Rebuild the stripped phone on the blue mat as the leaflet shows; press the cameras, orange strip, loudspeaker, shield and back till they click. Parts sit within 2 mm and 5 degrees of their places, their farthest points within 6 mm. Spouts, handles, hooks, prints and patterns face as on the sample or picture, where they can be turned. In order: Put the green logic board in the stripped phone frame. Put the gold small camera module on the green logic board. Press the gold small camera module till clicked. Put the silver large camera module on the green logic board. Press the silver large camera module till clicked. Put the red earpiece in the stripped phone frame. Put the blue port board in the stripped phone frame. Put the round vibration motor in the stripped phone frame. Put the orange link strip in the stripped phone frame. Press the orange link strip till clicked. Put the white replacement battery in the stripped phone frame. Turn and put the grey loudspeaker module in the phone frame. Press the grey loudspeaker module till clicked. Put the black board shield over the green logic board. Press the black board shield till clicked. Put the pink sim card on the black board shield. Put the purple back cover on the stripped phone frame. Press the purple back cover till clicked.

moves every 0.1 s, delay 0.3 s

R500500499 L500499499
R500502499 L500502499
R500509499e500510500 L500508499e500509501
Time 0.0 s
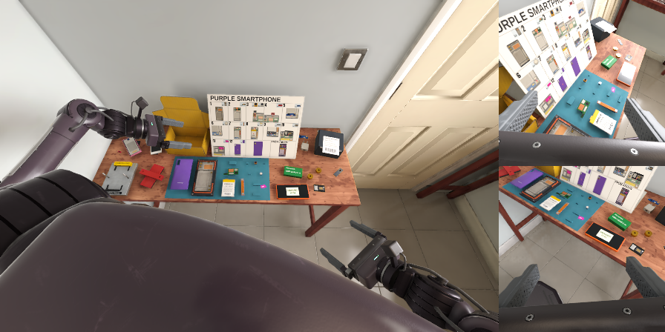C560 R564645275458564564579491561110e625551181 L446636360578555529541489409110e388586266

R500517498e500517500 L500516498e500519500
R500523498e500523500 L501522498e500523500
R500525499e499527499 L501524499e500522501
R500525499e499527499 L500525499e501522501
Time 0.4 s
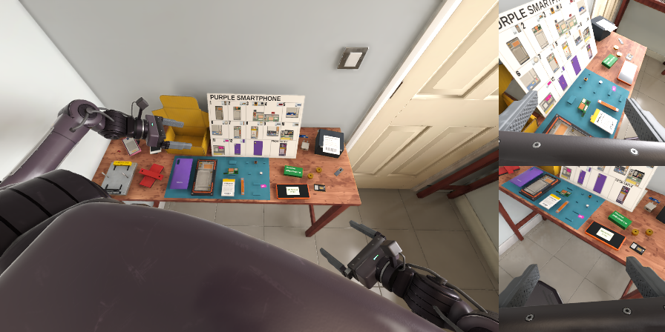C560 R564645275458564564579491561110e625551181 L446637360578555529541489410110e389584266

R501520499e500522500 L500521499e501521501
R501514499e501515501 L500514499e500519500
R500508498e501507502 L500506498e499513500
L500501498
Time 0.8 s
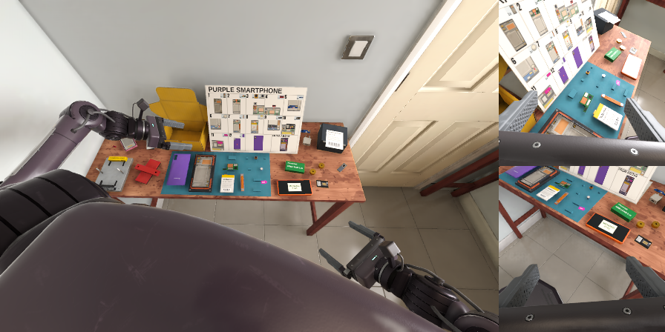C560 R563647275458564564579491561110e625553181 L446638360578555529541489410110e389585266

R500499499
hold
hold
R498502502497503500460 L504503495498499502460
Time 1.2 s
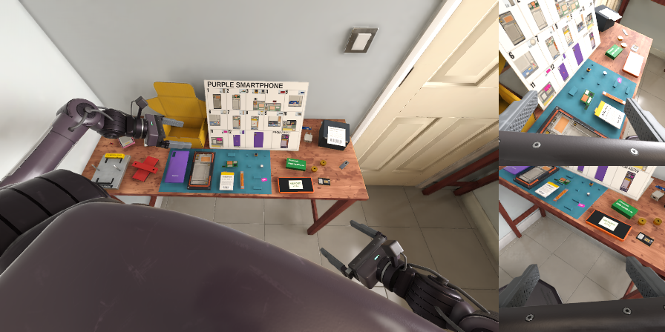C560 R564644275458564564579491561110e625551181 L446636360578555529541489409110e388586266

R495506505493507501460 L509507490496497505460
R491510509488512502460 L515514483493494508460
R488514513484517502500 L520518477490491511500
R485516516482521502460 L524521473489489514460
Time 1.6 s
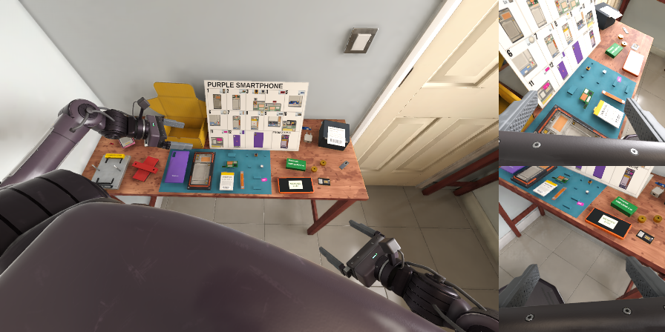C560 R563645276460566563581493558110e625553181 L447637359577558529542488410110e389586265

R484517518481523501460 L525522472489488515460
R484517518482525500465 L525523472489487515463
R484517518483526499500 L525523472490486515500
R483517517484527498500 L525522472491486515500e508510511
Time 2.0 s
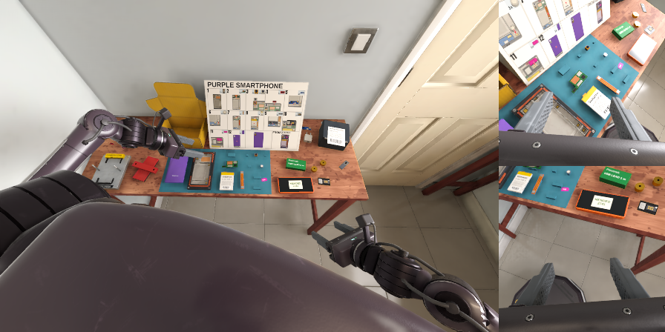C560 R557652282474580555594508534070e618576180 L456646349560574529557484420066e389588260

R484515517486527497500e447552552 L523522471492486514500e513515516
R486511514490524496500 L520519474493487513500e516517518
R487508512493520496500 L518516477495488512500
R489507507494517497500 L515511482497490510500
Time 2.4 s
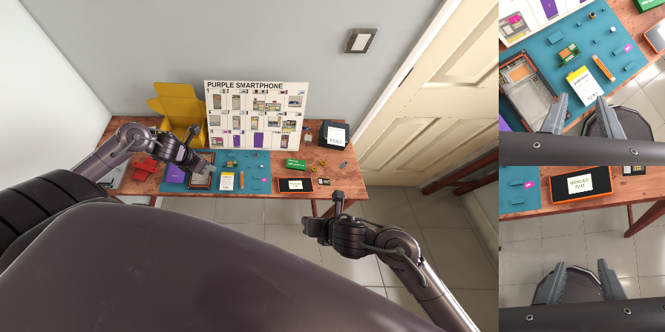C560 R550660291494592540599509492035e602605197 L467656337536589527576489436035e392592262

R492505503495513497500e441517504 L511508486498493507500
R496503500497508498500e468507499 L507505491499496504500
Re491502500 L503502495499498502500
R501500499500501499500
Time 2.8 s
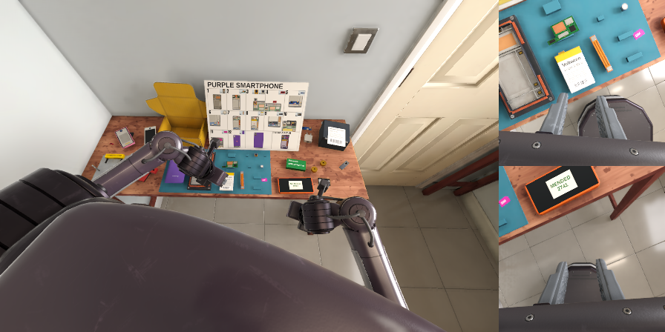C560 R545663296509595529593502463035e575620210 L475662328516595525587498450035e399599268

hold
R500500499
hold
hold
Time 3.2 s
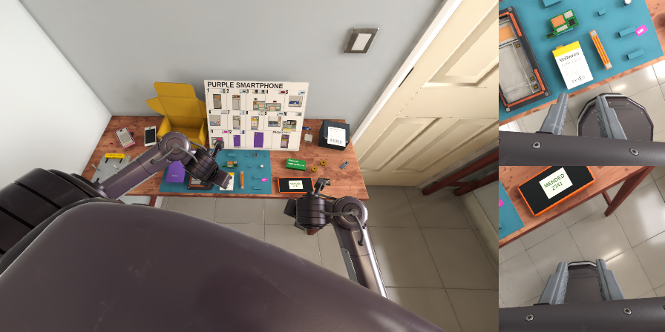C560 R544663296512596527591500459035e566622210 L476663327513596524588500453035e403602270

L501499498
R501499498 L501499497
hold
R501499498
hold
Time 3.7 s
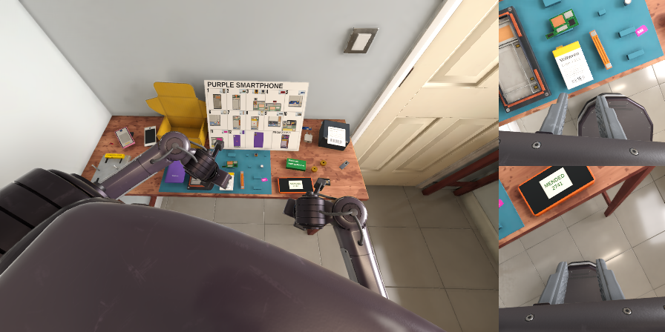C560 R544664296512596527591500459035e567622210 L476663327513596524588500453035e403602270

hold
B501501501
B505506509
B512515523
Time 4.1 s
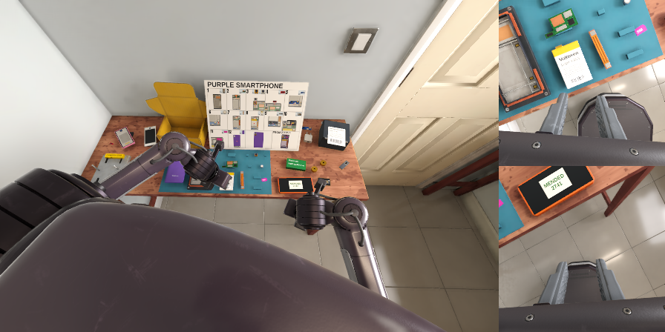C560 R544663296512596527591500459035e566622210 L476663326513596524588500453035e403602270

B521526539
B529536553
B533542562
B535546567
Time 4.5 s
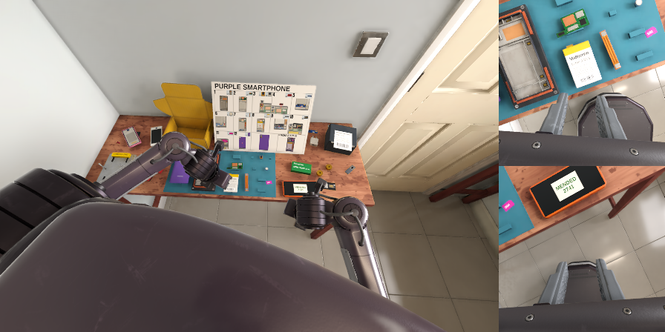C560 R544663297512595527591500459035e565622209 L475663328513596525588501453035e403602272

L499499498 B535546567
B532543563
B527536554
B522528542
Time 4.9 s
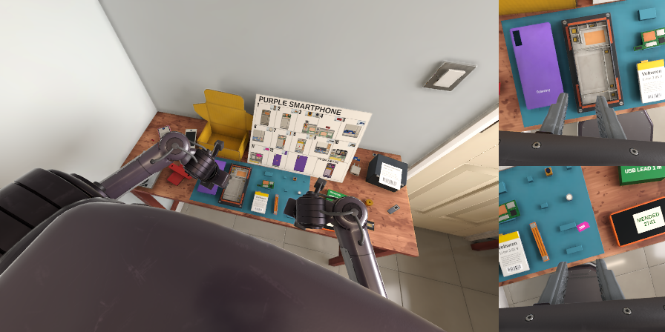C560 R544663296512596526591500459035e567622204 L476664326513596524588500453035e405602269

B514517527
B505507511
hold
hold
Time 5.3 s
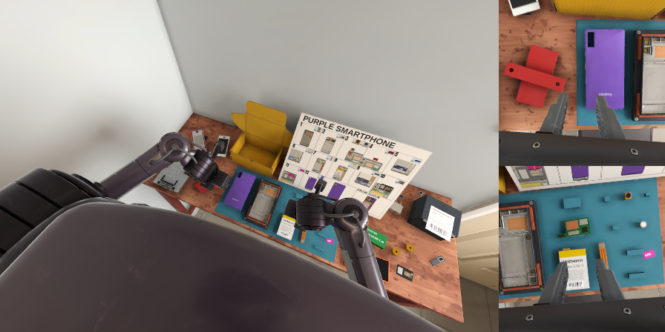C560 R545663295513596526591499459035e568622206 L477663325514596524588499453035e405602268

hold
hold
hold
hold
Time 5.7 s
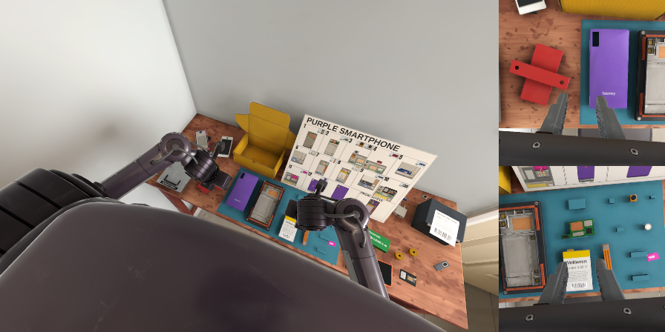C560 R545663296512596527591500459035e566622210 L476663326513596524588500452035e402602271

hold
hold
hold
R502505503501499500540
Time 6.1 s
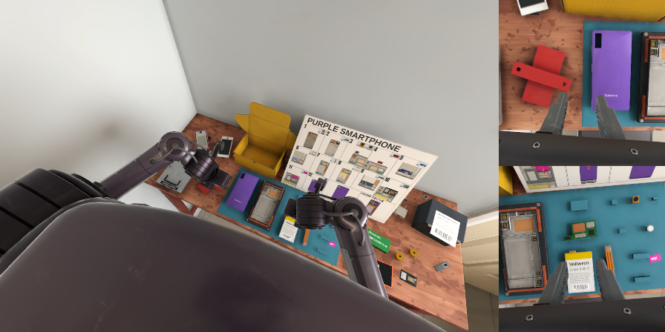C560 R545663296512596527591500459035e566622209 L476663326513596524588500453035e403602270

R503512509502498500540e547489516
R507522516502497500540e565477525
R510531520502497500540e562471531
R511534520503498499540e543474528
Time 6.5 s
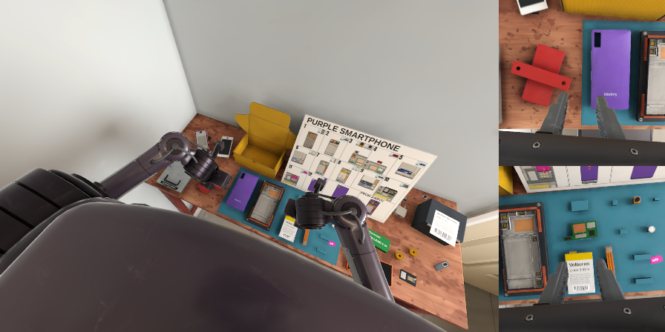C560 R545665297512595528592500460035e570621211 L476663327513596524588500453035e403602270

R508531517502498499540
R504522510502499500529
R502513504
hold
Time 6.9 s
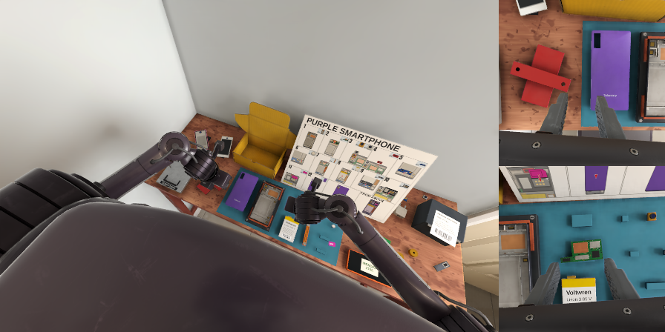C560 R548678305513594531593499463063e593611222 L476663326513596524588500453035e402602270

R500501500
hold
hold
hold
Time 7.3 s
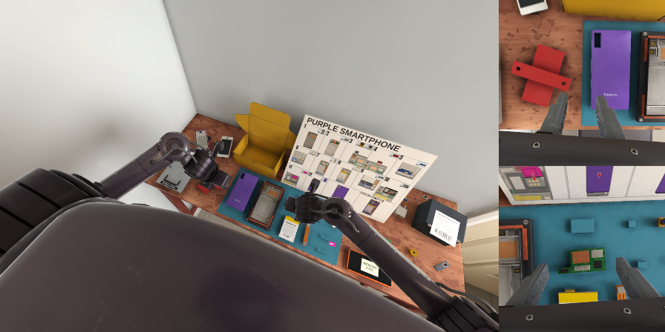C560 R549683308513594532593500463085e596608226 L476663326513596524588500453035e403602270

L500499499
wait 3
R500502499500500500493
R500504499
R500508499
R500510499
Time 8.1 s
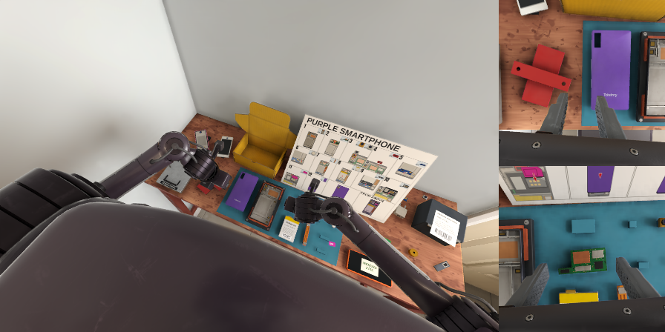C560 R549683308512594532593500464085e596608226 L476663326513596524588500453035e403602270

R500509498
R500506499
hold
R500500499
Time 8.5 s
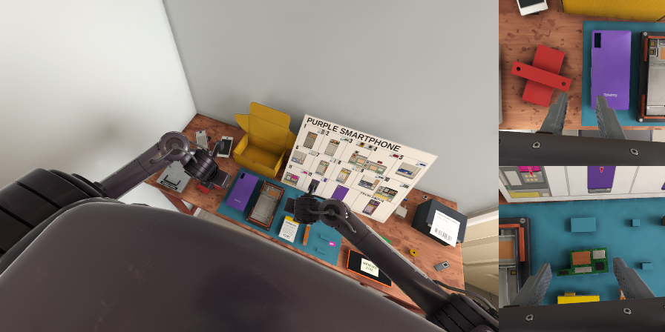C560 R549687308513594532593500464078e596608227 L476663326513596524588500453035e403602270

hold
hold
R501499499500500500494
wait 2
R500500499
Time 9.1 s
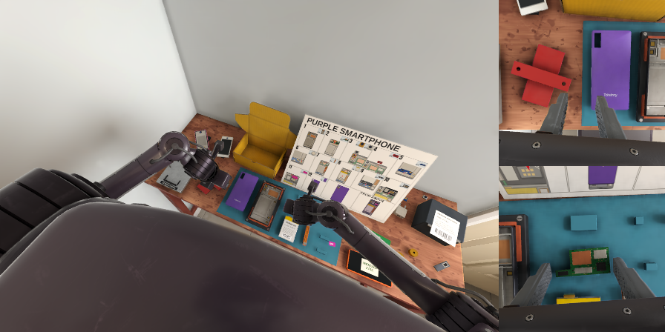C560 R549689308512594532593500464078e596608228 L476663326513596524588500453035e403602270

hold
R500499499500500500494
hold
hold
hold
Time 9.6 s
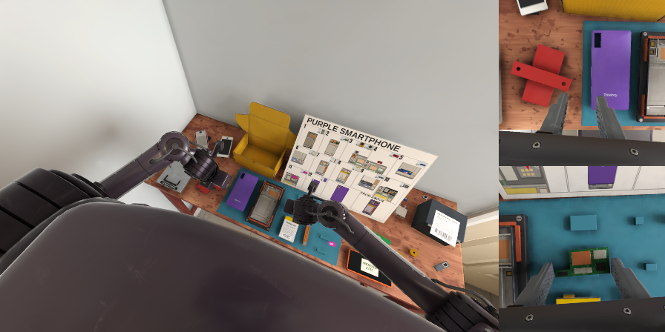C560 R549689308512594532593500464072e596608228 L476663326513596524588500453035e403602270

R500500499500500500494
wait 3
R501495499
R499490499
R493485502
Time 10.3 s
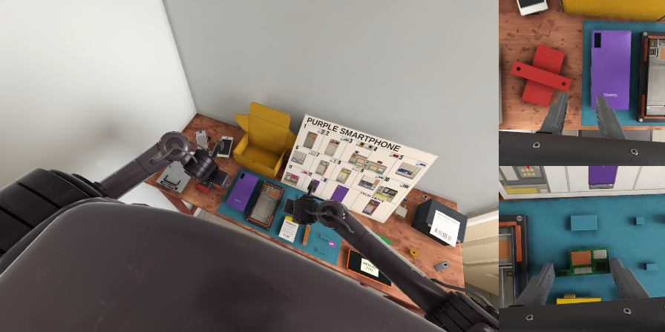C560 R549689308513594532593500464070e596608228 L476663326513596524588500453035e403602270

R484483507
R473486514
R463490519
R458495521501502500500
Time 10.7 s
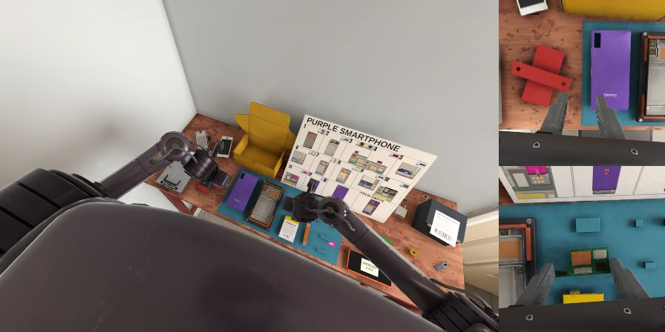C560 R546684309512594532593500464070e595609228 L476663326513596524588500453035e403602270

R458500519500503500500
R467504514500502500500
R478506509501502500500
R490507504
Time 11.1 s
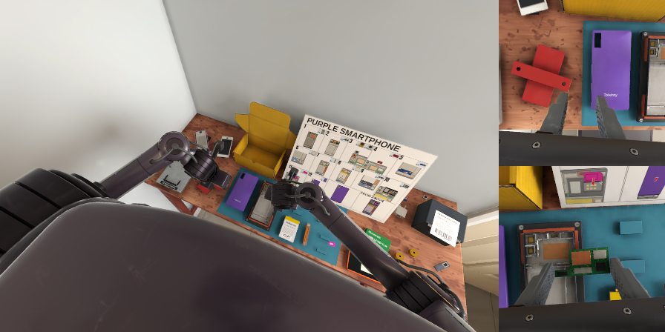C560 R530681317513594531592500462070e583612236 L476663326513596524588500453035e403602270

R497505501
R500503499
hold
hold
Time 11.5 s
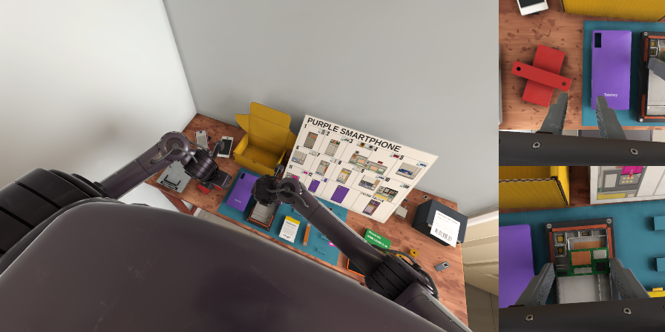C560 R522684321514594531591500460070e575611244 L476663326513596524588500453035e403602270

R502499502
R503499505
R504500507
R504500506
R503500503
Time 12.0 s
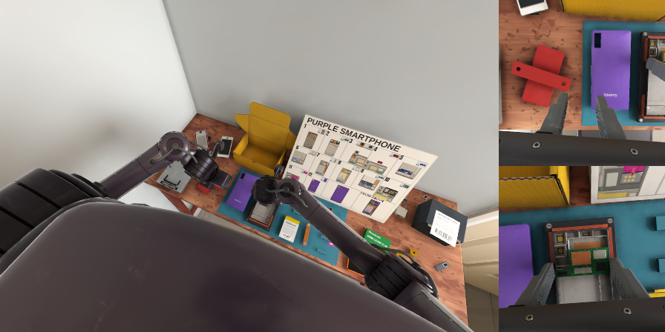C560 R522684322514594532591500460070e574611244 L476663326513596524588500453035e403602270

R501500500
R500501499
hold
hold
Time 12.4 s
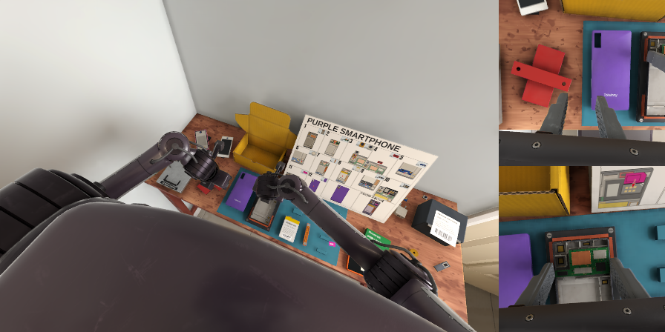C560 R523685325514594531591500460070e574610246 L476663326513596524588500453035e403602270

R501500498
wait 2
R500499499500500500510
R500499499500500500504
hold
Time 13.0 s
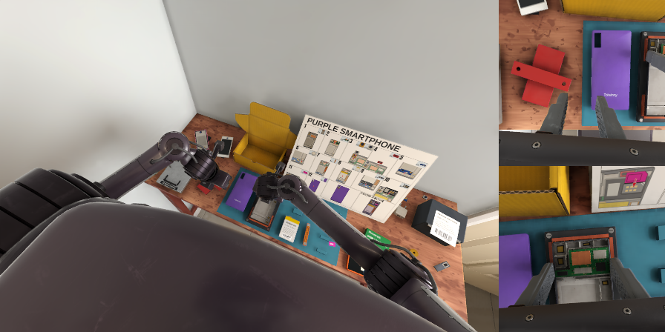C560 R523685325514594532591500460070e574610246 L476663326513596524588500453035e403602270

hold
hold
hold
hold
hold
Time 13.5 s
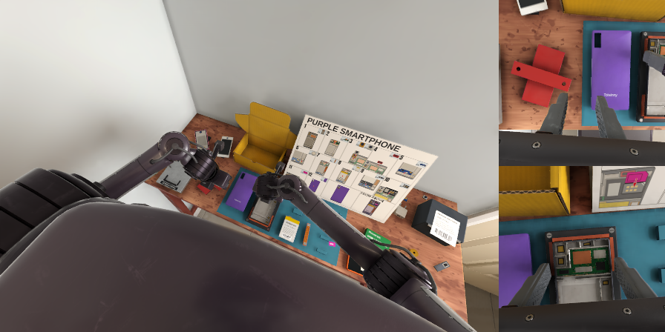C560 R523685325514594531591500460080e574610246 L476663326513596524588500453035e403602270

R504496498
R510491497500499500494
R523488494500498500500
R537487491500498500494
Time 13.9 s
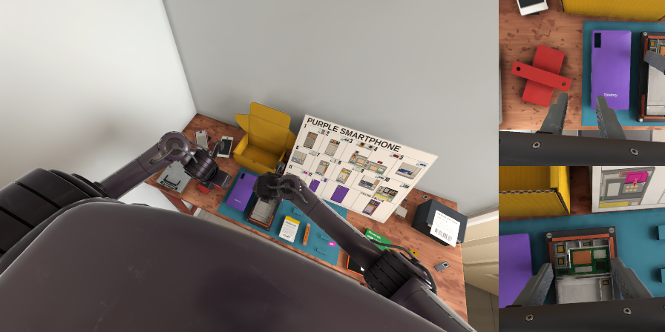C560 R523685325514594531592500460074e574610246 L476663326513596524588500453035e403602270

R549488488501498500500e531499475
R555491486501498500494
R557495485
R557497485500500500494
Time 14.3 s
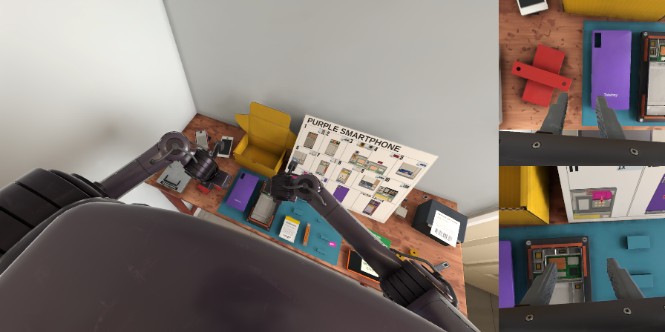C560 R536680322513594532592500462062e581611241 L476663326513596524588500453035e403602270

R557500485500501500500
R556502485500502500494
R550504486
R540507488500502499494
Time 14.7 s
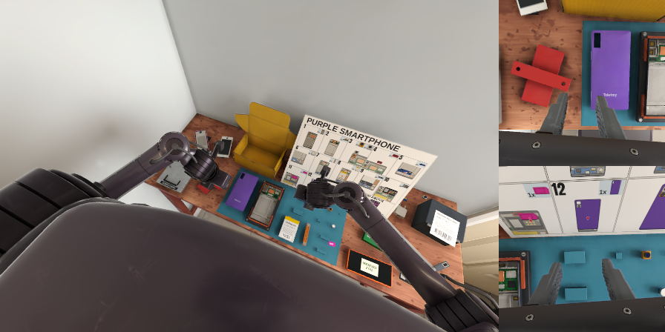C560 R560678316513594533593500463050e596608229 L476663326513596524588500453035e403602270

R525509492
R512509496501501500494
R504505498
hold
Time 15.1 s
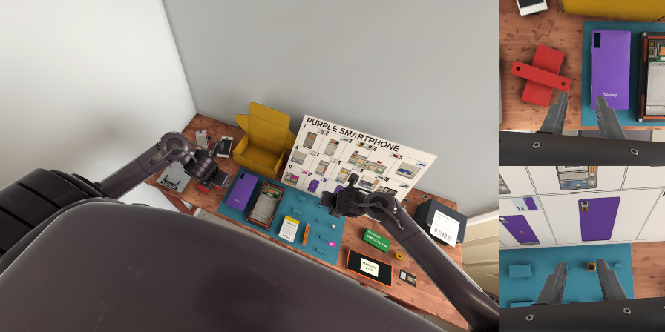C560 R580681311514594532592500460038e606601220 L476663326513596524588500453035e402602270

hold
hold
R500502499500500500494
R500504499
R499507499500501500494
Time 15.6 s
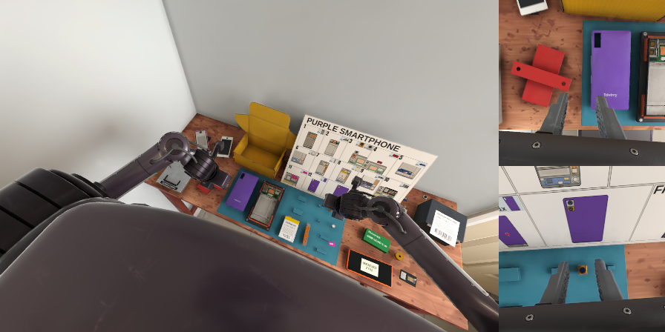C560 R582683310514593533592500460032e608600219 L476663326513596524588500453035e403602270

R499510500
R500509499500501500500
R500505499500501500500
hold
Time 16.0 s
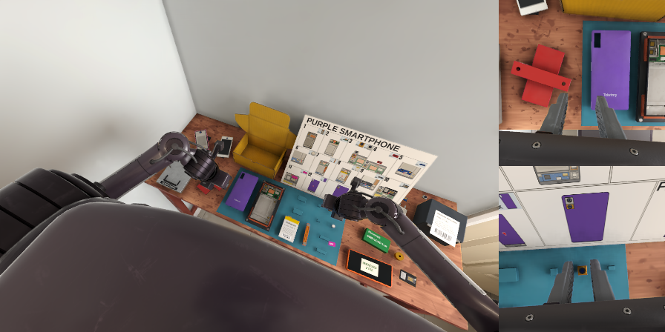C560 R582685310514593533591500460020e607601219 L476663326513596524588500453035e402602270

R500500499
hold
hold
R500500499500500500494
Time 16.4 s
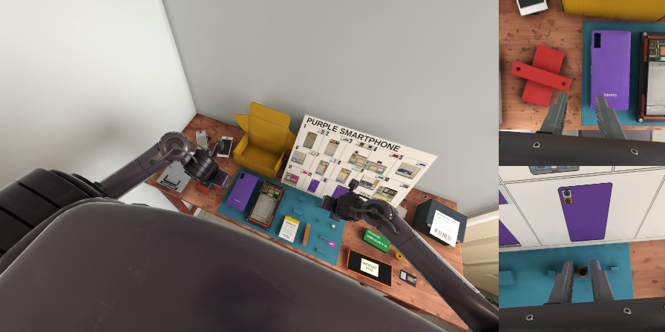C560 R582688310515593532591500458020e607601219 L476663326513596524588500453035e402602270

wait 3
R500499499500500500495
hold
R500499499500500500496
hold
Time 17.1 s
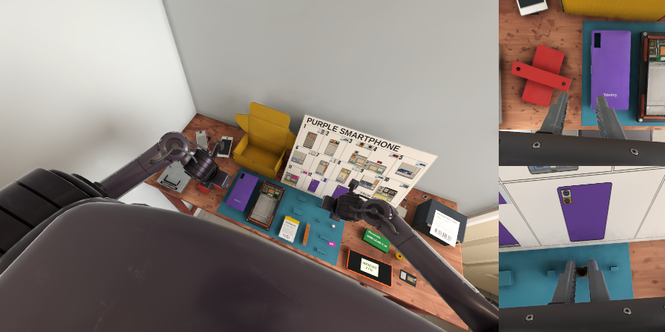C560 R582688310515594532591500458014e606601220 L476663326513596524588500453035e402602270

R500499499500500500496
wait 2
R498494500
R495489501
R486484504501499500500
R474482507501498500500e489508508
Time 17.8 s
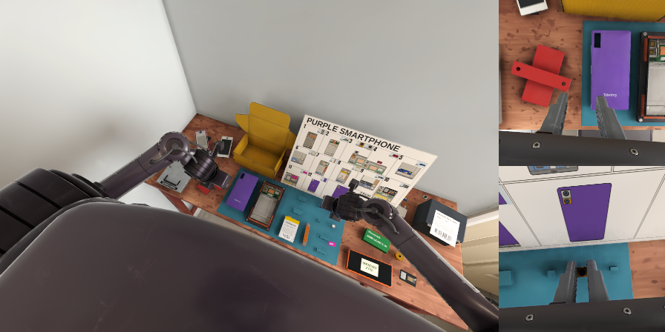C560 R582688310515594532591500458012e606601220 L476663326513596524588500453035e402602270

R460484511500498500500
R448488514500497500500
R444492516
R443495515500498500500
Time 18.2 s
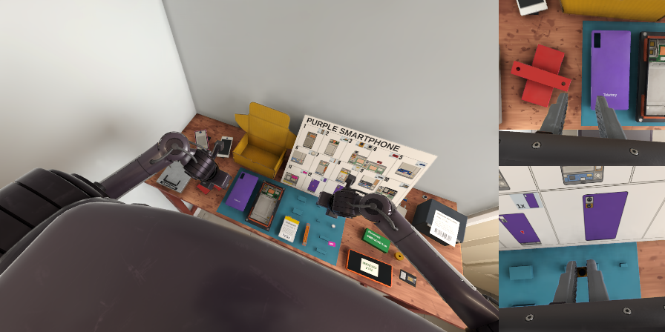C560 R575682313514593533592500460012e604603221 L476663326513596524588500453035e402602270

R443498515
R443501514
R444504512500502500500
R446505512500503500500
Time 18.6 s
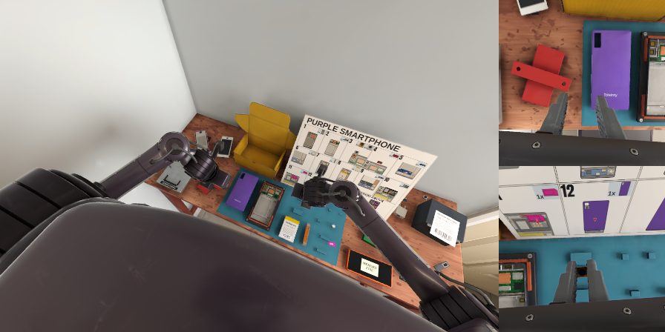C560 R552678319513593533593500463012e593609232 L476663326513596524588500453035e403602270

R453507509500503500500
R464508507500502500500
R480508503
R492506500
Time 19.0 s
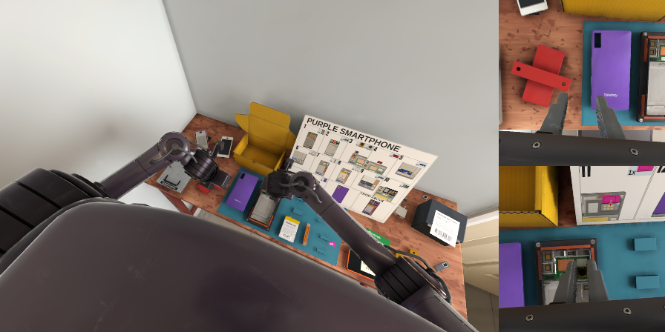C560 R527680325514594532592499461012e576611244 L476663326513596524588500453035e403602270

R499503499
hold
hold
hold
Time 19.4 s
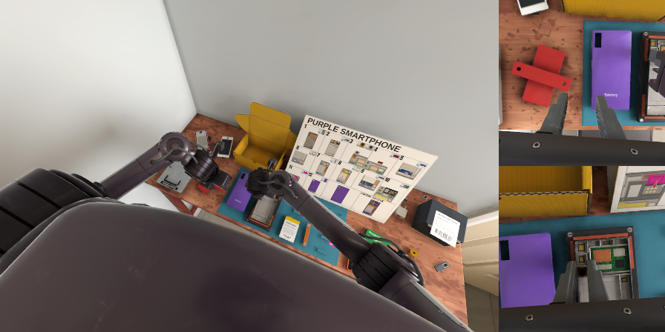C560 R517684328515594532591499460012e569610249 L476663326513596524588500453035e403602270

R502499502500501500500
R504500506
R505501507
R504501506
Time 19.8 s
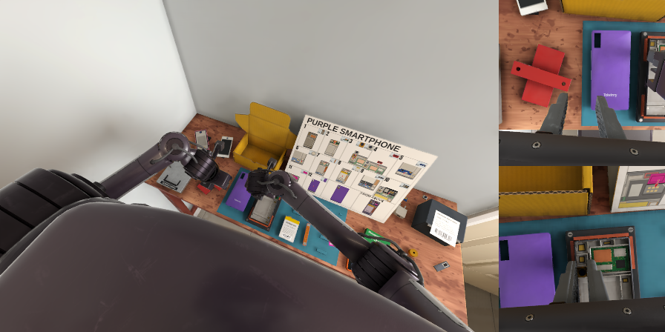C560 R517684328515594532591499460012e568609250 L476663326513596524588500453035e403602270

R502501503
R501502499
R500502498
hold
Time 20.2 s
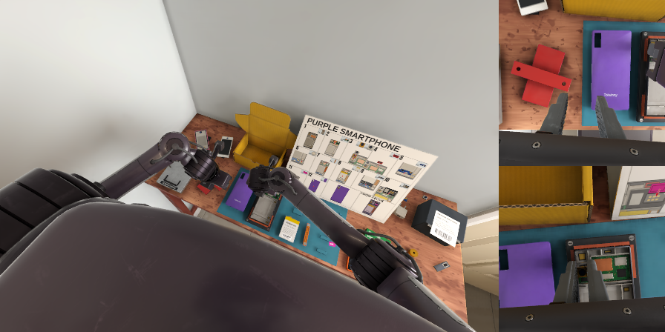C560 R518684331515594532591499459012e567608251 L476663326513596524588500453035e403602270

R500500499
R499500500
hold
hold
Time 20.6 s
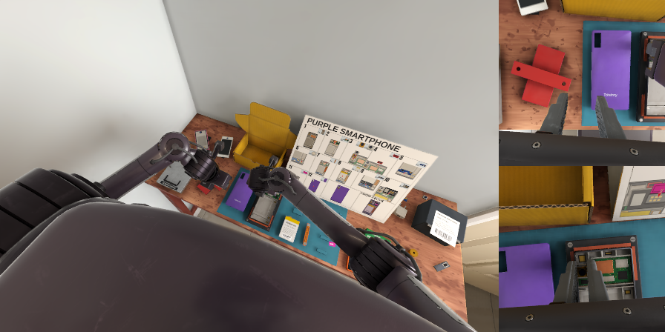C560 R518685331515594532591499459012e567608252 L476663326513596524588500453035e403602270

R499499499500500500510
R499499499500500500505
hold
hold
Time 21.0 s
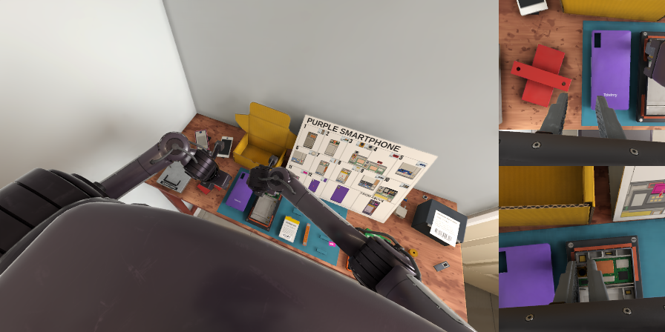C560 R518686331515594532591499459012e567608252 L476663326513596524588500453035e403602270

hold
hold
hold
hold
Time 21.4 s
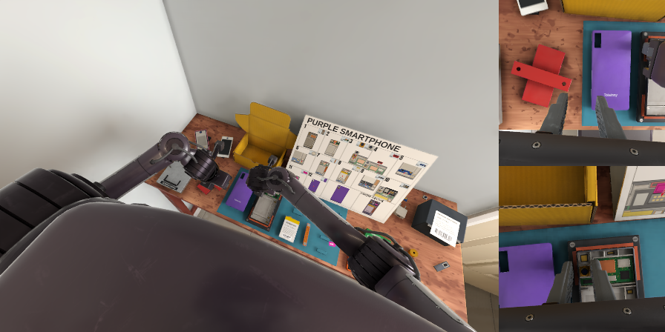C560 R518686331515594531591499459017e566608252 L476663326513596524588500453035e403602270

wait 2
R501498499
R501496499500500500483
R501495499
R501495498
R501496499
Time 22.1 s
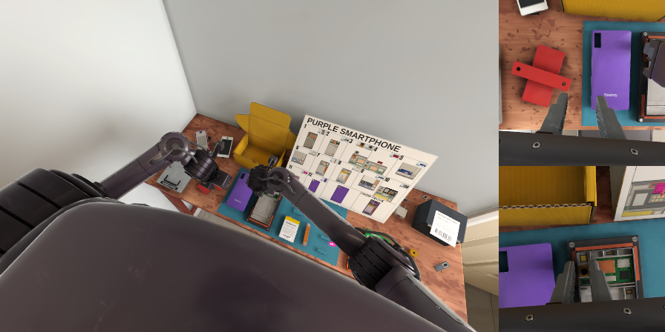C560 R518685331515594531591499459017e567608252 L476663326513596524588500453035e403602270

hold
R501499500
R501500500
R501501500
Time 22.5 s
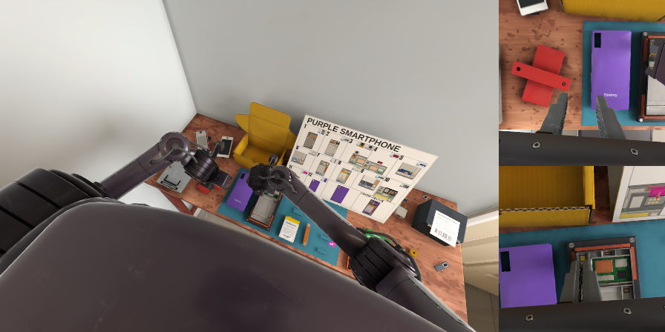C560 R518684331515594531591499459000e567608252 L476663326513596524588500453035e403602270

R501503499
R501505499
R501505499
R501506498
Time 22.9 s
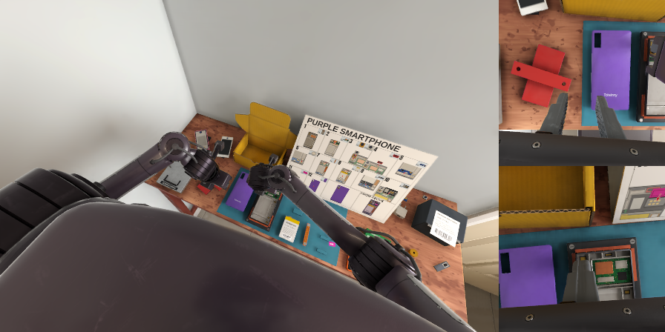C560 R518684332515594531591499459000e567608252 L476663326513596524588500453035e403602270

R501507498
hold
hold
R503501498500500501500
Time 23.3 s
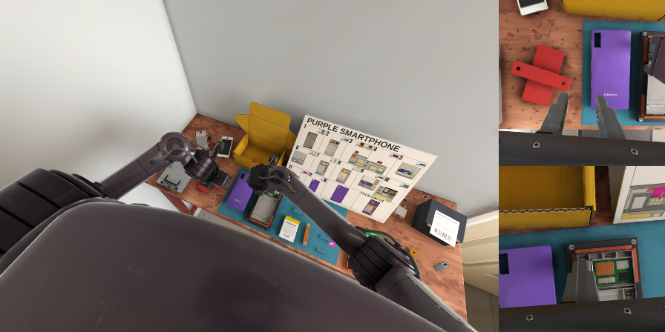C560 R518685332515594532591499459000e567608253 L476663326513596524588500453035e403602270

R506496496501502502500
R517489491502505503500e517508483
R528484485504509505500
R540486478505514507500
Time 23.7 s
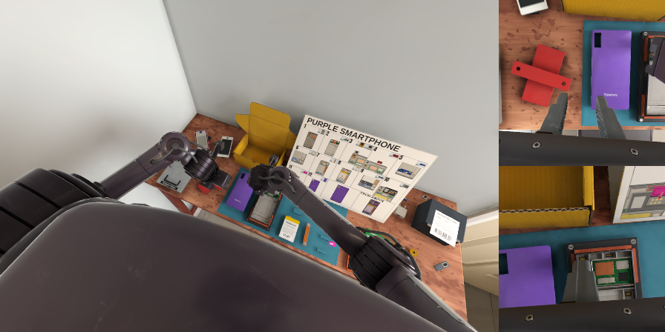C560 R519685332515594532591500458000e567608252 L476663326513596524588500453035e403602270

R548488475505518509500
R552491473505520509500
R551492472505521509500
R550493471505523510500
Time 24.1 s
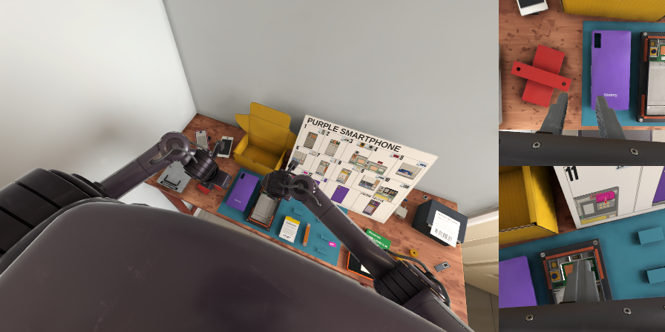C560 R532679325512593535582510444000e578612241 L476663326513596524588500453035e403602270

R550494471504525510500
R551494470504526509500e511497451
R550493469503526509500e506496452
R550491469503527510500e500496456
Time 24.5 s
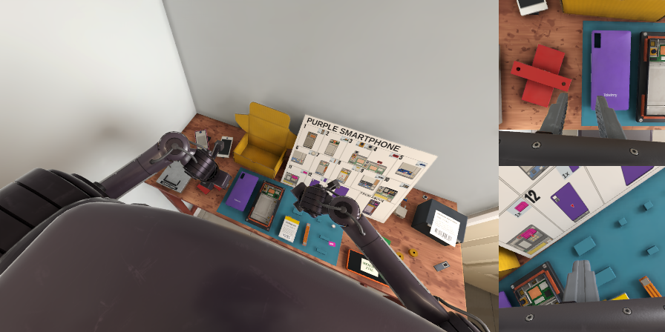C560 R554676313511592538556526422000e592612220 L476663326513596524588500453035e403602270

R550489470503529509500e494497460
R549488470502530509500e487500465
R548486470501530509500
R545486472501530508500
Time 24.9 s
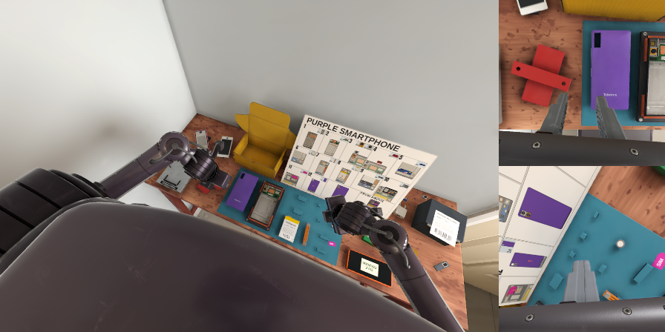C560 R576673300512592538516536408000e595611199 L476663327513596524588500453035e403602270

R541487475501528507500
R530490481501521505500
R519493487500514503500
R509496494499507501500
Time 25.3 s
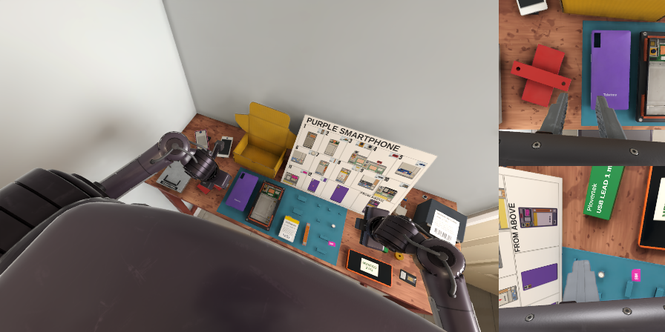C560 R597667288517593534469537412000e587612186 L476663327513596524588500453035e403602270

hold
R500500500500500500500
hold
hold
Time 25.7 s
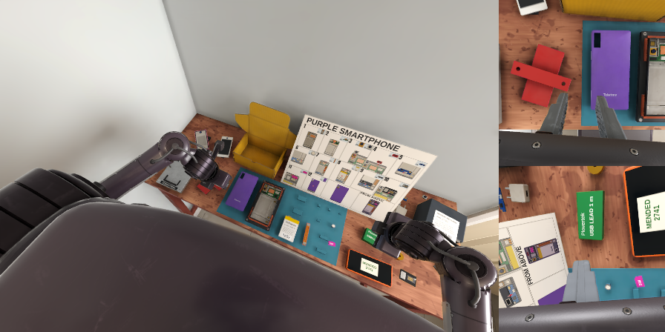C560 R604664283518593531453536420000e580614185 L476663327513596524588500453035e403602270

R499499499 B501500500
B507500500
B519500500
B532500500
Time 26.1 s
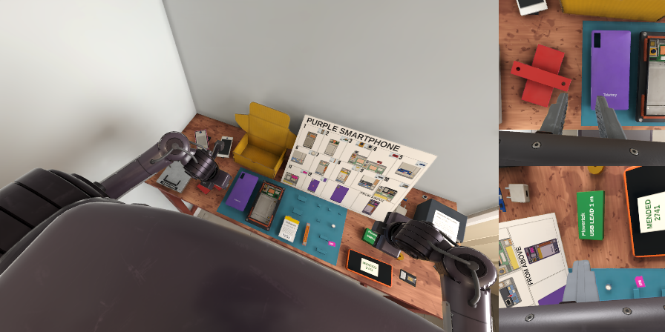C560 R604664283518593531453536420000e580614186 L476663327513596524588500453035e403602270

B540501499
B542501499
B537500499
B528500500
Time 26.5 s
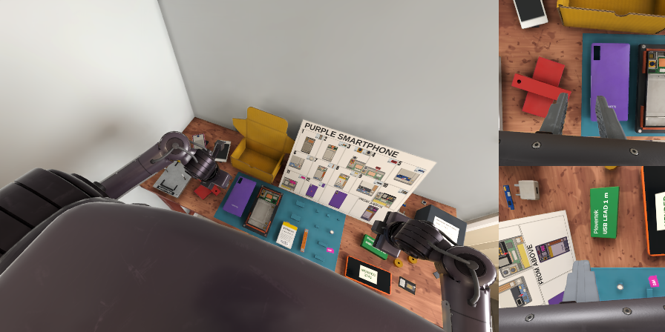C560 R605664285519593531453536420000e580615186 L476663328513596525588500453035e403602270

B515500500
hold
hold
hold
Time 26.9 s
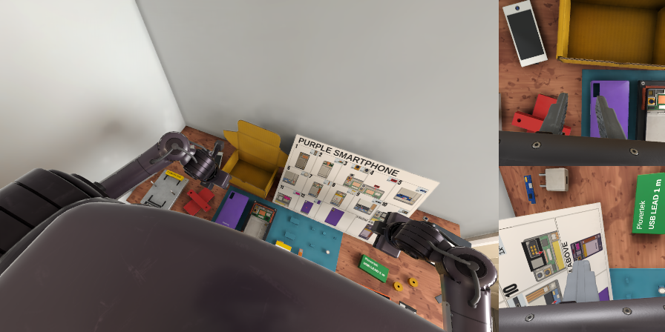C560 R604664282518594530453535419000e579614182 L475663325513596524588500453035e401602267

hold
hold
hold
hold
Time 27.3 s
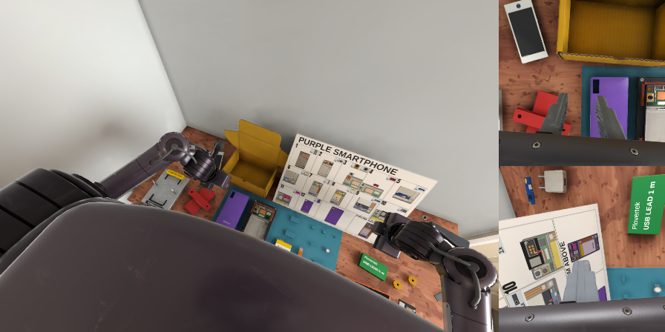C560 R604664284518593531453536420000e581614186 L476663327513596524588500453035e403602271

hold
hold
hold
R508498498502505501528
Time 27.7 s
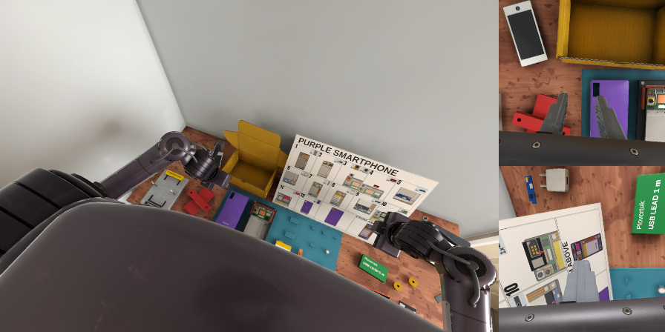C560 R604664283518593531453536419000e580615185 L476663326513596524588500453035e402602270

R519495496504510503500
R532491494506517506500
R543488493509524508500
R549488496510529509500
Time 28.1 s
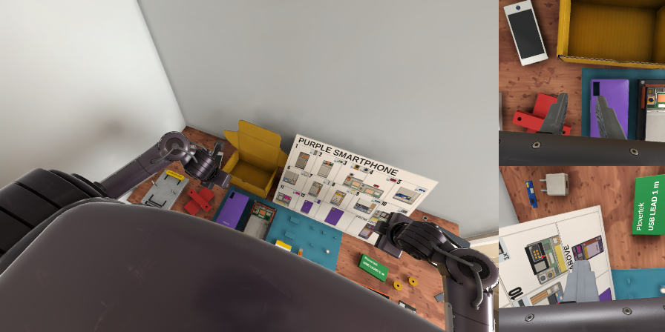C560 R607664283519593532448537423000e580614185 L476663327513596524588500453035e403602270

R551489501509531510500
R548491509509531511500
R546492515508531511500
R542493519507531511500e510501542
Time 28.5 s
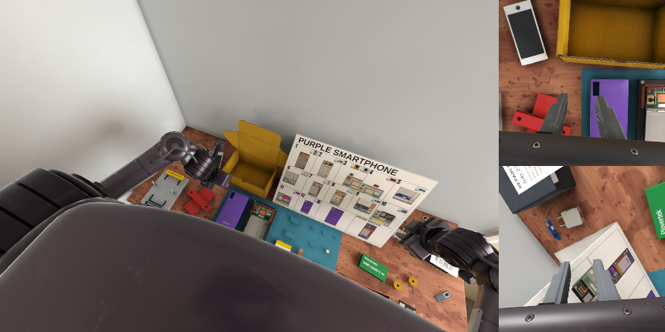C560 R626659282520591536420536453028e577617189 L476663327513596524588500453035e403602271

R539493522506531511500
R534492524506531511500
R530491525505531511500
R526491525503530510500
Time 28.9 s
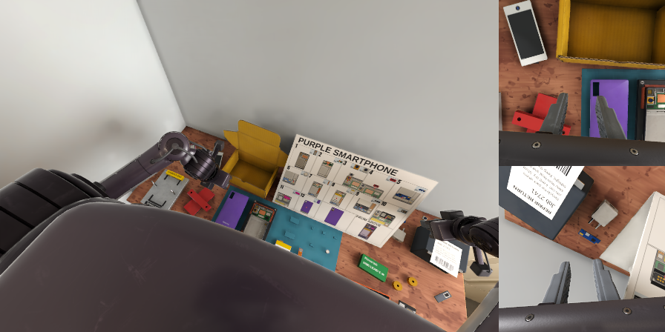C560 R645656289521590537403523500028e581618206 L476663327513596524588500453035e402602270

R522491525502527509500
R515493519502521506500
R509495511501514504500
R504496504
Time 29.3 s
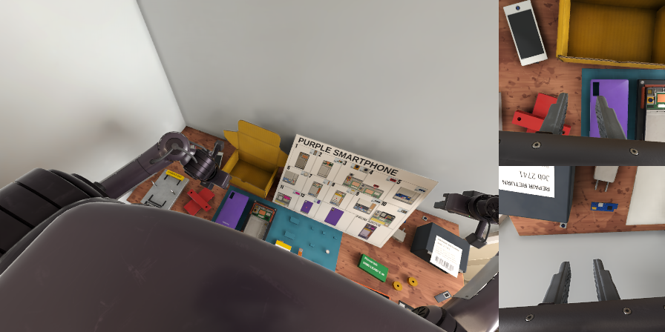C560 R659653300522592533411505545028e586615222 L476663326513596524588500453035e402602270

R501497500500502500500
R499499499
hold
hold
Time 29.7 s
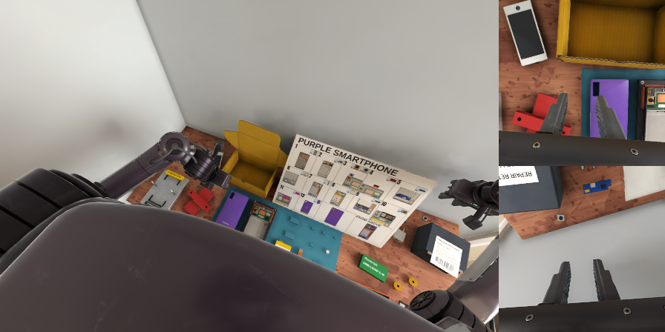C560 R662651305522593530420500560028e590611229 L476663326513596524588500453035e402602270

hold
R499501499 L500502499
R499508499e501508500 L500508499e502510501
R500516499e501517501 L499517499e501518501
R500523499e501521500 L499523499e501522501
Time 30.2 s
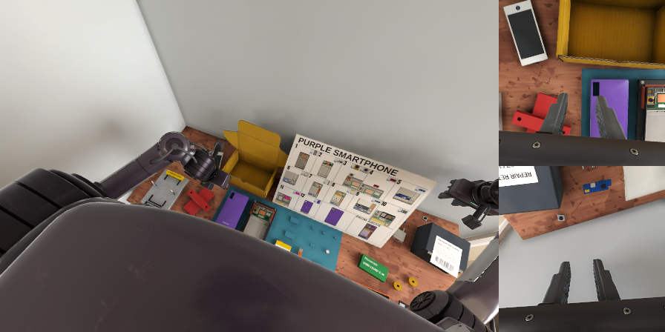C560 R662651305522593530420500560028e590611228 L476663326513596524588500453035e402602270

R500524500e502520498 L499525500e500521500
R499522499e502520499 L499522499e501521500
R499517498e501520501 L499518499e501521501
R499512499e500519503 L500512499e503522504
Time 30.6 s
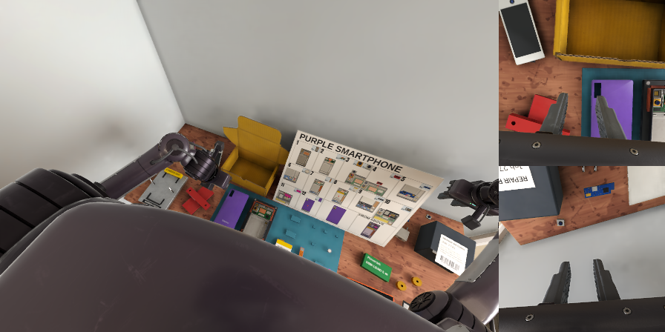C560 R662652305522593530420500560028e590612228 L476664326513596524588500453035e402602270

L500505499
hold
hold
hold
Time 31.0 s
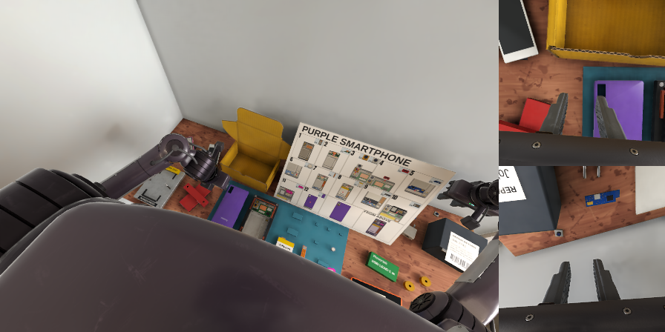C560 R662652305522593530420500560028e590612228 L476664326513596524588500453035e402602270

L499500499
R500501498500500500497
R502504497500501500497
R505508496500502500500
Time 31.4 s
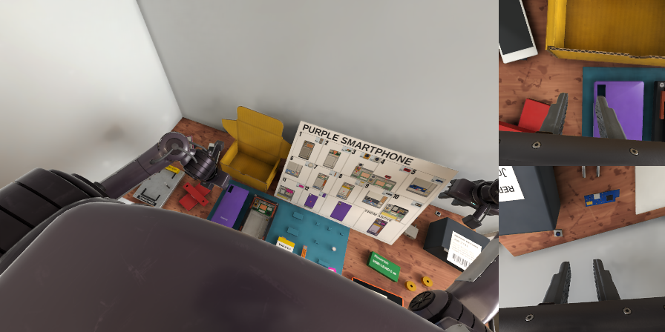C560 R662651305522593530420500560028e590611229 L476663326513596524588500453035e402602270

R510515495500503500500
R513520493499504501500
R515523491499505501500
R514522492500505500500
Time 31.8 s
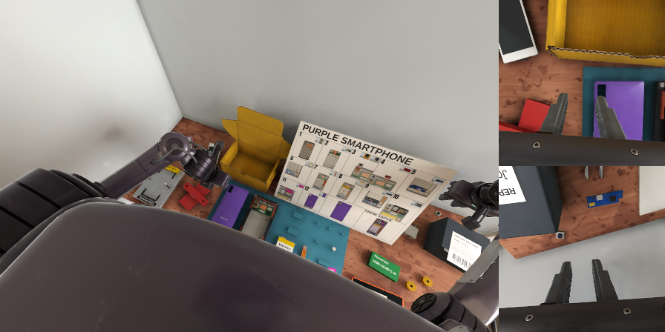C560 R663653304523593529421500561025e590611227 L476663326513596524588500453035e402602270

R511521493500503500500
R507518495
R504512498500501500500
R501507499
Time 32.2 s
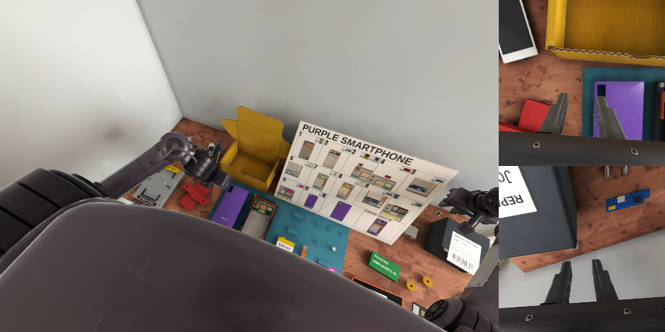C560 R670663301524593527425500567025e594609225 L476663326513596524588500453035e402602270

hold
hold
hold
hold
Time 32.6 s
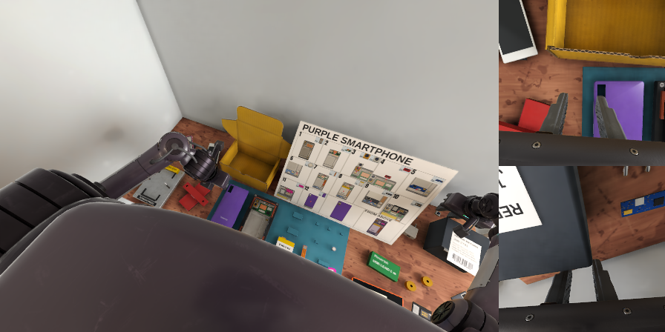C560 R672670300524594526427500568025e596608225 L476663326513596524588500453035e402602270

hold
R498499500
hold
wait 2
R500500500
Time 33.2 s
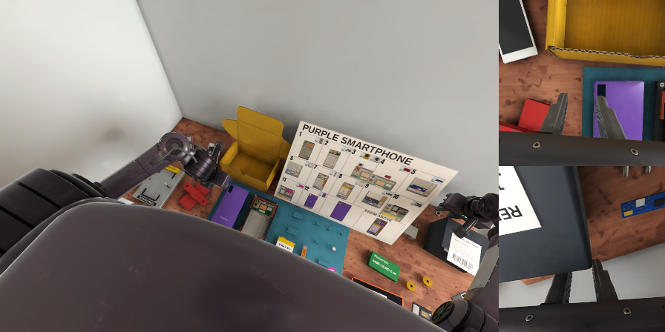C560 R672670301524594526426500568025e596608225 L476663326513596524588500453035e402602270

R500503500
R500504500
R500504500
R501504501
R501504501
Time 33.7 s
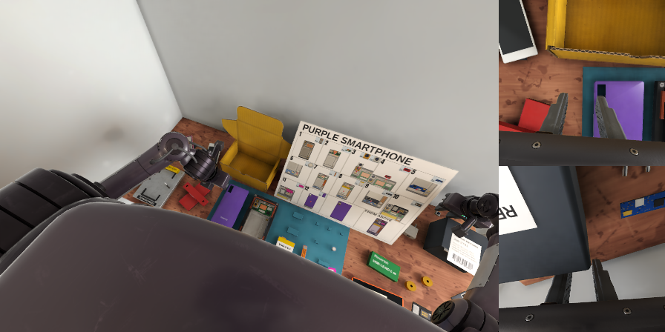C560 R672671301524594526426500568025e596608225 L476663326513596524588500453035e402602270

R500504500
R500504500
R500503500
R500501500
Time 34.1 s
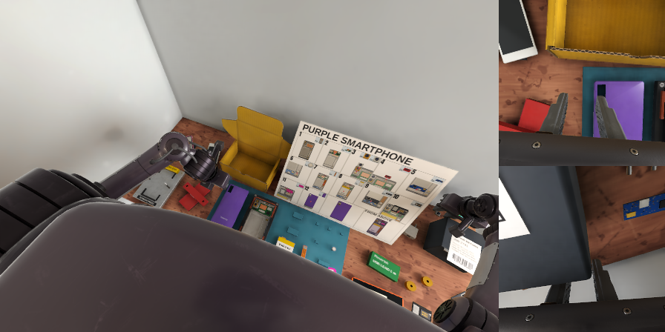C560 R673673301524594526426500568025e597607226 L476663326513596524588500453035e402602270

hold
hold
hold
R499499499500500500494
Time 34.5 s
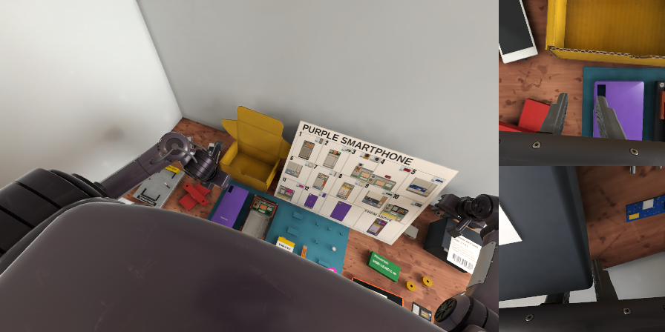C560 R673675302524594526426500568025e598607226 L476663326513596524588500453035e402602270

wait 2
R499499499500500500494
R499499499500500500494
R499499499500500500495
hold
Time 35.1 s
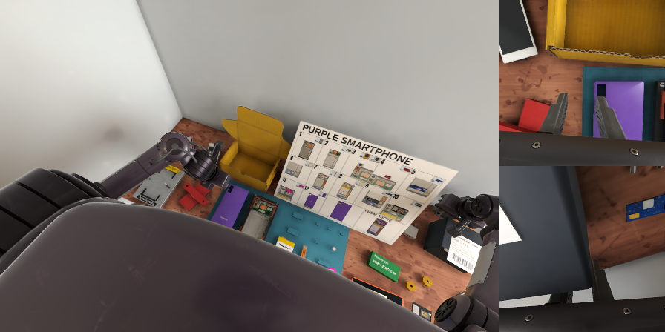C560 R673675302524594526426500568016e598607226 L476663326513596524588500453035e402602270

R499499499500500499495
hold
R499499499500500500500
hold
hold
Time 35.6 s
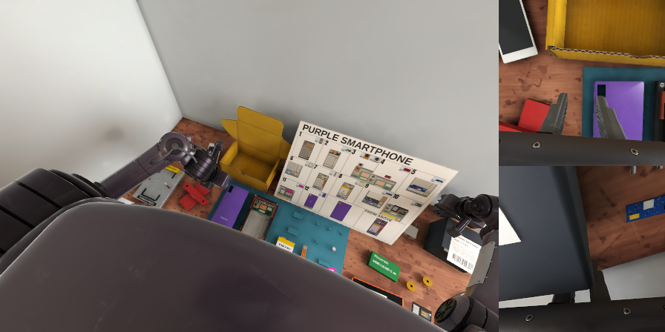C560 R673675302524593526426500568014e598607226 L476663326513596524588500453035e402602270

R499494499
R496487498500499500500
R490477498501497500500
R482469498502495500500
R471465496502492499500
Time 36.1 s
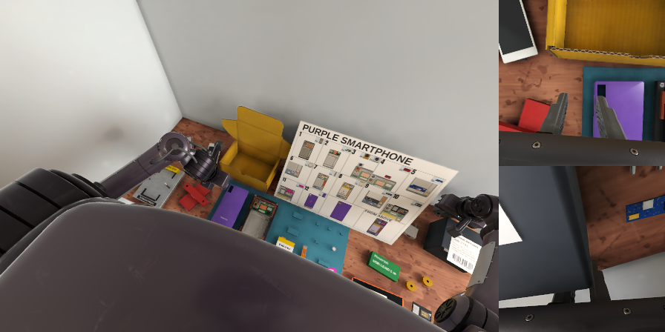C560 R673674302524594526426500568014e597607226 L476663326513596524588500453035e402602270

R463466491502489498500
R460474480502488499500
R459483469501489499500
R457493462499491499500
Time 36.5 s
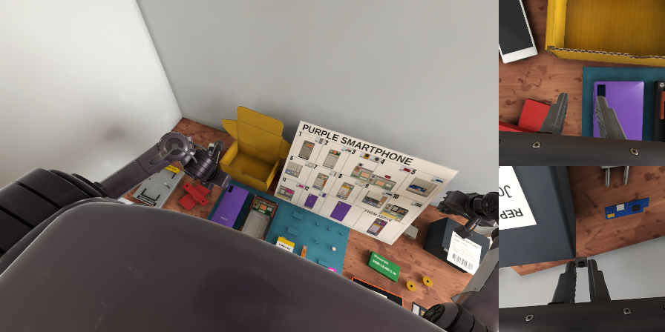C560 R665662301523593530421499562014e591612223 L476663326513596524588500453035e402602270

R455500461498493499500e445512505
R451504466498494499500e439508505
R447507474497494500500e441504496
R444509486497495500500e453501478
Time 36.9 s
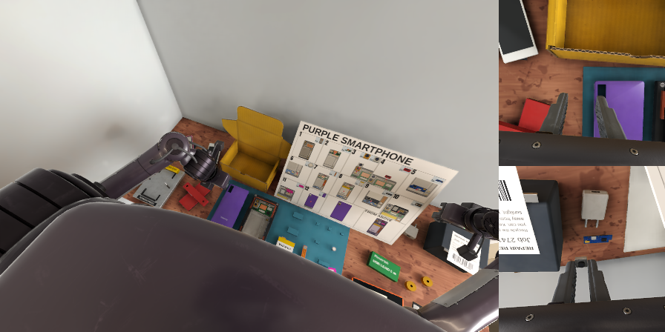C560 R648654289520592535413501549014e573620222 L476663326513596524588500453035e402602270

R443509497498495501500e468502461
R444509507500496501500e485500450
R444509515501496502500e498498446
R444508519502497502500e512495449
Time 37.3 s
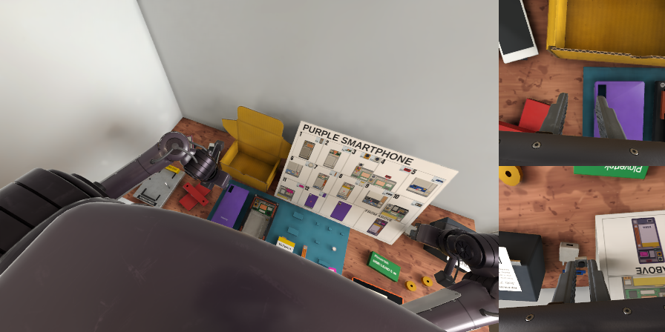C560 R626656278519593533409504541014e548622218 L476663326513596524588500453035e403602270

R443505521502497502500e526493455
R443504522503497502500e538493466
R444504522503497502500e545493479
R444503522503498502500
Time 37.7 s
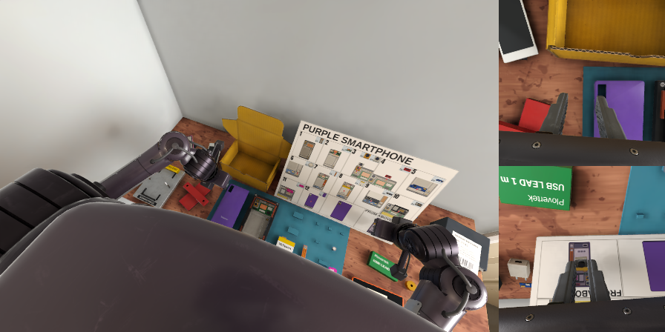C560 R601659284515593534407502536014e547621195 L476663327513596524588500453035e403602271

R444502522502498502500
R444503521
R444504520501499501500
R445504519501500501500
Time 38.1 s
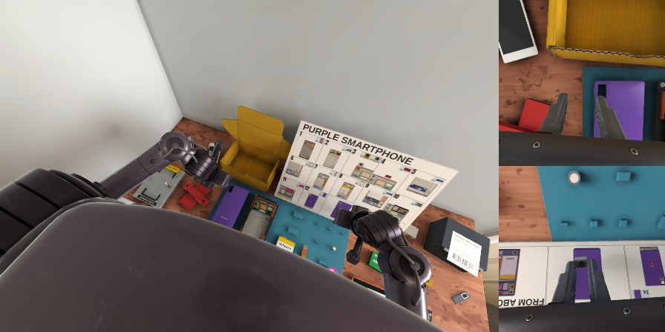C560 R576661293512592537406499533014e566618185 L476663327513596524588500453035e403602271

R446504519
R446504519500502500500
R445504518499503500500
R444503518498503500500
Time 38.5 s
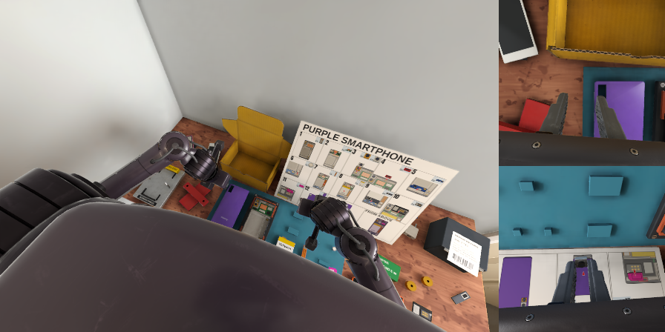C560 R551663302510592538405497532014e581617198 L476663327513596524588500453035e403602270

R446502517497504500500
R455503514497504500500
R466505511498503500500
R481506506
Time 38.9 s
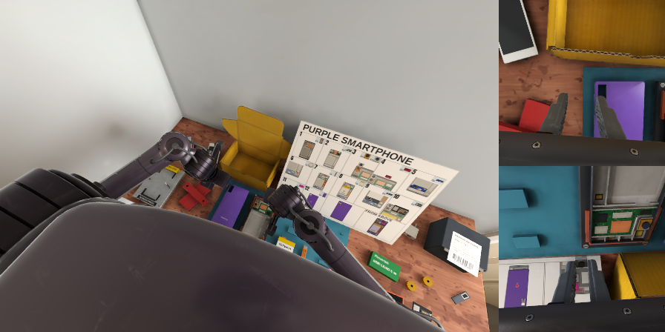C560 R527665310512592536407498536014e578618221 L476663326513596524588500453035e403602270

R493506502
R499503500500500500500
R500500499
hold
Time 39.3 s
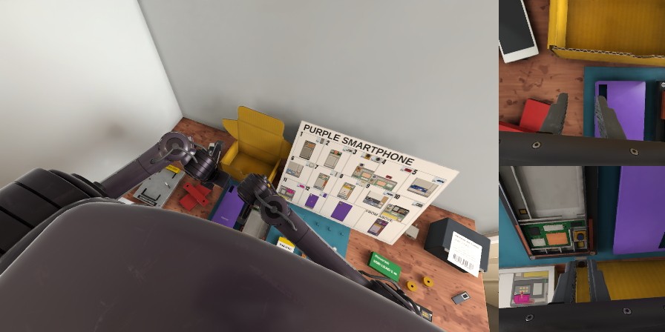C560 R512667316515593532408500540014e567618233 L476663326513596524588500453035e404602270

hold
hold
hold
R502499498
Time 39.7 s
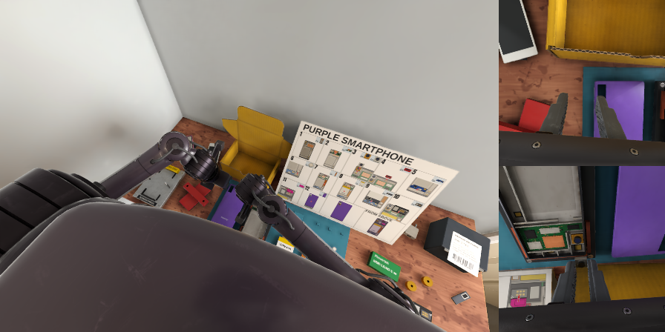C560 R511668316515594532408501540014e566618233 L476663326513596524588500453035e403602270

hold
hold
R501500499
hold
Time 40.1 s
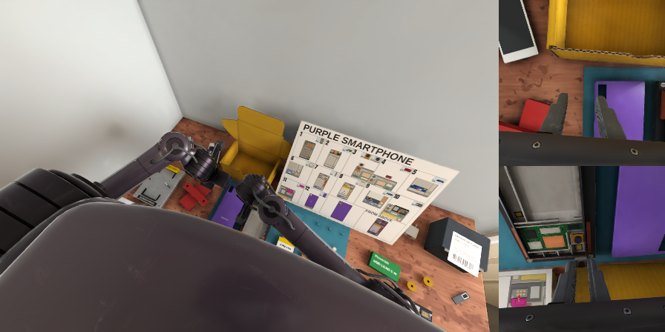C560 R511668316515594532408500540014e567618233 L476663326513596524588500453035e403602270

hold
R499500495
R498500491
R498501490
R499502491
R499502495
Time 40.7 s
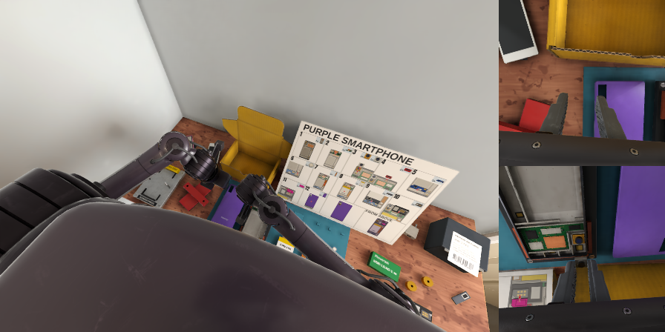C560 R511668315515594532408500540014e567618233 L476663326513596524588500453035e403602270

R500503498
R500503499
R500502499
R500502500
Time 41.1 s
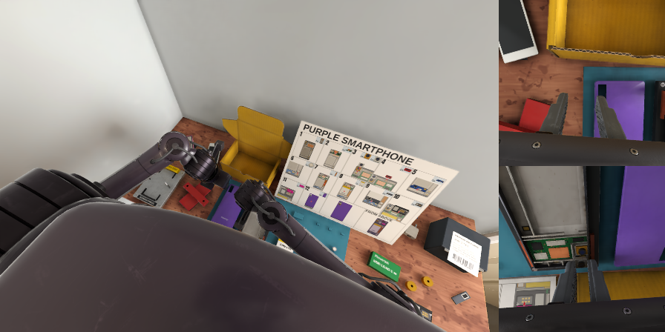C560 R510669312515594532408501540014e568618232 L476663326513596524588500453035e403602270

R500502501500501500500
R500502501
hold
hold
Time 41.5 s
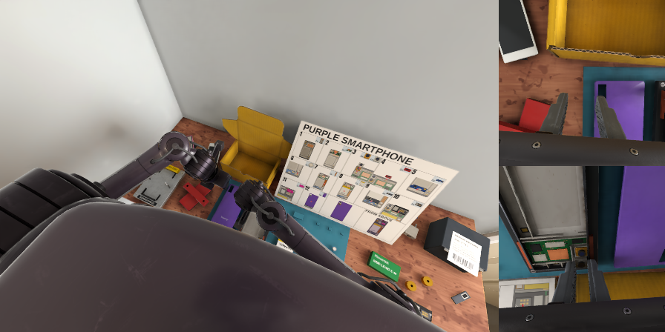C560 R510670313514594532408500540014e568618232 L476663327513596524588500453035e403602270

R500499499
hold
hold
hold
R500500499500500500510
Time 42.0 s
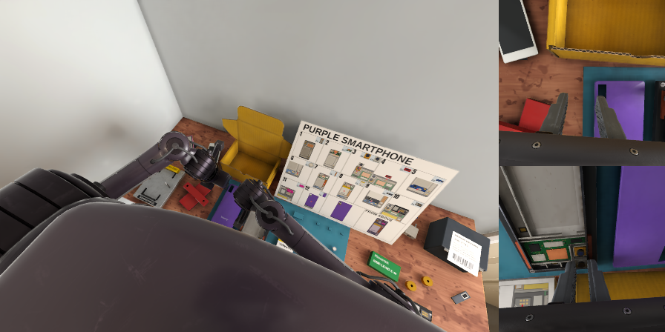C560 R510670313515594532409500541014e567618233 L476663327513596524588500453035e403602270

R500500499500500500505
hold
hold
hold
R501499499
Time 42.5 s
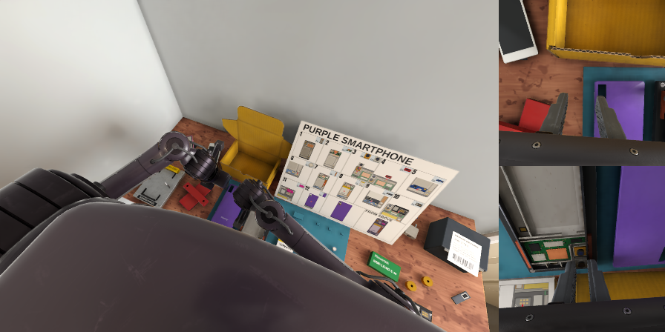C560 R510670313515594532409501541015e567618233 L476663326513596524588500453035e403602270

hold
hold
hold
R501499499501500500481
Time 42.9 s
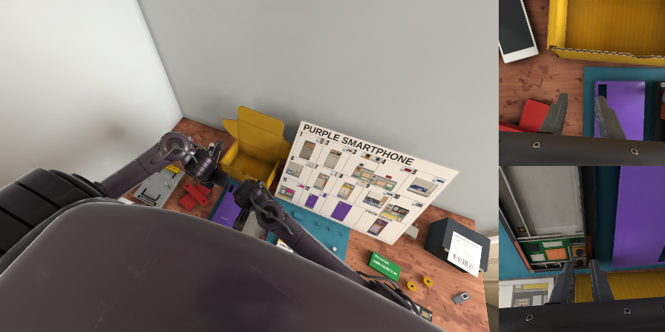C560 R510670313515594532409501541019e567618233 L476663326513596524588500453035e403602270

R501496499
R500495499
R500495500
R501496500
hold
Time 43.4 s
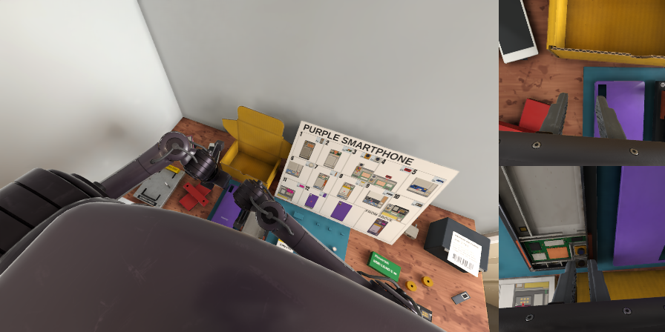C560 R510669313515593533409501541014e568618233 L476663326513596524588500453035e403602270

R501500499
R501502499
R501503499
R501504499
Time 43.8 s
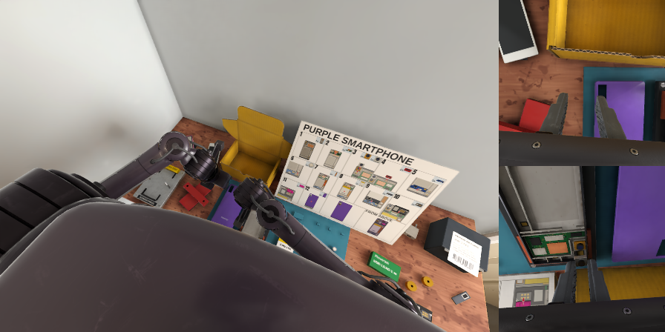C560 R510668313515593533409500541014e568618233 L476663326513596524588500453035e403602270

R501506499
R501506499
R501506499
hold
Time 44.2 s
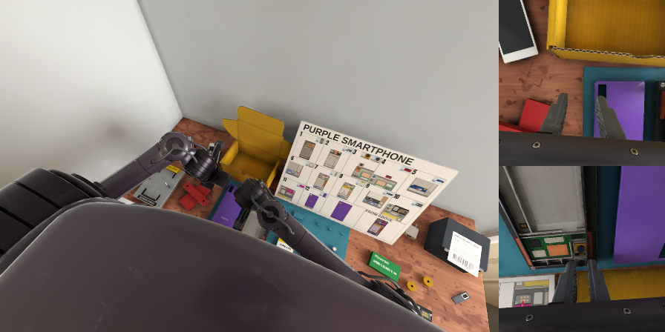C560 R510669313515593533409500541014e568618233 L476663326513596524588500453035e403602270

hold
hold
R501506499
R501508499
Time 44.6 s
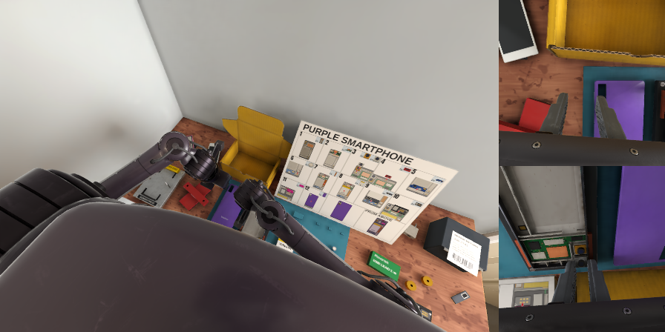C560 R510670314515593533409500541014e568618233 L476663327513596524588500453035e403602271

R501509499
R501511499
hold
hold
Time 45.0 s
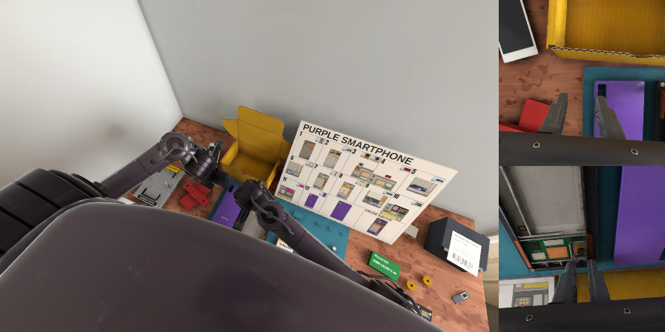C560 R510670314515593533409500541014e568618234 L476663327513596524588500453035e403602271

R501512499
R501513499
R501515499
R501516499
hold
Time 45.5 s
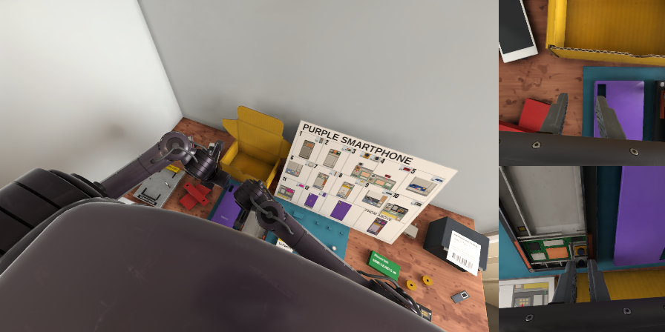C560 R510670314515593533409500541014e568618234 L476663327513596524588500453035e403602271

R501516500498499500500
hold
hold
R501517499
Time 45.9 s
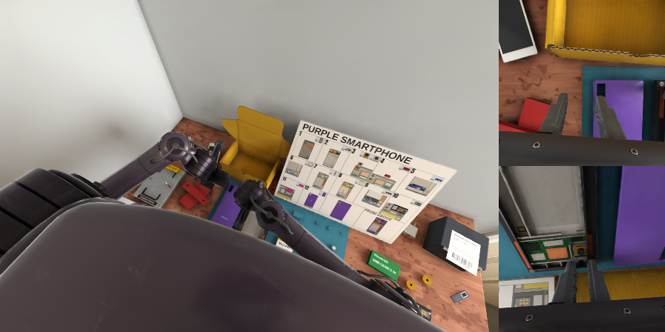C560 R510670315515593534409499541014e568618235 L476663327513596524588500453035e403602272

R501518499
R501519499
R501520499
hold
R501521499
hold
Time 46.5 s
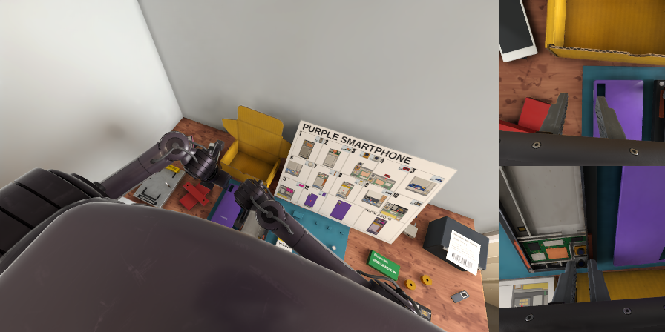C560 R510670315514593534409499541014e567618234 L476663327513596524588500453035e403602272

hold
R501513499
R501507499498500499510
R501504499498500499506
R501501500
R501501499500500500500
R500501499
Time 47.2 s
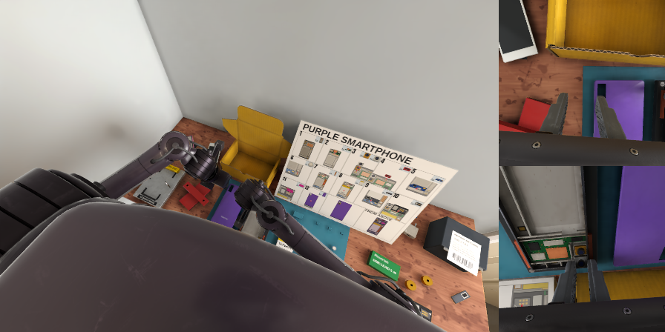C560 R510670314514593533409500541014e567618233 L476663327513596524588500453035e403602271

hold
hold
hold
hold
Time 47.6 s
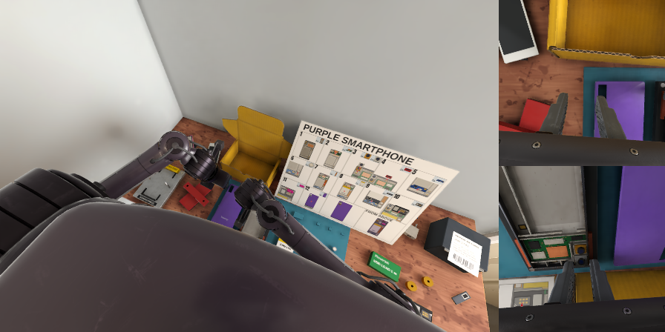C560 R510670313515594532409500541020e567618232 L476663327513596524588500453035e403602270

R500498499
R501496499
R501495499
R501496499
R500497499
hold
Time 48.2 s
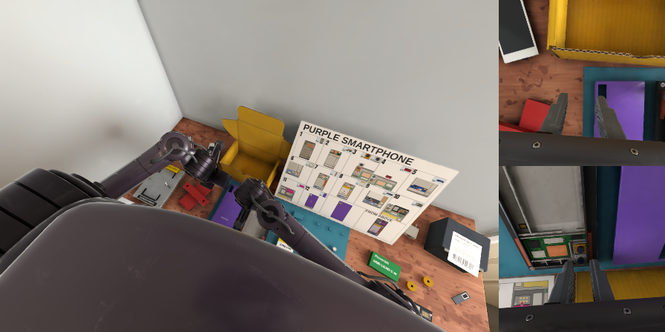C560 R510669313515594532409500541020e567618232 L476663326513596524588500453035e403602270

hold
hold
R501500499500500500480
hold
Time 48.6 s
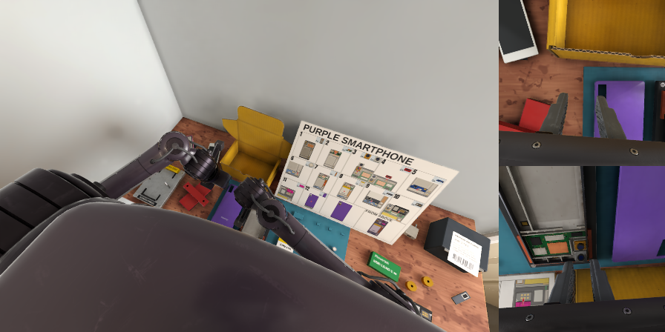C560 R510668313515594532409500541020e567618232 L476663326513596524588500453035e403602270

hold
hold
hold
hold
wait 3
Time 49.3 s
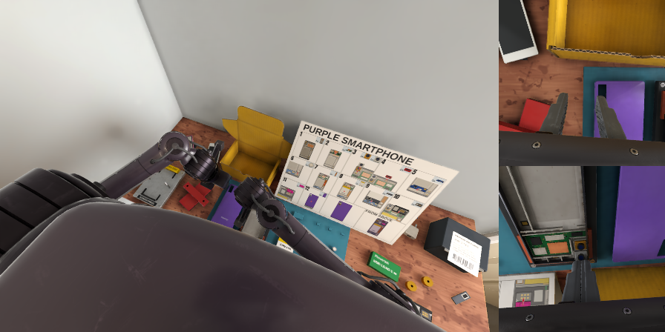C560 R510668313515594532409500541000e567618232 L476663326513596524588500453035e403602270

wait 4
R500502499
R500504499
R500506499
R501507499
R501509499
hold
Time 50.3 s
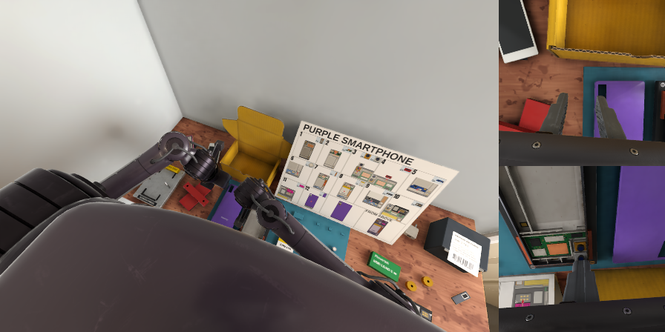C560 R510669313515594532409500541000e567618233 L476663326513596524588500453035e403602270

hold
R501511499
R501513499
R501514498
R501515498
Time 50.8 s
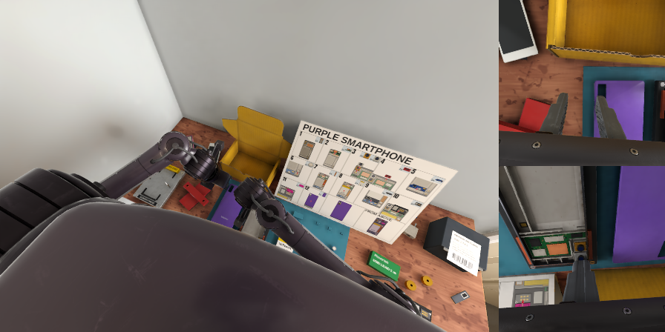C560 R510669314515593533409500541000e567618233 L476663327513596524588500453035e403602271

R501516498
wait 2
R501517498
R501519498
R501520498
R501521499
hold
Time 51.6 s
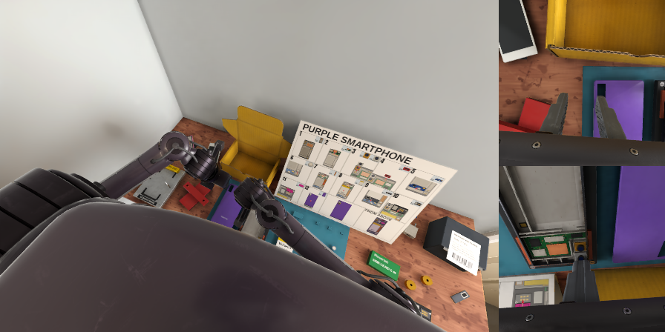C560 R510669315515593533409500541000e567618234 L476663327513596524588500453035e403602271

R501522498
hold
hold
R501514498
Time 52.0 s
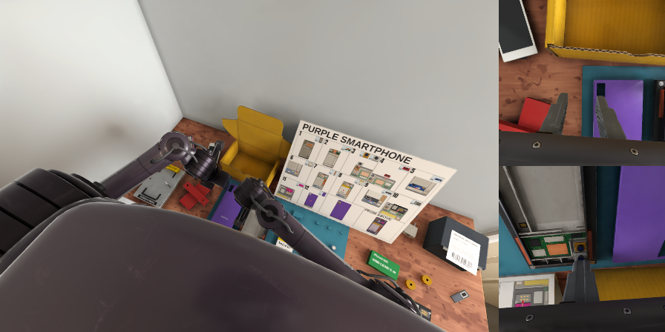C560 R510669315515593534409500541000e567618235 L476663327513596524588500453035e403602272

R501507498
R500502499
R500498499
R501496501
R502497502
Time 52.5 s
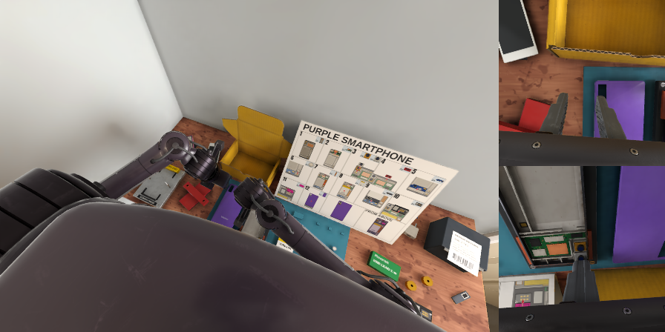C560 R510669314515593532409501541000e567618233 L476663327513596524588500453035e403602271

hold
R501499499
hold
hold
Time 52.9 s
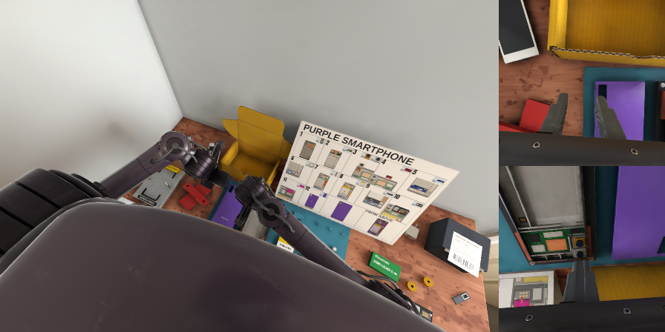C560 R511668314515594532409500541000e567618233 L476663326513596524588500453035e403602270

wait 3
R501501498
hold
R500500499
hold
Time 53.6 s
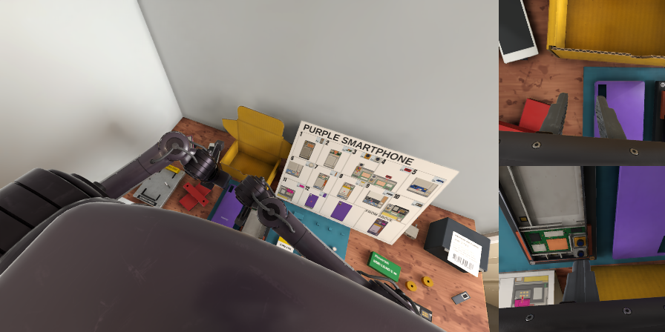C560 R511668314515594532409500541000e567618233 L476663326513596524588500453035e403602270

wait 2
R500499498
R500500497
R500501496
R500502497
R500503498
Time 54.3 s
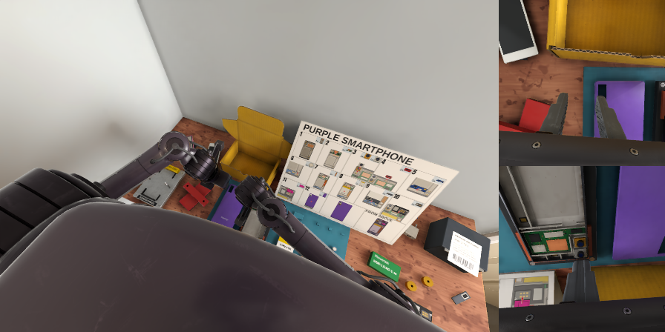C560 R511668314515594532409500541000e567618233 L476663326513596524588500453035e403602270

R500505498
R500506498
R500507498
R501507498
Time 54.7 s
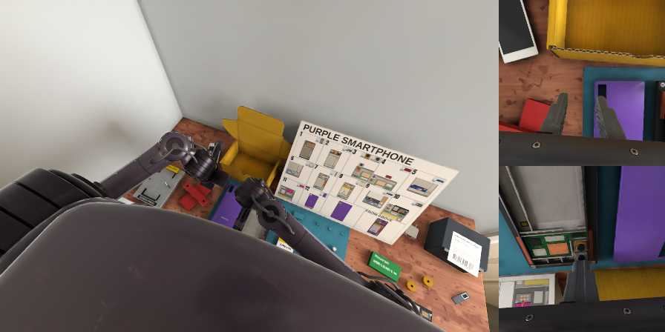C560 R511669313515594532409500541000e567618232 L476663326513596524588500453035e403602270

hold
hold
R502502497500499500500 L494499505500501500491e494492508
R503498496500498500500 L489498509e488484513
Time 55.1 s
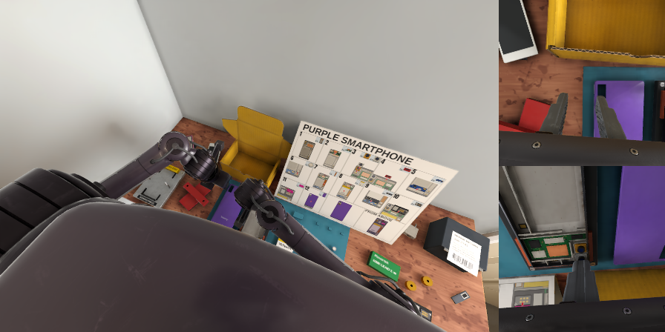C560 R510670314515593533409500541000e567618233 L476663327513596524588500453035e403602271

R503498497 L492498506500501500500e492488509
Le498495503
Re494501498
hold
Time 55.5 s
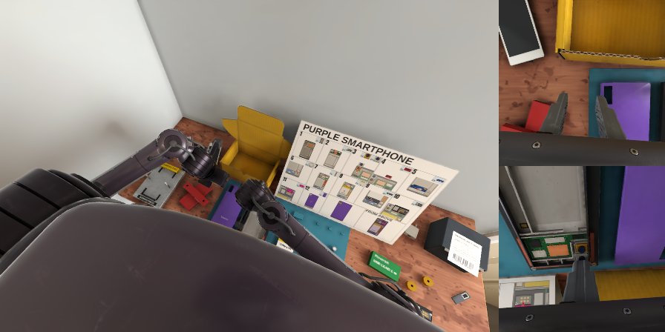C560 R511669313514593533408500540000e568618232 L474663329513596524588500452035e400598273

Re491501500 L500499499
hold
Re490501501
Re488501502
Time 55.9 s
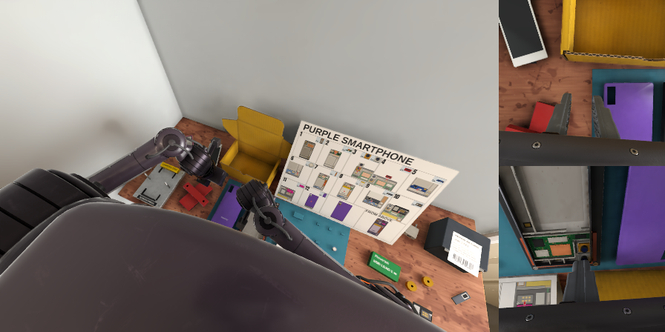C560 R511669312514593533408500539000e567619231 L473663329514596524587500451026e399597273

Re487501502
Re487501502
R507495495500496500532 L492498506500501501500
R518488487500488499500 L477497519499503501500
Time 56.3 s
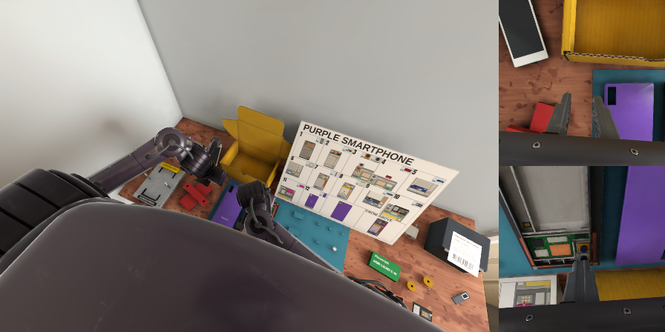C560 R511669312514593533408500539000e563619231 L473663329513596524587500451026e400597273

R531485478501481499500 L466496528498505501500e483472514
R540487470501477499500 L460496532498505501500e483469515
R544490465500474498500 L458497534499505501500
R545492464500474497500 L458499533499505501500
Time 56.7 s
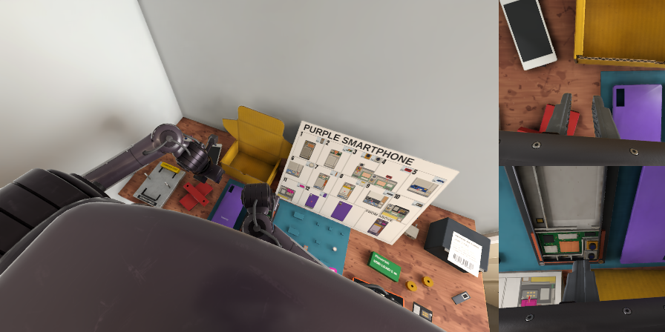C560 R515667310512593534405500531000e565620228 L469662333513597523586500450026e398595275

R545494464499475496500 L458501533498506501500
R546497464497475495500 L458504535498506502500
R546497464495475495500 L460507533499505502500e506500514
R548496463493475495500 L464509529499505501500
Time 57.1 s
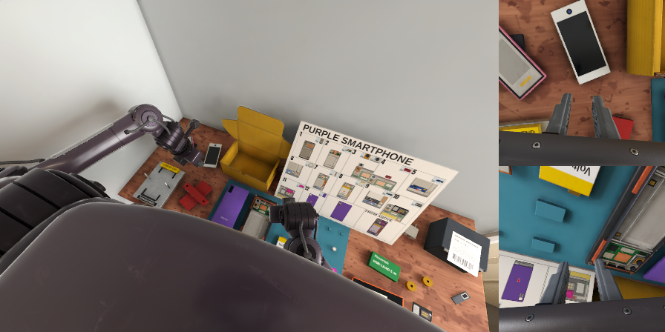C560 R533662297500593536400502494032e571620198 L450662348513597519582500443026e392584280

R548493463491475495500 L473509522499504501500
R546490465489475497500e458498519 L483506514500502501500
R538489472489479499500e484505524 L491504506
R526490481492485500500e502508518
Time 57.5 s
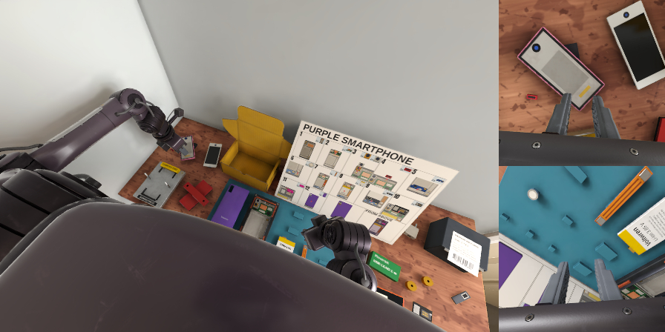C560 R553660281494596529410507456032e544614176 L433664363513598515577499436026e394582287

R515493489495491500500e509507510 L500499499
Re508504504
hold
R500500500
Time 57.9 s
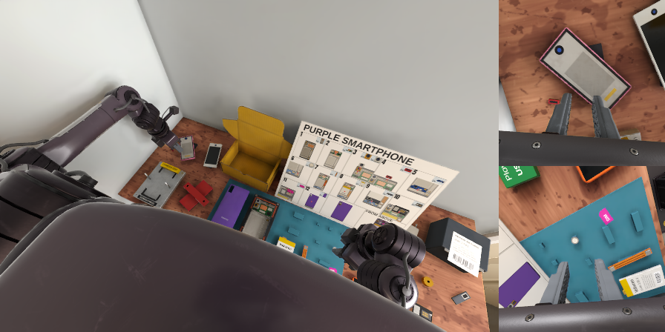C560 R570655269490599512429501430032e532614183 L428667367513598514576499435026e396583288

hold
Le500497503
L502499499e496487505
Le495481509
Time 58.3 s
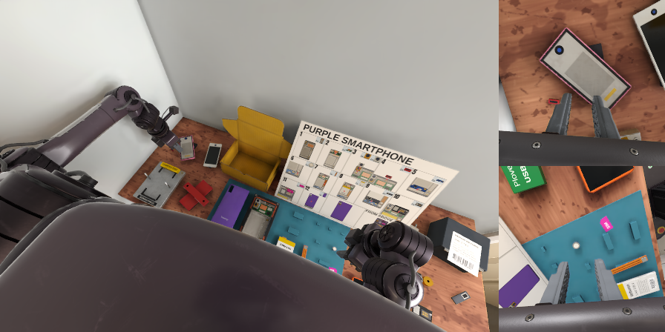C560 R571655268490599510431500428032e533615184 L427667367513598514576500435026e396583289

Le495480509
Le496481508
L500498499500501500500e498483508
Le499485507
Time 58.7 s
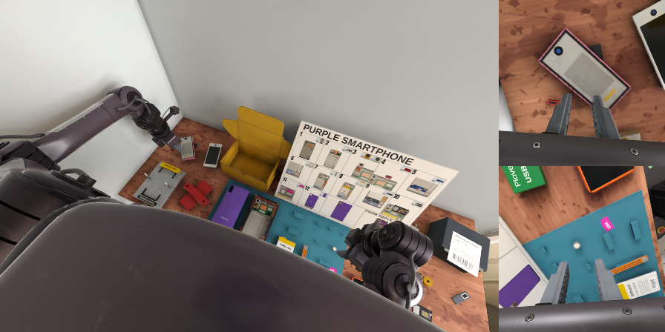C560 R571655268490599510431500428032e533615184 L428667367513598514576500435026e394578291

Le500488507
L501499498e500488506
Le500488505
Le501490506
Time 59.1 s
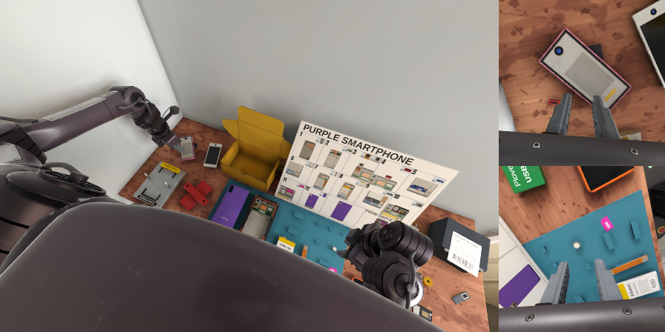C560 R571655268490599510431500428032e533615184 L428667367513598514575500434026e393570294

Le501491505
Le501492504
Le502491506
hold
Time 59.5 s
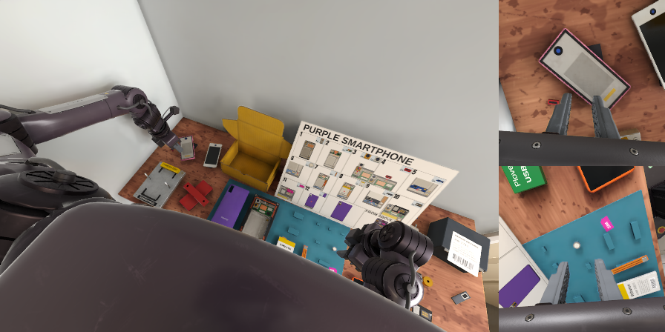C560 R571655268490599510431500428032e533615184 L428667367513598514575500434026e393565296

Le502493505
hold
Le502493504
hold
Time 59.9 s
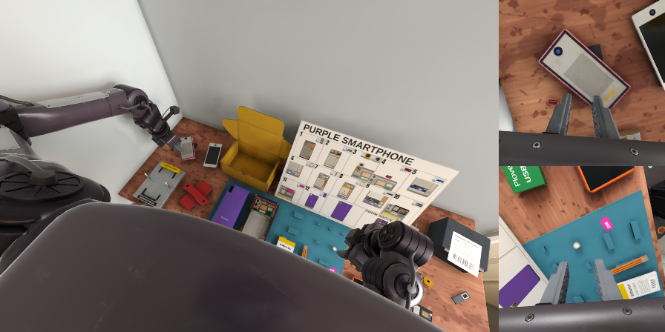C560 R571655268490599510431500428032e533615184 L428667367513598514575500434026e393561298

Le503493506
hold
Le503492506
hold
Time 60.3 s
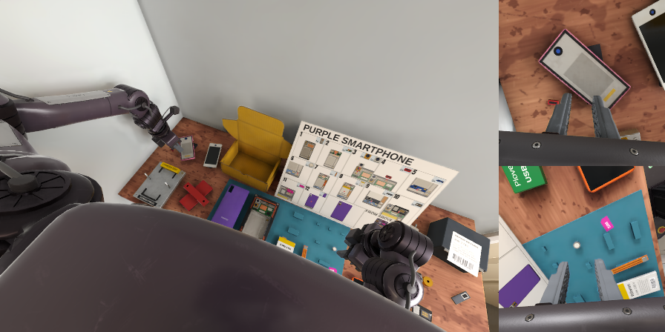C560 R571655268490599510431500428032e533615184 L428667367513598514575500434026e393558300

L500497500e502494503
Le502496503
hold
hold
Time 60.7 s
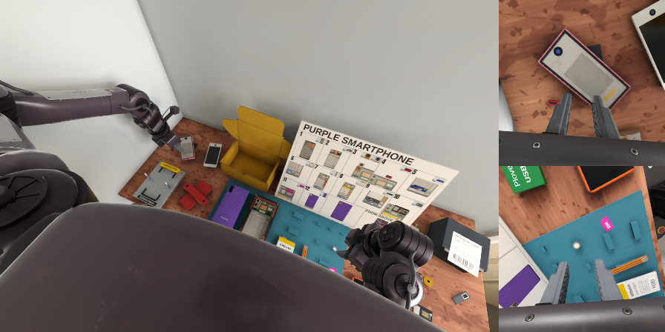C560 R571655268490599510431500428032e533615184 L428667367513598514575500434026e394555301

hold
L498501500500500500497
L495502502
L492505504500501501500
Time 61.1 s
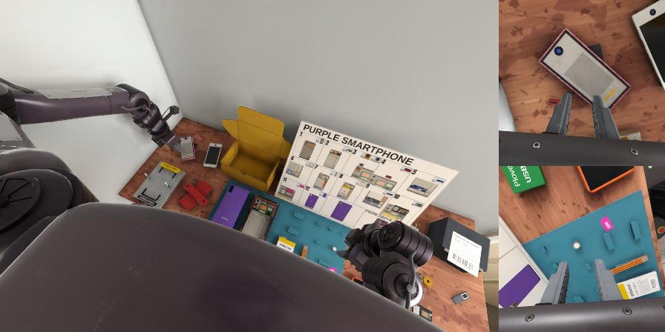C560 R571655268490599510431500428032e533615184 L427667367513598514575500434026e395554302

L488507506500502501500
L487508507500502500500
L486508507501502500500
L489509505
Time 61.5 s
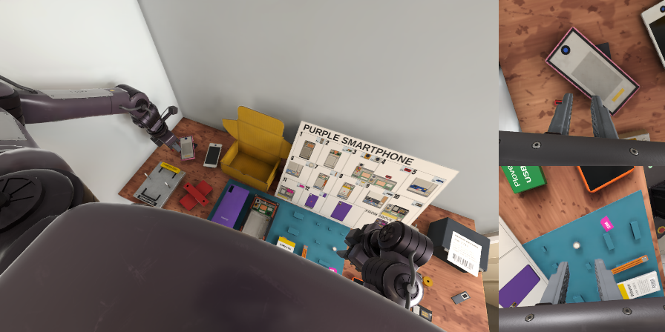C560 R571655268490599510431500428032e533615184 L425669369512598514575500433023e395554303

L493509503500501500500
L497507502
L499505500
hold
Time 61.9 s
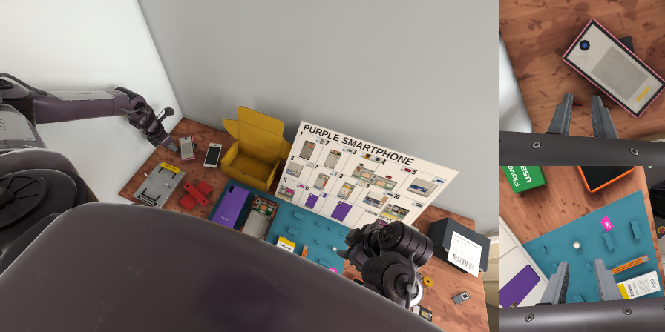C560 R571655268490599510431500428032e533615184 L419673372513598514573500432023e398556305

L501499499
hold
hold
hold
hold
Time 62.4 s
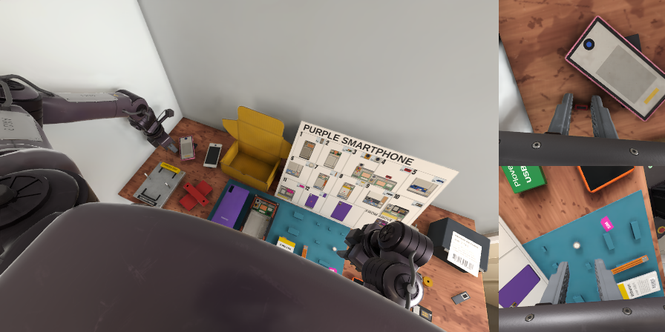C560 R571655268490599510431500428032e533615184 L419675372513598514573500431023e399558306

L501498499
hold
hold
hold
L501499499500500500477
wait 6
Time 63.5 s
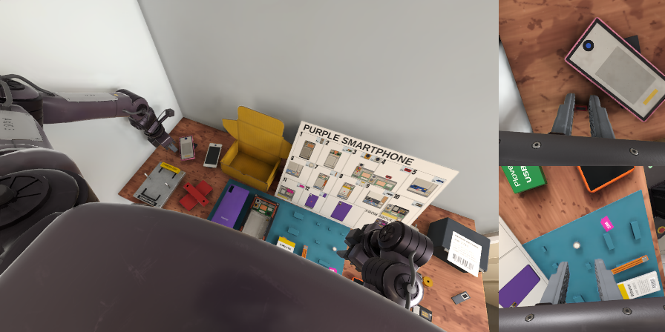C560 R571655268490599510431500428032e533615184 L419675373513598513573500431015e399558306

hold
L501493498
L503487496
L510481491
L518478484500498500500
L530481476500497500500
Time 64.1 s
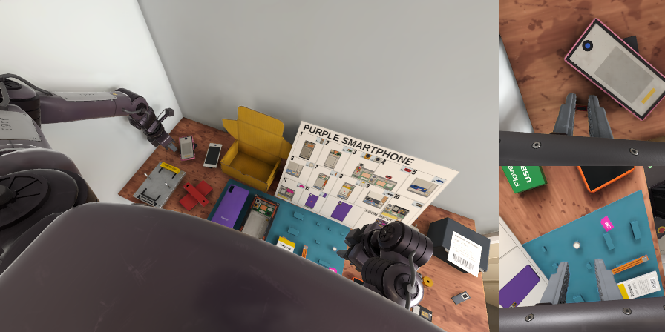C560 R571655268490599510431500428032e533615184 L419674372513598514573500431015e399557306

L540485469500496500500
L545489466500496501500
L547491465500495501500
L548493464499495500500
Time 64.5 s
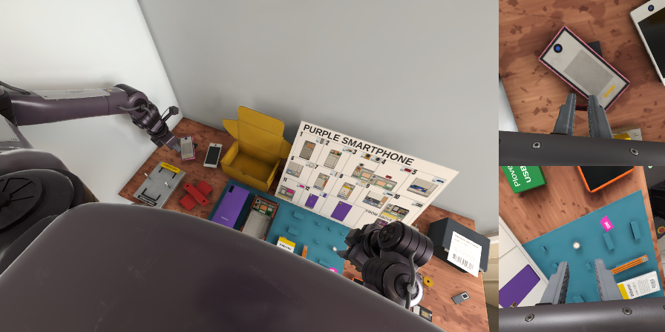C560 R571655268490599510431500428032e533615184 L429666365513598514575500434015e394554301

L549494464499495499500
L549495464500495500500e512502515
L549497464500496500500e517503520
L550498466500496500500e523505525
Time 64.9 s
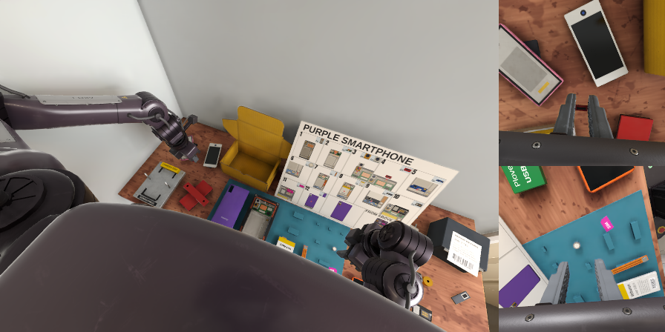C560 R571655268490599510431500428032e533615185 L450662350511598515580500439015e393553300

L550500467499495500500
L550501467499495500500
L550503467500495500500
L551504468501495500500
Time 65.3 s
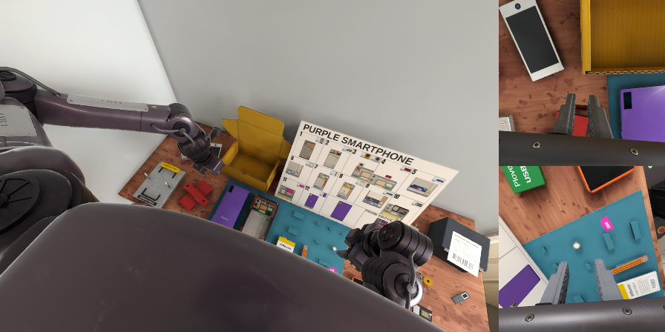C560 R571655268490599510431500428032e533615185 L472661335510598516583500445015e400555308

L551504469500495500500
L552505469500495500500e560518520
L550506469500495500500e562517514
L542507474500495500500
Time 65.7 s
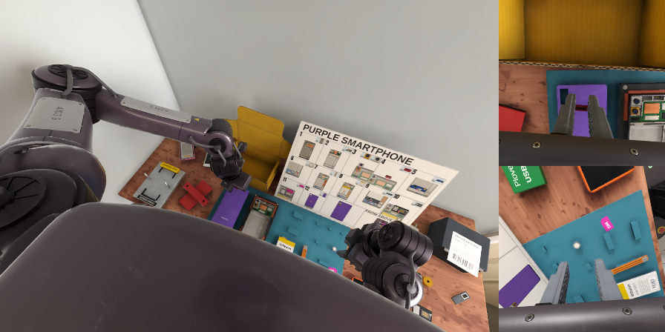C560 R571655268490599510431500428032e533615184 L494663321509598516587500451015e418562320

L533508479500496499500
L520508487
L507507495
L501504499500500500500
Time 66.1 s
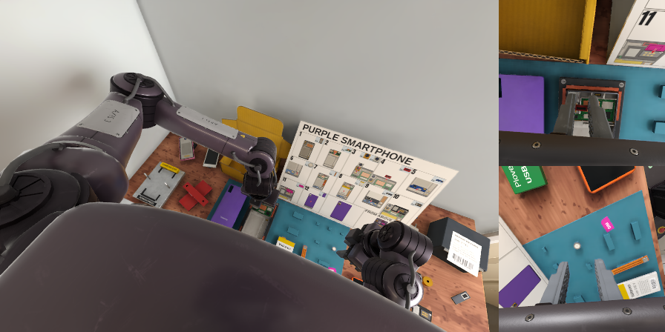C560 R570655268490599510431500428032e532615184 L513666309508598517591500458015e443570326

hold
L500499499
hold
hold
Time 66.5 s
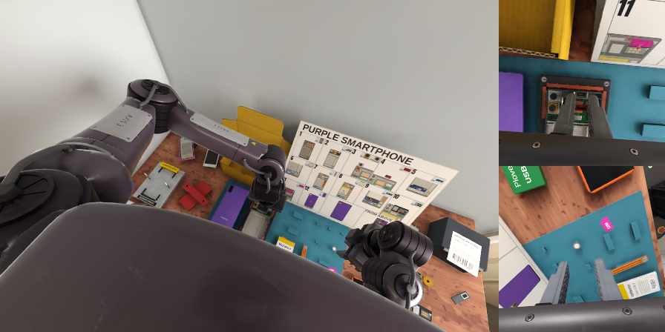C560 R571655268490599510431500428032e533615184 L517669307508598517591500459015e450573326

L500499503
L502500506
L503501507
L502501507
hold
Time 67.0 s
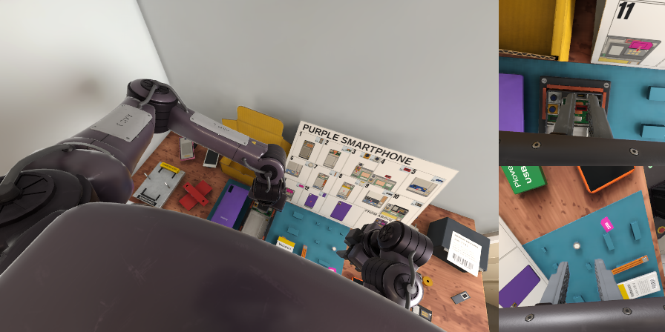C560 R570655268490599510431500428032e533615184 L518669308508598517591500459015e450573326

L500501500
hold
hold
hold
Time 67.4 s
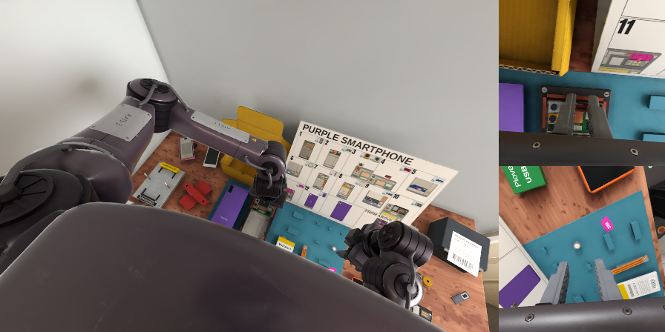C560 R570655268490599510431500428032e533615184 L518669311508598517591500459015e450573326

hold
hold
L499500500
hold
L499500499
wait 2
L500500499
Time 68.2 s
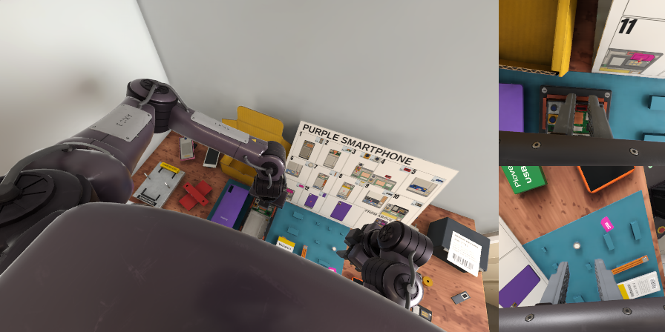C560 R570655268490599510431500428032e533615184 L518670311508598517591500459015e450573326

L500501499
hold
hold
L500499500
L500499501
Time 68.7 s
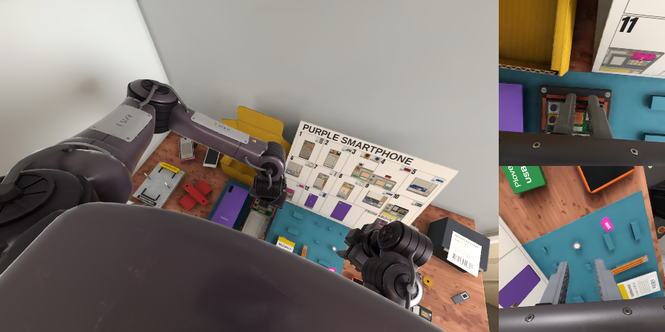C560 R570655268490599510431500428032e533615184 L518670311508598517591500459015e450573326

hold
hold
L500500499
L500501499
hold
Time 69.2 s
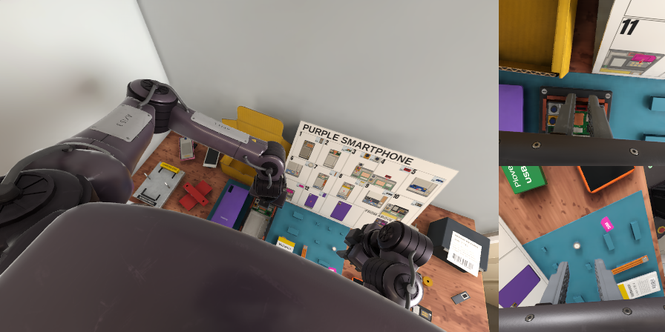C560 R570655268490599510431500428032e533615184 L518670311508598517591500459015e450573326

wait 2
L501500499
L501500498
L499500499
L498500500
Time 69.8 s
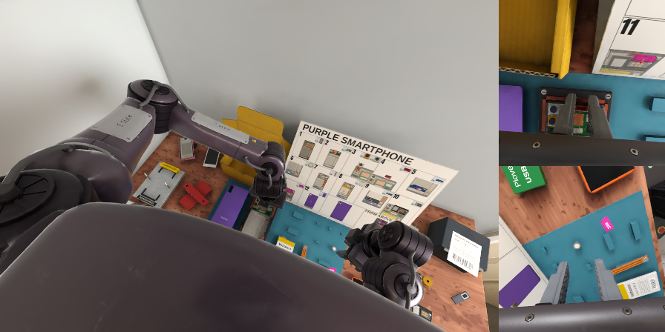C560 R570655268490599510431500428032e533615184 L518671311508598517591500459015e450573326

hold
L500500499
hold
hold
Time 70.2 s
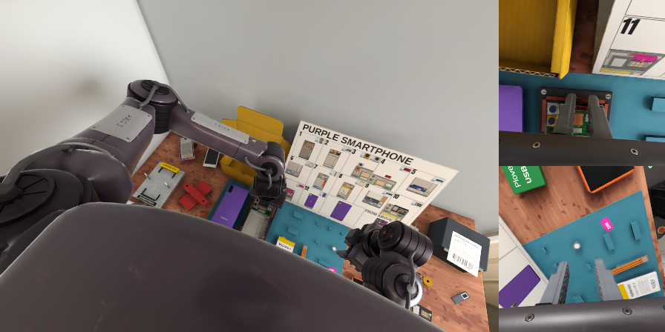C560 R570655268490599510431500428032e533615184 L518671311508598517591500459015e449573326

L500500499500500500510
L500500499500500500505
hold
hold
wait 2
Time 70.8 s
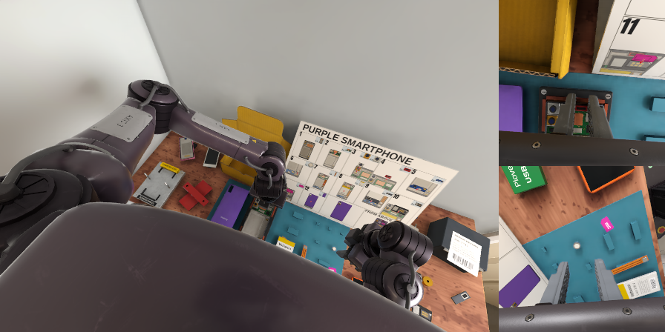C560 R570655268490599510431500428032e533615184 L518671311508598517591500459015e450573326

hold
hold
hold
hold
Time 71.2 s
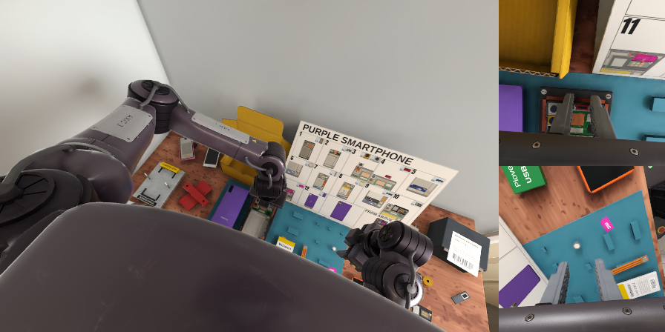C560 R571655268490599510431500428032e533615184 L518671311508598517591500459020e450573326

R509502499501500499500 L499495499
R516503499502501498500e501502505 L497491499
R512502499e507503501 L497493500
Re511503498
R501500499e512502497 L500498499501500500515
R516502499502500498500e507503505 L490494499501501499500
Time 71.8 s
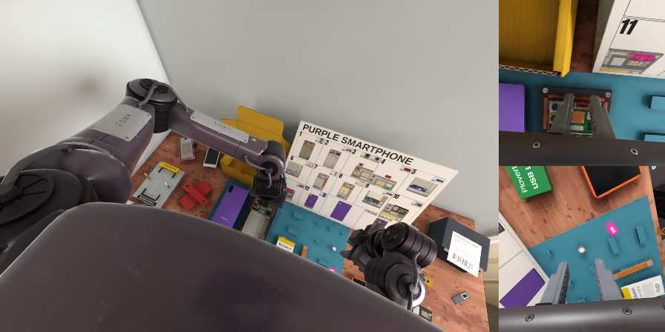C560 R574656268491599511430502428032e532615185 L518669311508598517591500459020e449572326

R538506500504501496500e498505518 L475489499501502499500
R551507501505502496500e500509530 L459489501502503499500
R557505501505501496500e511511535 L448492502503504498500
R559502502504500497500e520512540 L442493502503504498500
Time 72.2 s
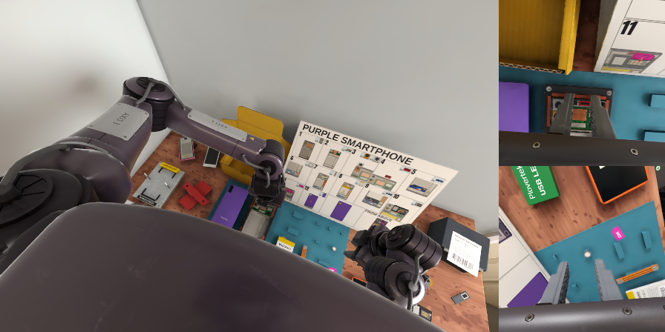C560 R578656268492599513430504428032e536616185 L516667311508598518591500458020e446571326

R559501504502499499500e525510544 L441494501503504499500
R558501508501497500500e532508546 L444494500503504499500
R557501513501496501500e539504546 L447494500504504498500
R553502521500495503500e545498545 L457495500503504499500
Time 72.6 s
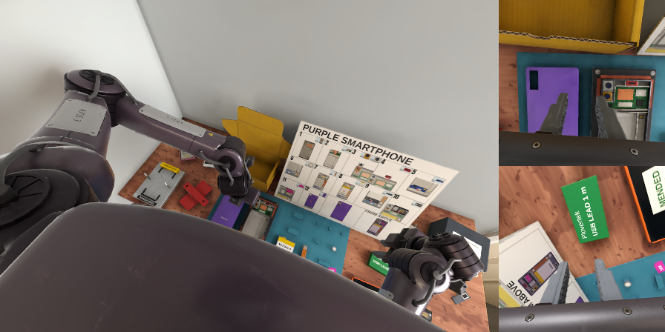C560 R602659269497598520430512430032e539621200 L495663312512597521588499453035e422565321

R548504529499493505500e550492544 L470497500502503500500
R542505537499492506500e551486543 L484499501
R535506543499491507500
R527507543499491507500
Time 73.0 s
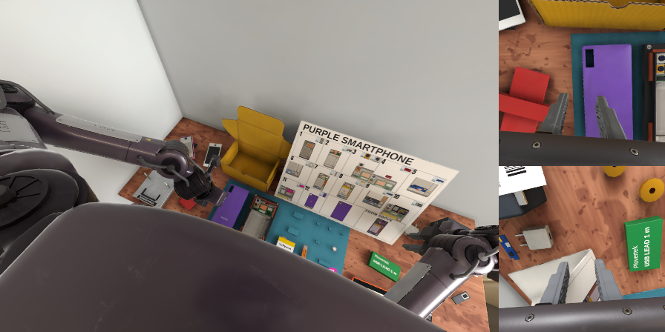C560 R627660275493598521434511426032e555622221 L473661312515596524586500448035e395556303

R520508539499492506500
R512508527500495504500 L499499498
R506508514500497501500
R503505505
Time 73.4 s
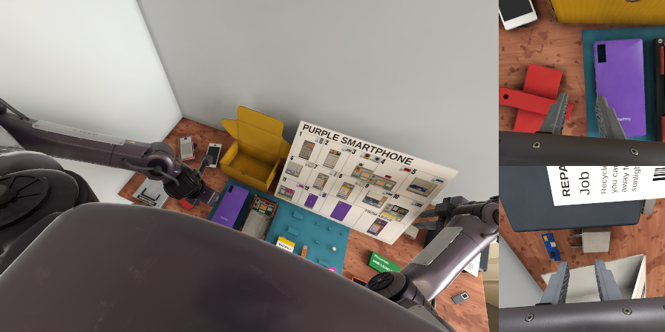C560 R642663293479596517443502418032e575614239 L468661312515596525585500447035e390555297

R501501501
hold
hold
hold
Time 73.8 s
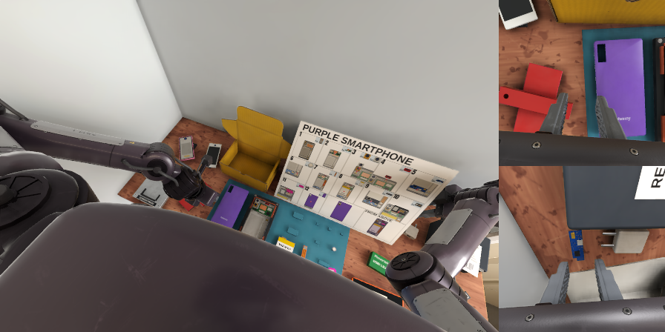C560 R645667301475596515448499415032e583607245 L468661312515596525585500447035e390554297

hold
hold
R499499499
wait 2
R500502499501500501493
R500505500502500503500
R500509501502501504500
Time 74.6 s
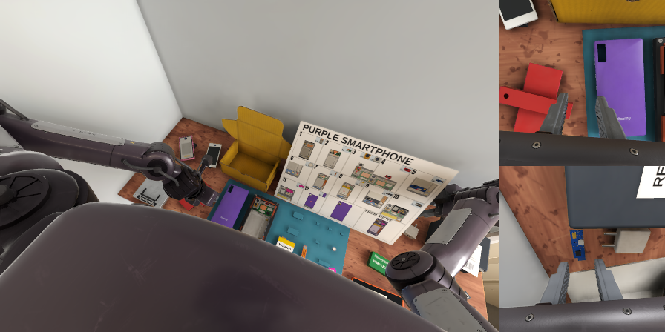C560 R645667301475596515448500415032e583607245 L468661312515596525585500447035e390554297

R501513500502501504500
R501514500503500503500
R500513500503500503500
R499509500
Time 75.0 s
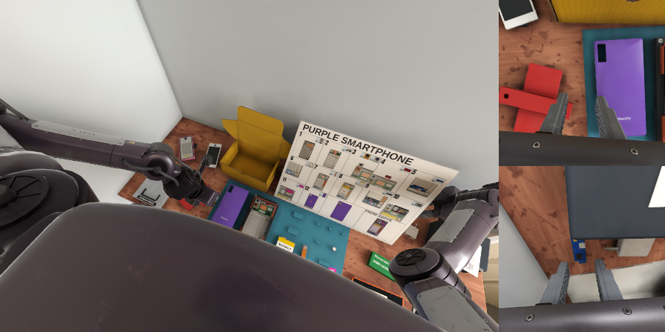C560 R646670302471594517447499415026e584606246 L468661312515596525585500447035e391554297

R500505500
hold
hold
hold
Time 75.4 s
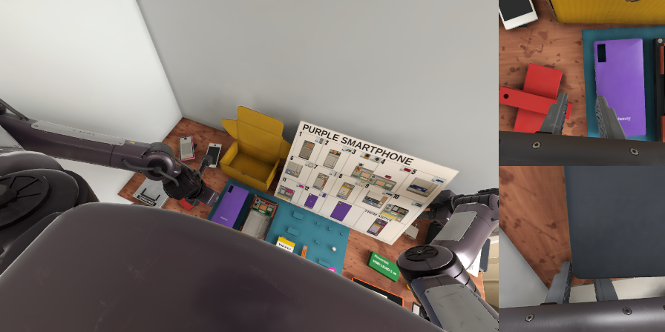C560 R646675302468593520447500415025e587604248 L468661312515596525585500447035e390554297

R499501499500500500494
hold
hold
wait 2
R499501499500500500494
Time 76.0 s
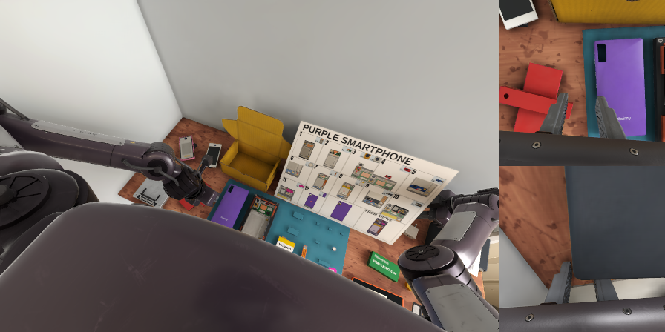C560 R646675303468593520447500415025e587603248 L468661312515596525585500447035e391555297

hold
R499501499500500500494
hold
hold
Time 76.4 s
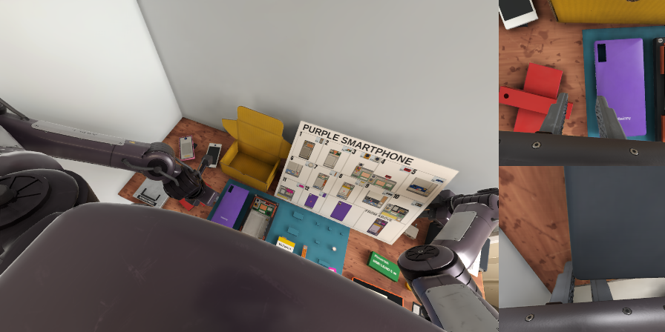C560 R646675303468593520447500415017e587603248 L468661312515596525585500447035e391555297

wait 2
Re503495505
R499499498
R498494498
R497487494
R493479487500501499500
R487477477500503499500
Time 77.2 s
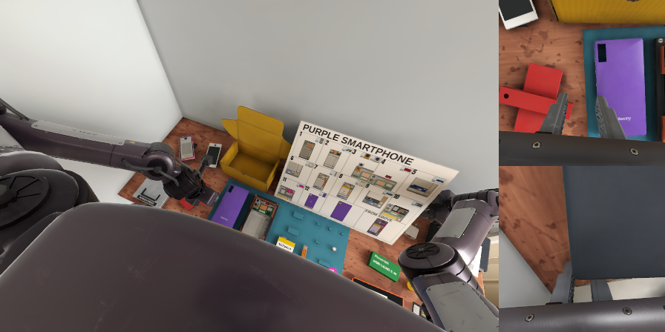C560 R646675302468593520447500415017e587603249 L468661312515596525585500447035e391554297

R480480466500503498500
R475485456500503497500
R471491451500503498500
R467496450e465519463
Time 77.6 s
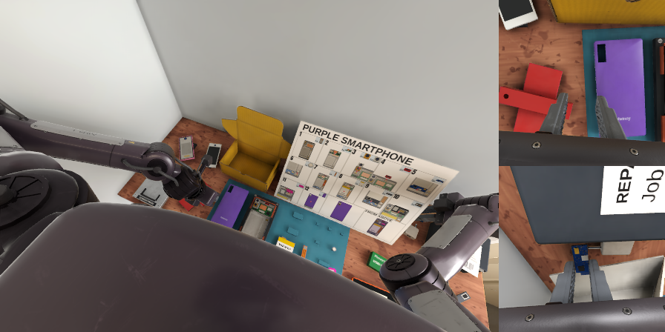C560 R642666295471593521445501417017e580609244 L468660312515596525585500447035e390554297

R463500451e464514464
R460503455500498502500e462509468
R459505458500497503500
R463505465499496504500
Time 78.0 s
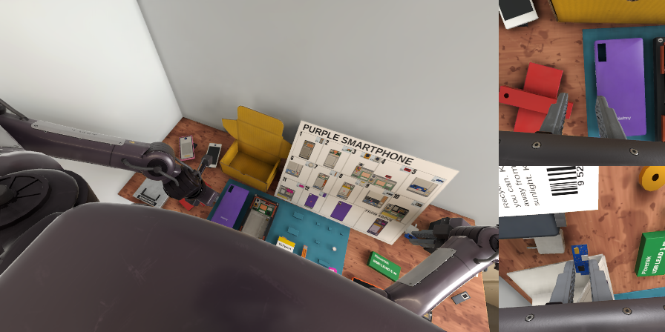C560 R629663275474594522442503419017e564619229 L468660312515596525585500447035e391554297

R473504475499496504500e481500482
R484503485e493500486
R493502494500499501500
R499501498
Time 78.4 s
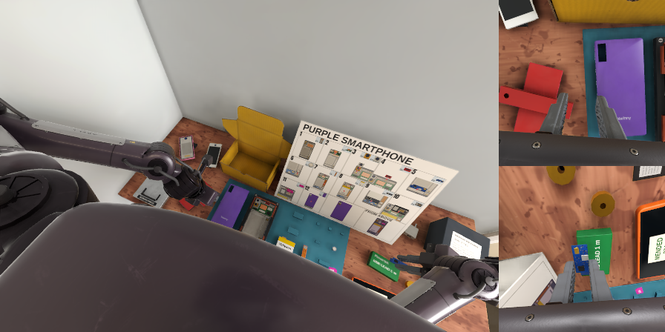C560 R613665259470593520445501416017e548622217 L468661313515596525585500447035e391555298

hold
hold
hold
hold
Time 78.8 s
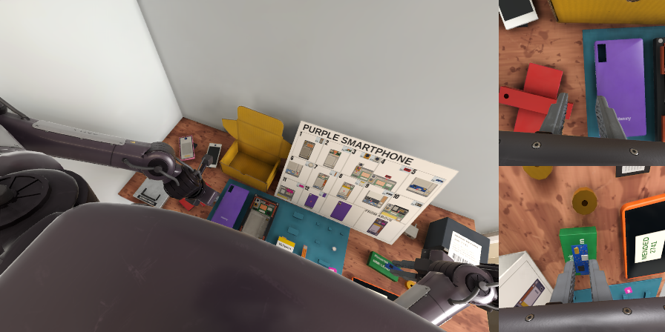C560 R609666256468593520447500415017e545622214 L468661313515596525585500447035e391555298

R500496499e501497500 L500495499e499496499
R500488499e501489500 L500488499e499488499
R501480499e501482500 L500480499e500481500
R501476499e502479500 L500476499e500478500
R500476499e502479500 L500476499e499477499
R500479499e501479501 L500479498e500478501
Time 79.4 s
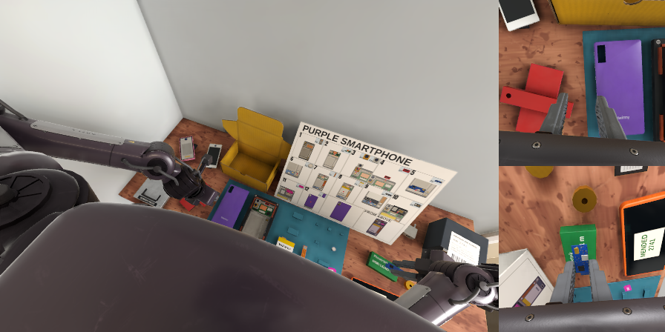C560 R609665256468593520447500415017e545622213 L468660312515596525585500447035e391554297

R500485499e500480502 L500485498e502481503
Le502491504
hold
R500500499
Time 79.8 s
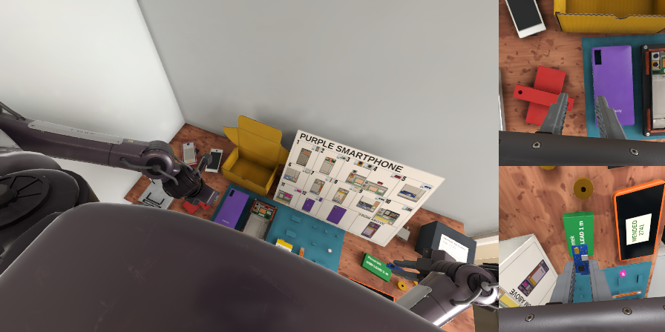C560 R610664256468593520447500415017e546622213 L468660312515596525585500447035e390554297

hold
hold
hold
Re505500496
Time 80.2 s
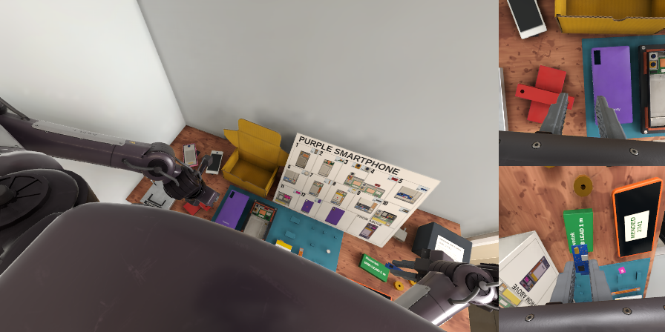C560 R610665256468593520447500415017e545622213 L468661312515596525585500447035e391554297

Re508501492
hold
Re505501497 L500499499
hold
hold
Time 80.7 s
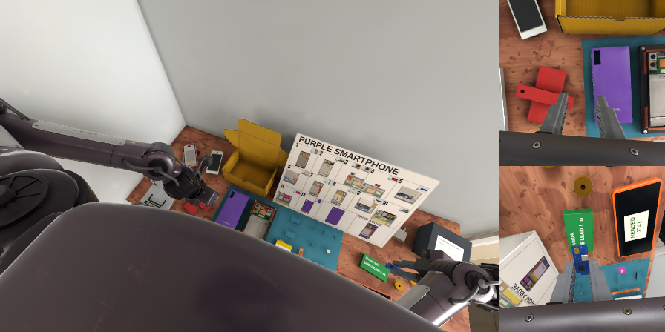C560 R610665256468593520447500415017e547622212 L468661312515596525585500447035e391555297

hold
B496500500
B485499500
B470497500
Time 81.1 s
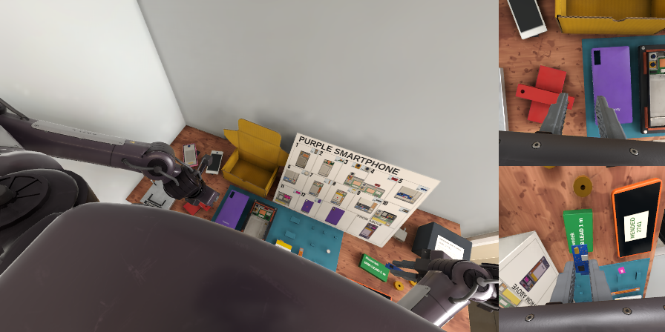C560 R610665256468593520447500415017e548623211 L468661312515596525585500447035e391554297

L499498494501500499500 B459497500
B456497500
B464497500
B480498500
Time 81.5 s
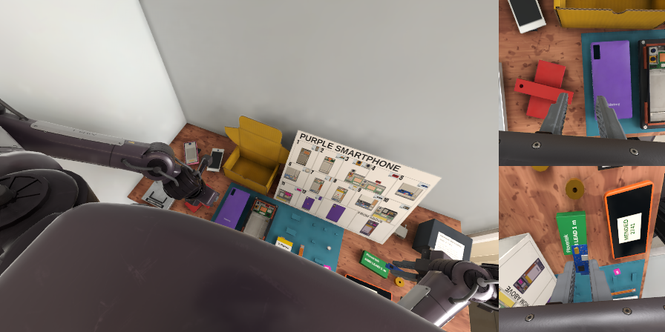C560 R609665254468593519447499415017e547622207 L468661311515596524585500447035e390554294

hold
hold
hold
L499499498
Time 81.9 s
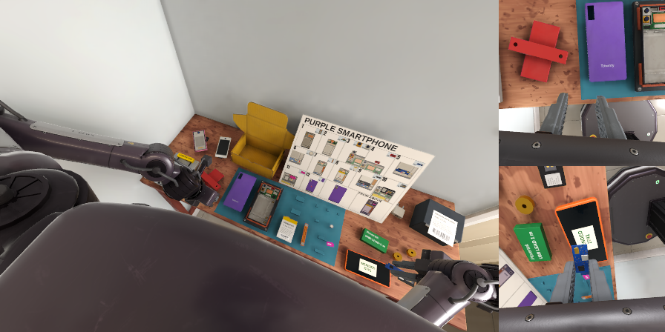C559 R610665258469593521447501415017e550623215 L469660314516595526585500447035e392555302

hold
hold
hold
hold
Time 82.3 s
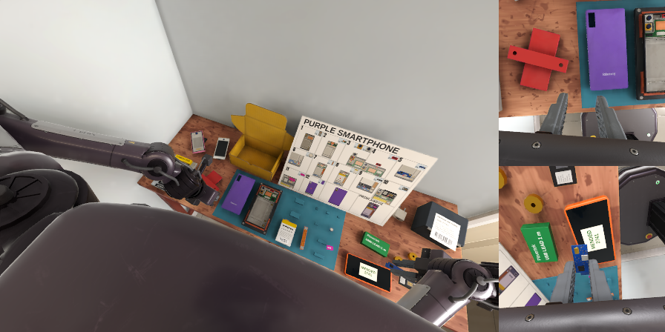C560 R609666256468593519447499415017e547622209 L468661312515596525585500447035e390554295

hold
R499500500
R492500501499500498500
R483502504498500494500
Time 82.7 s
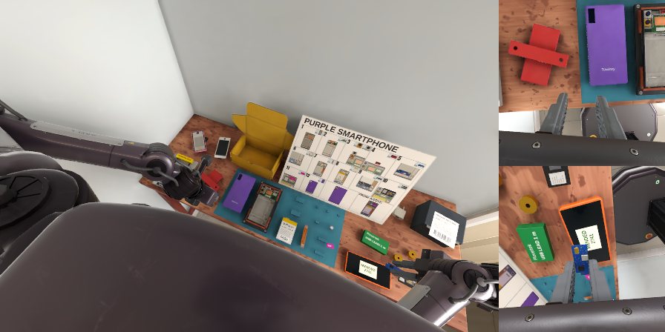C560 R610665257468593520447500415017e548623211 L468661313516596525585500447035e391554298

R470504510496499490500
R459505517495499487500
R454505520495499485500
R453504521495500485500e523494450
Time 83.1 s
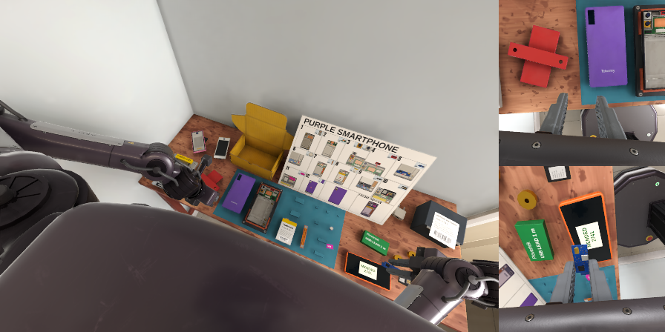C560 R606666257472594518447500415017e544622208 L468661312516596525585500447035e390554297

R454504520495500486500e554496458
R456505517495499488500e571495477
R465505513495499490500e564496497
R477503508496499493500e546497510
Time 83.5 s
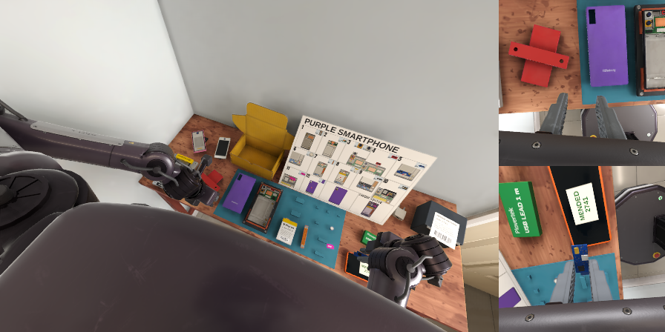C560 R587668266493599510448505415017e544619189 L469661313516596525585500447035e391554297

R488501504e524499511
R497500501500500499500e507500506
Re500500501
R502499499
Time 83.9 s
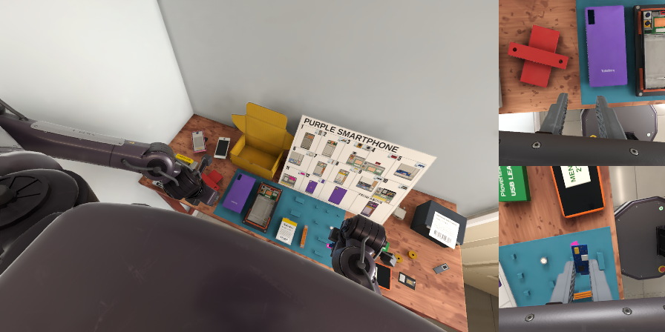C560 R570670272509600502450507413017e571617185 L468661313516596525585500447035e390554297

hold
hold
hold
hold
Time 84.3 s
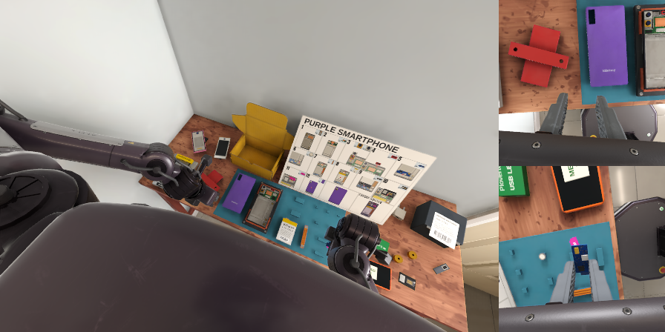C560 R570670273510599502450507413017e573617186 L468661313516596525585500447035e391554297

R501500499
hold
hold
R492501504503499500500
R481503509506498499500
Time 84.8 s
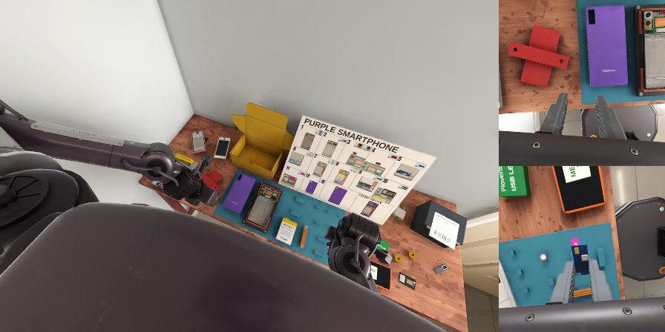C560 R570670273510599502451507413017e573617186 L468661313516596525585500447035e391554297

R466506516510497498500
R455508523513495498500
R449508525515494498500
R451507524515495497500
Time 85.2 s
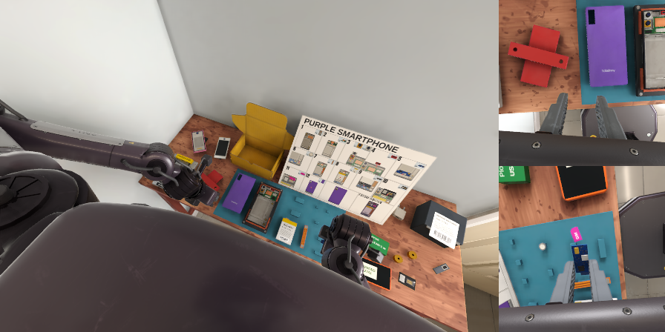C560 R564672276511599508452513413017e572617186 L468661313516596525585500447035e391554297

R461505519512496498500e503505524
R475503512508497499500e494505515
R487501505e495502506
Re499500502 L500499498
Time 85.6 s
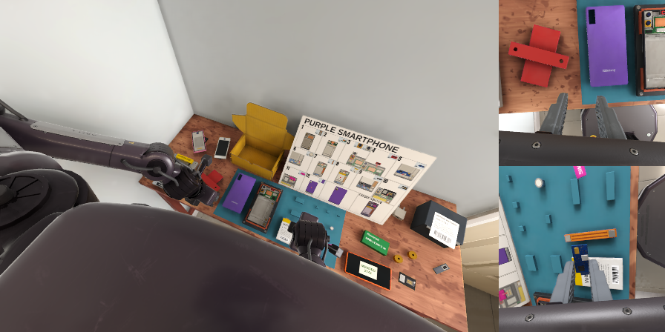C560 R544675287514594530460533414017e578618195 L468661313516596525585500447035e391554297

hold
hold
R500500499
Re512498505
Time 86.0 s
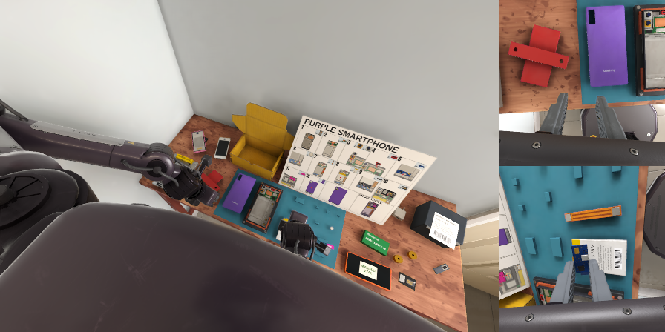C560 R539676289514593534462537415017e576619199 L468661312516596525585500447035e391554297

R500499499e523494508
Re524492507
Re520492505
Re517493505
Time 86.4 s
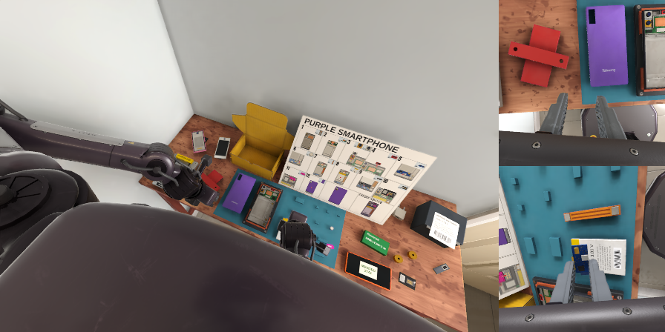C560 R539676289514593534462537415017e579619200 L468661313516596525585500447035e391554297

Re514494505
Re512494505
Re510495505
Re509495506
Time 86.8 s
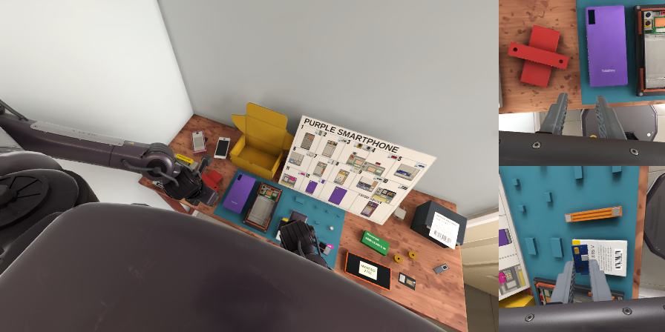C560 R538676289514593534462537415017e588615204 L468661313516596525585500447035e391554297

Re508496507
Re506496508
Re505497509
Re505497511
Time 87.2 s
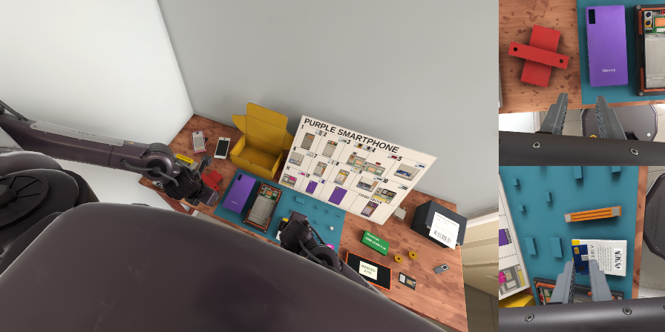C560 R539676289514593535462537415017e594612207 L468661312516596525585500447035e391554297

Re505497513
Re504496516
Re504496518
Re504495520
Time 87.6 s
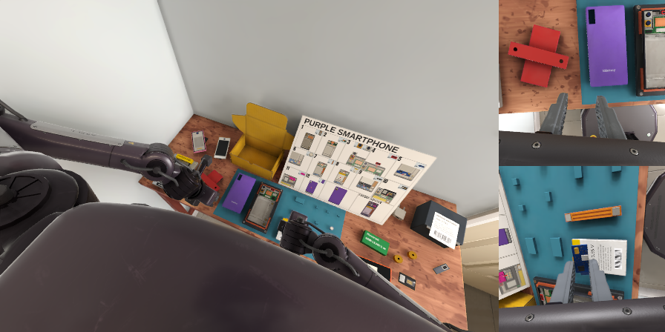C560 R538676289514593535462537415017e597610212 L468661312516596525585500447035e391554297

Re503494522
Re504492526
Re504489529
R500500499500500500500e503490523
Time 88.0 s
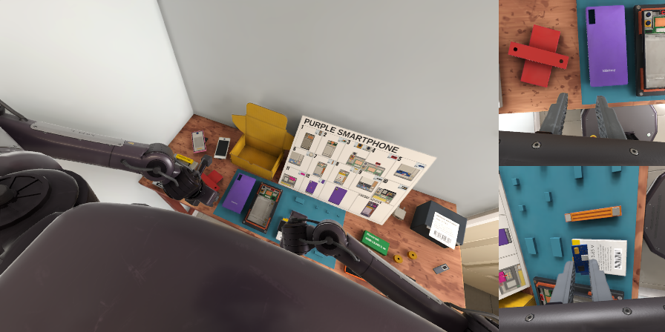C560 R538676289514593535462537415017e600608220 L468661312516596525585500447035e391554297

R500500499e501496511
hold
hold
hold
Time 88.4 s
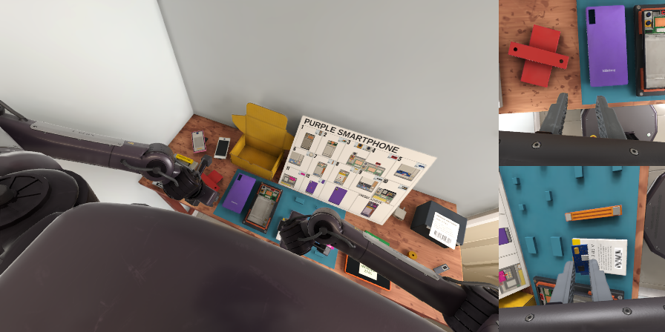C560 R538676289514593535462537415017e601603231 L468661312516596525585500447035e391554297

R494500501499500503500
R487500503498499506500
R476500506496498510500
R466501509495498513500
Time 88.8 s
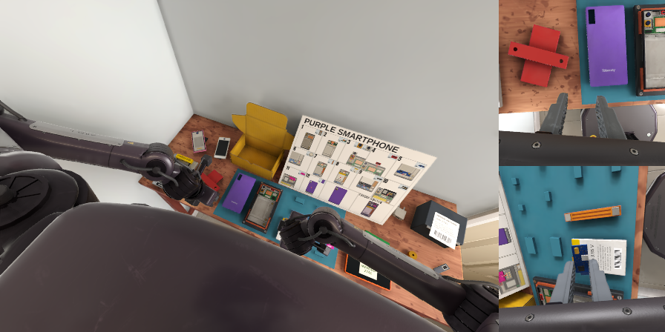C560 R538676289513593534462537415017e601603232 L468661312516596525585500447035e390554297

R460502511494498516500
R456502512494498517500
R456504512494498518500
R458506511494498517500e482504513
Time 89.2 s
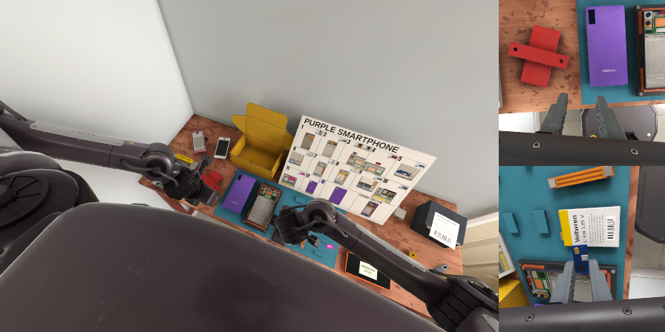C560 R526676293497596528459525412017e597605234 L468661312516596525585500447035e390554297

R467508509495498513500
R477510506497499510500
R488509502
R496506499500500502500
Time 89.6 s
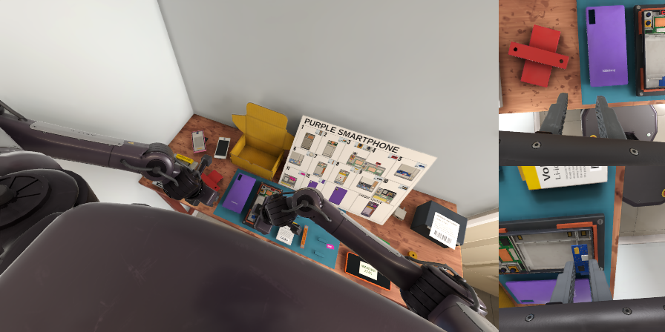C560 R507679298472594518458505409017e589608239 L468661312516596525585500447035e391554297

R499503498
hold
R501500499
hold
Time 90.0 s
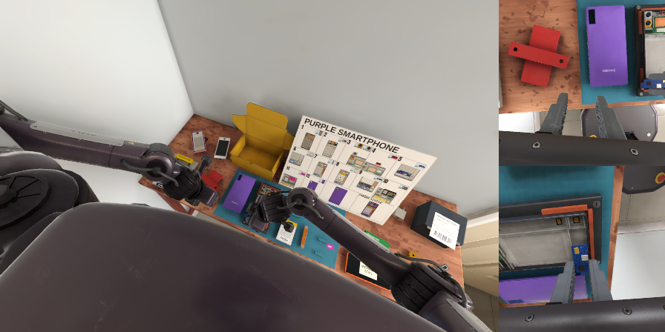C560 R502683299466593516458500409017e585609240 L468661312516596525585500447035e391554297

hold
R505499498
R508499496500499500500
R509500495
R508500496
hold
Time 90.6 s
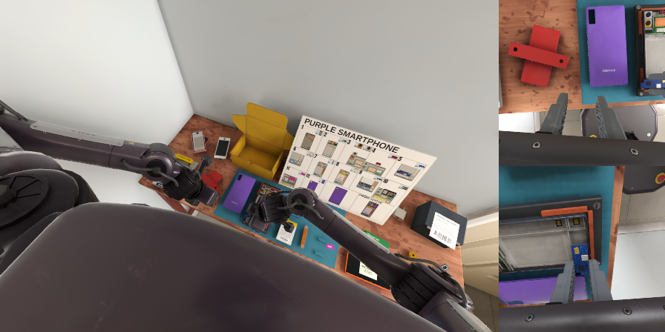C560 R503683299466593516458500409017e586609240 L468661312516596525585500447035e391554297

R502501498
R501502499
R501502499
hold
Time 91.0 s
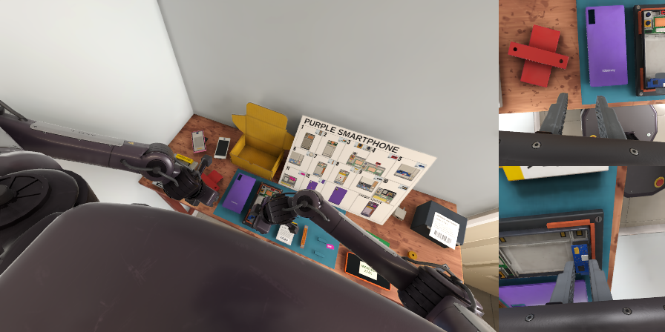C560 R506683298465593516459500409017e588609238 L468661312516596525585500447035e391554297

hold
hold
hold
hold
R500499498
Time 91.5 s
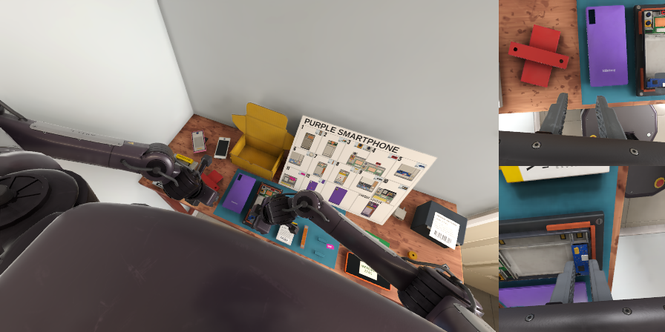C560 R506684298466593516459500409017e588609238 L468661312516596525585500447035e391554297

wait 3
R500498499
R500497499500501500500
R500499500
R500501499
hold
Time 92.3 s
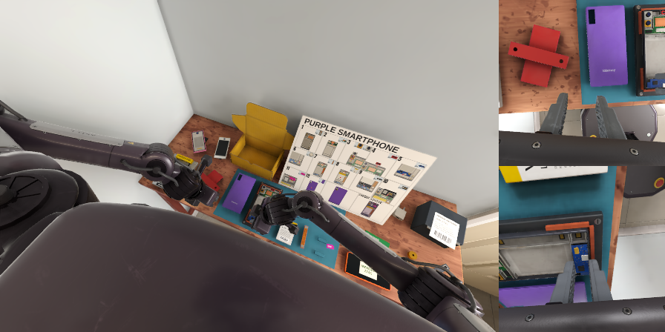C560 R506684298466593516459500409017e588609238 L468661312516596525585500447035e391554297

hold
R501500499
hold
hold
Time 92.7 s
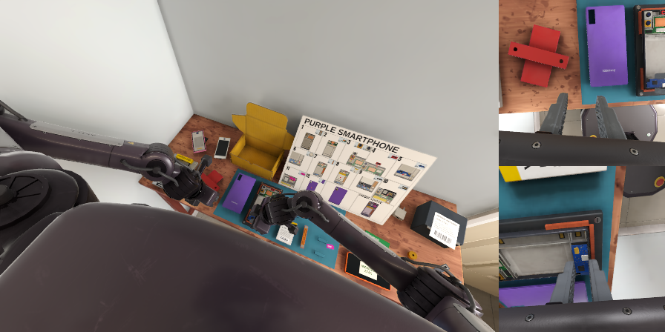C560 R506684298466593516458500409017e588609238 L468661312516596525585500447035e391554297

hold
R500499499500500500510
R500499499500500500504
hold
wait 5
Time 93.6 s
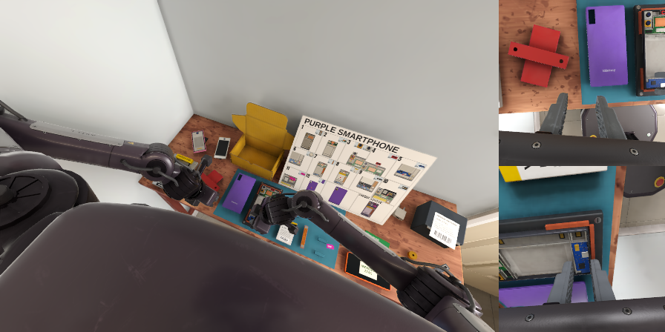C560 R506684298466593516458500409021e588609238 L468661312516596525585500447035e391554297

R503496498501498499500
R508492498502496498511
R520488497505490495500
R531486496507483491500
R542487495509477488500
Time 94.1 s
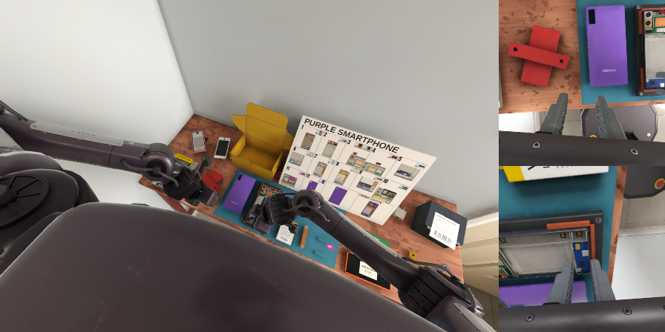C560 R506683298466593516460501408021e588609238 L468661312516596525585500447035e391554297

R548489495510473485500
R551491494510471484500
R551494494509471484500
R552497494507471483500
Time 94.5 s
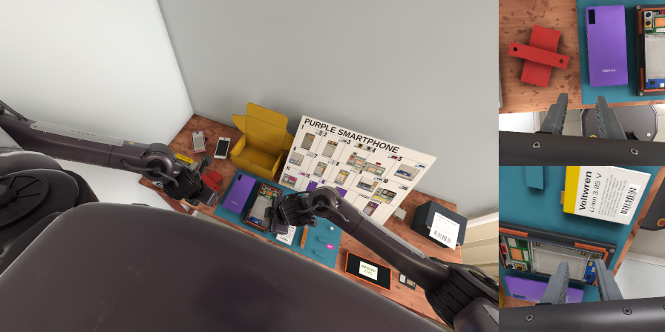C560 R521677297476595519489516402032e597603238 L468661312516596525585500447035e391554297

R552499495506471483500
R551501495505470482500e522475492
R552503495505470482500e520475490
R552504495503471482500e518477488
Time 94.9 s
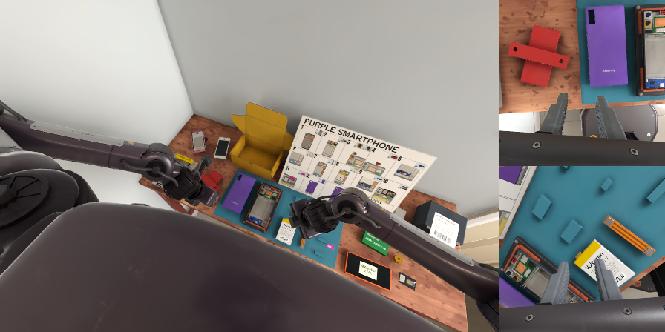C560 R544675295491597523537525411032e609593235 L468661312516596525585500447035e390554297

R550505494502472482500e515480488
R542508495501476484500
R533510496500481487500
R521509497500488492500
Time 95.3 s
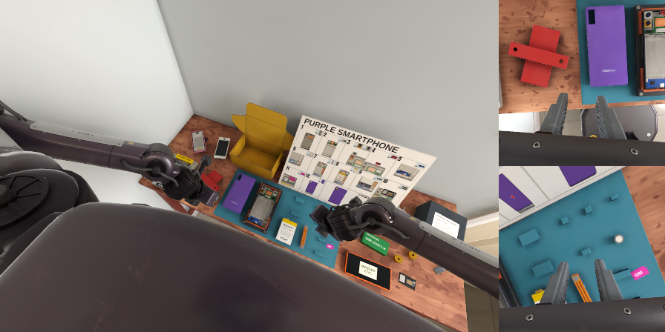C560 R566677293505596528577514438032e619582230 L468661312516596525585500447035e390554297

R510508498500494496500
hold
R500501499
hold
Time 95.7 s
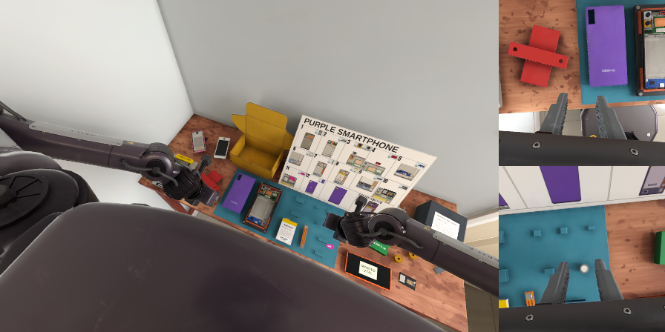C560 R579681292514594531591500459032e622577226 L468660312516596525585500447035e390554297

hold
R500502499501500500494
R500505499
R500508499
R499509499
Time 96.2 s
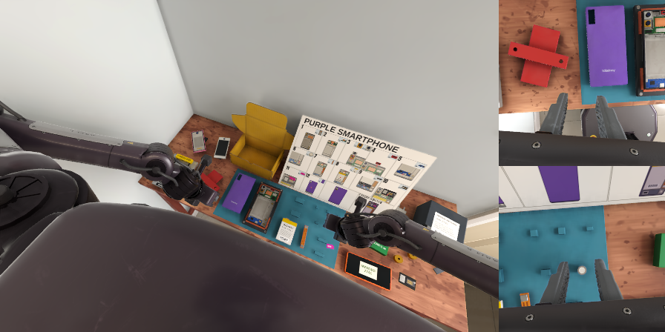C560 R579682292514594531592500460032e622577226 L468660312516596525585500447035e390554296

R499508499500500501494
R499506499
R500503499
hold
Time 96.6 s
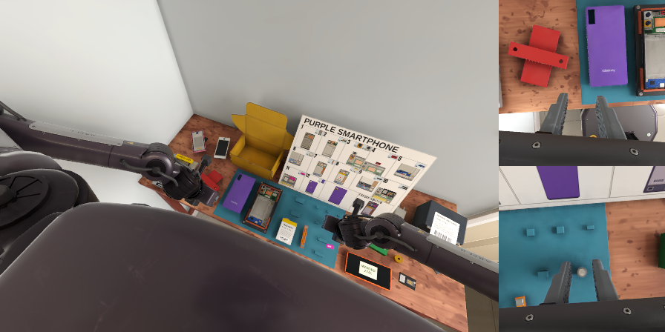C560 R579685292514594531592500460021e621579227 L468660312516596525585500447035e390554297

hold
R500499499500500500494
hold
R500499500500500500495
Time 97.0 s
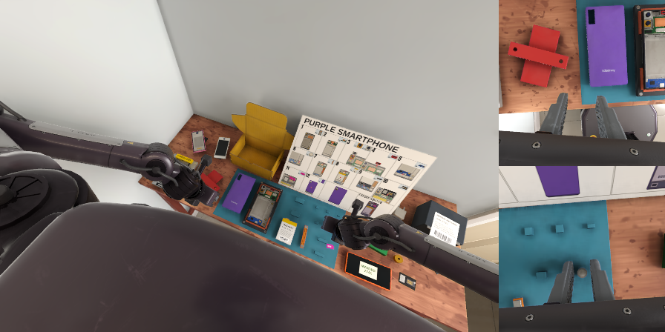C560 R579687292513594531592500460021e621579227 L468660312516596525585500447035e390554297

hold
R500500499500500500496
hold
hold
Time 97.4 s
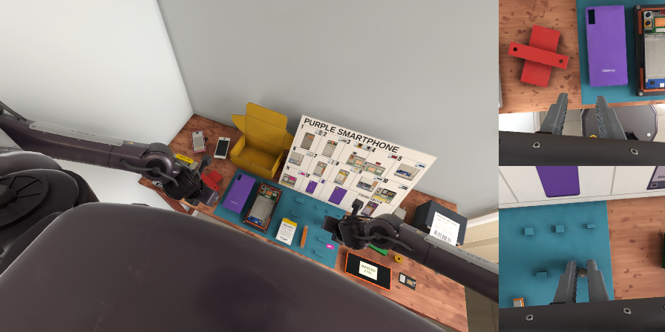C560 R579686292513594531592500460012e621579227 L468660312516596525585500447035e390554297

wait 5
R499495499
R496490499
R487484500
R475482499
R460484500
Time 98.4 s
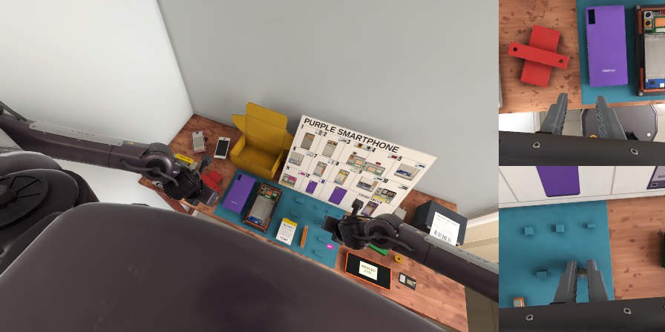C560 R579686292513594531592500460012e621579227 L468660312516596525585500447035e390554296

R449488499
R443492500499499500500
R442495500
R442498499
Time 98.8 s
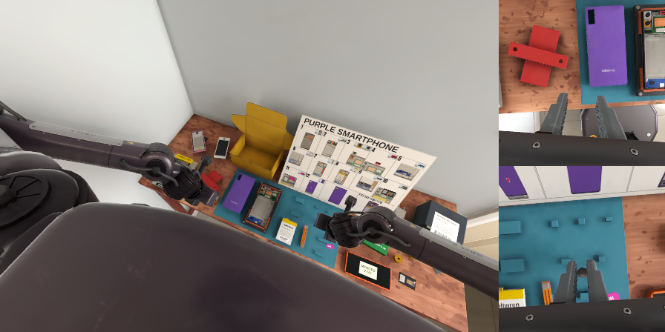C560 R568679292513594531592501460012e619581231 L468660312516596525585500447035e390554297

R443501499e456526526
R443504499
R445506498501501500500
R455507497
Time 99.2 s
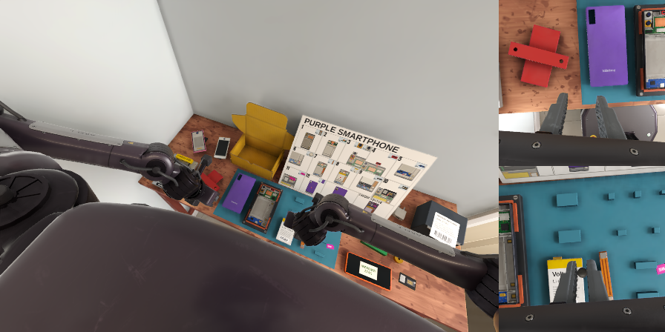C560 R543677292513594530592500461012e604593243 L468661312516596525585500447035e390554296

R467508498
R482509498
R493507499501500500500
R499503499
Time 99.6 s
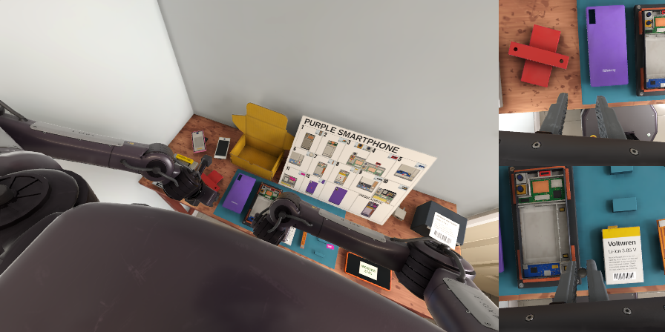C560 R520680292514594531592500460012e585603250 L468661312516596525585500447035e391554297

hold
hold
hold
R502500503
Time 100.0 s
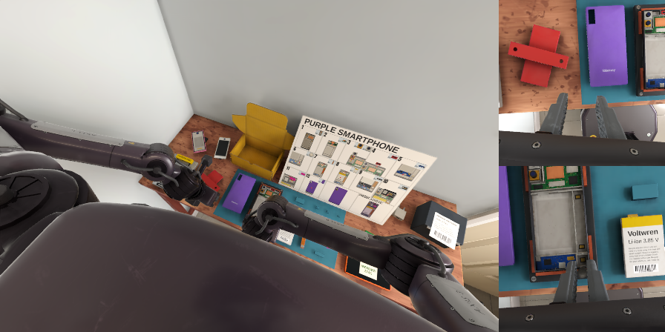C560 R515683292514594532591500460012e580604252 L469661312516596525585500447035e391554297

R504500506
R505500507
R504501506
R503502503
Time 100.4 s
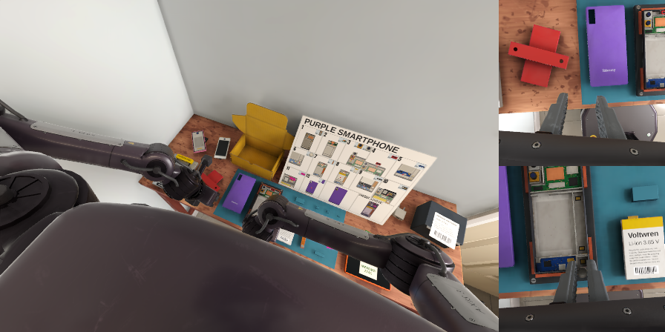C560 R515683293514594532592500460012e580604252 L468661312516596525585500447035e391554297

R501502500
R501502499
R500502499
hold
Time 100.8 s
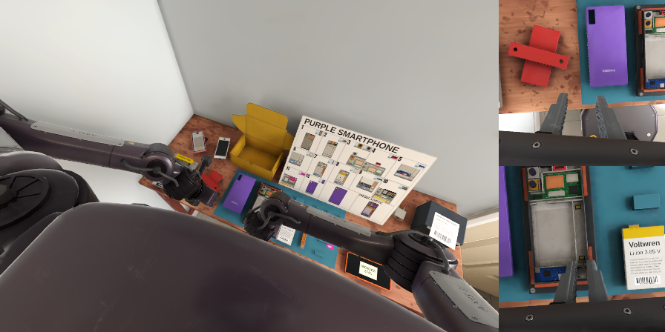C560 R516684295514594532592500460012e581603253 L468661312516596525585500447035e391554297

hold
R501501499500500500510
R501501499500500500505
hold
R500501498
hold
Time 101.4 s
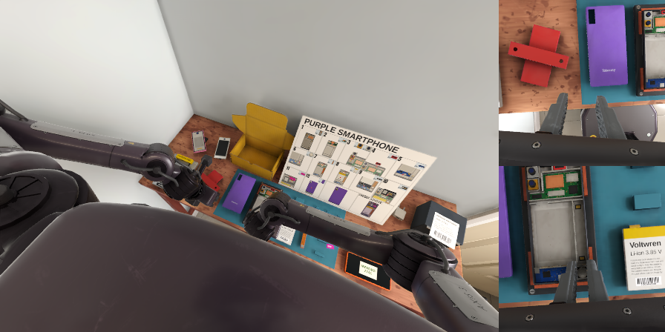C560 R516684296514594532592500460012e581602254 L468661312516596525585500447035e391554297

hold
R501501498500500501500
hold
hold
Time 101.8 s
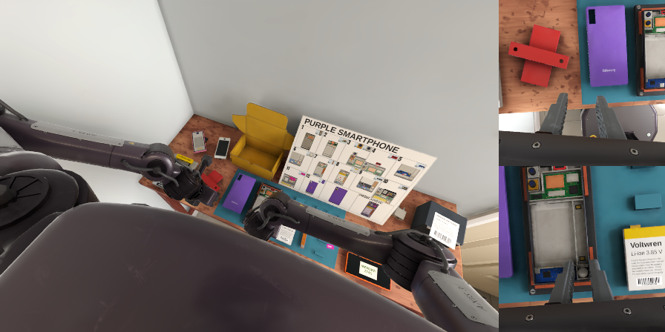C560 R516684295514594532591500460017e581603254 L469661312516596525585500447035e391554297

R502497498
R506493497500500500515
R516489494499499500500
R526488491499498500500
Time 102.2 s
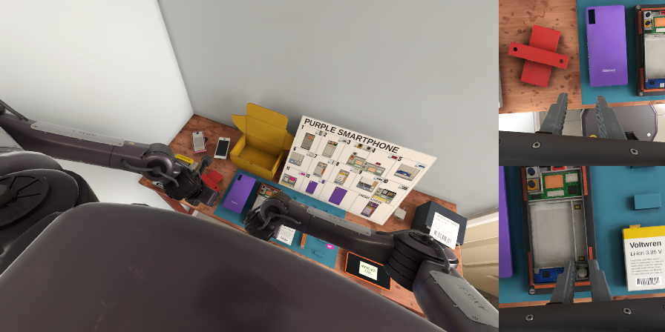C560 R516684295513594532592501460017e581602254 L468661312516596525585500447035e391554297

R538490488499497500500
R546493486499497500500
R549497484500498501500
R548499484500498501500
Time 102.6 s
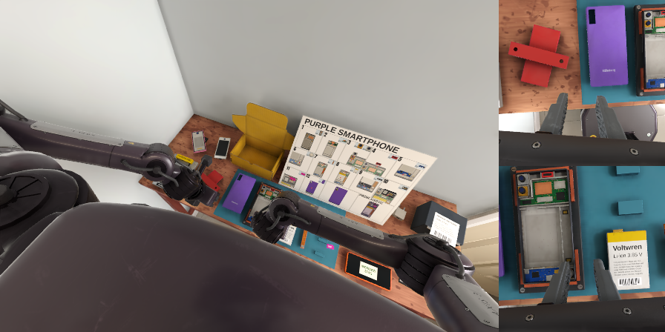C560 R523680293513594531592500461032e588601251 L469661312516596525585500447035e391554297

R540503486500498500500
R530507489
R518508493
R509507497
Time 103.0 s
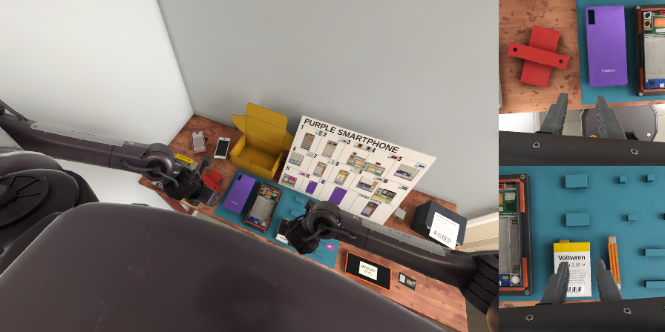C560 R543679287511595531594501465032e607591242 L468661312516596525585500447035e390554297

R504504499
hold
hold
R500502498500500500494
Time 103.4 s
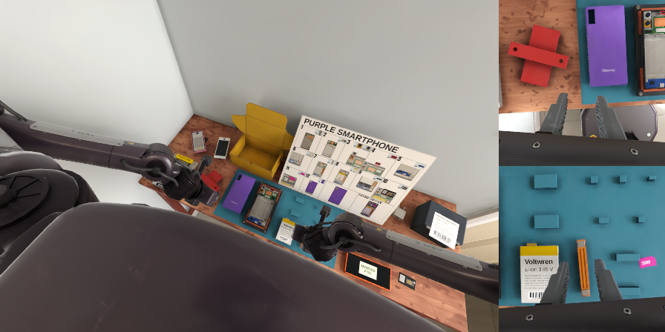C560 R552682284511594531594500466032e614586237 L468661312516596525585500447035e390554297

R499505499
R499508499500499500500
R500510499
R501509499500500500494
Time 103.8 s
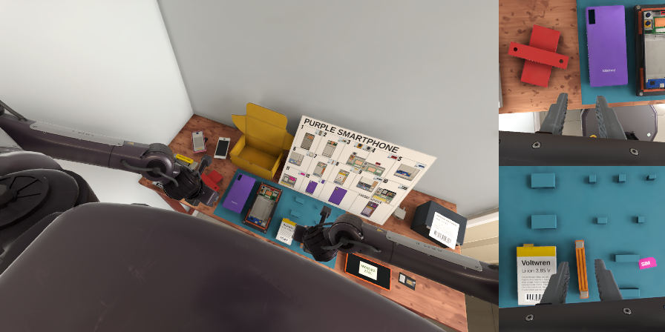C560 R553683284511595531594500466032e614586237 L468661312516596525585500447035e390554297

R500506499
R500503499
hold
hold
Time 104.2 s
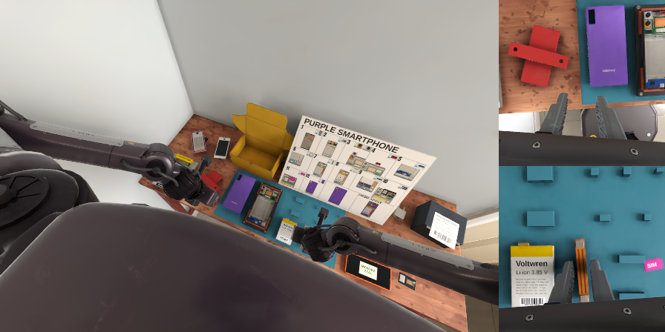C560 R552687284511595530594500466020e613587238 L468661312516596525585500447035e390554297

hold
R500499499500500500494
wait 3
R500500499500500500495
hold
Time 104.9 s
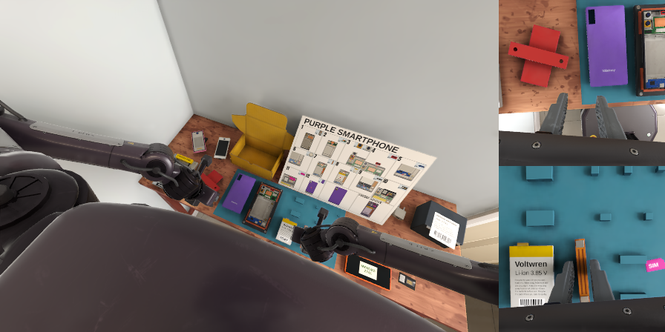C560 R552687284511595530594500466020e612587238 L468661312516596525585500447035e390554297

R501500499500500500496
hold
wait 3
R500495500
R498489501
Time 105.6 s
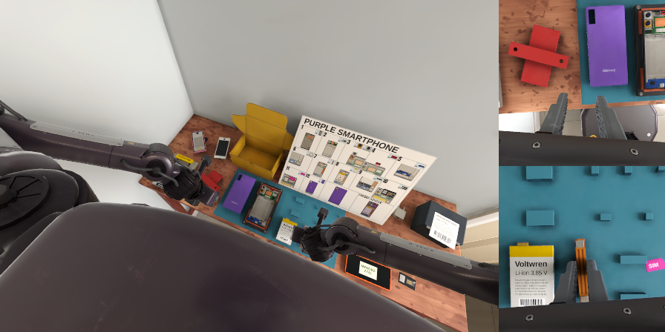C560 R552687284511595530594500466012e612587238 L468661312516596525585500447035e391554297

R490483505
R480482511500501500500
R466485519500502500500
R456491525500502500500e459522531
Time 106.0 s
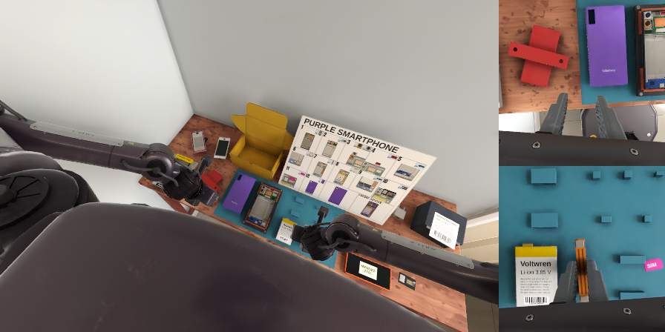C560 R551684285511595530594500466012e612587238 L468661312516596525585500447035e390554297

R452496527500503500500e451521533
R453500526500503500500e450516529
R462505521500503500500e458511521
R473508515
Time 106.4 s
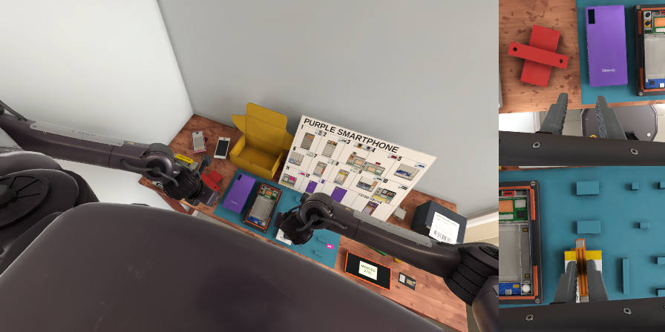C560 R535679294511595530593500464012e601594247 L468661312516596525585500447035e390554297

R486508507501501500500
R495506501
R500504499
hold
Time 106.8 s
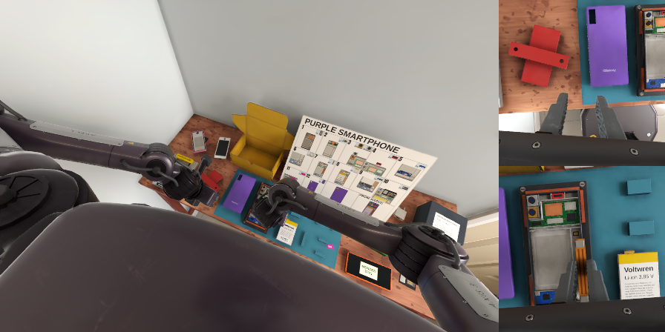C560 R521681303513595529592500460012e584599256 L469661312516596525585500447035e391554296

hold
hold
R502499502
R503499506
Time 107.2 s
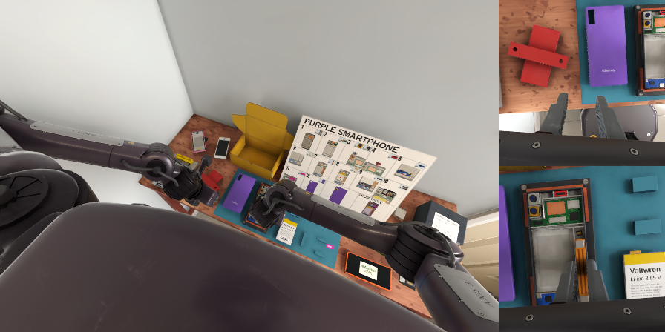C560 R520683303513595530592500460012e582599257 L468661312516596525585500447035e391554297

R504499507
R503500506
R502501504
hold
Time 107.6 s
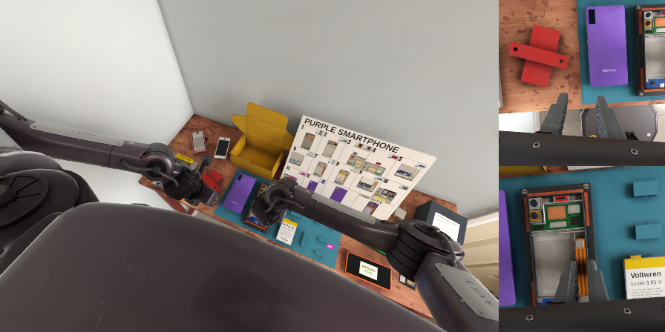C560 R521683305513595529592500460012e582599257 L468661312516596525585500447035e391554297

R501500499
R501500498
hold
R500500499
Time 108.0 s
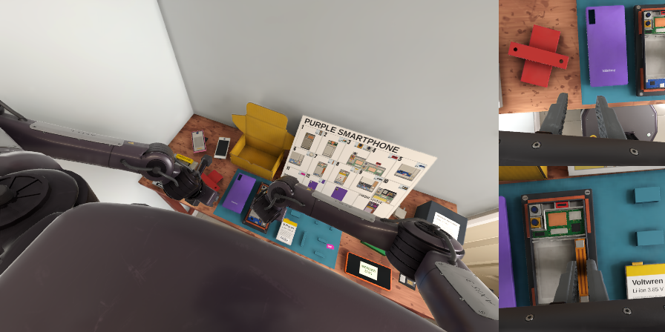C560 R521684307513595529592500460012e582598258 L468661312516596525585500447035e391554296

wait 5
R501499498
hold
hold
hold
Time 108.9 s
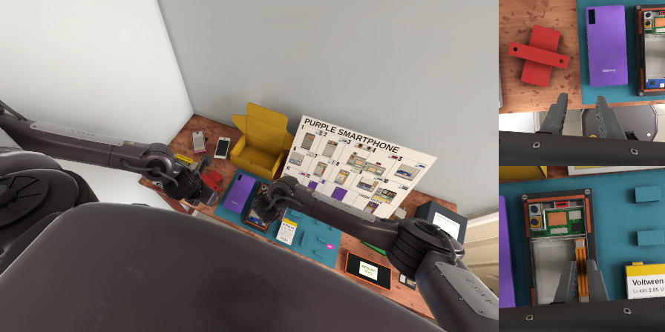C560 R521684307513595530592500460012e582598258 L468661312516596525585500447035e391554296

hold
hold
hold
R500499499
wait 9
R501499500
hold
R501499499
hold
hold
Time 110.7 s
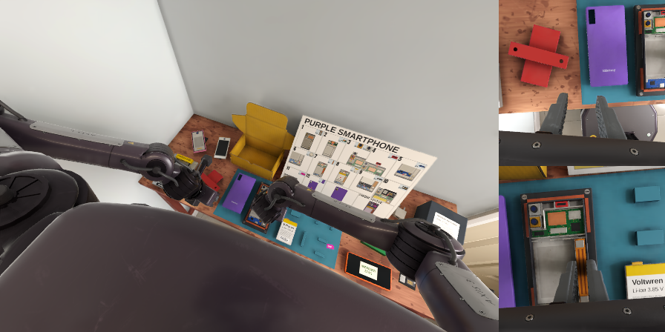C560 R522684307513595529592500460012e582598258 L468661312516596525585500447035e391554296

hold
R500498499
hold
R500499498
hold
R501500499
R501500499
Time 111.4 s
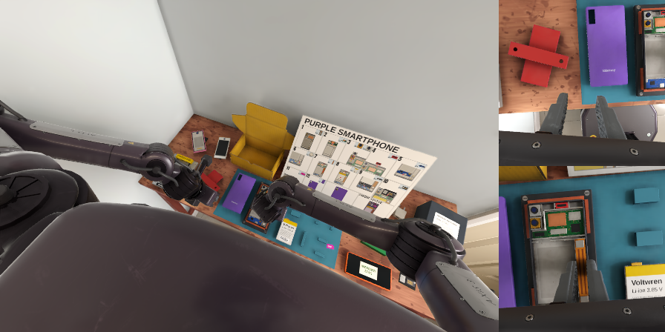C560 R522683307513595530592500460012e582598258 L468661312516596525585500447035e391554296

hold
hold
R500500499500500500510
R500500499500500500504
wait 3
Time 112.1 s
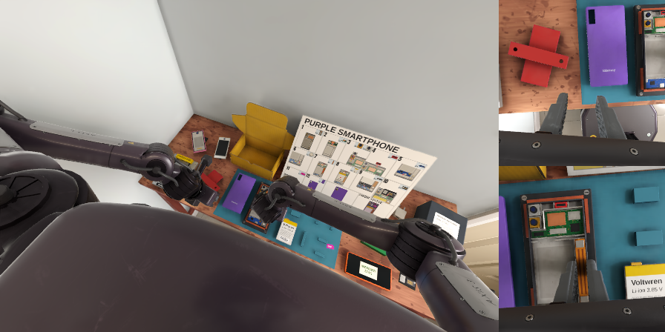C560 R522684307513595529592500460012e582598258 L468661312516596525585500447035e391554296

hold
hold
hold
R503499498
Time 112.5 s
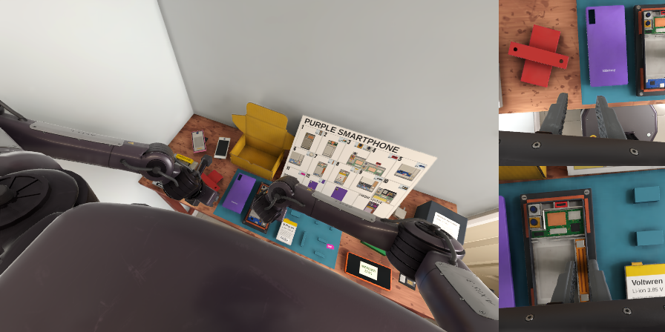C560 R522684307513595529592500460016e582598258 L468661312516596525585500447035e391554296

R506499498
R508500498
R508502498
R506504498
R502506498
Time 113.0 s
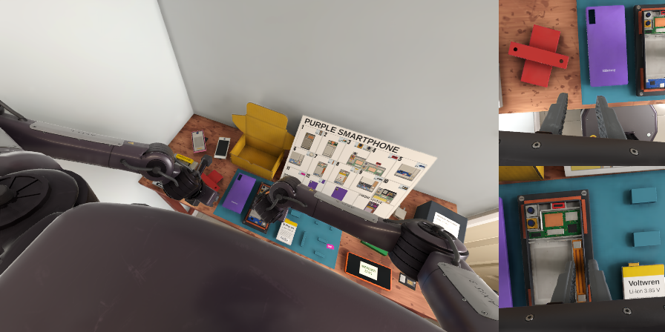C560 R523684307513595529592500460016e583598257 L468661312516596525585500447035e391554296

R501505498
R501506498
hold
hold
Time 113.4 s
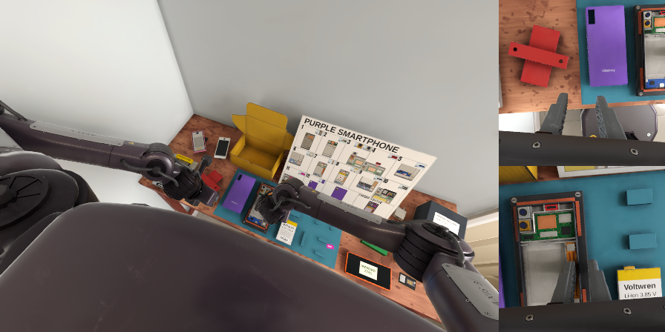C560 R525685307513595530592500460016e585598257 L468661312516596525585500447035e391554297

R501501498
R502496496499500500540
R506490491500500500540
R511484484500500500540
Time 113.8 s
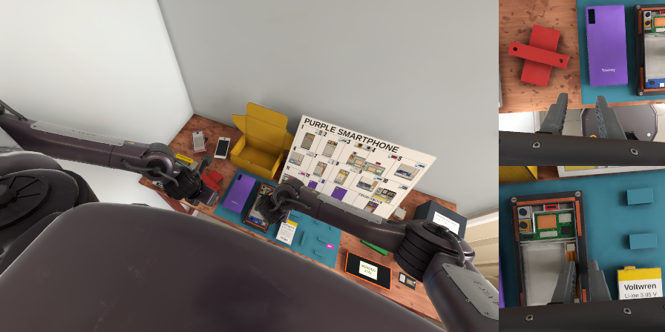C560 R525685307513595530592500460016e585597257 L468661312516596525585500447035e391554297

R518485473500500500540
R523490467500500500535
R522497469
R517503475
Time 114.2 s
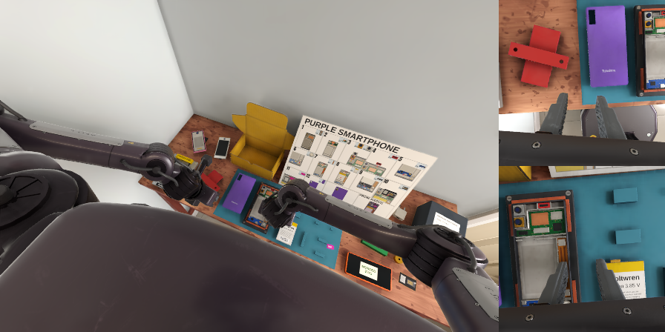C560 R528680301513595529592500460043e589597254 L469660312516596525585500447035e391554296

R510506484
R505506492
R502503497
hold
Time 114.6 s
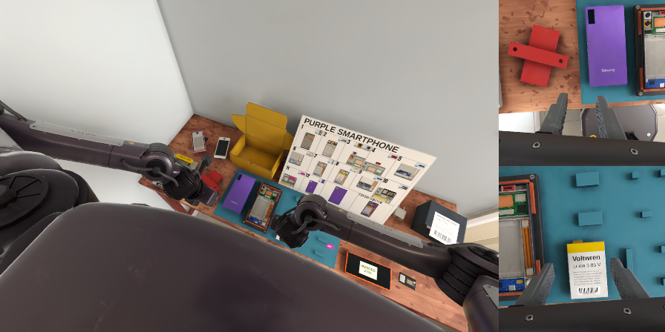C560 R536680290513595529592500460070e599596247 L468660312516596525585500447035e390554297

hold
hold
R500502499501501500493
R500505499
R500508499
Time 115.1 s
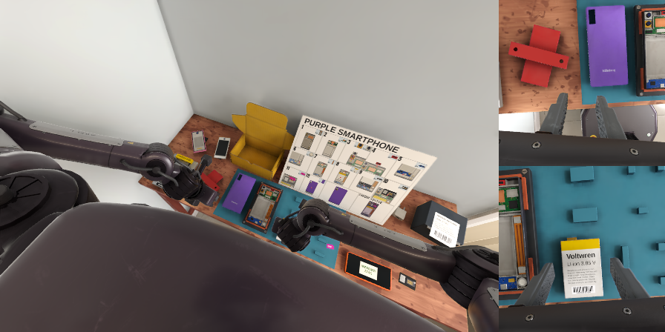C560 R537681289513595529592500460070e600596245 L468661312516596525585500447035e391554296

R500510500
R500509500
R500506499
hold
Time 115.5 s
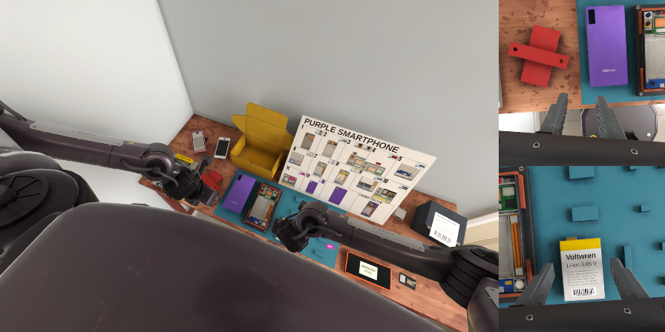C560 R537684289513595530591500459069e600596246 L468661312516596525585500447035e391554297

R501500499
hold
hold
R500499499500500500494
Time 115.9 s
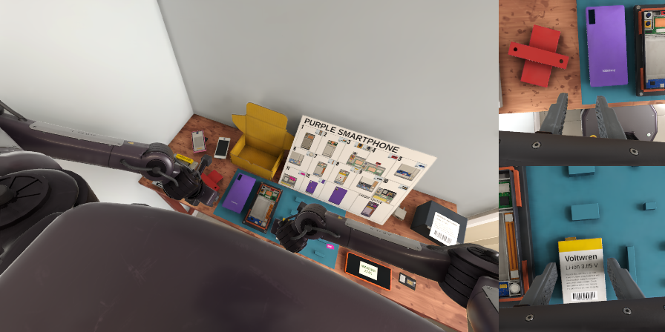C560 R537686289513595530591500459063e600596246 L468661312516596525585500447035e391554297

hold
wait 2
R500500499500500500494
R500500499500500500494
hold
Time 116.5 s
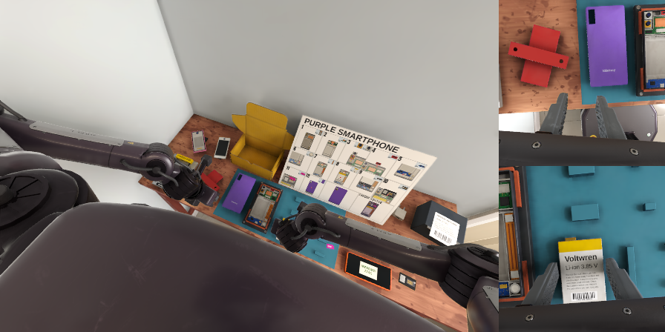C560 R537686289513595530591500459057e600596246 L468661312516596525585500447035e391554296

hold
R500500499501500500494
hold
R501500499500500500500
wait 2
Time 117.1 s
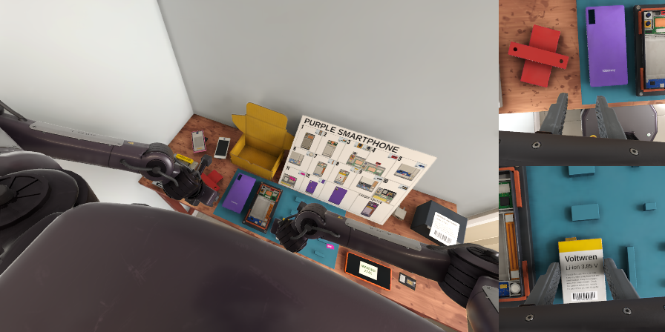C560 R537686289513594530591500459055e600596246 L468661312516596525585500447035e390554297

R499495499
R497489501
R487484509
R476482518
R464487526
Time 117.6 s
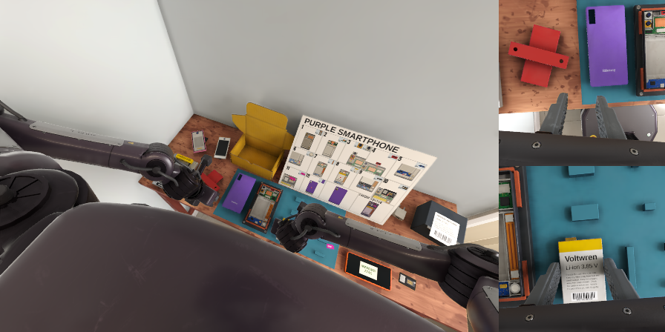C560 R537686289513594530591500459055e600596246 L468661312516596525585500447035e391554297

R456494531
R458500529
R467505522501500500500
R481506513
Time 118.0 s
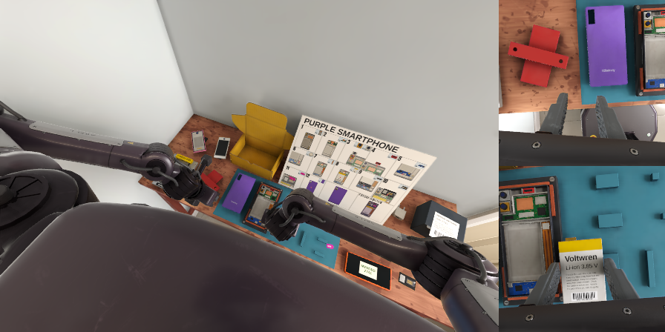C560 R527679297513595530591500459055e589600251 L468660312516596525585500447035e390554297

R493505505
R499503500
hold
hold
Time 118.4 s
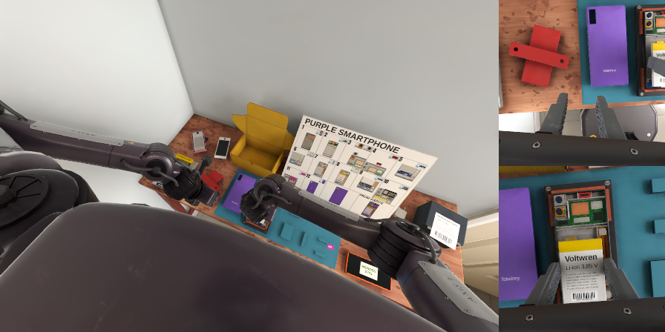C560 R513681307514594530591499459055e574601258 L469661312516596525585500447035e391554296

hold
R502500502
R504500506
R505500507
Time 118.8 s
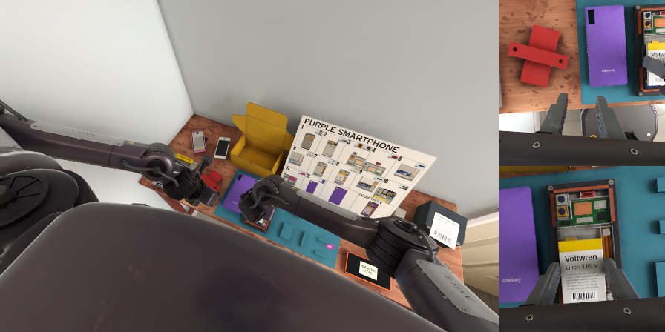C560 R512682307514594530591500459055e573601259 L468661312516596525585500447035e391554297

R504501506
R502502502
R501502499
R501502499
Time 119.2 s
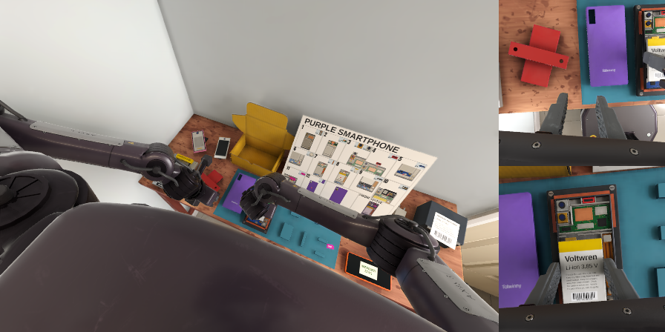C560 R513683310514594530591500459055e574600260 L468661312516596525585500447035e391554297

R501501499
R499500499
hold
R499500499
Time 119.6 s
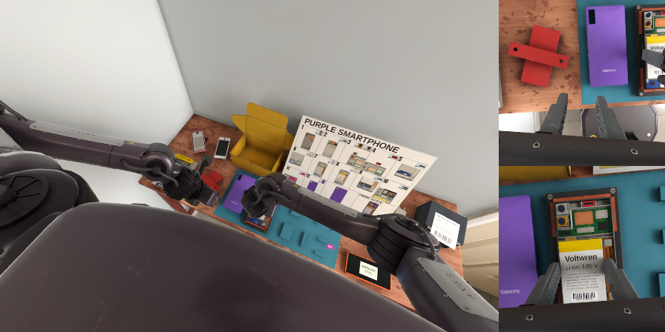C560 R514684311514594530591500459055e574599260 L468661312516596525585500447035e391554296

hold
hold
R500499499
hold
hold
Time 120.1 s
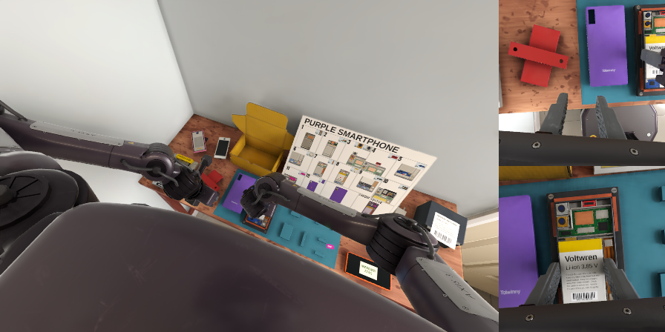C560 R513684311514594530591500459055e573599260 L468661312516596525585500447035e391554297

hold
R500499499500500500510
R500499499500500500504
hold
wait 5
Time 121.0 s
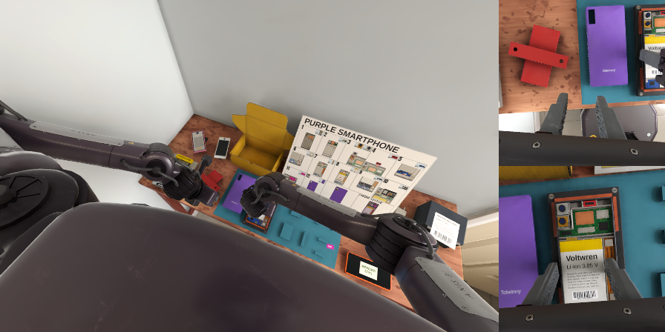C560 R513684311514594530591500459059e573599260 L468661312516596525585500447035e391554296

R504496498
R509492496500501500494
R522490492500503501500
R535489487499505501500
R547490484498506501500
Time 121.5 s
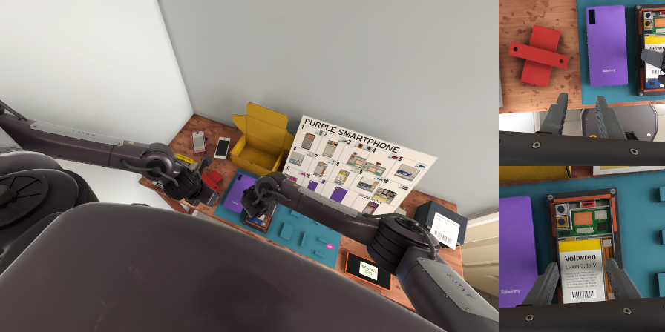C560 R514683311514594530591500459059e574599260 L469661312516596525585500447035e391554296

R554492481498507501500
R557494480499508501494
R557494480499508500500
R556494480499508500494
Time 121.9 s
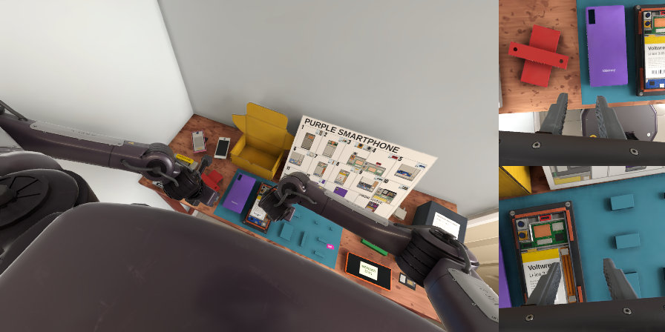C560 R531678305514595527588501452053e586599254 L469661312516596525585500447035e391554297

R555495480499509500500
R556496480500509500494
R556497479500509499500
R557497478500509499497
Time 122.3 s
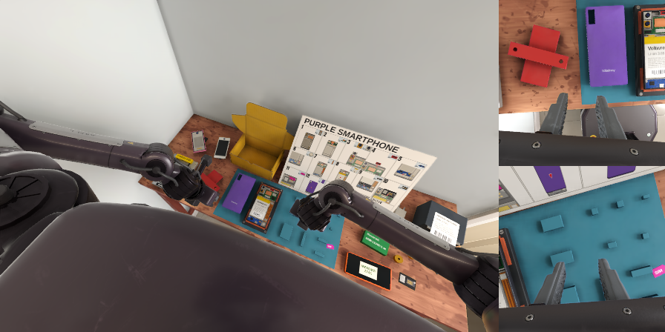C560 R555676297517596524581500442041e604594242 L468661312516596525585500447035e390554296

R556498479500509500500
R556499479500509500500
R556499479501509499500
R556500479501509499500
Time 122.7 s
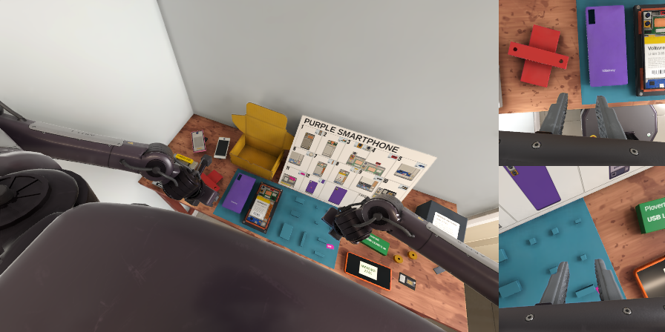C560 R580675288521595521572500431032e618586226 L468661312516596525585500447035e390554296

R556501479500509499500
R556502479500508499500
R556503479501508499500
R556503479501509499500
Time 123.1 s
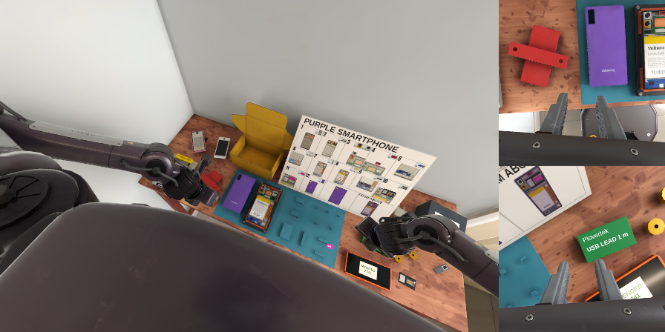C560 R605675279524595519562500421032e625575210 L468661312516596525585500447035e390554297

R556503479501509498500
R555503479501509498500
R555504479501509499500
R555504480501508499500
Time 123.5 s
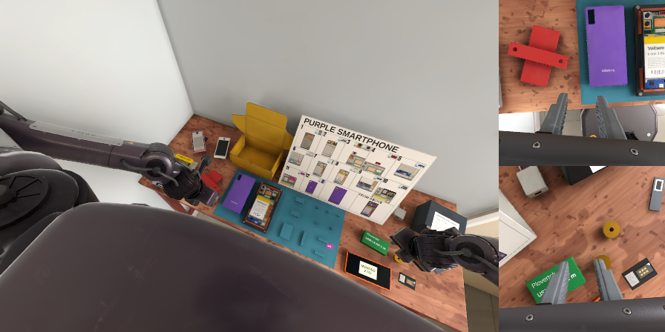C560 R630676271528595516551500414032e627568199 L468660312516596525585500447035e390554297

R553504481501508498500e501496501
R544507483501507498500
R534510487501506499500
R518512491
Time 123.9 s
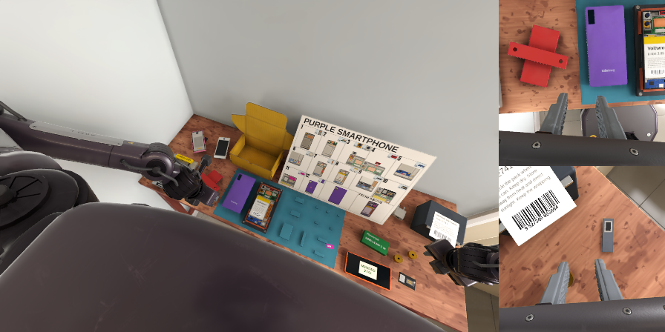C560 R654679262532594514539500408032e627564194 L468660313516596525585500447035e390554297

R507510497500501499500
R501505499
hold
hold
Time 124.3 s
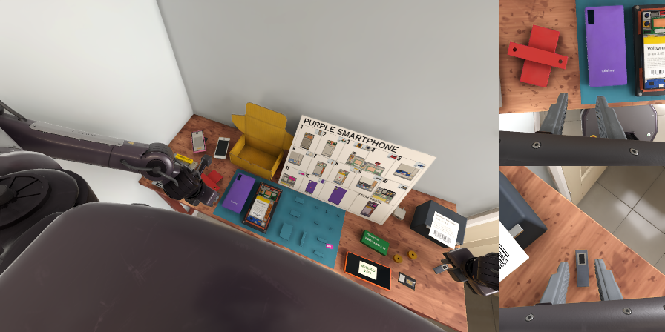C560 R667683257533593512533500406032e626565196 L468661312516596525585500447035e390554297

hold
hold
R498499500
hold
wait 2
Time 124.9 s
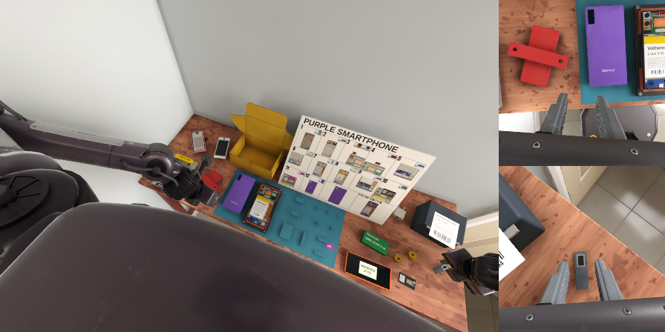C560 R667684257534593512533500405032e626566197 L468661312516596525585500447035e390554297

R499502500500500500494
R499505500
R499508500
R499510500500501500500
R499509500
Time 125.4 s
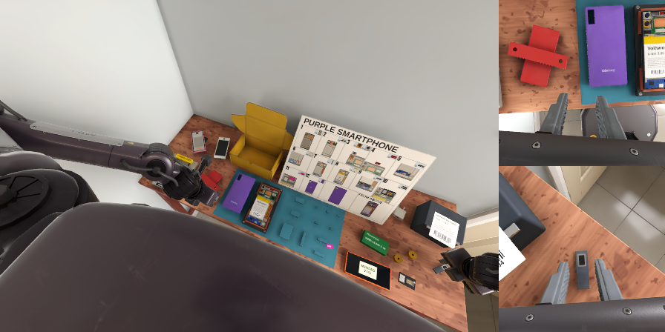C560 R667685258534593512533500405032e626567197 L468661312516596525585500447035e390554297

R499505500
R500502499
hold
hold
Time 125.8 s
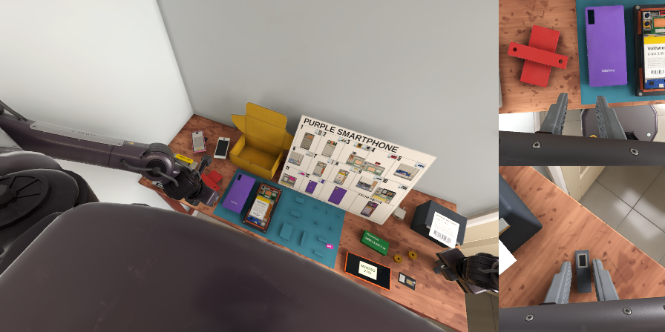C560 R667689258534593511532500405026e626570199 L468661312516596525585500447035e390554297

hold
R500501499500500500494
hold
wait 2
R499501499500500500494
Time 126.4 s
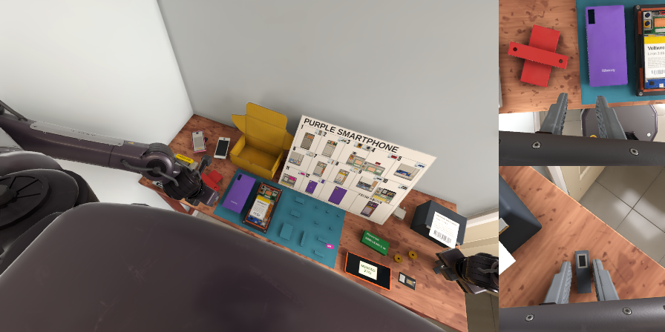C560 R667689258534593511532500405026e626570200 L468661313516596525585500447035e390554297

hold
R499501499500500500494
hold
hold
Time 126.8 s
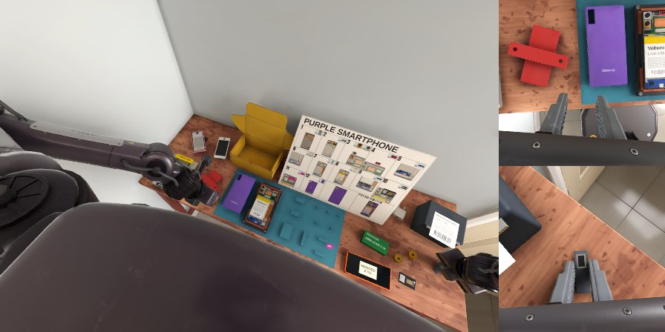C560 R667689258534593511532500405018e626570200 L468661313516596525585500447035e390554297

hold
R499496499
R498490499500499500500
R494481501499497500500
R486477503498494501500
R471480507497489502500
R457486509495483503500
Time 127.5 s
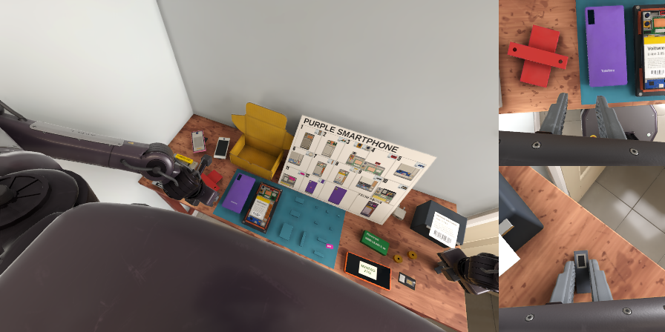C560 R666687258534593511533500406017e626569198 L468661312516596525585500447035e390554297

R449489512494479504500
R445492514494477504500
R442494514494476504500
R442494514495475504500
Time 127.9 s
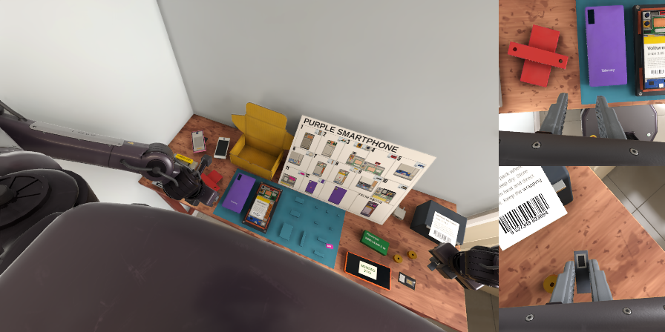C560 R652679261528595512551496414017e627564195 L468661312516596525585500447035e390554297

R442495514496475505500
R442496513496475505500
R442496513497475504500e500509520
R443497514498475504500
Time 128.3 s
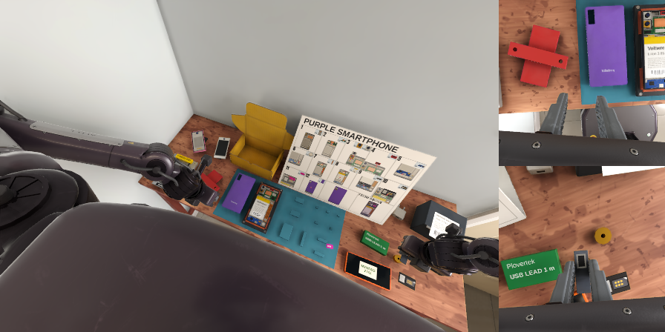C560 R627676268518598513579493440017e627565197 L468661312516596525585500447035e390554297

R443498514499476504500
R442499513499475504500
R442499513500475504500
R443499513501475504500
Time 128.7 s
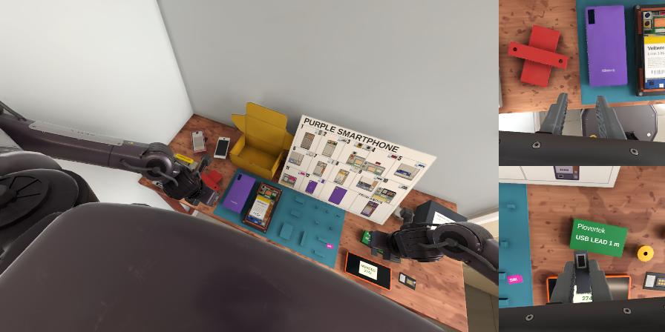C560 R602675274507599513597497474017e627568204 L468660312516596525585500447035e390554297

R443500513501475504500
R442501513502475504500
R442502514503476504500e485515535
R443503513503476503500
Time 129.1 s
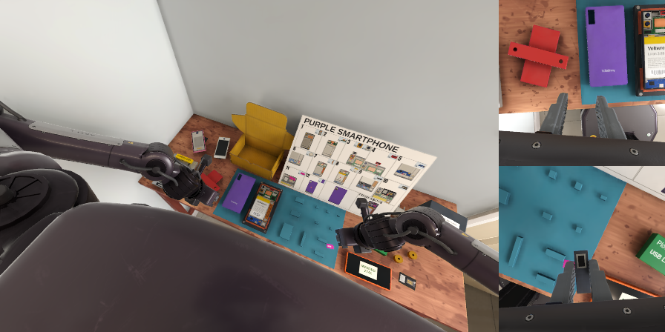C560 R577675280496599514599503512017e625575215 L468660312516596525585500447035e390554297

R444503513504475503500
R443504513505475504500
R443504513505476504500
R444504512506476504500
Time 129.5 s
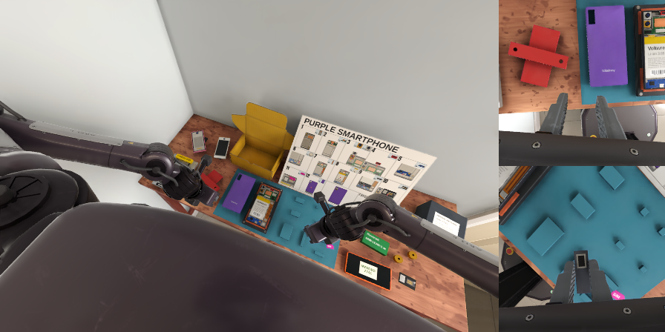C560 R551676286485598514587506549017e618582230 L468660312516596525585500447035e390554296

R445503513507477504500
R447504512507478503500
R457506509506482503500
R470508506505487502500
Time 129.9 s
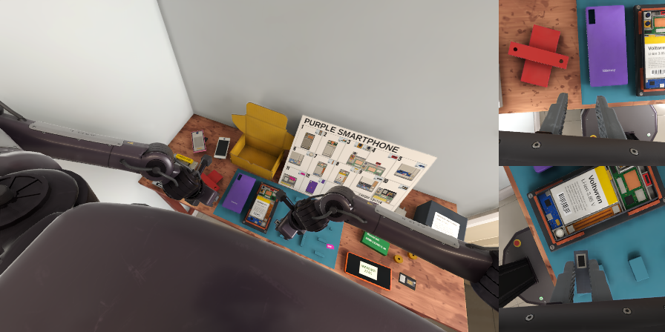C560 R526678292474596514563505578017e608589244 L468661312516596525585500447035e390554296

R484507503503493502500
R495506500
hold
R501501499500500500500
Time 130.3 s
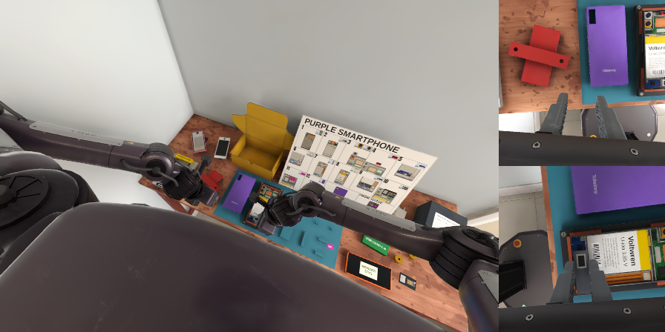C560 R509681296468593515542500591017e597592253 L468661312516596525585500447035e391554296

hold
hold
hold
hold
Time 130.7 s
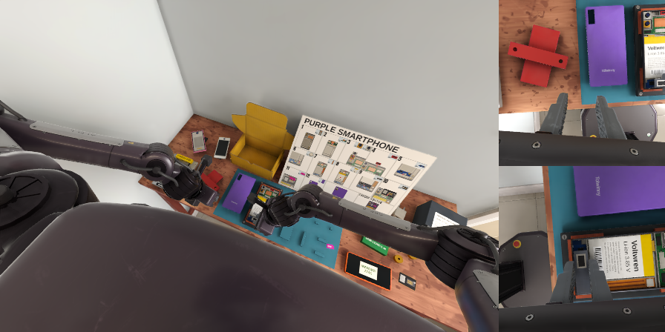C560 R509683297467593515541500591017e595593253 L468660312516596525585500447035e390554297

R501499498
R502499498
hold
hold
hold
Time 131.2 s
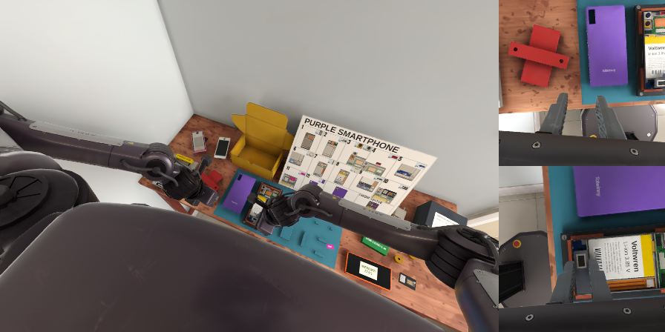C560 R509683296467593515541500591017e596593253 L468661312516596525585500447035e391554296

R497500500
R493500502
R492499502
R494500502
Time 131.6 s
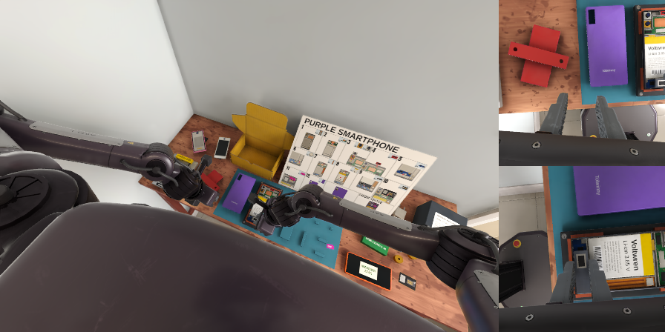C560 R509683296467593515541500591017e596593253 L468661312516596525585500447035e391554296

R497501500
R499501499
R501501499
R501501499
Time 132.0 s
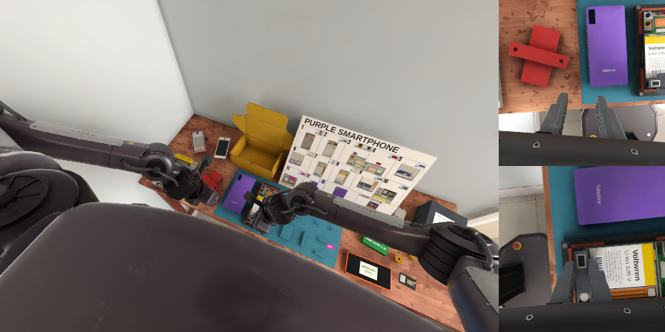C560 R506683298467593515541500591017e593593255 L468661312516596525585500447035e391554296

hold
hold
hold
R500500499500500500510
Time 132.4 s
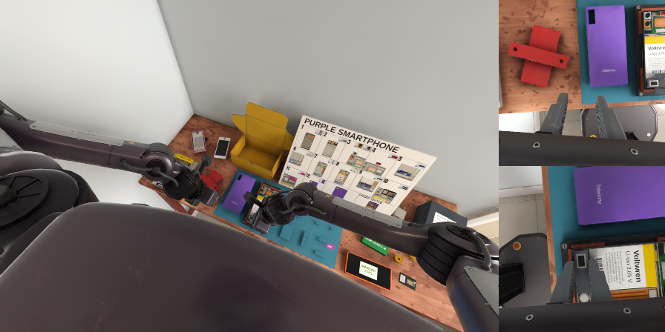C560 R506684298467593515541500591017e593594255 L468660312516596525585500447035e391554296

R500500499500500500504
hold
R501499499
hold
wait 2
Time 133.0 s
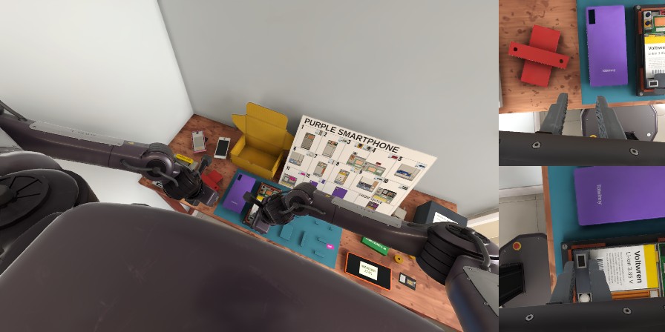C560 R506684298467593514541500591017e592594255 L468661312516596525585500447035e391554296

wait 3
R501498498
R501497498
R500496499
R500497500500500500479
R500498500
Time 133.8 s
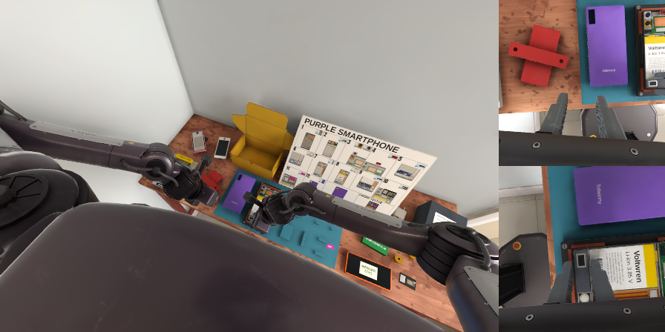C560 R506684298467593514541500591021e593594255 L468661312516596525585500447035e391554296

hold
R499499499
R499499500
R499501500
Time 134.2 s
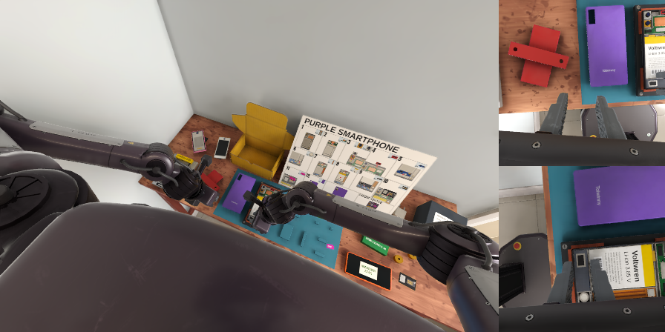C560 R506683298467593514541500591021e593593255 L468661312516596525585500447035e391554296

R499502499
R499503498
R500503499
R500502499
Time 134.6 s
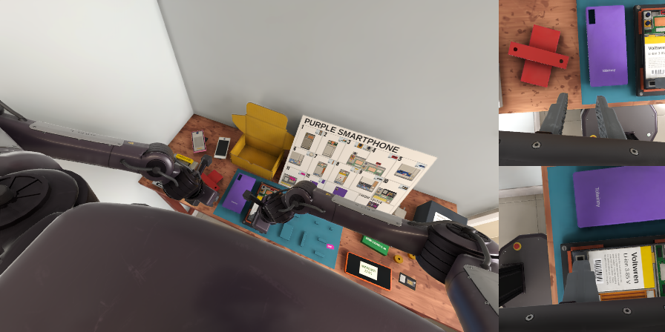C560 R505683298467593514541500591000e592593256 L468660312516596525585500447035e391554296

R500502499
R499503498
R499505498
R499506498
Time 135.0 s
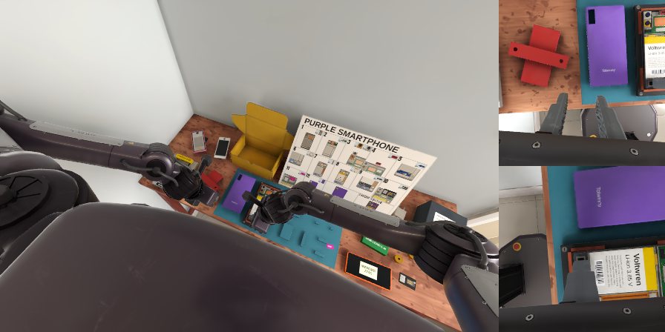C560 R505684299467593514541500591000e592594256 L468660312516596525585500447035e391554297

R499507498
hold
hold
R499509498
R499510498
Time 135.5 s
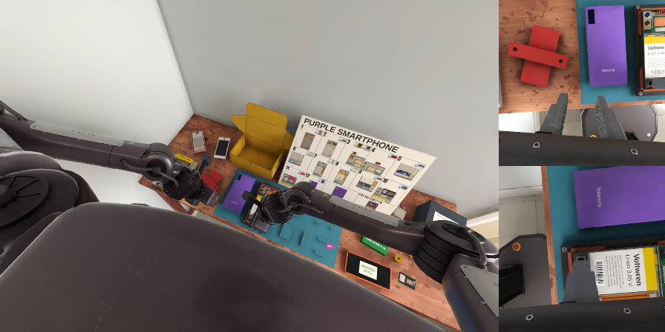C560 R504684299467593515541500591000e591594256 L468661313516596525585500447035e390554297

R499512498
R499513498
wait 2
R499515498
R499516498
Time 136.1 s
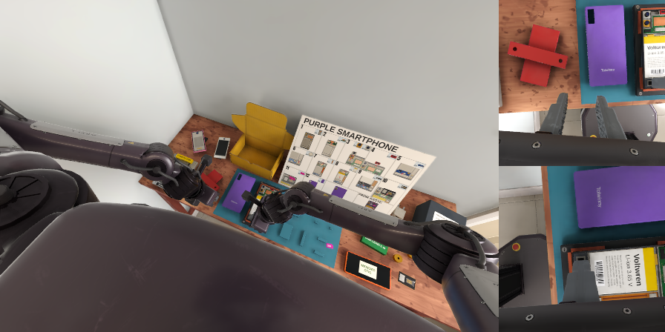C560 R504684300467593515541500591000e591594257 L468661313516595525585500447035e390554298

R499517498500500500500
R499518498
hold
hold
R499513498
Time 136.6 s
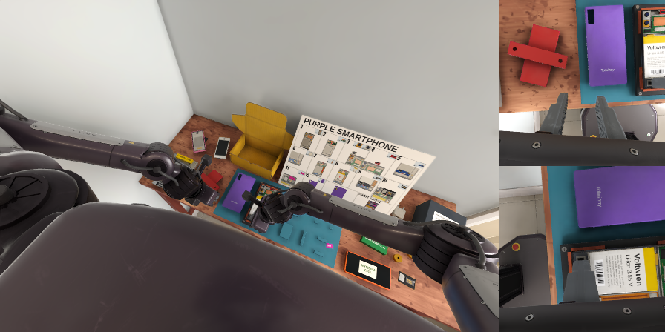C560 R504684300467593515541500591000e591594257 L468661313516595525585500447035e390554298

R500507498499501500540
R506498495499503499540
R515489492498506499540
R530484487498510499540
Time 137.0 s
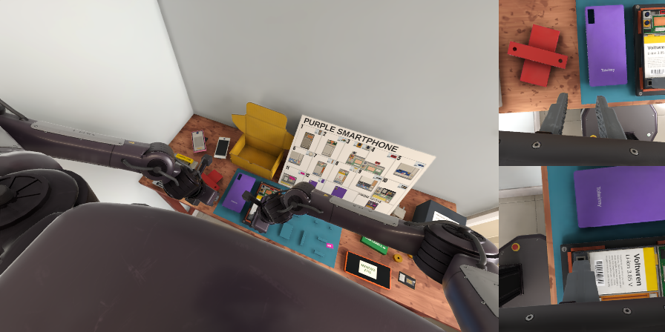C560 R505684299467593515541500591000e591594257 L468661313516596525585500447035e391554298

R543485482498515498540
R551489478497518497540
R554492478497519497540
R555494479497519498527
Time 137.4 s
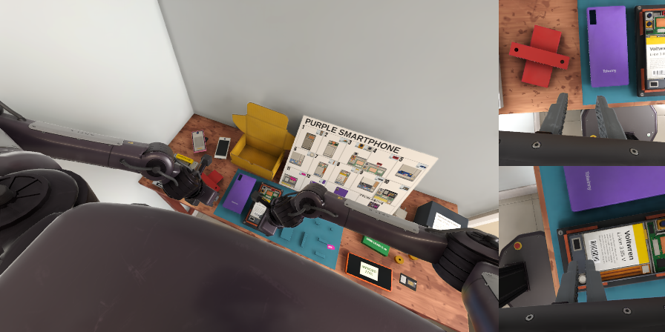C560 R514679294471594516551502586016e598592252 L469660312516596525585500447035e391554296

R554495479497520498500
R554496479498520498500
R554496478498520498500
R555497478499520498500
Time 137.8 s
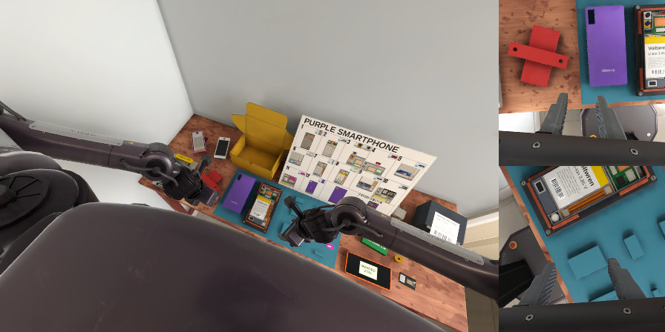C560 R538676286479596519574503567065e613587237 L468660312516596525585500447035e390554296

R555499478499520498500
R555501478499520498500
R555501479500520498500
R554502479501520499500
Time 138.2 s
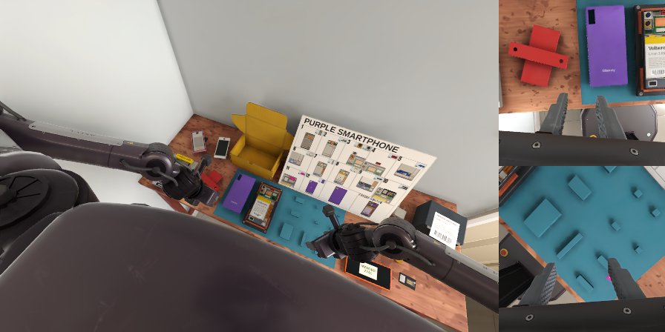C560 R562674277488597522591502541065e623579219 L468660312516596525585500447035e390554297

R554502479501520499500
R554503478501520499500
R554504478502520499500
R554505479503520499500
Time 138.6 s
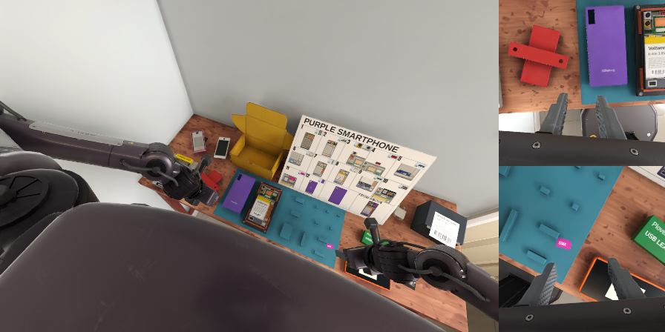C560 R586675268497597524599500511065e627568201 L468660312516596525585500447035e390554297

R554505479503520499500
R554505479503520499500
R552506480504519499500
R542509482503515499500
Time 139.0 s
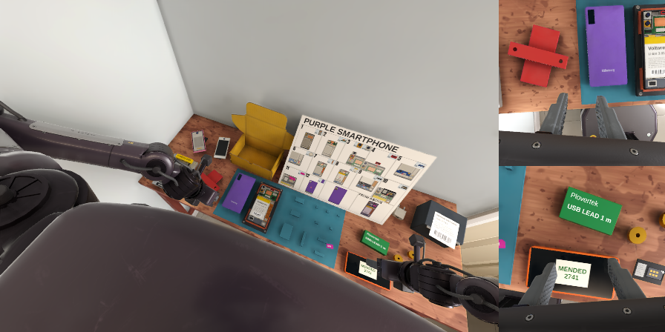C560 R610677259506596526598499480065e626559189 L468660313516596525585500447035e390554297

R532511486503512499500
R518511492502507499500
R506510497
R500506499500501500500
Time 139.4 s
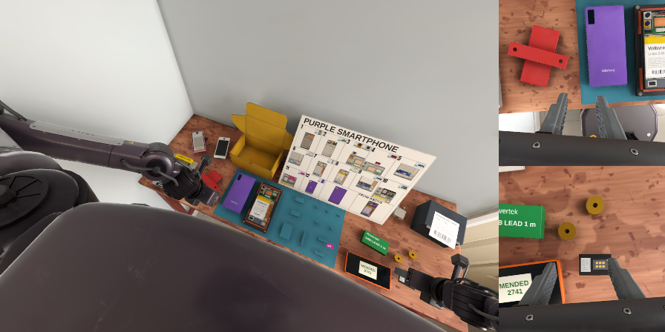C560 R630681251514595528590500456065e625555184 L468660313516596525585500447035e390554297

hold
hold
hold
hold
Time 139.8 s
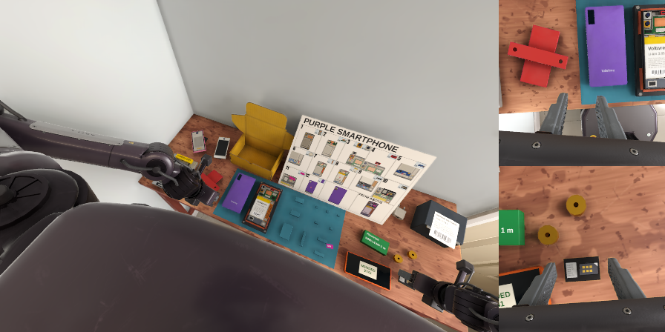C560 R634684249516595529587500451065e625557185 L468660313516596525585500447035e390554297

hold
R499499500
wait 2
R499500500
hold
R499501499500500500493
R499503499
R499506499
R499510500
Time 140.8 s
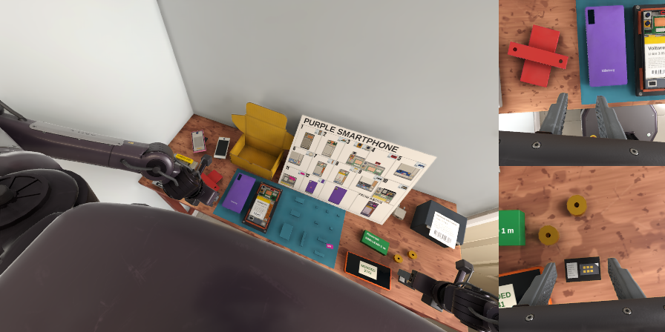C560 R634684250516595529587500452065e625557185 L468660313516596525585500447035e390554297

R499511500
R499508500
R499504499
R499502499
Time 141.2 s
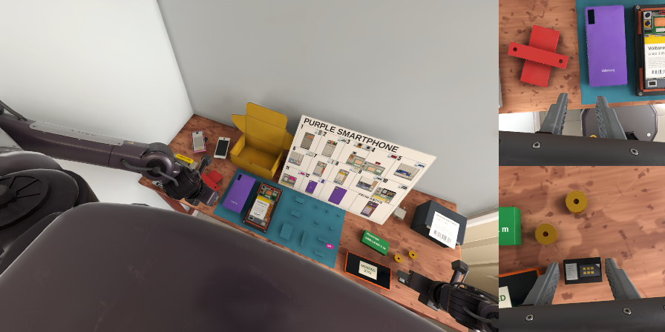C560 R633688250516595528587500452058e626559186 L468660313516596525585500447035e390554297

hold
hold
R499502499500500500494
hold
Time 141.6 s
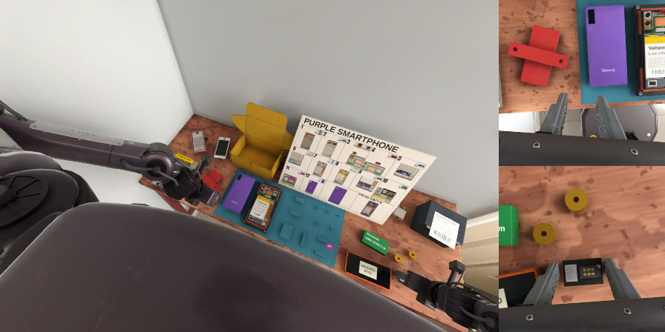C560 R634689250516594529587500452058e626560187 L468661313516596525585500447035e390554297

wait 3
R500502499500500500494
hold
R499502499500500500494
hold
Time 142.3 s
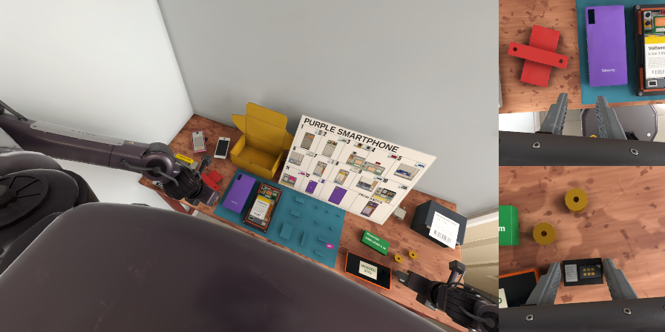C560 R634689250516594529587500452053e626560187 L468661313516596525585500447035e390554297

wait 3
R499497499
R499491500
R496482503
R488477506
R476479514500499500500
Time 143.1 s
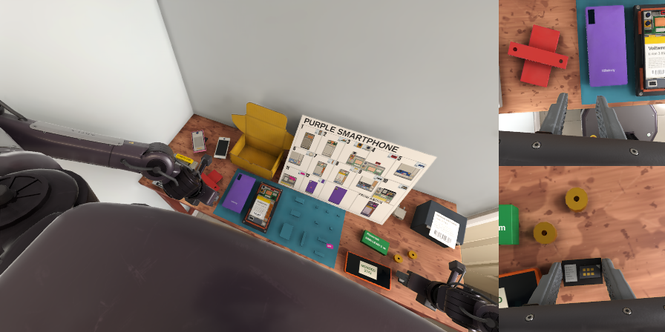C560 R633689250516595529588500452050e626560187 L468660313516596525585500447035e390554297

R465484522
R457489527499499500500
R454492530e504516522
R452493531500498500500
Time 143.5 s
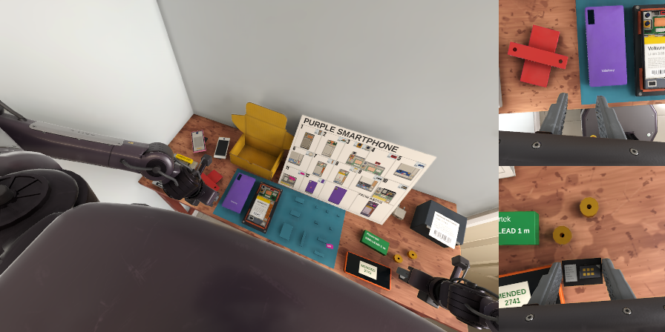C560 R628681253516594529588500452050e625556185 L468660313516596525585500447035e390554297

R452493531
R451495529500498500500
R452495530
R452496530500499501500
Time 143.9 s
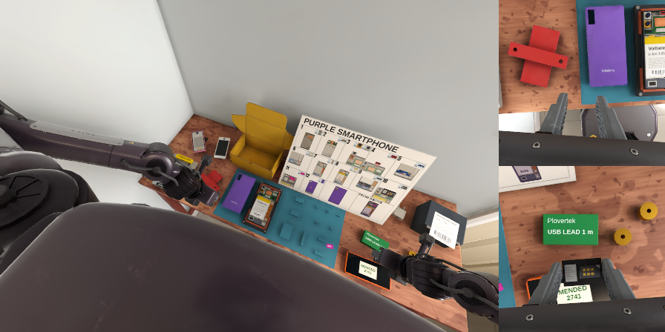C560 R609677266515595529589500454050e627562193 L468661313516596525585500447035e390554297

R452498530500498501500e489527546
R452499530
R453500531500499500500
R452501530500499500500
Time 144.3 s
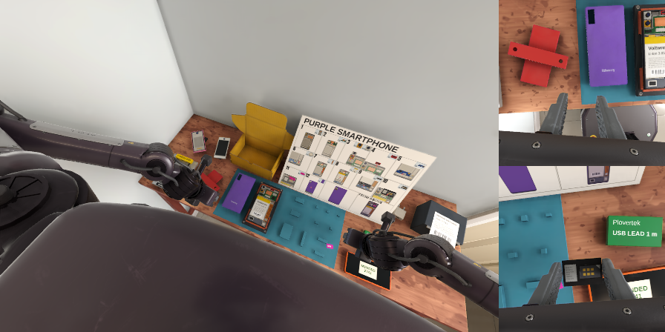C560 R587675279514595529590500456050e625574208 L468661312516596525585500447035e390554297

R452502529500498500500
R452503529
R452504530500499500500
R452505529500499500500
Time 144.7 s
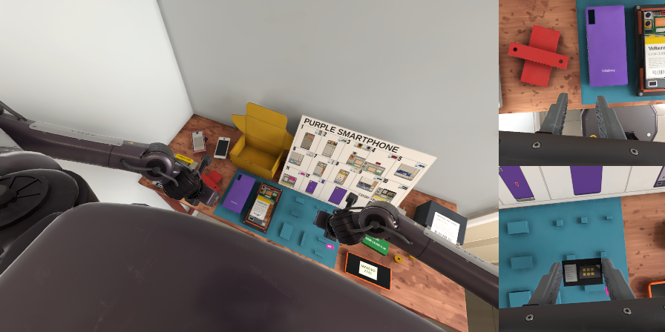C560 R566675293513595529591500458050e617586228 L468660312516596525585500447035e390554296

R453504529
R452504528
R455504526501499500500
R463506521502500500500
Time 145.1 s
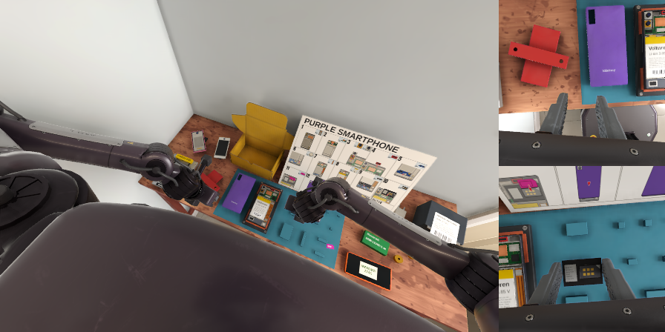C560 R546677306513595529591500460050e600596245 L468661312516596525585500447035e390554296

R473507515
R485507508501500500500
R495506503
hold
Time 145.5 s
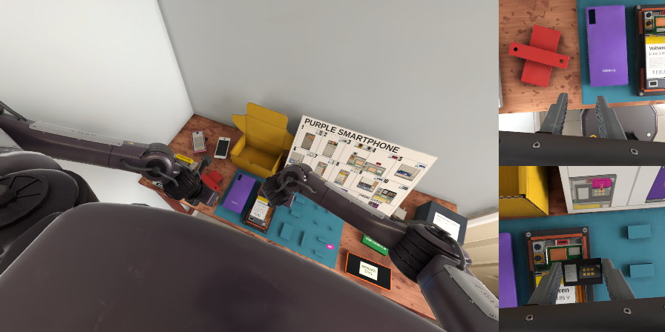C560 R527680318513595530592500460050e582599257 L468661312516596525585500447035e391554296

hold
hold
hold
hold
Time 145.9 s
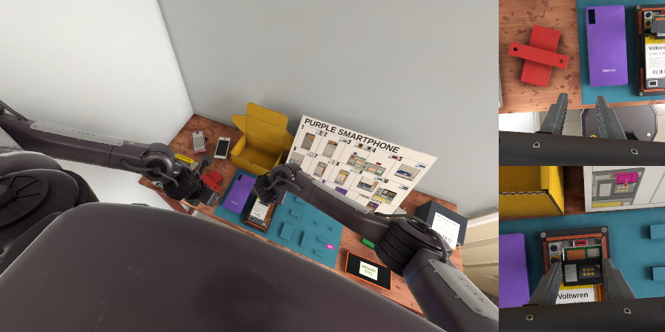C560 R522683321514594530591500460050e578599259 L469660312516596525585500447035e391554296

hold
hold
R501499498
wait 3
R502500502
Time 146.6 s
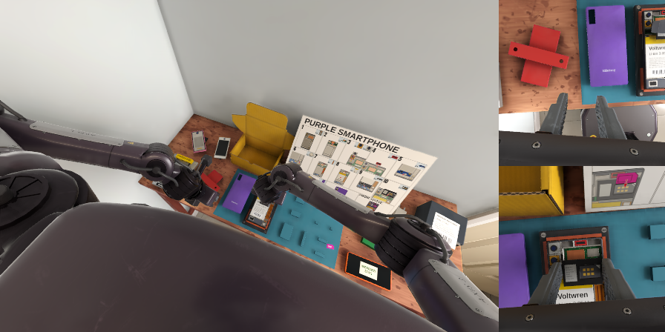C560 R522682321513594530592500460050e578599259 L468661312516596525585500447035e391554296

R504500506
R505499507
R504500506
R502501503
R501501500
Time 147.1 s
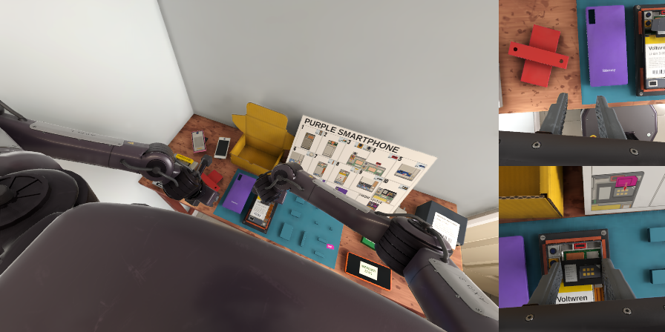C560 R523683322514594530592500460050e578599259 L468661312516596525585500447035e391554296

R501501499
R501501499
hold
hold
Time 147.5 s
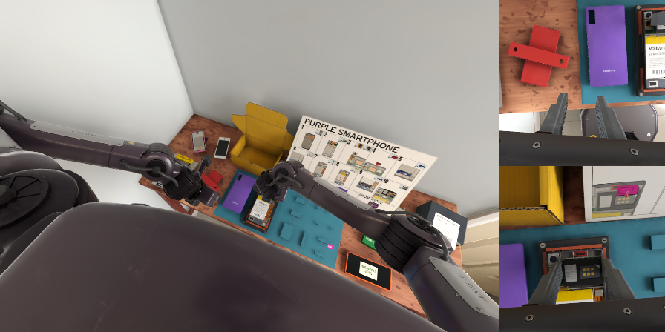C560 R524683324513594530592500460050e577598260 L468661312516596525585500447035e391554296

R500500498500500500510
R500500498500500500504
hold
R501500499
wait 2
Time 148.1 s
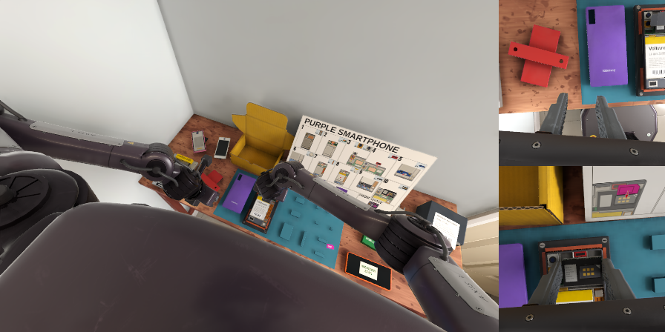C560 R524684324513594530592500460050e577598260 L468661312516596525585500447035e391554296

hold
hold
hold
R500499499
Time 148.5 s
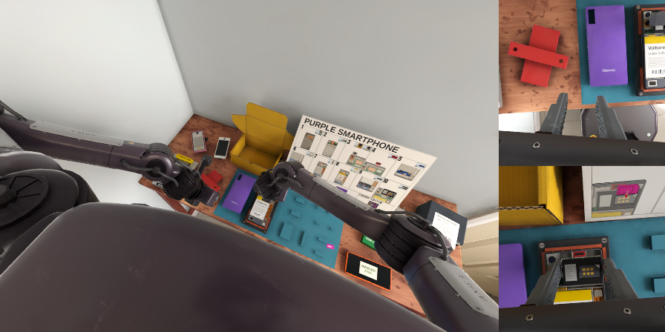C560 R524684324513594530592500460054e577598260 L468661312516596525585500447035e391554296

R500498499500500500472
R500496499
R500496500
hold
R500499500
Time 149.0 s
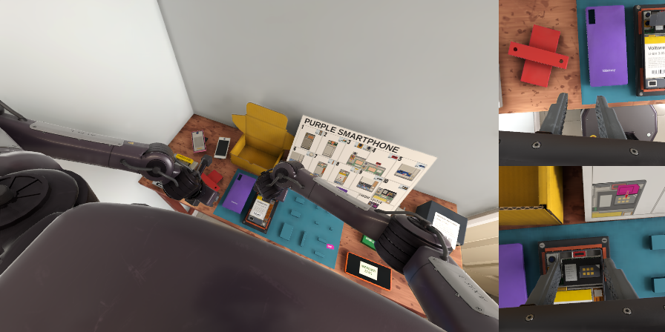C560 R524683324513594530592500460054e577598260 L468661312516596525585500447035e391554296

R500501500
R501502500
R501503499
R501502499
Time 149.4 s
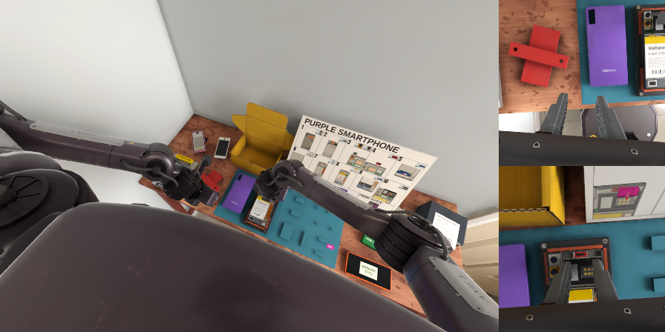C560 R524683324513594530592500460026e577598260 L468660312516596525585500447035e391554296

R501501498
R501501498
R501502498
R501504498
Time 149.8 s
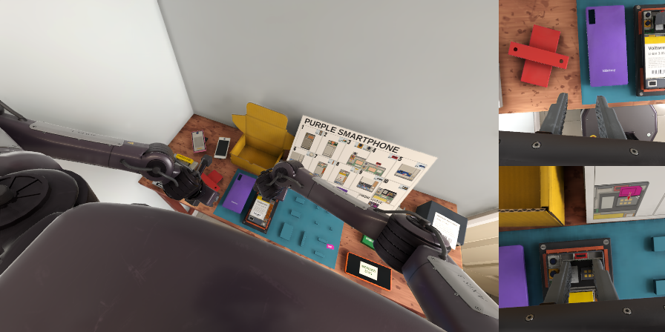C560 R524684325513594530592500460026e577598260 L468661312516596525585500447035e391554296

R501505498
R501506498
hold
hold
R501508498
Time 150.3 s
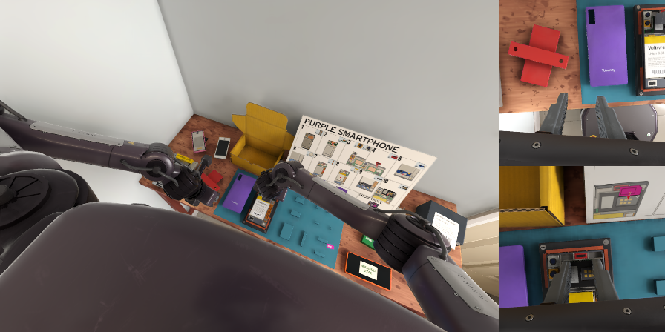C560 R524684325513594531592500460026e577598261 L468661312516596525585500447035e391554297

R501509498
R502511498
R502512498
hold
hold
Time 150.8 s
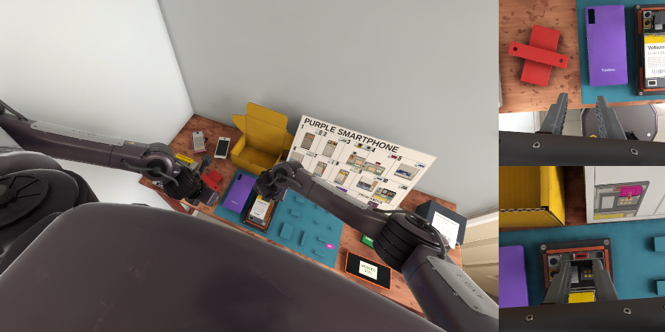C560 R524684326513594531592500460026e577598262 L468661313516595525585500447035e391554297

R502506497
R503501496499500500474
R508493490
R515485483500499500500
R523482473501498500500
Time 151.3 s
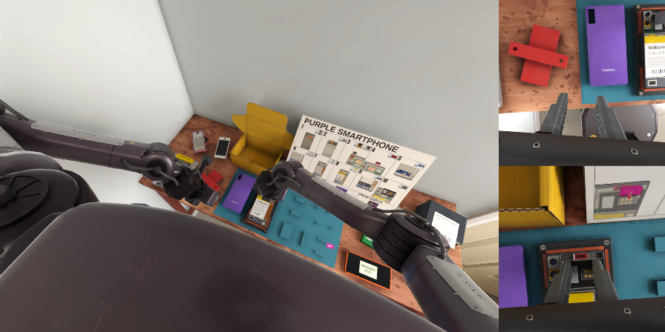C560 R524685326513594531592500460026e577598262 L468661313516596525585500447035e391554298

R531485464500497500500
R535489460499497500500
R537492460500497500500
R537496459500497500500
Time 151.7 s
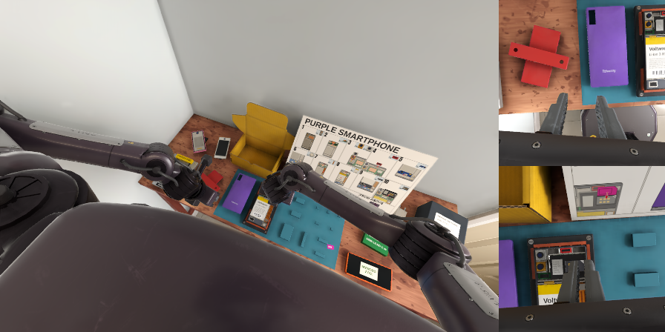C560 R530679318513594531592500461000e586598255 L469660312516596525585500447035e391554296

R537499457500497500500
R537501457500497500500
R537503457500498500500
R536504458500498500500
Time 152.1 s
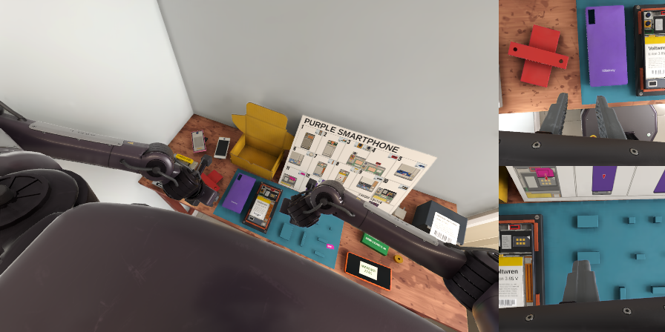C560 R545676301511594531594500466000e604594242 L468660312516596525585500447035e390554296

R535506459501498500500
R531509464501498500500
R525510471
R516509482
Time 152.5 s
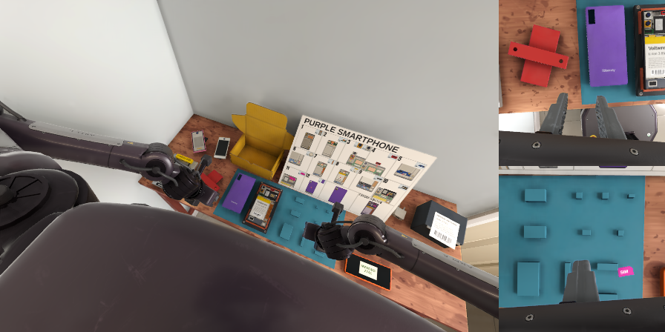C560 R561677283510594532595500469000e619584224 L468660312516596525585500447035e390554297

R508508491
R502505497
R500502498500499499500
hold
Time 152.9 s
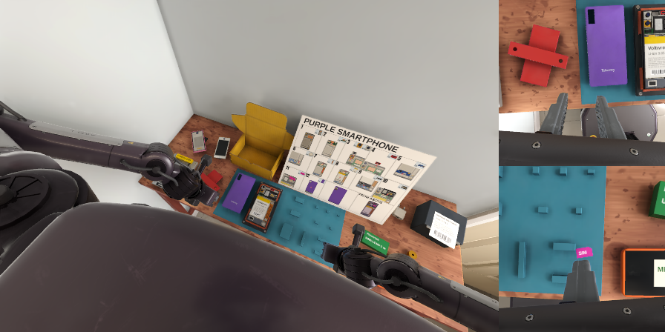C560 R572681271510594533596500471000e625576211 L468660313516596525585500447035e390554297

hold
hold
hold
R499500500
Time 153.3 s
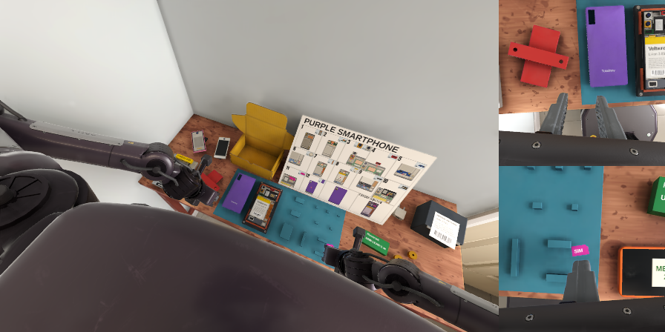C560 R573682270510594532596500472000e625576210 L468661312516596525585500447035e390554297

R499500501
hold
R500500499
hold
hold
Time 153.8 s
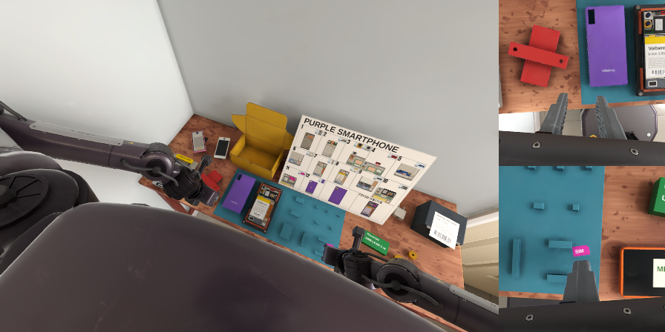C560 R573682270510594533596500472000e625576211 L468660312516596525585500447035e390554297

R501501502
R502503506
R503506511
R504508514500501501500
R504509512
R503510507
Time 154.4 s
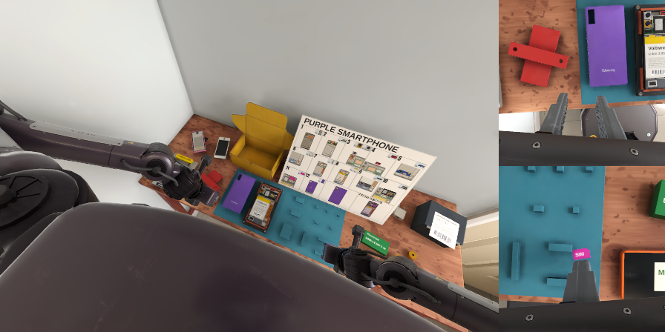C560 R573683272510594533596500472000e624577212 L468660313516596525585500447035e390554297

R501508502
R501506499501501500500
R504503498501504500500
R508503496500508500500e500500502
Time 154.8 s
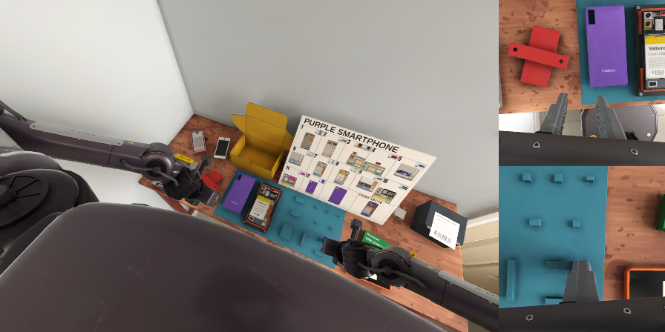C560 R575687277510594532596500471000e623579215 L468661312516596525585500447035e390554297

R513503495499512500500
R516503494499514499500
R514503494500512499500
R511503495500508500500
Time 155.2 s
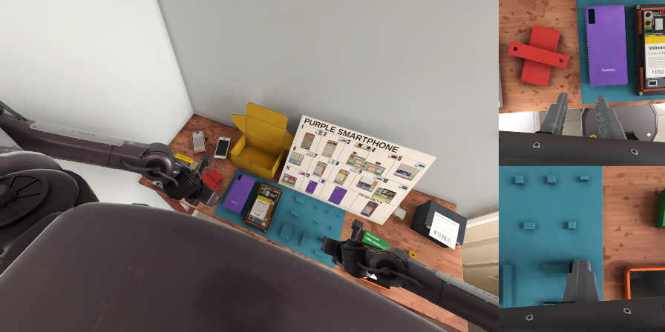C560 R576688277511594533594501465000e623579215 L468661313516596525585500447035e391554297

R507502496499504500500
R504500497499501499524
R501498497498495499500
R500497498497488500500
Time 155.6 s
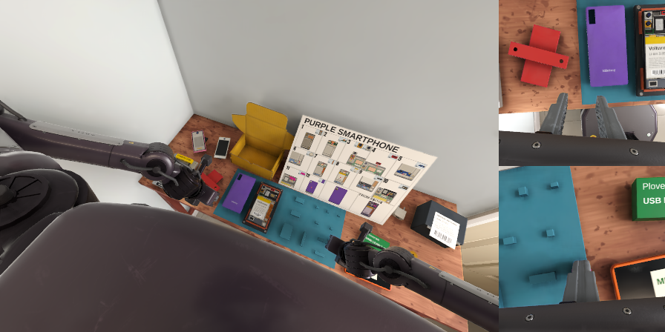C560 R581688276516594530586501450000e624579214 L468660313516596525585500447035e391554297

R499496498496479501500
R499497498495472501500
R499498498495468501500
R499498498496467502500
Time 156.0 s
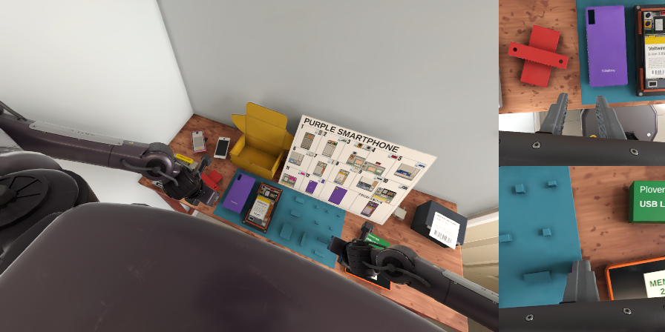C560 R582688275515595528590499457001e624578213 L468660312516596525585500447035e390554297

R499498498497466502500
R499498498499466502500
R499499497500466503500
R499498498501466503500
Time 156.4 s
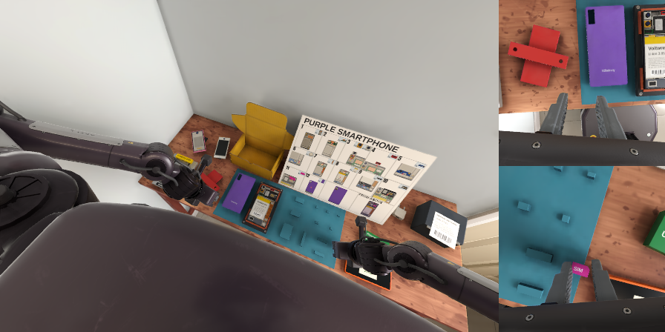C560 R581687274500597525600500502024e626573213 L468660312516596525585500447035e390554297

R499498498503467503500e502492505
R499498498504467504500
R499498498505468504500
R498498498505471504500
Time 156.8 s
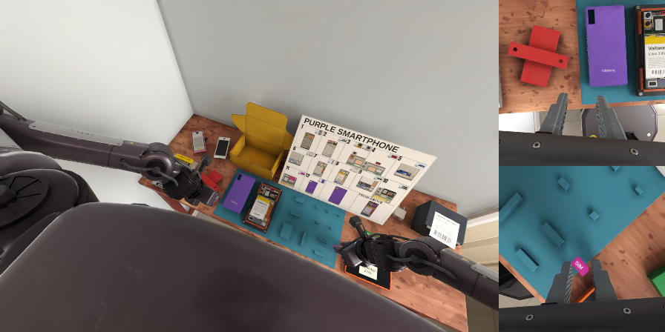C560 R581686274484597521586503551024e627570213 L468660312516596525585500447035e390554297

R499498498505478503500
R499498498504486502500
R500499499502493501500
hold
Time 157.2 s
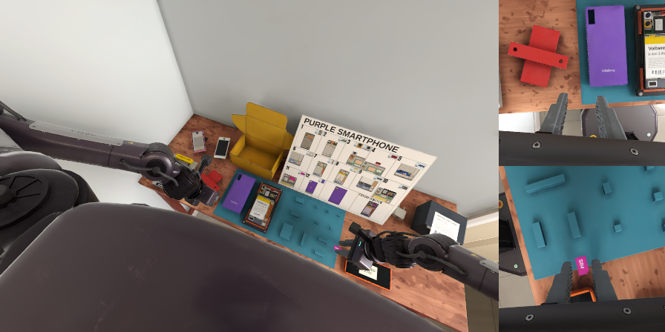C560 R580686273470594516552502585024e627567215 L468660312516596525585500447035e390554297

hold
hold
R499501499500501500497
R499503499500501500497
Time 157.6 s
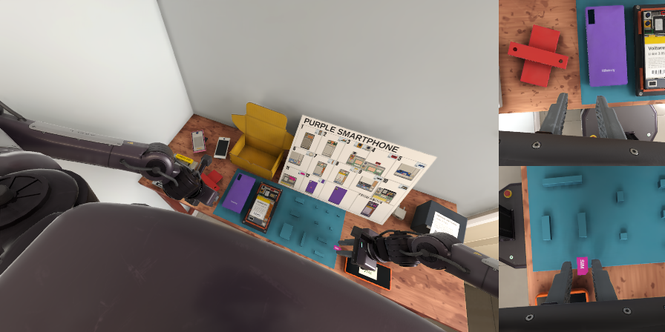C560 R580685273466593515540500592024e627567215 L468660312516596525585500447035e390554297

R500506499500501500500
R501507499500501500500
R501506499500501500500
R500504499500501500500
hold
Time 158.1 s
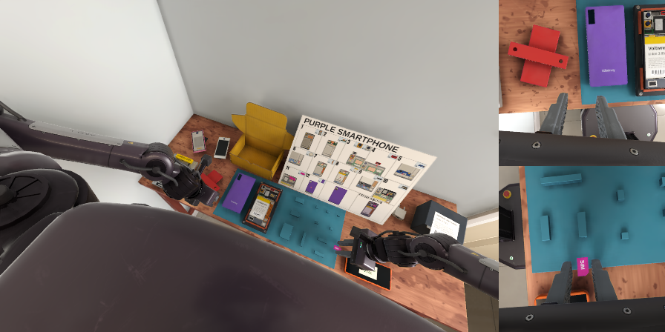C560 R580687273466593515541500591024e627568216 L468660312516596525585500447035e390554297

hold
R500500499500500500496
hold
R500500499500500500496
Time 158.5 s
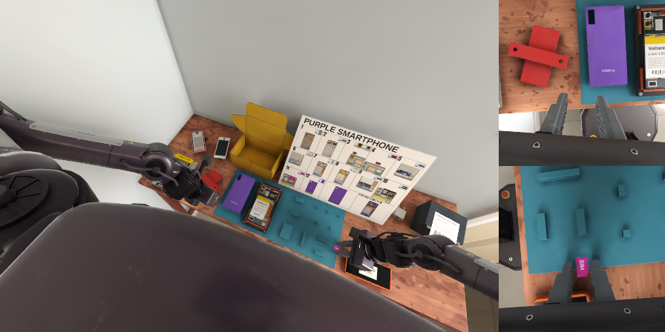C560 R580689273466593516542500591021e627569216 L468660312516596525585500447035e390554297

hold
R500500499500500500496
hold
hold
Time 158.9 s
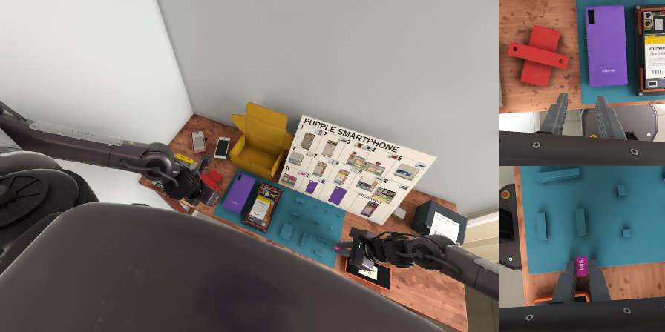C560 R580689273466593516542501591015e627569216 L468660312516596525585500447035e390554297

hold
R500495499
R499489500
R494482505
R488478510
R477479519
R467483528
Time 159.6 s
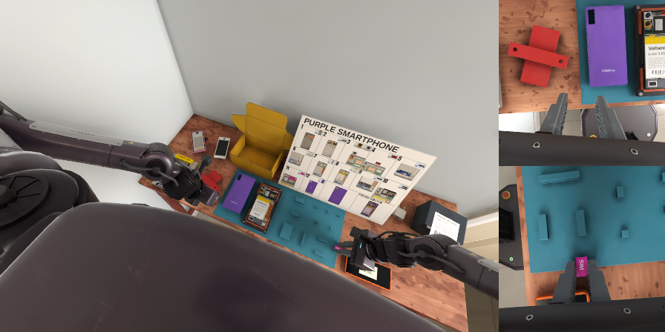C560 R580687273466593515542501591015e627568215 L468660312516596525585500447035e390554297

R461488535e491506539
R459492537
R458495537500499500500
R458497537
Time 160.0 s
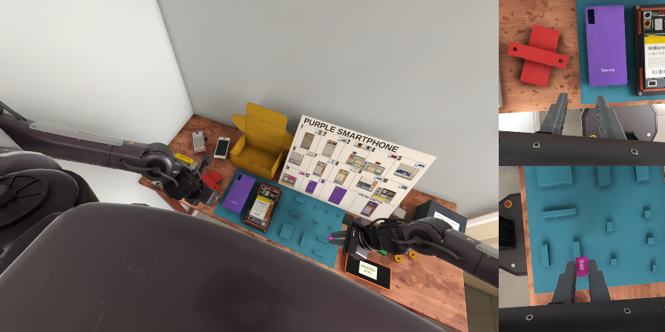C560 R571678281466593515542501591015e627567221 L468660313516596525585500447035e390554297

R458500537
R458503537
R459504536
R461506534
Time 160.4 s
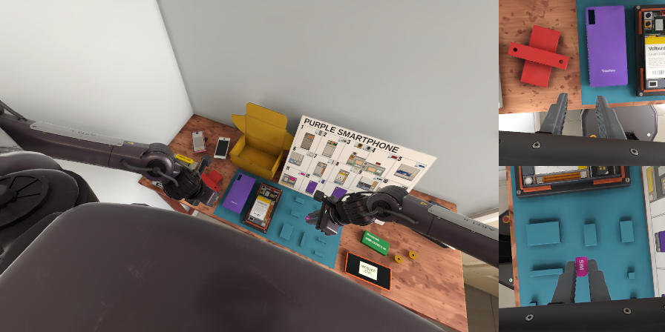C560 R553676298466593515542501591015e619572240 L468661312516596525585500447035e390554296

R469509527
R478510519
R489508509
R497506502
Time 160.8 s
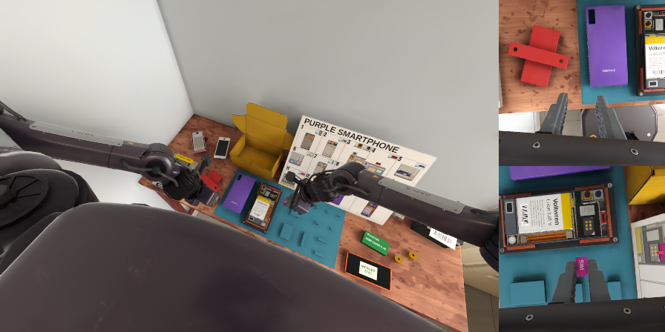C560 R535679314466593515542501591015e605578257 L468661312516596525585500447035e390554296

R501504499500499500500
hold
hold
hold
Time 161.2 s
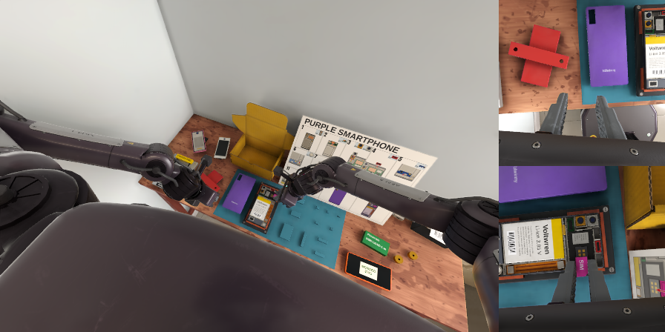C560 R529683320466593515542501591015e597581261 L468661312516596525585500447035e391554296

hold
hold
R502499498
hold
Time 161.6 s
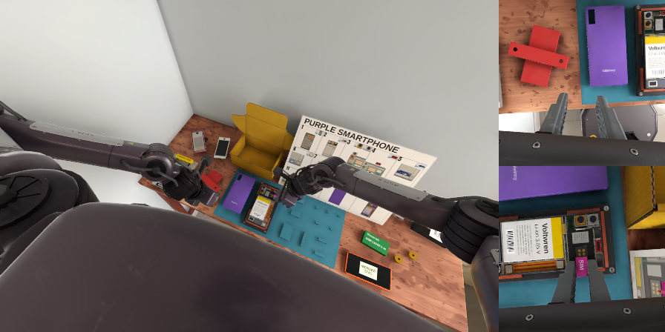C560 R529683320466593514541501591015e597581262 L468661312516596525585500447035e390554296

hold
R500499499
hold
R500499499
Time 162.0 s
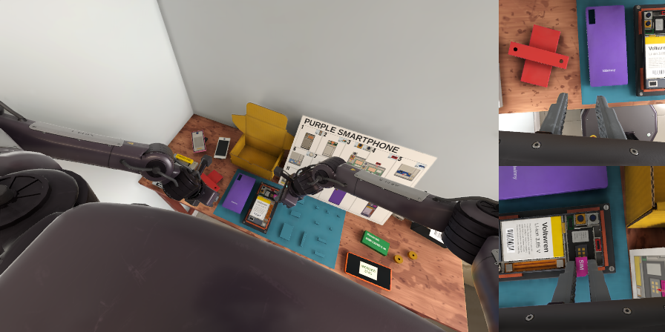C560 R529683320466593514541501591015e597581262 L468661312516596525585500447035e390554296

R497499500
R493499502
R492500503
R494500502501501500500
R497501500
R499502499
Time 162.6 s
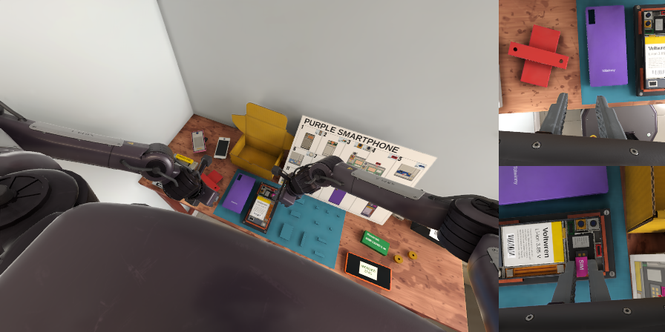C560 R527683321466593514541501591015e596581263 L468661312516596525585500447035e390554296

hold
R501501499
hold
hold
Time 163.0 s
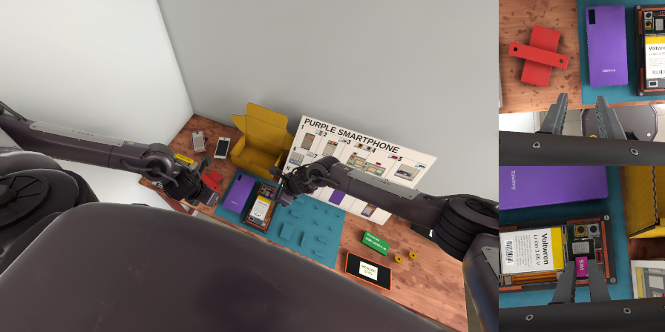C560 R525684321466593515542500591015e594582263 L468661312516596525585500447035e391554296

R500500498500500500510
R500500498500500500505
hold
hold
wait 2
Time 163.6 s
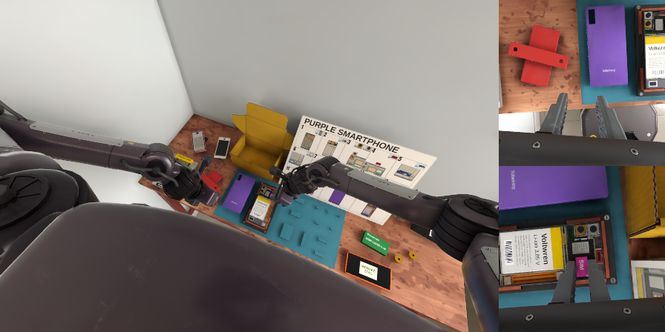C560 R525684321466593515542500591018e594582263 L468661312516596525585500447035e391554296

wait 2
R502496499 L506503503500499500540
R503492498499502500516 L513508508501498500540
R507488495498508499500 L523515515501496500540
R512486490497515498500 L532521521502494499540
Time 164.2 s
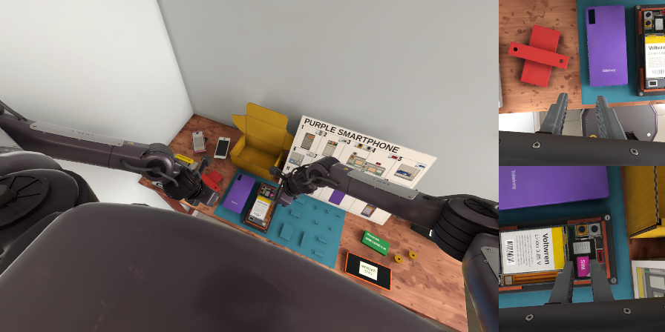C560 R526684321466593515542500591020e594582263 L469661312516596525585500447035e391554296

R518489485496522497500 L537524525502494499540
R522494481495528497500 L538525525502494499528
R524496479495531497500 L533525521502494499500
R525496478496532497500 L526523517502495499500
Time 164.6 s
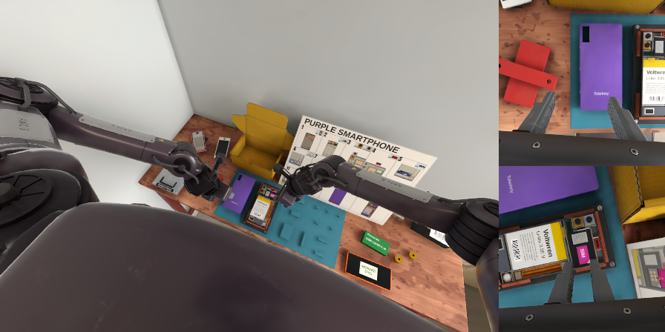C560 R530679318470594517556503583028e598580261 L480669320515595528588500453073e402560308

R525496478497533497500 L515518510
R524496479499533497500 L507511504501499499500e513505505
R524496479500532497500 L502505501
R524496479501532498500
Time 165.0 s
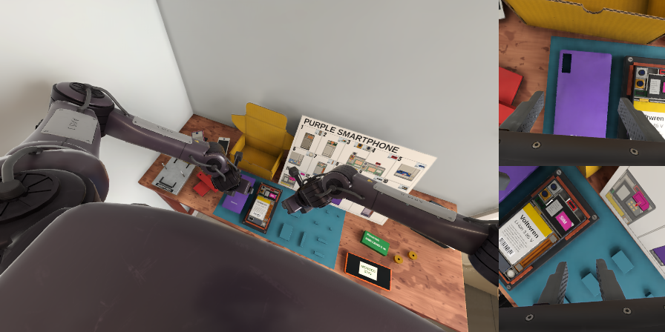C560 R540677309484596522588504548035e605582252 L492680330513594531592500460094e418569318

R524496480502531499500
R522497482503528499500
R516498486502521499500e505501490
R510498491502513499500
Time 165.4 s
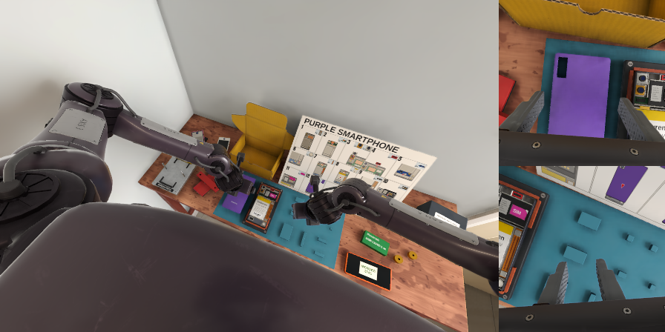C560 R551675301499596526600501500035e611584243 L493682331514594532592500461094e422571319

R505499496501506499500
R501500498500502500500
hold
hold
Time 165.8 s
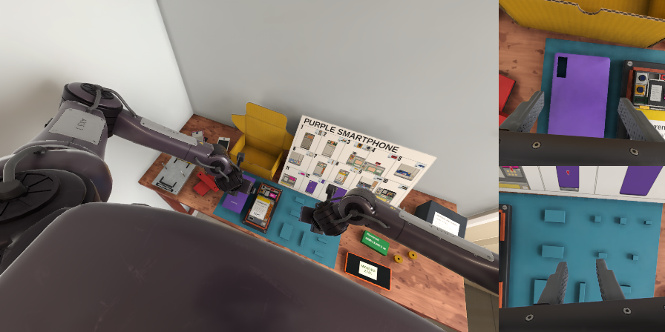C560 R557675296508595529596500473035e614585237 L493682331514594532592500461094e421571319

hold
hold
R499499499
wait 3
L500502499500500500493
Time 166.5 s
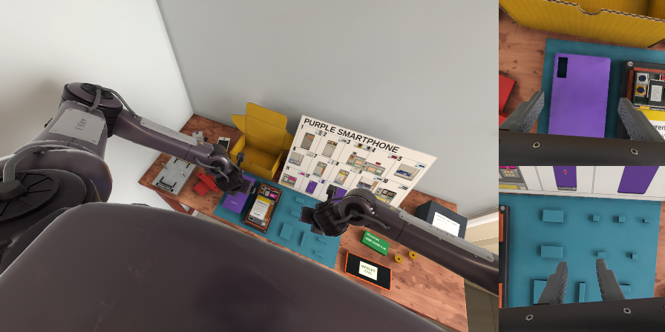C560 R557675296508596528596500472035e614585237 L493682331514594532592500461094e421571319

L499504499
L498507498
L498509499
L499508499
L500506498
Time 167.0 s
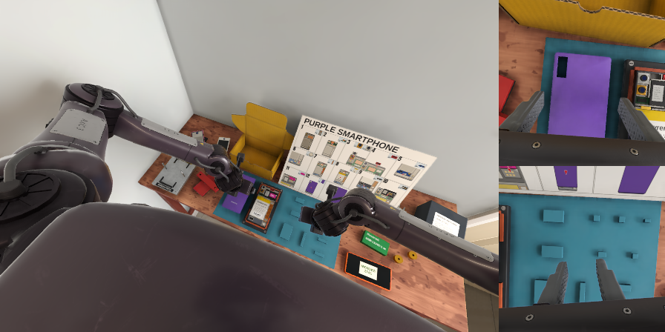C560 R557675296508596528596500472035e614585237 L493683331514594532592500461094e422571319

hold
R500500499 L499500499
hold
hold
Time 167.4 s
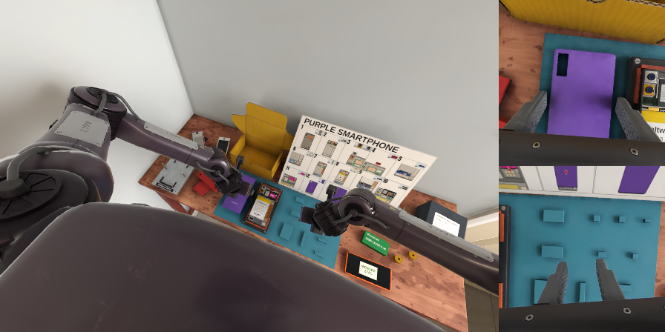C560 R557675296508596528596500472035e614585237 L493687331514594532592500461087e423573319

L500499499500500500494
hold
hold
L500499499500500500494
L500499499500500500494
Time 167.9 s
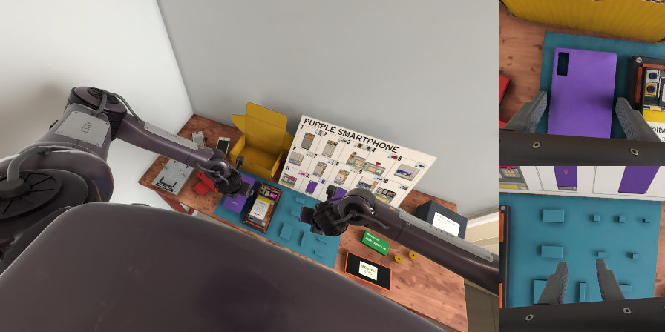C560 R557675296508596528596500472035e614585237 L492687331514594532592500461087e423573319

hold
hold
L500500499500500500494
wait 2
L501494499
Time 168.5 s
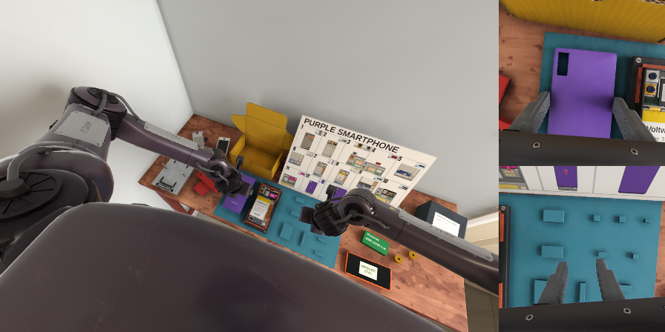C560 R557675296508596528596500472035e614585237 L493687331514594532592500461079e422573319

L503488497
L512484492
L523483485
L535487478500501500500
L543494473
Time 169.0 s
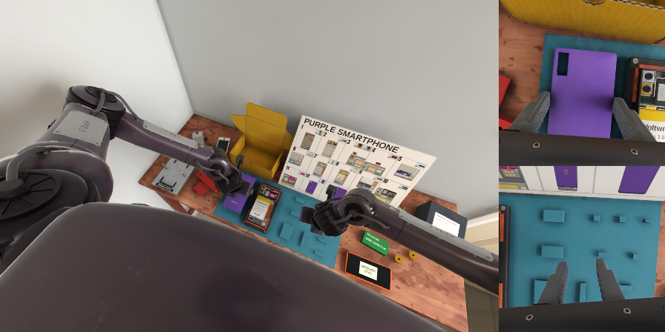C560 R557675296508596528596500472035e614585237 L493684330514594532592500461079e422572319

L541500475
L532505479
L518506488
L507506494
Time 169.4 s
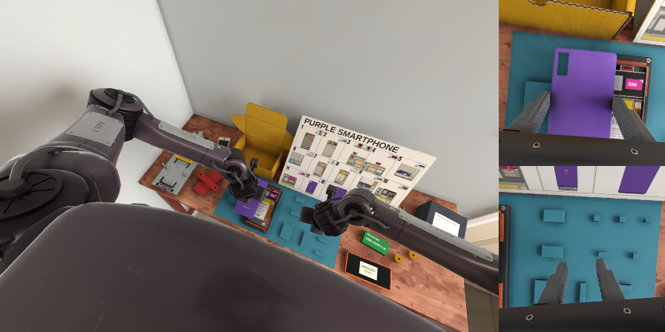C560 R557675296508596528596500472035e614585237 L507679322514594531592499460079e433576321

hold
L499501499
hold
hold
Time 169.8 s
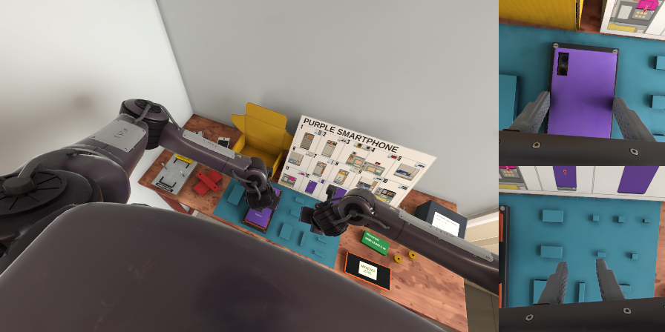C560 R557675296508596528596500472035e613585237 L516682316514594532592500460079e442582321

hold
L499500499500501500500
L499500500e503497502
L499501500
L500501499
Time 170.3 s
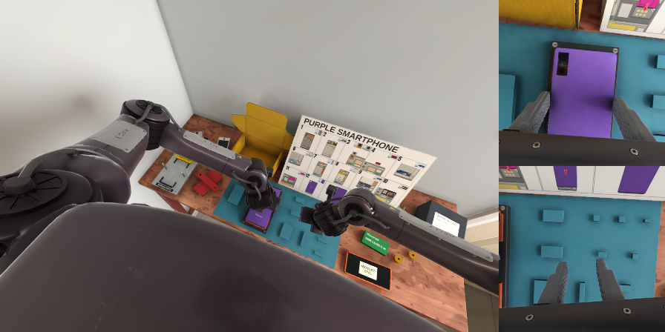C560 R557675296508596528596500472035e613585237 L517682316514594531592499460079e442582321

L500502499
L500502499
L499502499
hold
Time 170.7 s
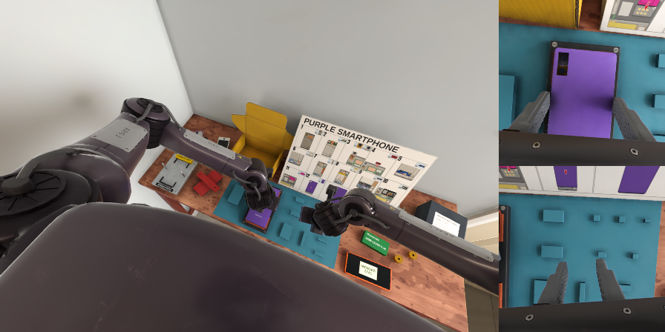C560 R557675296508596528596500472035e613585237 L517683316515594531591499459079e443581321

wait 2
L500500499500500500510
L500500499500500500505
hold
L499499500
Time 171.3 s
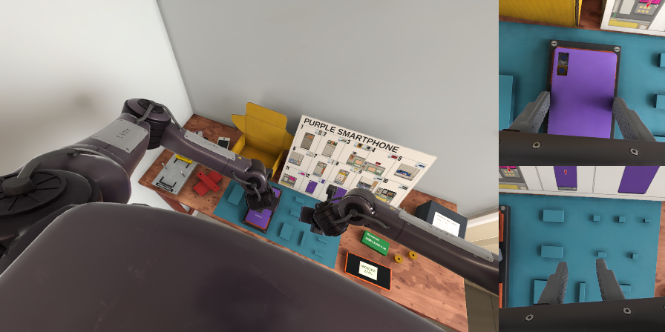C560 R557675296508596528596500472035e613585237 L516684316515594531591499459079e443582321

hold
hold
hold
hold
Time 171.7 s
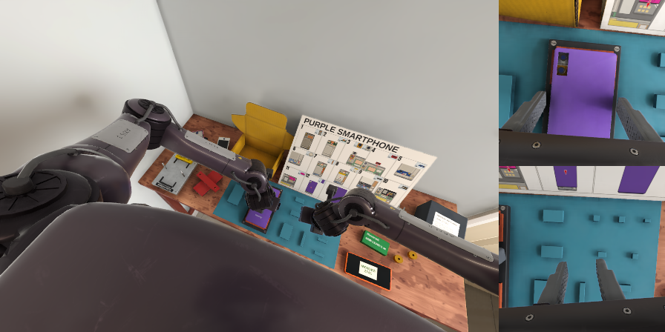C560 R557675296508596528596500472035e613585237 L516684316515594531591499459089e443582321

hold
L500498499
L500496499501500500475
L499495499
L499495498
L499496498
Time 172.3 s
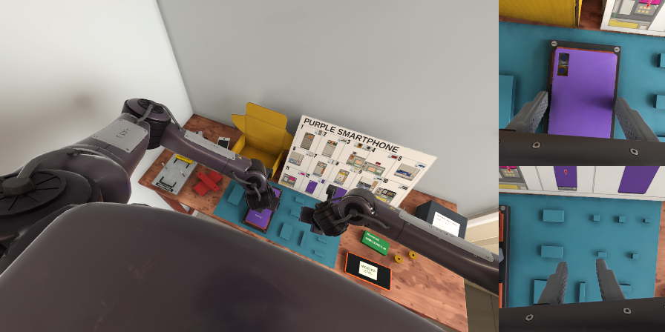C560 R557675296508596528596500472035e613585237 L517684316515594531591499459084e443582321

L500498498
L500501498
L499503498
L499505498
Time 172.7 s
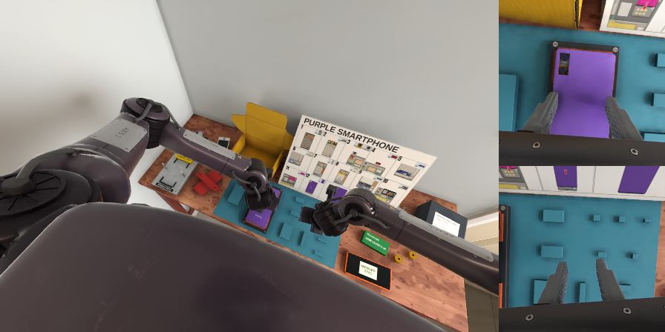C560 R557675296508596528596500472035e613585237 L516682316514594532591500459059e442581321

L499506499
L499506499
L499507499499500500500
hold
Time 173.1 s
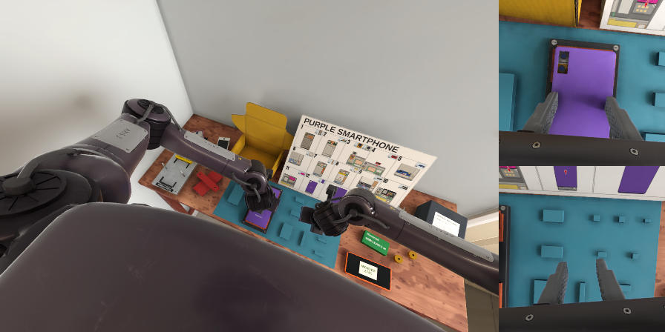C560 R557675296508596528596500472035e613585237 L516683316515594532591500459059e443582321

hold
L499509498
L499510498
L499512498
L499513498
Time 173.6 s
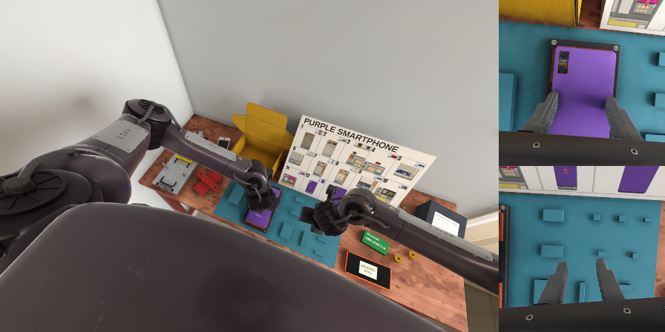C560 R557675296508596528596500472035e614585238 L517683316514594532591500459059e443582322

hold
hold
L498507498
L496502499499501500520
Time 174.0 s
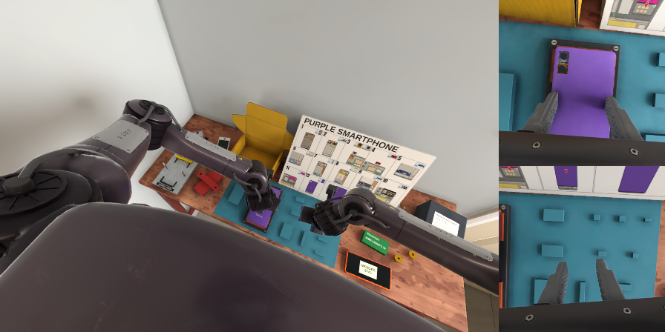C560 R557675297508596528596500472035e614585238 L517684317515593533591500460059e444582322

L488493503
L477485508499502500500
L465481513498504500500
L454483516498505501500
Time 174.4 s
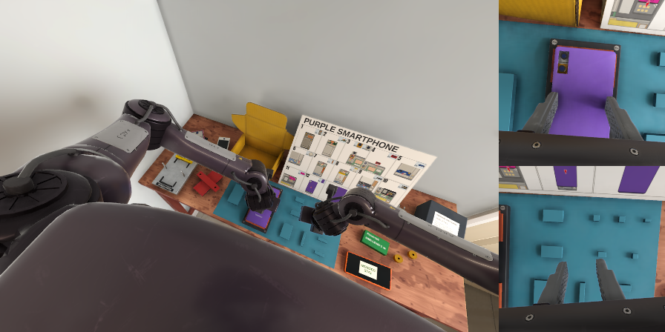C560 R557675296508596528596500472035e613585238 L516683316514594532591500459059e443582321

L450485519498505501500
L450486520498505501500e451471486
L452487520499505500500e454471482
L456488517499504501500
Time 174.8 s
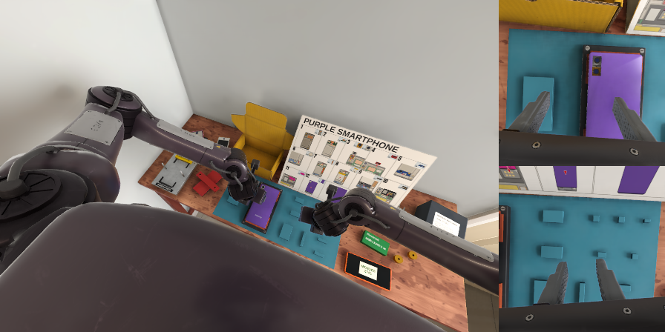C560 R557674296508596528596500472035e613585237 L502677321515594529589500455079e427572321

L467491513499503501500
L479494508
L490497504500501500500
hold
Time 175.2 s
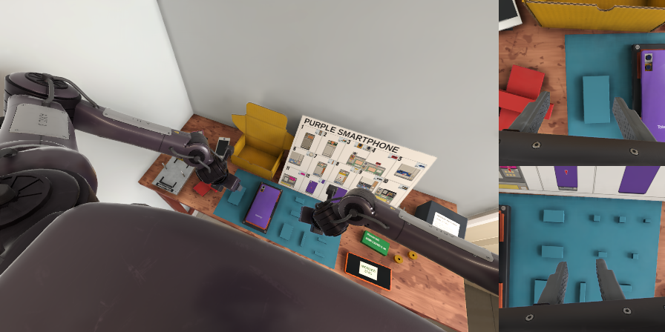C560 R557675296508596528596500472035e614585237 L481671330516595526586500449079e407561313

hold
hold
hold
hold
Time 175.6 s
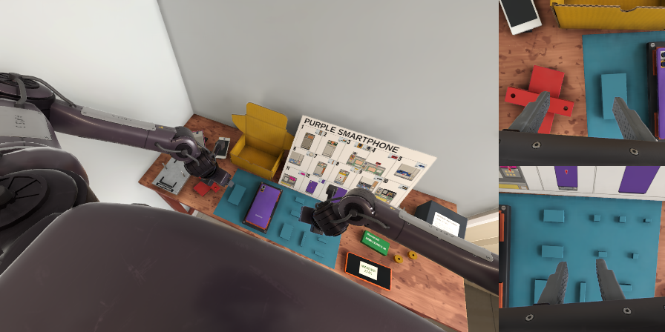C560 R557675296508596528596500472035e614585237 L475670333516595525585499447079e402558309

hold
hold
hold
hold
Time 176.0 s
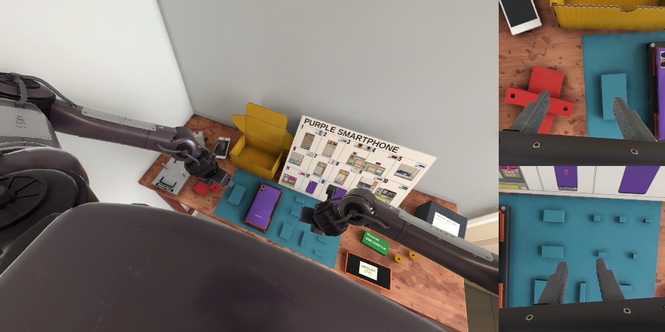C560 R557675296508596528596500472035e614585237 L475670333516595525585500447079e402558309

hold
hold
hold
hold
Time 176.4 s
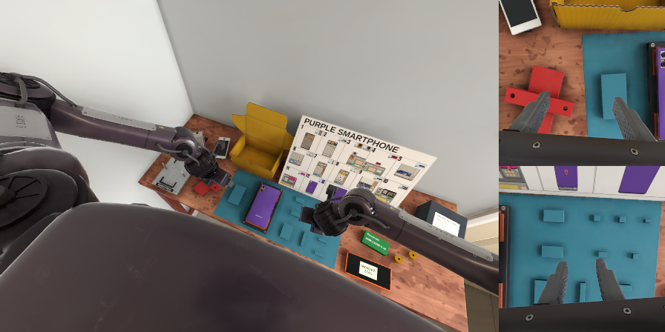C560 R557675296508596528596500472035e614585237 L475670333516595525585500447079e402559309

done
